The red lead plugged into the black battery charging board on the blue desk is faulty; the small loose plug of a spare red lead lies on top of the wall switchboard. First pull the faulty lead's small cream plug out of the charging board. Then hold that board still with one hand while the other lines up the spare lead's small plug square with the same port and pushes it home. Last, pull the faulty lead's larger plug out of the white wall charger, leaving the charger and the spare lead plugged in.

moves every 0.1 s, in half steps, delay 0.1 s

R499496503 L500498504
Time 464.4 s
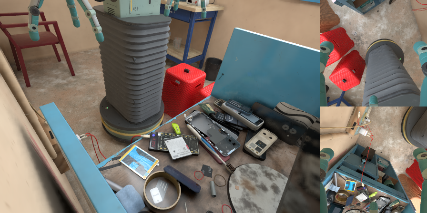C540 R444536361500600500573500568142t500418647i571541647m429541647e405453416 L521528424500600500427500432142t500582647i571459647m429459647e556475486

hold
hold
R500498504
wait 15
R499500503496498489500t500502500i498499500m502499500e467518493 L497500479490506503500
R499506503494494476500t500511500i491495500m509495500e427536492 L494506453481512506500
R500512504489490460500t500512500i490494500m510494500 L489512419466522509500
R503518505486488450500t500510500i491495500m509495500 L485514399457526513500
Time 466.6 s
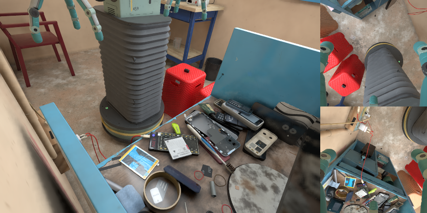C540 R444537361508600498572495569135t500425647i565538647m435538647e400455416 L521529419497600494424494435142t500582647i571459647m429459647e556476485

R507522505483488445500t500507499i491495499m509495499 L484516385451530515500
R514524504481486442500t500506500i491495500m509495500 L486516384449530515500
R522528502483486441500t500505500i491495500m509495500 L485518387447530516500
R530532500483486441500t500506500i490494500m510494500 L483520391446528514500
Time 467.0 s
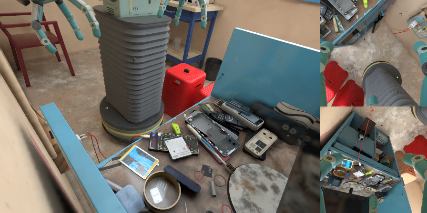C540 R446541361541591490562481576111t500435647i554531647m446531647e378468418 L517532398486594468415472455142t500582647i571459647m429459647e557486480

R542536493484486442500t500507500i490494500m510494500 L481520392446526514500
R557540487484484442500t500508500i490494500m510494500 L479520395445526512500
R574542477486482446500t500508500i490494498m510494498 L478520398442524511500
R586540470488482449500t500508500i490494494m510494494 L477522401442522511500
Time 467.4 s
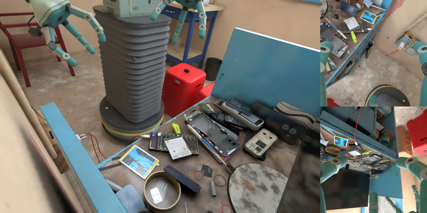C540 R455547359571570487545469584088t500443647i543525647m457525647e363492416 L513535378471578444413454481142t500582647i571459647m429459647e558500475

R578526468490486462500t500508500i490494490m510494490 L472522404441520510500
R563514470491490475500t500508500i489494488m511494488e540658457 L467522404440518508500
R550498470t500512494i490494491m510494491 L456522403439514506500
R548488471496498500500t500512491i490494495m510494495 L448520403440508508500
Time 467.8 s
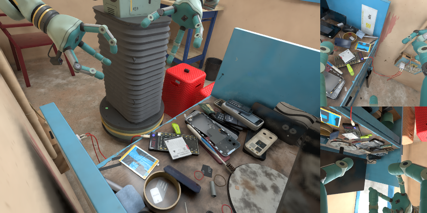C540 R468552353585552490531466589060t500453647i529517636m471517636e366521408 L508539360459553426416447509142t500582647i571459647m429459647e555518471

R549480468498500508500t500512488i491495498m509495498 L444516407450500505500
R551478465501500513500t500512491i495497500m505497500 L445512421461496503500
R551474460503500519500t500509494i495498500m504498500 L453508444473494501500e405512465
R552470458503502521500t500507498i496498500m504498500 L467504466484494500500e431496479
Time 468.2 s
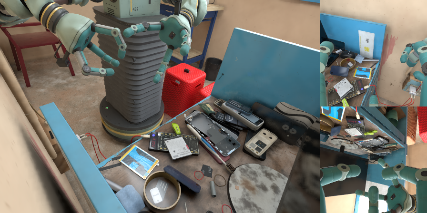C540 R476550346582556491532468589035t500469634i520511633m481511632e378535400 L498541344456530415418449525142t500580647i571459647m429459647e539531464

R558462456503502526500t500505499 L473504488492496498500e461488487
R567456456505502529500t500505500 Lt500512496e471494489
R575450454506504536500t500505500 L463506507498504492500t500520494
R580450455506506540500t500506500m483507508 L456502508t500531491
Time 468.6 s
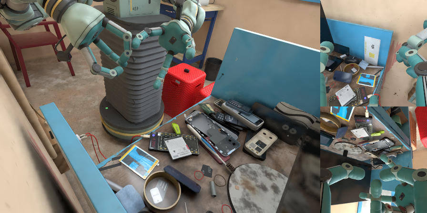C540 R483545337575566492536470588015t500476633i517510633m501503623e393534392 L500542339460524411418447522131t500556652i571459647m429459647e533530462

R576460465507506542500t500504500m484509509 Lt500528491
R551458465504510537500m495502502 Lt500503499
R541458475502508529500
R532458484501506522500i494500499m501499500 Lt500508497
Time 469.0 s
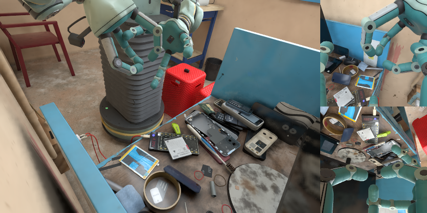C540 R494540330560580491545475586027t500481633i523509633m482510633e416522385 L499540338461523411419446522142t500575649i571459647m429459647e531530461

Ri491500499 Lt500514495
R518470499i488500498m501500500 Lt500517494
Ri486500498 Lt500519493
Ri484501497 L458522519t500520492
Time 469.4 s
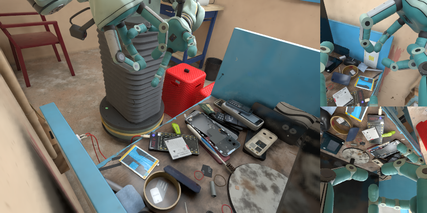C540 R495538328557581488548479585028t500481633i527507634m483510633e420518384 L500539338461522410421442520142t500573650i571459647m429459647e531529461

Ri482501497 Lt500522491
R520480507510498513500i480501496 Lt500522490
Ri480501496 Lt500523490
R522484511i480500495 L456520524t500524489
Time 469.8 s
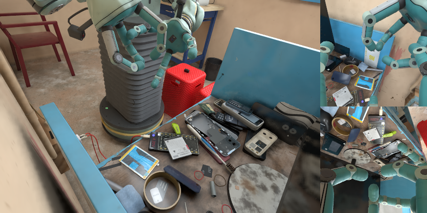C540 R494538327557582487549479584026t500481633i523508634m483510633e420518384 L500540337462522410421442519142t500575649i571459647m429459647e530529461

R523492512i480501495e559476499 L456528524t500525489e497520499
R525504511i480501495e559490499 L455542525t500525488e497534499
R525520511i480502494e559502499 L454556523t500526487e496548500
R526532511i481501494e557512500 L454566523e496560500
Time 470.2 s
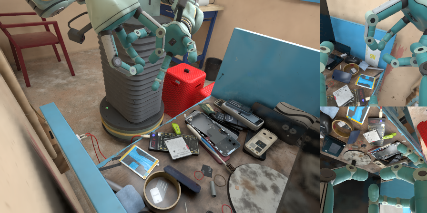C540 R494540327556582487550479584024t500481633i519509633m483510633e420520384 L501542337463523410421442518142t500577649i571459647m429459647e530530461

R526542511i481501494e555522499 L452578524t500527486e494570501
R526536511e557518500 L452570524t500527486e494566501
R526532511e557514500 L450566525t500527485e494562501
R524524510i483500495e556508499 L450558525t500527485e496556500
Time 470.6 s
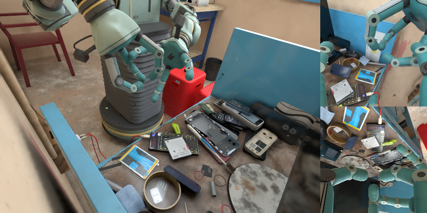C540 R494551327556582488549479585022t500481633i516510632m483510633e420529384 L501553337463523410421442518142t500578648i571459647m429459647e530540461

R524524510i484499495e559508499 L450558525t500527485e495554498
R524524507e559508499 L449558524t500528485e493554499
R524526507e559508499 L449558524e493554499
R525524509e559506499 L449554524e496554500
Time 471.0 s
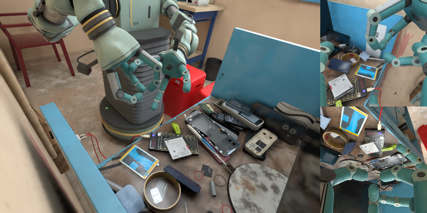C540 R494558327556582488549479585022t500481633i516511633m483510633e420537384 L501561337463523410421441517142t500580647i571459647m429459647e530548461

R525528509e559510499 L447558525e496558500
R525532509i484498495e559514499 L447562525t500526486e496562500
R526536506e559516499 L447566525e496564500
R526534506e559514499 L447562525e496562500
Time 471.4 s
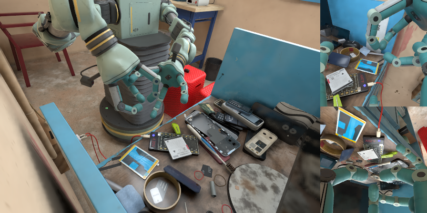C540 R494567327556582488548479585022t500481633i516510633m483510633e420545384 L501569337463523410421441517142t500581647i571459647m429459647e530556461

R525530504i484498494e559512499 L447558525e495558498
R523526505e559508499 L446554523t500527485e493554499
R523530505i484498494e559512499 L446558523e493556499
R523532505e556514499 L446562523t500528484e493560499
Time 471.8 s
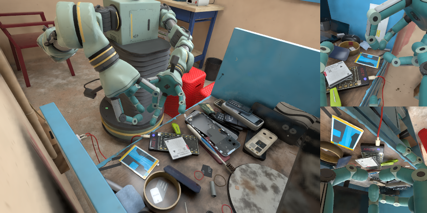C540 R494575327556582488548479585022t500481633i516509632m483510633e420554384 L501577337463523410421441517142t500580648i571459647m429459647e530564461

R523530505i485499495e557512500 L448560522t500528483e496558500
R523532505e557514500 L448562522e496560500
R523532505e559516499 L446560523t500528483e496560500
R523528505i484500495e562512500 L446554523t500528483e497558499
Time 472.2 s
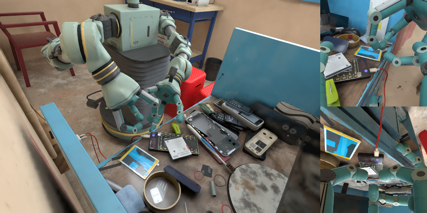C540 R494583328556582488548479585022t500481633i516508632m483510633e420562384 L501586337463523410421441517142t500581647i571459647m429459647e530573461

R523516504e562500500 L446542523e496546500
Ri484501495 Lt500529483
R523490504 L446518523
hold
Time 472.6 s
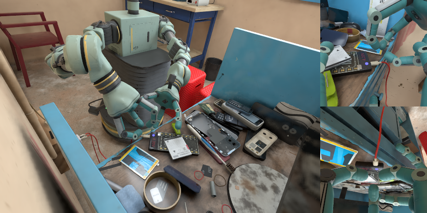C540 R494588328556582488548479585022t500481633i516509632m483510633e420569384 L501591337463523410421441517142t500581646i571459647m429459647e530580461

Ri485501495
L446514523
hold
Ri485501496
hold
Lt500527484
Lt500527485
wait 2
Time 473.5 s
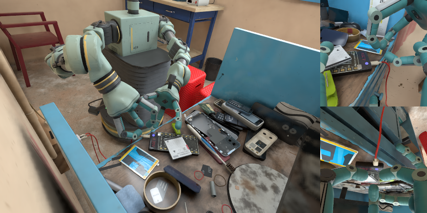C540 R494588328556582488548479585022t500481633i517509633m483510633e420569384 L501591337463523410421441517142t500582647i571459647m429459647e530580461

Lt500527484
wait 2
Ri484501496
hold
Ri484502495
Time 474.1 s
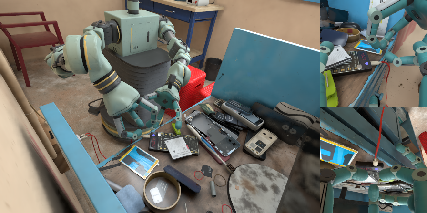C540 R494588328556582488548480586022t500481633i517509633m483510633e420569384 L501591337463523410421441517142t500581647i571459647m429459647e530580461

Lt500528483
hold
Ri484501495
hold
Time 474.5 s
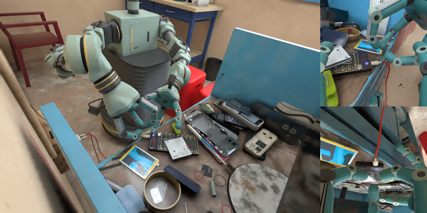C540 R494588328556582488547480586022t500481633i516510633m483510633e420569384 L502591337463523410421441517142t500582647i571459647m429459647e531580461

hold
hold
Lt500528482
hold
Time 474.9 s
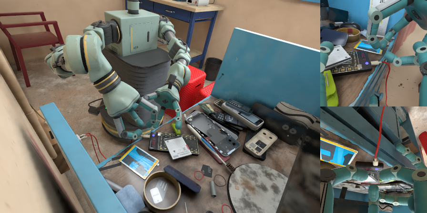C540 R494588328556582488548479586022t500481633i516510633m483510633e420569384 L502591337463523410421441517142t500582647i571459647m429459647e531580461

Lt500528483
hold
hold
hold
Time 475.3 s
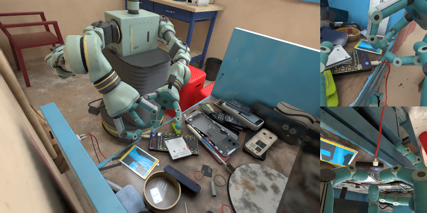C540 R494588328556582488548479586022t500481633i516510633m483510633e420569384 L502591337463523410421441517142t500582646i571459647m429459647e530580461

hold
hold
hold
Ri484500495 Lt500527483
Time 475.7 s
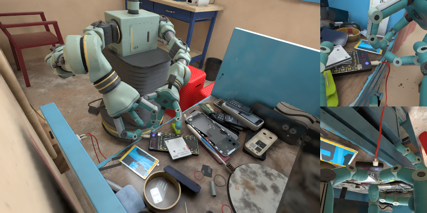C540 R494588328556582488548479586022t500481633i516510633m483510633e420569384 L502591337463523410421441517142t500582647i571459647m429459647e530580461

hold
hold
Lt500527484
hold
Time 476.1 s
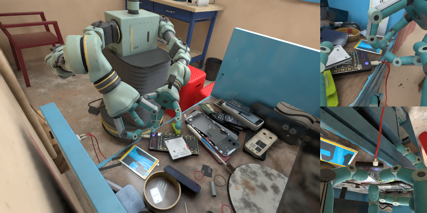C540 R494588328556582488548479586022t500481633i516510633m483510633e420569384 L501591337463523410421441517142t500581646i571459647m429459647e530580461

hold
hold
Lt500528484
hold
Ri485500496 Lt500529484
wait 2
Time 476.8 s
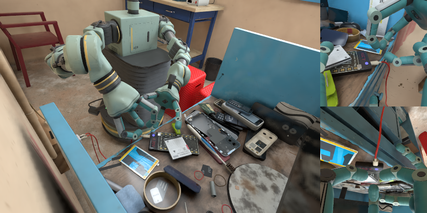C540 R494588328556582488547480586022t500481633i517510633m483510633e420569384 L501591337463523410421441517142t500581646i571459647m429459647e530580461

hold
Ri484499495
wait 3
Ri484499494 Lt500527484
hold
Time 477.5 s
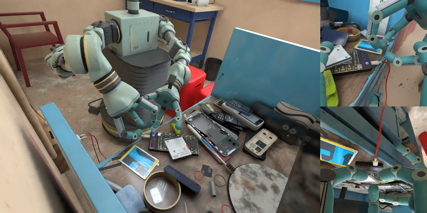C540 R494588328556582488547480586022t500481633i517510633m483510633e420569384 L502591337463523410421441517142t500582646i571459647m429459647e531580461

hold
hold
hold
hold
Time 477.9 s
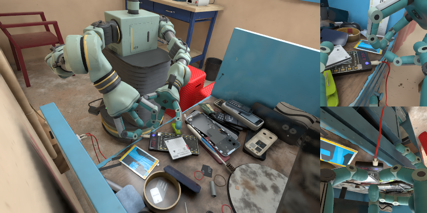C540 R494588328556582488547480586022t500481633i516509632m483510633e420569384 L502591338463523410421441517142t500582646i571459647m429459647e531580461

Lt500527485
hold
Ri484500496
hold
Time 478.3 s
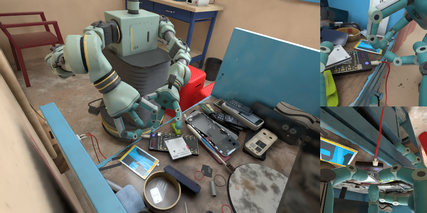C540 R494588328556582488547480586022t500481633i517509632m483510633e420569384 L502591338463523410421441517142t500581648i571459647m429459647e531580461

Ri484501496
hold
Lt500528483
Lt500529483
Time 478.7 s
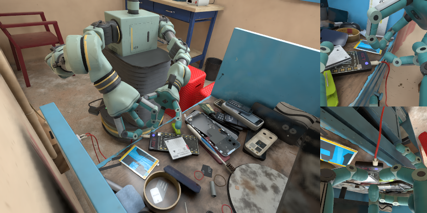C540 R494588328556582488547480586022t500481633i517509633m483510633e420569384 L501591338463523410421441518142t500580647i571459647m429459647e531580461

Ri483501494
Lt500529483
hold
R510486506
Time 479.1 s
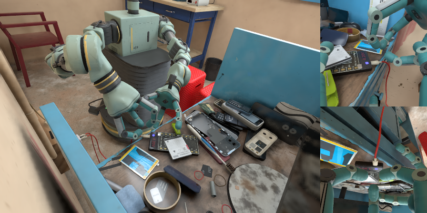C540 R494588328556582489547480586022t500481633i517509633m483510633e420569384 L502591338463523410421441517142t500582647i571459647m429459647e531580461

R496488509
R476490511 Lt500528482
R465494508 Lt500526483
R461496499 Lt500523485
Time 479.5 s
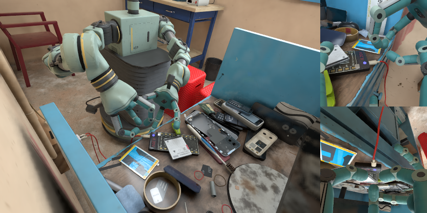C540 R492588329556582489547480586021t500481633i515511632m483510633e417569385 L500591338462523410421442518142t500587645i571459647m429459647e530580461

R460498490 Lt500519487
R467496477i490497497 Lt500516489
R475496468i492496497 Lt500513491
R487500473i502497501 Lt500495504
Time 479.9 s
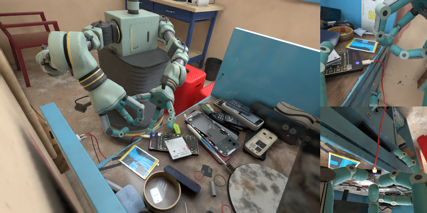C540 R484588328555583489548480585018t500481633i505512629m483510633e413568385 L495593339460525412418446521142t500602635i571459647m429459647e529580461

R491500480i511499504 Lt500481512
R494498490i513500504 Lt500479512
Lt500484508
Ri506501501
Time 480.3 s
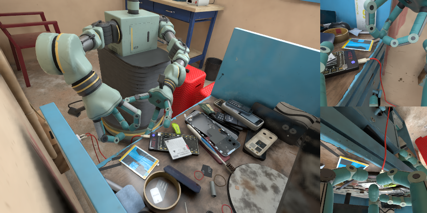C540 R483588324553585492549478585019t500481633i511509632m483510633e418565385 L495593340459525412417450525142t500590643i571459647m429459647e530581461

hold
hold
hold
hold
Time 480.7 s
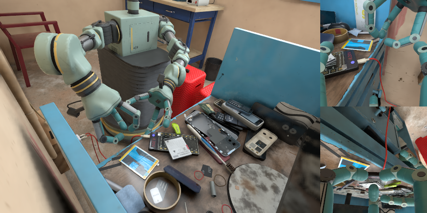C540 R483588323552585492549478584022t500481633i516510633m483510633e418564385 L495593340459525412417451525142t500582647i571459647m429459647e530581461

R500496504
R499494507
hold
hold
hold
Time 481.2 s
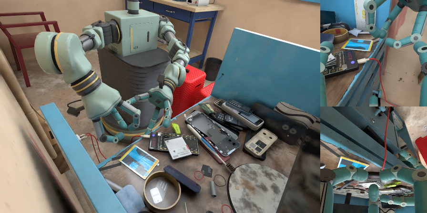C540 R483588324552585492549478584022t500481633i517510633m483510633e418564385 L495593340459525412417451525142t500582647i571459647m429459647e530581461

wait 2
Lt500500499
Lt500486504
Lt500471508
Lt500471507
Lt500468503
Lt500464496
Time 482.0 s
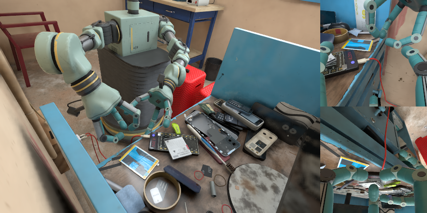C540 R483588324552585492549478584022t500481633i517510633m483510633e418564385 L495593340459525412417451525132t500558653i571459647m429459647e530581461

Lt500465493
Lt500467489
Lt500469484
Lt500471480
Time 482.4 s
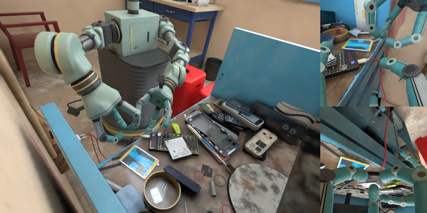C540 R483588324552585492549478584022t500481633i517510633m483510633e418564385 L495593340459525412417451525105t500517647i571459647m429459647e530581461

Lt500475476
Lt500479473
Lt500483478
Lt500489485
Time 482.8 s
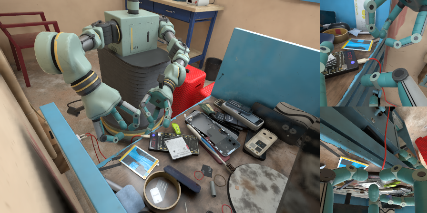C540 R483588324552585492549478584022t500481633i517510633m483510633e418564385 L495593340459525412417451525105t500483620i571459647m429459647e530581461

Lt500494494
Lt500498499
Lt500500498
Lt500501496
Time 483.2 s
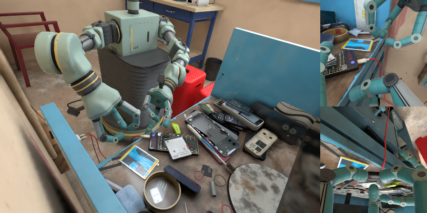C540 R483588324552585492549478584022t500481633i517510633m483510633e418564385 L495593340459525412417451525113t500471607i571459647m429459647e530581461

hold
Lt500501496
Lt500501496
hold
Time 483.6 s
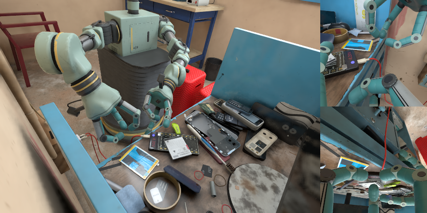C540 R483588324552585492549478584022t500481633i517510633m483510633e418564385 L495593340459525412417451525112t500472602i571459647m429459647e530581461

hold
hold
hold
hold
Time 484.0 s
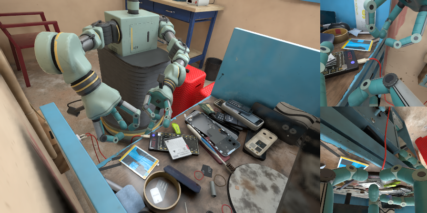C540 R483588324552585492549478584022t500481633i517510633m483510633e418564385 L495593340459525412417451525112t500473599i571459647m429459647e530581461

Lt500500501
Lt500499501
Lt500499502
hold
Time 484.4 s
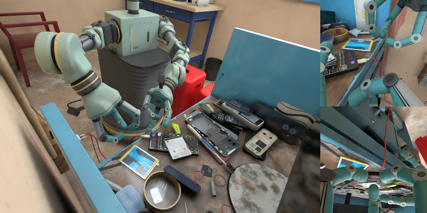C540 R483588324552585492549478584022t500481633i517510633m483510633e418564385 L495593340459525412417451525112t500472600i571459647m429459647e530581461

Lt500501498
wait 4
R502496503
R507498505 L499502507
R517500506 L499508507
R529504511 L499516507t500499501
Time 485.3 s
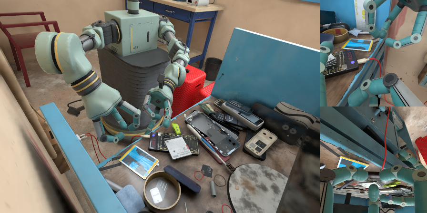C540 R483588324552585492549478584022t500481633i517510633m483510633e418564385 L495593340459525412417451525112t500473598i571459647m429459647e530581461

R540508514 L499522507
R548510517 L498528508t500499502e495512498
R551512518 L498530508e495510498
R551514518500498500500 L499528507e495506498
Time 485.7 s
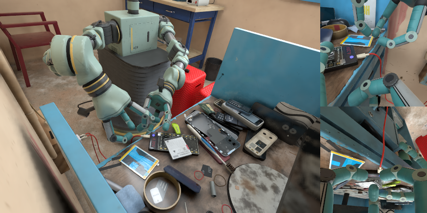C540 R489590325552585492549478584022t500481633i517510633m483510633e421566384 L495598340458525413417450525112t500472600i571459647m429459647e530583461

R545516516 L499526507t500501498e493506499
R532520512 L498524508e494506501
R520522507499500498500 L498518508t500501498e495500498
R507520505 L498512508e496494497
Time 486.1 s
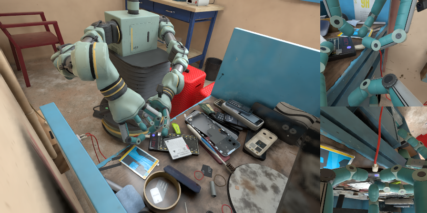C540 R497593327552585492548478585022t500481633i517510633m483510633e426568384 L495603340459525412417451525112t500473599i571459647m429459647e530584462

R504514503 L499510507e495494498
hold
R501502502
Lt500500501
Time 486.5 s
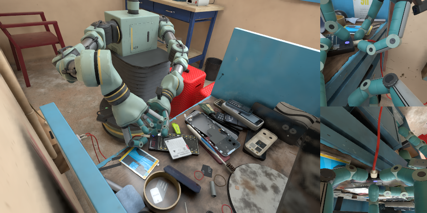C540 R498596328553585492548478585022t500481633i517510633m483510633e426570384 L494605340459525412416451526114t500473598i576461645m429459647e530583461

hold
Lt500499502
hold
Lt500499502
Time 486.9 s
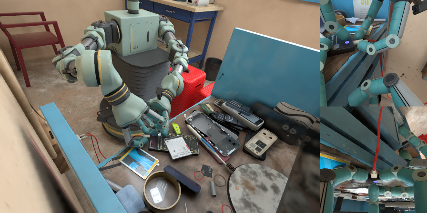C540 R498596328553585492548478585022t500481633i517510633m483510633e426570384 L495605340459525412416452526115t500472600i577461645m429459647e530583461

hold
Lt500501498
Lt500501497
Rt500503500i498498500m502499500 Lt500502500
R499500503503500501500t500505500i496497500m504497500 L498502505t500501499
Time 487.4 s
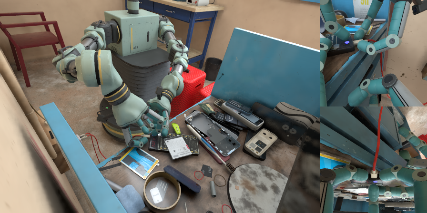C540 R498596328553585492548478585022t500481633i517510633m483510633e426570384 L495605340459525412416452526115t500473599i577461645m429459647e530583461

R499502503504500500500t500505500m504497500 L499504507t500501498
R499498503504500500500t500504500i496498500m504497500 L499508507
R499498503t500504500i496498500m505498500 L499510507
Rt500499500i496497500m505498500 L499510507
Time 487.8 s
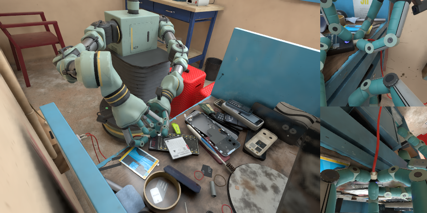C540 R498597328553585493548477584013t500486633i513508632m487507633e426570384 L495606340459524412416452526114t500474597i578462644m429459647e530583461

Ri501500500m505498500 L498510508
Rt500503498i496497497m504498497 Lt500499501
Ri495497496m504498496
Rt500505498 Lt500499501
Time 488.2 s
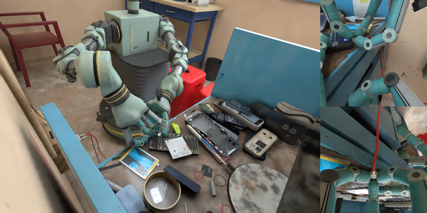C540 R498597328553585494548476584009t500486632i512507633m491505633e427570384 L494607340459524412416452526116t500474597i581462643m429459647e530584461

Ri495496496m503498498
Rt500504498i494495496 Lt500501498
Rm502499499 Lt500501499
Rt500505497i493494495m502499499 Lt500501499
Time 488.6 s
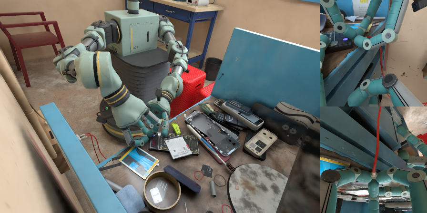C540 R498597328553585494548476584004t500488632i510507632m495503629e427570384 L494607340459524412416453526117t500473598i582462643m429459647e530584461

Rt500506496i492494494m503498498 Lt500501499
Ri492493493
Rt500507496i491493493m503498498
Rt500507495i491492492m503498498
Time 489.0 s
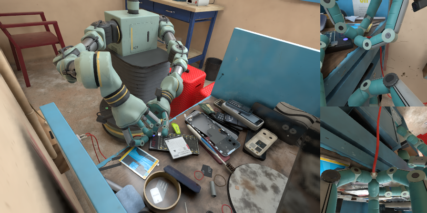C540 R498597328553585494548476584003t500488632i510507633m496502629e427570384 L494607340459524412416453526116t500474596i582462643m429459647e530584462

L499506507t500499501
L499514507
L500516509
R497496502 Lt500499502
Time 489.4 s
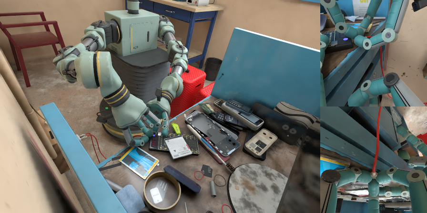C540 R498597328553585494548476584003t500488632i510507633m496502628e427570384 L495607340459524412416453526117t500474596i582463643m429459647e530584462

L499510507i490497504
L499510507
Rt500509494i490491491m504498497 L499508507t500501498
Rt500510493i489490489m506498496 Lt500501499
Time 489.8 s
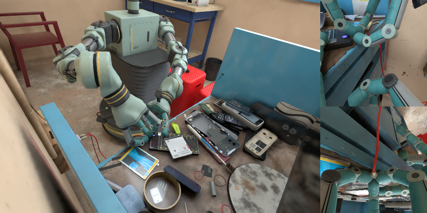C540 R498597328553585494548476584003t500488632i510507633m496502628e427570384 L494608340459524412416453526119t500473598i586464641m429459647e529585462

Rt500510492i487489488m507497495 Lt500501499
Rt500510492 Lt500501499i491497504
Ri487488488m506497496
Lt500500499
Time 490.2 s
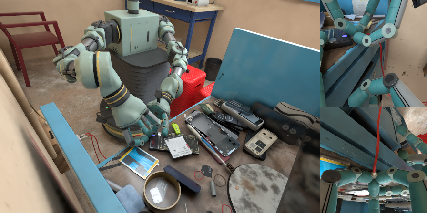C540 R498597328553585494548476584003t500489632i510508633m497503628e426570384 L494608340459524412416453526119t500474597i586465641m429459647e529585462

R495496503
R490496503 Lt500499501
R488496502 Li492497503
R485496502
R485496502i488487487 Lt500500501
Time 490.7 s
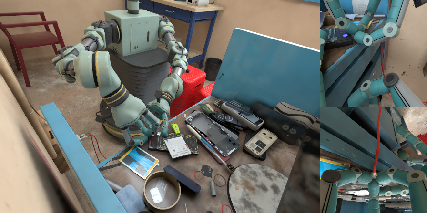C540 R497597328553585494548476584002t500489633i510507633m497502628e426570384 L494608340459525412416453526119t500473597i587467641m429459647e529585462

R485496502 Lt500499502
R485496502 Lt500500501
R482496501 Lt500501498
R482496501 Lt500501499
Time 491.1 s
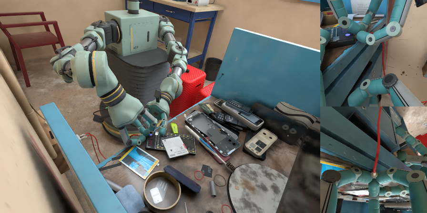C540 R496597328553585494548476585002t500489633i510508633m497503628e424571384 L494609341458525413416453527117t500473598i586470641m429459647e529585462

R488498502t500509493i489488489m503499499 Lt500501499
R496498505t500508494i492489491m500501501 Lt500501499i493493503
Lt500500499
hold
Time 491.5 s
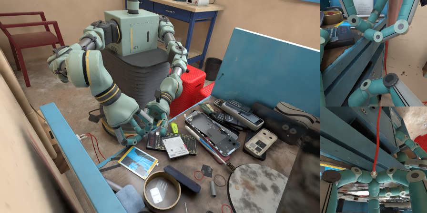C540 R493597328553585494548476584002t500489632i510507633m497502628e422571384 L494609341459525412416453526118t500474597i587469641m429459647e529585462

L501502506
hold
Lt500500501
Ri491489490m500501502
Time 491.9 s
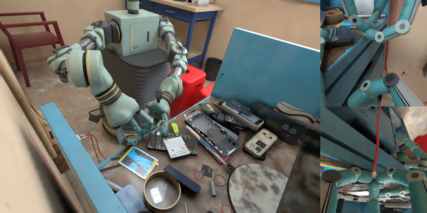C540 R493597328553585494548476584002t500489632i510507633m497503628e422571384 L494609341459525412416453526118t500474596i587468641m429459647e529585462

R499494503t500507494i493489491m499502502 Lt500499502
R496482500i494490492m498503503 Lt500499502
R493470495500502500500t500506495i494490493m498503504 Lt500499501
R493466483500512500500i494491493m497503504 Lt500501498
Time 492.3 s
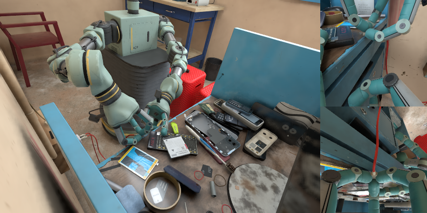C540 R493596328553585494548476584003t500489632i510507633m496503628e422570384 L494609340459525412416453526119t500473598i587468641m429459647e529585462

R502472474502524499500 Lt500501499
R507482464502534499500t500506495i494492493 Lt500501499
R511490462501540497500i494492494 Lt500501499
R513494461501542497500
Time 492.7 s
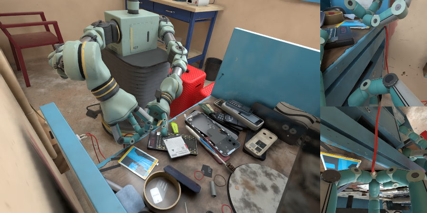C540 R492592323552585489557475578004t500489632i510506633m495504629e424567384 L494609340459525412416453526118t500474597i587467641m429459647e529585462

R514496460501542497500 Lt500500499
R514496460501542497500
R514496460501542497500i495493494 Lt500499501
R514496460501542497500
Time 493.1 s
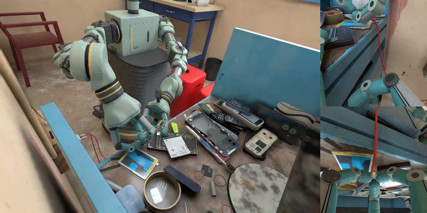C540 R495591316549584477575473561004t500489632i510506633m495504629e429566384 L494609340459525412416453526118t500474596i587467641m429459647e529585462

R514496460503542496500t500505496
R515496462503540498500i494493494m497501503 Lt500499501
R515500464502536499500 Lt500499502
R517510468500528500500 Lt500500501
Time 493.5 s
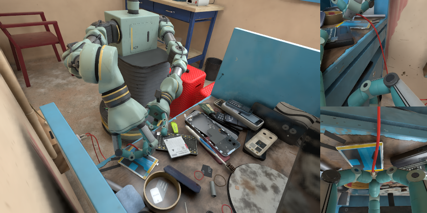C540 R497591308543584467587471540004t500488632i511506633m495504629e437564385 L494609340459525412416453526119t500473597i587467641m429459647e529585462

R516522475499518498500 Lt500501498
R514524483 Lt500501499
R510520492 Lt500501499
R506510499 Lt500501499
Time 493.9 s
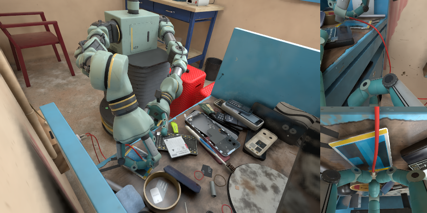C540 R499594302539584462591470528005t500488632i510506633m494504630e446562386 L494609340459525412416453526119t500473597i587467641m429459647e529585462

hold
hold
hold
Rm499501502 Lt500499501
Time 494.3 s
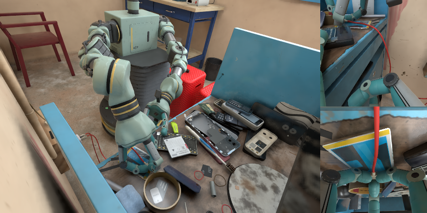C540 R500596301539583461591470528005t500488632i510506633m494504630e448562387 L494609340459525412416453526118t500474596i587467641m429459647e529585462

hold
Lt500499501
Lt500499502
hold
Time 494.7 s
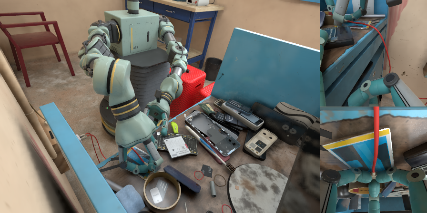C540 R500596301539583461591470528005t500488632i510506633m494504630e448562387 L494609340459525412416453526119t500473597i587467641m429459647e529585462

R498500505
Rm500500501 Lt500501498
Lt500501499
Lt500501499
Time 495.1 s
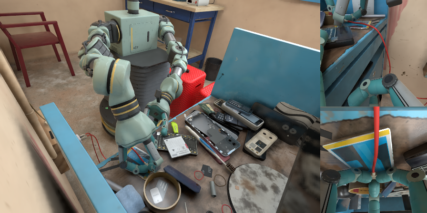C540 R500596301539583461591470528005t500488632i510506633m494504630e448562387 L494609340459525412416453526119t500473598i587467641m429459647e529585462

Rt500506495i493493493m501499500 Lt500501499
Ri492492493m502499499
Rt500507495m503498499 Lt500500499
hold
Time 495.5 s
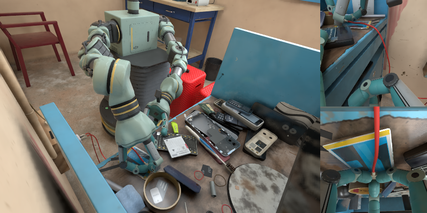C540 R500596301539583461591470528005t500488632i510506633m494504630e448562387 L494609340459525412416453526118t500474596i587467641m429459647e529585462

Lt500499501
hold
Rt500504497i496496496m501499499
Rt500500499i499500500m501500500 Lt500500501
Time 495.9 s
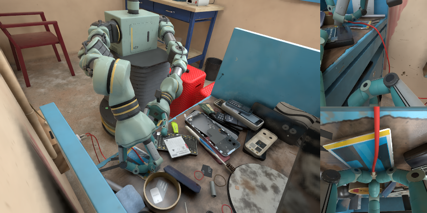C540 R500596301539583461591470528005t500488632i510506633m494504630e448562387 L494609340459525412416453526119t500473596i587467641m429459647e529585462

Rt500498500i501501500m499501500 Lt500499502
Rt500497500i503501500m497502500 Lt500500501
Rt500495500i504501499m495502500 Lt500501498
Ri504501499m496502500 Lt500501499
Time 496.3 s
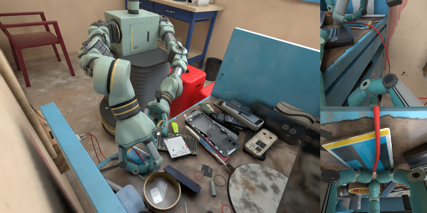C540 R500596301539583461591470528007t500487632i511508633m494505630e448562387 L494609341459525412416453526119t500473598i587467641m429459647e529585462

Rt500495501i503501500 Lt500501498
Rt500495501i501501500
R497500504t500495502
L501504506
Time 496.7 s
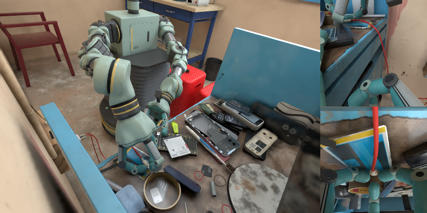C540 R500596302539583461591470528014t500484631i515509632m490507630e448562387 L494609341459525412416453526118t500474596i587467641m429459647e529585462

hold
Lt500500501
Rt500497502
Lt500499501
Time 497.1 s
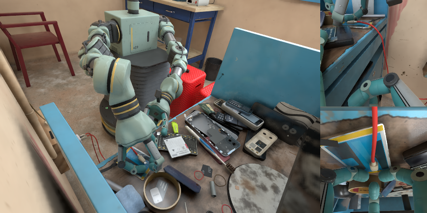C540 R500596302539583461591470528015t500483632i515509632m490507630e448562387 L494609341459525412416453526119t500474596i588467640m429459647e529585462

Lt500499501
Lt500499502
hold
Lt500501498
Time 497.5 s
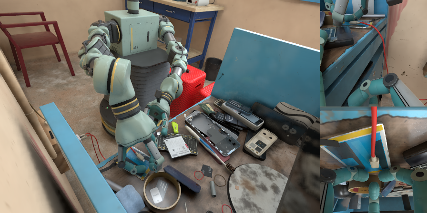C540 R500596302539583461591470528015t500482632i515509632m490507630e448562387 L494609341459525412416453526119t500473597i588467640m429459647e529585462

Lt500501499
Lt500501498
Rt500498502
hold
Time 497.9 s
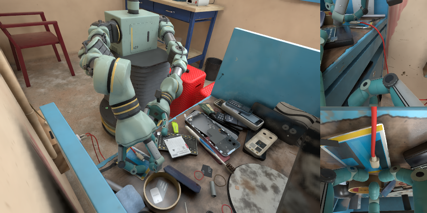C540 R500596302539583461591471528016t500482632i515509632m490507630e448562387 L494609341459525412416453526119t500474597i588467640m429459647e529585462

hold
hold
Lt500500501
Rt500498501
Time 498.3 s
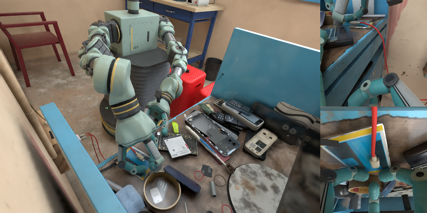C540 R500595302539583461591471528015t500482633i515509632m490507630e448562387 L494609341459524412416453526119t500474596i588467640m429459647e529585462

Lt500499501
Lt500499501
Lt500499502
Lt500500501
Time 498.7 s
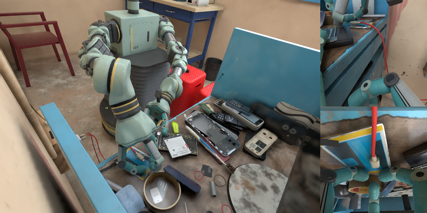C540 R500595302539583461591471528015t500482633i515509632m490507630e448562387 L494609341459524412416453526119t500473597i588467640m429459647e529585462

Lt500501498
Rt500498500 Lt500501499
Lt500501498
hold
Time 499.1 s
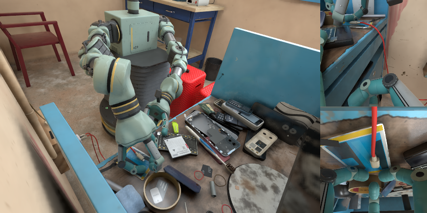C540 R500596302539583461591471528015t500483633i515509632m490507630e448562387 L494609341459524412416453526119t500474597i588467640m429459647e529585462

hold
hold
hold
Lt500500501
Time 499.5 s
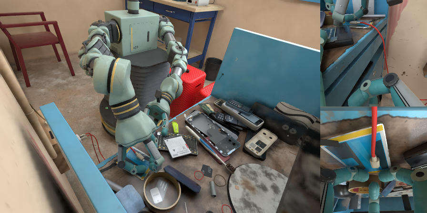C540 R500596302539583461591471528015t500483632i515509632m490507630e448562387 L494609341459524412416453526119t500474596i588467640m429459647e529585462

Lt500499501
Lt500499501
Rt500498502 Lt500499501
Lt500499502
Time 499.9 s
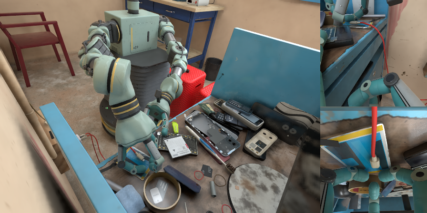C540 R500596302539583461591471528015t500483632i515509632m490507630e448562387 L494609341459524412416453526119t500473597i588467640m429459647e529585462

Lt500500501
Lt500501498
Lt500501499
Lt500501499
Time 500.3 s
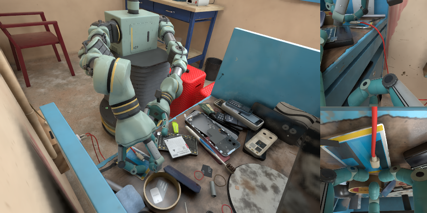C540 R500596302539583461591471528015t500483633i515509632m490507630e448562387 L494609341459524412416453526119t500473598i588467640m429459647e529585462

Lt500501499
hold
Lt500500499
hold
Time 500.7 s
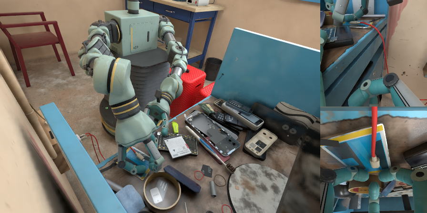C540 R500596302539583461591471528015t500483633i515509632m490507630e448562387 L494609341459525412416453526119t500474596i588467640m429459647e529585462

Lt500499501
hold
Rt500499501 Lt500499502
hold
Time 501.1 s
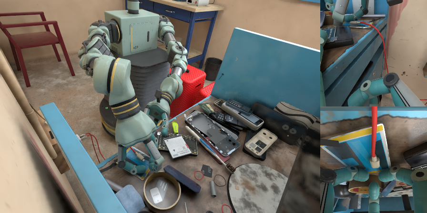C540 R500596302539583461591471528015t500483633i515509632m490507630e448562387 L494609341459525412416453526119t500474596i588467640m429459647e529585462

Lt500499502
Lt500500501
Rt500498501 Lt500501498
Lt500501499
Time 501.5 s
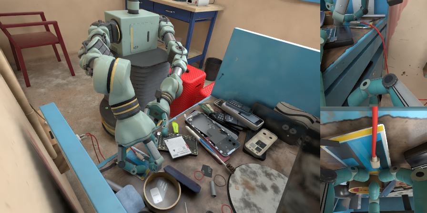C540 R500596302539583461591471528015t500483633i515509632m490507630e448562387 L494609341459525412416453526120t500473599i588467640m429459647e529585462

Lt500501499
Lt500501499
hold
Lt500500499
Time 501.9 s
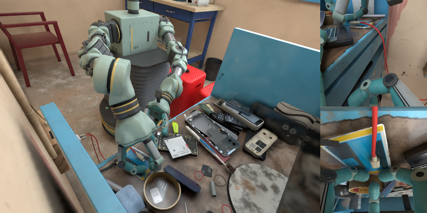C540 R500596302539583461591471528015t500483633i515509632m490507630e448562387 L494609341459525412416453526119t500474597i588467640m429459647e529585462

hold
Lt500499501
hold
hold
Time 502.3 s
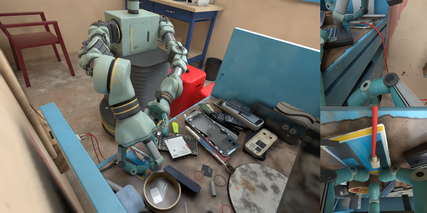C540 R500596302539583461591471528015t500483633i515509632m490507630e448562387 L494609341459525412416453526119t500474596i588467640m429459647e529585462

Lt500500502
Lt500500502
hold
Lt500501498
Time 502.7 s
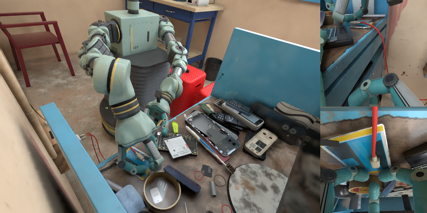C540 R500596302539583461591471528015t500483633i515509632m490507630e448562387 L494609341459525412416453526119t500473598i588467640m429459647e529585462

Lt500501498
Rt500497500
Lt500500499
Lt500500499
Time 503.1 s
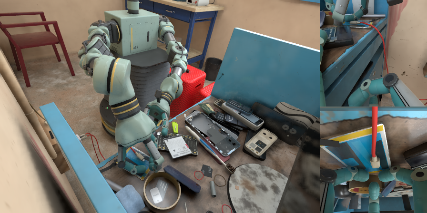C540 R500596302539583461591471528015t500483632i515509632m490507630e448562387 L494609341459525412416453526119t500474597i588467640m429459647e529585462

Rt500498501
Rt500498502
Lt500500501
hold
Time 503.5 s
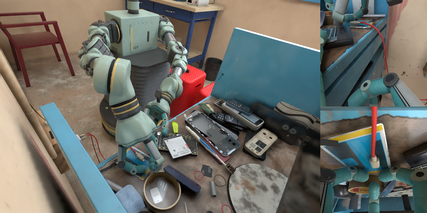C540 R500596302539583461591470528015t500482632i515509632m490507630e448562387 L494609341459525412416453526119t500474596i588467640m429459647e529585462

Lt500499502
hold
Lt500499502
hold
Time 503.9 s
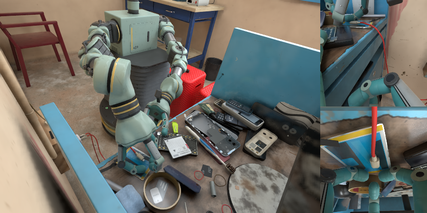C540 R500596302539583461591471528015t500482632i515509632m490507630e448562387 L494609341459525412416453526119t500473598i588467640m429459647e529585462

Lt500501498
Lt500501499
Lt500501499
Rt500499502 Lt500501499
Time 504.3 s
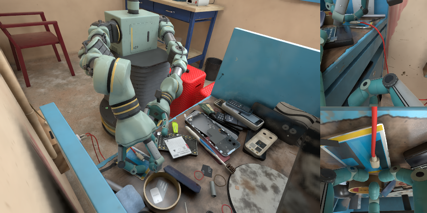C540 R500596302539583461591471528015t500482632i515509632m490507630e448562387 L494609341459525412416453526119t500474597i588467640m429459647e529585462

hold
Lt500500499
hold
Rt500498501
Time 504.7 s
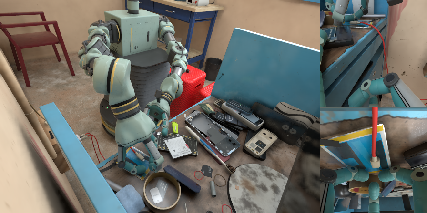C540 R500596302539583461591471528015t500483633i515509632m490507630e448562387 L494609341459525412416453526119t500475596i588467640m429459647e529585462

Lt500499501
hold
Lt500499502
Rt500498500 Lt500499502
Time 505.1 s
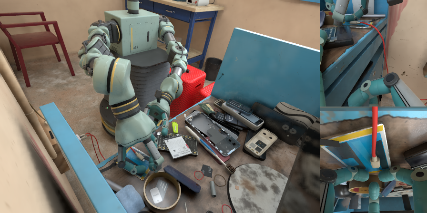C540 R500596302539583461591471528015t500483633i515509632m490507630e448562387 L494609341459525412416453526119t500474597i588467640m429459647e529585462

Lt500500501
Lt500501498
Lt500501499
Lt500501499
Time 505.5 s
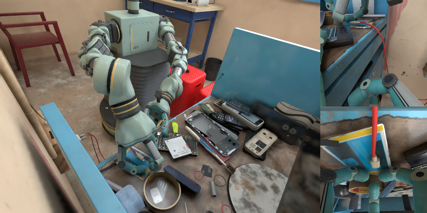C540 R500596302539583461591471528015t500483632i515509632m490507630e448562387 L494609341459525412416453526119t500473598i588467640m429459647e529585462

Lt500501499
hold
Lt500500499
hold
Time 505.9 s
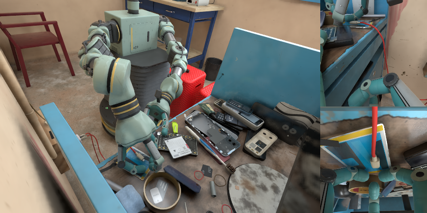C540 R500596302539583461591471528015t500483632i515509632m490507630e448562387 L494609341459525412416453526119t500474596i588467640m429459647e529585462

Lt500499501
hold
hold
Lt500499502
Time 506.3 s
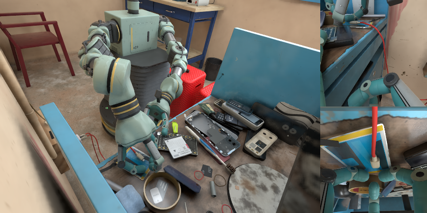C540 R500596302539583461591471528015t500483632i515509632m490507630e448562387 L494609341459525412416453526119t500474597i588467640m429459647e529585462

hold
hold
Lt500501498
Lt500501499
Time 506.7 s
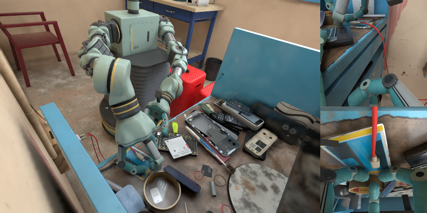C540 R500596302539583461591471528015t500483632i515509632m490507630e448562387 L494609341459525412416453526120t500473599i588467640m429459647e529585462

Rt500498501 Lt500501499
Rt500498502 Lt500501499
hold
Lt500500499
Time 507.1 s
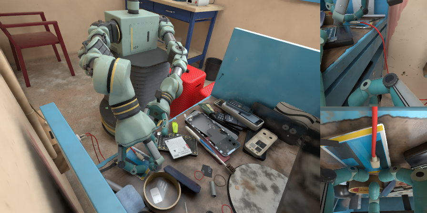C540 R500596302539583461591471528015t500483632i515509632m490507630e448562387 L494609341459525412416453526119t500474597i588467640m429459647e529585462

hold
hold
Rt500498501 Lt500500501
Lt500499502
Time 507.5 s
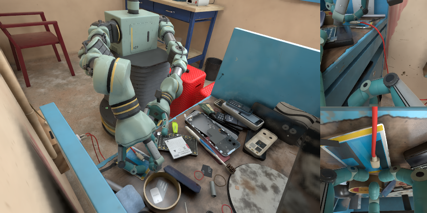C540 R500596302539583461591471528015t500483633i515509632m490507630e448562387 L494609341459525412416453526119t500474596i588467640m429459647e529585462

hold
Lt500499502
hold
Lt500501498
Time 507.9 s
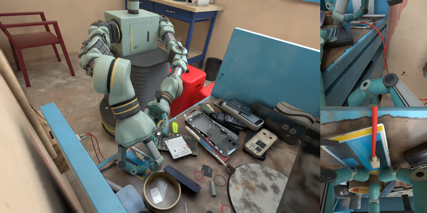C540 R500596302539583461591471528015t500483633i515509632m490507630e448562387 L494609341459525412416453526120t500473598i588467640m429459647e529585462

Rt500498500 Lt500501499
Lt500501499
Lt500501499
hold
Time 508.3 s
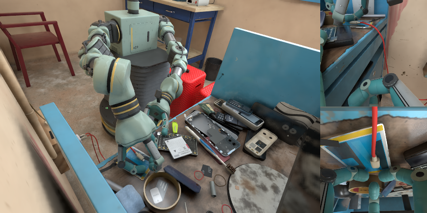C540 R500596302539583461591471528015t500483632i515509632m490507630e448562387 L494609341459525412416453526119t500474597i588467640m429459647e529585462

Lt500500499
hold
hold
Lt500500501
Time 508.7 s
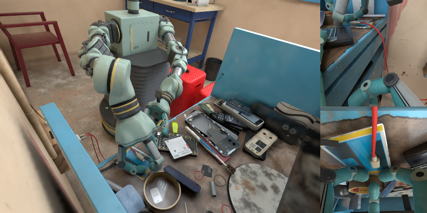C540 R500596302539583461591471528015t500483632i515509632m490507630e448562387 L494609341459525412416453526119t500474596i588467640m429459647e529585462

Rt500498501
Rt500498502 Lt500499502
hold
hold
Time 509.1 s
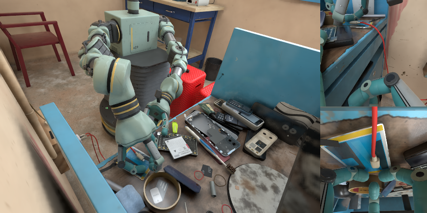C540 R500596302539583461591471528015t500483632i515509632m490507630e448562387 L494609341459525412416453526119t500474597i588466640m429459647e529585462

Lt500501498
Lt500501499
Lt500501499
Lt500501499
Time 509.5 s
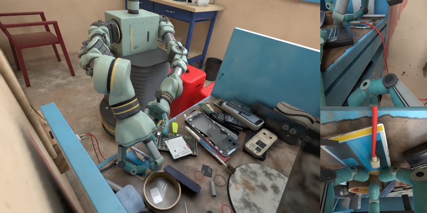C540 R500596302539583461591471528015t500483633i515509632m490507630e448562387 L494609341459525412416453526119t500474597i588467640m429459647e529585462

Lt500500499
Rt500499501
hold
Lt500500501
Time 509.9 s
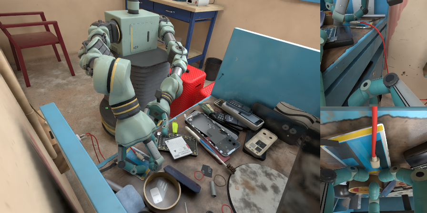C540 R500596302539583461591471528015t500483633i515509632m490507630e448562387 L494609341459525412416453526119t500474596i588467640m429459647e529585462

Lt500500501
hold
Rt500498501 Lt500499501
Lt500499502
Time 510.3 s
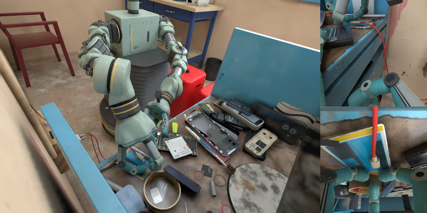C540 R500596302539583461591471528015t500483633i515509632m490507630e448562387 L494609341459525412416453526119t500474597i588466640m429459647e529585462

Lt500499501
Lt500501498
Lt500501499
Lt500501499
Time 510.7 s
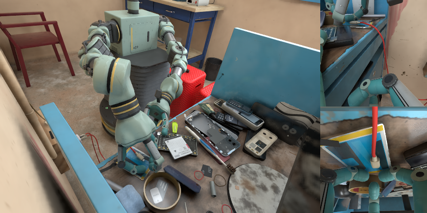C540 R500596302539583461591471528015t500483633i515509632m490507630e448562387 L494609341459525412416453526120t500473598i588466640m429459647e529585462

Lt500501499
Lt500500499
hold
hold
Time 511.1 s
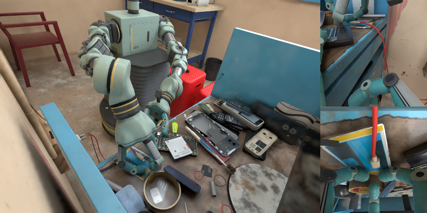C540 R500596302539583461591471528015t500483633i515509632m490507630e448562387 L494609341459525412416453526119t500474596i588466640m429459647e529585462

hold
Lt500500501
hold
Lt500499502
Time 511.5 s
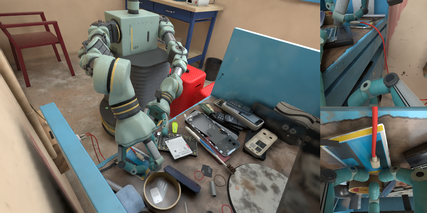C540 R500596302539583461591471528015t500483633i515509632m490507630e448562387 L494609341459525412416453526119t500474596i588466640m429459647e529585462

Rt500498500 Lt500499502
hold
Lt500501498
Rt500498501 Lt500501499
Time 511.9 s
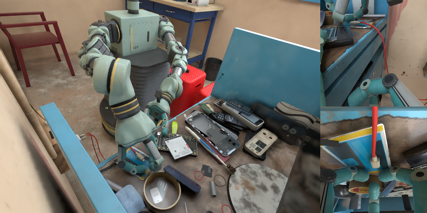C540 R500596302539583461591471528015t500483632i515509632m490507630e448562387 L494609341459525412416453526120t500473599i588466640m429459647e529585462

Lt500501499
Lt500501499
hold
Rt500498502 Lt500500499
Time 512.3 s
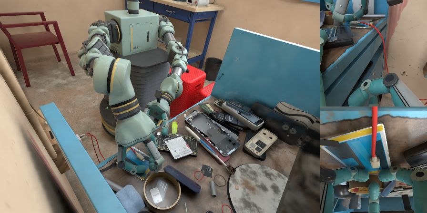C540 R500596302539583461591471528015t500483632i515509632m490507630e448562387 L494609341459525412416453526119t500474596i588466640m429459647e529585462

hold
hold
Lt500499501
hold
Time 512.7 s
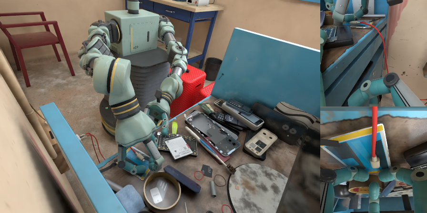C540 R500596302539583461591471528015t500483633i515509632m490507630e448562387 L494609341459525412416453526119t500474596i588466640m429459647e529585462

Lt500499502
Lt500499502
Lt500500501
Lt500501498
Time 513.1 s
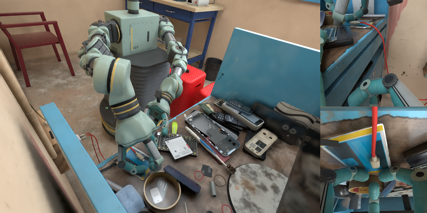C540 R500596302539583461591471528015t500483633i515509632m490507630e448562387 L494609341459525412416453526120t500473598i588466640m429459647e529585462

Lt500501499
Lt500501499
R497500504 L501500506t500501499
R497496504 L501496506
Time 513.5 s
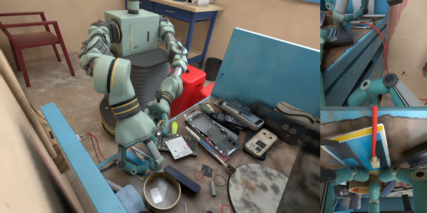C540 R500596302539583461591471528015t500483633i515509632m490507630e448562387 L494609341459525412416453526119t500474597i588466640m429459647e529585462

R497488504 L501490506t500500499
R498480505 L501484506
R498466508498494497500 L501480506t500499501
R493454516495484496500t500501499m497501501 L501476506
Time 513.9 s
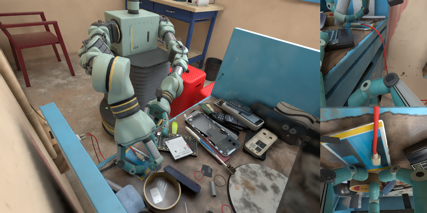C540 R500594301539583461591470528016t500481634i515509632m490507630e448561387 L495607340459525412416452526117t500474596i584465642m429459647e530584462

R483450528489472492500t500502499i500499500m496502502 L501474506i495498502
R476452543485462490500 L498472505t500500502i496498502
R467464557480454488500 L497474506t500499502
R466474567477448488500m499500501 L497476506t500500501
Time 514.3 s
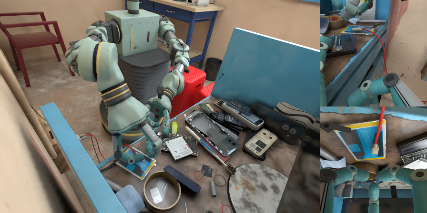C540 R498586306549579463584469545018t500483633i515509632m487508631e438562385 L495604340459525412417451525115t500473598i578462644m429459647e531581462

R461486579471446489500m499500501e384570500 L499478507t500501498i499500500
R460494589466444489500e380568510 L501484506t500501499
R451500598463442491500e375566521 L501488506t500501498
R446506605459442493500
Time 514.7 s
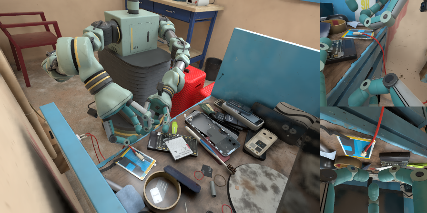C540 R492584319565569468563476574018t500483633i515508632m486508632e416574385 L495601340459525412417451525114t500474597i577462645m429459647e532579461

R441508608457442496500
R438512610456444499500
R434516608456444506500
R430518605456444511500 Lt500500501
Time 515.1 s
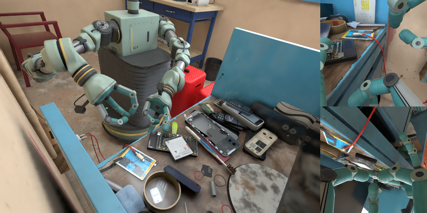C540 R482586338575561475534497594018t500483633i515508632m486508632e392581392 L495600340459525412417451525113t500474596i577462645m429459647e532578461

R425520599458444514500 Lt500499501
R421520592461446520500 Lt500499501
R417518585461446524500 Lt500499501
R414516580462448530500 Lt500499502
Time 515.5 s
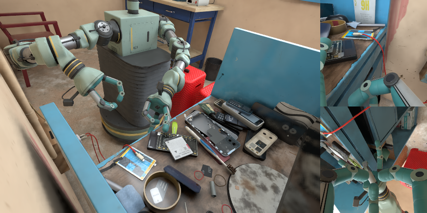C540 R469590355575564484501524597018t500483633i515508632m486508632e372575403 L495600340459525412417451525114t500473597i577462645m429459647e532579461

R412514572466448533500 Lt500500501
R412512567468448536500 Lt500501498
R414510559470446537500 Lt500501499
R415510554473446538500e476458536 Lt500501498
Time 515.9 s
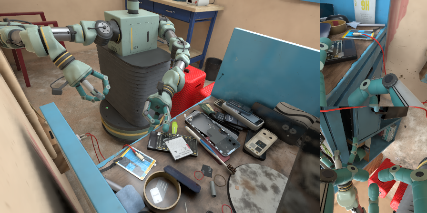C540 R454593368565575491465540585018t500483633i515508632m486508632e360560414 L495600341459525412417451525114t500473597i577462645m429459647e532579462

R420508546477446540500
R424508540479446541500
R429506533484444541500
R433508528487442542500
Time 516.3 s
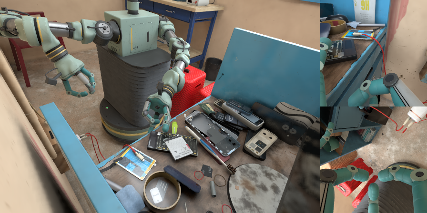C540 R439595376547588498431538562018t500483633i515508632m486508632e357553420 L495601340459525412417451525114t500474596i577462645m429459647e532579461

R438508521490442540500 Lt500500501
R442510516493442541500
R447510511496442539500 Lt500499501
R452512508499440539500 Lt500499501
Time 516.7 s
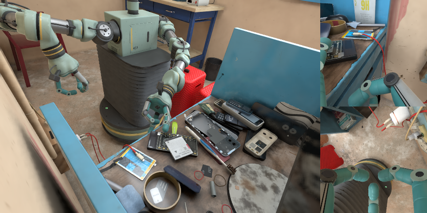C540 R428598380523597505407521531018t500483633i515508632m486508632e358546421 L495600340459525412417451525114t500474597i577462645m429459647e532579461

R459512504503440539500 Lt500499502
R464514502506440540500
R469512497508442539500 Lt500501498
R470512491508442539500 Lt500501499
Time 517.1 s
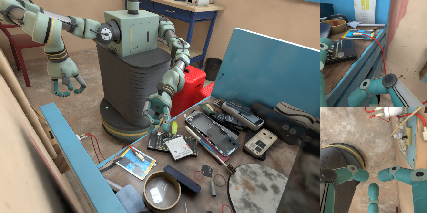C540 R420600380497599512400497496018t500483633i515508632m486508632e365537417 L495601340459525412417451525114t500473599i577462645m429459647e532579461

R474512487511444540500 Lt500501499
R478512485513444541500 Lt500501499
R477512476513448541500
R474510469513452536500 Lt500500499
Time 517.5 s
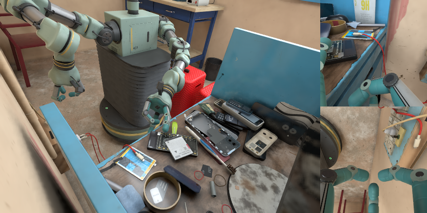C540 R414603378468594513411475461018t500483633i515508632m486508632e378526412 L495601340459525412417451525113t500474596i577462645m429459647e532579461

R464512460512460530500
R455516452510470522500 Lt500499501
R452518447505484513500
R456516442 Lt500499501
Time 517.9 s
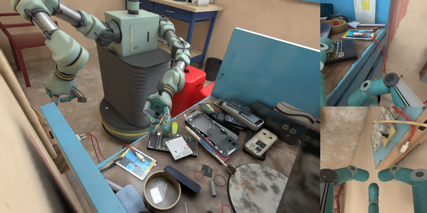C540 R407606370450586510428465440018t500483633i515508632m486508632e391521407 L495601340459525412417451525114t500474596i577462645m429459647e532579461

R468514447 Lt500499501
R482512455 Lt500499502
R495510466 Lt500500501
R502506478 Lt500501499
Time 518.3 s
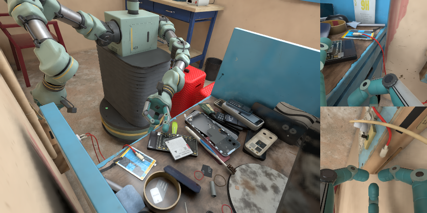C540 R402609361448585510429464439018t500483633i515508632m486508632e393524404 L495601340459525412417451525115t500473598i577462645m429459647e532579461

R501502490 Lt500501499
Lt500501499
Lt500501498
Lt500501499
hold
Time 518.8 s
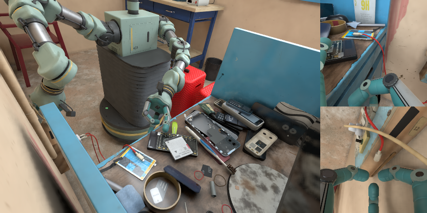C540 R402610358448585510429464439018t500483633i515508632m486508632e395526403 L495600340459525412417451525114t500474596i577462645m429459647e532579461

R501496502500498500500
Lt500499501
Rt500505500i496498500m504498500
R501498502 Lt500499501
R502502499502500499500t500502500i498499500m502499500 Lt500499501
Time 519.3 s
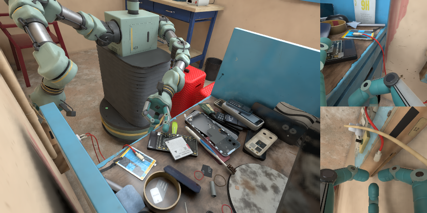C540 R402610358448585509430464439017t500484633i514508632m486508633e395526403 L495601340459525412417451525114t500474597i577462645m429459647e532579461

R503504496503500498500t500502499i497498498m503498498 Lt500499502
R502506495506498499500t500501500i499499500m501499500 Lt500500501
R503508494506498499500t500502499i498499499m502499499 Lt500501498
R502508492506498499500t500504498i495497497m505497497 Lt500501499
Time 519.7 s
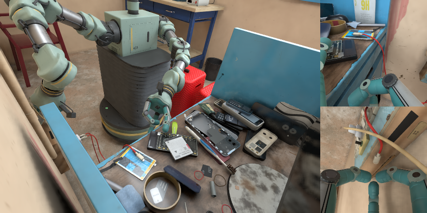C540 R402611357449585511430466438008t500488632i511506632m490506632e396527402 L495601340459525412417451525114t500473599i577462645m429459647e532579461

R504510491506498499500t500500501i500500501m500500501 Lt500501498
R502510492506498499500t500499501
R502512495
R501510497
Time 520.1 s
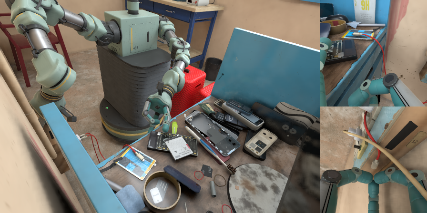C540 R403613355449585514430469436005t500489632i509505632m491505632e398529399 L495601340459525412417451525114t500474596i577462645m429459647e532579461

R500508500
R500502500 Lt500500501
hold
R501498502 Lt500499501
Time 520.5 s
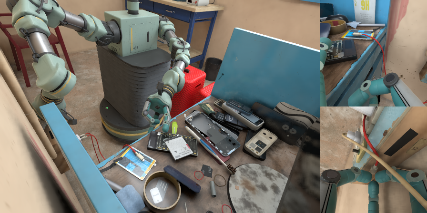C540 R403615355449585514430469435008t500488633i510506633m490506633e399530398 L495601340459525412417451525114t500474596i577462645m429459647e532579461

Lt500499501
Lt500499502
Lt500500501
R499496503 Lt500501498
Lt500501499
R498494501 Lt500501498
hold
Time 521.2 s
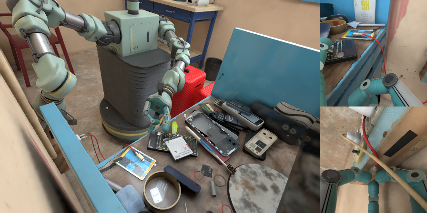C540 R403615355449585514430469435008t500488633i510506633m490506633e399530398 L495601340459525412417451525114t500474597i577462645m429459647e532579461

hold
R501496502
hold
Lt500500501
Lt500499501
R499500503 Lt500499501
R500504504 Lt500499501
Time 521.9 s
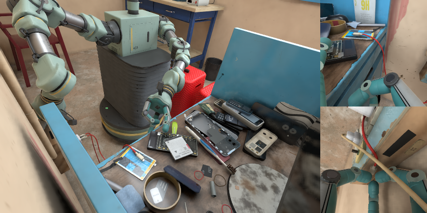C540 R403615354449585514430469435008t500488633i510506633m490506633e399530398 L495601340459525412417451525114t500474597i577462645m429459647e532579461

R500506504 Lt500499502
R500506504 Lt500500501
R499504503 Lt500501498
R499506503 Lt500501499
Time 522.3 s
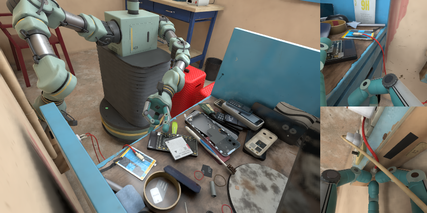C540 R403616354449585514430469435007t500488632i510506633m490506633e399531398 L495601340459525412417451525114t500473599i577462645m429459647e532579461

R499506503 Lt500501498
R499506503
R499506503t500498502
R499506503
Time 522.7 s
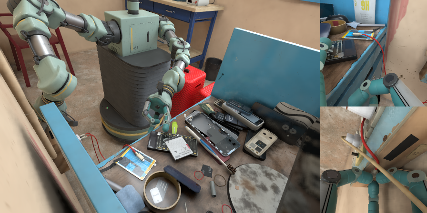C540 R403617354449585514430469435007t500490631i510507632m490506633e399531398 L495600341459525412417451525114t500474596i577462645m429459647e532579461

Rt500497503i501498501
Ri501497501 Lt500500501
Rt500497504i502497501
Rt500496504 Lt500499501
Ri502496501 Lt500499501
Rt500494504i504497501m498501500 Lt500499502
R499504503t500493505
R499502503t500493505i504496501 Lt500501498
R499498503t500492505i505496501 Lt500501499
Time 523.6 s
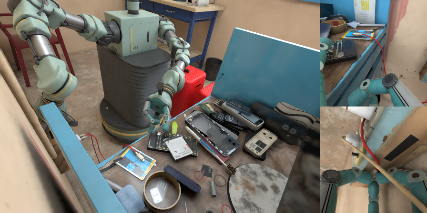C540 R403617354449585514430469435007t500489631i510507632m489506633e400531398 L495600341459525412417451525114t500473598i577462645m429459647e532579461

Rt500492506 Lt500501499
Lt500501499
Rt500494505i504498502
R498504505t500497502i504499502e495512496 Lt500500499
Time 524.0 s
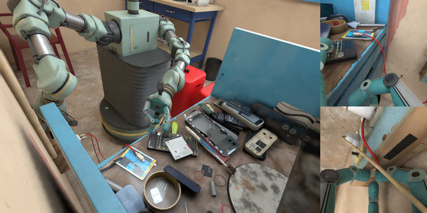C540 R404617354449585514430469435013t500483635i512505632m488507633e400531398 L495600341459525412417451525113t500474596i577462645m429459647e532579461

R498504505t500501499
R500506504t500502498i504500502 Lt500499501
R499506503t500502498i504500503
Rt500502498 Lt500499501
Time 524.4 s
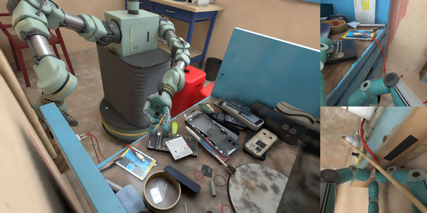C540 R404617354450585514430469435012t500484634i511506631m488507633e399532398 L495600341459525412417451525114t500474596i577462645m429459647e532579461

R497504504i505500504 Lt500499501
Lt500499502
Rt500501500i506500505 Lt500500501
Rt500502499 Lt500501499
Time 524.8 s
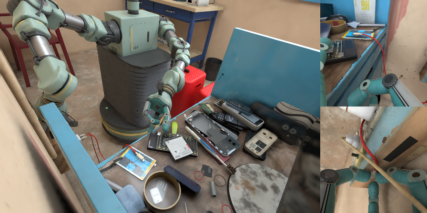C540 R404617354450585514430469435011t500485633i510506631m488507633e399532397 L495600341459525412417451525115t500473598i577462645m429459647e532579461

Lt500501499
Ri507500505 Lt500501499
Lt500501498
Ri504499503 Lt500501499
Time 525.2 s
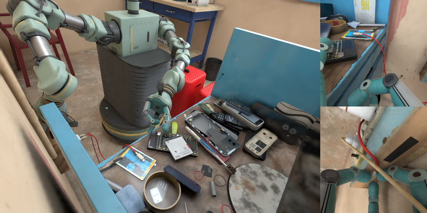C540 R404617354450585514430469435012t500487632i513507634m488507633e399532397 L495601340459525412417451525114t500474597i577462645m429459647e532579461

hold
R497500504t500498500i505500502m498501500
R497494504t500497500 Lt500499500
R498490505498500501500 Lt500499501
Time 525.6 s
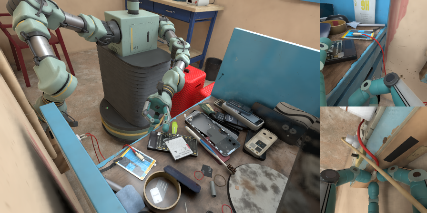C540 R404617354450585514430469435013t500486632i513507634m488507633e399532397 L495600341459525412417451525113t500474596i577462645m429459647e532579461

R500488504494500501500
R500488504490500503500i503501501 Lt500499502
R500492504487500505500i499501499
R500496504489500504500i496501498
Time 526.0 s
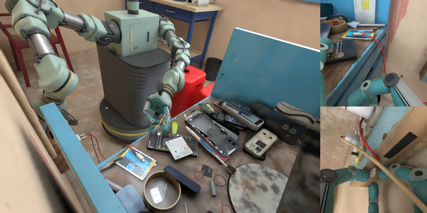C540 R403616355449585511431466436018t500484632i518507635m486508633e398531398 L495601340459525412417451525114t500473598i577462645m429459647e532579461

R502500503492500502500i496500498 Lt500501498
R499502503i497500498 Lt500501499
R499504503 Lt500501499
R499504503 Lt500501499
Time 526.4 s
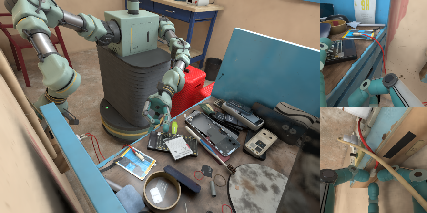C540 R403617355447585507431462438016t500484632i514508633m486508633e397530399 L495601340459525412417451525114t500474597i577462645m429459647e532579461

hold
R501502502t500500501 Lt500500499
hold
Lt500499501
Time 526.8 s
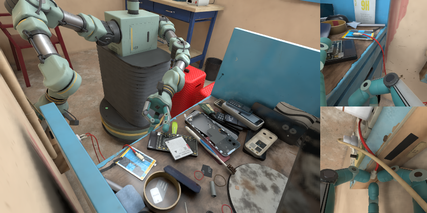C540 R404617355447585507431462438015t500486631i513508633m486508633e397531399 L495600341459525412417451525113t500474596i577462645m429459647e532579461

hold
Rt500498503
Lt500500501
Rt500503502i496497500m505497500 Lt500499502
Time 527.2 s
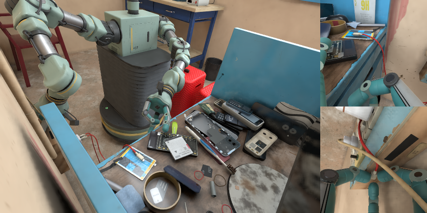C540 R404617355448585507431463438014t500486631i513508633m486508633e397531399 L495600341459525412417451525114t500473597i577462645m429459647e532579461

R497500502504500500500 Lt500500501
R497500502508500498500t500501501i498499500 Lt500501498
Rt500498500i500500499m505497500 Lt500501499
Rm505497500 Lt500501498
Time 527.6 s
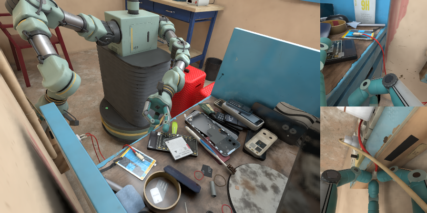C540 R404617355448585509431465437009t500488633i512508634m491505633e398531398 L495601340459525412417451525114t500474597i577462645m429459647e532579461

Rm505497500
Rt500500501i498498499m501499499
Rt500503499i495497497m503498496
R499500503i494496496m504497495
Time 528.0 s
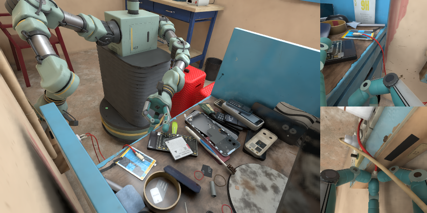C540 R403617355448585510431466437007t500487632i513508633m494504633e398531398 L495600340459525412417451525113t500474596i577462645m429459647e532579461

Rt500503498i494496496 Lt500500501
Rt500504498m503498498 Lt500499501
Ri493494495m503498498 Lt500499501
Rm503498498 Lt500499501
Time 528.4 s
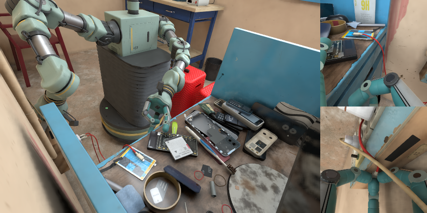C540 R404618355449585510431466437004t500488632i511509633m497502629e398531398 L495601340459525412417451525114t500474597i577462645m429459647e532579461

Lt500499502
Lt500500501
Lt500501498
Lt500501499
R499494503 Lt500501499
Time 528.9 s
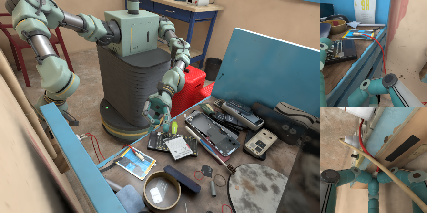C540 R404618355449585510431466437003t500488632i511509633m497502629e398531398 L495600341459525412417451525114t500473597i577462645m429459647e532579461

R499492503t500505497i493493494m503498498 Lt500501499
R499486503t500504498i494494495m502499499
R500482504i495494496m501499500
R501478506
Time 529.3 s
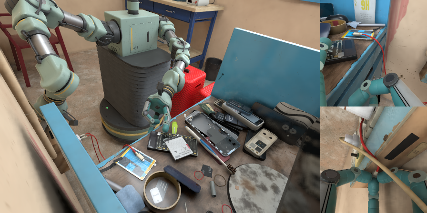C540 R403617355448585510431466437003t500488632i511509633m498501629e398531398 L495601340459525412417451525113t500474596i577462645m429459647e532579461

R503478510t500504498 Lt500499501
R503478514
R504480516 Lt500499502
hold
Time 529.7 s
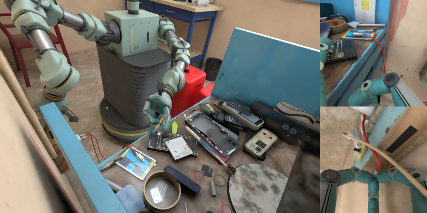C540 R404613356449585510431466437003t500488632i511509633m497501630e397529400 L495601340459525412417451525114t500474596i577462645m429459647e532579461

Lt500499502
hold
Lt500501498
Lt500501499
R502494508 Lt500501499
R505492518 Lt500501499
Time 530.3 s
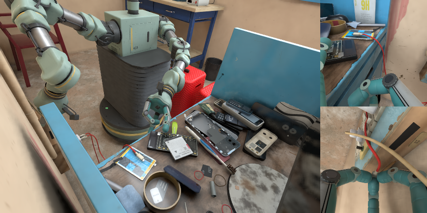C540 R404613357448585510431466437003t500488632i511509633m497501630e397528400 L495601340459525412417451525114t500474597i577462645m429459647e532579461

R508486530499504498500
R514480545493510492500 Lt500500499
R517476555489520483500
R520474557480532472500
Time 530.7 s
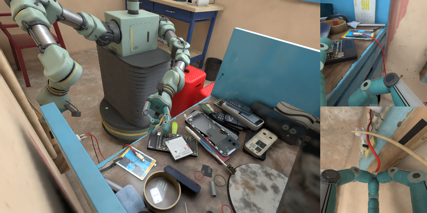C540 R406611361450586510429466438003t500488632i511509633m497501630e395526402 L495601340459525412417451525113t500474596i577462645m429459647e532579461

R522476552476542465500e400526542 Lt500499501
R522480540472546463500e399540540
R525484532474546462500 Lt500499502
R527486524477546462500
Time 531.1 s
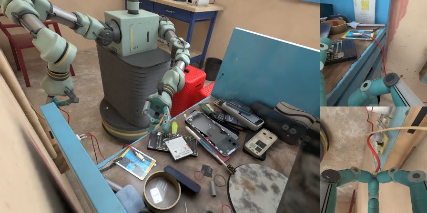C540 R410608369469595507412474460003t500488632i511509633m497501630e379528410 L495600341459525412417451525114t500473597i577462645m429459647e532579461

R530486522480548463500
R535488517482550464500 Lt500501498
R540488514484550463500 Lt500501499
R544490510487550464500 Lt500501499
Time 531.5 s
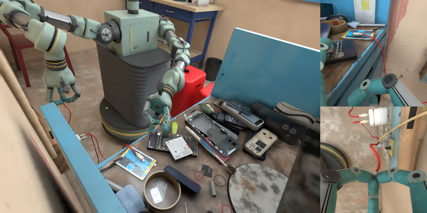C540 R416606373492600499401492491003t500488632i511509633m497501630e365537417 L495601340459525412417451525114t500473598i577462645m429459647e532579461

R549490505489550463500 Lt500501499
R555492499491552464500
R560492492496552463500
R564492487500552463500
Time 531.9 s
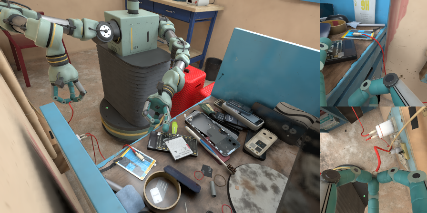C540 R425605373512599490403514521003t500488632i511509633m497501630e359546419 L495600341459525412417451525113t500474596i577462645m429459647e532579461

R567490481504552461500 Lt500499501
R572486478506552462500
R574482473512552464500 Lt500499501
R574478468515552464500t500505497i494494495m502499499 Lt500499502
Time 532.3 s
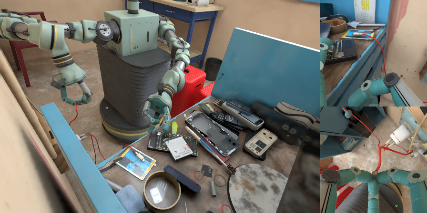C540 R437603369530594484420534550003t500488632i510509633m497501630e360555416 L495601340459525412417451525114t500474596i577462645m429459647e532579461

R572474465518552467500i494493495m503498498
R571468463519552469500t500506497i493493494m504498498
R569462459524552473500 Lt500501498
R568456453526552477500 Lt500501499
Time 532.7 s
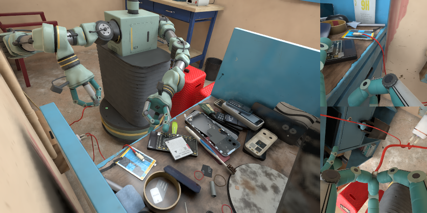C540 R450599363544588482448541575003t500488632i510509633m498501630e367570407 L495601340459525412417451525114t500473598i577462645m429459647e532579461

R568452449529550482500t500506496 Lt500501499
R566450445530548488500 Lt500501499
R564452442532546491500
R562454438534546495500t500505496i494493494m502499498 Lt500500499
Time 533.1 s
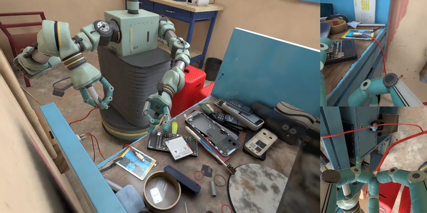C540 R462592354549585483479531593003t500488633i510509634m498501630e384581396 L495601340459525412417451525114t500474597i577462645m429459647e532579461

R560462435535544497500t500504497i495494495m502499499
R557470434536540498500t500505497i494493494 Lt500499501
R558484436534536499500i493493494m503498498
R561494441532534500500t500506496e599456480
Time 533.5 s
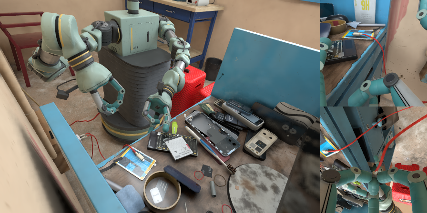C540 R472586342548587489505510599003t500488632i511509634m498501630e403576387 L495601340459525412417451525114t500474596i577462645m429459647e532579461

R566506450530532500500e595454486 Lt500500501e494506497
R570512461528528501500e596456492 Lt500499502
R568514474523524501500 Lt500500501
R554512486517518502500 Lt500501498
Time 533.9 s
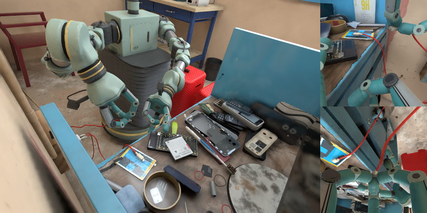C540 R483586332547588498524490596003t500488632i510509634m498501630e420568384 L495601340459525412417451525114t500473598i577462645m429459647e532579461

R536508494510512501500t500505497i494493494m502498498 Lt500501499
R518504499t500504497i495494495m501499499 Lt500501498
hold
hold
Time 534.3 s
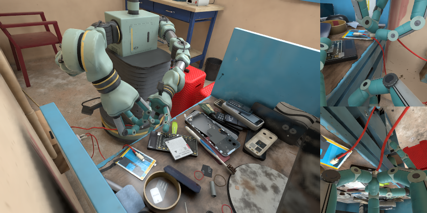C540 R491589330546589501533482593003t500488633i510509634m498501630e430565384 L495601340459525412417451525114t500474597i577462645m429459647e532579461

hold
R499496503
Lt500500501
Lt500499501
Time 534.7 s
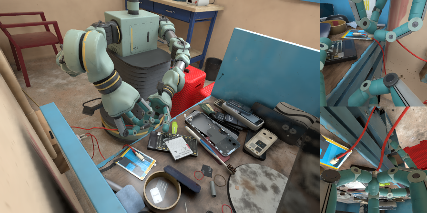C540 R491589330546589501533482593003t500488632i510509634m498501630e430565384 L495601340459525412417451525114t500474596i577462645m429459647e532579461

Lt500499501
Lt500499501
Lt500499502
Lt500500501
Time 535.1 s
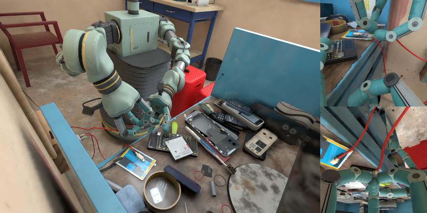C540 R491589330546589501533482593003t500488632i510509634m498501630e431565384 L495601340459525412417451525114t500473597i577462645m429459647e532579461

Lt500501498
R500498504 Lt500501499
R502500503498500501500 L498502505t500501499
R502504503494500501500 L498508505t500501499
R505510504490500503500 L498512508
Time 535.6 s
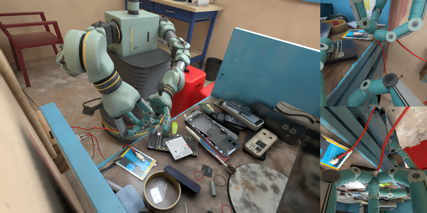C540 R491589330546589501533483593003t500488632i510509634m498501630e430565384 L495601340459525412417451525114t500474597i577462645m429459647e532579461

R506514503488500502500 L499514507
R508516502488498502500 L499514507
R508516502488498502500 L499514507t500499501
R508518502488498502500 L498512505
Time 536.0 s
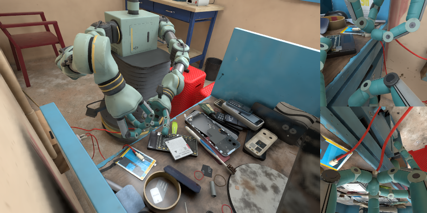C540 R492592329544590495532490594003t500488632i510509634m498501630e429569384 L495604340459525412417450525113t500474596i577462645m429459647e532581462

R509516504489500501500 L498510505t500499501
R508514502 L498510505t500499502i497499501
R505510502e503502498 L499508507i494498502
R505508502498500501500 L499508507
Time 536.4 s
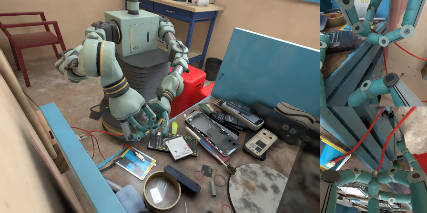C540 R494595329543590490532495594003t500488632i510509634m498501630e427572384 L495606340459525412417451526116t500473598i581463643m429459647e531584462

Lt500501498i492497503
Lt500501499
Lt500501499
Lt500501499
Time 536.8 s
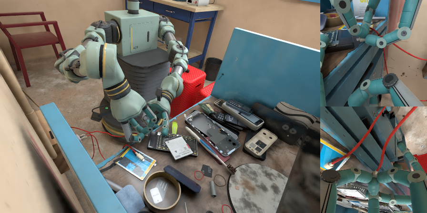C540 R494596329543590489532496595003t500488632i510509634m498501630e427572384 L494607340459524412416452526116t500474597i582463643m429459647e530584462

hold
Lt500500499
hold
Lt500499501
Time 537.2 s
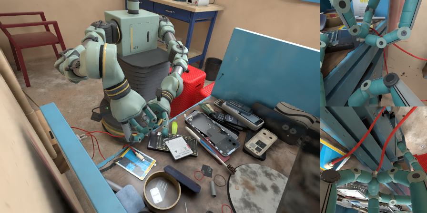C540 R494596329543590489532496595003t500488632i510509634m498501630e427572384 L494607340459524412416452526116t500474596i582463643m429459647e530584462

hold
R501498502500498500500
R503498501 Lt500499501
R504498500500496500500 Lt500499502
R507498501 Lt500500501
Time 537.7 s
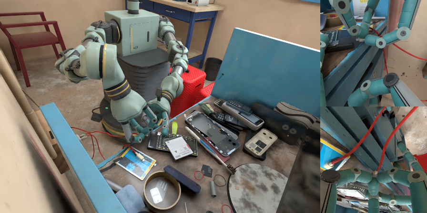C540 R495597329543590490531496595003t500488632i510509634m498501630e427572384 L494607340459524412416452526117t500473597i582463643m429459647e530584462

R507498501 Lt500501498i491497503
R507498501 Lt500501499
R507496501 Lt500501499
R508496502 Lt500501499
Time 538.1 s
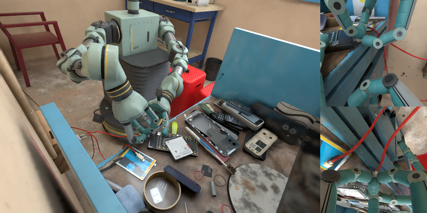C540 R496597329543590490530496595003t500488632i510509634m498501630e429572384 L495607340459524412416452526117t500474597i582463643m429459647e530584462

R508496502
R508498502
hold
R505498502 Lt500499501
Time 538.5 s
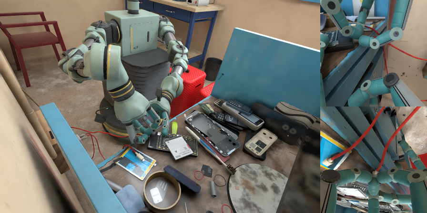C540 R497597329543590490530496595003t500488632i510509634m498501630e430571384 L494607340459525412416452526116t500474596i582463642m429459647e530584462

Ri494493494m502499499
Rt500505497i493492493m503498498 Lt500499501i491497503
Lt500499502i491497503
hold
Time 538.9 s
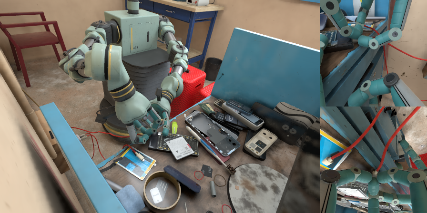C540 R498597328543590490530496595003t500488632i510509633m498501630e431571384 L495607340459524412416452526117t500473597i583462642m429459647e530584462

Li492497503
Lt500501498
Lt500501499
Rt500505498i494492494m502499499 Lt500501499
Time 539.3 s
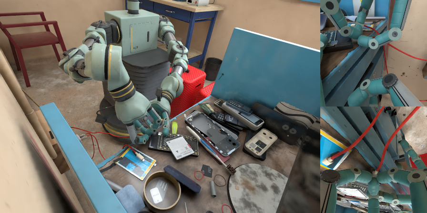C540 R498597328543590490530496595003t500488632i510509633m498501630e431571384 L495607340459525412416452526118t500473598i583462642m429459647e530584462

Rt500504498i495493494m501499499 Lt500501499
Ri494493494m502499499 Li492497503
Rt500505497 Lt500500499
Rt500504498i495493495m501499500
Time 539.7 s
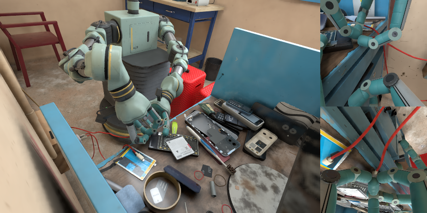C540 R498597328543590490530496595003t500488633i510509633m498501630e431571384 L495607340459525412416452526117t500474596i583462641m429459647e530584462

Lt500499501
hold
hold
Lt500500502
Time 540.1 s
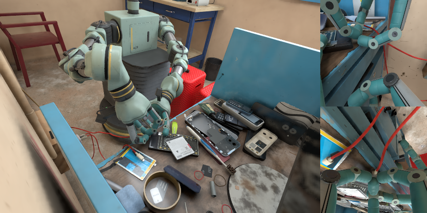C540 R498597328543590490530496595003t500488633i510509633m498501630e431571384 L495607340459525412416452526118t500473597i583462641m429459647e530584462

Lt500499502
Lt500500501
Lt500501498
Lt500501499
Lt500501498
hold
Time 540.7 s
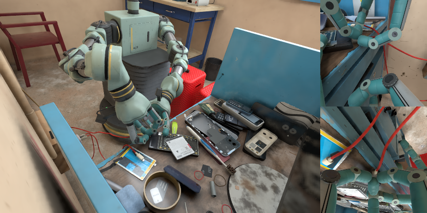C540 R498597328543590490530496595003t500488633i510509633m498501630e431571384 L495607340459524412416452526117t500474597i583462641m429459647e530584462

hold
hold
hold
Lt500500501
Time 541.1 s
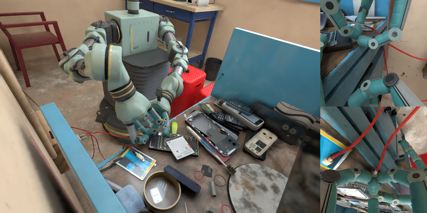C540 R498597328543590490530496595003t500488633i510509633m498501630e431571384 L495607340459524412416452526117t500474596i583462641m429459647e530584462

Lt500499501
Lt500499501
Lt500499501
Lt500499502
Lt500500501
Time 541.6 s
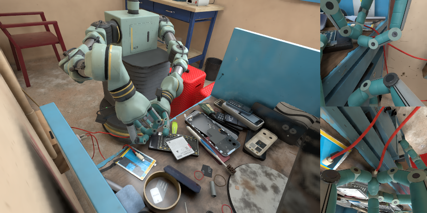C540 R498597328543590490530496595003t500488633i510509633m498501630e431571384 L495607340459524412416452526118t500473597i583462641m429459647e530584462

Lt500501498
Lt500501499
Lt500501499
R502496503 L497504506t500501499
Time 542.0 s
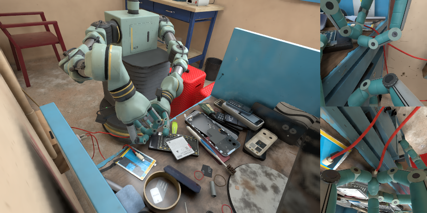C540 R498597328543590490530496595003t500488633i510509633m498501630e431571384 L495607340459524412416452526118t500474597i583462641m429459647e530584462

hold
R505496504 L497506506t500500499
L497506506
Lt500499501
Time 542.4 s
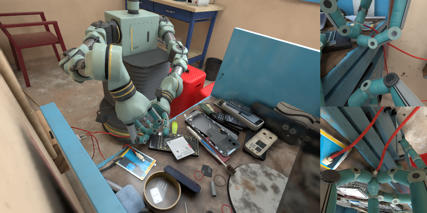C540 R498597329543590490530496595003t500488633i510509633m498501630e431571384 L494607340459524412416452526118t500474596i584461641m429459647e530584462

R504498503t500506496i494492494m502500498
Rm503499498
Ri493492493 Lt500499502i490498504
Rm503498498
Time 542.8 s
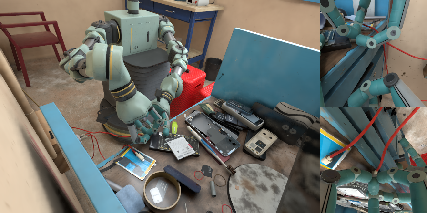C540 R498597329543590490530496595003t500488633i511509633m498501630e431571384 L494608340459524412416453526120t500473597i586460640m429459647e530585462

hold
Lt500501498
Lt500501499
L494504510t500501499
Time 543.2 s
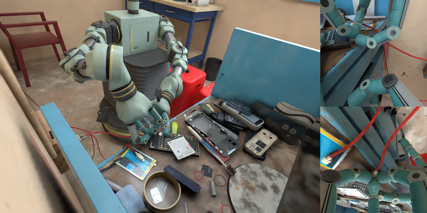C540 R498597329543590490530496595003t500488633i510509633m498501630e431571384 L494608340459524412416453526120t500473597i586460640m429459647e530585462

L491506509502502503500t500501499
R504498503 L490508510502504503500
L490508510
L488506511505506504500
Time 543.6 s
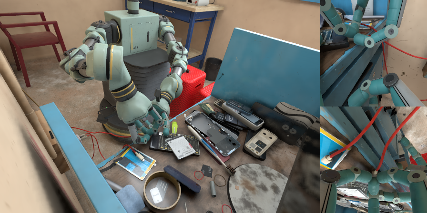C540 R498597329543590490531496595003t500488633i511509633m498501630e431571384 L494608341458524412416453527121t500474596i588458638m429459647e530585462

R505498502 L488504511i489500506
L488504511503506505500t500499501
L487502510t500499502
L489502509t500499503
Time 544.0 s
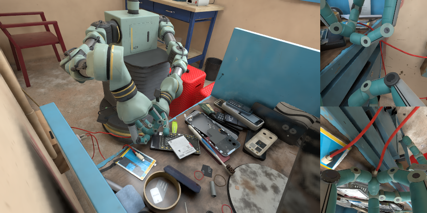C540 R499597328543590490531496595003t500488633i511509633m499501629e432571384 L493608341456524413417453529124t500474596i591456636m429459647e530586462

Lt500499504
Lt500499505
Li486503508
Lt500499502
Rt500507496m501498499
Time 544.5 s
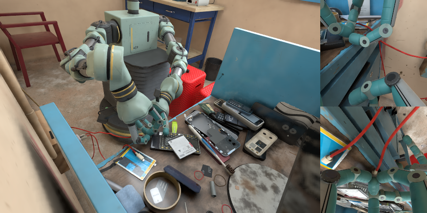C540 R499597328543590490531496595003t500488633i511509633m499501629e432571384 L493608341456524413417452529125t500472602i591455636m429459647e530586462

R504496503502498499500 L491504509t500499501
R504496503503494498500 L491506509
R505496502505492497500 L491508509t500500499
R506496503507492496500 L491508509504504503500
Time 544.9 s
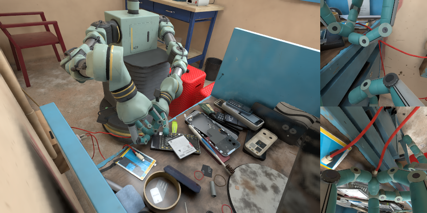C540 R499597328543590491530495595003t500488633i511509633m498501629e432570384 L493608342456524413417452529126t500471603i591455635m429459647e530586462

R506496503505494497500 L490508510t500502499i488503507
R508498502 L489506509e490502499
R508498502t500507495m503499498 L487504510t500501499e494500497
R509498504 L489502509505504504500t500501498i486503509e491498500
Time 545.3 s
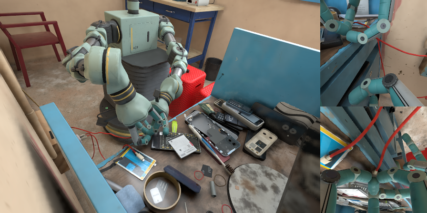C540 R499597328545589496526491596003t500487633i511508633m498501629e434569384 L492609342455524414417453530127t500473602i594454633m429459647e530587462

Lt500500497e490502499
hold
Lt500499500i488503508
Lt500499502
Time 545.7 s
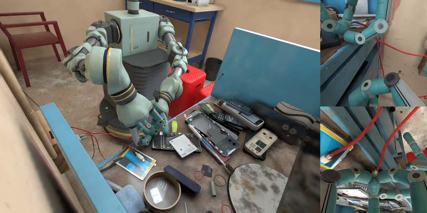C540 R499597328545589496526491596002t500488633i511508633m499501629e435569384 L492609342455524414417452530127t500473599i595454633m429459647e530586462

Lt500499503
hold
hold
Lt500500501
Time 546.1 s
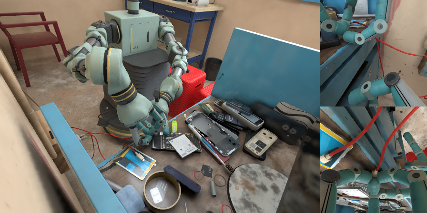C540 R500597328545589496526491596002t500488633i511508633m500501629e435569384 L492609342455524414417452530128t500472602i595454632m429459647e530586462

L491502509502502503500t500500503
Lt500500503
Ri492493494m501498499 Lt500500503
Lt500500503
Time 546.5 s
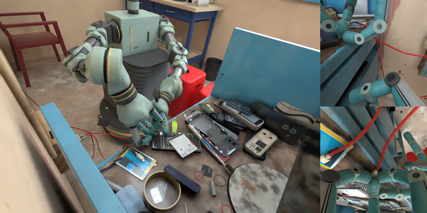C540 R500597328545589496526491596002t500488633i511508633m500501629e435569384 L492609342455524414417452530128t500472605i595454632m429459647e530586462

L494502506t500500503
R502496503 L499500503504500503500t500500503
R499496503 L503496501504496503500
R497496504 L505492502504494503500
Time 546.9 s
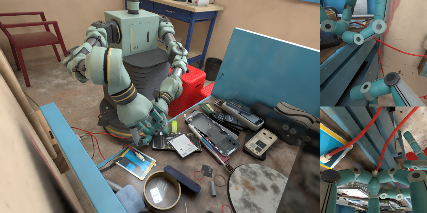C540 R500597328545589496526491596002t500488633i511508633m500501629e435569384 L492609342454524414418452530128t500472608i595454633m429459647e530586462

R493498504 L508486502t500500501
R490498503t500505497i495495496m499500501 L508482502502496503500i490502506
R490498503t500505496 L508478502502496503500i491501505
R490496503 L506474503502496503500t500500499i492501505
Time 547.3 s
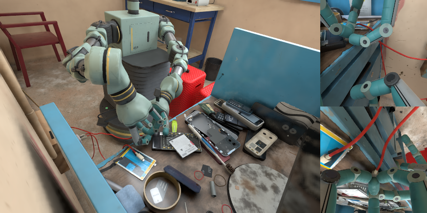C540 R499597328545589496526491596002t500488633i510508633m499501629e434569384 L493607341457525413417452527123t500472610i588457638m429459647e530584462

R491496505 L505470504t500500494i492501504
R493496504 L501470506t500501499i494502503
R493498504 L498474505t500502500
L498480505t500502500i498501501
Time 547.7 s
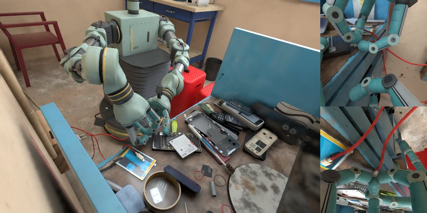C540 R497597328545589496526491596002t500488632i510509633m499501629e432569384 L494603341459525412417451525117t500472606i579459643m429459647e532580461

L500486504
Lt500500498
R499496503 Lt500500497
L499494507t500500497
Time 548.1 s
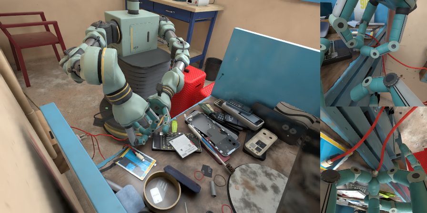C540 R497597328545589496526491596002t500488632i510509633m499501629e432570384 L494601340458525412417450525115t500473606i577460644m429459647e532579461

Lt500500497
Lt500499496
Lt500499496
hold
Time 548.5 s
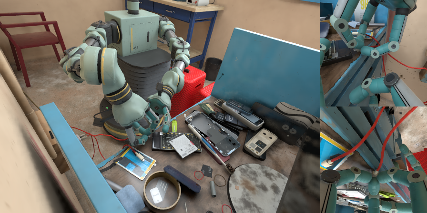C540 R497597328545589496526491596002t500488632i510509633m499501629e432570384 L494601340459525412417451525115t500473602i577460644m429459647e532578461

hold
Lt500501499
hold
R497494504 L498498505
R497490504500498500500 L498500505t500501498
R495482503500494500500 L498502505
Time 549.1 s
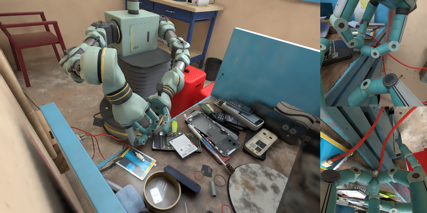C540 R497597328545589496526491596002t500488632i510509633m499501629e432570384 L494601340458525412417451525115t500473599i577460644m429459647e532578461

R492476502500490500500 L499504507
R492472502498490501500i495496496m500499500 L501506506
R492474502498492501500 L501506506
R495480503498494501500 L501504506
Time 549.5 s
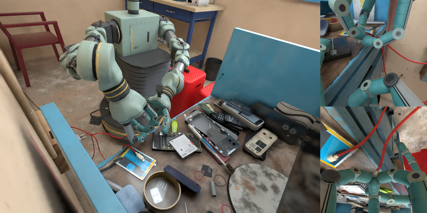C540 R495593328545589498521491597002t500488632i510509633m499501629e433566384 L494603340458525412417451525114t500474597i577460644m429459647e532580461

R495486503500494500500 L499502507t500499501
R497490504
Lt500499502
Lt500500501
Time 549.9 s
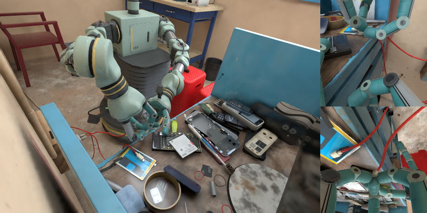C540 R495591328545589500518491598002t500488632i510509633m499501629e434564384 L494604340458525412417451525115t500473598i577460644m429459647e531581461

Lt500501498
Lt500501499
Lt500501498
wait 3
R500498504
hold
Lt500499501
hold
Lt500499502
hold
Rm496502503
Rm496503504 Lt500501498
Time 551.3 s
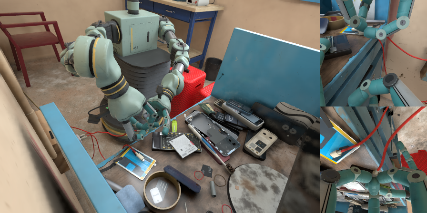C540 R495591328545589500518491598002t500488632i510509633m499501629e434564384 L494604341458525412417451525115t500473598i577460644m429459647e532581461

Lt500501499
Rm496503504 Lt500501498
Rm495502504
hold
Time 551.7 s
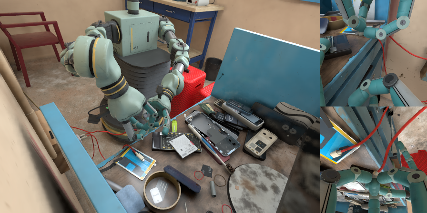C540 R495591328545589500518491598004t500488632i510509633m497503630e434564384 L494604341458525412417451525114t500474597i577460644m429459647e532581461

Rm495501503
Rm495502503
Rm495502503 Lt500500501
Rm495503503
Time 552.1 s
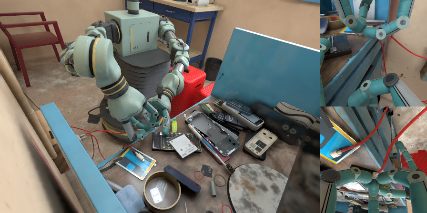C540 R495591328545589500518491598007t500488632i509510633m492504633e434564384 L494604341458525412417451525114t500474596i577460644m429459647e531581462

Lt500499501
Rm496504503 Lt500499501
Rm495504503 Lt500499502
Lt500500501
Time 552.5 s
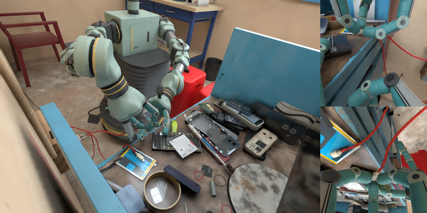C540 R495591328545589500518491598010t500489632i508510632m487507636e434564384 L494604341458525412417451525115t500473597i577460644m429459647e531581462

Rm502498500 Lt500501498
Rm494502502 Lt500501499
Lt500501498
Rm495503502
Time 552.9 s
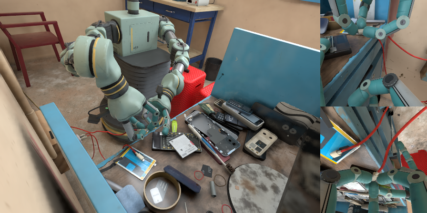C540 R495591328545589500518491598013t500489631i508510632m483509639e434564384 L494604341458525412417451525114t500474597i577460644m429459647e531581462

Ri498495497m495503502
Rm495503502
Rm495503502
Rm495503502 Lt500500501
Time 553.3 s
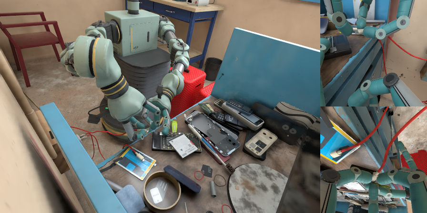C540 R495591328545589500518491598018t500489631i509510632m477513641e434564384 L494604341458525412417451525114t500474596i577460644m429459647e531581462

Rm495503502 Lt500499501
Lt500499501
Lt500499501
Lt500499502
Lt500500501
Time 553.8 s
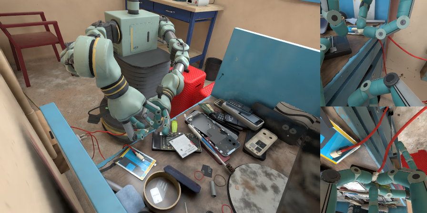C540 R495591328545589500518491598022t500488631i509510632m472516643e434564384 L494604341458525412417451525115t500473597i577460644m429459647e531581462

Lt500501498
Rm495503501 Lt500501499
Rm494503501 Lt500501498
Rm494503501
Rm494504501
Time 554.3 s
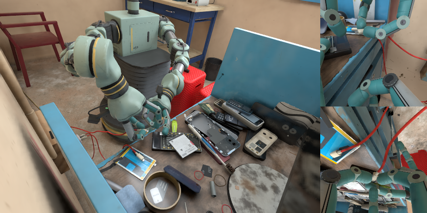C540 R495591328545589500518491598025t500488631i509510632m468518644e434564384 L494604341458525412417451525114t500474597i577460644m429459647e531581462

Rm494504501
Rm494504501
Rm494503500 Lt500500501
Rm494503500
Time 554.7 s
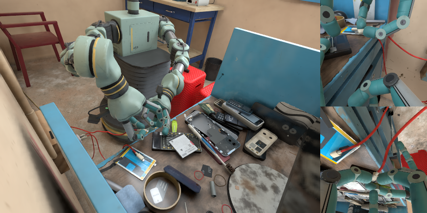C540 R495591328545589500518491598030t500488631i509510632m461522645e434564384 L494604341458525412417451525114t500474596i577460644m429459647e531581462

Lt500499501
Lt500499501
Lt500499502
hold
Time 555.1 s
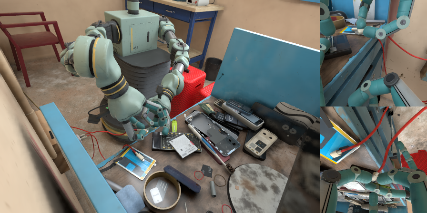C540 R495591328545589500518491598034t500488632i509510632m456525645e434564384 L494604341458525412417451525115t500473597i577460644m429459647e531581462

Lt500501498
Lt500501499
Rm496503500 Lt500501499
Rm498501501 Lt500501499
hold
Rm499501501 Lt500500499
hold
Rm498501500 Lt500499501
Rm498501500
Lt500499501
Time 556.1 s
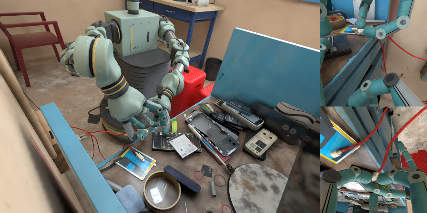C540 R495591328545589500518491598038t500488632i509510632m452528646e434564384 L494604341458525412417451525114t500473597i577460644m429459647e531581462

Lt500499501
Lt500499502
Lt500500501
Lt500501499
Lt500501499
Lt500501499
Rm495503500 Lt500501498
Rm499501501 Lt500501499
hold
Rm500500501
hold
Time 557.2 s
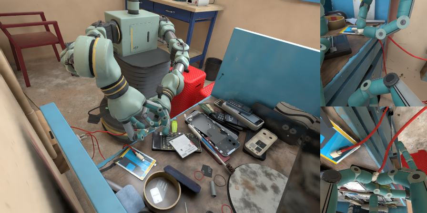C540 R495591328545589500518491598041t500488632i509510632m448530647e434564384 L494604341458525412417451525114t500474597i577460644m429459647e531581462

Rm498501500 Lt500499501
Rm498501500
Lt500499501
Lt500499502
Lt500499501
Lt500501498
Lt500501499
Lt500501499
Lt500501499
Rm494503499 Lt500500499
hold
Rm494504499
Rm494504498 Lt500500501
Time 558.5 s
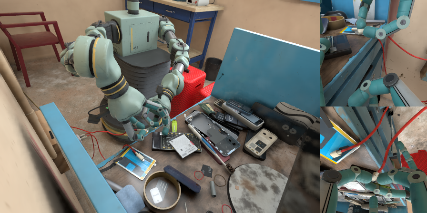C540 R495591328545589500518491598044t500488632i509510632m444532647e434564384 L494604341458525412417451525114t500474596i577460644m429459647e531581462

Rm494504498 Lt500500501
Rm494503498
Rm494503498 Lt500499501
Rm494503498 Lt500499502
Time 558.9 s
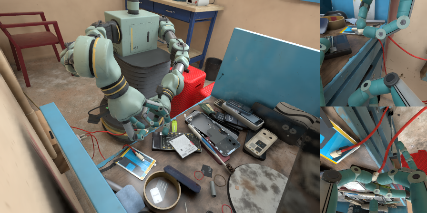C540 R495591328545589500518491598049t500489632i509510632m437537645e434564384 L494604341458525412417451525114t500474597i577460644m429459647e531581462

Rm494503498 Lt500499501
Lt500501498
Lt500501499
Lt500501499
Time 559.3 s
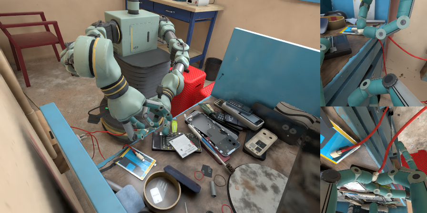C540 R495591328545589500518491598054t500489631i509510632m430540643e434564384 L494604341458525412417451525115t500473597i577460644m429459647e531581462

Lt500501499
hold
L498496505t500500499
R500500504 L497498506
R502504503501498502500 L497502506t500499501
R504510503503496501500 L497506506
R506514503503494501500 L498508505t500499501
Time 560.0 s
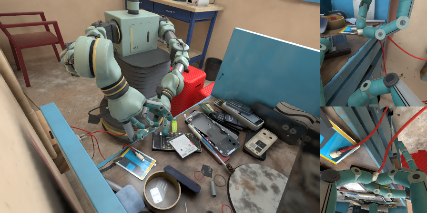C540 R495592328545589500517491598054t500489631i509510632m430540643e434564384 L494604341458525412417451525114t500474596i577460644m429459647e531581461

R506516503503492501500 L499510507t500499502i496501502
R506518503503492501500 L499512507i492501503
R506514503 L499512507i490501504
R506512503 L498512505t500501499i489501505
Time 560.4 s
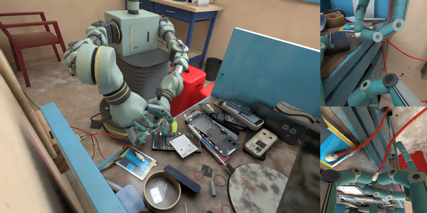C540 R496595328544589504513489599054t500489631i509510632m430540643e437563385 L494606341459524412416451526116t500473598i580462643m429459647e531583462

R504508503 L497512506i488500505
R504504503 L497512506
Lt500501498
Li488499505
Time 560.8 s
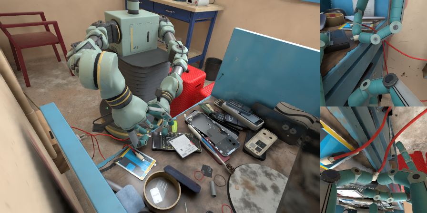C540 R497597328544590505512489599054t500489631i509510632m430540643e439564385 L494607340459524412416452526117t500474597i583464642m429459647e530584462

Lt500500499
hold
R500498504 Lt500500501
Lt500500501
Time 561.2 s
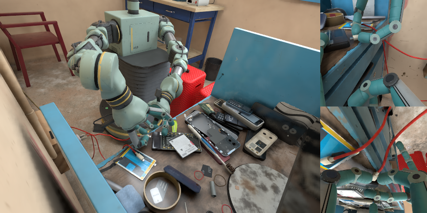C540 R497597328544590504512489599054t500489631i509510632m430540643e439564385 L494608340459524412416453526117t500474596i584465642m429459647e530584462

Lt500500502i490499504
Lt500499502
hold
hold
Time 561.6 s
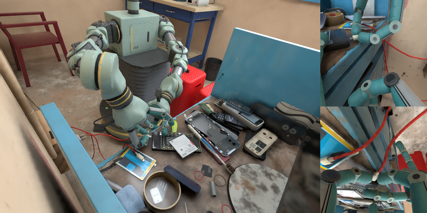C540 R497597328544590504512489599054t500489631i509510632m430540643e439564385 L494608340459524412416453526118t500474598i585465641m429459647e530584462

Lt500501498
Lt500501499
Lt500501499
Lt500501499
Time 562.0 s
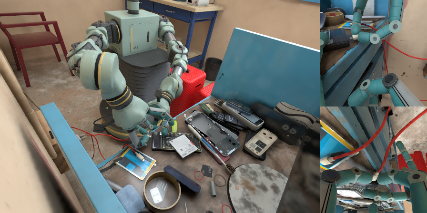C540 R497597328544590504512489599054t500489631i509510632m430540643e439564385 L494608340459524412416452526118t500474597i585465641m429459647e530584462

Lt500500499
hold
hold
hold
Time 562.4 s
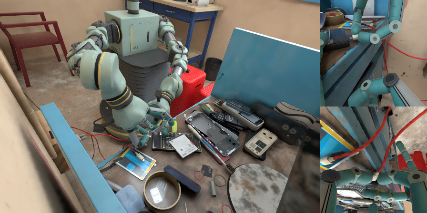C540 R497597328544590504512489599054t500489631i509510632m430540643e439564385 L494608340459524412416452526117t500474596i585465641m429459647e530584462

Lt500500501
hold
Lt500499502
Lt500499502
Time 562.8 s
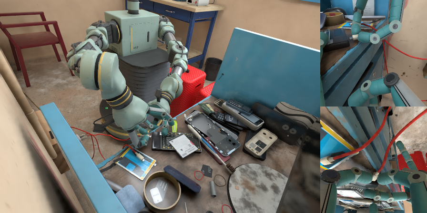C540 R497597328544590504512489599054t500489631i509510632m430540643e439564385 L494608340459524412416452526118t500474597i585465641m429459647e530584462

Lt500499501
Lt500501498
Lt500501499
Lt500501499
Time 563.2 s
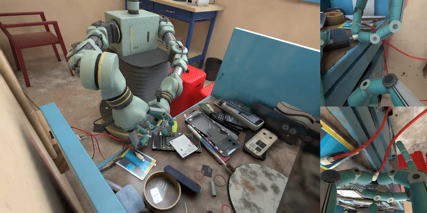C540 R497597328544590504512489599054t500489631i509510632m430540643e439564385 L494608340459524412416452526118t500473597i585465641m429459647e530584462

Lt500501499
Lt500500499
hold
hold
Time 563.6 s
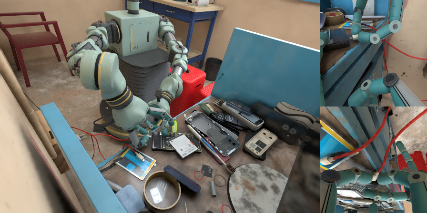C540 R497597328544590504512489599054t500489631i509510632m430540643e439564385 L494608340459524412416452526118t500474596i585465641m429459647e530584462

hold
Lt500500501
hold
Lt500499502
hold
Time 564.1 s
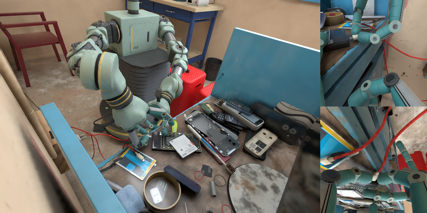C540 R497597328544590504512489599054t500489631i509510632m430540643e439564385 L494608340459524412416452526118t500474597i585465641m429459647e530584462

hold
Lt500501498
Lt500501499
Lt500501499
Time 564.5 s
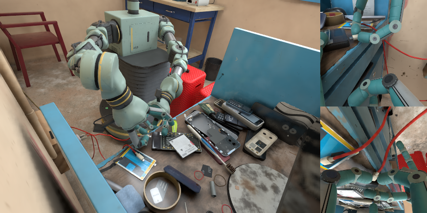C540 R497597328544590504512489599054t500489631i509510632m430540643e439564385 L494608340459524412416452526118t500473598i585465641m429459647e530584462

Lt500501499
R502498503 L498506508505500504500t500500499
L498508508506500503500
R506498503 L498508508
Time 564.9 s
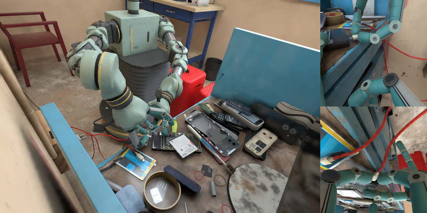C540 R497597328544590504512489599054t500489631i509510632m430540643e439564385 L494608340459524412416452526117t500474596i585465641m429459647e530584462

R506498503 L496510509506500503500t500500501i490498505
R508498502 L496510509506500503500t500500501
R506498503 L496512509506502503500
R506498503 L494510510507502505500t500499501
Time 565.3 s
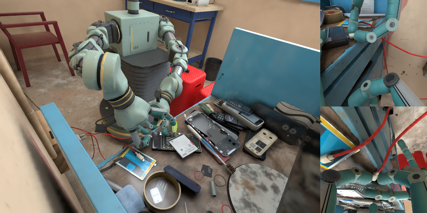C540 R498597328544590505512489599054t500489631i509510632m430540643e440564385 L494609341459526412416453525120t500474597i589465639m429459647e530584461

R506498503 L491510512507504505500t500499502
R506498503 L487510514507506505500t500499501i491499504
R506498503 L487510514t500501498i490499505
R507498505 L486510512506506506500t500501499
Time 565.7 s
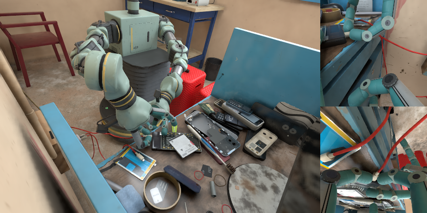C540 R499597328544590504513489599054t500489631i509510632m430540643e442563385 L494609341458528414416453526123t500473598i592464637m429459647e530583461

L486508512505506504500t500501499
Lt500501499
Lt500500499i490501506
hold
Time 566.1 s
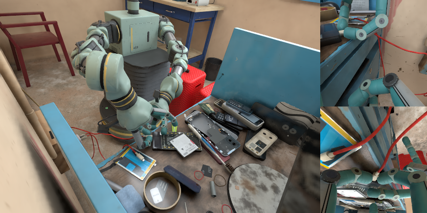C540 R500597328544590504513489599054t500489631i509510632m430540643e442563386 L492610342456528415416453528125t500474597i596462634m429459647e530584462

Lt500499501
Lt500499503
Lt500499504
Lt500499505
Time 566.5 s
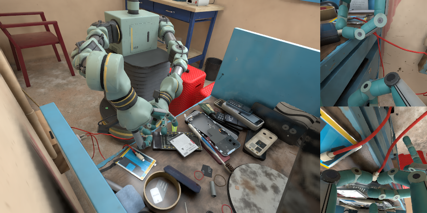C540 R500597328544590504513489599054t500489631i509510632m430540643e442563386 L492610342456528415417452528126t500473597i597462633m429459647e530584462

Lt500499504i490502507
hold
hold
Lt500499502
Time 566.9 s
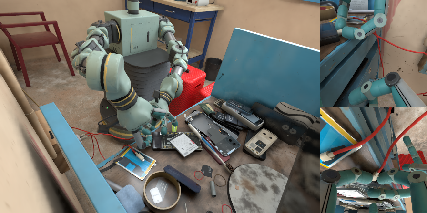C540 R500597328544590504513489599054t500489631i509509632m430540643e442563386 L492610342455528415417452528127t500472602i597462633m429459647e530584462

Lt500499503
R505498504500498500500m491505496
R507498505503492501500 Lt500500502
Rm492505496
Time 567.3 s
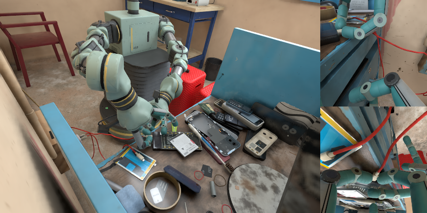C540 R500597328544590504513489599055t500489631i509509632m429541642e443563386 L492610342455528415417452528128t500471605i598462633m429459647e530584462

R511496508503494501500m494504497 Lt500500499
R511498508 Lt500501496
R511496508m496502499
hold
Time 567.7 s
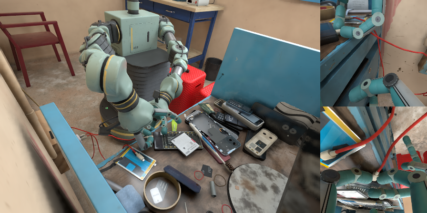C540 R501597327543590507509487599062t500489631i510509632m419547638e450558388 L492610342456528415417452528128t500471605i598462632m429459647e530584462

R508496510
hold
hold
Lt500500501
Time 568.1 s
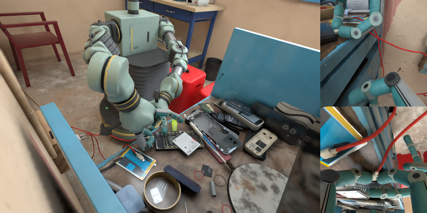C540 R501597327543590507509487599064t500489631i510508632m417548637e453556389 L492610342456528415417452527128t500472602i598462632m429459647e530584462

Lt500499503
hold
Lt500499503
Lt500500504
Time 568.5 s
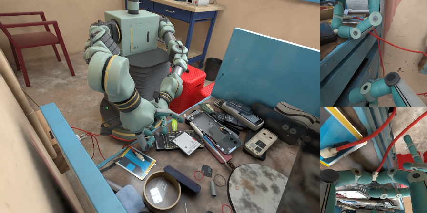C540 R502597327543590507509487599064t500489631i510508632m417548637e454556389 L492610342456528415417452527128t500471605i598462632m429459647e530584462

Lt500500503
hold
Lt500500499
Lt500500498
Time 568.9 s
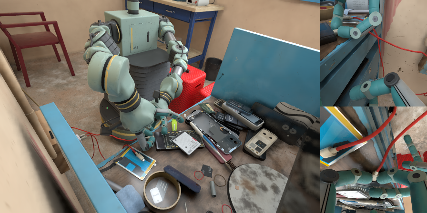C540 R502597327543590507509487599064t500489631i510508632m417548637e454556389 L492610342456528415417452527128t500471608i598462632m429459647e530584462

hold
R503498510
Lt500500501
hold
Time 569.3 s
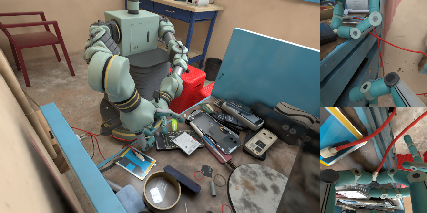C540 R502597327543590507509487599064t500489631i510508632m417548637e454556389 L492610342456528415417452528128t500471606i598462632m429459647e530584462

hold
Lt500500499
hold
hold
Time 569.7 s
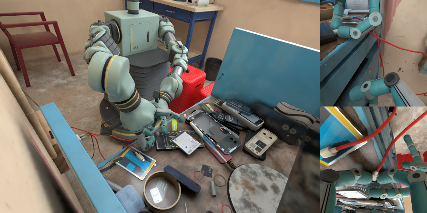C540 R502597327543590507509487599064t500489631i510508632m417548637e454556389 L492610342456528415417452527128t500471607i598462632m429459647e530584462

hold
Lt500500501
hold
hold
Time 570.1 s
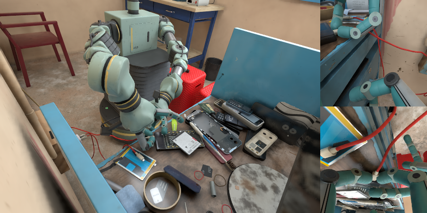C540 R502597327543590507509487599064t500489631i510508632m417548637e454556389 L492610342456528415417452528128t500471607i598462632m429459647e530584462

Lt500500499
Lt500500499
hold
hold
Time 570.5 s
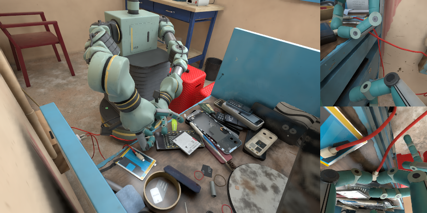C540 R502597327543590507509487599064t500489631i510508632m417548637e454556389 L492610342456528415417452528128t500471606i598462632m429459647e530584462

Lt500500501
hold
hold
Lt500500499
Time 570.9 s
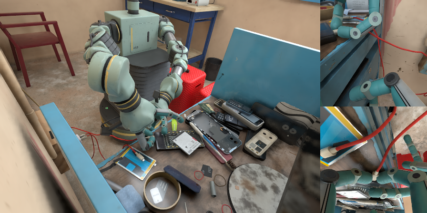C540 R502597327543590507509487599064t500489631i510508632m417548637e454556389 L492610342456528415417452528128t500471607i598462632m429459647e530584462

Lt500500499
hold
hold
Lt500500501
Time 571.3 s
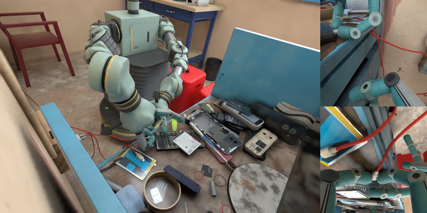C540 R502597327543590507509487599064t500489631i510508632m417548637e454556389 L492610342456528415417452528128t500471606i598462632m429459647e530584462

hold
Re495510498
R503498510501502497500 Lt500500499
R501498513501506497500 L494502510t500500499
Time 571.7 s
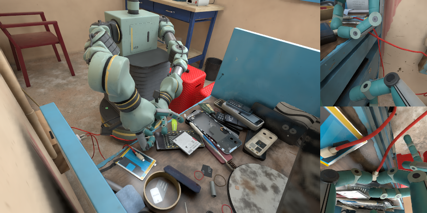C540 R502597327543590507509487599064t500489631i510508632m417548637e453556389 L492610342456528415417452528128t500471607i598462632m429459647e530584462

R500498516500512500500 L492502511
R499498519500516500500 L492502511
R498498517500518500500 L491502512t500500501
R496498518501518497500 L492502514
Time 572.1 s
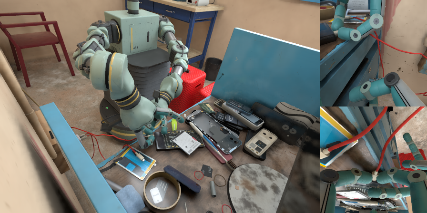C540 R502597329544590504517488598064t500489631i510508632m417548637e444563386 L492610343456528415417452528128t500471606i598462632m429459647e531584462

R495496516501516497500
R496496514502516499500 L492502511t500500499
R497496511500514500500 L492504511t500500499
R498498508500512500500
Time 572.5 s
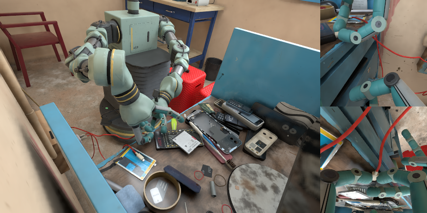C540 R501597331545590500526487596064t500489631i510508632m417548637e436569384 L492610343455528415417452528128t500471606i598462632m429459647e532583462

R498498508
R498498505500504500500 L493502508
hold
hold
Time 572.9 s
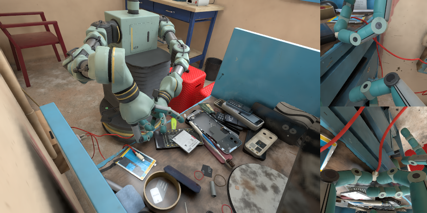C540 R501597332545590498531487594064t500489631i510508632m417548637e434571384 L492610344455528415417452528128t500471606i598462632m429459647e533583462

hold
Lt500500499
Lt500500498
Lt500501497
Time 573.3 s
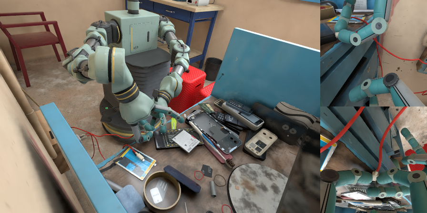C540 R500597332544590498531487594064t500489631i510508632m417548637e434571384 L491610344455528415417452528128t500471605i598462633m429459647e533583462

R501498502
hold
hold
Lt500500498
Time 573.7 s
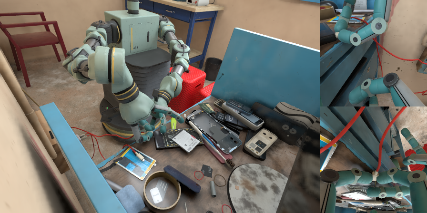C540 R500597331544590498531487594064t500489631i510508632m417548637e434571384 L491610344455528415417452528127t500472603i597462633m429459647e533583462

hold
Lt500500499
Lt500500501
hold
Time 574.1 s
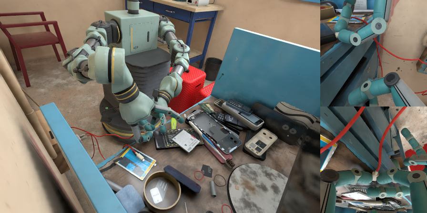C540 R500597331544590498531487594064t500489631i510508632m417548637e434571384 L491610344455528415417452528127t500472601i597462633m429459647e533583462

hold
hold
Lt500500502
Lt500499503
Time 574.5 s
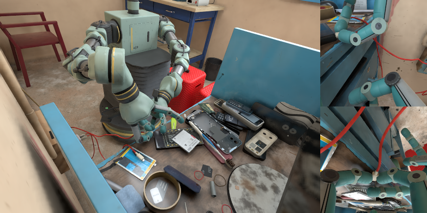C540 R500597331544590498531487594064t500489631i510508632m417548637e434571384 L491610344455528415417452528127t500472602i597462633m429459647e533583462

hold
Lt500499502
Lt500500501
hold
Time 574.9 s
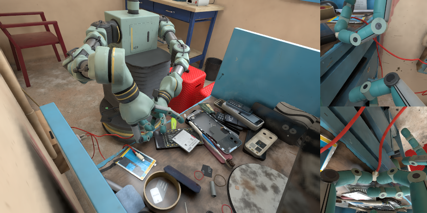C540 R500597331544590498531487594064t500489631i510508632m417548637e434571384 L491610344455528415417452528128t500471606i597462633m429459647e533583462

Lt500501498
Lt500501497
Lt500501498
Lt500500497
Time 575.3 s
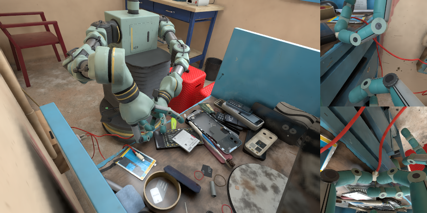C540 R501597331544590498531487594064t500489631i510508632m417548637e434571384 L491610344455528415417452528127t500472604i597462633m429459647e533583462

Lt500500498
Lt500500499
hold
Lt500500501
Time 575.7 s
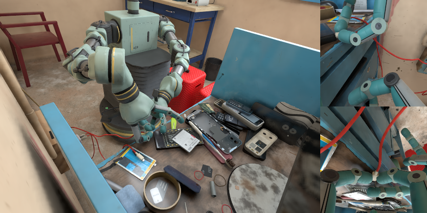C540 R501597331544590498531487594064t500489631i510508632m417548637e434571384 L492610344455528415417452528127t500472602i597462633m429459647e533583462

hold
hold
Lt500500502
hold
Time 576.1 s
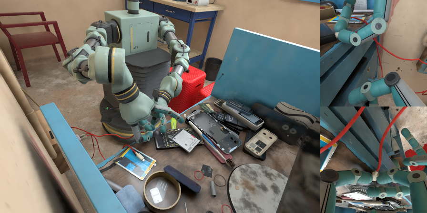C540 R501597331544590498531487594064t500489631i510508632m417548637e434571384 L492610344455528415417452528127t500472602i597462633m429459647e533583462

Lt500500502
hold
hold
hold
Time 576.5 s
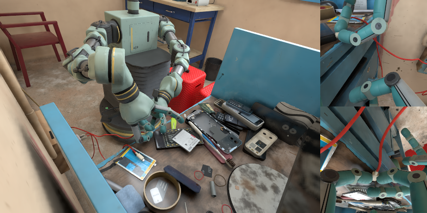C540 R501597331544590498531487594064t500489631i510508632m417548637e434571384 L492610344455528415417452528127t500472605i597462633m429459647e533583462

hold
Lt500500501
hold
hold
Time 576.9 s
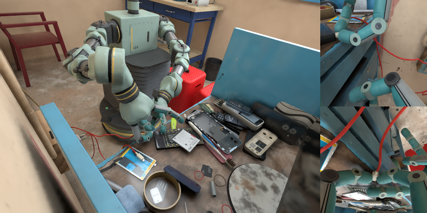C540 R501597331544590498531487594064t500489631i510508632m417548637e434571384 L492610344455528415417452528127t500472605i597462633m429459647e533583462

hold
hold
hold
hold
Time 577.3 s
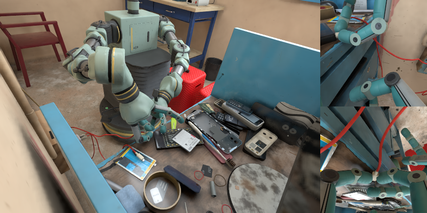C540 R501597331544590498531487594064t500489631i510508632m417548637e434571384 L492610344455528415417452528127t500472606i597462633m429459647e533583462

hold
hold
hold
R499496503 L496502505502500503500
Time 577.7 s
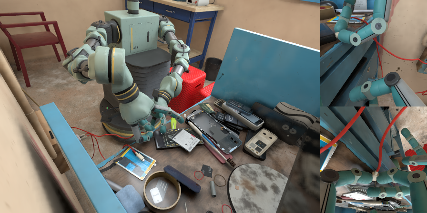C540 R501597331544590498531487594064t500489631i510508632m417548637e434571384 L492610344455528415417452528127t500472606i597462633m429459647e533583462

L499498503502498503500
L503494498500496504500
R498498501 L508488493497496504500
L510484492497494504500
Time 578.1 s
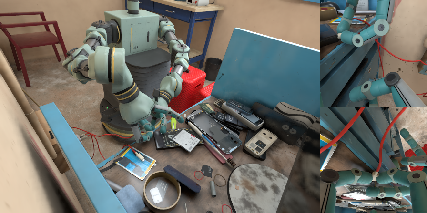C540 R501597331544590498531487594064t500489631i510508632m417548637e434571384 L492609343457527414417452527125t500472606i594464635m429459647e533583462

L511480491497494504500t500500498i493500504
L510474497t500500497i494500504
L505470502i494501503
L500470504498500501500t500501498
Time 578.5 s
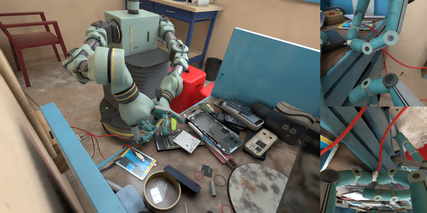C540 R500598331545590498531487594063t500489631i509509632m417548637e434571384 L494607341459526413416451525121t500472604i587465640m429459647e531583462

R500496504 L500474504
R503496505 L500480504t500502500i499500501
R505496504 L498484505t500501499
R509496504 L499490507t500501498
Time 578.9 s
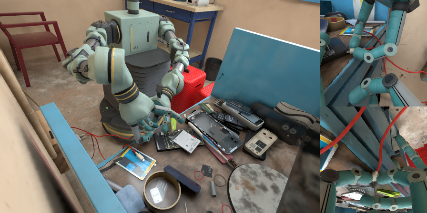C540 R501597331544590498531487594063t500489631i509509632m417548637e434571384 L494603340459525412417451525117t500473602i583466642m429459647e531580461

R509496504
R512498505 Lt500500497
R509498504 Lt500500497
R509496504
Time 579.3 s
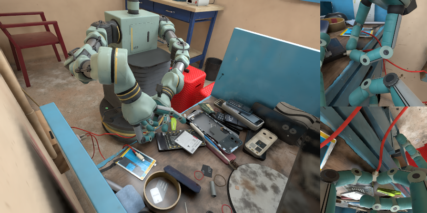C540 R502597331544590498531487594063t500489631i509509632m417548637e435570384 L494603340459525412417451525116t500473599i583466643m429459647e532579461

R506496503
R505496504
Lt500500501
Lt500499501
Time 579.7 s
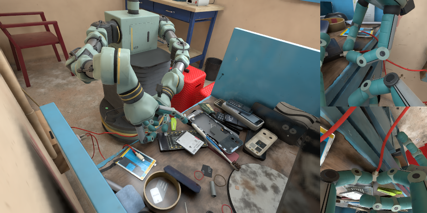C540 R503597331544590498531487594063t500489631i509509632m417548637e437570385 L494603340459525412417451525117t500473598i583466643m429459647e532579461

hold
Lt500501498
Lt500501499
Lt500501499
Lt500501498
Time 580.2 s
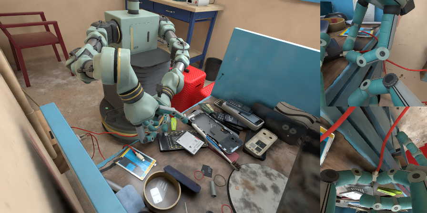C540 R503597331544590498531487594063t500489631i509509632m417548637e437570385 L494603340459525412417451525116t500474597i583466643m429459647e532579461

hold
Lt500500499
hold
hold
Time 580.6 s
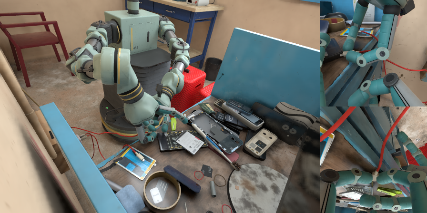C540 R503597331544590498531487594063t500489631i509509632m417548637e437570384 L494603340459525412417451525116t500474596i583466643m429459647e532579461

Lt500500501
Lt500499502
hold
Lt500499502
hold
R497494504 Lt500501498
R489490504 Lt500501499
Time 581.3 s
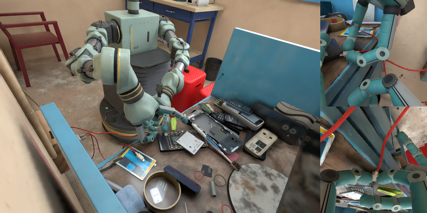C540 R503597331544590498531487594063t500489631i509509632m417548637e436570385 L494603340459525412417451525117t500473598i583466643m429459647e532579461

R480486504501504502500 Lt500501499
R471484505503512505500 Lt500501499
R470484503504520511500
R473488501506530515500 Lt500500499
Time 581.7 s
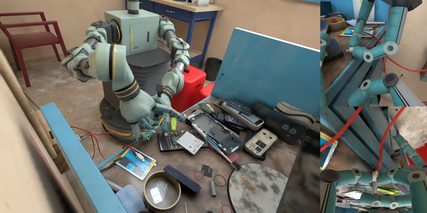C540 R500596332543590497535487593063t500489631i509509632m417548637e434569384 L494603340459525412417451525116t500474596i583466643m429459647e532579461

R480490502508534518500
R485490502509538520500e516468505 Lt500499501
R486490503509538520500e520460503
R485490502509538520500e522458506
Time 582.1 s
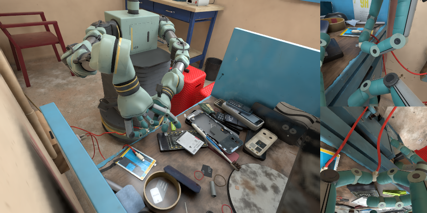C540 R496595331532595494554487583063t500489631i509509632m417548637e434566384 L494603340459525412417451525116t500474596i583466643m429459647e532580461

R485492502509538520500e530466509 L497498506t500500502
R484492500509538520500e535464510 L498504505t500500502
R485490502509538520500e541466512 L498508505
R485492502508536518500e541466512 L499514507t500501498
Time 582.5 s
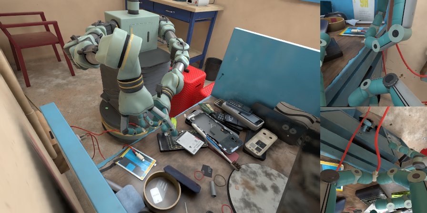C540 R493594331519598494573490567063t500489631i509509632m417548637e437559385 L494603340459525412417451525116t500473599i583466643m429459647e531580461

R488496502507532517500e541474512 L498516508t500501498
R489508501504524511500e531488506 L499516507
R494514501502514508500 L498512505t500500499
R495520503 L498510505t500500499
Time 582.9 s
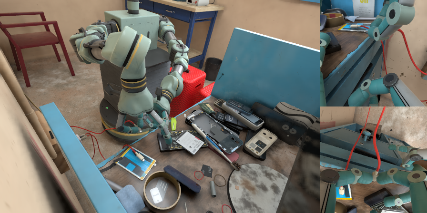C540 R490594331509600495585495552063t500489631i509509632m417548637e443554387 L494607341459525412417451525116t500474597i583466643m429459647e531582462

R497514504 L498504505i499500500
L499502507i495500502
R500500504 Lt500500501i493500503
Li492500504
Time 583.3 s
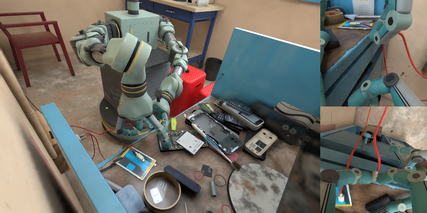C540 R490597330508600495586496551064t500489631i509509632m417548637e442555387 L494608341459525412416452526117t500474596i585467641m429459647e530584462

Lt500499501i491501504
Lt500499501
Lt500499502i491501505
Li491501504
Lt500501498i490501504
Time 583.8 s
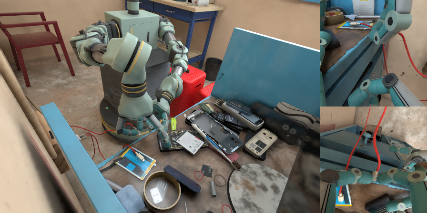C540 R490597331508600495586496551064t500489631i509509632m417548637e442556386 L494608341459525412416452526116t500473598i583468643m429459647e530584462

R498498505 Lt500501498i490501504
hold
Lt500501499i490501505
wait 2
L497500506i489501504
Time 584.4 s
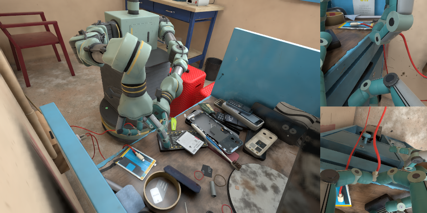C540 R490597331508600495586496551064t500489631i509509632m416548637e442556386 L494608341459524412416452526115t500475596i583468643m429459647e530584462

Lt500499501
Li489501504
R499500503 Lt500499502i490501505
R497502504 Li489501505
R496502505 L493500508t500499502
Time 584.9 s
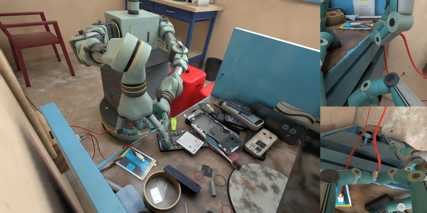C540 R490597331508600495586496551064t500489631i509509632m416548637e442556386 L494608340459524412416452526115t500474597i582469643m429459647e530584462

R492502507 L491500509
R488500507m496504497 L490500510t500501498
R484500509m495505496 L487500514t500501499
R481498511m496505496 L485500515t500501499
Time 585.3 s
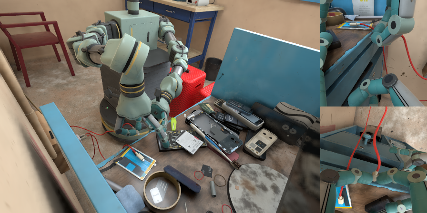C540 R489598331508600495586496551066t500489631i509509632m414550635e440556386 L494608341459524412416452526115t500473597i582469644m429459647e531584462

R479498512m496504497 L485500515t500501499
R478496510m497501499 L485500515t500500499
R478498510 L485500515
R481498511 L485500515
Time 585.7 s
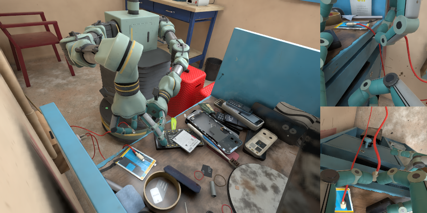C540 R485598333508600495586496551070t500490631i509509632m409554632e435557385 L492608342459524412416452526114t500474596i581469644m429459647e533582462

R483498510 L487500514
R486496508 L488500511t500500501
R490496506 L490500510
Lt500499502i489501505
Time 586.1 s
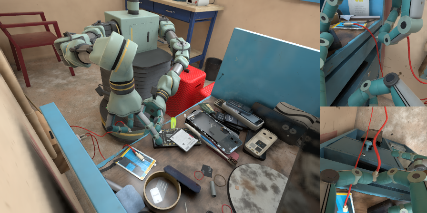C540 R482598334508600495586496551070t500490631i509509632m408553632e430558385 L490607343459524412416452526114t500474596i581469644m429459647e534580462

hold
hold
Lt500501498i489501504
L495502507t500501499i489501504
Lt500501499
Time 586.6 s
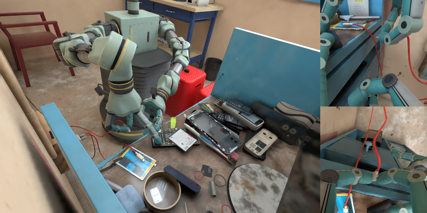C540 R482598334508600495586496551070t500490631i509509632m409553632e430558385 L490607343459524412416452526114t500473598i580470645m429459647e534579462

Lt500501499
hold
Lt500500499i489501504
hold
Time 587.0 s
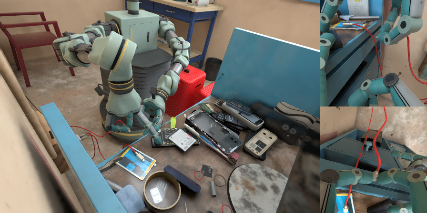C540 R482598334508600495586496551070t500490631i509509632m409553632e430558385 L490607344459524412416452526112t500474596i580471645m429459647e534579462

Lt500499501
hold
hold
Lt500499501
Lt500499502i489501504
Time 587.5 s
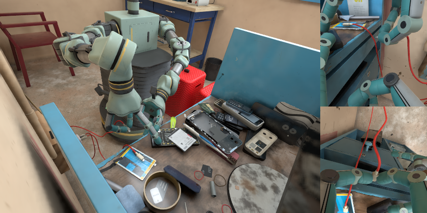C540 R482598334508600495586496551070t500490631i509509632m409553632e430558385 L490607344459524412416452526113t500473597i579471645m429459647e534579462

Lt500500501
Lt500501498
Lt500501499
Rm508495507 Lt500501498
Rm509495507
Rm509495507
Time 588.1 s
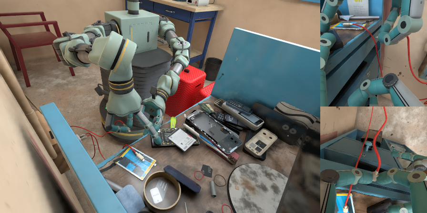C540 R482598334508600495586496551069t500490631i509509632m410553633e430558385 L490607344459524412416452526113t500474597i579471645m429459647e534579462

Rm509494507 Li489501504
Rm509494506
Rm509494506 Lt500500501
Rm509494506 L497502506
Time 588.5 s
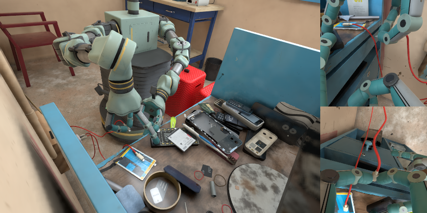C540 R482597334508600495586496551065t500490631i509509632m415549638e429558385 L490607344459524412416452526112t500474596i578472645m429459647e534579462

Lt500499502i489500504
hold
Lt500499502
hold
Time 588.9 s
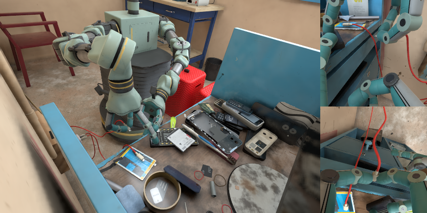C540 R482597334509599495586495552063t500490631i509509632m416547639e429558385 L490607344459524412416452526112t500473598i578473646m429459647e534579462

Lt500501498
Lt500501499
Lt500501499
Lt500501499
hold
R495504503 Lt500500499
R490504503
R488504502
R486504503 Lt500499501
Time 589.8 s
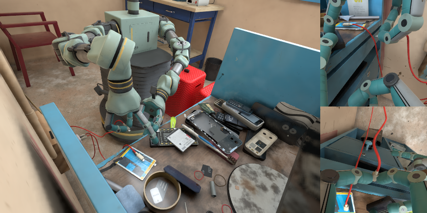C540 R481597334509599495586495552064t500490631i509509632m416548639e429558385 L490607344459524412416452526111t500474596i577474646m429459647e534579462

R488504502
R488504502 Lt500499502
R490504503502502503500 Lt500499502
R492504502 Lt500500501
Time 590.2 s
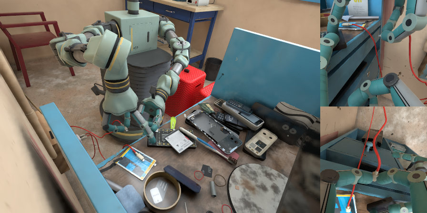C540 R480597334509599495585495552064t500490631i509509632m416548639e427558385 L490607344459524412416452526110t500473598i576475646m429459647e534579462

Lt500501498
Lt500501499
Lt500501499
Lt500501499
hold
Lt500500499
L497500506
L492492507t500499501
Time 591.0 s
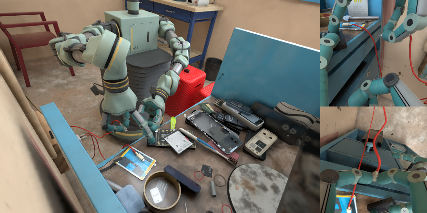C540 R479597334509599495586495551064t500490631i509509632m416549639e426558385 L490607344459524412416452526110t500474596i576475646m429459647e534579462

L486484508
L482476508
L487474505t500500502
R497502504 L503474498t500499502
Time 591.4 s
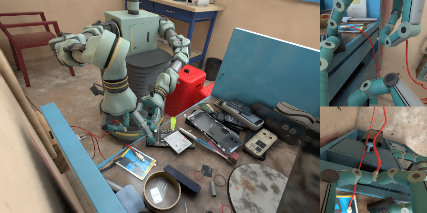C540 R479597334509599495586495551064t500490631i509509632m417548639e426559385 L488605344459525412416451526107t500473597i571472648m429459647e534576462

L518482492t500500501
L527490492t500501498
L524502494t500501499
L517508497t500501498
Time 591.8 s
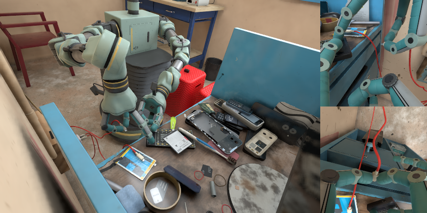C540 R479597334509599495586495551064t500490631i509509632m417548639e426558385 L490603342459525412417451525105t500474597i568473649m429459647e533576461

L510514501
L511518503
R501500502 L514520504
R505492502 L515522503
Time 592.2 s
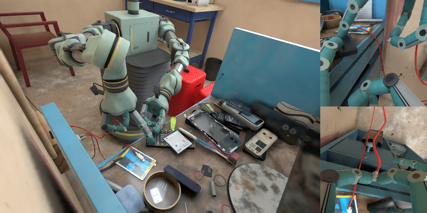C540 R479597334509599495586495551064t500490631i509509632m417548639e426558385 L493605341459525412417451526105t500474596i570476649m429459647e532581462

R512484500501496502500 L514518504t500500501
R518478499497490499500 Lt500499501
R520478498495480496500m503498502 Lt500499501
R518482499491472491500m504498502 Lt500499501i493494502
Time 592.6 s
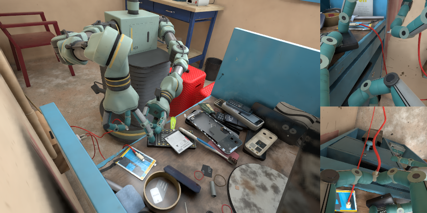C540 R481595333509599495584495554059t500490631i509509632m423544643e428557385 L494607341459524412416452526109t500474597i576480646m429459647e531584462

R513490499487464489500 Lt500499502i492494503
R509496500486462487500 Lt500500501
R509498500486460487500 L503504505t500501498
R509496500488462486500 Lt500501499
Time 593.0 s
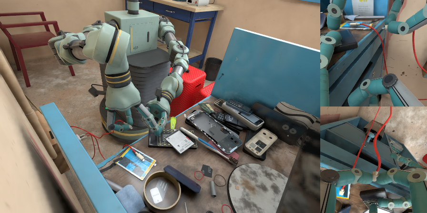C540 R484594333517598490570495571057t500489631i509509632m425542645e426558385 L494608341459524412416453526110t500473598i577480646m429459647e532584462

R509498500486462487500 Lt500501498
R509498500486462487500
R509498500487462489500
R509498500487462489500
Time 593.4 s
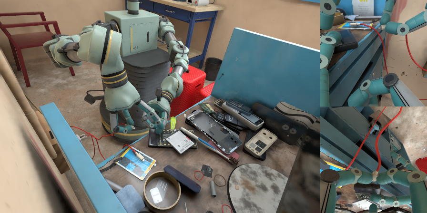C540 R486594332527595487552497586057t500489631i509509632m426542645e422560385 L495608341459524412416453526109t500474596i577480646m429459647e532584462

R512498500488462486500
R515502498488462486500 Lt500500501
R522508499490468490500
R528514501493480495500 Lt500499501
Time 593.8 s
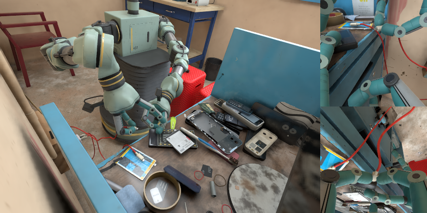C540 R488594332537592488530501595057t500489631i509509632m426542645e419563385 L495608341459524412416453526109t500474596i577480646m429459647e532584462

R529516502 Lt500499501
R522512502499498498500 Lt500499502
R513506502
R505502502 Lt500501498
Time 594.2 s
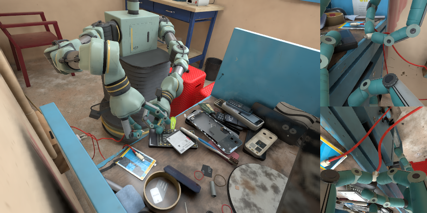C540 R493597331539591488524502597057t500489631i509509632m426542645e421565384 L495608341459524412416453526110t500473598i577480646m429459647e532584462

Lt500501499
Lt500501499
Lt500501499
hold
Lt500500499
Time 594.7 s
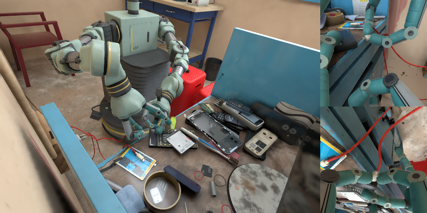C540 R493597331540591488524502597057t500489631i509509632m426542645e421566384 L495608341459524412416453526110t500474597i577480646m429459647e532584462

hold
Lt500499501
hold
R500496500 Lt500499501
Lt500499501
Lt500499502
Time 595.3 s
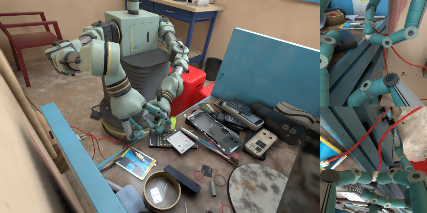C540 R493597331540591488525502597057t500489631i509509632m426542645e421566384 L495608341459524412416453526110t500473597i578479646m429459647e532584462

Lt500500501
Lt500501499
Rm497502499 Lt500501499
Rm491506495 Lt500501499
Rm491506494 Lt500501498
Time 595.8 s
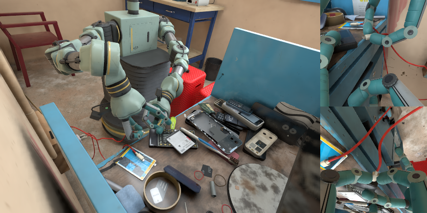C540 R493597331540591488524502597057t500489631i509509632m425543645e421565384 L495608341459524412416453526110t500473597i578479646m429459647e532584462

Rm491506494 Lt500501499
Rm493505494
Rm492504494
Rm494503495 Lt500499500
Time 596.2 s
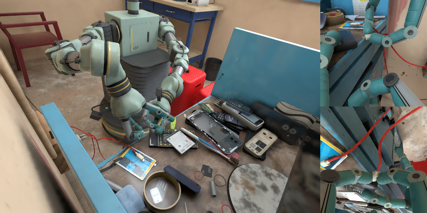C540 R493597331540591488524502597065t500490631i509509632m414550638e421565384 L495608341459524412416453526110t500474596i578479646m429459647e532584462

Rm494503495 Lt500499501
hold
Lt500499501
Lt500499502
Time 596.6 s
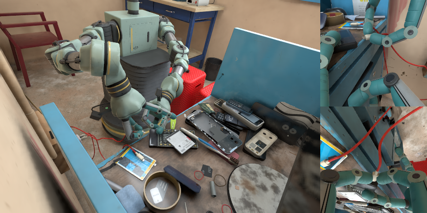C540 R493597331540591488524502597070t500490631i509509632m408553632e421565384 L495608341459524412416452526110t500473597i578479646m429459647e532584462

Lt500500501
Lt500501498
Lt500501499
Lt500501498
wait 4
Lt500500501
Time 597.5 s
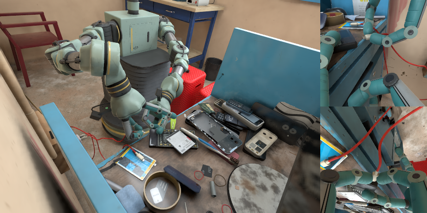C540 R493597331540591488524502597071t500490631i509509632m407554632e421565384 L495608341459524412416452526110t500474596i578479646m429459647e532584462

hold
Lt500499501
Lt500499501
Lt500499502
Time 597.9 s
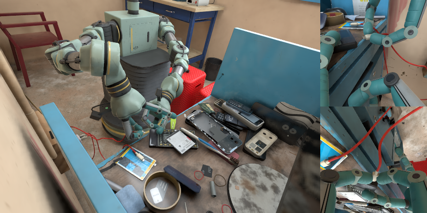C540 R493597331540591488524502597071t500490631i509509632m407554632e421565384 L495608341459524412416452526110t500474597i578479646m429459647e532584462

hold
R502498503 Lt500501498
R505500502 Lt500501499
R507502501 Lt500501498
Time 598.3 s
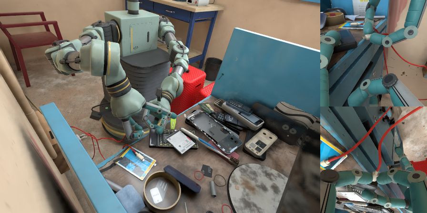C540 R493597331540591488525502597071t500490631i509509632m407554632e421565384 L495608341459524412416452526110t500473597i578479646m429459647e532584462

Lt500501499
R503500501
hold
hold
Lt500499501
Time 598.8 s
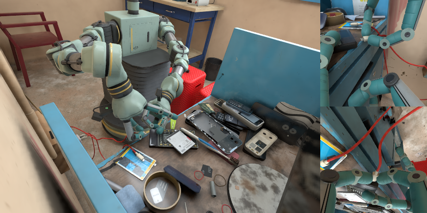C540 R494598331540591488524502597071t500490631i509509632m407554632e422566384 L495608341459524412416452526110t500474596i578479646m429459647e532584462

hold
R505496502498498501500 Lt500499501
R509496500495494503500 Lt500499501
R511496499495492503500 Lt500499502
R508498498495494503500
R504498500497496502500 Lt500501498
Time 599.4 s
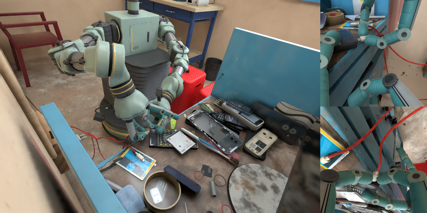C540 R495598330539591487521504598071t500490631i509509632m407554632e424565384 L495608341459524412416452526111t500473598i578479646m429459647e532584462

Lt500501499
R501496502 Lt500501499
Lt500501499
hold
Lt500500499
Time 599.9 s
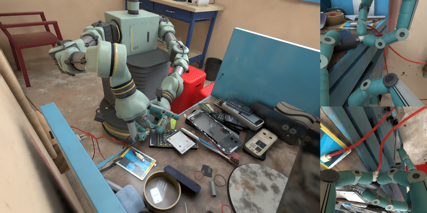C540 R496598330538591487520506598071t500490631i509509632m407554632e425565384 L495608341459524412416452526110t500474597i578479646m429459647e532584462

hold
Lt500500501
Lt500500501
Lt500499501
Lt500499501
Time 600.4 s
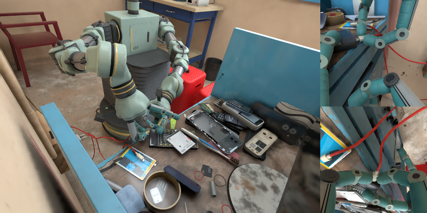C540 R496598330538591487520506598071t500490631i509509632m407554632e425565384 L495608341459524412416452526110t500474596i578479646m429459647e532584462

Lt500499502
R501498502 Lt500500501
R504498503 Lt500501498
R506498503 Lt500501498
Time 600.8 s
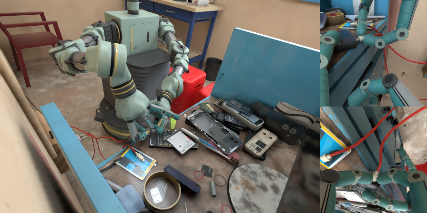C540 R496598330538591487520506598071t500490631i509509632m407554632e425565384 L495608341459524412416452526111t500473598i578479646m429459647e532584462

R508496502
R508496502 Lt500501499
R508496502 Lt500500499
R508498502
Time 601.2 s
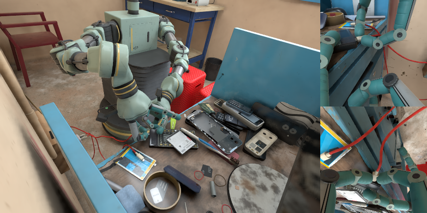C540 R497598330538591487520506598071t500490631i509509632m407554632e426565384 L495608341459524412416452526110t500474596i578479646m429459647e532584462

R508498502 Lt500500501
R508498502 Lt500500501
hold
Lt500499501
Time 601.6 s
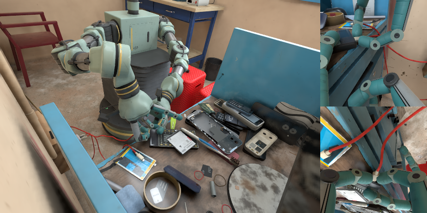C540 R498598330538591487520506598071t500490631i509509632m407554632e427565384 L495608341459524412416452526111t500474596i579478646m429459647e532584462

Lt500499502
hold
hold
Lt500501498
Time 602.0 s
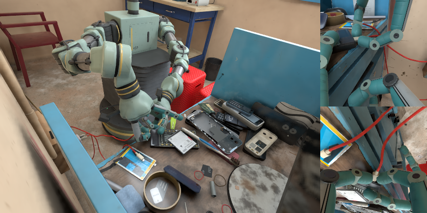C540 R498598330538591487520506598071t500490631i509509632m407554632e427565384 L495608341459524412416452526111t500473598i579478645m429459647e532584462

hold
hold
Lt500501499
Lt500500499
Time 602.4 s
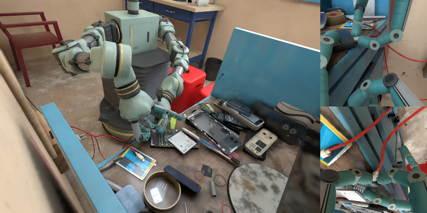C540 R498598330538591487520506598071t500490631i509509632m407554632e427565384 L495608341459524412416452526111t500474596i579478645m429459647e532584462

hold
Lt500500501
Lt500500501i497492500
Lt500499501
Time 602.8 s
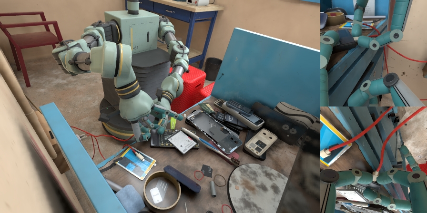C540 R498598330538591487520506598071t500490631i509509632m407554632e427565384 L495608341459524412416452526111t500474596i579478645m429459647e532584462

Lt500499501
R502496503 Lt500499501i495493501
Lt500499502i495493501
Li496493501
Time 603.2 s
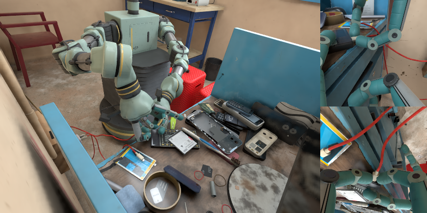C540 R499598330538591487520506598071t500490631i509509632m407554632e427565384 L495608341459525412416452526114t500473597i582474643m429459647e531584462

Lt500501498i496493501
Lt500501499
Lt500501499i496494501
Lt500501499i496494501
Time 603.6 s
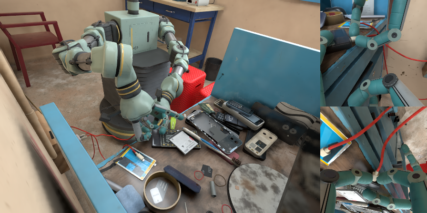C540 R499598330538591487520506598071t500490631i509509632m407554632e428564384 L495608341459525412416452526115t500474597i583472642m429459647e531584462

Li496493500
Lt500500499
hold
Lt500500501i496494501
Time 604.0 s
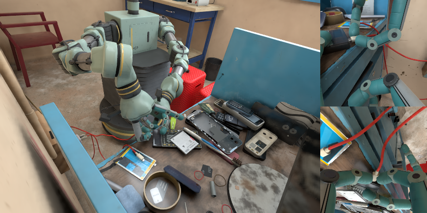C540 R499598330538591487520506598071t500490631i509509632m407554632e428564384 L494608341459525412416452526116t500474596i584470641m429459647e531584462

Lt500500501i496494500
Lt500499501i496494500
Lt500499501i496494500
Lt500499502i496494500
Lt500500501i496494500
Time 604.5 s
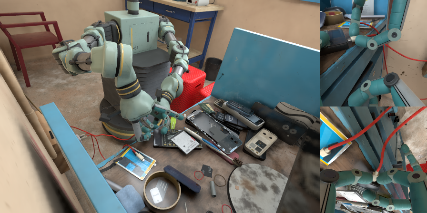C540 R499598330538591487520506598071t500490631i509509632m407554632e428564384 L494608341459525412416452526117t500473597i585468639m429459647e531584462

Lt500501498i496494500
Lt500501498i496494500
Lt500500499i496494500
hold
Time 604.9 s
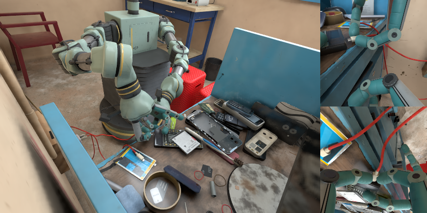C540 R499598330538591487520506598071t500490631i509509632m407554632e428564384 L494608341459525412416452526118t500474596i585466637m429459647e531584462

Lt500500501
Lt500500501i495495501
Li494495501
Lt500499501
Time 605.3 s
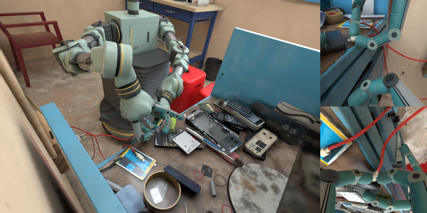C540 R499598330538591487520506598071t500490631i509509632m407554632e428564384 L494608341459525412416452526118t500473597i585465636m429459647e531584462

Lt500499501i494495501
Lt500499502i494495501
Lt500499502i494495501
Lt500499502i494495501
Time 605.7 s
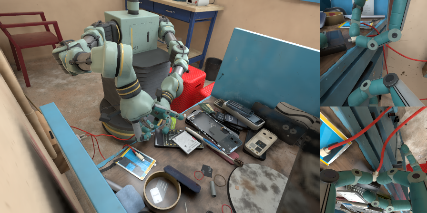C540 R499598330538591487520506598071t500490631i509509632m407554632e428564384 L495608341459525412416452526118t500472599i584465637m429459647e531584462

Lt500500501i494495501
Lt500501498
Li494495501
Lt500501498
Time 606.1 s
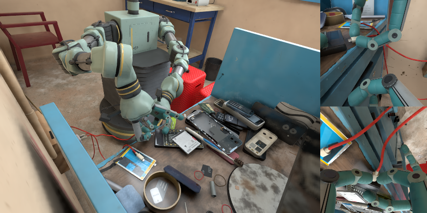C540 R499598330538591487520506598071t500490631i509509632m407554632e428564384 L495608341459525412416452526118t500472599i584465637m429459647e531584462

hold
hold
hold
hold
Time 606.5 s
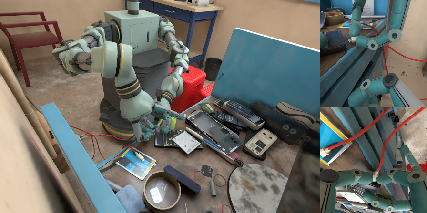C540 R499598330538591487520506598071t500490631i509509632m407554632e428564384 L495608341459525412416452526117t500473598i583465637m429459647e531584462

Lt500500501
hold
Lt500499501
Lt500499502
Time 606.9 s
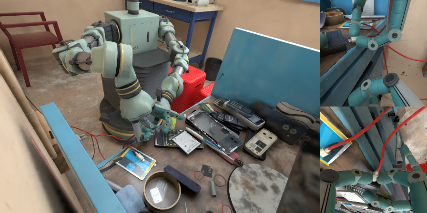C540 R499598330538591487520506598071t500490631i509509632m407554632e428564384 L495608341459525412416452526117t500473599i583465637m429459647e531584462

hold
hold
Lt500501498
Lt500501497
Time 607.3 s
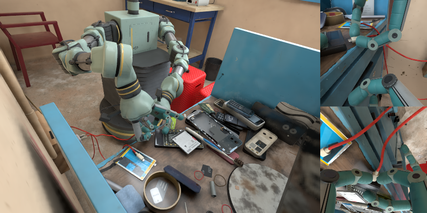C540 R499598330538591487520506598071t500490631i509509632m407554632e428564384 L495608341459525412416452526118t500472601i583465637m429459647e531584462

hold
hold
hold
hold
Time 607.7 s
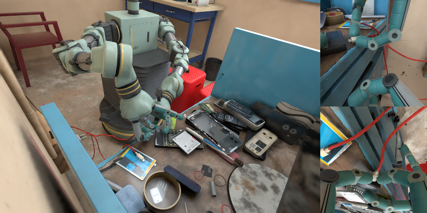C540 R499598330538591487520506598071t500490631i509509632m407554632e428564384 L495608341459525412416452526117t500473598i583465637m429459647e531584462

Lt500500501
hold
hold
Lt500499501
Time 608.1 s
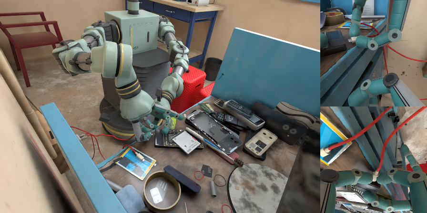C540 R499598330538591487520506598071t500490631i509509632m407554632e428564384 L495608341459525412416452526117t500473599i583465637m429459647e531584462

Lt500499502
Lt500499502
hold
Lt500501498
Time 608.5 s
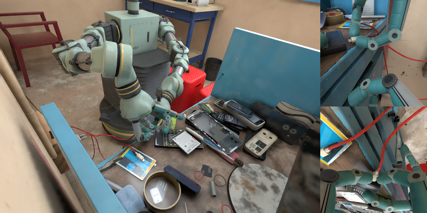C540 R499598330538591487520506598071t500490631i509509632m407554632e428564384 L495608341459525412416452526118t500472601i583465637m429459647e531584462

hold
hold
Lt500500499
hold
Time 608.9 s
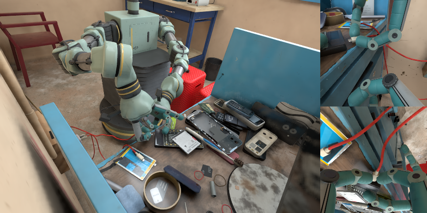C540 R499598330538591487520506598071t500490631i509509632m407554632e428564384 L495608341459525412416452526117t500473599i583465637m429459647e531584462

hold
hold
Lt500500501
hold
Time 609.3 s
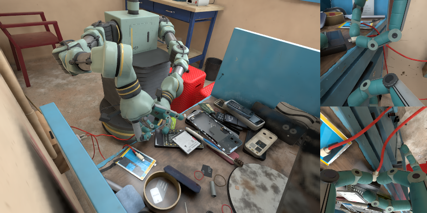C540 R499598330538591487520506598071t500490631i509509632m407554632e428564384 L495608341459525412416452526118t500473598i583465637m429459647e531584462

Lt500500502
hold
Lt500499502
hold
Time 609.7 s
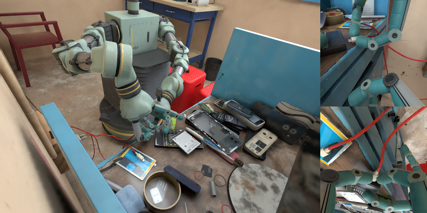C540 R499598330538591487520506598071t500490631i509509632m407554632e428564384 L495608341459525412416452526118t500473600i583465637m429459647e531584462

Lt500500498
Lt500501497
hold
hold
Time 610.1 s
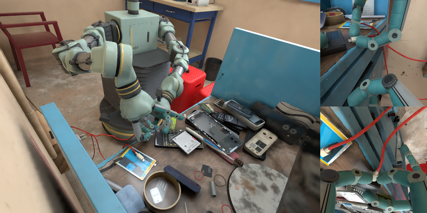C540 R499598330538591487520506598071t500490631i509509632m407554632e428564384 L495608341459525412416452526118t500472599i583465637m429459647e531584462

hold
hold
Lt500500501
hold
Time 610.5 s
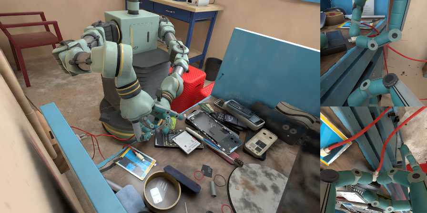C540 R499598330538591487520506598071t500490631i509509632m407554632e428564384 L495608341459525412416452526117t500473598i583465637m429459647e531584462

Lt500500501
Lt500500501
Lt500499502
hold
hold
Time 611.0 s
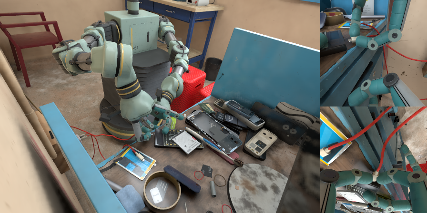C540 R499598330538591487520506598071t500490631i509509632m407554632e428564384 L495608341459525412416452526118t500472600i583465637m429459647e531584462

Lt500501498
Lt500501497
hold
hold
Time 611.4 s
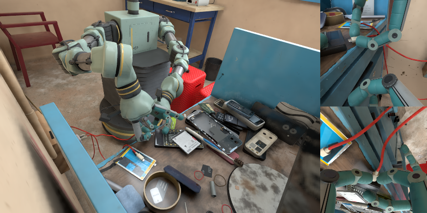C540 R499598330538591487520506598071t500490631i509509632m407554632e428564384 L495608341459525412416452526118t500473599i583465637m429459647e531584462

hold
hold
Lt500500501
hold
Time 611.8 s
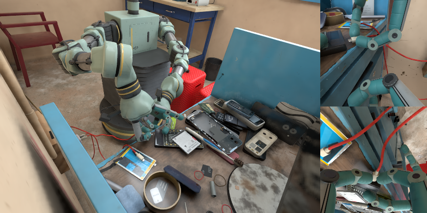C540 R499598330538591487520506598071t500490631i509509632m407554632e428564384 L495608341459525412416452526117t500473598i583465637m429459647e531584462

Lt500500501
Lt500500501
Lt500499502
hold
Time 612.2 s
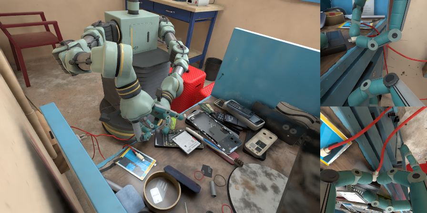C540 R499598330538591487520506598071t500490631i509509632m407554632e428564384 L495608341459525412416452526117t500473599i583465637m429459647e531584462

hold
Lt500501498
Lt500501497
hold
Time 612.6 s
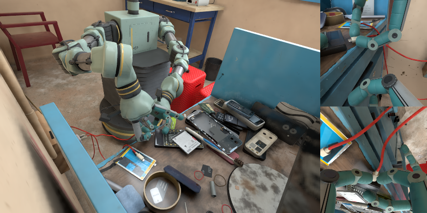C540 R499598330538591487520506598071t500490631i509509632m407554632e428564384 L495608341459525412416452526118t500472600i583465637m429459647e531584462

hold
hold
R497498502 Lt500505510i478502507m512507503
R495498503 Lt500533538i452518509m526515500
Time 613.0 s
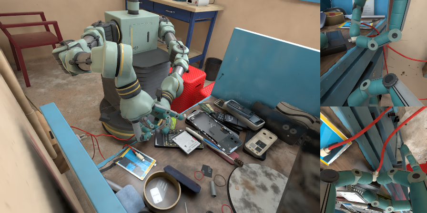C540 R499598330538591487520506598071t500490631i509509632m407554632e428564384 L495608341459525412416452526117t500473598i583465637m429459647e531584462

R492498502 Lt500570547i453516509m517510499
R492496502 Lt500578537i459510510m501501498
R491498500 Lt500564516i471497509m484491499
Lt500546502i479489511m481489500
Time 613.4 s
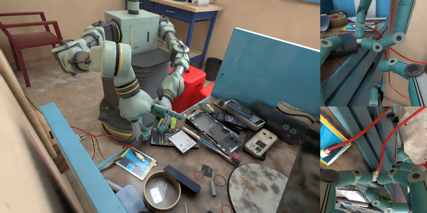C540 R498597330538591487520506598071t500490631i509509632m407554632e427565384 L496606341460523412416453526094t500531646i569478644m448470647e532584462

R496500500 Lt500528498i480487509m487492499
Li478485507
R498498501 Lt500509498i477484506
Li477483505
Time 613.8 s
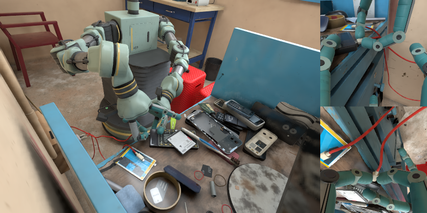C540 R497598330538591487520506598071t500490631i509509632m407554632e426565384 L495606341460523411415454527142t500578648i574474648m430459647e532584462

Lt500502499i476482504
Li475483503
Li475483502
Li475482502
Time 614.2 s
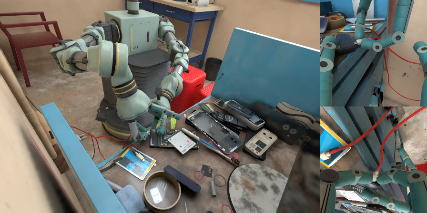C540 R497597330538591487520506598071t500490631i509509632m407554632e426565384 L495606341460523411415455527142t500582646i575468648m429459646e532584462

Li474482501
R503498501 Li474481501
R504500500 Li473481501
Li472480501
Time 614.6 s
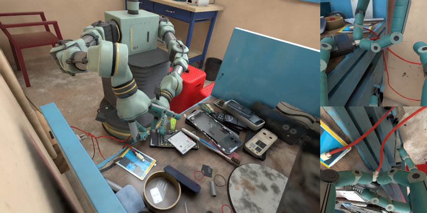C540 R497597330538591487520506598071t500490631i509509632m407554632e426565384 L494606341459523412415455528142t500581646i574465646m429459646e531584462

Li471480501
Li470479501
L507516505i470479501
Li469478500
hold
R499498503 L506516506i469478501
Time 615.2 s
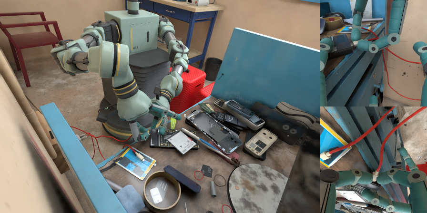C540 R497598330538591487520506598071t500490631i509509632m407554632e426565384 L494606341459523412415456528142t500581646i574463646m429459646e531584462

R502498503 L503516505
R504498503 L501516506
R506498503 Li467479501
R508498502 L503516505
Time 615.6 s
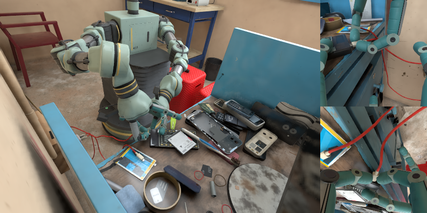C540 R497598330538591487520506598071t500490631i509509632m407554632e426565384 L493606341459523412415456528142t500581646i575461645m429459646e531584462

R508498502 L503516505i466480501
R509498500
R509498500 L501516506i465480501
R512498500 Li465481501
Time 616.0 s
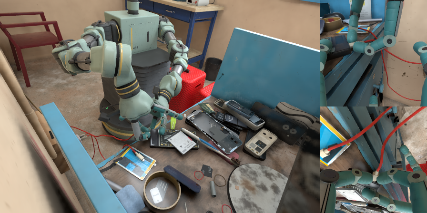C540 R498598330538591487520506598071t500490631i509509632m407554632e427565384 L493606341459523412415456528142t500582646i575460645m429459646e531583462

R511498503 L500518504i464482502
R510498501 Li464484502
R508498502 Li463485502
Li462487503
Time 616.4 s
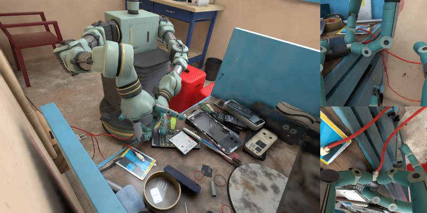C540 R499598330538592487520506598071t500490631i509509632m407554632e428565384 L493605341460523411414457528142t500582646i575455644m429459646e531583462

L501520506i461488503
Li460489504
Li460490504
Li459491504
R501500502 Li458492504
R498500501 Li458493504
L497520506i457494505
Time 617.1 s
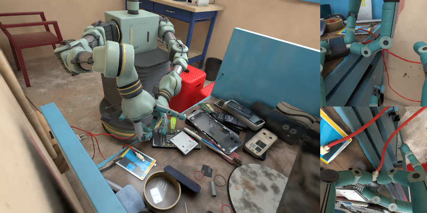C540 R500597330538591487520506598071t500489631i509509632m407554632e429564384 L493605341460523411414457528142t500582646i574455644m429459646e531583462

R500500500 L495520507i457494505
L492520507i456495505
R504500500 L490520508
R507500501 L490520506i455496505
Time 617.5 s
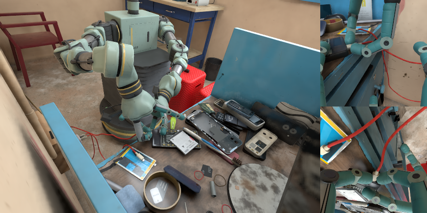C540 R500598330538591487520506598071t500490631i509509632m407554632e429565384 L493605341460523411414457527142t500582646i574455645m429459646e531583462

R510500501 L488520507i454497505
R510500501 L488520507i454498505
R512500500 Li453500505
R512500500m498501498 L486520508i453501506
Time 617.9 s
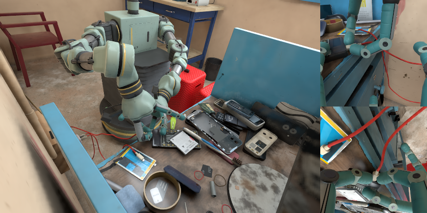C540 R500598330538592487520506598071t500490631i510509632m407554632e429564384 L493605341461522411414457527142t500582646i574454644m429459646e530583461

Li452502506
Li452503506
L487522510i451504506
Li451505506
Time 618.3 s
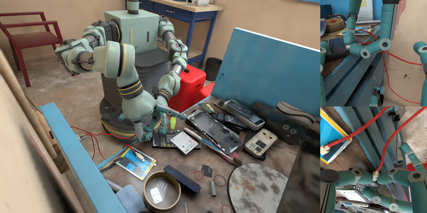C540 R500598330538592487521506598073t500490631i510509631m405555630e430564384 L493605341461522411414456526142t500582646i574454645m429459646e530583461

Li450506506
R500500500500500500500 L501498502500500500500i450507506
Li449508506
hold
R503500501 Li457505503
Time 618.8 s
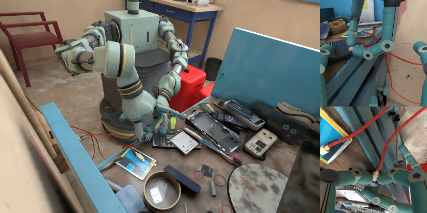C540 R500598330538592487521505598073t500490630i510509631m405555630e430564384 L494604340463521409412460527142t500582646i564456648m429459646e531582461

Li462507503
L489514509i464507503
L489514509i466507503
Li468507503
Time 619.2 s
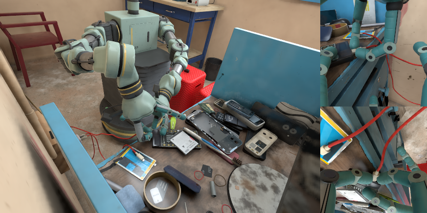C540 R500598330538592487521505598073t500490630i510509631m405555630e429564384 L495603340463520409412460527142t500581646i562457649m429459646e531582461

Li468505503
Li470505503
R501500502 L487512510i471505503
R498500501 Li473505503
R494500501 L486512508i474505504
R489500501 L486510508i475505504
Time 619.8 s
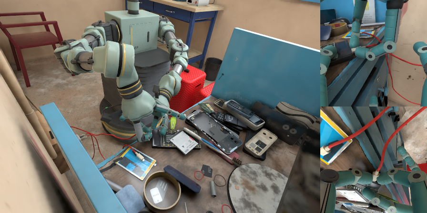C540 R500598330538592487521506598072t500490631i509509631m405555630e429564384 L494604340463521409413459527142t500581646i564458648m429459646e531582461

R487498501 L483510507i476505504
R485498502 L483508510i477505504
R484498500 L480508509i478505504
R482498501 L481506511i479504504e493522499
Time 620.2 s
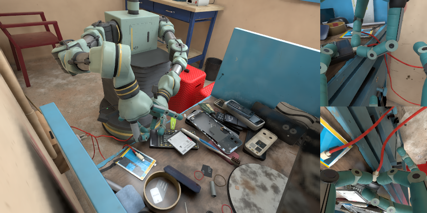C540 R497598330538592487521506598072t500490631i509509632m405555630e427564384 L493604340462521410413459527142t500581646i565461649m429459646e530582461

R482498501 L483506510i480503504e492528502
R486496503 L484506509i481502504
R490496503 L487506510i482502504
Li483501504
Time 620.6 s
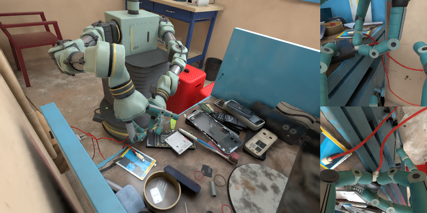C540 R495598330538592487521506598072t500490631i509509632m405555630e424565384 L491604340462521410413458527142t500581646i566461649m429459646e529584461

R496498500 L491504509i484501503
R498498501 Li484500503
Li485500503
Li486499503
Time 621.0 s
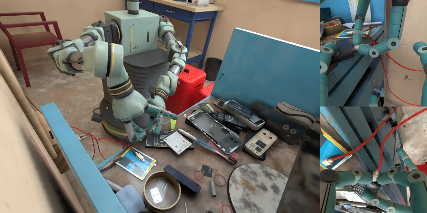C540 R494598330538592487521506598072t500490631i509509632m405555630e423565384 L490604340462521410413458527142t500581646i567461648m429459646e529584461

hold
Li487498502
Li488498502
Li488498502
R497496504 Li489497502
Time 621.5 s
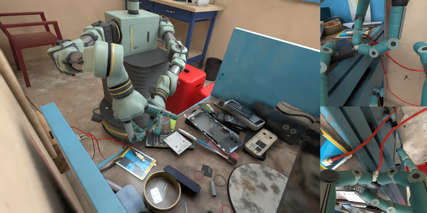C540 R494598330538592487521506598072t500490631i509509632m405555630e423565384 L490605340462521410413458527142t500582646i568461648m429459646e529584461

hold
Li489497502
Li490497502
hold
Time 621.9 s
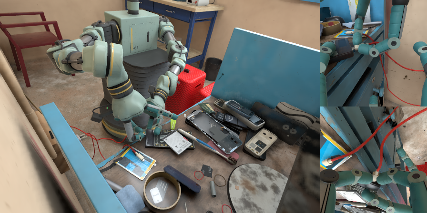C540 R494598330538592487521506598072t500490631i509509632m405555630e423565384 L490605340462522410413458527142t500582646i569460647m429459646e529584461

Li491497502
hold
Li491497502
hold
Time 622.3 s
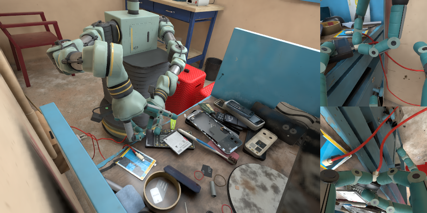C540 R494598330538592487521506598072t500490631i509509632m405555630e423565384 L490605340462522410413458527142t500582646i569460647m429459646e529584461

Li491497502
Li492497502
Li492496502
hold
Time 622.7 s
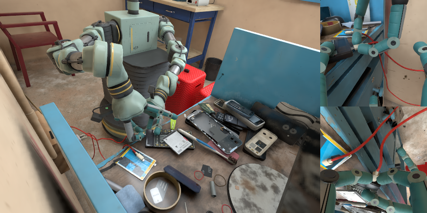C540 R494598330538592487521506598072t500490631i509509632m405555630e423565384 L490605340461522410413458527142t500582646i570459647m429459646e529584461

hold
hold
Li492497501
hold
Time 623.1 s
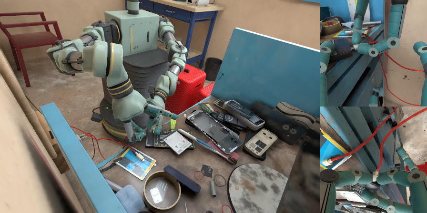C540 R494598330538592487521506598072t500490631i509509632m405555630e423565384 L490605340462522410413458527142t500582646i570459647m429459646e529584461

hold
Li493496501
hold
hold
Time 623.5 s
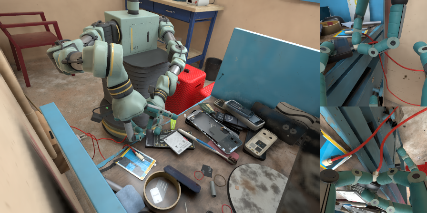C540 R494598330538592487521506598072t500490631i509509632m405555630e423565384 L490605340461522410413458527142t500582646i570459647m429459646e529584461

hold
hold
hold
hold
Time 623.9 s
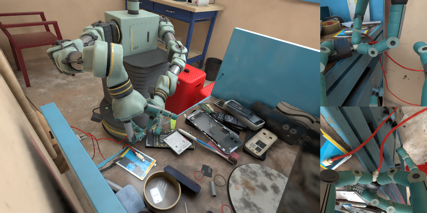C540 R494598330538592487521506598072t500490631i509509632m405555630e423565384 L490605340461522410413458527142t500582646i571459647m429459646e529584461

hold
hold
Li493496501
hold
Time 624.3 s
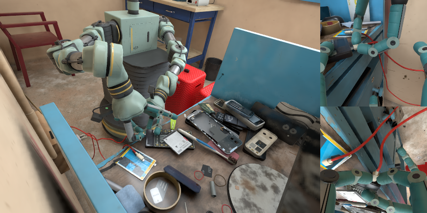C540 R494598330538592487521506598072t500490631i509509632m405555630e423565384 L490605340461522410414458527142t500582646i571459647m429459646e529584461

hold
Li493496502
hold
Li493497502
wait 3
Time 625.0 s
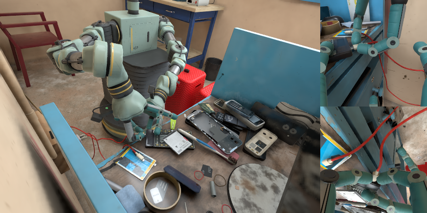C540 R494598330538592487521506598072t500490631i509509632m405555630e423565384 L490605340461522410414458527142t500582646i571459647m429459646e529584461

hold
hold
hold
hold
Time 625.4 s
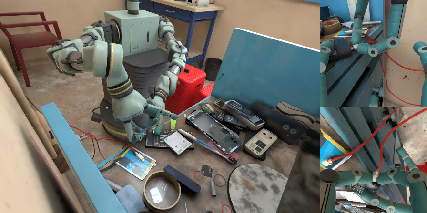C540 R494598330538592487521506598072t500490631i509509632m405555630e423565384 L490605340461522410413458527142t500582646i571459647m429459646e529584461

hold
hold
hold
hold
hold
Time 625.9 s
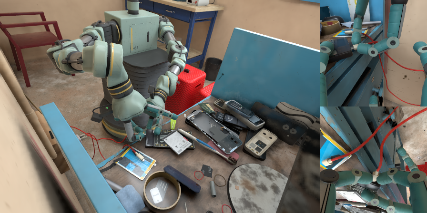C540 R494598330538592487521506598072t500490631i509509632m405555630e423565384 L490605340461522410413458527142t500582646i571459647m429459646e529584461

Li494497501
hold
hold
hold
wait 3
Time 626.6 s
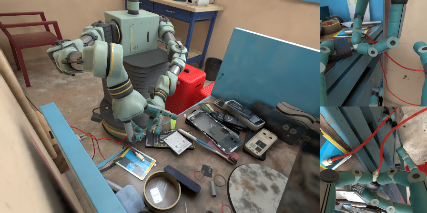C540 R494598330538592487521506598072t500490631i509509632m405555630e423565384 L490605340461522410413458527142t500582646i571459647m429459646e529584461

hold
hold
hold
hold
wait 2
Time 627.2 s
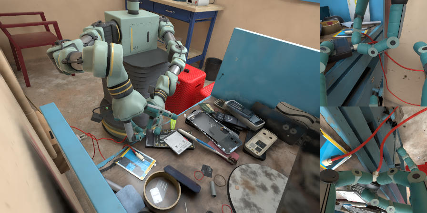C540 R494598330538592487521506598072t500490631i509509632m405555630e423565384 L490605340461522410414458527142t500582646i571459647m429459646e529584461

hold
hold
hold
hold
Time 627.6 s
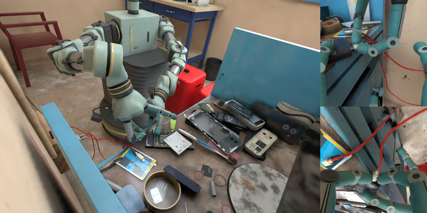C540 R494598330538592487521506598072t500490631i509509632m405555630e423565384 L490605340461522410414458527142t500582646i571459647m429459646e529584461

hold
L500502509
L500506509
L500508509i493497501
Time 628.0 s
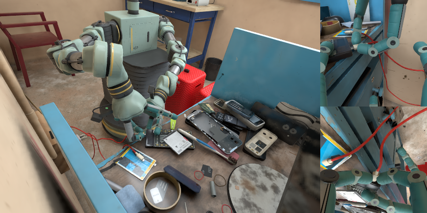C540 R494598330538592487521506598072t500490631i509509632m405555630e423565384 L490605340461522410414458527142t500582646i571459647m429459646e529584461

L500510509
L500510509
Li490496502
L501508506
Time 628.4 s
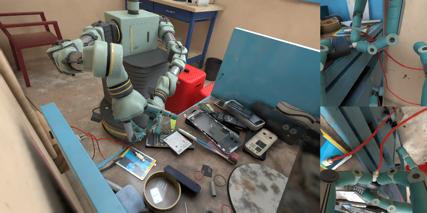C540 R494598330538592487521506598072t500490631i509509632m405555630e423565384 L490606340461522410413458527142t500582646i574460645m429459646e529585461

L501506506i487496503
hold
Li485496503
Li485495504
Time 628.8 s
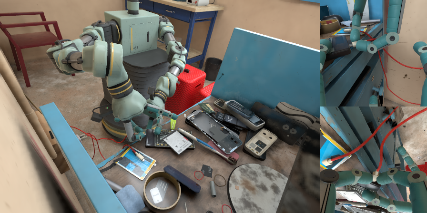C540 R494598330538592487521506598072t500490631i509509632m405555630e423565384 L490606340461522410413459528142t500582646i575460645m429459646e529585462

Li484495504
Li483495504
Li482495504
hold
Li481495504
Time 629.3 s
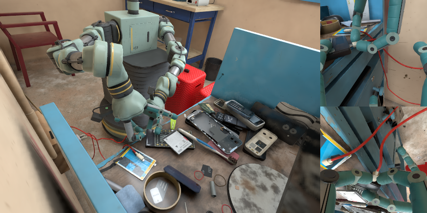C540 R494598330538592487521506598072t500490631i509509632m405555630e423565384 L490606340461521410413459528142t500582646i574459645m429459646e529585462

Li481495505
Li480495505
Li480495505
Li479495504
R501498502496500500500 Li479495504
R501498502491500500500
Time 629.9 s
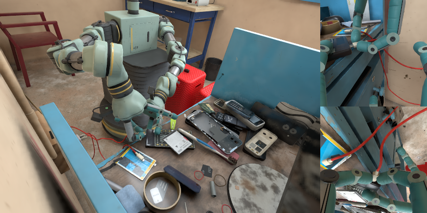C540 R494598330538592487521506598072t500490631i509509632m405555630e423565384 L490606340462521410413459527142t500582646i573460646m429459646e529585462

R502498503488502500500 L498510508i479494504
R505498504 L499512510508500507500i478494504
R506498503 L499514510
R508498502
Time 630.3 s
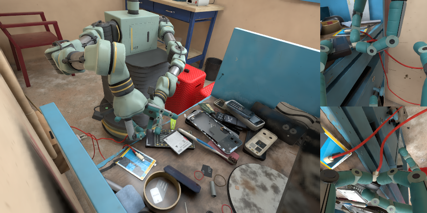C540 R494598330538591481521511597072t500490631i509509632m405555630e421566384 L490606340462521410413459527142t500582646i573459646m429459646e529585461

R510498501 L499514510i477494504
R510498501 L496514509508500507500i476494504
R508498502 L494514510508502507500i475494505
R508498502 L492512511i474495505
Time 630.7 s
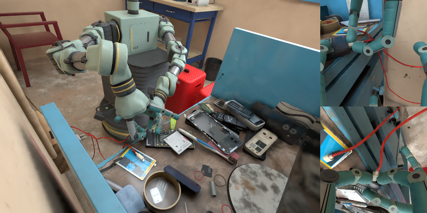C540 R495598330538591481522511597072t500490631i509509632m405555630e422566384 L490606341461522410413460527142t500582646i575458645m429459646e529585461

R510498501 L492512511507502508500i472495506
R511498503 L494512510507502508500i471496506
Li470498506
Li469500507
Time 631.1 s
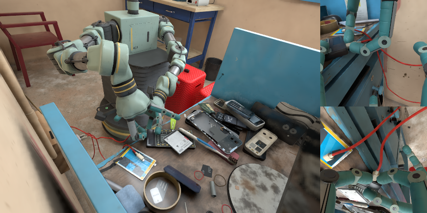C540 R496598330538591481522511597073t500490631i510509632m405555630e423566384 L489606341461522411413460528142t500582646i576455644m429459646e529585462

L493512508i468500507
Li467501507
R506498503500498500500 Li466502507
Li465503507
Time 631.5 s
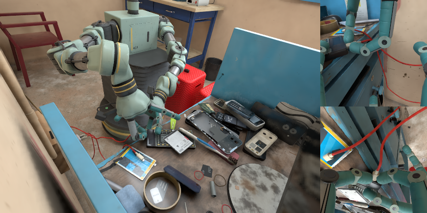C540 R496598330538591481522511597073t500490631i510509632m405555630e423566384 L489606341461522411413460528142t500582646i575455644m429459646e529585462

Li465503507
Li464503507
Li464504507
Li463504507
Li462505507
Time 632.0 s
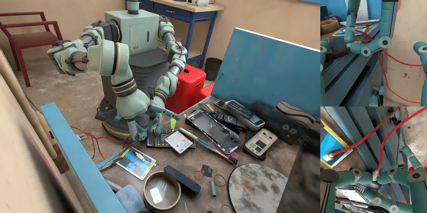C540 R496598330538591481522511597073t500490631i510509632m405555630e423566384 L490606341461522411413460528142t500582646i574456645m429459646e529585462

hold
Li461506507
hold
Li460507507
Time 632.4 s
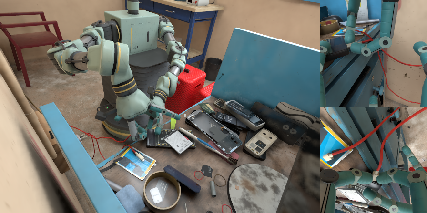C540 R496598330538591481522511597073t500490631i510509632m405555630e423566384 L490606341461522411413460528142t500582646i574456645m429459646e529585462

R504498503
R499498503 L491514509i459508507
R495498503 L493514508
R492498502 L493516508508500507500i459508507
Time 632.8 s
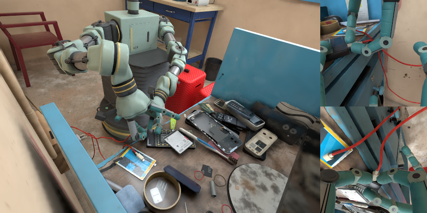C540 R496598330538591481521511597073t500490631i510509632m405555630e423566384 L490606341461522411413460528142t500582646i573457645m429459646e529585462

R489498501 Li459507507
R487498501 L491514509508500507500i458506507
hold
hold
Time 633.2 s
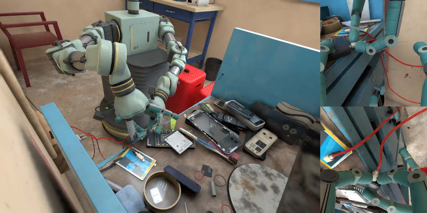C540 R494598330538591482521511597072t500490631i509509632m405555630e421566384 L490606340462522410413460528142t500581646i572460646m429459646e529585462

L490516510i459505506
hold
Li459504505
hold
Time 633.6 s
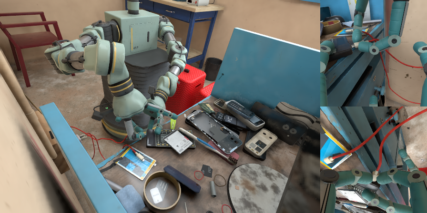C540 R494598330538591482521511597072t500490631i509509632m405555630e421566384 L491606340462522410413460527142t500581646i571460647m429459646e529585461

L488516511
R500498500 Li459503505
hold
hold
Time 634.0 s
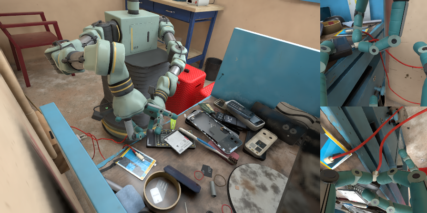C540 R494598330538591482521511597072t500490631i509509632m405555630e421566384 L491606340462521410412460527142t500581646i571460647m429459646e529585461

Li459502505
hold
hold
hold
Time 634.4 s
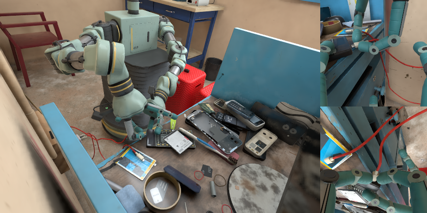C540 R494598330538591482521511597072t500490631i509509632m405555630e421566384 L491606340462522410412460527142t500581646i571460647m429459646e529585461

Ri494493501 Li459501505
Ri494492501
hold
Li459501505
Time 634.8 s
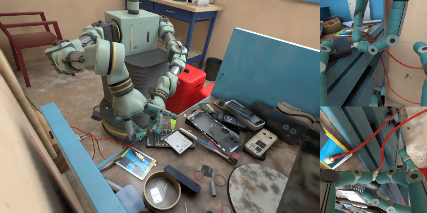C540 R494598330538591482521511597072t500489632i508508634m405555630e421566384 L491606340462522410412460527142t500581646i571460647m429459646e529585461

Rt500505496
R500500500i498494498
Li459500504
hold
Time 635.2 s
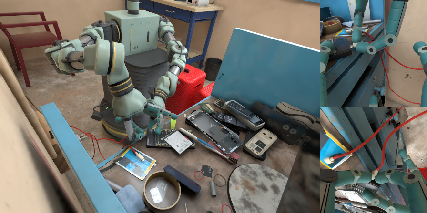C540 R494598330538591482521511597071t500488632i507507636m405555630e421566384 L491606340462522410412460527142t500581646i571460647m429459646e529585461

hold
hold
hold
Li460501505
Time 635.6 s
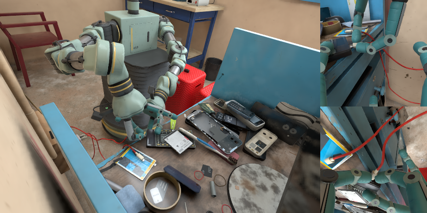C540 R494598330538591482521511597071t500488632i507507636m405555630e421566384 L490606340462522410412460528142t500581646i571459647m429459646e529585461

hold
hold
hold
hold
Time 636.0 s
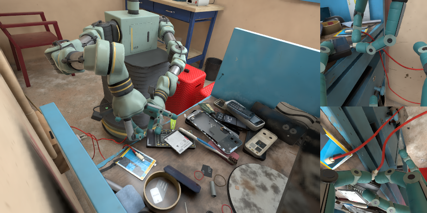C540 R494598330538591482521511597071t500488632i507507636m405555630e421566384 L490606340462522410412460528142t500581646i571459647m429459646e529585461

hold
hold
hold
hold
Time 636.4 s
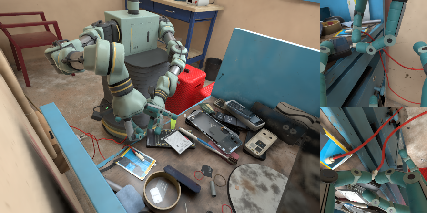C540 R494598330538591482521511597071t500488632i507507636m405555630e421566384 L490606340462522410412460528142t500581646i571459647m429459646e529585461

hold
hold
hold
hold
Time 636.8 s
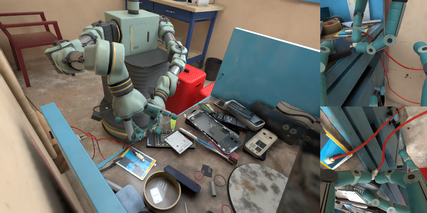C540 R494598330538591482521511597071t500488632i507507636m405555630e421566384 L490606340462522410412460528142t500581646i571459647m429459646e529585461

hold
hold
hold
hold
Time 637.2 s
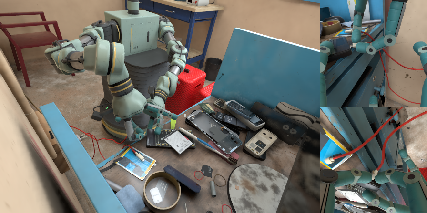C540 R494598330538591482521511597071t500488632i507507636m405555630e421566384 L490606340462522410412460528142t500581646i571459647m429459646e529585461

hold
hold
hold
hold
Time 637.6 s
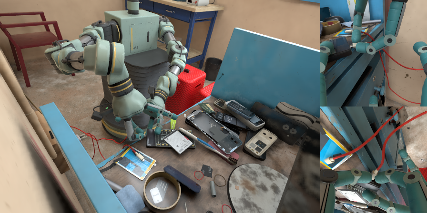C540 R494598330538591482521511597071t500488632i507507636m405555630e421566384 L490606340462522410412460528142t500581646i571459647m429459646e529585461

hold
hold
hold
hold
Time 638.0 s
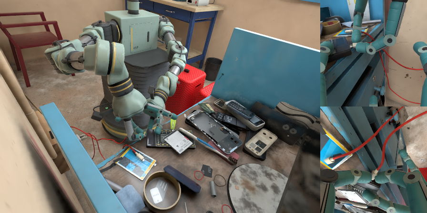C540 R494598330538591482521511597071t500488632i507507636m405555630e421566384 L490606341462522410412460528142t500581646i571459647m429459646e529585461

hold
hold
hold
hold
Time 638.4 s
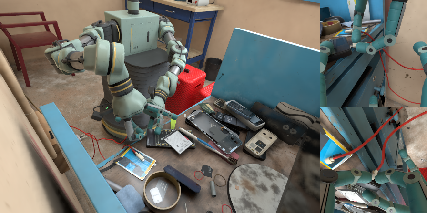C540 R494598330538591482521511597071t500488632i507507636m405555630e421566384 L490606341462522410412460528142t500581646i571459647m429459646e529585461

hold
hold
hold
R499498503500496500500
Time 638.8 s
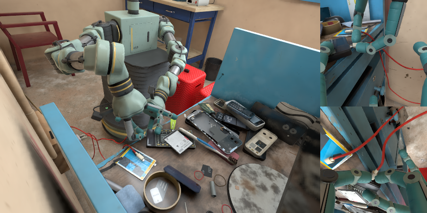C540 R494598330538591482521511597071t500488632i507507636m405555630e421566384 L490606341462522410412460528142t500581646i571459647m429459646e529585461

R499498503499492503500
R498498505499488503500
R498496505500486504500
R498496505499488503500
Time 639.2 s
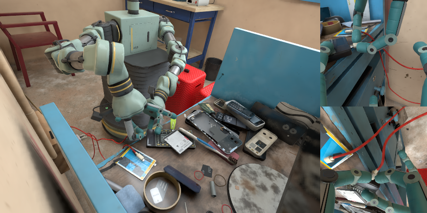C540 R493598330538591483517511598072t500488632i507507636m405555630e421565384 L490606340462522410412460528142t500581646i571459647m429459646e529585461

R497496504499490503500
hold
hold
Li461501504
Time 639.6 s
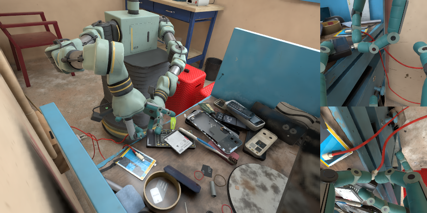C540 R493597331537592485511512599072t500488632i507507636m405555630e422565384 L490606340462522410412460528142t500581646i571459647m429459646e529585461

hold
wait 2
Li460501505
hold
hold
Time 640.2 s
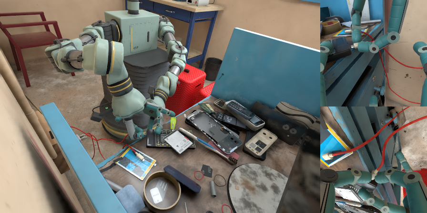C540 R493597331537592485511512599072t500488632i507507636m405555630e421565384 L490606340462522410412460528142t500581646i571459646m429459646e529585461

R501498502505500497500
R503498501511500491500
R504498500511500491500
R507498501
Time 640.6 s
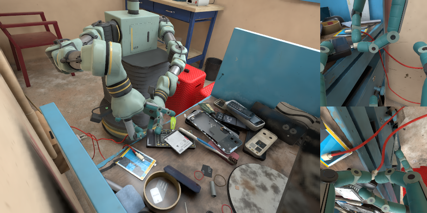C540 R493597331540591488511508599072t500488632i507507636m405555630e422565384 L490606340462522410412460528142t500581646i571459646m429459646e529585461

R508498502
R508498502
R508498502
R510498501 L490518510509502509500i460502506
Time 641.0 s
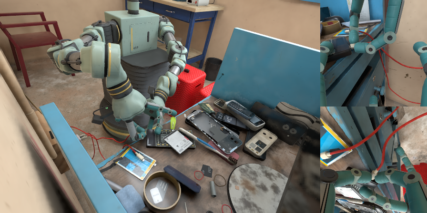C540 R495597331541591490511506599072t500488632i507507636m405555630e423565384 L490606340462522410412460528142t500581646i571459646m429459646e529585461

R512498500 L488518511
R513498502
R514500501 L488516511
R515500503 Li458503506
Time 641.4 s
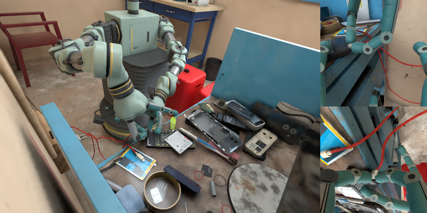C540 R496597331541591490511506599072t500488632i508507636m405555630e425565384 L490606341462522410413460528142t500581646i573458646m429459646e529585461

L490516510509504509500i457504506
hold
hold
Li457506506
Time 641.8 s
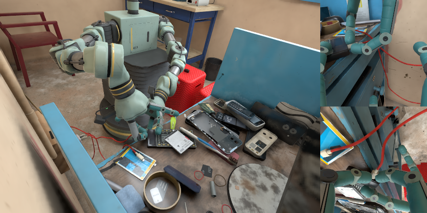C540 R496597330541591490512506599072t500488632i508507636m405555630e425564384 L490606341461522410413460528142t500582646i572457646m429459646e529586462

hold
Li456507506
hold
Li456508506
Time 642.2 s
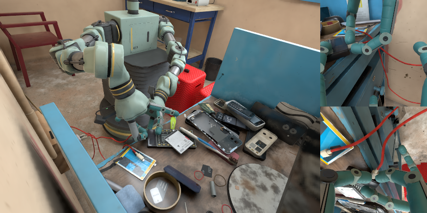C540 R496597330541591490512506599072t500488632i508507636m405555630e425564384 L490606341461522410413460528142t500582646i572457646m429459646e529586462

R507498505 L490516510
R502498503 L491516509i455508506
R497500504 L494516510i455509506
R492500502 L498514508
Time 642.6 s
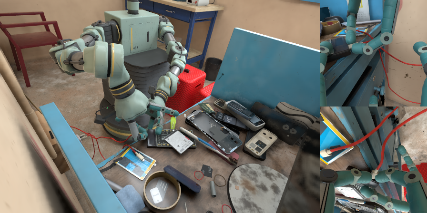C540 R496597331541591490511506599072t500488632i508507636m405555630e425564384 L491606340461522410413460528142t500582646i571458646m429459646e529586462

R485498502 L498508508i456508506
R479494500 L498502508
R479484500 L496496509e504488500
R482470501 L490490508i460503504
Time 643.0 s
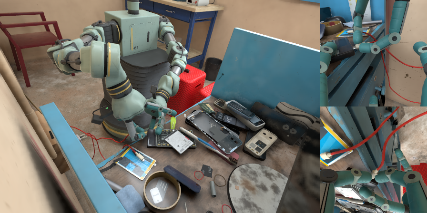C540 R494597331541591490511506599072t500488632i508507636m405555630e423565384 L492605340461522411413459528142t500582646i567462649m429459646e529586462

R487454501 L489484509i463502503
R489446501 L491478509i468501502
R495452503 L494480510i474501501
R497470504501500502500 L496488509i480499500
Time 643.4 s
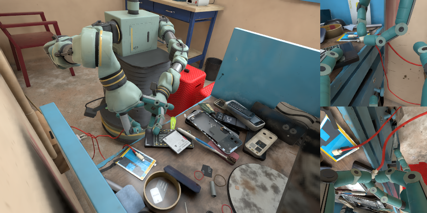C540 R491590330541591490511506599072t500488632i508507636m405555630e422561385 L491601340460523411414458528136t500581646i553462652m429459646e530582461

Li486497500
Li493496500
Li497495499
Li501495499
Li504495498
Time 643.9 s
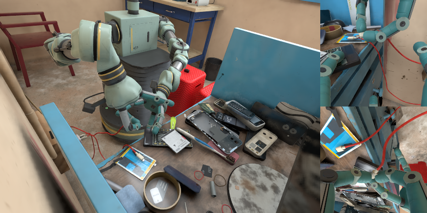C540 R491587330540591490511505599072t500488632i508507636m405555630e423558385 L491600340460523412414457528135t500581646i550461651m429459646e531580461

Li507494498
R500496504 Li509495497
Li510496497
R500494504 Li511500497
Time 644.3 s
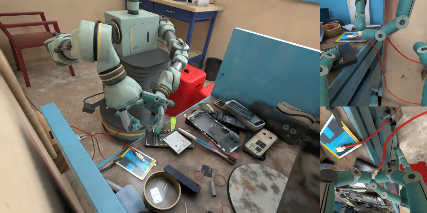C540 R491588330540591490511505599072t500488632i508507636m405555630e423558385 L491601340459524412414456528141t500581646i558456649m429459646e531580461

Li510503498
Li507504499
hold
hold
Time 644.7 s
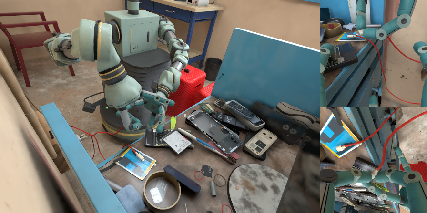C540 R491587331540591490511506599072t500488632i508507636m405555630e423558385 L491601340459524412415456527142t500582646i569458647m429459646e531580461

hold
R492494511 L496492521t500497501i498502500m502502500
R487492518 L492490534t500488500i491506500m510506500
R479488528 L490488551t500487500i490506500m511506500
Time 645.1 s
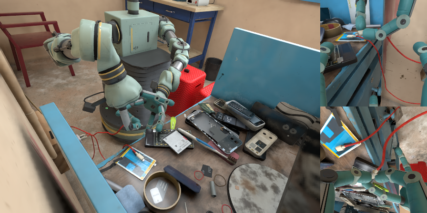C540 R491587331540591490511506599072t500488632i508507636m405555630e422558385 L491600341459524412415456527142t500580646i569460647m431460647e532579461

R475488534500498500500 L493492561t500489500i490506500m510506500e518372508
R472486536500496500500 L500494566t500493500i491505500m510506500e511384512
R474488540501484502500 L507498574502498503500t500495500i490506500m510506500e522414520
R478488547503462505500 L500494582505496509500t500495500i490506500m510506500e531434524
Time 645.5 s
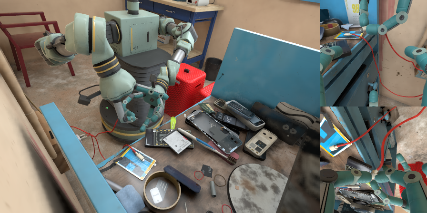C540 R486585336540591491510506599072t500488632i508507636m405555630e415559386 L490599351459524412415456528114t500566647i556467647m444468647e536558463

R482494551504440511500 L499494585511494524500t500495500i491505500m510506500e551460531
R489496550503428514500 L498496579521488541500t500493500i490506500m510506500e562492530
R494498547503424514500 L499498564527484561500t500492500i490506500m510506500e564514529
R496500543503424514500 L499500548531482568500t500491500i490506500m510506500
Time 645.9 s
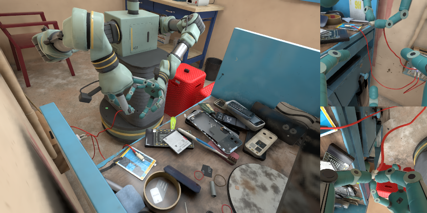C540 R483585345535593506475504597072t500488632i508507636m405555630e414556386 L490599365460524412422441519092t500559647i545474647m456475647e544548468

R496500543505422513500 L500502537531482572500t500491500i490506500m510506500
R495500541503422514500 L502502529531482572500t500491500i489506500m511506500
R495498541502422512500 L504504528531482572500t500491500i489506500m511506500
R495500540502422512500 L504502528531482572500t500488500i489506500m511506500
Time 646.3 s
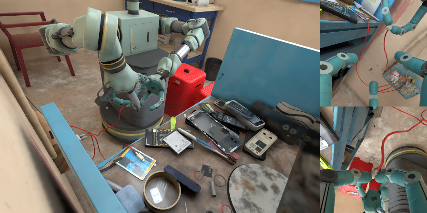C540 R482586352521595521434498575072t500488632i508507636m405555630e421551386 L490600371460524412454411497066t500548647i533481647m468482647e553553472

R494502538501422511500 L501504527531482572500t500488500i489506500m511506500
R493504533500422509500 L500504525529482573500t500488500i490506500m506504500
R491504530499422507500 L500504521526482572500t500488500i495503500m505503500
R490504524501422506500 L496502518525482573500t500488500i496502500m504502500
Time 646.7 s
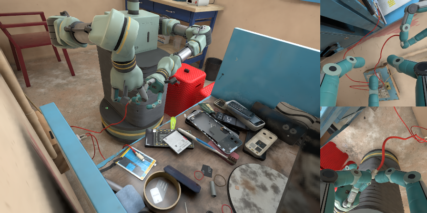C540 R481586358503596528407492537072t500488632i508507636m405555630e427545388 L491601375459523412497403476039t500533647i521488647m479488647e560561475

R488504520500422504500 L495502516523482574500t500497499i495503498m504502498
R486506517500422504500 L492504514521482575500t500490496i484509493m516509493
R486508517499422503500 L492504511519482576500t500497499i498501499m501501499
R485508515501422502500 L489504509517482575500t500490497i491505495m510506495
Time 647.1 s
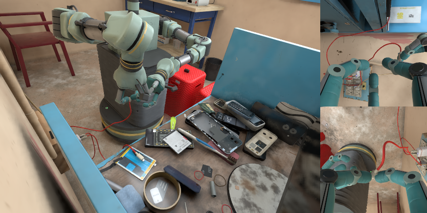C540 R478588361487596526401489490072t500488632i508507636m405555630e430540389 L490602377460518410542417464018t500523645i512493644m488493644e564575477

R484508513500422500500 L489504509515482576500t500503502i508496503m493496503
R483506511500422500500 L488506507513480577500t500501501i502499501m499499501
R483508511500422500500 L488504507513480577500t500502503i508496504m492495504
R483508511500422500500e484498500 L486504508513480577500t500499501
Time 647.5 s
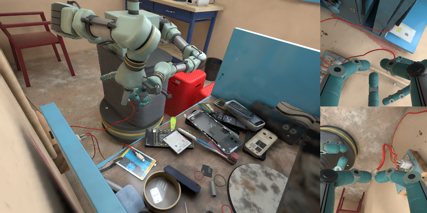C540 R475590363476596517417489446072t500488632i508507636m405555630e429537390 L488603378464510407578449464021t500522646i514492645m486492645e562596480

R483508511500426500500 L488502507513482573500
R486506512500436500500 L490504506511484565500
R490504510500448500500 L491502505508488552500
R493500508500464500500 L493500504507490537500
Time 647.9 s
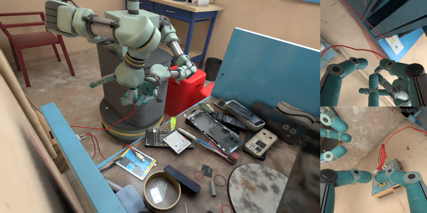C540 R473592364472596505447489416072t500488632i508507636m405555630e426536391 L486604379471504404595490471026t500521646i518490647m482489647e552615484

R496500505500476500500 L497498504504494523500
R497498504
hold
hold
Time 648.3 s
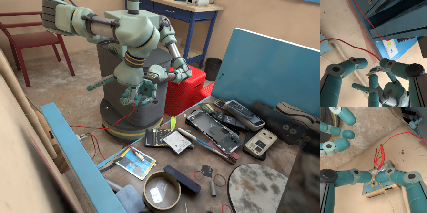C540 R472592365471596501460489409072t500488632i508507636m405555630e424536391 L486604379474503403596504474026t500521646i518490647m482489647e547622485

hold
hold
R499496503 L497496504
L497494504
R497496502
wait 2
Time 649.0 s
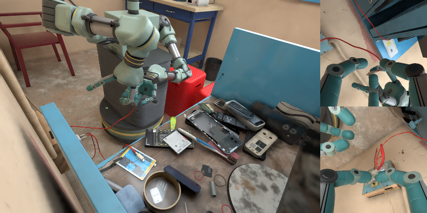C540 R472592365471596501460489409072t500488632i508507636m405555630e423535391 L486604379474503403596504474026t500521646i518490647m482489647e547622485

hold
Le505494497
Le518476492
Le531456485
Le538440481
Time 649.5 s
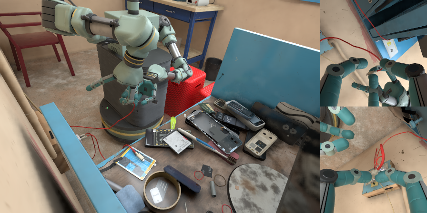C540 R471592365471596501460489409072t500488632i508507636m405555630e423536391 L486604379474503403597504474026t500521646i518490647m482489647e547621485

Le537434480
L499496503e533428477
Le529426477
L499496503499500503500e519436480
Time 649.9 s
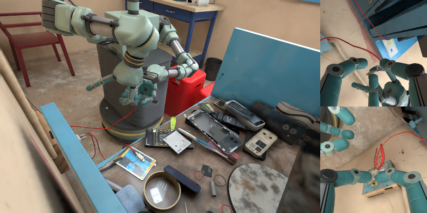C540 R471592365471596501460489409072t500488632i508507636m405555630e423536391 L485604379474502403597504474026t500521646i518490647m482489647e554611481

L499498498498496508500e500476488
L495500491496494518500
L490500485492490527500
L487498480488488536500
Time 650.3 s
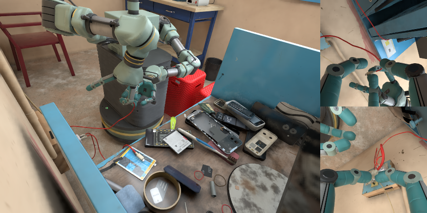C540 R471592365471596501460489409072t500488632i508507636m405555630e423536391 L485604378476499403597510476026t500521646i518490647m482489647e555605479

L485500481486486540500
L487502477486486540500e422574504
L487500477487486539500e422556500
L487498473488488536500e422542495
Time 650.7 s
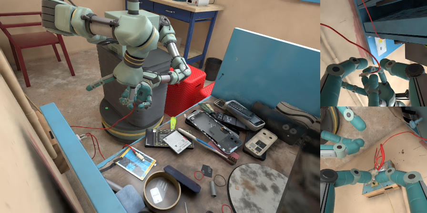C540 R471592365471596501460489409072t500488632i508507636m405555630e423536391 L483604374486488402593531482026t500521646i518490647m482489647e543619480

L489496467491490530500e431526490
L492494465493492520500e444508485
L495492466e464492481
L498490471e477486483
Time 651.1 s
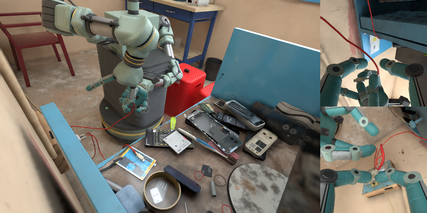C540 R471592365471596501460489409072t500488632i508507636m405555630e423536391 L481604368494481402588546486026t500521646i518490647m482489647e531624479

L500492479
L500492488
L500496496
hold
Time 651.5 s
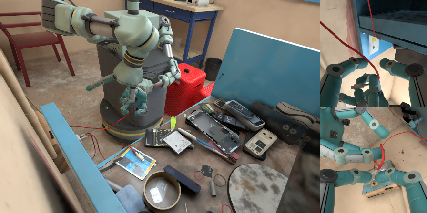C540 R471592365471596501460489409072t500488632i508507636m405555630e423535391 L481603364495481402588546486026t500521646i518490647m482489647e528622477

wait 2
Lt500495500i495503500m505503500
hold
Lt500495500i495503500
Lt500495500i495503500m505503500
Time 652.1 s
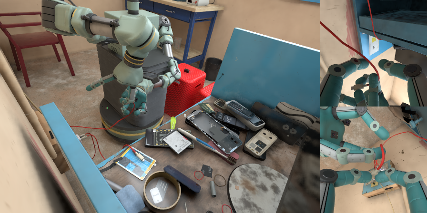C540 R471592365471596501460489409072t500488632i508507636m405555630e423536391 L481603364495481402588546486020t500517647i515491647m484491647e528622476

Lt500495500i495503500m505503500
Lt500495500i495503500m505503500
Lt500495500i494503499m506503499
Lt500495500i494503499m506504499
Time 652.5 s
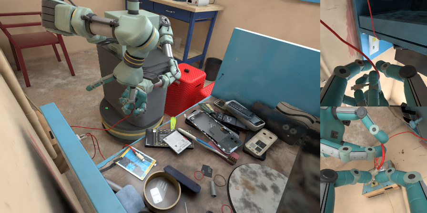C540 R471592365471596501460489409072t500488632i508507636m405555630e423536391 L481603364495481402588546486009t500512647i510494647m489493647e528622476

Lt500494500i494503499m506504499
Lt500494499i493504499m506504499
Lt500492499m508504499
Lt500494498i494504497m507504497
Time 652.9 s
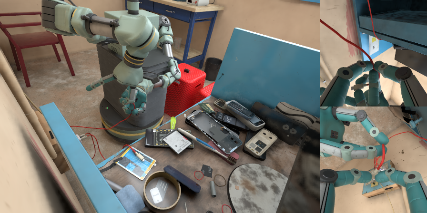C540 R471592365471596501460489409072t500488632i508507636m405555630e423536391 L481603364495481402588546486004t500509648i508495649m491495649e528622476

Lt500485492i483510489m518510489
Lt500477486i473516479m528516479
Lt500473483i469519474m532518474
hold
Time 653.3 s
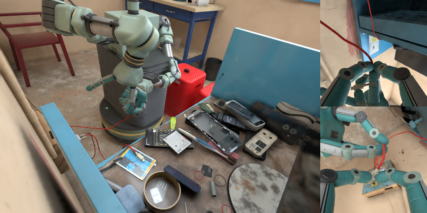C540 R471592365471596501460489409072t500488632i508507636m405555630e423536391 L481603364495481402588546486000t500507648i506495648m492496649e528622476

Li473518477
hold
hold
hold
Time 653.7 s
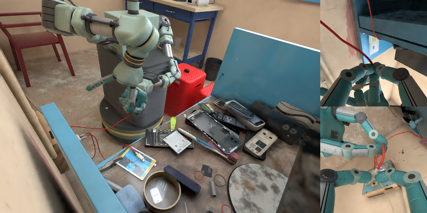C540 R471592365471596501460489409072t500488632i508507636m405555630e423536391 L481603364495481402588546486000t500505647i502496647m493497648e528622476

Li474518477
hold
L501500502
L502504503
L504506503
L504508503
L504506500
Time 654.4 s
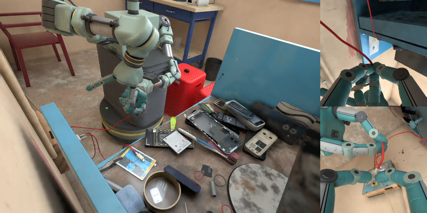C540 R471592365471596501460489409072t500488632i508507636m405555630e423536391 L481604364495481402588546486000t500505647i502495647m493497648e528622477

L503506501
hold
L502500503
hold
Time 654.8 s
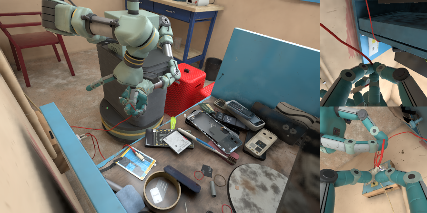C540 R471592365471596501460489409072t500488632i508507636m405555630e423536391 L482605364495481402588546486000t500505647i502495647m493497648e528623477

hold
hold
R504496503t500489503i497496496m525486516
R505496502t500475507m534480517
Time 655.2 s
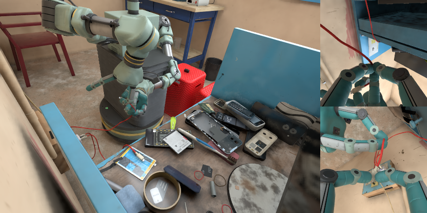C540 R471592365471596501460489409072t500488632i508507636m405555630e423536391 L482605364495481402588546486000t500505647i502495647m493497648e528623477

R508496502
R505498502i499499499m518490504 L499496503
R504498503m512493501
Rt500499500m511494500
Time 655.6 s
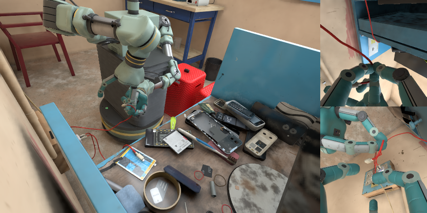C540 R473592365471596501460489409059t500464639i505503633m438536647e424535391 L482605364495481402588546486000t500505647i502495647m493497648e528623477

R501496502m511494500
Rm510494500
Rm511494500
Rm511494500
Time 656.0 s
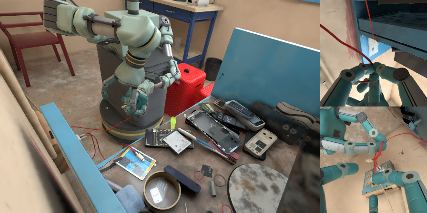C540 R473592364471596501460489409050t500463639i505503633m450529647e425535391 L482605364495481402588546486000t500505647i502495647m493497648e528623477

Rm510494497
Rm510494493
Rm510494489
Rm511494489
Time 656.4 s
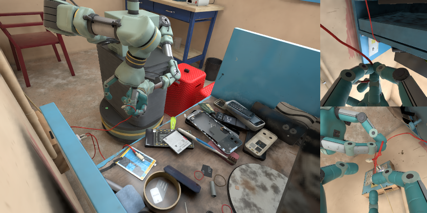C540 R473592364471596501460489409041t500463639i505503633m463521644e425535391 L482605364495481402588546486000t500505647i502495647m493497648e528623477

Rm510494492
Rm510495496
Rm509495499
Rt500507495i509505498m504498498
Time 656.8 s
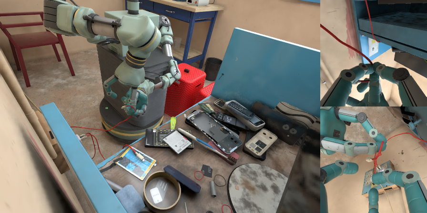C540 R473592364471596501460489409031t500463639i505503633m476514633e425535391 L482605364495481402588546486000t500505647i502495647m493497648e528623477

Rt500515490i502501493m510494493
Rt500508495i512507501m502499500
Rt500507498i509505502m499501501
R499494503t500499501i509505504m497502503
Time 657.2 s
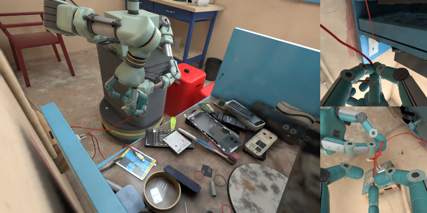C540 R473592364471596501460489409020t500475631i509505628m485509629e425535391 L482605364495481402588546486000t500505647i502495647m493497648e528623477

R499482503t500505501m499501502
R499468503t500504500
R502450503500506500500
R505442504498518501500
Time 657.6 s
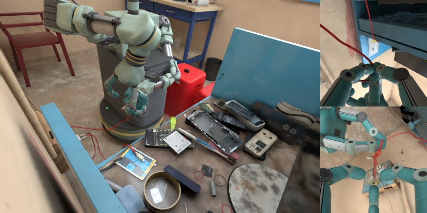C540 R473590364471596501460489409027t500478633i518510632m482511633e425534391 L482605364495481402588546486000t500505647i502495647m493497648e528623477

R508452502497542499500
R511470503497562499500 L501496502501500502500
R510486501497576499500 L499496503501502506500
R513492502498580501500 L499494503501502511500
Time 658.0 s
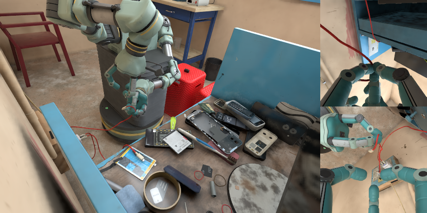C540 R474582365472596506442489419026t500479632i518510632m482511633e428530393 L482605364495481402588546486000t500505647i502495647m493497648e528623477

R513494502498580501500 L499492503503502517500
R513494502498580501500 L500488504505502522500
R511494503496580500500 L500488504507504526500
R511494503496580500500e498530488 L500488504507504528500
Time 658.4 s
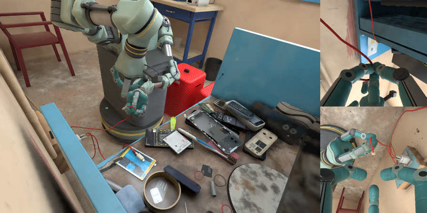C540 R476581365478596518411488456026t500479632i518510632m482511633e430532392 L482605364495482402583554486000t500505647i502495647m493497648e527624477

R511494503497580499500 L500488504507504528500
R513496502498580501500 L499488503508504530500
R513496502498580501500 L499488503508504530500e496498497
R514496501498580501500 L500488504507504528500e504492495
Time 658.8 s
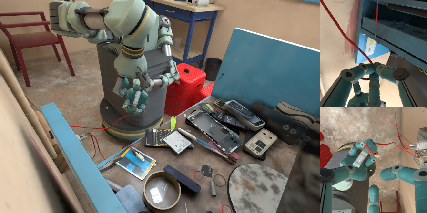C540 R479581365488596525401487503026t500479632i518510632m482511633e429537390 L482603364495486401572568487000t500505647i502495647m493497648e526625478

R514496501499580498500 L500486504507504528500e510486492
R514498501501582497500 L502488503507504528500e506490494
R517498502501582497500 L500488504507504528500e498496497
R518500499502580499500 L500488504507504528500e495502498
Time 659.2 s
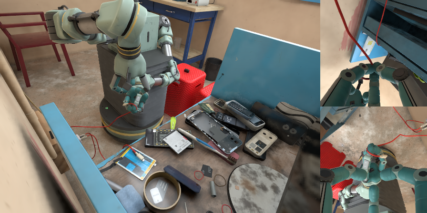C540 R482581365501596527414487550026t500479632i518510632m482511633e425542388 L482602364495490401558580489000t500505647i502495647m493497648e527623477

R521500500503580498500 L500488504508504530500e495500498
R520500498503580496500 L500488504508504530500e502492495
R521500500503582496500 L500488504507504528500e508488493
R521500500503580496500 L500488504507504528500e506490494
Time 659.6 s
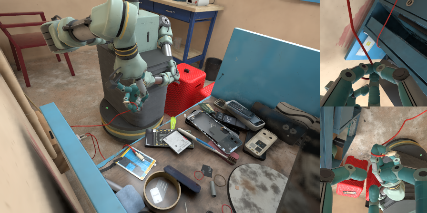C540 R485581364515596524447487584026t500479632i518510632m482511633e422549387 L482601365494494400543590492000t500505647i502495647m493497648e526623477

R522502499504580495500 L502488503507504528500e500496496
R522502499504580495500 L502488503507502528500e495500498
R522502499504582495500 L499488503507502528500
R522500502505578497500 L499488503506504527500
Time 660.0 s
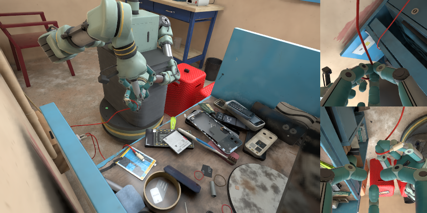C540 R489582363527595515492486599026t500479632i518510632m482511633e419557385 L482599365493497400526596495000t500505647i502495647m493497648e527623477

R519500501503570498500 L499490503505504522500e501496497
R516500500503558498500 L500492504503502517500e507492496
R512498500501542497500 L502492503502500512500e510488494
R508498502501528497500 L501494502502502508500e510488494
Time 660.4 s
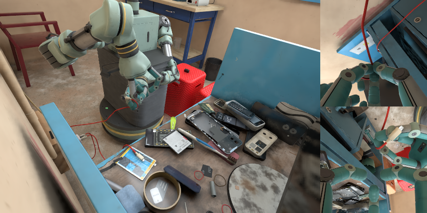C540 R493582362533594504535484592026t500479632i518510632m482511633e418561385 L482598365491499400512599498000t500505648i502495647m493497648e527622476

hold
R502498503500506500500
hold
hold
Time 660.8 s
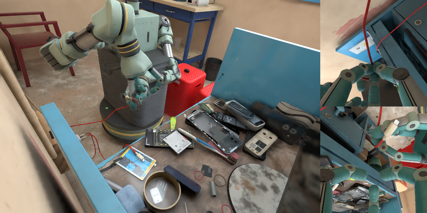C540 R494583362535594500546483587026t500479632i518510632m482511633e418563385 L482598365490500400509600499000t500505648i502495647m493497648e528621476

hold
hold
L499496503e514482492
Le532464487
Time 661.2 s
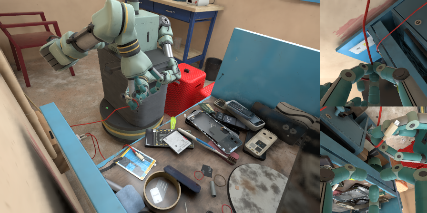C540 R494583362534594500546483587026t500479632i518510632m482511633e418563385 L482598365490500400509600499000t500505648i502495647m493497648e528621476

Le546444479
Le547434478
Le545426478
Le539420476
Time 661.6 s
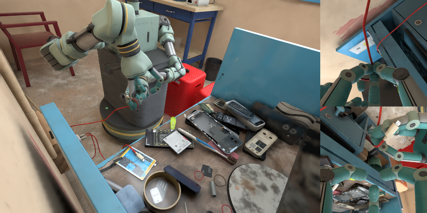C540 R494583362534594500546483587026t500479632i518510632m482511633e418563385 L482598365490500400509600499000t500505648i502495647m493497648e535614473

Le533418477
L499498503501500502500e524418477
R498494501 L501496502501500506500e515442485
R498494501 L502494503501502513500e508472493
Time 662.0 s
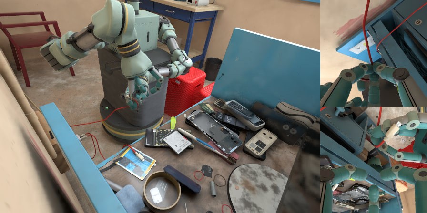C540 R494583362534594500546483587026t500479632i518510632m482511633e418563385 L482598365490500400509600499000t500505647i502495647m493497648e541600469

R498490501 L503492501501506522500
R498488501 L501490502501508531500
R497486502 L503488501502510537500
R497484502 L503488501503510542500
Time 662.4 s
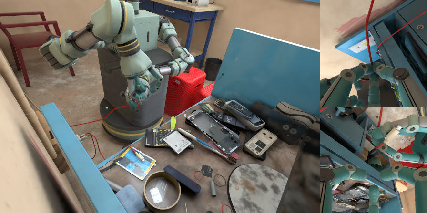C540 R494582362534594500546483587026t500479632i518510632m482511633e418562385 L482597365488499401497600500000t500505647i502495647m493497648e542597469

R497484502 L502488499501510543500
R497482502 L502488499500510546500
R497484502 L502488499500512546500e497530511
R496484500 L504486500500512546500e497528511
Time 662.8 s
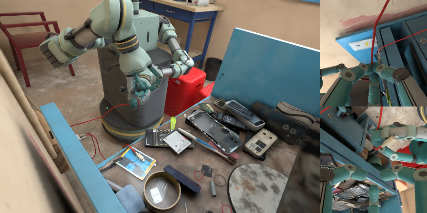C540 R493579362534594500546483587026t500479632i518510632m482511633e418561385 L482596364482497402472596502000t500505647i502495647m493498648e543603471

R496484500 L504488500501512543500e494528510
R496484500 L504488500501510543500e488536511
R497484502 L503490501501510543500e485536510
R497484502 L502488499500510546500e483536510
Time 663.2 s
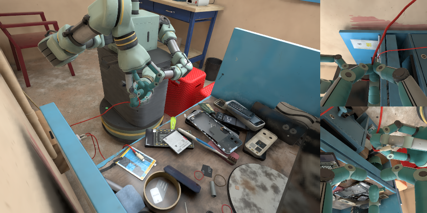C540 R492577361534594500546483587026t500479632i518510632m482511633e418559385 L483594364477493403447585507000t500505647i502495647m493498648e542608473

R498484501 L502488499500510546500e478534510
R497484502 L502488499500510546500e475536509
R496484500 L502488499502512545500e471536509
R496484500 L500488500502512545500e471534509
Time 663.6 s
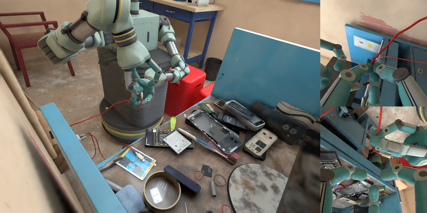C540 R492575361534594500546483587026t500479632i518510632m482511633e418557385 L483592363474487404427567511000t500505647i502495647m493498648e539614475

R496482500 L503488501501510543500
R497482502 L503488501499510544500
R497484502 L503488501501510543500
R498486501 L500488500501510543500
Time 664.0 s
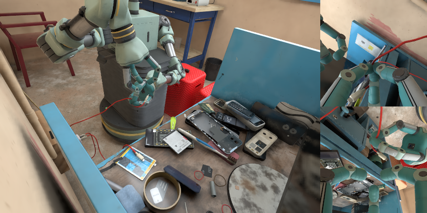C540 R491573361534594500546483587026t500479632i518510632m482511633e418556386 L483591363472481406412545517000t500505647i502495647m493498648e534620477

R498488501 L502490499502508536500
R498488501 L503492501500506530500
L501490502499506523500
R499492503 L499494503500504516500
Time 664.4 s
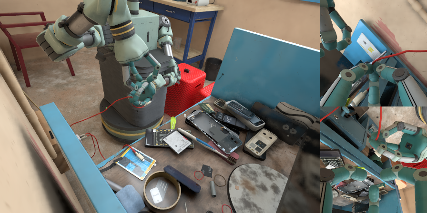C540 R491571360534594500546483587026t500479632i518510632m482511633e418554386 L484589362472476407406524523000t500505647i502495647m493498648e528624478

R499494503
hold
hold
hold
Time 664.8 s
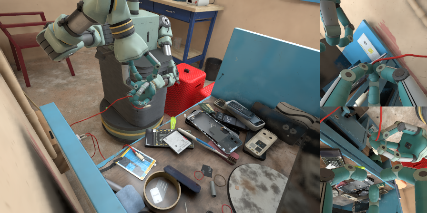C540 R491570360534594500546483587026t500479632i518510632m482511633e418554386 L483589362472474408405517525000t500505647i502495647m493498648e526625478

hold
hold
hold
hold
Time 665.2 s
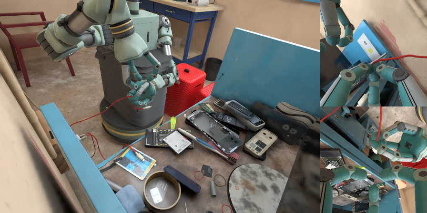C540 R491570360534594500546483587026t500479632i518510632m482511633e418554386 L483589362472474408405517524000t500505647i502495647m493498648e526625478

hold
hold
hold
hold
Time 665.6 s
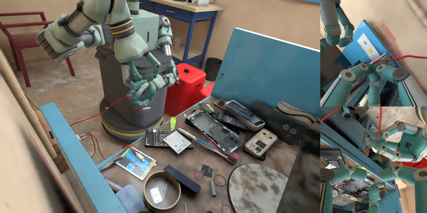C540 R491570360534594500546483587026t500479632i518510632m482511633e418554386 L483589362472474408405517524000t500505647i502495647m493498648e526625478

hold
hold
hold
hold
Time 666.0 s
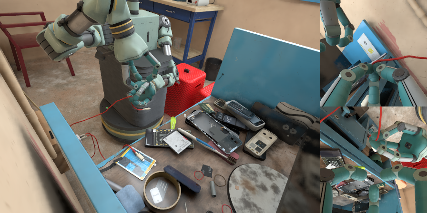C540 R491570360534594500546483587026t500479632i518510632m482511633e418554386 L483589362472474408405517524000t500505647i502495647m493498648e526625478

hold
hold
hold
hold
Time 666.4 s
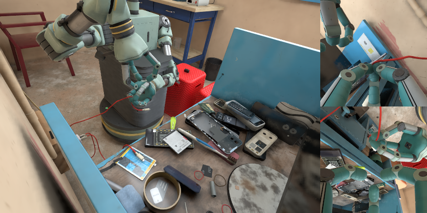C540 R491570360534594500546483587026t500479632i518510632m482511633e418554386 L483589362472474408405517524000t500505647i502495647m493498648e526625478

hold
hold
hold
hold
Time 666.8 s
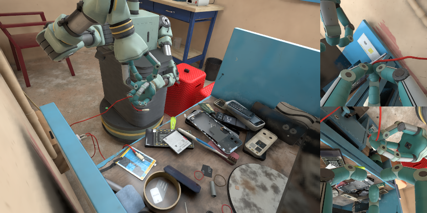C540 R491570360534594500546483587026t500479632i518510632m482511633e418554386 L483589362472474408405517524000t500505647i502495647m493498648e526625478

hold
hold
hold
hold
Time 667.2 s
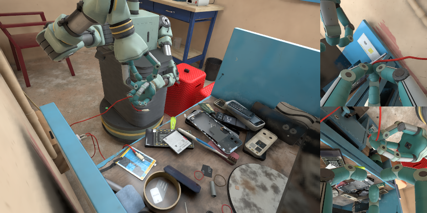C540 R491570360534594500546483587026t500479632i518510632m482511633e418554386 L483589362472474408405517524000t500505647i502495647m493498648e526625478

hold
hold
hold
hold
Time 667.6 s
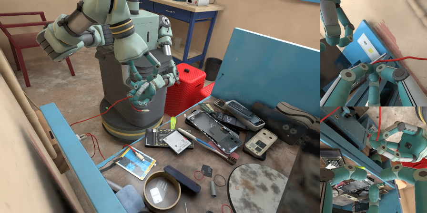C540 R491570360534594500546483587026t500479632i518510632m482511633e418554386 L483589362472474408405517524000t500505647i502495647m493498648e526625478

hold
hold
hold
hold
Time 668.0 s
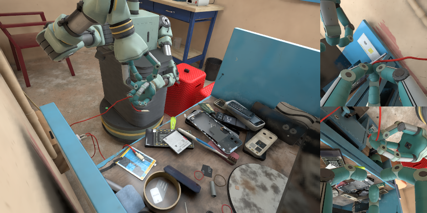C540 R491570360534594500546483587026t500479632i518510632m482511633e418554386 L483589362472474408405517524000t500505647i502495647m493498648e526625478

hold
hold
hold
hold
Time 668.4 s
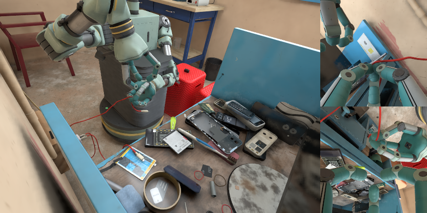C540 R491570360534594500546483587026t500479632i518510632m482511633e418554386 L483589362472474408405517524000t500505647i502495647m493498648e526625478

hold
hold
hold
hold
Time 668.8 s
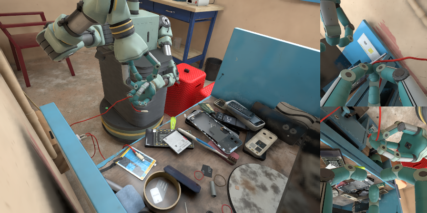C540 R491570360534594500546483587026t500479632i518510632m482511633e418554386 L483589362472474408405517524000t500505647i502495647m493498648e526625478

hold
hold
hold
hold
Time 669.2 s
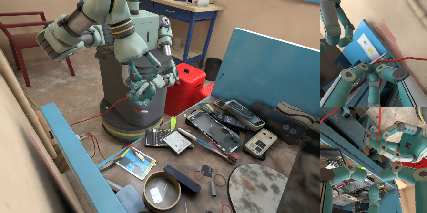C540 R491570360534594500546483587026t500479632i518510632m482511633e418554386 L483589362472474408405517524000t500505647i502495647m493498648e526625478

hold
hold
hold
R499500503501506502500 L502498508504498491500
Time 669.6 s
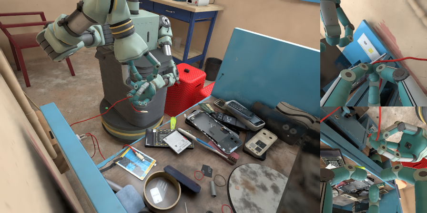C540 R491570360534594500546483587026t500479632i518510632m482511633e418554386 L483589362472474408405517524000t500505647i502495647m493498648e526625478

R498504501503512505500 L503504514509496479500
R499512498505522509500 L504510520516494464500
R499516494506530510500 L505516525520494454500e592428488
R498520492507536512500 L504518528526494447500
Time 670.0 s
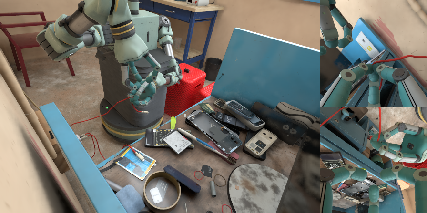C540 R490571360532595499551483584026t500479632i518510632m482511633e419554386 L484590364471481406406526524000t500505647i502495647m493498648e533622478

R496522493507538512500 L504518528526496444500
R496522493508538514500 L503518526528500443500
R496522493508540514500 L506518524528504443500
R498522492508540514500e517490502 L506516524529508445500e548364480
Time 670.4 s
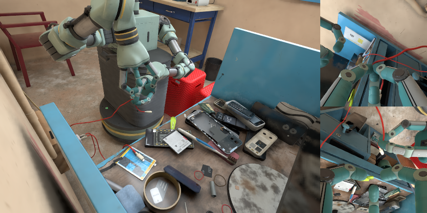C540 R490576358525597498570484570026t500479632i518510632m482511633e421554386 L484595368472504404418551527000t500505647i502495647m493498648e548606475

R498522492508540514500e515486503 L509516525527510446500e536358482
R496522493508538514500 L509514525527514446500
R496522493508538514500 L512514525528518448500
R496522493508540514500e522492502 L515514526528520448500
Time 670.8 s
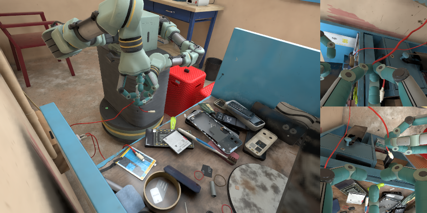C540 R489580356516599498586488550026t500479632i518510632m482511633e423552386 L486599372472529408441570540000t500505647i502495647m493498648e555582472

R498524492508540514500e522494502 L516516525526522449500
R497522490508540514500e524490503 L516516528525526450500
R498522492507538512500e528490501 L517516527524528452500
R498520492505538513500e530494501 L517516527523528455500
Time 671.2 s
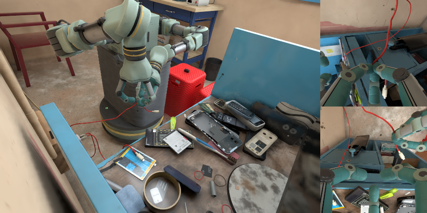C540 R488585354507600501596493527026t500479632i518510632m482511633e426551386 L488603376473551418471577557000t500505647i502495647m492498648e554558472

R498520492505536513500 L516516525521528459500
R496516493506530510500 L515514524518526463500
R497514495505524509500 L514512522514524467500
R499510498504518507500 L510510517511520475500
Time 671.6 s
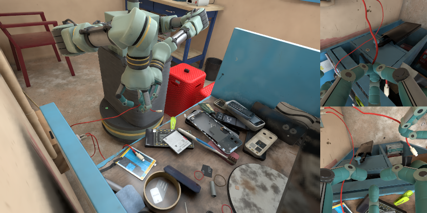C540 R487589353500600504600500505026t500479632i518510632m482511633e431550386 L492607381476567430501573569000t500505647i502495647m492498648e548541473

R500506500503514505500 L508508514508514482500
L503504510504508491500
R499498503
hold
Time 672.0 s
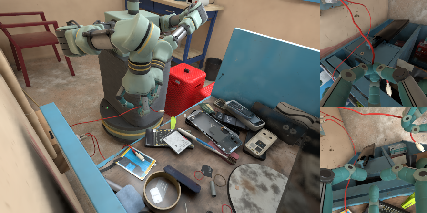C540 R487591352497600506600503496026t500479632i518510632m482511633e433550386 L493609383478573436517568572000t500505647i502495647m492498648e545537473

hold
hold
hold
hold
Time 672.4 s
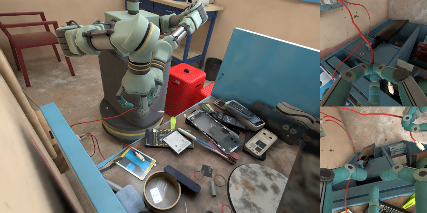C540 R487591352497600506600503496026t500479632i518510632m482511633e433550386 L493609383478573436517568572000t500505647i502495647m492498648e545537473

hold
hold
hold
hold
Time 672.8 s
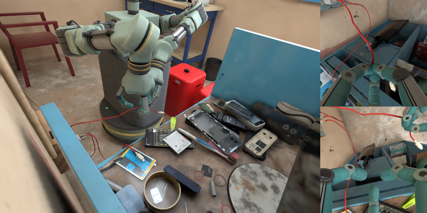C540 R487591352497600506600503496026t500479632i518510632m482511633e433550386 L493609383478573436517568572000t500505647i502495647m492498648e545537473

hold
hold
hold
hold
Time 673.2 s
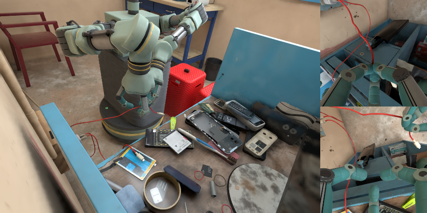C540 R487591352497600506600503496026t500479632i518510632m482511633e433550386 L493609383478573436517568572000t500505647i502495647m492498648e545537473

hold
hold
hold
hold
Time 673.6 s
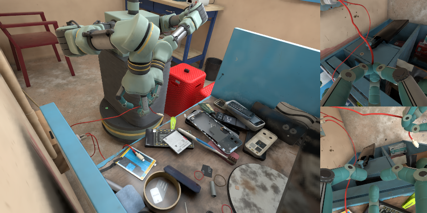C540 R487591352497600506600503496026t500479632i518510632m482511633e433550386 L493609383478573436517568572000t500505647i502495647m492498648e545537473

hold
hold
hold
hold
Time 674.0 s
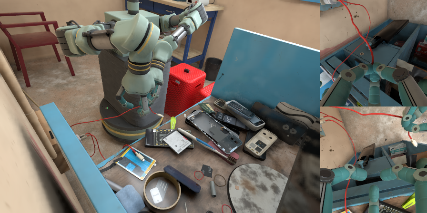C540 R487591352497600506600503496026t500479632i518510632m482511633e433550386 L493609383478573436517568572000t500505647i502495647m492498648e545537473

hold
hold
hold
hold
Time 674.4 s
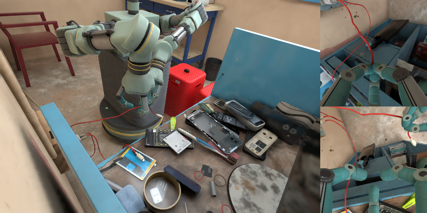C540 R487591352497600506600503496026t500479632i518510632m482511633e433550386 L493609383478573436517568572000t500505647i502495647m492498648e545537473

hold
hold
hold
hold
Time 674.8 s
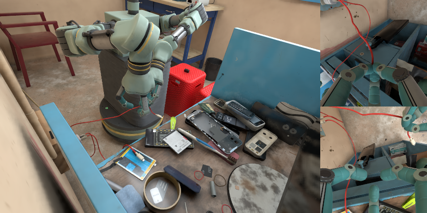C540 R487591352497600506600503496026t500479632i518510632m482511633e433550386 L493609383478573436517568572000t500505647i502495647m492498648e545537473

hold
hold
hold
hold
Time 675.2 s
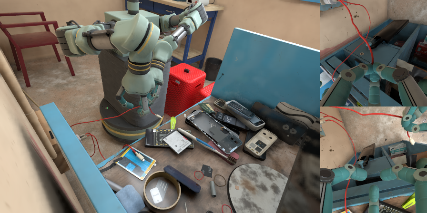C540 R487591352497600506600503496026t500479632i518510632m482511633e433550386 L493609383478573436517568572000t500505647i502495647m492498648e545537473

hold
hold
hold
hold
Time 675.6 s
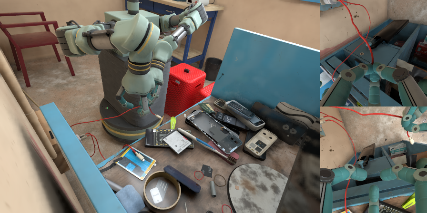C540 R487591352497600506600503496026t500479632i518510632m482511633e433550386 L493609383478573436517568572000t500505647i502495647m492498648e545537473

hold
hold
hold
hold
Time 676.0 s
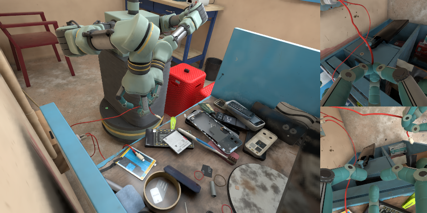C540 R487591352497600506600503496026t500479632i518510632m482511633e433550386 L493609383478573436517568572000t500505647i502495647m492498648e545537473

hold
hold
hold
L500494500495506491500
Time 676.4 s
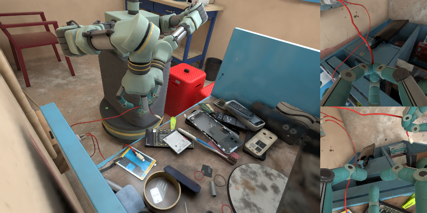C540 R487591352497600506600503496026t500479632i518510632m482511633e433550386 L493609383478573436517568572000t500505647i502495647m492498648e545537473

L501490497489514483500
L501486493481524474500
L501484490475530468500
L501482490471534464500
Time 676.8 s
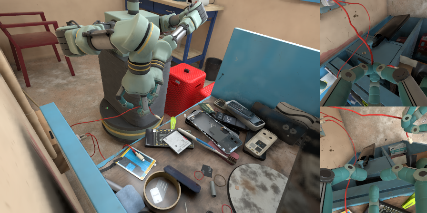C540 R487591352497600506600503496026t500479632i518510632m482511633e433550386 L493608382479572433528570566000t500505647i502495647m492498648e545537473

L500482491469534460500
L499482489469534460500
L499482489469532460500
L497482490466530459500
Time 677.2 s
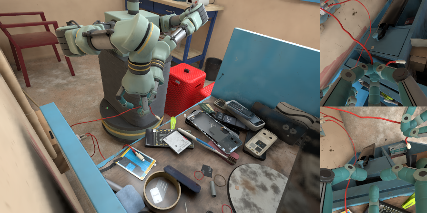C540 R487591352497600506600503496026t500479632i518510632m482511633e433550386 L494605379480563425556570545000t500505647i502495647m492498648e547538473

L497482490466528459500
L495484491465526458500
L493484492465524458500e509526495
L493484495463522459500e510532494
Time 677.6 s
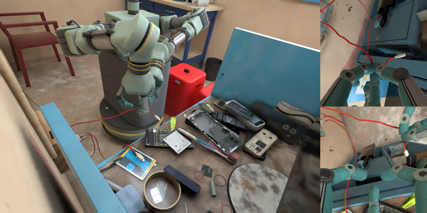C540 R487591352497600506600503496026t500479632i518510632m482511633e433550386 L493602377481552417578560519000t500505647i502495647m492498648e549543473

L491484496462520460500e510536494
L489486497461518458500
L487486498461516458500
L487486501460514456500
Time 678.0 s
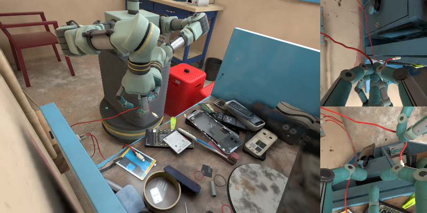C540 R487591352497600506600503496026t500479632i518510632m482511633e433550386 L492599375481537409592540497000t500505647i502495647m492498648e551548472

L487484501459512459500
L483486503458510457500e494534490
L483486503458508457500
L481486506458506457500
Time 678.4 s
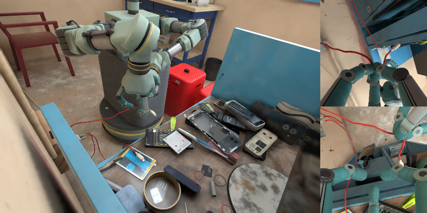C540 R487591352497600506600503496026t500479632i518510632m482511633e433550386 L489597375481519404598513483000t500505647i502495647m492498648e551555470

L481486506459504459500
L482486508460502461500e483534486
L482486505462500464500e481538486
L485488506468500472500e491538491
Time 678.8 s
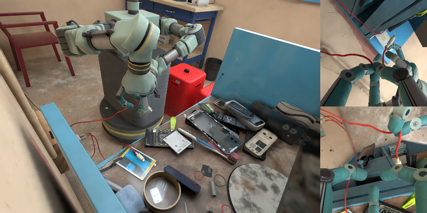C540 R487591352497600506600503496026t500479632i518510632m482511633e433550386 L486594375480499402596483480000t500505647i502495647m492498648e548560468

L488492507478500480500e497542495
L494494506487500489500
hold
L499496503
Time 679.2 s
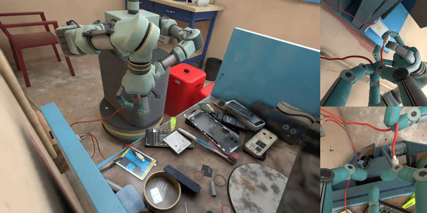C540 R487591352497600506600503496026t500479632i518510632m482511633e433550386 L484593376479487403593467484000t500505647i502495647m492498648e547566467

hold
hold
hold
hold
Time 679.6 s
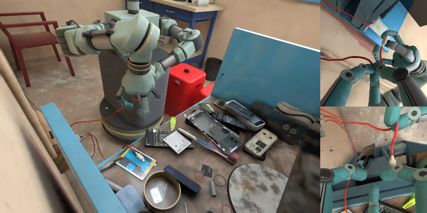C540 R487591352497600506600503496026t500479632i518510632m482511633e432550386 L483593376479486403593466485000t500505647i502495647m492498648e547566467

hold
hold
hold
hold
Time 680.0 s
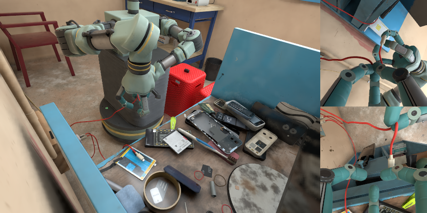C540 R487591352497600506600503496026t500479632i518510632m482511633e432550386 L483593376479486403593466485000t500505647i502495647m492498648e547566467

hold
hold
hold
hold
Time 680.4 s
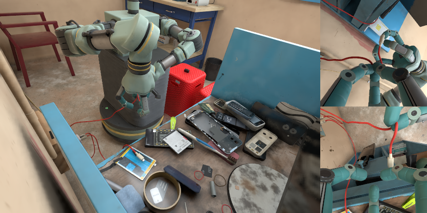C540 R487591352497600506600503496026t500479632i518510632m482511633e432550386 L483593376479486403593466484000t500505647i502495647m492498648e547566467

hold
hold
hold
hold
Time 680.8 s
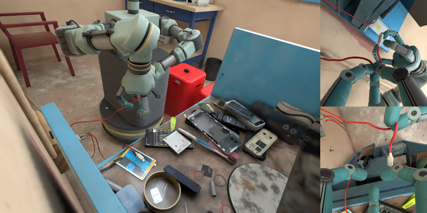C540 R487591352497600506600503496026t500479632i518510632m482511633e432550386 L483593376479486403593466484000t500505647i502495647m492498648e547566467

hold
hold
hold
hold
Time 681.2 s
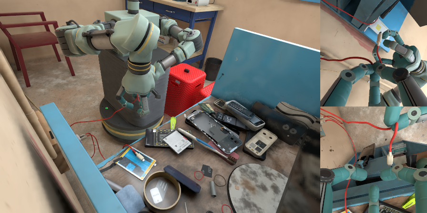C540 R487591352497600506600503496026t500479632i518510632m482511633e432550386 L483593376479486403593466484000t500505647i502495647m492498648e547566467

hold
hold
hold
hold
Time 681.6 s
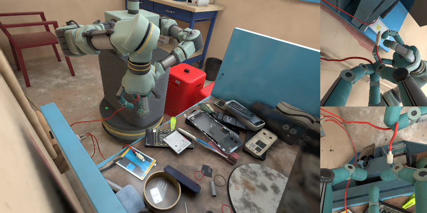C540 R487591352497600506600503496026t500479632i518510632m482511633e432550386 L483593376479486403593466484000t500505647i502495647m492498648e547566467

hold
hold
hold
hold
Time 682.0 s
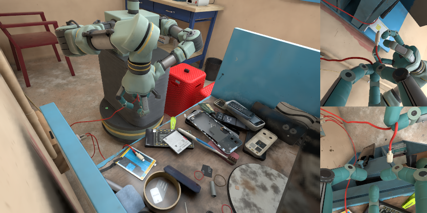C540 R487591352497600506600503496026t500479632i518510632m482511633e432550386 L483593376479486403593466484000t500505647i502495647m492498648e547566467

hold
hold
hold
hold
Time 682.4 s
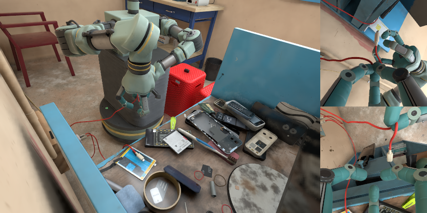C540 R487591352497600506600503496026t500479632i518510632m482511633e432550386 L483593376479486403593466484000t500505647i502495647m492498648e547566467

hold
hold
hold
R504498507498498497500m501499499
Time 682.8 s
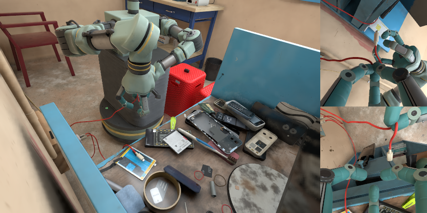C540 R487591352497600506600503496026t500479632i518510632m482511633e432550386 L483593376479486403593466484000t500505647i502495647m492498648e547566467

R508500514496496493500t500503498i496498498m504497497
R513504523493492488500t500502500i498499500m501499500
R516506530493492483500t500503499i496498498m504498498
R518508533492490482500t500499501i501500501m499501501
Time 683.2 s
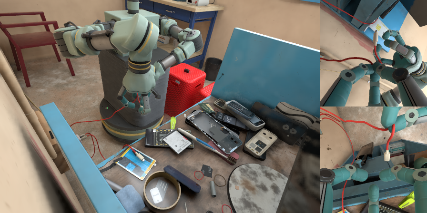C540 R488591354500600504600500498021t500481631i516509631m484509631e430552386 L483593376479486403593466484000t500505647i502495647m492498648e547566467

R518508533493490483500t500500501i501500501m499500501
R511512528495492487500
R503514521
R499512514
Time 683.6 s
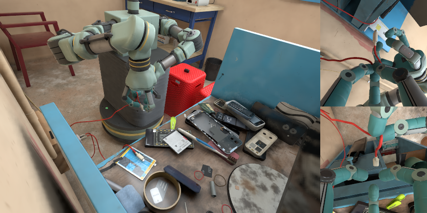C540 R492593359510600500599490504022t500481633i516509632m484509632e425558385 L483593376479486403593466484000t500505647i502495647m492498648e547566467

R499508510
hold
hold
hold
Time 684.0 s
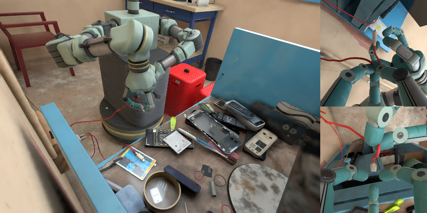C540 R492596360511599500599489505022t500481633i516509632m483509633e423560385 L483593376479486403593466484000t500505647i502495647m492498648e547566467

R497500504501500502500
R498504505502500503500t500503498i497499498m503498498
R498510508506500506500t500502500i498499500m502499500
R499514510508500510500t500503499i496498498m504498498
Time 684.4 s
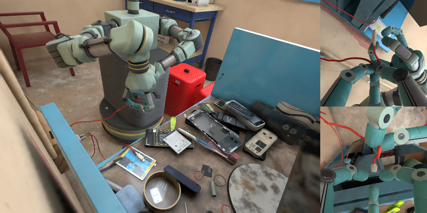C540 R491596360511599501599489505021t500482632i516509632m484509632e424560385 L483593376479486403593466484000t500505647i502495647m492498648e547566467

R497514511509500509500t500504498i494496497m506497497
R498512508507498508500t500499501i501500501m500500501
R498508508505498504500i502501502m498501502
hold
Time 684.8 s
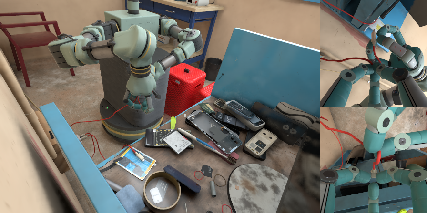C540 R491599362506600506600494504011t500486631i511506630m489507630e425560385 L483593376479486403593466485000t500505647i502495647m492498648e547566467

R498500505501500502500
hold
hold
hold
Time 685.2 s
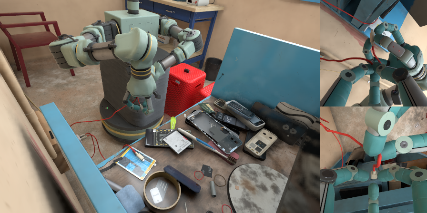C540 R491600362504600507600495505017t500483633i514508632m486508633e426560385 L483593376479486403593466484000t500505647i502495647m492498648e547566467

R500502504t500506500i496498500m504498500
R501504506
Ri496498500m505498500
R500500504t500500499i500500499m505497500
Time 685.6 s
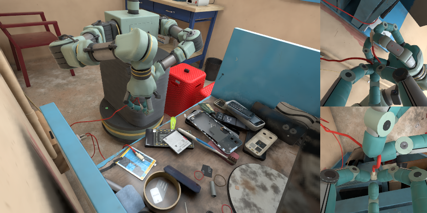C540 R491601363504600507600496505012t500487633i512507633m488507633e426561385 L483593376479486403593466484000t500505647i502495647m492498648e547566467

R499498503t500499499i500500499m504497500
Rm504497500
Rm505497500
Rt500503498i496497498m504498497
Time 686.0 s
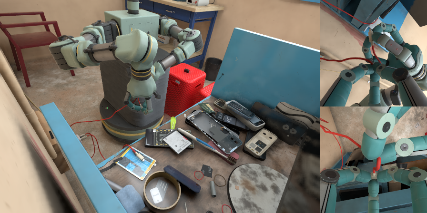C540 R491601363504600507600496505008t500486633i512507632m492504633e426561384 L483593376479486403593466484000t500505647i502495647m492498648e547566467

Rt500508495i490494493m508496492
Rt500512493i485491489m512493488
Rt500512492i485490488
Rt500513492i486488487m508495494
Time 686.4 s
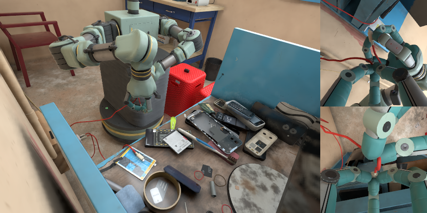C540 R491601363504600507600496505002t500488632i510509632m498501628e426561384 L483593376479486403593466484000t500505647i502495647m492498648e547566467

Rm508495494
Rt500510493i491488491m505497497
hold
Rt500510493
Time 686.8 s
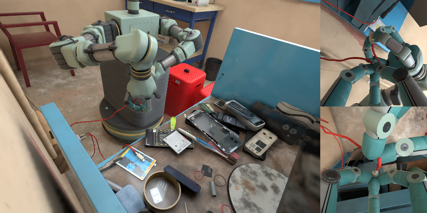C540 R491601363504600507600496505000t500488632i508509632m501500627e426561384 L483593376479486403593466484000t500505647i502495647m492498648e547566467

hold
hold
Ri490489491
Rt500505497i496494496m502498498
Rt500499500i500499500m500499500
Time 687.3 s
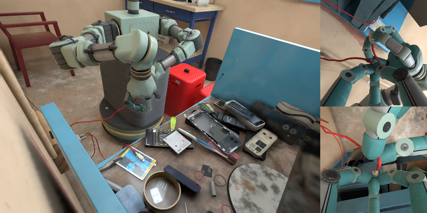C540 R491601363504600507600496505001t500488633i508509632m500500627e426561384 L483593376479486403593466484000t500505647i502495647m492498648e547566467

Rt500498500i501501500m499501500
Rt500494500i505502500m490506502
Rt500496500i505500500m488507504
Rm488507504
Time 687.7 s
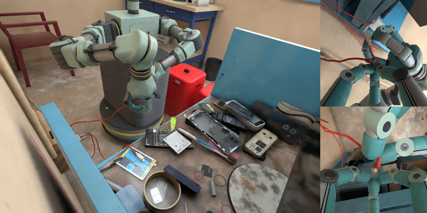C540 R491601363504600507600496505008t500484633i511510633m496503628e426561384 L483593376479486403593466484000t500505647i502495647m492498648e547566467

Ri503499500m492504503
Ri501499500m496502502
Ri501499500
Rm499501501
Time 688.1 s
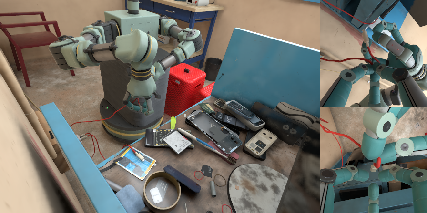C540 R491601363504600507600496505017t500483633i514509633m486508632e426561384 L483593376479486403593466484000t500505647i502495647m492498648e547566467

hold
hold
R499498503504502503500
R497498504506504503500
R498500505511506508500
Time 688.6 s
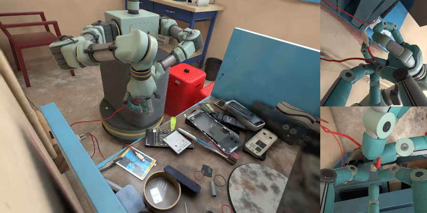C540 R491601363504600507600496505018t500482633i515508633m486509632e426561384 L483593376479486403593466484000t500505647i502495647m492498648e547566467

R497502506512506509500
R497504506516508512500
R497504506518510513500
R498504508518510513500
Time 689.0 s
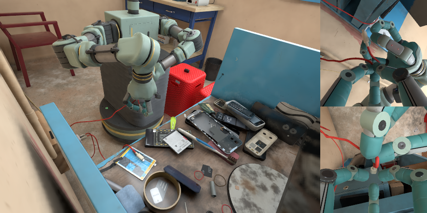C540 R490602364499599515600501501018t500482633i515508633m486509632e429560385 L483593376479486403593466485000t500505647i502495647m492498648e547566467

R498502508516508512500
R498500508513506511500
R497500506512506509500
R498500505508506507500
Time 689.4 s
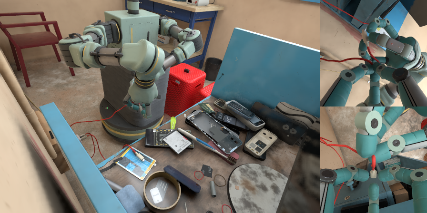C540 R489603365493597525600508496018t500483633i515508633m486509632e433558385 L483593376479486403593466485000t500505647i502495647m492498648e547566467

R497500504506504503500
hold
hold
hold
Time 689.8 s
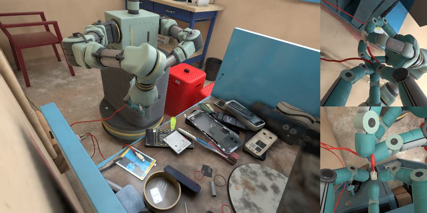C540 R489603365491595530599511494018t500482633i515508633m486509632e435558385 L483593376479486403593466485000t500505647i502495647m492498648e547566467

Rt500505500i496498500m503498500
Rm504497500
Rt500505500i495497500
Rt500505500i495497500m504497500
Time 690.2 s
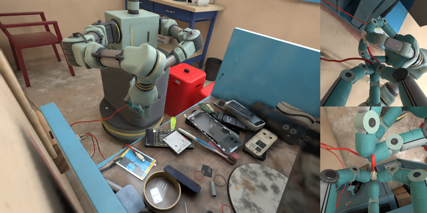C540 R489603365491595530599511494011t500487633i512507633m488507632e435558385 L483593376479486403593466484000t500505647i502495647m492498648e547566467

Rt500500499i500499499m504498500
Rt500500499m504498500
Rm504498500
Rm504498500
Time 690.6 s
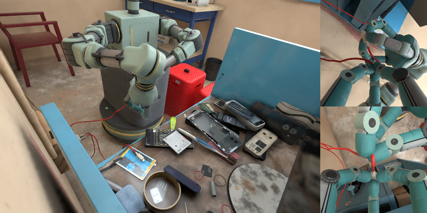C540 R489603365491595530599511494008t500487633i512507633m492504633e435558385 L483593376479486403593466484000t500505647i502495647m492498648e547566467

Rt500503498i495497497m503498497
Rt500509494i488494492m508495492
Rt500513491i483490486m513493487
Rt500510493i487491490m507496494
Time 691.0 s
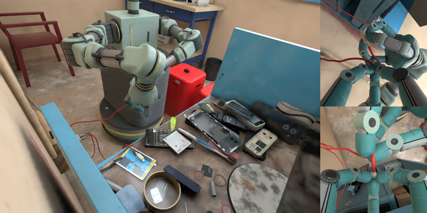C540 R489603365491595530599511494003t500488633i510508633m497502629e435558385 L483593376479486403593466484000t500505647i502495647m492498648e547566467

Rt500510493i489489490m504498498
Rt500510494m505497497
hold
hold
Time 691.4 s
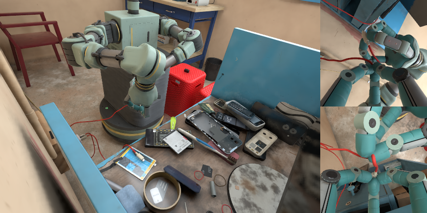C540 R489603365491595530599511494001t500488633i509509632m499501627e435558385 L483593376479486403593466484000t500505647i502495647m492498648e547566467

Ri490488490m506496496
hold
hold
hold
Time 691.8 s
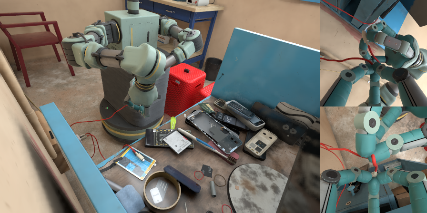C540 R489603365491595530599511494001t500488633i509508633m500501627e435558385 L483593376479486403593466484000t500505647i502495647m492498648e547566467

Rt500511493i490487490
Lt500482489i480516483m526513481
Lt500515505i509499503m497496501
Lt500557505i552474506m455471504
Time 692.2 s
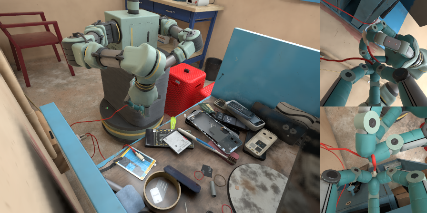C540 R489603365491595530599511494000t500488633i509508633m500500627e435558385 L483593376479486403593466484000t500506648i502495647m492498648e547566467

Lt500570501i568464500m441463500
Lt500567492m445466497
Rt500512491i487485487m507495495 Lt500555483i533481492m468481492
Rt500513491i484487485m508494495 Lt500546481i513493495
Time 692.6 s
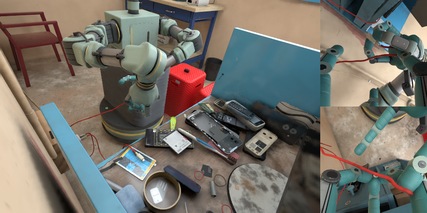C540 R490603365491595530599511494001t500488633i509509634m500501626e436557385 L482594377477487403593467483120t500559653i563463650m438464651e547566467

Rt500514489i484485483m509494493 Lt500545479m494497497
Rt500513490i483486484
Rt500502500i502496500m495501507 Lt500536483
Rt500504501m497500508 Lt500535483
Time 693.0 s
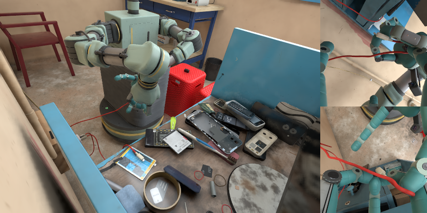C540 R491602366490595531599513493001t500490632i507511632m502501625e438557386 L480594377476488404593468481142t500573648i571459647m429459647e546566466

Rt500505500m497500507 Lt500534483
Rt500507498i502493499m499499504 Lt500532484
R499496503500500500500t500509497i501493499 L499496503500500500500t500531485
Rt500509497i501493499 Lt500531486
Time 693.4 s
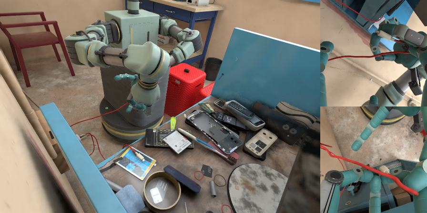C540 R490602366490595531599513492005t500491636i512515634m502502631e438557386 L480594377476488404593467481142t500574646i571459647m429459647e546566466

Rt500507495i497491497m500496499
Rt500512490i489488491m507491492 Lt500520491
Rt500516485i483485486m513488486 Lt500516492
Rt500517485i483485485m514487485 Lt500514494
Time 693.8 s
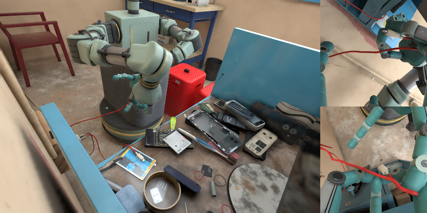C540 R491601366489594531599515492002t500493636i511512632m503503630e439556386 L478594377473489404592468478142t500587644i571459647m429459647e546566466

Lt500513494
Ri485486488m512488487 Lt500512494
Lt500512494
Ri486486488
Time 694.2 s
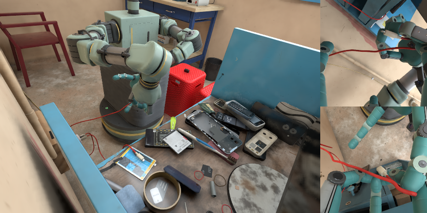C540 R491601366489594531599514492001t500493635i509511631m504502630e439556386 L478594377474489404592468479142t500584645i571459647m429459647e546566466

L513494499t500513494
hold
Lt500512495
hold
hold
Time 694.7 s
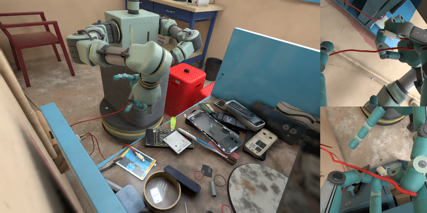C540 R491601366489594531599514492001t500493635i509511631m504502630e439556386 L479594377474489404592468479142t500583646i571459647m429459647e546566466

hold
R497502502498498497500 L512496500
L512498500497496499500
R497504502497498495500 L512500500496496497500
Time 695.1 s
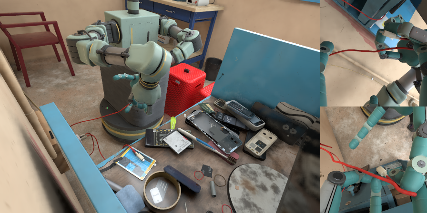C540 R491602366489594531599514493001t500493635i509511631m504502630e439556386 L479594377474489404592468479142t500582647i571459647m429459647e546566466

R496504500496498493500 L511502499494494494500e503518501
R496506500494496490500 L509504500494494494500e504526500
R497506502494496490500 L509506500493492492500e504534503
R498508501493494488500 L509506500492492490500
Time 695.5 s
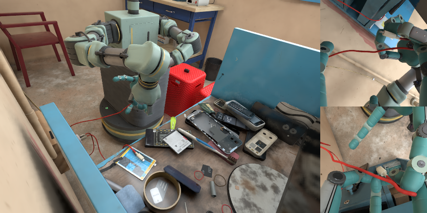C540 R491602366492595529599511494001t500493635i509511631m504502630e437557385 L479596377475487404592464481142t500582647i571459647m429459647e546569466

R498508501493494488500 L511508499492492490500
R498508501492494486500 L509508500491492489500t500512493
R497510502493494488500 L509510500491492489500e498530501
R498510501493494488500 L509510500491492489500e502534503
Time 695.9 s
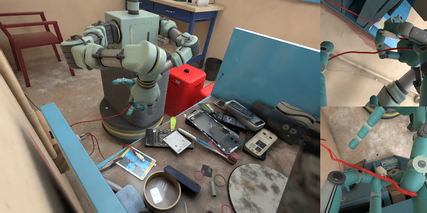C540 R492604366497597525600504496001t500493635i509511631m504502630e434560385 L479598377477485404590458485142t500582647i571459647m429459647e545573466

R498510501493494488500 L510508501492492490500t500513494e502534503
R498508501493496488500 L510508501492492490500e496528500
R497508502493496488500 L508506502492492490500e496522500
R498506501494496490500 L507504501492492490500t500514494
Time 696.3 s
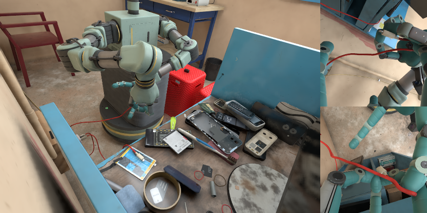C540 R493605366502598521600498499001t500493635i509511631m504502630e431563384 L479601377479483404588453489142t500581646i571459647m429459647e545578466

R498508501495496491500 L509504500493494492500e503526505
L509500500494494494500e503528505
R496506500497498495500 L510498501e507530508
Le502518503
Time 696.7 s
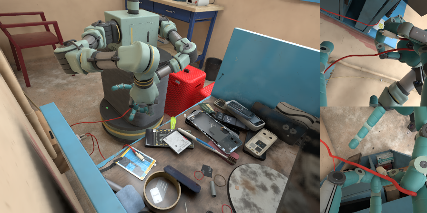C540 R493606366505598519600495501001t500493635i509511631m504502630e429565384 L479602377480481404586449492142t500582646i571459647m429459647e544582466

hold
Lt500513495
hold
Lt500512495
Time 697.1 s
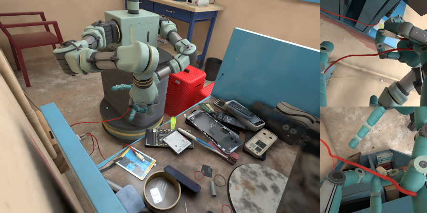C540 R493606366506598518600494501001t500493635i509511631m504502630e428565384 L479603377480481404586449492142t500582647i571459647m429459647e545584467

hold
hold
hold
R496500500 Lt500513493
R497500502497498499500 L508492502495496498500t500514493
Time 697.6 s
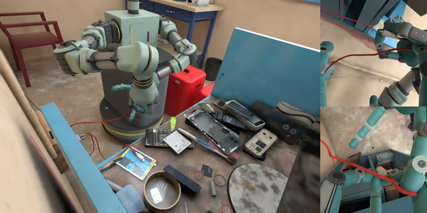C540 R493606366506598519600494501001t500493635i509511631m504502630e428565384 L479603377480481404586449492142t500581648i571459647m429459647e545584467

R497496502495498498500 L507490501493496499500
R495496503492498498500 L505490502490494499500
R494492501490496499500 L505488502490494499500t500514493
R494492501490496499500 L505486502488494500500
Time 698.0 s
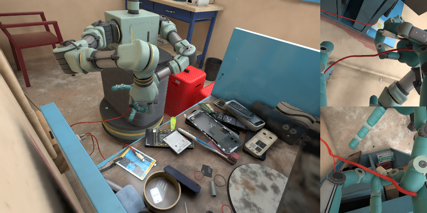C540 R493605366506599516600494502001t500493635i509511631m504502630e428565384 L479602377481478404586449495142t500581647i571459647m429459647e544585467

R494490501487494498500 L505484502486494499500
R495488503486496499500 L504486503484492500500
R493486504483494498500 L504484503484492500500
R493486504483494498500 L504484503482492501500
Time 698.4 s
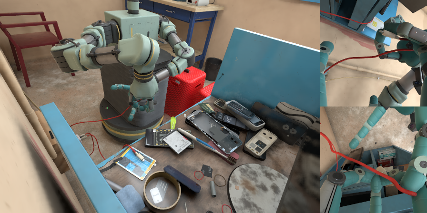C540 R493603366505599509600494505001t500493635i509511631m504502630e426564384 L478601377483472406586449500142t500582646i571459647m429459647e543588467

R492486502483494498500 L505482502481492499500
R495484503483494498500 L505482502481490499500
R495484503483494498500 L505482502481490499500t500515493
R493484504483492498500 L505482504479490500500
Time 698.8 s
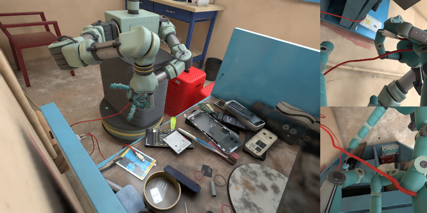C540 R493600366505600499600495508001t500493635i509511631m504502630e425562384 L478599377487463408586449508142t500581646i571459647m429459647e540592467

R493484504484494500500 L505484504479492500500
R492484502484494500500 L505484504481492499500
R494484501484494500500 L505484504483492498500
R494486501484494500500 L505484504484492500500t500515494
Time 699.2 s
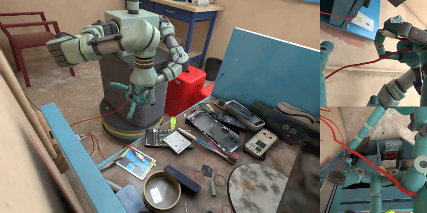C540 R492597367505599490599497512001t500493635i509511631m504502630e424560385 L477597377489454412585450516142t500581647i571459647m429459647e536596466

R494486501486494499500 L505484504484492500500
R495488503487494498500 L505484504484492500500t500514493
R494490501489496497500 L505486504487492501500
R494492501490496499500 L505488504488494500500
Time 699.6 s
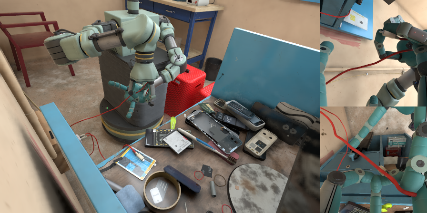C540 R492595367505598482599498515001t500493635i509511631m504502630e423558385 L477595377492447416585452522142t500581648i571459647m429459647e533598466

L506488503491494500500
R496496500 Lt500515492e496518505
R496498500497498499500 Lt500516492
L507494505
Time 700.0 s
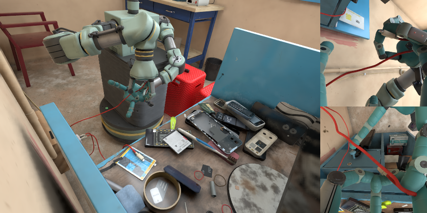C540 R492594368505598478599498516001t500493635i509511631m504502630e422557385 L477594377493444417585453525142t500581647i571459647m429459647e532600466

hold
L507494505t500517493
R496502497 Lt500516493
Li500500499m501500499
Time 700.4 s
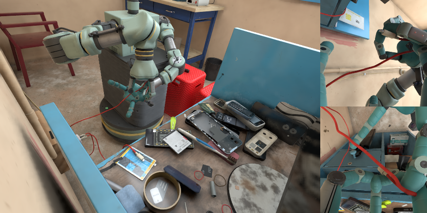C540 R492594368505597478599499516001t500493635i509512631m504502630e422557385 L477594377493444417585453525142t500581647i571459647m429459647e532601467

Li492504502m509505503
Li486508505m514508505
Li486508504m514508504
Li486508503m514508503
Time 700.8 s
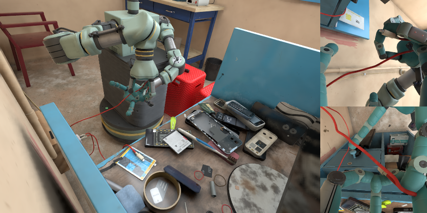C540 R492594368505597478599499516001t500493635i509511631m504502630e423557385 L477594377493444417585453525134t500581647i563464649m438464650e532601467

Li486508502m514508502
Li486508502m514508502
Li486508501m514508501
Li486508500m514508500
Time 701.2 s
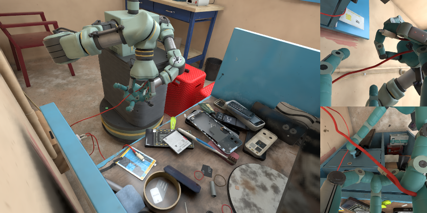C540 R492594368505597478599499516001t500493635i509511631m504502630e423557385 L477594377493444417585453525109t500581647i546473652m454474652e532601467

Li487508499m514508499
Li489506498m514508498
Li492505498m514508497
Li494503498m511506497
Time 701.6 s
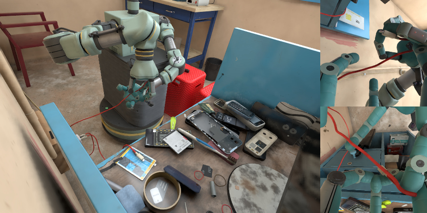C540 R492594368505597478599499516001t500493635i509511631m504502630e423557385 L477594377493444417585453525085t500581647i532482651m471483651e532601467

Li495503498m508504497
Li495503497m506503497
Li494504497m507504498
Li494504501m506504501
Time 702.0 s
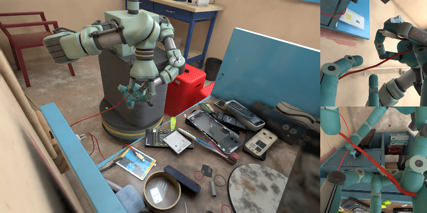C540 R492594368505597477599499516001t500493635i509511631m504502630e423557385 L477594377493444417585453524073t500581647i525486648m481489648e532601467

Li494503501m506504500
Li494503501m507504499
Li492504499m506504498
Li492505499
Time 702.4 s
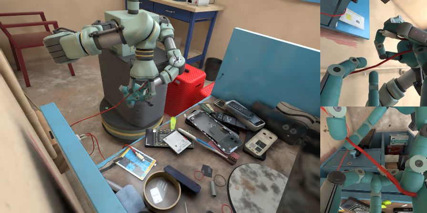C540 R492594368505597477599499516001t500493635i509511631m504502630e423557385 L477594377493444417585453524062t500581647i519489649m488493647e532601467

Li491505498
Li491505497
Lm501500500
Li495503498
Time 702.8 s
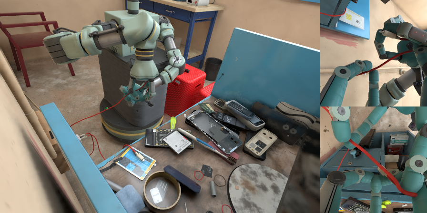C540 R492594368505597477599499516001t500493635i509511631m504502630e423557385 L477594377493444417585453524052t500581647i509495647m491495646e532601467

hold
hold
hold
Li496502498m504501499
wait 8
R496500500 L506494503
R497500499
R498498501 L503496501
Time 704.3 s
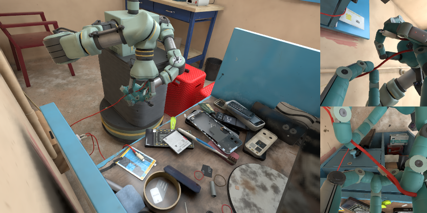C540 R492594368505597477599499516001t500493635i509511631m504502630e423557385 L477594377493444417585453525050t500582647i508496646m492496646e532601467

R499498503 L502498499
R499498503 L499500498
L499502498
L496502497
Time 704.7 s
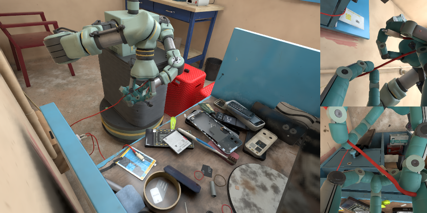C540 R492594368505597477599499516001t500493635i509511631m504502630e423557385 L476595376493444418584453526053t500586645i508497646m492497646e530602466

L496502497498498501500
L495504498
R498496501 L495504498
L496504500
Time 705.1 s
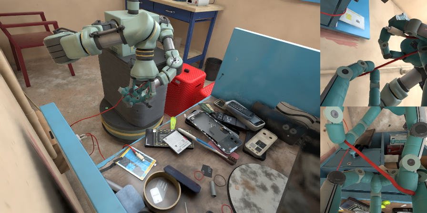C540 R492594368505597477599499516001t500493635i509511631m504502630e423557385 L475595375494443418584453526054t500588644i508498646m492498646e528602466

L496502500
L497502502
hold
hold
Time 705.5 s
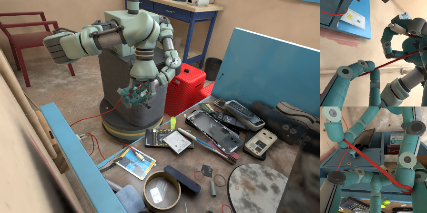C540 R492594368505597477599498516001t500493635i509511631m504502630e423557385 L474596375494443418584453526055t500590643i508498646m492499646e527603466

hold
hold
hold
hold
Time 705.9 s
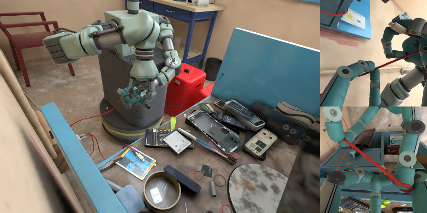C540 R492594368505597477599498516001t500493635i509511631m504502630e422557385 L474596375494443418584453526055t500590643i508498646m492499646e527603466

R504496500
R509494500
R516494496
R519492494
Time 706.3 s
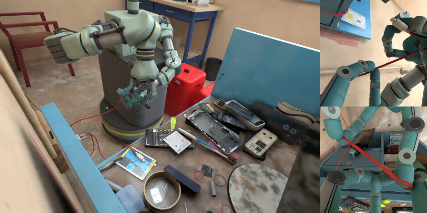C540 R493593367506597477599498516001t500493635i509511631m504502630e423557385 L474596375494443418584453526055t500590643i508499646m492499646e527603466

R520490491
R522486490
R521484488
R521482488t500515487i488487490m507492490
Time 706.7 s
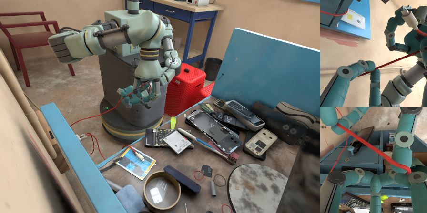C540 R497592365505597478599498516001t500493635i509511631m504502630e427556385 L474596375494443418584453527055t500591643i508499646m492499646e527603466

R520482487t500511491i494490495m501494495
R518482488t500506494i500494498m496497499
R515486490t500504496i503495500m494498501
R514488492
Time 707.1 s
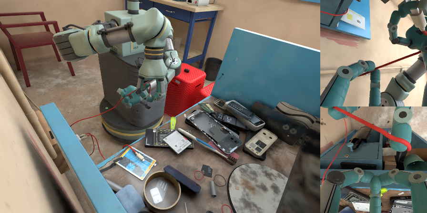C540 R500590363506597478599498516001t500492635i509511631m503502629e431554386 L474596375494443418584453527056t500592642i508499646m492499646e527603466

R509490495m494497502
R507492496
hold
hold
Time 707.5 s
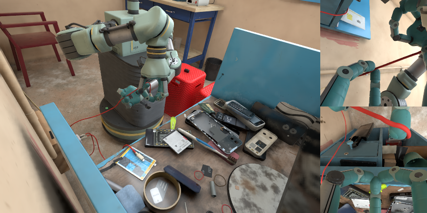C540 R502589361506597478599498516002t500492635i513509632m502503629e433553386 L474596375494443418584453527057t500593642i508499646m492499646e527603466

hold
Rm495497502
hold
hold
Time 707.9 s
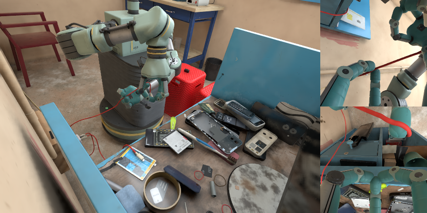C540 R502589361506597478599498516002t500492635i513509632m502503629e433553386 L474596375494443418584453527057t500593642i508499646m492499646e527603466

Rt500504497
R499496503500498500500m495498502
R500496504504496503500t500499497i500499499m490501502 L501498502500502496500
R502496508507492505500t500492498i503500500m484505503 L504500503500504491500e511500503
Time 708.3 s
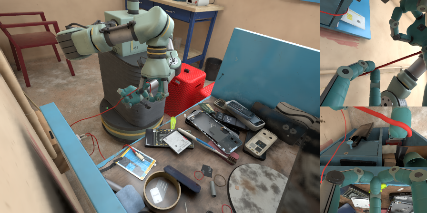C540 R502589361506597478599498517002t500492635i513509632m502503629e433553386 L474596375494443418584453527057t500593642i508499646m492499646e527603466

R504496511512488509500t500487500i505501501m480507504 L505502504499506487500
R507494512516484512500t500490500i504502501 L506504503499508482500e523496505
R506494515519480514500m493503501 L506506503500508479500
R509494516522478515500t500499499 L506506503501510477500
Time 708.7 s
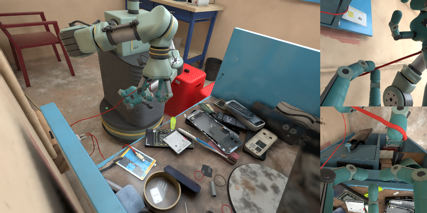C540 R502588363502599486597502524023t500480634i517510633m483509632e436551386 L474597375486443419581446524057t500593641i508499646m492499646e529603467

R507494517523478517500 L507506505501510477500e531482503
R507492517522478515500t500501499 L509506504501510477500e530486504
R507494517520478516500 L507508505501510477500e529492507
R507496517520478516500m501500501 L506506503500510475500
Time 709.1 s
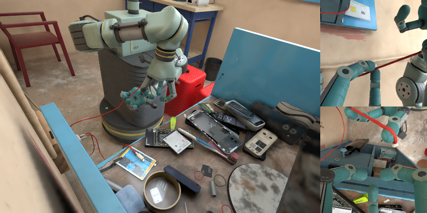C540 R504588366493600500592507538024t500480633i517510633m482509632e443547388 L475599375474447420574436519057t500593641i508499646m492499646e535600467

R507496517521478518500t500501500i499499500m501500500 L505506504500510475500
R507496517523478517500 L508506502500510475500e524480503
R507494517523478517500 L509506504501510477500
R508496518522478515500 L507506505501510477500e523484505
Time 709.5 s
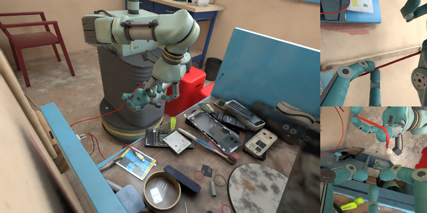C540 R505588368482598512585509551022t500481632i517509633m483509632e451542392 L476601375462451422564425515057t500593641i508499646m492499646e540596468

R509496516520478516500 L506504503501510477500e520480503
R507496517519480514500 L506504503500510479500
R506498515517482514500 L504504503501508481500e513486502
R502496515512486509500 L505502504501506486500
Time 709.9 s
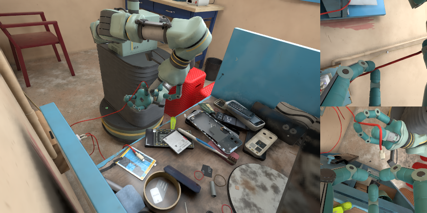C540 R506587371471593521577509563022t500481633i516509633m483509632e463540397 L477603376451457424555417511057t500593641i508499646m492499646e544593468

R495500516507492505500 L502500503500504488500
R491502517504496503500 L502500503
R491502512 L499498503500502496500
hold
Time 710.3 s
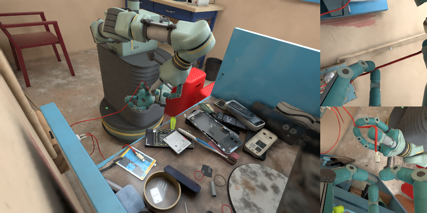C540 R505588373467591524573509567022t500481633i516509633m483509632e467539399 L477603376447461425550414510057t500593641i508499646m492499646e545591469

hold
hold
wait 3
R497498506
hold
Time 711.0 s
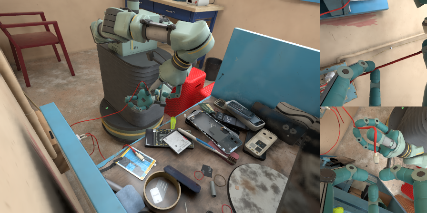C540 R505588373467591524573509567022t500481633i516509633m483509632e466539398 L477603376446461425549413509057t500593641i508499646m492499646e546590469

hold
hold
hold
R495502507501498497500
R491504509503498496500
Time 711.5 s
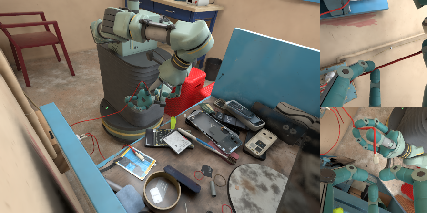C540 R505588374467591524573509567022t500481633i516509633m483509632e465539398 L477603376446461425549413509057t500593641i508499646m492499646e546590469

R484510513506496494500
R481512515508496493500
R478514519508494493500e464512481
R478514519508496493500e468508483
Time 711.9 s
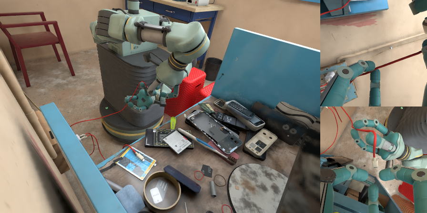C540 R503590375469591526572505569022t500481633i516509633m483509632e460540395 L477603376446461425549413509057t500593641i508499646m492499646e546590469

R481512515e474510487
R483510511
R489508509
R490506508
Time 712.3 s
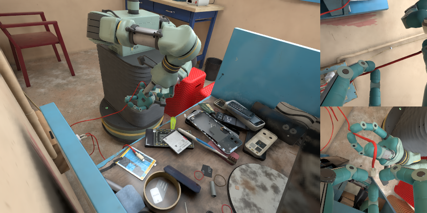C540 R500592377471591529571500570022t500481633i516509633m483509632e454541393 L477603376446461425549413509057t500593641i508499646m492499646e546590469

hold
hold
hold
R501494502495498503500i499500500
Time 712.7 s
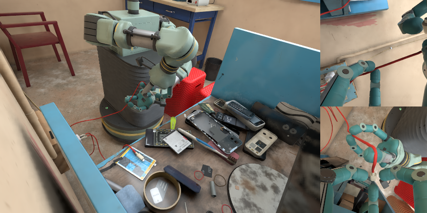C540 R499593378471591529571500570022t500481633i516509633m483509632e452542392 L477603376446461425549413509057t500593641i508499646m492499646e546590469

R501492502490496503500t500502499i496498498m504499498
R501492502490496503500t500502500i498499500m502499500
Rt500503498i496497497m504498498
Rt500499500i500500501m499501501
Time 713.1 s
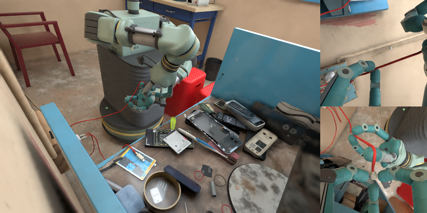C540 R499593378469592524570504572018t500483632i514508632m485508632e452541392 L477603376446461425549413509057t500593641i508499646m492499646e546590469

Rt500500501i501501501m500500501
hold
Rt500503501i497498501m503498501
Rt500505500i496497500m504498500
Rt500505500i495497500m504498500
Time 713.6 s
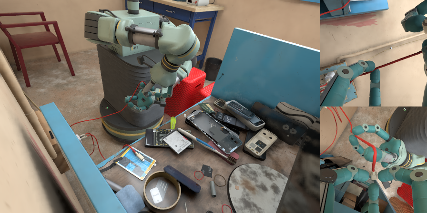C540 R499593378469592524570505572017t500483633i514508633m486508633e452541392 L477603376446461425549413509057t500593641i508499646m492499646e546590469

Rt500505500i495497500m505497500
Rt500500499i499500499
Rt500499499m504497500
Rm505497500
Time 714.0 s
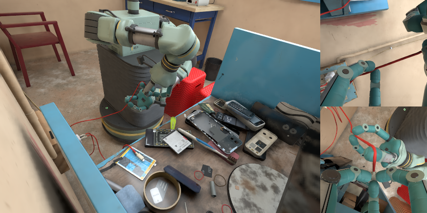C540 R499593378469592524570505572008t500487634i510507634m491505633e452541392 L477603376446461425549413509057t500593641i508499646m492499646e546590469

Rt500501499i499499499m503499499
Rt500506497i493495495m506497495
Rt500511493i486491489m510494489
Rt500514490i482488484m513492486
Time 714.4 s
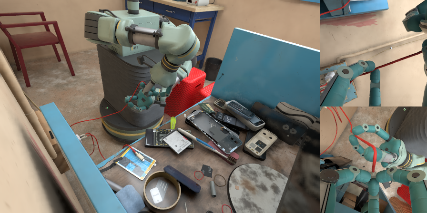C540 R499593378469592524570505572006t500486633i511507633m495503632e452541392 L477603376446461425549413509057t500593641i508499646m492499646e546590469

Rt500510493i488489489m505497496
Rt500510493i491488491m506497497
hold
Ri490487491
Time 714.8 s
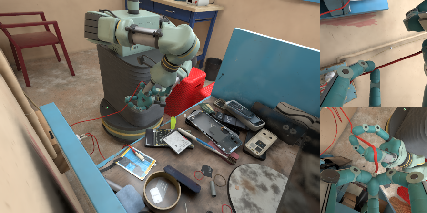C540 R499593378469592524570505572000t500487632i507509632m499500627e452541392 L477603376446461425549413509057t500593641i508499646m492499646e546590469

Rt500511493i490487489m506497496
Rt500512493i489487489 Li504494500m496494500
Rt500512492i487488488m507497495
Rt500513492m507496495 Li505495500m496494500
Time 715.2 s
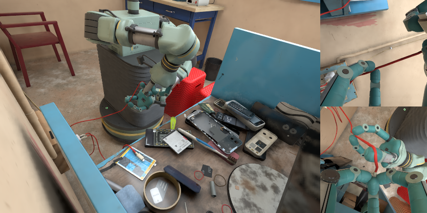C540 R499593378469592524570505572000t500487633i507508633m500500627e452541392 L477603376446461425549413509058t500593641i508498646m491498646e546590469

Rt500513491i486488487m508496494 Li505496499m495496499
Ri486487487 Li506497499m494496499
Rt500514490i486487486 Li506496500m494496500
Ri485486486m509495493 Li508495501m492495501
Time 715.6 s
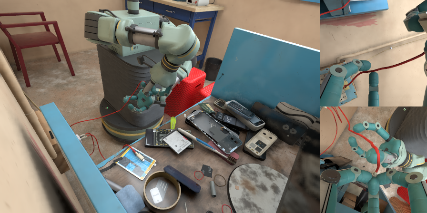C540 R499593378469592524570505572000t500488633i507509633m500500627e452541392 L477603376446461425549413509070t500596640i513492645m486492645e546590469

Ri485486485 Li509495501m491495501
Rt500501499i501495499m496503505 Li509495501m491495501
Rt500506496i494491494m501499501 Li509495501m491495501
Rt500511492i488488488m507496495 Li508495501m492496501
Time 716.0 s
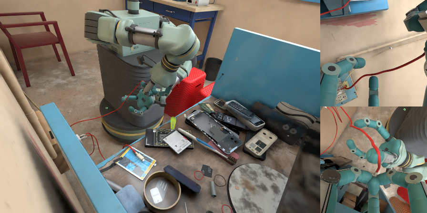C540 R499593378469592524570505572000t500488633i506509633m500500627e452541392 L477603376446461425549413509084t500596639i523487646m477486646e546590469

Rt500515489i483485482m511494490 Lm495497500
hold
Ri484485483
hold
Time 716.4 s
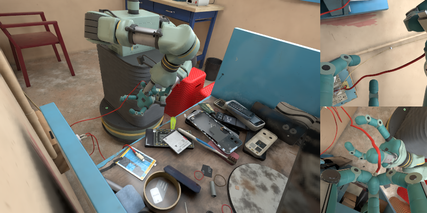C540 R499593378469592524570505572000t500488633i506509633m501499627e452541392 L477603376446461425549413509095t500596639i530482647m470482646e546590469

hold
hold
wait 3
Rt500511493i489490489m502499497
Rt500503498i497495497m495503503
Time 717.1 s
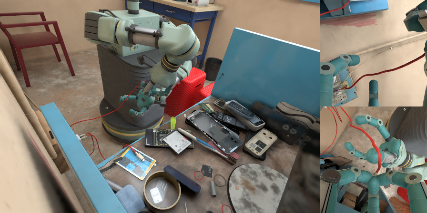C540 R499593378469592524570505572000t500488633i505509633m501499627e452541392 L477603376446461425549413509096t500597639i531482647m469482646e546590469

Rt500495500i506500500m488507505
Rt500493500i510499499m485508505
Rt500495500i509499499
Ri506500500m492505502
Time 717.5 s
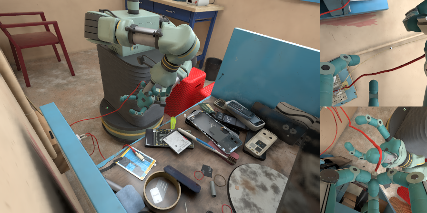C540 R499593378469592524570505572008t500485633i509509633m493504630e452541392 L477603376446461425549413509096t500597639i531482647m469482646e546590469

hold
hold
hold
hold
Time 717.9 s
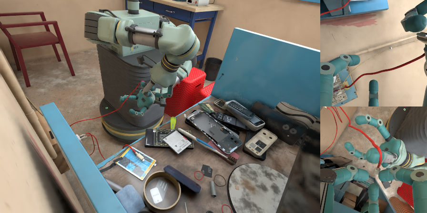C540 R499593378469592524570505572019t500482633i515509633m485509632e452541392 L477603376446461425549413509096t500597639i531482647m469482646e546590469

hold
hold
hold
hold
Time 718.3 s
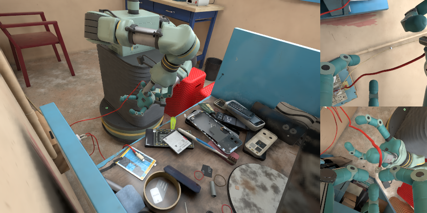C540 R499593378469592524570505572019t500482633i515509633m485509632e452541392 L477603376446461425549413509096t500597639i531482647m469482646e546590469

hold
hold
R498498505499498503500 L498496501499498503500
R498498508498496505500 L498496501497494504500
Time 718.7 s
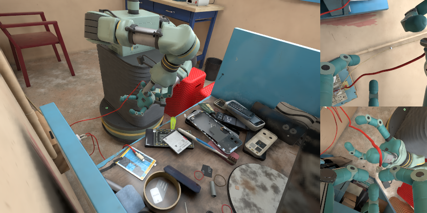C540 R499593378469592524570505572019t500482633i515509633m485509632e452541392 L477603376446461425549413509096t500597639i531482647m469482646e546590469

R497500511499492510500 L495494498497488506500
R498500513498492513500 L493492499498484508500
R497500515498490517500 L489492497497482511500
R497500515498488517500 L491492496498480513500
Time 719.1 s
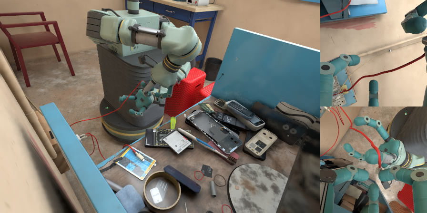C540 R498593379464591522567508574019t500482633i515509633m485509632e454540393 L477603375452459423551415513096t500597639i531482647m469482646e544593469

R496500518496486518500 L491492496498480513500
R495502516496486518500 L491490496498480513500
R495502516496486518500 L489490497497480511500
R495502516498488517500 L489490497497478511500
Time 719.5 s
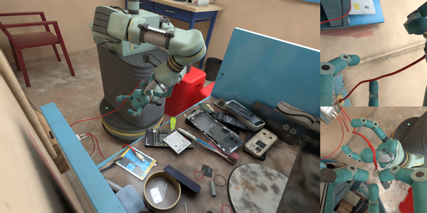C540 R497593381453586517559516579019t500482633i515509633m485509632e459538396 L475602374464455418555419520096t500597639i531482647m469482646e540599469

R495500516498488517500 L489492497497480511500
R495500516498490517500 L489492497497480511500
R496500514497490515500 L492492498497484511500
R497500511498492513500 L495492498498486508500
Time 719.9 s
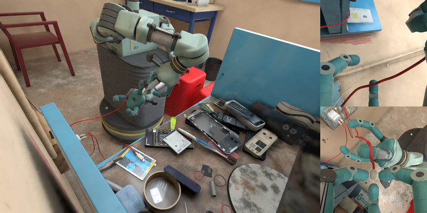C540 R496594383443581513551523583019t500482633i515509633m485509632e464536399 L474601373478452415558423529096t500597639i531482647m469482646e534605469

R498500508498494508500 L496494500498490505500
R499498507498496505500 L497496499
L498496501499496503500
hold
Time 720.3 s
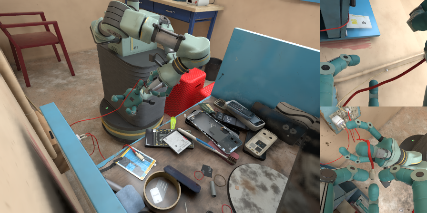C540 R496594384438578510546527584019t500482633i515509633m485509632e467535401 L473600372485450415558426533096t500597639i531482647m469482646e530607469

L499496503
hold
hold
hold
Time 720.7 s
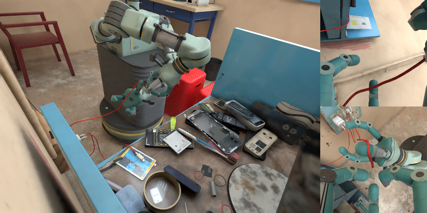C540 R496594384437577509546527584019t500482633i515509633m485509632e467535401 L473600372487450415559427534096t500597639i531482647m469482646e529608469

R499498503501504497500
R498498501502508495500
R497496499504514491500
R497496499505518488500
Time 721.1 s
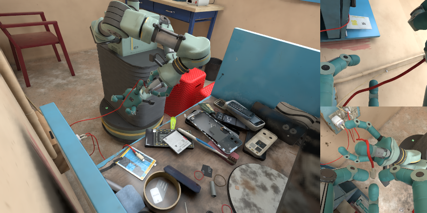C540 R496594384438578511548526584019t500482633i515509633m485509632e466535400 L473600372487450415559427534096t500597639i531482647m469482646e529608469

R497496499507522487500
R497498499506524485500
R497498499506524485500
R497496499504522486500
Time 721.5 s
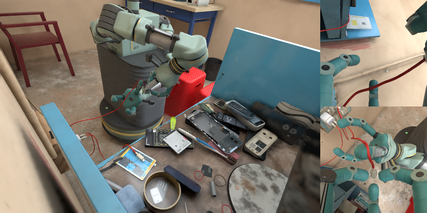C540 R496594384446582520560520578019t500482633i515509633m485509632e462537397 L473600372487450415559426534096t500597639i531482647m469482646e529608469

R497496499505518488500
R497498502504514491500
R495500503
R494500506
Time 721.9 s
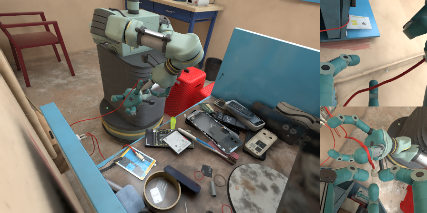C540 R496594384456585529570513571019t500482633i515509633m485509632e457540394 L473600372487450415559426534096t500597639i531482647m469482646e529608469

hold
R498498505
hold
hold
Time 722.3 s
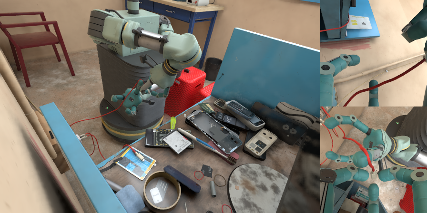C540 R495595384457585530571512570019t500482633i515509633m485509632e456540394 L473600372487450415559427534096t500597639i531482647m469482646e529608469

R497498504499502507500
R497498504500504512500
hold
R500496504498502505500
hold
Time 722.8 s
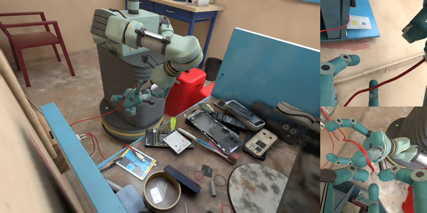C540 R495595384453583530571515569019t500482633i515509633m485509632e458540395 L473600372487450415559427534096t500597639i531482647m469482646e529608469

hold
R499498503
hold
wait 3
R501498502
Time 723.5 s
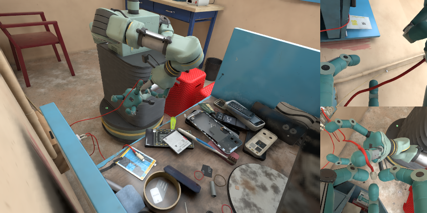C540 R495595384452583530571516568019t500482633i515509633m485509632e458539395 L473600372487450415559427534096t500597639i531482647m469482646e529608469

hold
hold
hold
Rt500505500i496497500m503498500
Rt500506500m504498501
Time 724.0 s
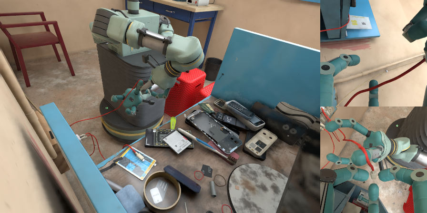C540 R495595384452583530571516568019t500482633i515509633m485509632e459539395 L473600372487450415559427534096t500597639i531482647m469482646e529608469

Ri495497500
Rt500505500i495497500m504498500
Rt500500499i499499499m505497499
hold
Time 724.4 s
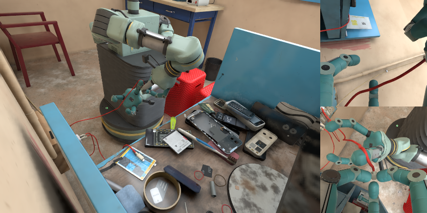C540 R495595384452583530571516568011t500487634i512507634m489507633e459539395 L473600372487450415559427534096t500597639i531482647m469482646e529608469

Rt500499499m504497500
Rm504497500
hold
Rt500504498i495497497m503498497
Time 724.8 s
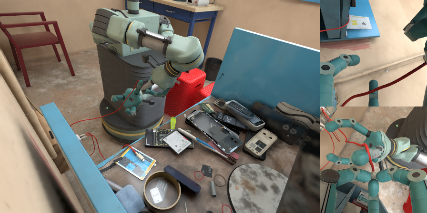C540 R495595384452583530571516568007t500486633i512507633m493504633e459539395 L473600372487450415559426534096t500597639i531482647m469482646e529608469

Rt500509494i488493491m509495492
Rt500514489i482489484m514492485
Rt500513490m511494490
Rt500512492i488488489m505498498
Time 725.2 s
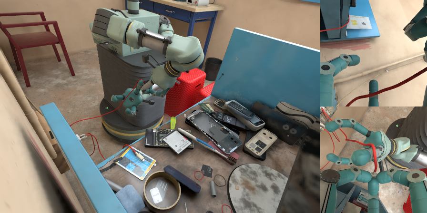C540 R495595384453583530571516568001t500487633i509508632m499501628e459539395 L473600372487450415559426534096t500597639i531482647m469482646e529608469

Ri492487491m504497497
Ri493486491
Ri493485491m505496497
hold
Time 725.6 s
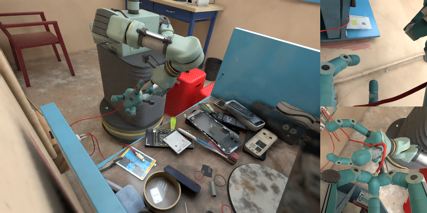C540 R495595384453583530571516568000t500488632i506509632m501500626e459539395 L473600372487450415559426534096t500597639i531482647m469482646e529608469

hold
hold
Ri493484490m505497496
Ri492484489
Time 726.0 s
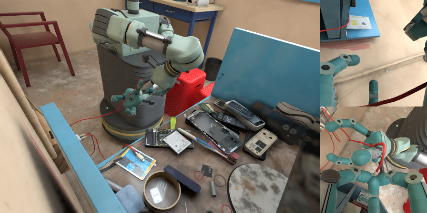C540 R495595384453583530571516568000t500488633i506509632m502499627e459539395 L473600372487450415559426534096t500597639i531482647m469482646e529608469

Rt500512492
Rt500513492
Rm506496500
Rm494503507
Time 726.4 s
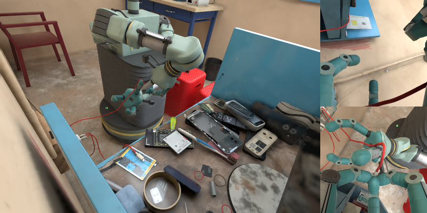C540 R495595384452583530571516568000t500488633i506509632m502499627e459539395 L473600372487450415559426534096t500597639i531482647m469482646e529608469

Rm489506509
Ri494488492m489506509
Rm489506509
Rt500512491m489506508
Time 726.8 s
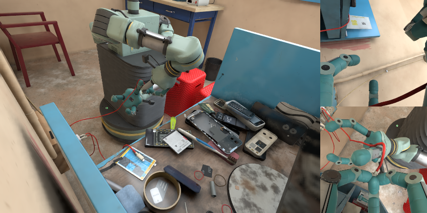C540 R495595384452583530571516568000t500488634i506509633m500500629e459539395 L473600372487450415559426534096t500597639i531482647m469482646e529608469

Ri494486491
Rm489506508
Ri496489493m488506508
hold
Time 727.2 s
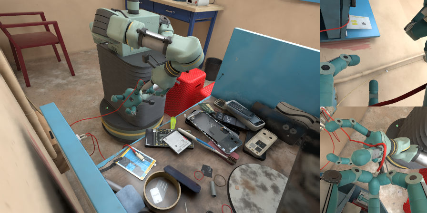C540 R495595384453583530571516568000t500489634i506510634m499501629e459539395 L473600372487450415559426534096t500597639i531482647m469482646e529608469

hold
Rm505496500
Ri495488493m488506508
hold
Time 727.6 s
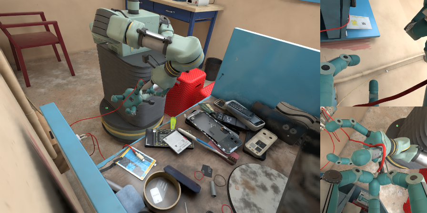C540 R495595384452583530571516568001t500490633i506511634m497503630e459539395 L473600372487450415559426534096t500597639i531482647m469482646e529608469

Rm488505508
Ri494488492m488505508
Rm487506507
Ri493488491m487506506
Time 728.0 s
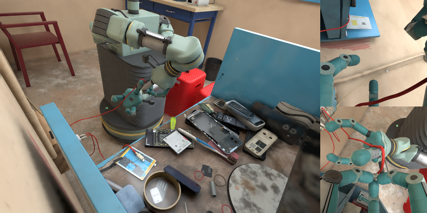C540 R495595384453583530571516568007t500491633i507511635m489506635e459539395 L473600372487450415559426534096t500597639i531482647m469482646e529608469

Rt500509493m487507505
Rm487508505
Rm487508504
hold
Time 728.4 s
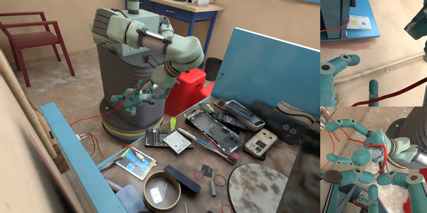C540 R495595384453583530571516568018t500491632i506512634m474514642e459539395 L473600372487450415559426534096t500597639i531482647m469482646e529608469

hold
hold
Rm486509501
Rm488507501
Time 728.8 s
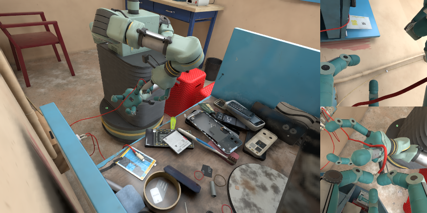C540 R495595384453583530571516568025t500491632i506511634m465519645e459539395 L473600372487450415559426534096t500597639i531482647m469482646e529608469

Rm486509500
Rm486508499
Rm488507499
Rm491505499
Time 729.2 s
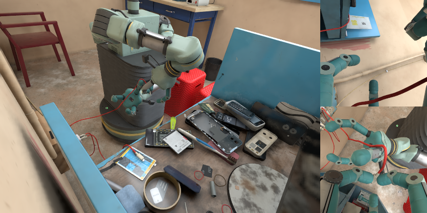C540 R495595384452583530571516568037t500491632i506511634m450529645e459539395 L473600372487450415559426534096t500597639i531482647m469482646e529608469

Rm493504500
Rm495503500
hold
hold
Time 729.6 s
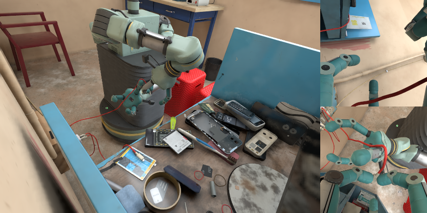C540 R495595384453583530571516568046t500490632i506512634m439535645e459539395 L473600372487450415559426534096t500597639i531482647m469482646e529608469

hold
Rt500496501i502493499m511494502
Rm514492502
Rt500497500m514492501
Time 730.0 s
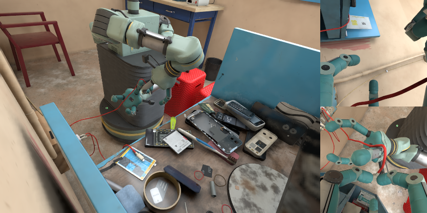C540 R495595384452583530571516568044t500488633i506510634m443533646e459539395 L473600372487450415559426534096t500597639i531482647m469482646e529608469

Rt500499499m511494500
Rt500499499m510494500
Rt500499499m511494498
Rt500498499m511494494
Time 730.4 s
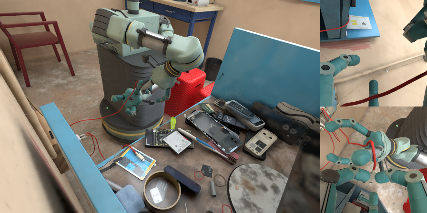C540 R495595384452583530571516568034t500484633i508506634m457525646e459539395 L473600372487450415559426534096t500597639i531482647m469482646e529608469

Rm510494490
Rt500498500m511494488
Rt500498500m510494491
Rm510494495
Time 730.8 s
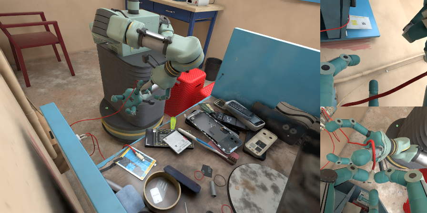C540 R495595384453583530571516568024t500482633i508505633m471517635e459539395 L473600372487450415559426534096t500597639i531482647m469482646e529608469

Rm509495499
Ri506503499m503498500
Rt500505497i500500495m505497496
Rt500501500i507504500m505497500
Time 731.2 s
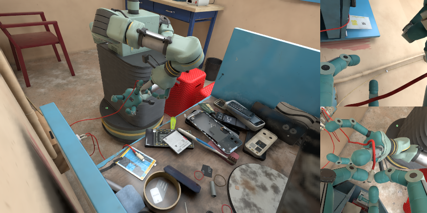C540 R495595384452583530571516568020t500481633i510506632m480512633e459539395 L473600372487450415559426534096t500597639i531482647m469482646e529608469

Ri505503501
hold
hold
hold
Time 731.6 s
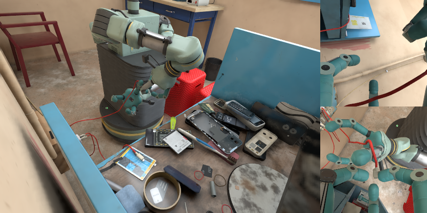C540 R495595384452583530571516568019t500482632i515509632m484509633e459539395 L473600372487450415559427534096t500597639i531482647m469482646e529608469

hold
hold
hold
hold
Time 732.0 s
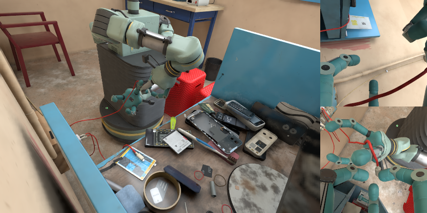C540 R495595384452583530571516568019t500482632i515509632m485509633e459539395 L473600372487450415559427534096t500597639i531482647m469482646e529608469

R498496505499498498500
R498496505497496495500
R499496507493492492500
R499496507492490490500
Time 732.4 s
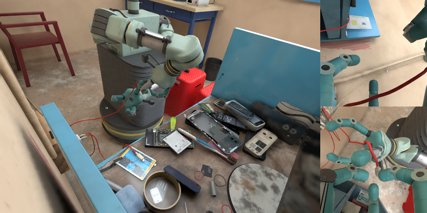C540 R495595384453584529570516569019t500482632i515509632m485509633e458539395 L473600372487450415559427534096t500597639i531482647m469482646e529608469

R501496511491488489500e481496495
R501494511490488487500e476498493
R501494511490486487500
R500494509490486487500
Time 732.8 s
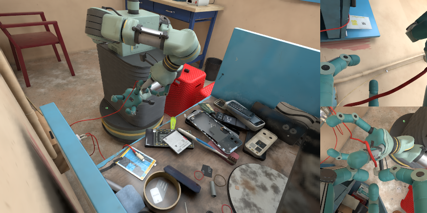C540 R495594385458588521566515573019t500482632i515509632m485509633e454539394 L473600372487450415559427534096t500597639i531482647m469482646e529608469

R499496510493488488500
R497498511493490488500
R493500508
R492502507
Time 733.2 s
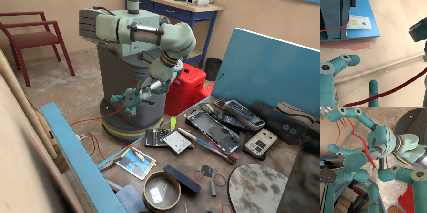C540 R495594386463592513562514577019t500482632i515509632m485509633e449539392 L473600372487450415559426534096t500597639i531482647m469482646e529608469

R494502506
R496502505
hold
hold
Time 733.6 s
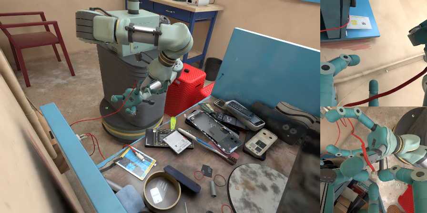C540 R494595387464592513562513578019t500482632i515509632m485509633e446540391 L473600372487450415559427534096t500597639i531482647m469482646e529608469

hold
R499502503503506496500
R499506503508512493500
R497506504508512493500
hold
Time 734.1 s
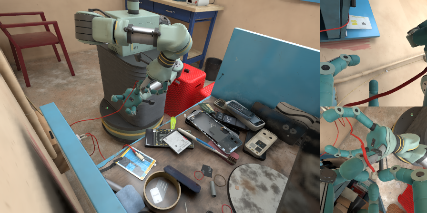C540 R494596387466593515564511576019t500482632i515509632m485509633e445542390 L473600372487450415559427534096t500597639i531482647m469482646e529608469

hold
hold
hold
hold
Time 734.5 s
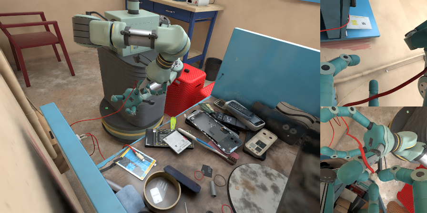C540 R494596387468593518566508574019t500482632i515509632m485509633e444543390 L473600372487450415559427534096t500597639i531482647m469482646e529608469

R501496502
R503496501
hold
hold
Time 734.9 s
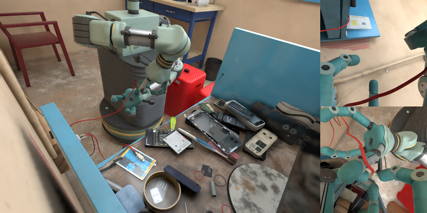C540 R494596387468593518566508574019t500482632i515509632m485509633e444543390 L473600372487450415559426534096t500597639i531482647m469482646e529608469

hold
Rt500504500i497498500m504498500
Rt500505500i496498500m504497500
Ri496498500m504497500
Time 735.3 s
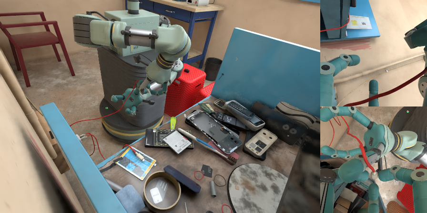C540 R494596387468593518566508574018t500483633i515509632m485509633e445543390 L473600372487450415559426534096t500597639i531482647m469482646e529608469

Rt500504500i496498500m505497500
Rt500504500i496497500m505498500
Rt500499500i500499500m505498500
Ri501500499m505497499
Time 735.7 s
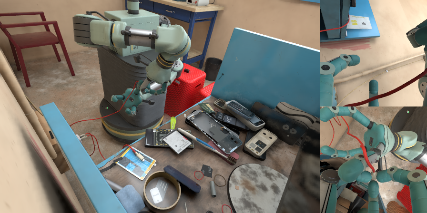C540 R494596387468593518566508574008t500488633i511507633m491505633e445543390 L473600372487450415559427534096t500597639i531482647m469482646e529608469

Rt500501499i498498499m501499499
Rt500507496i492495494m506496494
Rt500512492i485491489m511494489
Rt500513491i484489486m512493489
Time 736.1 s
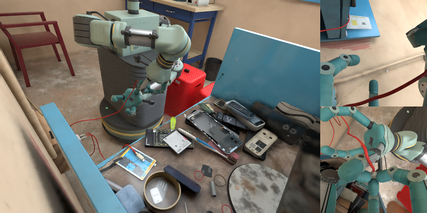C540 R494596387468593518566508574005t500487633i511507633m495503631e445543390 L473600372487450415559426534096t500597639i531482647m469482646e529608469

Rt500511493i488489489m506497496
Ri490488490m505497496
hold
Ri490487490m506496496
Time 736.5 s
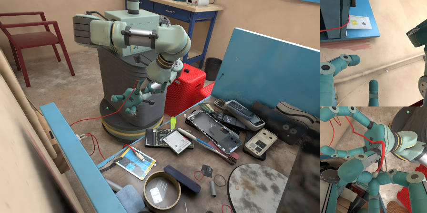C540 R494596387468593518566508574001t500488632i508509633m499501627e445543390 L473600372487450415559426534096t500597639i531482647m469482646e529608469

hold
hold
hold
hold
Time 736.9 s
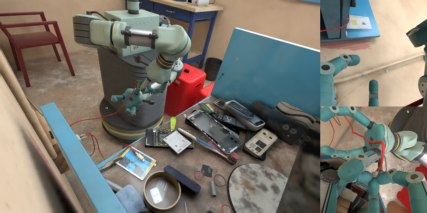C540 R494596387468593518566508574001t500488633i508509633m499501628e445543390 L473600372487450415559426534096t500597639i531482647m469482646e529608469

Rt500511493i491486489m505497500
Rm490505508
hold
hold
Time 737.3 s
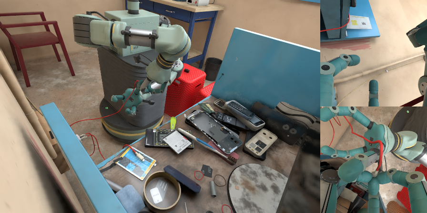C540 R494596387468593518566508574001t500488633i508509634m499501629e445543390 L473600372487450415559426534096t500597639i531482647m469482646e529608469

Ri490486488m490506507
Rm490506507
Rm490507507
Rm490507506
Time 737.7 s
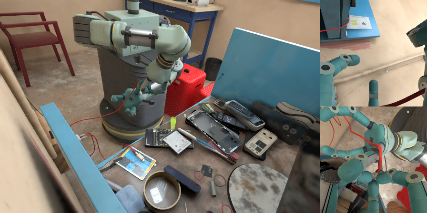C540 R494596387468593518566508574007t500489633i508509634m491505633e445543390 L473600372487450415559426534096t500597639i531482647m469482646e529608469

Rm489507506
Rm488507505
hold
hold
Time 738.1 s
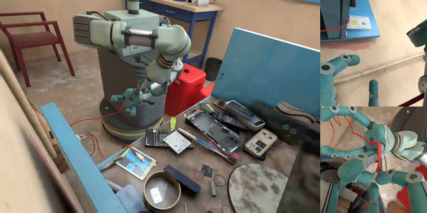C540 R494596387468593518566508574015t500489633i507508633m478513641e445543390 L473600372487450415559426534096t500597639i531482647m469482646e529608469

hold
Rm487507502
hold
Rm487507502
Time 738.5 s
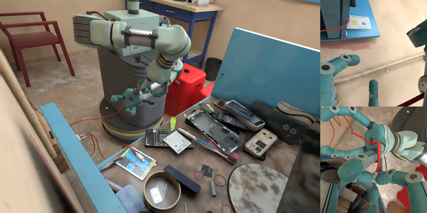C540 R494596387468593518566508574021t500489633i507508633m471517643e445543390 L473600372487450415559426534096t500597639i531482647m469482646e529608469

Rm487507501
Rm487507500
Rm487507499
Rm489506500
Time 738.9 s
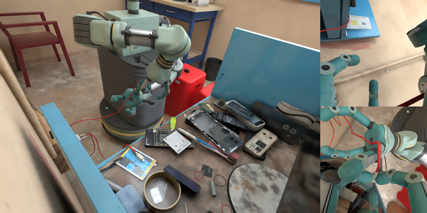C540 R494596387468593518566508574033t500489633i507508633m454526645e445543390 L473600372487450415559426534096t500597639i531482647m469482646e529608469

Rm492505500
Rm494503501
hold
hold
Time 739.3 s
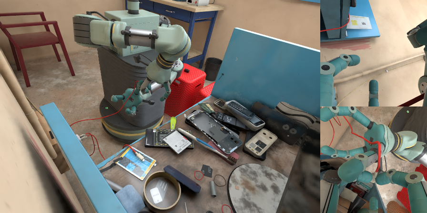C540 R494596387468593518566508574042t500489633i507508633m443533645e445543390 L473600372487450415559426534096t500597639i531482647m469482646e529608469

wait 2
Rm498501501
Rm495504500
Rm494504500
Rm494504499
Rm494503499
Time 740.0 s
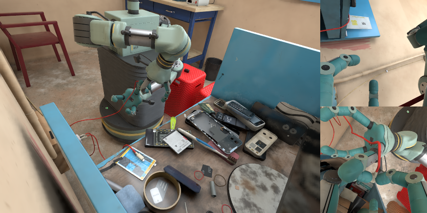C540 R494596387468593518566508574047t500489633i507508633m437536646e445543390 L473600372487450415559426534096t500597639i531482647m469482646e529608469

Rm494503499
Rm495503499
hold
hold
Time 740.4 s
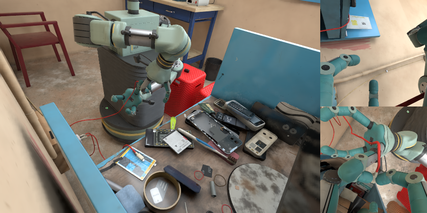C540 R494596387468593518566508574051t500490633i506509633m430540645e445543390 L473600372487450415559426534096t500597639i531482647m469482646e529608469

R503490501
R507484496
R510476492
R511476491
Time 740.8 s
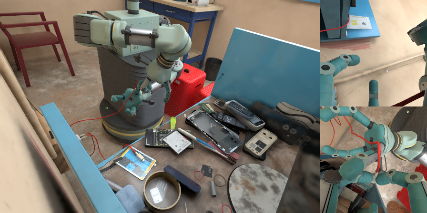C540 R495595386468593518566508574052t500490632i506509633m429541644e445542390 L473600372487450415559426534096t500597639i531482647m469482646e529608469

R510478492
R509484495
R503490498
hold
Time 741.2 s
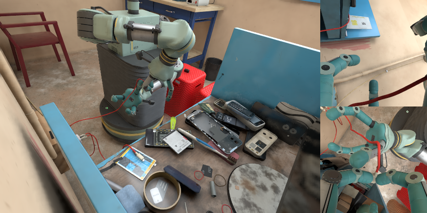C540 R497592384468593518566508574052t500490632i506509633m429541644e448539392 L473600372487450415559427534096t500597639i531482647m469482646e529608469

hold
hold
L498506508
L493516513
L492520514
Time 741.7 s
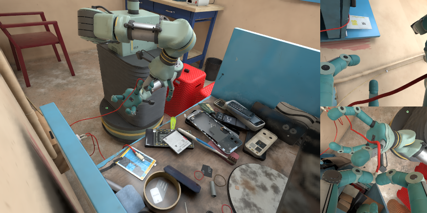C540 R497592384468593518566508574052t500490632i506509633m429541644e448539392 L473600372487450415559427534096t500597639i531482647m469482646e529608469

L492516511
L495508507
L498502505
hold
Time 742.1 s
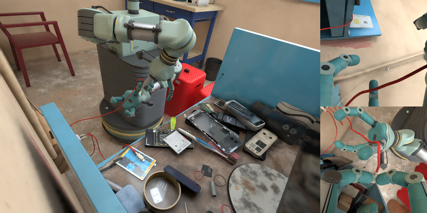C540 R497592384468593518566508574052t500490632i506509633m429541644e448539392 L472604374487450415559426534096t500597639i531482647m469482646e528611470

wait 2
R500494496497500499500 L500498504
R498490488494500497500 L502500508
R497484474493500495500 L502504512
R495480466489500492500 L502506515
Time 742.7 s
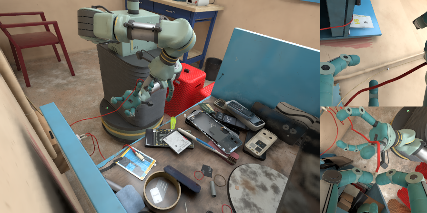C540 R497591383468593517566509574052t500490632i506509633m429541644e448539392 L472604375487450415559426534096t500597639i531482647m469482646e529611470

R495476457487500493500 L499510519
R494476456486498492500 L500510521
R494476456486498492500 L502510520
R494476456486498492500 L503508519
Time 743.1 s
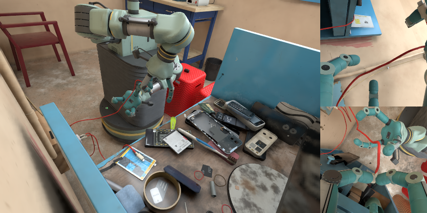C540 R496588376472595511567511574052t500490632i506509633m429541644e446536392 L472606377487450414559426534096t500597639i531482647m469482646e530613472

R495478462487500493500 L502506515
R497482470490500494500 L499504514
R498486480 L500502512
R498490488495500498500 L500502509
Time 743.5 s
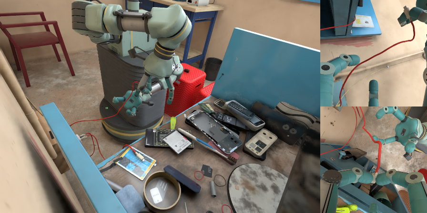C540 R495585368476597504567513573052t500490632i506509633m429541644e444535393 L472608380487450415559426534096t500597639i531482647m469482646e531615473

hold
R499496498497500499500
hold
R499496503
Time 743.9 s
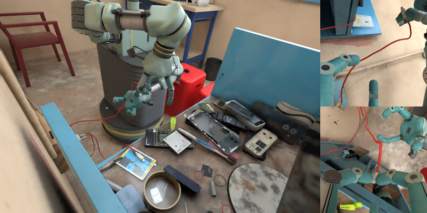C540 R495584366477597502567515573052t500490632i506509633m429541644e444534393 L472609381487450415559427534096t500597639i531482647m469482646e531615473

hold
R500496500500498500500 L501496502499500498500t500492504i524487500m476486500
R497496483503494494500 L507494505502498492500t500475507i531482500m469482500e514484497
R492496461504486486500 L516490507506494483500t500484507i534480500m465480500
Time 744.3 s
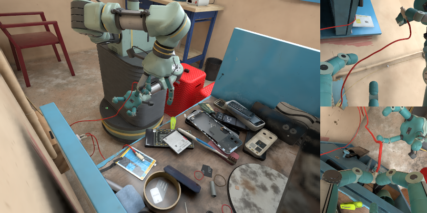C540 R495584366477597501567514573052t500490632i506509633m429541644e444534393 L472609381486450415558426534108t500593642i540477648m459477648e531615473

R486496437507478476500 L523486512511488474500t500494503i524486499m476486499
R482494418508470468500 L525482511513484465500
R479496413507468467500 L524480510515482457500t500503500
R478498414504468466500 L521476504516482455500
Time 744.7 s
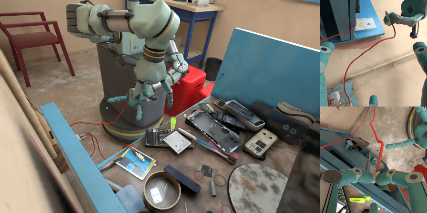C540 R493584354492600504557502582052t500490632i506509633m429541644e440537391 L476607382485458411543416533142t500582647i571459647m429459647e538610473

R476504420501468465500 L517474497519482453500e535430485
R475510422501470465500 L514472492520482450500e525420479
R478526428499472466500 L514470488522484449500e522406478
R482540435500474470500 L515470485523488446500e515396478
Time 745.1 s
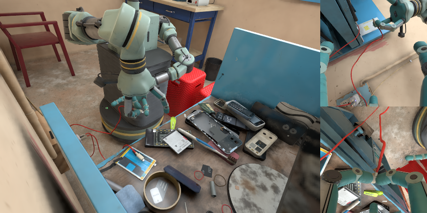C540 R489585340512599506539490591052t500490632i506509633m429541644e438541389 L479604381485473405512404526142t500582647i571459647m429459647e545599471

R486546450496480477500 L518468483526494447500e518380483
R492538465496486484500 L519468480525500445500e510368485
R496522484497492490500e510520497 L523468480525506445500e507356492
Re512512498 L522468478523512446500e497352502
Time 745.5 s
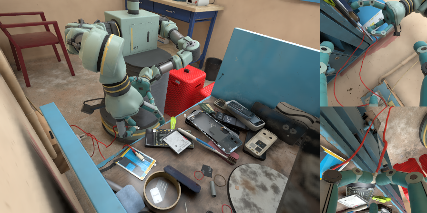C540 R487593330524597507527486595052t500490632i506509633m429541644e439548387 L482600377482492402479403512142t500582647i571459647m429459647e548579468

L527472478519516448500e491364505
L529476477515522448500e487382510
L529482475510524449500e496418514
L527486471506528449500e500448512
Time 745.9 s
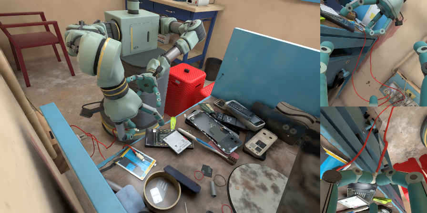C540 R487594330525596507526486596052t500490632i506509633m429541644e440549387 L486596373472509404450414506142t500582647i571459647m429459647e548555468

L523494467500528450500e495476503
L517500461494528448500e485492494
L507508455492524449500e479512487
L501510452492518452500e479530482
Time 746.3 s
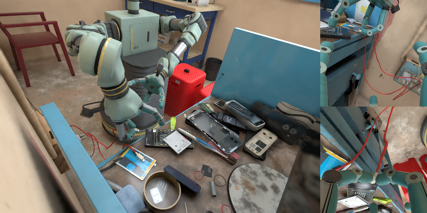C540 R487594330525596507526486596052t500490632i506509633m429541644e440549387 L490596366461519410428433517142t500582647i571459647m429459647e547547470

L496510459492512461500
L495506471493508472500
L496500484
hold
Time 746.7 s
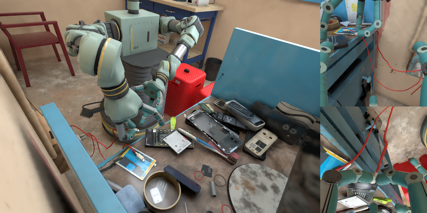C540 R487594330525596507526486596052t500490632i506509633m429541644e440549387 L489598359459524412416452526142t500582647i571459647m429459647e543551467

hold
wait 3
R499496507
R498496508
R498496508
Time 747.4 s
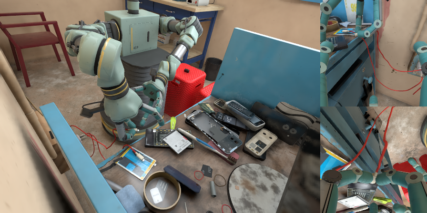C540 R487594330525596507526486596052t500490632i506509633m429541644e439549387 L489598358459524412416453526142t500582647i571459647m429459647e542551466

hold
hold
hold
R503498505497500499500
R506500506 L501498502
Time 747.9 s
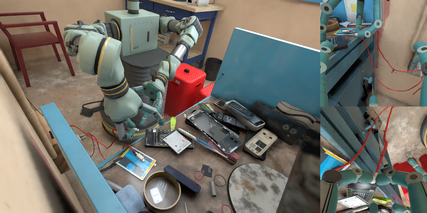C540 R487593330525596507526486596052t500490632i506509633m429541644e438549387 L489598358459524412416453526142t500582647i571459647m429459647e542551466

R508502507495498498500 L499500494499502498500
R510506506493496499500 L497502483
R510508506490494499500 L494504469500506500500
R512508505492496498500 L493506458498506501500
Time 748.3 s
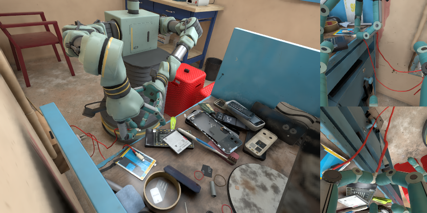C540 R489594330526597505524489596052t500490632i506509633m429541644e436550387 L489599357459524412416453527142t500582647i571459647m429459647e541553466

R510506506494496497500 L495510450498508501500
R509506504 L497510449
R503506505 L505510456
R502504503 L508512468500500500500
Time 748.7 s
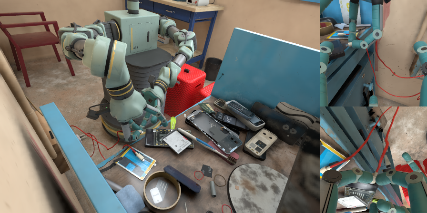C540 R490596330527596501522492597052t500490632i506509633m429541644e434551386 L487600348455524414417453531142t500582647i571459647m429459647e539570463

L506512483
L502510495
L500504500
hold
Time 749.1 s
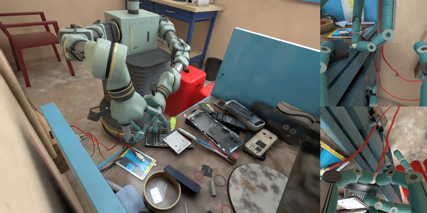C540 R491597330527596501522492597052t500490632i506509633m429541644e434552386 L488603343454524414417453531142t500582647i571459647m429459647e532582462

L498496505
hold
hold
hold
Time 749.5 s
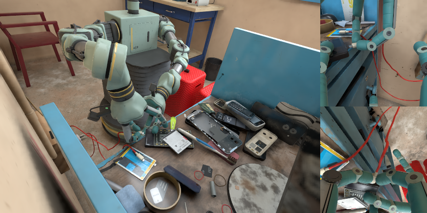C540 R491597330527596501522492597052t500490632i506509633m429541644e434552386 L488604343454524414417453531142t500582647i571459647m429459647e532582462

hold
L499494507i499500499
L500494509
hold
L499494507
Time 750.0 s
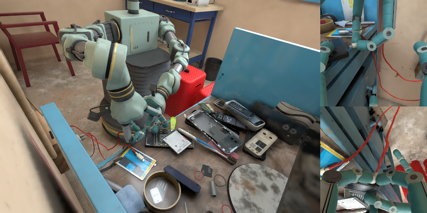C540 R491597330527596501522492597052t500490632i506509633m429541644e434552386 L488603343455524414417453531142t500582647i571459647m429459647e532582462

Li501500500
hold
hold
hold
hold
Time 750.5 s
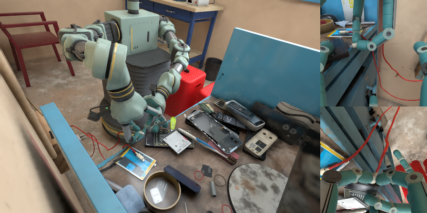C540 R491597330527596501522492597052t500490632i506509633m429541644e434552386 L488603343455524414417453531142t500582647i571459646m429459647e533582462

hold
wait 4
L498498505
L498502505
L499504507
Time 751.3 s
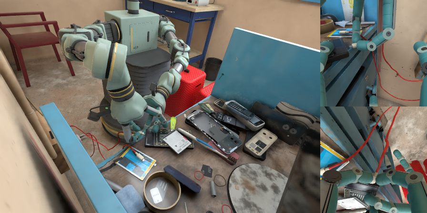C540 R491597330527596501522492597052t500490632i506509633m429541644e434552386 L488603343455524414417453531142t500582647i571459646m429459647e533582462

L499504507
L499504507
Li498499501
L498500505
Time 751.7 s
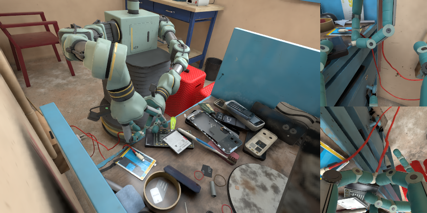C540 R491597330527596501522492597052t500490632i506509633m429541644e434552386 L488605343455524414417453531142t500582647i573460646m429459647e532583462

Li495498502
Li494498502
Li493498502
Li493498502
Li492498502
hold
Li492498502
Li491498502
hold
L499502507503500501500i491497502
L499506507
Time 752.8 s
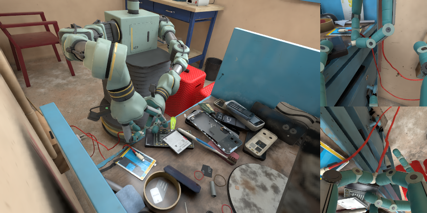C540 R491597330527596501522492597052t500490632i506509633m429541644e434552386 L488605343455523414417454531142t500582647i573460646m429459647e532583462

L499508507505500502500i490497503
L499510507
L501512506i488497504
L501514506i486497504
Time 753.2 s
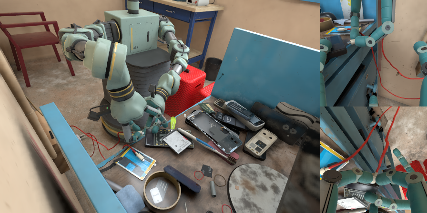C540 R491597330527596501522492597052t500490632i506509633m429541644e434552386 L488605343455525414416455531142t500582647i575459645m429459647e532583462

L501512506506500503500i484497504
Li482497505
Li481497505
Li480497506
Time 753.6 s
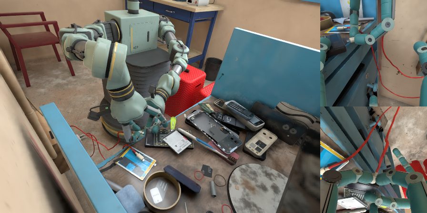C540 R491597330527596501522492597052t500490632i506509633m429541644e434552386 L488606343455525414416455531142t500582647i578460644m429459647e532583462

Li478497506
Li477497506
Li476497506
R499500503496500500500 L499510507i475496506
R501502502493500499500 L499512507i474496506
R501502502493500499500 L499516507507500505500i473496506
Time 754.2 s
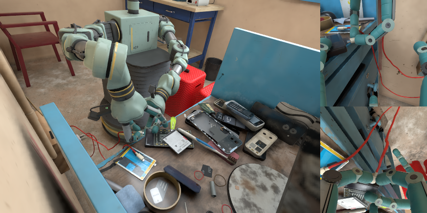C540 R491597330527596500522494597052t500490632i506509633m429541644e434552386 L488606343455525414416456531142t500582647i577461645m429459647e532583462

L499518507
R501500502 Li471495506
Li470495506
Li469495506
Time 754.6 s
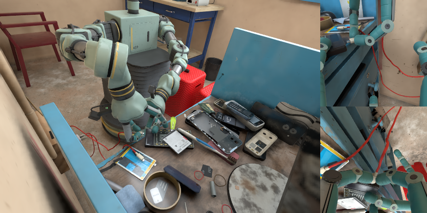C540 R491597330527596498522496598052t500490632i506509633m429541644e432553386 L489607343455525414415457531142t500582647i577461645m429459647e531584462

Li467495506
Li466495506
Li465495506
Li464495506
R500498500 Li463494506
R501498497 Li462494506
Li461494506
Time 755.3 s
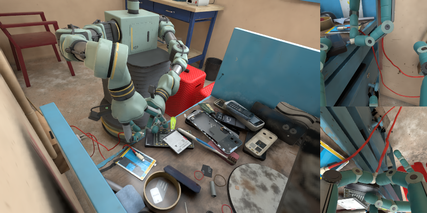C540 R491598330527596498522496598052t500490632i506509633m429541644e432553386 L489606343455525414415457532142t500582647i576461645m429459647e531584462

Li460493506
Li459493506
Li458493506
Li457493505
Li457493505
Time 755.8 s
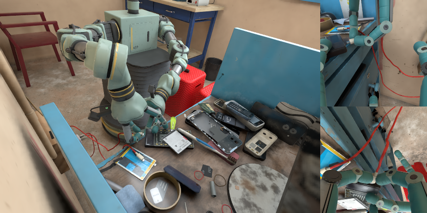C540 R491598330527596498522496597052t500490632i506509633m429541644e432553386 L489606343455525414415458532142t500582647i575460645m429459647e531584462

Li456493505
Li455493505
Li454493504
Li454493504
Li453493504
hold
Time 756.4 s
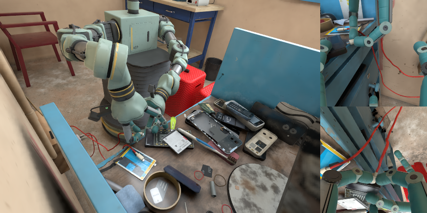C540 R491598330527596498522496598052t500490632i506509633m429541644e433553386 L489606343455525414415458532142t500582647i574459645m429459647e531583462

Li453494504
L498520508513498511500i452494504
R502500503
Li451494504
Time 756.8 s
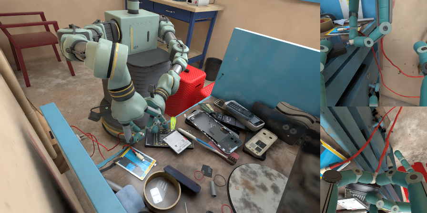C540 R491598330527596498522496598052t500490632i506509633m429541644e433553386 L489606343455525414415458532142t500582647i574459645m429459647e531583462

R502498503 Li451494503
Li450494503
hold
Li450494503
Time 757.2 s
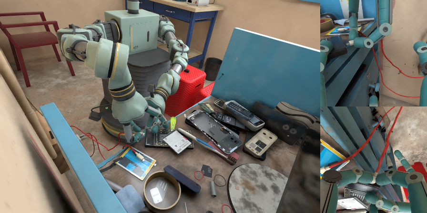C540 R491597330527596498522496598052t500490632i506509633m429541644e432553386 L489606343456525414415458531142t500582647i573459646m429459647e532583462

Li449494503
hold
hold
L498524508i448494503
hold
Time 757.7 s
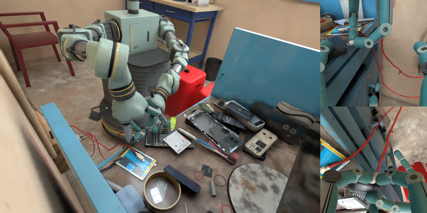C540 R491597330527596498522496598052t500490632i506509633m429541644e433553386 L489606343456525414415458531142t500582647i573459646m429459647e532583462

L498524508i448493502
hold
Li448493502
hold
Li447493502
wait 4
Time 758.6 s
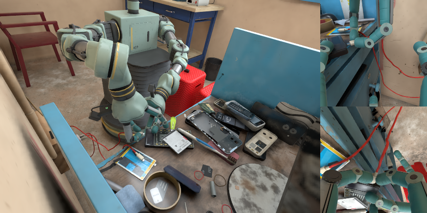C540 R491597330527596498522496598052t500490632i506509633m429541644e433553386 L489606343456525414415458531142t500582647i572460646m429459647e531583462

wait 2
R501500502
R504502503
hold
Li447493501
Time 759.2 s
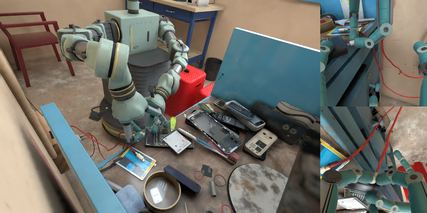C540 R491598330527596498522496598052t500490632i506509633m429541644e433553386 L489606343456525414415458531142t500582647i572460646m429459647e531583462

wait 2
Li447493501
Li447493501
R501500502497500499500
R501500502495500498500
R503500501495500498500
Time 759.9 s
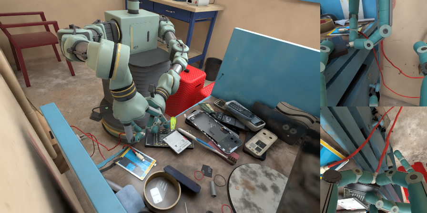C540 R492598330527596498522496598052t500490632i506509633m429541644e432553386 L489605343456525414415458531142t500582647i572460647m429459647e531583462

R503498501
R505498502497500499500
R506498503
R505498502
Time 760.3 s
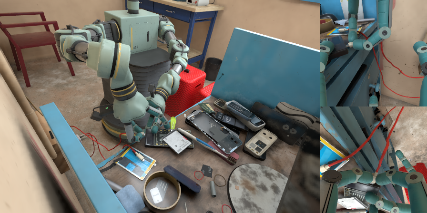C540 R492598330528596495522499598052t500490632i506509633m429541644e431553386 L489605343456525414415458531142t500582647i572460647m429459647e531583462

R505498502
R505498502
hold
R503500501
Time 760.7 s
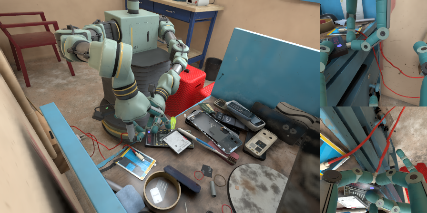C540 R493598330528596495522499598052t500490632i506509633m429541644e431553386 L489605343456525414415458531142t500582647i572460647m429459647e531583462

hold
hold
R501500502
R498500501
hold
R496500500
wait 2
Li447492502
Rt500495500i505502503m495503499
Rt500488504i506500505
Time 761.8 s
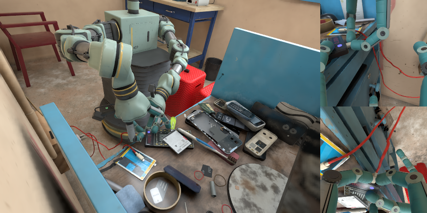C540 R493598330528596495522499598052t500490632i506509632m429541644e431553386 L489605343456525414415458531142t500582647i572460647m429459647e531583462

Ri502494503m495503499
Rt500487505i499489501m495503498
R500500500t500491504i499489501m495503498
Rt500489504i499489500 Li447493501
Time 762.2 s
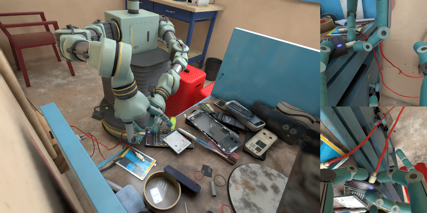C540 R493598331528596495522499598065t500480635i509508636m423545643e431553386 L489605343456525414415458531142t500582647i572460647m429459647e531583462

Rt500487507i498490500m498501499
Rt500490507i497492500
Rt500497507i497496502
Rt500502505i499501502
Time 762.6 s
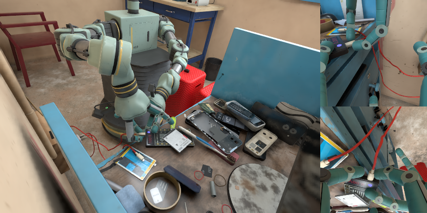C540 R493597331528596494522499598071t500474638i510504640m419547641e431553386 L489605343456525414415458531142t500582647i571460647m429459647e531583462

Rt500505504i501505504
Rt500504502i504508504 Li448493501
Rt500498503i507509504
Rt500490504i507506501 Li448492501
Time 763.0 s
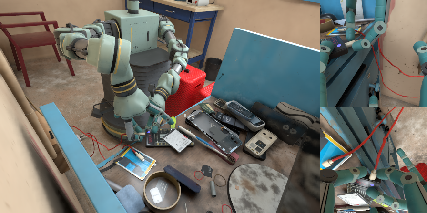C540 R493596330528596493522500598070t500480642i510510645m419547641e431553386 L489605343456525414415458531142t500582647i572460647m429459647e531583462

Rt500482505i502499499
Rt500481504i498495497
R500516500t500481504 Li449492501
Rt500481504
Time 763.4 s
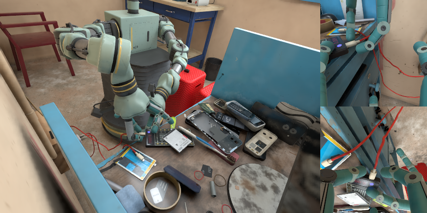C540 R493596331528596493522500598076t500476642i515513645m419547641e431553386 L489605343456525414415458531142t500582647i571460647m429459647e531583462

Rt500483503
R498516497t500485503i499499500
R498514497t500490503
R498506497t500497503 Li450491501
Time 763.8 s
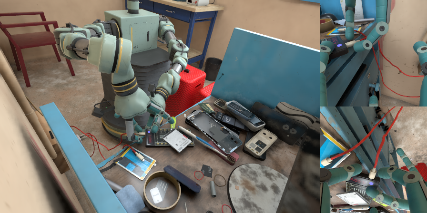C540 R493596331528596493522500598078t500468642i513510644m419547641e430553386 L489605343456525414415458531142t500582647i571460647m429459647e531583462

R497494499t500503503
R495478503t500507502
R491462509t500508502 L498524508
R490450515t500501502
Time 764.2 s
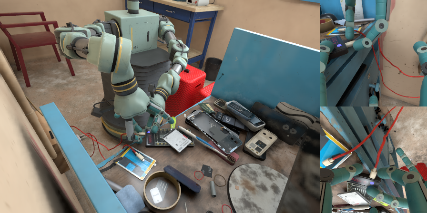C540 R493595330528596494522500598076t500471645i512509644m419547641e431552386 L489606343456525414415458531142t500582647i572460647m429459647e531583462

R486450517t500495501i500498502
R486456517t500492501i499498502 Li450491501
R487464514t500494500i499498502
R492474511t500496500
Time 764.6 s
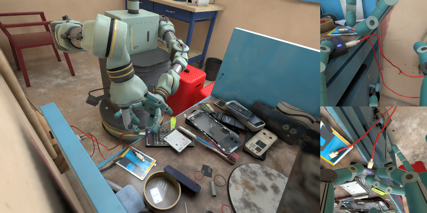C540 R490587333528596494522499598076t500471646i513508645m419547641e428547387 L489605343456525414415458531142t500582647i572460647m429459647e532583462

R495482507
hold
Li451491501
hold
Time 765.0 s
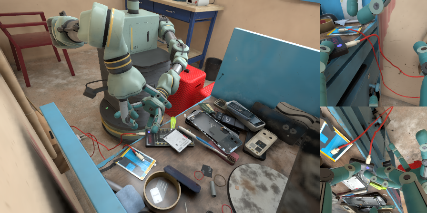C540 R489583334528596494522499598078t500467646i512507646m419547641e427545387 L489605343456525414415458531142t500582647i571460647m429459647e532582462

hold
hold
hold
R500500500
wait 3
Rt500501500i502501500m501499500
Rt500510501i506503501m507496504
Rm511493506
Rt500510500m513492506
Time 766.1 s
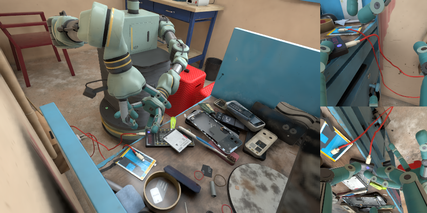C540 R489583334528596495522499598076t500469646i513508646m421546642e427545387 L489605343456525414415458531142t500582647i572460647m429459647e532582462

Rm514492506
Rm513493505
Rm511494503
hold
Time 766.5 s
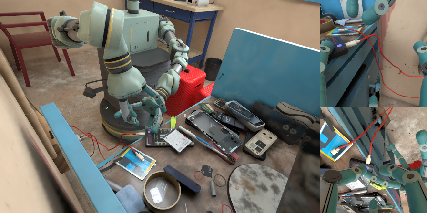C540 R489583334528596495522499598061t500478647i517510647m436537649e427545387 L489605343456525414415458531142t500582647i572460647m429459647e532582462

Rm505497500
Rm505497500
Rm505497500
Rm505497500
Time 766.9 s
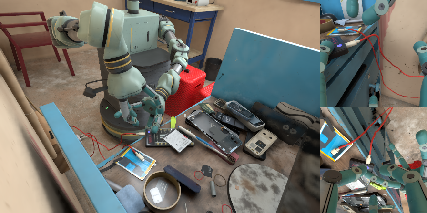C540 R489583334528596495522499598054t500478647i517510647m445532651e427545387 L489605343456525414415458531142t500582647i572460647m429459647e532582462

Rm505497499
Rm504498499
Rm504498499
Rm504498499
Rm505497499 Li451490501
R503500501500502500500m504497499
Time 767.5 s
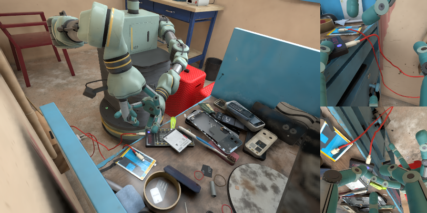C540 R489583334528596495522499598048t500478647i517510647m454527649e427545387 L489605343456525414415458531142t500582647i572460647m429459647e532582462

R506498499502510499500m504497498
R514498497501518497500m504498498
R522496495502528495500m504498498
R528494493502536495500
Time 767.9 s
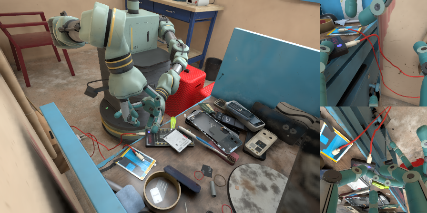C540 R491583334529596493528498596043t500478647i518510647m459523647e428545387 L489605343456525414415458531142t500582647i572460647m429459647e532583462

R533494493502542492500
R535494492502544492500
R534494491502546492500
R534494491502546492500
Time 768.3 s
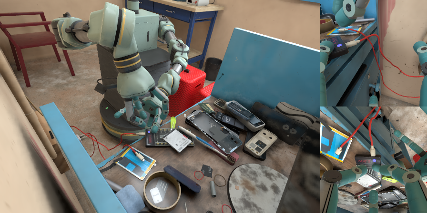C540 R496582332530594487551495586042t500479646i518510647m461523646e430546387 L489605343456525414415458531142t500582647i572460647m429459647e532583462

R535494490502546492500
R536496491501546493500
R536496491502546492500
R536500491502546492500
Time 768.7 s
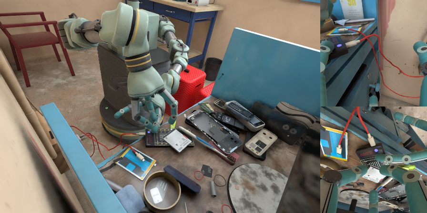C540 R501581330530593481570492571042t500479646i518510647m461523646e435546387 L489605343456525414415458531142t500582647i572460647m429459647e532582462

R535502490502546492500
R535504490501546493500
R536506491501546493500
R535506490502546492500
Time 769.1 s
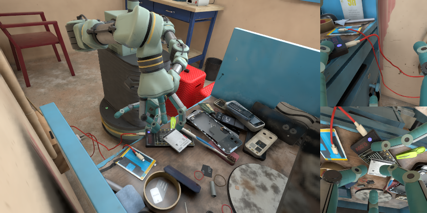C540 R508582328528592473588487545042t500479646i518510647m461523646e440547388 L489605343456525414415458531142t500582647i572460647m429459647e532582462

R534508491502546492500
R535508492502546492500
R535508492501544493500
R530512492501538493500
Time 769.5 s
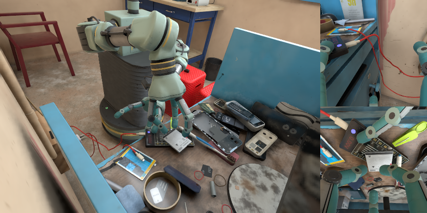C540 R514583326524591467597482519042t500479646i518510647m461523646e448547389 L489605343456525414415458531142t500582647i572460647m429459647e532582462

R524520494502530495500
R516528496501522497500
R508528498
R503522501
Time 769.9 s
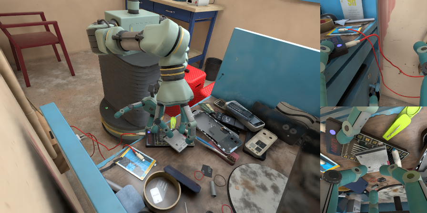C540 R518587324520591463598479501042t500479646i518510647m461523646e455549391 L489605343456525414415458531142t500582647i572460647m429459647e532582462

R501512502
hold
hold
hold
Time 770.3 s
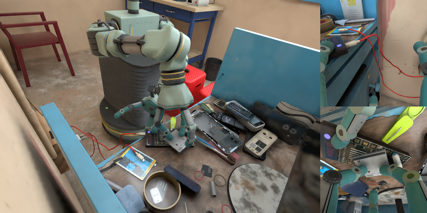C540 R519589324520591463598479500042t500479646i518510647m461523646e454551390 L489605343456525414415458531142t500582647i572460647m429459647e532582462

R498504501501500497500
R498508501503500496500
R498510501
R501510502t500500501
Rt500499501i502500499
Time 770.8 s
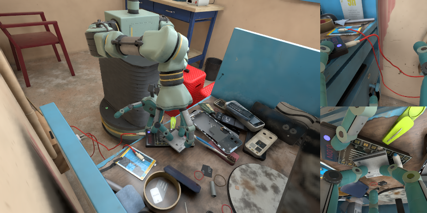C540 R518590324521591464597477500041t500480646i517510647m461523646e453551390 L489605343456525414415458531142t500582647i572460647m429459647e532582462

Rt500497502
Rt500495503i503500499
Rt500493503i501500500
Rt500492503
Rt500491503i499500500
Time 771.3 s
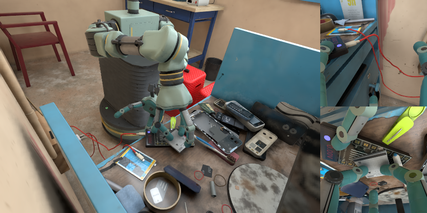C540 R518589324521591463597478500042t500480647i519510646m461523646e454551390 L489605343456525414415458531142t500582647i572460647m429459647e531583462

Rt500491503i499500500
Rt500491503
hold
Rt500492502
R500510500501500502500
R500508500498500505500t500494501
R501506502497500506500
Rt500496501
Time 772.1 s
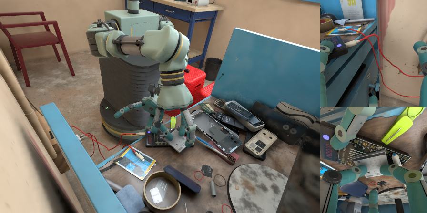C540 R519589324520591463598479500043t500479646i519510646m461523646e454551390 L489605343456525414415458531142t500582647i572460646m429459647e531583462

Rt500497502i500500501
Rt500498502i499500501
Rt500499503i499501502
Rt500499502
Rt500499502i500500501
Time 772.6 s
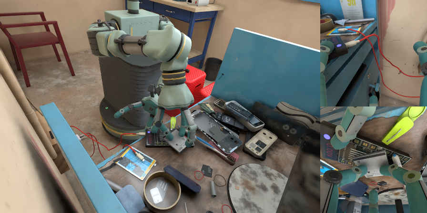C540 R519589324518591462598480501042t500479647i517511647m461523646e455551390 L489605343456525414415458531142t500582647i572460646m429459647e531583462

Rt500498501i501500500
Rt500498500i502499499
R500506500499500503500t500497498i504499498
R502506499497500504500t500496497i505499498
R500506500497504504500 Li450491502
R497502499499510503500t500496500
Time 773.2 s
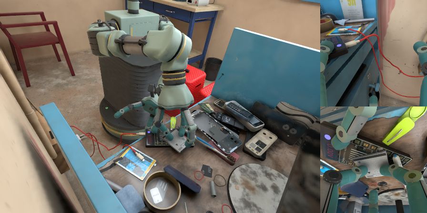C540 R519590324517591462598481501042t500479645i518510645m461523646e455551390 L489605343456525414415458531142t500582647i572460646m429459647e531583462

R496502500501516502500t500499502i503499503
R495502498501522502500t500503503i499497502
R495504498500524500500t500506502i495495501
R491504496498526501500t500507502i495496501
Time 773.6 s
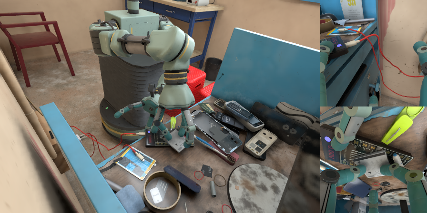C540 R518590324514591460598482493044t500477646i519510646m461523646e457550391 L489605343456525414415458531142t500582647i572460647m429459647e532583462

R494504497500522500500t500506501i496498501
Rt500501502i500502502
Rt500495501i504505502
R500504500
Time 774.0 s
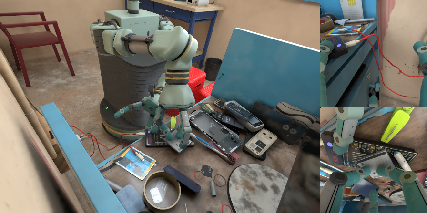C540 R517590324508591459596482480034t500486647i514507647m461523646e459550392 L489605343456525414415458531142t500582647i572460646m429459647e531583462

hold
hold
hold
Rt500495499i505501499
Rt500492498i507501499
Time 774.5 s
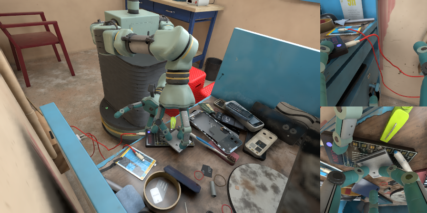C540 R517590323508591459596482480038t500482647i515510647m461523646e459550392 L489605343456525414415458531142t500582647i572460646m429459647e532583462

Rt500493498i508500499 Li449491501
R497494504499498503500t500491499i509500500
R497486506499496503500t500494501i509500502
R500482504497486504500t500499503i507500503
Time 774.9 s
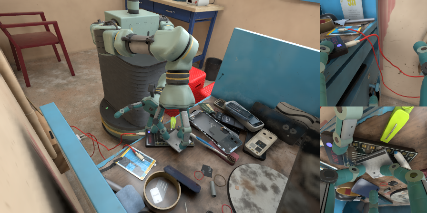C540 R517589324508591459597483480047t500474645i521510645m461523646e459550392 L489605343456525414415458531142t500582647i572460646m429459647e532583462

R506486503493474504500t500505502i500500502 Li449491501
R510494501492468507500t500506501i495500501
R507498501i493500499
Rt500502500
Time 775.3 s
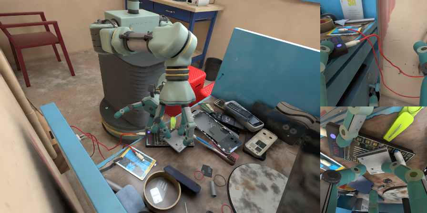C540 R518587324511589457599485495046t500477647i522510648m461523646e457549391 L489605343456525414415458531142t500582647i572460646m429459647e532582462

R501500502500498500500
R501500502
hold
hold
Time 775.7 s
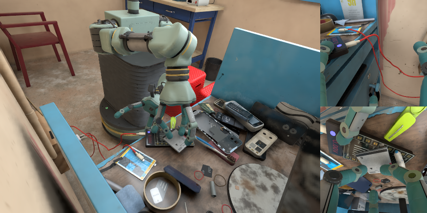C540 R518587324512589457599486497043t500479647i519510646m461523646e457549391 L489605343456525414415458531142t500582647i572460647m429459647e532582462

L499498503500500500500
hold
hold
Li460496500
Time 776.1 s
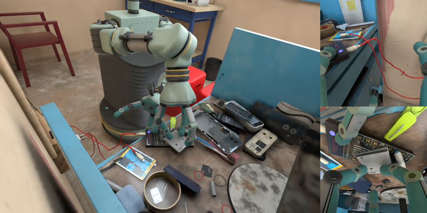C540 R518588324512589457599486497043t500479647i519510646m461523646e457549391 L489603343457523413413463533142t500582647i561454648m429459647e532582462

Li463497501
Li465498501
Li467499501
Li468499502
Li470499502
Li472500502
R501498502498496501500 Li473500502
R504498503497488502500 Li474500503
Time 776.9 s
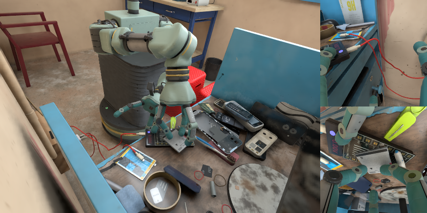C540 R518588324512589457599486497043t500479647i519510646m461523646e457549391 L489603343457523413413463533142t500582647i562455648m429459647e532582462

R507496501496480505500 Li476500503
R510496501494472506500 Li477500503
R512496500492466507500 L499512507i478500503
R513496502490462508500 Li479500503
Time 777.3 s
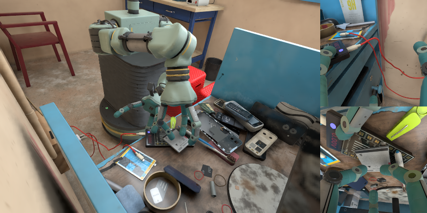C540 R520587324515589456599488510043t500479647i519510646m461523646e456549391 L489604343457524413414462533142t500582647i564456648m429459647e532582462

R513494499490460508500 Li479498502
R516494500490460508500 Li480498502
R516494500490460508500 Li481499502
R513496499490460508500 Li482499503
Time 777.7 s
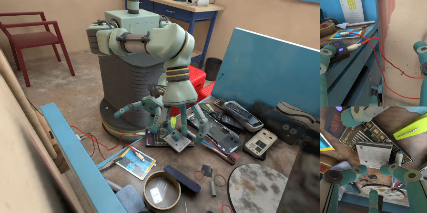C540 R522587323521587455594494534043t500479647i519510646m461523646e454549390 L489604343457524413414461532142t500582647i565457648m429459647e532582462

R513496499490460508500 Li483499503
R513494499490460508500 Li484499503
R513494499490460508500 Li485500503
R514494501490460508500 Li485500503
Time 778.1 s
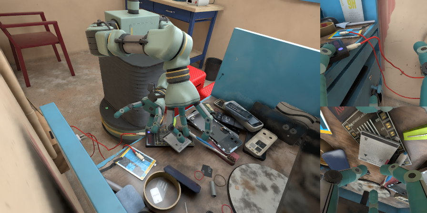C540 R525586323528586457583501556043t500479647i519510646m461523646e454550390 L489604343457524413414461532142t500582647i566458648m429459647e532582462

R514494501490462508500 Li486500503
R514494501492464507500 Li487500503
R512496500494468506500 Li488500503
R510500501494474506500
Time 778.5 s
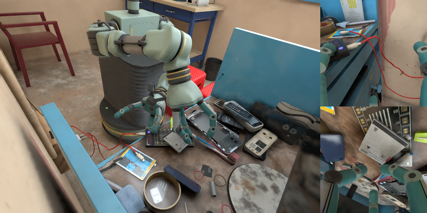C540 R528585322534585459568508573043t500479647i519510646m461523646e455550390 L489605343457524413414460532142t500582647i567459648m429459647e532582462

R508504502496482505500 Li488499503
R508508502 Li489499503
hold
Li489499503
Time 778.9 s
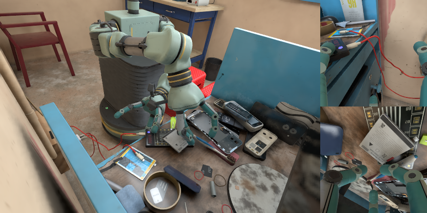C540 R529587322536585461560511580043t500479647i519510646m461523646e457551391 L489605343457524413414460532142t500582647i569459648m429459647e532582462

hold
Li490499502
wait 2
Li491499502
hold
R498496505
Li491498502
hold
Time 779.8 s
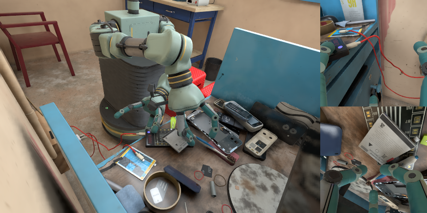C540 R530587322536585461560511579043t500479647i519510646m461523646e457551391 L489605343457524413414460532142t500582647i570460647m429459647e532582462

R497498504 Li491498502
Li492498502
hold
hold
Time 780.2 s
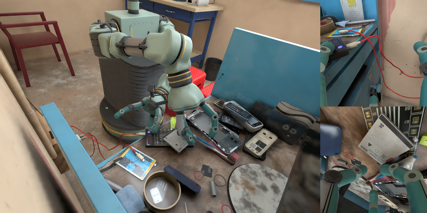C540 R529587322536585461560511579043t500479647i519510646m461523646e456551391 L489605343456524413414460532142t500582647i570459647m429459647e532582462

R500502504
R500506504
R499508503 Li492498502
R498506501
R497504499
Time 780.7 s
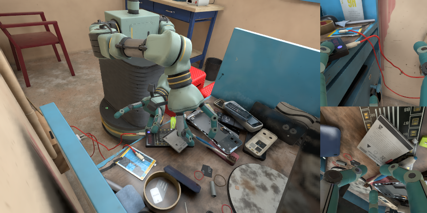C540 R529588322536585461560511579042t500479647i518510646m461523646e456552390 L489605343456524413414460532142t500582647i570459647m429459647e532582462

R496504497i500501501
R494502494i502502502 Li492498502
R493502492i503503503
R493500492i504504503 Li492498502
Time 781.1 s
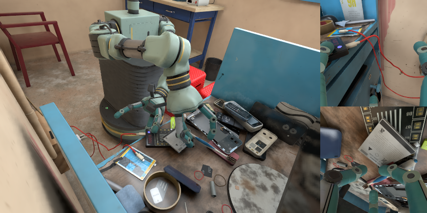C540 R528588321536585461560511579041t500479647i517509646m461523646e456552390 L489605343456525413414460532142t500582647i571459647m429459647e532582462

R494498497i505504502
Ri506503501
R497500499i508501500
R498500501i509499499
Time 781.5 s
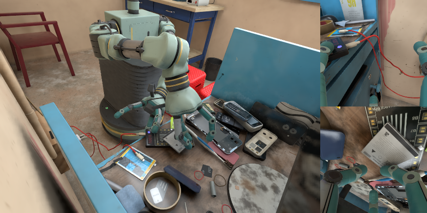C540 R528588320536585461560511579042t500479647i517512647m461523646e456552390 L489605343456525413414460532142t500582647i571459647m429459647e532582462

Ri508497499
Ri507496500
Ri504497502
Ri498498502
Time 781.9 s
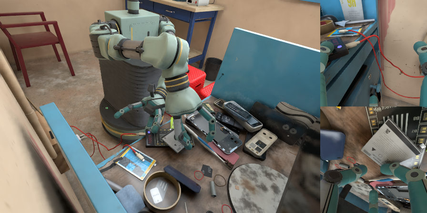C540 R528588320536585461560511579044t500479647i521509645m461523646e456552391 L489605343456525413414460532142t500582647i571459647m429459647e532582462

Ri492500501
Ri490504501
Ri492506501 Li492498502
Ri498505501
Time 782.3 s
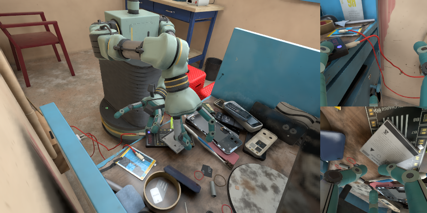C540 R527589320535585461560511579040t500479647i515508646m461523646e456552390 L489605343456525413414460532142t500582647i571459647m429459647e532582462

Ri504501500
Ri506498499
hold
Ri503499500
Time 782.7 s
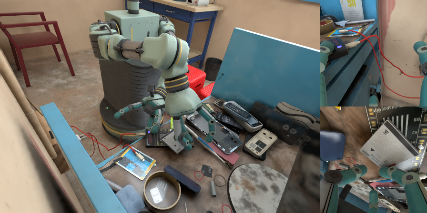C540 R527589320536585461560511579041t500479647i515512647m461523646e456552390 L489605343456525413414460532142t500582647i571459647m429459647e532582462

hold
Ri503500501
Ri504500501
Ri505500502
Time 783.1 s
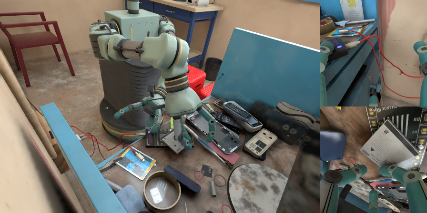C540 R527589320536585461560511579042t500479647i517510646m461523646e456552390 L489605343456525413414460532142t500582647i571459647m429459647e532582462

Ri506501502
hold
Ri505502502
Ri505503502 Li492499503
Ri504504502
R499498503
R500496504i503504501 Li492499502
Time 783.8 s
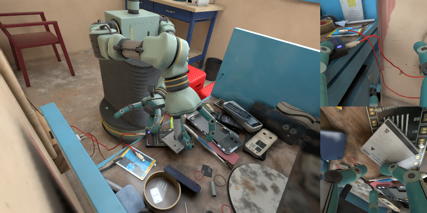C540 R527588320536585461560511579043t500479647i519510647m461523646e456552390 L489605343456525413414460532142t500582647i571459647m429459647e532582462

R501492506498498501500
R504490507497494502500i502503500
R505490509493488504500i500500499
R507492512490482508500i498498499
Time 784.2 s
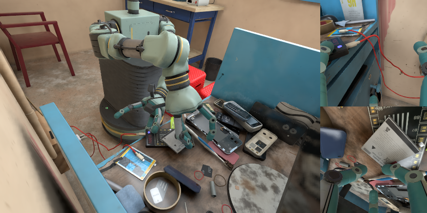C540 R528588320536585461558513580045t500479647i521514647m461523646e456552391 L489605343456524413414460532142t500582647i571459647m429459647e532582462

R508494514489478509500i498497499
R510496515489476509500
R510500513489478509500
R510502513489480509500
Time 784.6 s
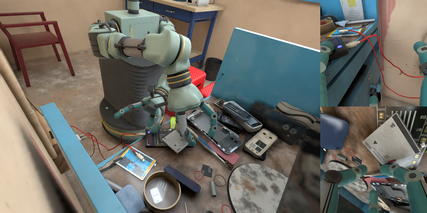C540 R530587322537584460546520586043t500479647i519511646m461523646e455551390 L489605343456525413414460532142t500582647i571459647m429459647e532582462

R506504510492484507500
R502506508
R501506506 Li492498501
R500504504
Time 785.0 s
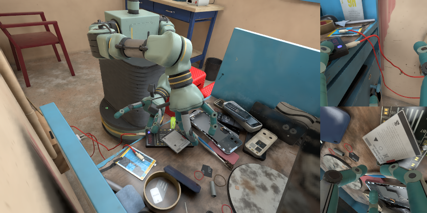C540 R531588323537584460538526589043t500479647i519511646m461523646e455552390 L489605343456525413414460532142t500582647i571459647m429459647e532582462

hold
R499498503
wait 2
Li491498503
hold
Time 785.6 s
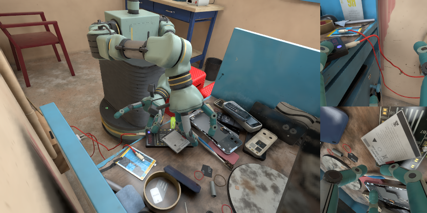C540 R531589323537584460538525589043t500479647i519511646m461523646e455552390 L489605343456525414414460532142t500582647i571459646m429459647e532582462

hold
hold
hold
hold
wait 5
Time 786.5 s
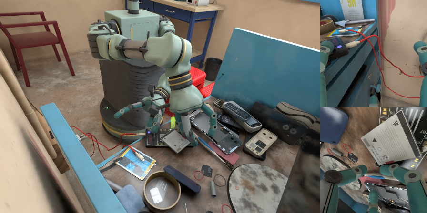C540 R531589323537584460538525589043t500479647i519511646m461523646e455552390 L489605343456525413414460532142t500582647i571459647m429459647e532582462

hold
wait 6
R499498503
R498500501 Li490498502
R495500498
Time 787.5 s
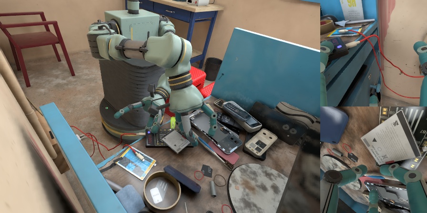C540 R531589323537584460538525589043t500479647i519511646m461523646e455552390 L489605343456525413414460532142t500582647i571459647m429459647e532582462

R494498497
R490496494
R490496494
R490498494
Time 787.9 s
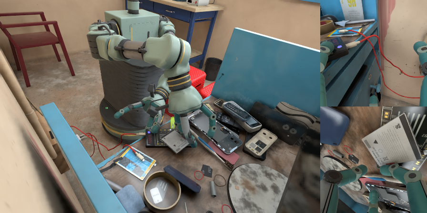C540 R530589322537584460538525589043t500479647i519511646m461523646e454552390 L489605343456525413414460532142t500582647i571459646m429459647e532582462

R491498496
Li491498503
R496496500
hold
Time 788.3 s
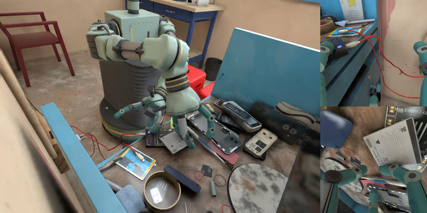C540 R528589321537584460538525589043t500479647i519511646m461523646e454553390 L489605343456525414414460532142t500582647i571459646m429459647e532582462

hold
hold
hold
Li491498502
hold
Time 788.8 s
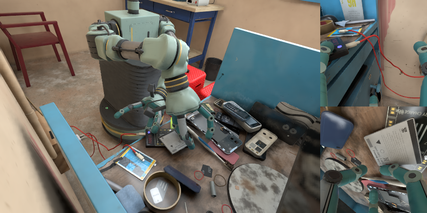C540 R528589321537584460538525589043t500479647i519511646m461523646e454553390 L489605343456524413414460532142t500582647i571459647m429459647e532582462

hold
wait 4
R500490504 L498494505
R499482507 L499486507
R498468513 L500474512
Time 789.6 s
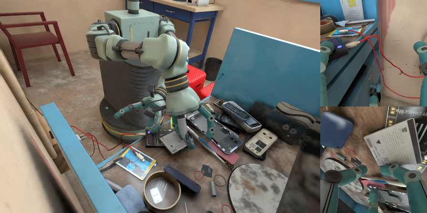C540 R528589321537584460538525589043t500479647i519511646m461523646e454552390 L489605343456525413414460532142t500582647i571459647m429459647e532582462

R495460516 L499466519
R490456519 L492462539i496499501
R487456521 L487468560i503501499
R481456524 L492474584i507502498e538360520
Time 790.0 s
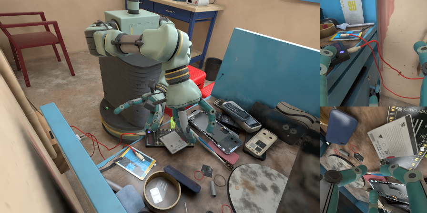C540 R528583322537584460538526589043t500479647i519511646m461523646e453549390 L488601345456525414415459531142t500582647i563457649m429459647e536574462

R478456526 L501478605501500502500i507502498e536362532
R474458528 L518476616502498503500
R472462532 L532474620502496503500
R468466534 L542472616503496505500
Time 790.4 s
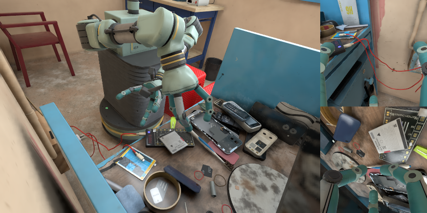C540 R524576326537584460538526589043t500479647i519511646m461523646e447545390 L488597361456525413415458531142t500582647i570459647m429459647e542548467

R465472536 L545472614503496505500i501500500
R465476536 L548472611503496505500
R467478535 L549470610501498506500
R469478531 L552468606500498504500
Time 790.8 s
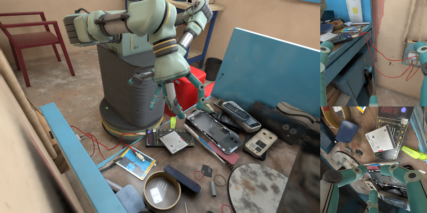C540 R519571332537584460538526589043t500479647i519511646m461523646e438542389 L497593380459525412415455527142t500582647i571459647m429459647e553534478

R473482526 L555466604
R479486521 L557462603501500502500
R486490517 L559462602
R492492511 L561460601e562472603
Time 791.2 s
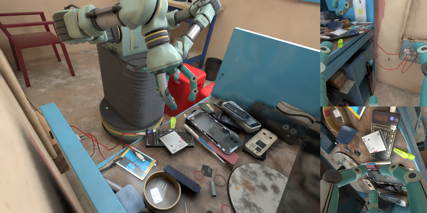C540 R514568336537584460538526589043t500479647i519511646m461523646e432541389 L507587398460525412415453526142t500582647i571459647m429459647e564527492

R497494506 L561460599e558476609
L562460596e554482614
L559462591
L553466583
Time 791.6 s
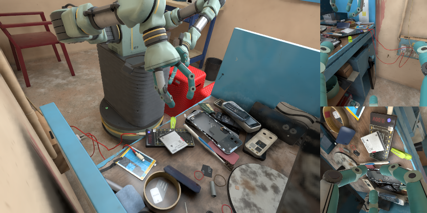C540 R513568337537584460538525589043t500479647i519511646m461523646e430541389 L519581416459525412416453526142t500582647i571459647m429459647e575521511

L543470570e545514598
L532476553e536520578
L523484538
L514490524
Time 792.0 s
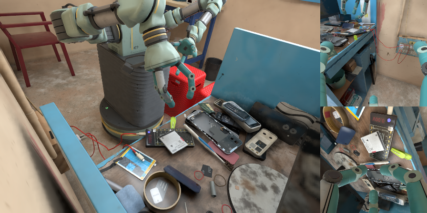C540 R513568337537584460538525589043t500479647i519511646m461523646e430541389 L527575428459525412416453526142t500582647i571459647m429459647e582521529

hold
hold
hold
hold
hold
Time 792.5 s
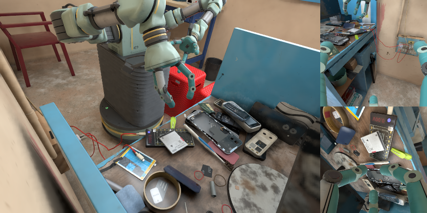C540 R513568337537584460538525589043t500479647i519511646m461523646e430541389 L529575431459525412416453526142t500582647i571459647m429459647e584522534

L500500500
L501500497
hold
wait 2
R500488491494494494500t500491499i510506499m503498498
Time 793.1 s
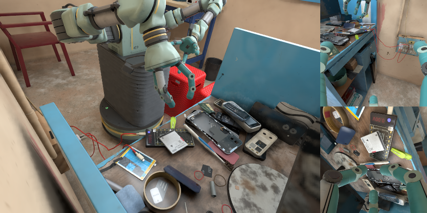C540 R513568337537584460538525589043t500479647i519511646m461523646e430541389 L529575430459525412416453526142t500582647i571459647m429459647e584523533

R502480478485484485500t500487493i509505487m510494488
R503468464476474477500t500491488m511494487
R503460455467468470500t500496487i503502489m510495489
R502454451463466466500t500504492i496498496m509495495 L498498501
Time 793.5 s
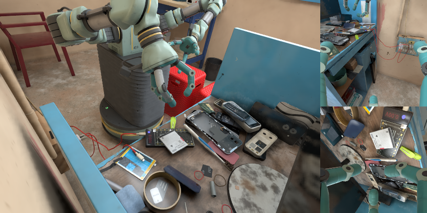C540 R514565334546578458533529590047t500468641i525514637m470517637e427543388 L529575430459525412416453526142t500582647i571459647m429459647e584523533

R502454451459466463500i494497499m509495499
R503454455458468461500t500504499i495497500m505497500
R502454458456470462500t500505500i495497500m504497500 L499498503
R500456463454474462500t500506500
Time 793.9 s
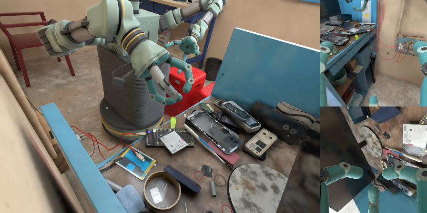C540 R515556324571552454521547586034t500473633i521512633m480512633e419552386 L529575430459525412416453526142t500582647i571459647m429459647e584523533

R499458466452478463500t500504499i498499499m502499499
R500460470451484461500t500506496i493496495m508496495
R502462474451488461500t500500499i498499499m502499499
R500466479450494459500t500503499i494496497m506496497
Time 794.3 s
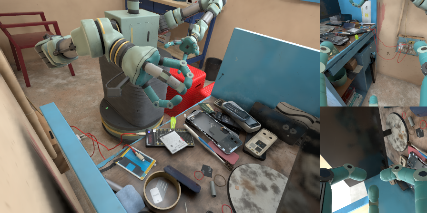C540 R515548318586521453523565572022t500479631i516509631m484509631e414562385 L529575430459525412416453526142t500582647i571459647m429459647e584523533

R501470486450500459500t500499502i503502502m497502502
R501474493450506459500m497502502
R500478500453512460500
R499486503463514466500e513554502
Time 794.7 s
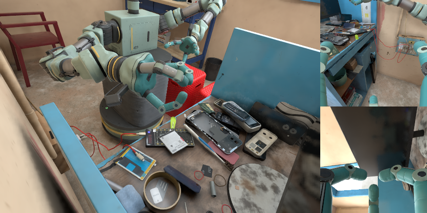C540 R515542314586486452540577550024t500479632i517510632m483510632e414573385 L529575430459525412416453526142t500582647i571459647m429459647e584523533

R500492512472512474500i501500501e507536501
R499494514479510479500e505522502
R499496514481510483500e510524501
R498498513483514482500e514534504
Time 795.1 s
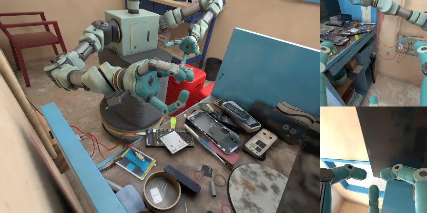C540 R515541315579464450555577533026t500479632i518510633m482510632e414581386 L529575430459525412416453526142t500582647i571459647m429459647e584523533

R496500518480520477500e521544504
R493506524477526471500
R487518530476532470500
R481526536481538469500
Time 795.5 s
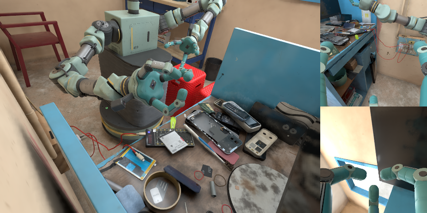C540 R513541317566448446569571516026t500479632i518510633m482511632e416587386 L529575430459525412416453526142t500582647i571459647m429459647e584523533

R476538543486542471500
R471548546492548473500
R465558552497552474500
R460564556501556477500
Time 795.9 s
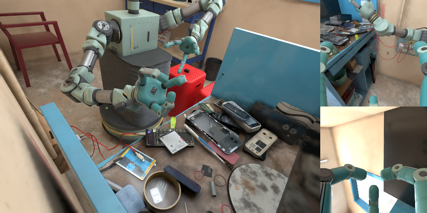C540 R508548324542434437580559491026t500479632i518510633m482511632e421601390 L529575430459525412416453526142t500582647i571459647m429459647e584523533

R456570561507558480500
R453574563513560482500
R448578563517560481500e562590562
R447580561521560484500
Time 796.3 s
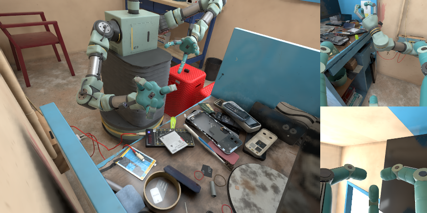C540 R500561333510435425579551466026t500479632i518510633m482511632e429618398 L529575430459525412416453526142t500582647i571459647m429459647e584523533

R448582559524560485500
R449586556527558487500
R449590553528556489500
R447592550531556490500
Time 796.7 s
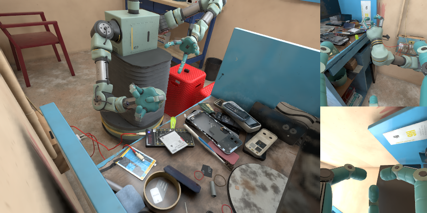C540 R489577343477447418567552448026t500479632i518510633m482511632e439632410 L529575430459525412416453526142t500582647i571459647m429459647e584523533

R446594546532556491500
R444596543534556491500
R442598539535554492500e553530567
R437600535535554492500
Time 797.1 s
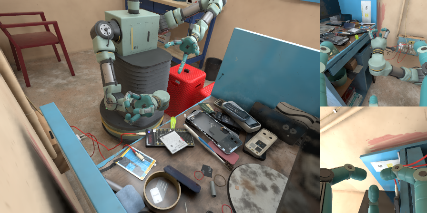C540 R479595351448465422551561439026t500479632i518510633m482511632e450641423 L529575430459525412416453526142t500582647i571459647m429459647e584523533

R435600531536552494500
R435602527537552496500
R435602522538552495500
R434602516538550495500
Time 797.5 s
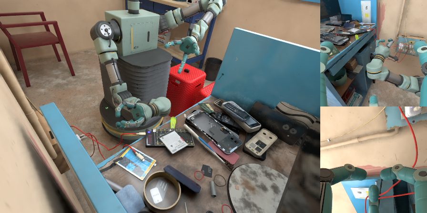C540 R467614357424483437534573440026t500479632i518510633m482511632e458645434 L529575430459525412416453526142t500582647i571459647m429459647e584523533

R434598514537548496500e535490513
R442586511534540495500e522488499
R454566507526532497500e514488492
R460546497519520497500
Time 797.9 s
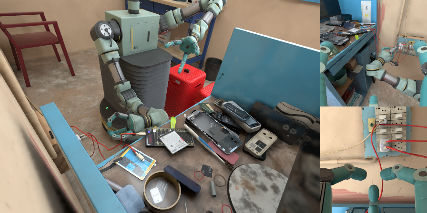C540 R456631360409496458520584450026t500479632i518510633m482511632e463645437 L529575430459525412416453526142t500582647i571459647m429459647e584523533

R459526479
R457512467503504498500
R461504467
R470502475
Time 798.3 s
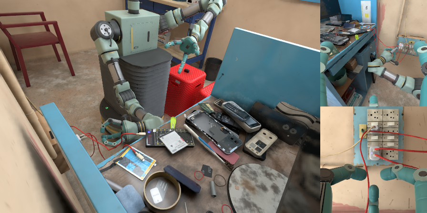C540 R449637357407499464517587453026t500479632i518510633m482511632e462644435 L529575430459525412416453526142t500582647i571459647m429459647e584523533

R483498486
hold
hold
hold
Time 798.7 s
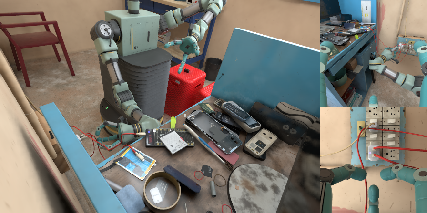C540 R446637354407500464518587453026t500479632i518510633m482511632e460643432 L529575430459525412416453526142t500582647i571459647m429459647e584523533

hold
hold
R498498501
R499498498
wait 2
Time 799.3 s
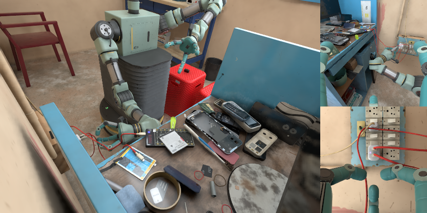C540 R446637354407500464518587453026t500479632i518510633m482511632e460643432 L529575430459525412416453526142t500582647i571459647m429459647e584523533

hold
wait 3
R490498503500496500500
R481498506500490500500
R465500508500480500500
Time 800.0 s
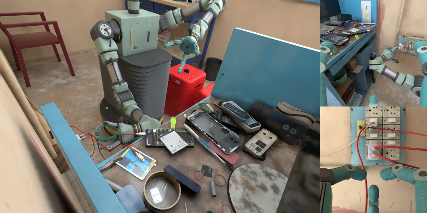C540 R446637354407500464518587453026t500479632i518510633m482511632e460643432 L529575430459525412416453526142t500582647i571459647m429459647e584523533

R457502510500474500500
R451502507500474500500
R454500503500478500500
R460498495500486500500
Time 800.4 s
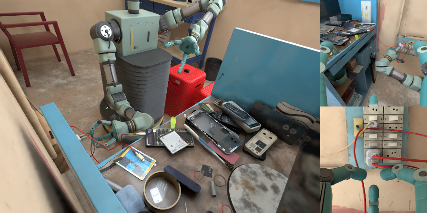C540 R439637355413500452524587456026t500479632i518510633m482511632e447650437 L529575430459525412416453526142t500582647i571459647m429459647e584523533

R468498488500492500500
R477496488
R485498490
R491498496
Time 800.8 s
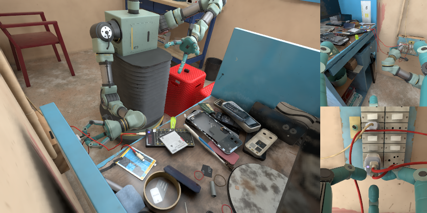C540 R433638353416500446527587458026t500479632i518510633m482511632e439652437 L529575430459525412416453526142t500582647i571459647m429459647e584523533

hold
hold
hold
hold
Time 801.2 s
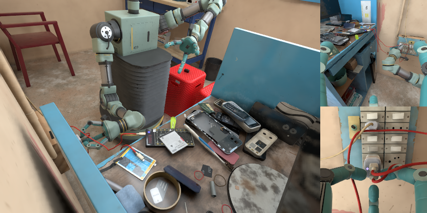C540 R432638352416500446527587458026t500479632i518510633m482511632e438652437 L529575430459525412416453526142t500582647i571459647m429459647e584523533

hold
hold
Ri500501500
hold
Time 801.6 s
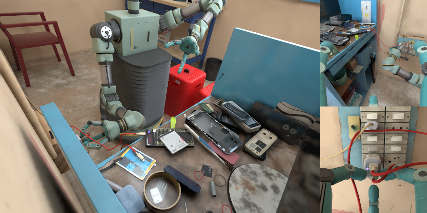C540 R432638352416500446527587458026t500479632i518510633m482511632e438652437 L529575430459525412416453526142t500582647i571459647m429459647e584523533

hold
hold
hold
hold
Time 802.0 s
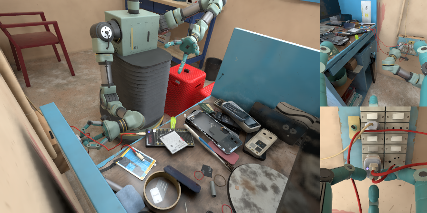C540 R432638352416500446527587458026t500479632i518511633m482511632e438652437 L529575430459525412416453526142t500582647i571459647m429459647e584523533

hold
Ri500499499
hold
Ri501499500
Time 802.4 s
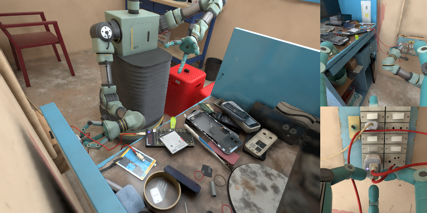C540 R432638352416500446527587458026t500479632i518511632m482511632e438652437 L529575430459525412416453526142t500582647i571459647m429459647e584523533

hold
Ri500500501
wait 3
Rt500504500i496498500m503498500
Rt500505500m504498500
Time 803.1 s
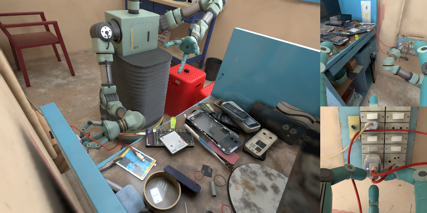C540 R432638352416500446527587458026t500479632i518510633m482511632e438652437 L529575430459525412416453526142t500582647i571459647m429459647e584523533

Rt500505500i496497500m504497500
Rt500504500i496497500m504497500
Rt500504500i495497500m504497500
Rt500499500i500500499m504498500
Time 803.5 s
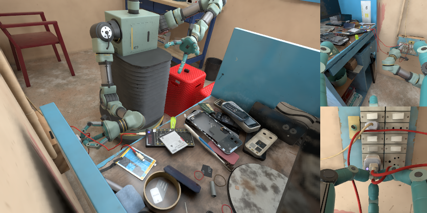C540 R432638352416500446527587458016t500484633i514508633m486508632e438652437 L529575430459525412416453526142t500582647i571459647m429459647e584523533

R498496501i500500499m504498500
Rt500503498i494496496m504498498
Rt500510494i487492491m510495492
Rt500512493i484490489m511494490
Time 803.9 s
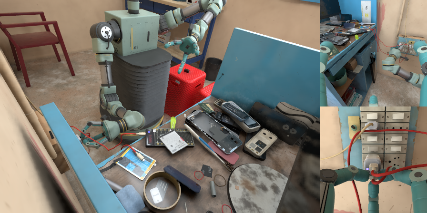C540 R432638352416500446527587458011t500484632i513508633m491505632e438652437 L529575430459525412416453526142t500582647i571459647m429459647e584523533

Rt500509495i486491491m507496494
Rt500510494i485489489m504497497
Rt500512492i483488487m506496496
Rt500514491i481487484m508495494
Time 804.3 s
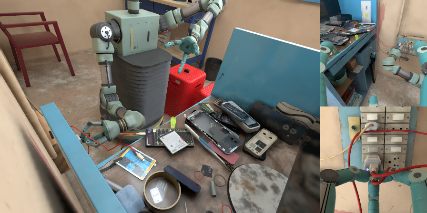C540 R432638353416500446527587458006t500486633i512509633m497502626e438652437 L529575430459525412416453526142t500582647i571459647m429459647e584523533

Rt500515489i479486482m509495492
hold
Rt500515490i479486483m509495493
Ri480486483
hold
Rt500514490i481487484m508495494
Rt500513491i482488486m506496495
R500498500t500512492m506496496
R501498502i483488487m505497496
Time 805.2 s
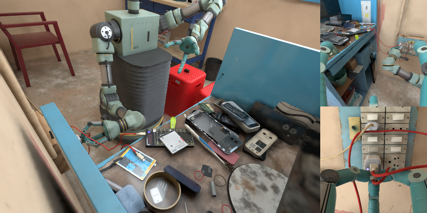C540 R432638353416500446527587458005t500486633i512509634m498502627e438652437 L529575430459525412416453526142t500582647i571459647m429459647e584523533

hold
R502498503i484489488m505497497
R505498504t500511493i485489488m504497497
R507498508i485489489
R509498509t500510493i486490489m503498497
R510498510t500510494i487490490m503498498
R511496512t500509494i489490491m502499499
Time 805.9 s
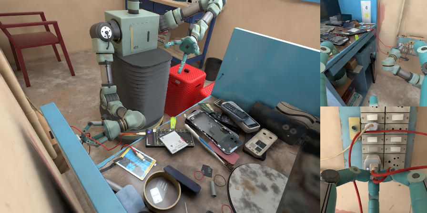C540 R433638353416500446527587458005t500487634i511510635m497502628e438652438 L529575430459525412416453526142t500582647i571459647m429459647e584523533

R510496513t500507496i492492493m500500501
R512496514t500506496i492492494m499500501
R512498514
R509498511i493492494
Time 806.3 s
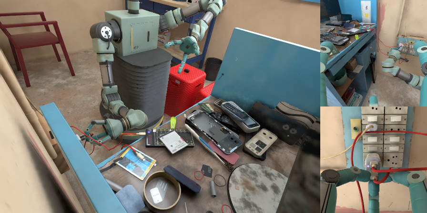C540 R435638355416500446527587458005t500487634i510510635m496502629e440653439 L529575430459525412416453526142t500582647i571459647m429459647e584523533

hold
hold
hold
hold
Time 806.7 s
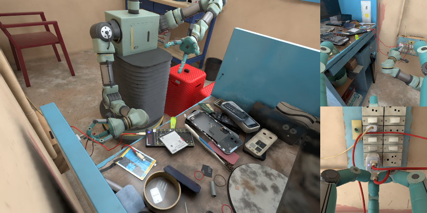C540 R437638357416500446527587458005t500487634i510510635m496502629e441653440 L529575430459525412416453526142t500582647i571459647m429459647e584523533

hold
R500496500
hold
hold
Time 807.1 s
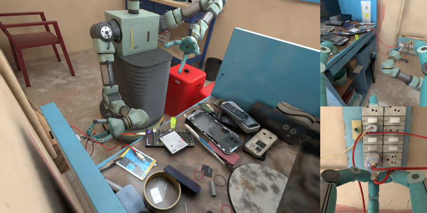C540 R437638356416500446527587458005t500487634i510510635m496502629e441653440 L529575430459525412416453526142t500582647i571459647m429459647e584523533

hold
hold
hold
hold
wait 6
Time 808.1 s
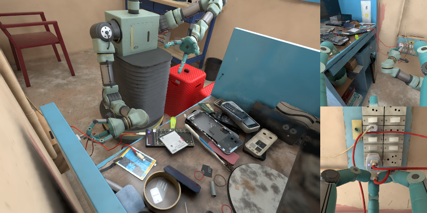C540 R437637356416500446527587458005t500487634i510510635m496502629e441653440 L529575430459525412416453526142t500582647i571459647m429459647e584523533

hold
hold
hold
hold
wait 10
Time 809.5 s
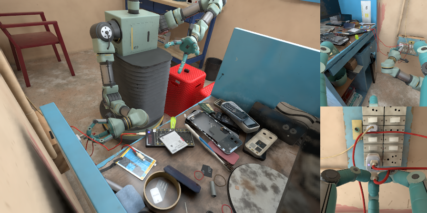C540 R437637356416500446527587458005t500487634i510510635m496502629e441653440 L529575430459525412416453526142t500582647i571459647m429459647e584523533

hold
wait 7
R506498499
R517498497
R534498495
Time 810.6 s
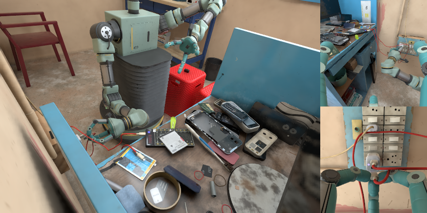C540 R437638356416500446527587458005t500487634i510510635m496502629e441653440 L529575430459525412416453526142t500582647i571459647m429459647e584523533

R550496495
R563490506
R566482520499500498500e551488501
R555466529500498491500
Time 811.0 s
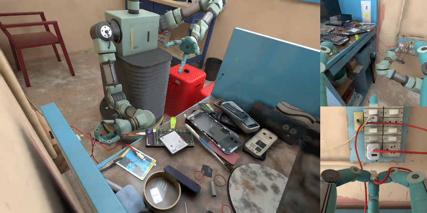C540 R446637356416500446527587458005t500487634i510510635m496502629e448651439 L529575430459525412416453526142t500582647i571459647m429459647e584523533

R537448530498496480500
R526420522500494468500
R524396514499492457500
R525380500501488452500
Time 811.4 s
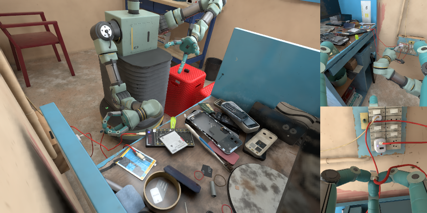C540 R453630360417508444536583458005t500487634i510510635m496502629e455649440 L529575430459525412416453526142t500582647i571459647m429459647e584523533

R524376489500486450500
R521378477500482450500
R521380468501480452500
R521384459503478452500e574404439
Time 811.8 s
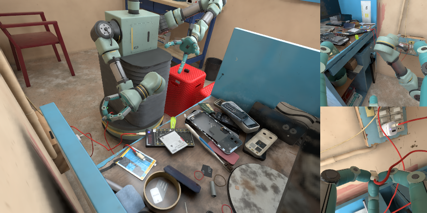C540 R458607358430534437566566463005t500487634i510510635m496502629e468640434 L529575430459525412416453526142t500582647i571459647m429459647e584523533

R523388451504476454500
R526396440504476454500i493491493
R532406430504474454500t500507496m501499499
R540424419506474453500
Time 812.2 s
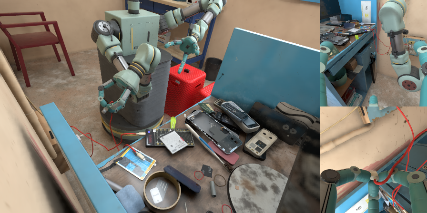C540 R463589348452553430586545475005t500487634i510510635m496502629e481622423 L529575430459525412416453526142t500582647i571459647m429459647e584523533

R546442410509472454500i492490493m502499499
R552462405512472455500
R557476400512472455500
R557490397513474454500
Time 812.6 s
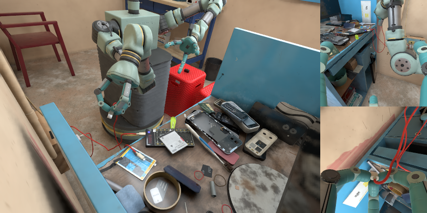C540 R472580332481566428598520492005t500487634i510510635m496502629e487601414 L529575430459525412416453526142t500582647i571459647m429459647e584523533

R557500397515474453500
R558512402515474453500
R556522407516474455500
R551530419515476457500
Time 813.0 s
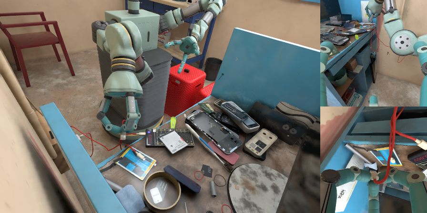C540 R484581314512573433599492508005t500487634i510510635m496502629e484586405 L529575430459525412416453526142t500582647i571459647m429459647e584523533

R544534430515480462500
R534532449511484471500
R524530464509490479500i492491493
R515528478
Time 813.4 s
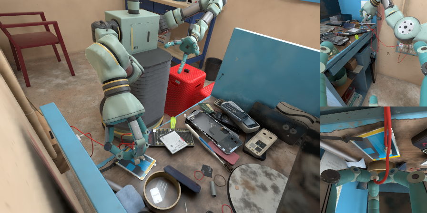C540 R492586302535574442594470518005t500487634i510510635m496502629e474578397 L529575430459525412416453526142t500582647i571459647m429459647e584523533

R508526486502498495500
R503520494
R501514497
hold
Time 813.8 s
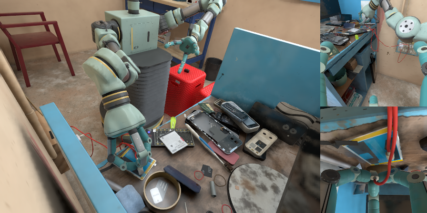C540 R494591299539573444592466519005t500487634i510510635m496502629e471579395 L529575430459525412416453526142t500582647i571459647m429459647e584523533

hold
hold
hold
hold
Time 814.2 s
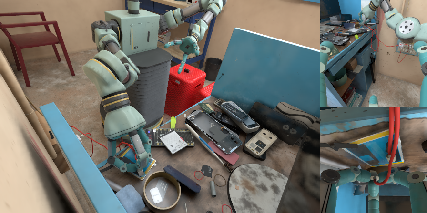C540 R494592299539573444592466519005t500487634i510510635m496502629e471579395 L529575430459525412416453526142t500582647i571459647m429459647e584523533

hold
R498498505
hold
hold
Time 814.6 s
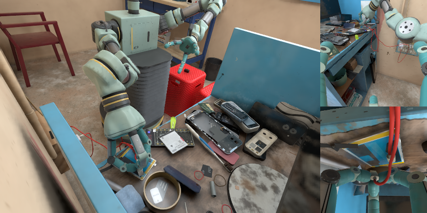C540 R494592299539573444592466519005t500487634i510510635m496502629e471579395 L529575430459525412416453526142t500582647i571459647m429459647e584523533

hold
hold
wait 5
R497498499
R494502497
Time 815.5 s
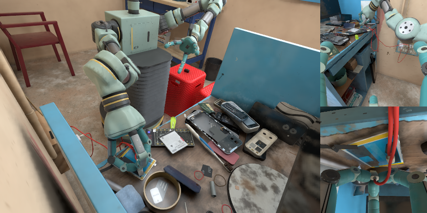C540 R494592300539573444592466519005t500487634i510510635m496502629e471580396 L529575430459525412416453526142t500582647i571459647m429459647e584523533

R493504495
R491506496
R495508498
R497508499
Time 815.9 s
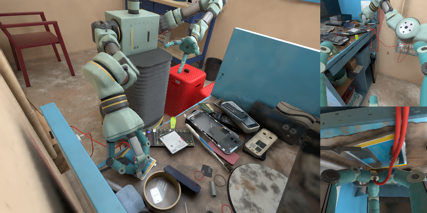C540 R493593298539573444592466519005t500487634i510510635m496502629e470580395 L529575430459525412416453526142t500582647i571459647m429459647e584523533

hold
hold
hold
hold
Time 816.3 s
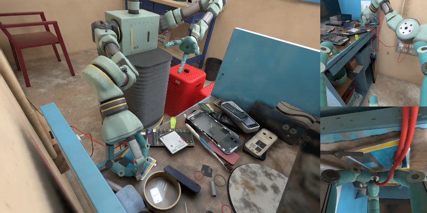C540 R493594298539573444592466519005t500487634i510510635m496502629e469581395 L529575430459525412416453526142t500582647i571459647m429459647e584523533

hold
Rt500505497i494493495m501499499
Rt500502499i498497499m501500500
R499494503t500499500i501500500m499500500
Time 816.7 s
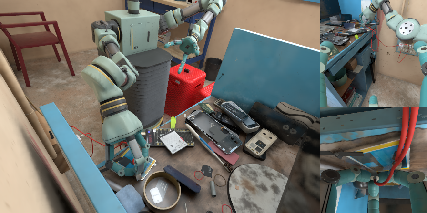C540 R493594298539573444592466519005t500487634i510510635m496502629e469581395 L529575430459525412416453526142t500582647i571459647m429459647e584523533

Rt500498500i502501500m498501500
Rt500496500i503502500m497502500
Rt500496499i504502499m496503500
Rt500495499i505501498m492505502
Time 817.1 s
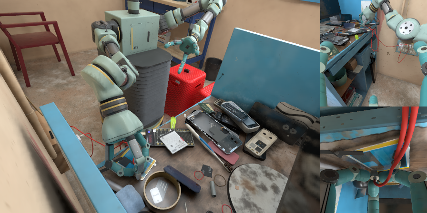C540 R493594298539573444592466519009t500484634i511512635m494503629e469581395 L529575430459525412416453526142t500582647i571459647m429459647e584523533

Rt500498499i504499498m492505502
Ri502497499m493504503
hold
Rt500501500
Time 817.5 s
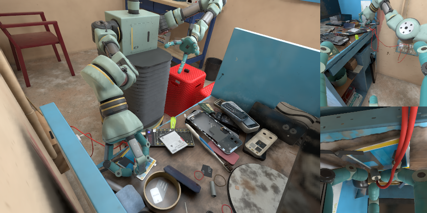C540 R493594298539573444592466519020t500481633i516511633m487508631e469581395 L529575430459525412416453526142t500582647i571459647m429459647e584523533

hold
hold
Ri500499499m499500500
hold
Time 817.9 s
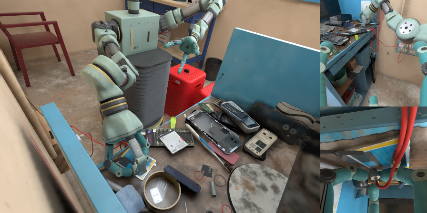C540 R493594298539573444592466519020t500482633i516510633m485509632e469581395 L529575430459525412416453526142t500582647i571459647m429459647e584523533

hold
hold
hold
hold
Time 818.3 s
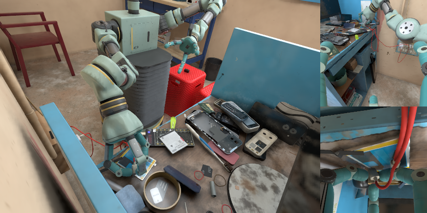C540 R493594298539573444592466519021t500482633i516509632m484509632e469581395 L529575430459525412416453526142t500582647i571459647m429459647e584523533

hold
hold
R499492503
R501484502
R501474502
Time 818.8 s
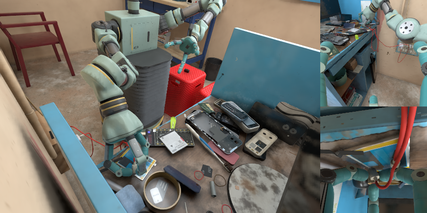C540 R493594298539573444592466519021t500482633i516509632m484509632e469580395 L529575430459525412416453526142t500582647i571459647m429459647e584523533

R501468502
R501460502
R499452503
R498438508
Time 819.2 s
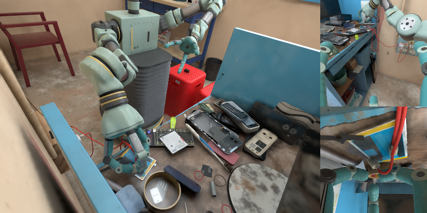C540 R493589298539573444592466519021t500482633i516509632m484509632e469577394 L529575430459525412416453526142t500582647i571459647m429459647e584523533

R495426516
R492424532
R490428544
R488434552
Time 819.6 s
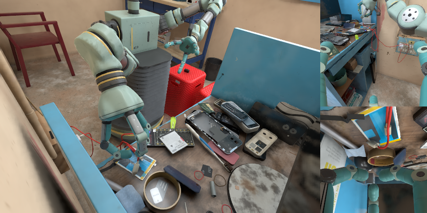C540 R492577301539573444592466519021t500482633i516509632m484509632e470569394 L529575430459525412416453526142t500582647i571459647m429459647e584523533

R488440552
R488448548
R491460542
R491470530
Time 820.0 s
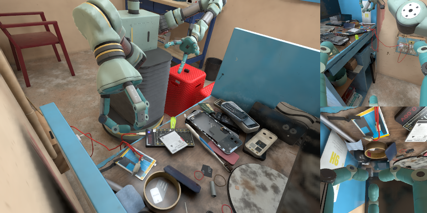C540 R490567309539573444592466519021t500482633i516509632m484509632e476566398 L529575430459525412416453526142t500582647i571459647m429459647e584523533

R496478521
hold
hold
hold
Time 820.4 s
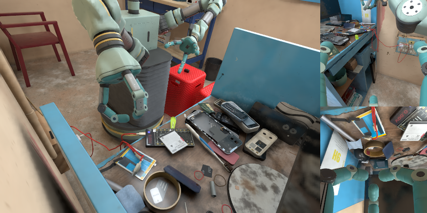C540 R490564312539573444592466519021t500482633i516509632m484509632e479564400 L529575430459525412416453526142t500582647i571459647m429459647e584523533

hold
R499496503
hold
hold
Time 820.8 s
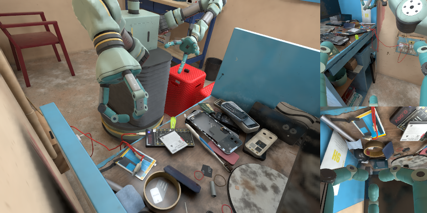C540 R490564312539573444592466519021t500482633i516509632m484509632e479563400 L529575430459525412416453526142t500582647i571459647m429459647e584523533

hold
hold
hold
hold
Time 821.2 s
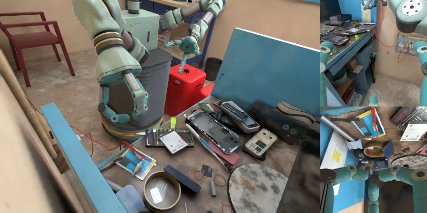C540 R490564312539573444592466519021t500482633i516509632m484509632e479563400 L529575430459525412416453526142t500582647i571459647m429459647e584523533

hold
hold
hold
hold
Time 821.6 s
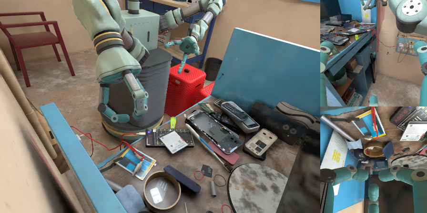C540 R490564312539573444592466519021t500482633i516509632m484509632e479563400 L529575430459525412416453526142t500582647i571459647m429459647e584523533

hold
hold
hold
hold
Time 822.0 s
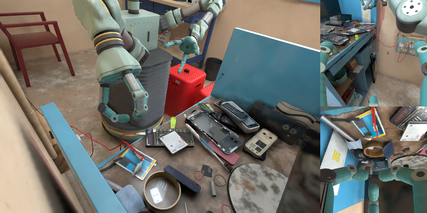C540 R490564312539573444592466519021t500482633i516509632m484509632e479563400 L529575430459525412416453526142t500582647i571459647m429459647e584523533

hold
hold
hold
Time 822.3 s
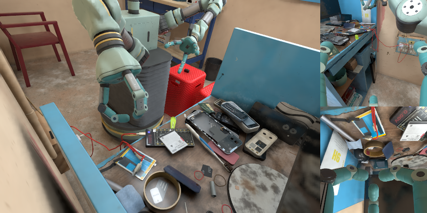C540 R490564312539573444592466519021t500482633i516509632m484509632e479563400 L529575430459525412416453526142t500582647i571459647m429459647e584523533

hold
hold
hold
hold
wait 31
done
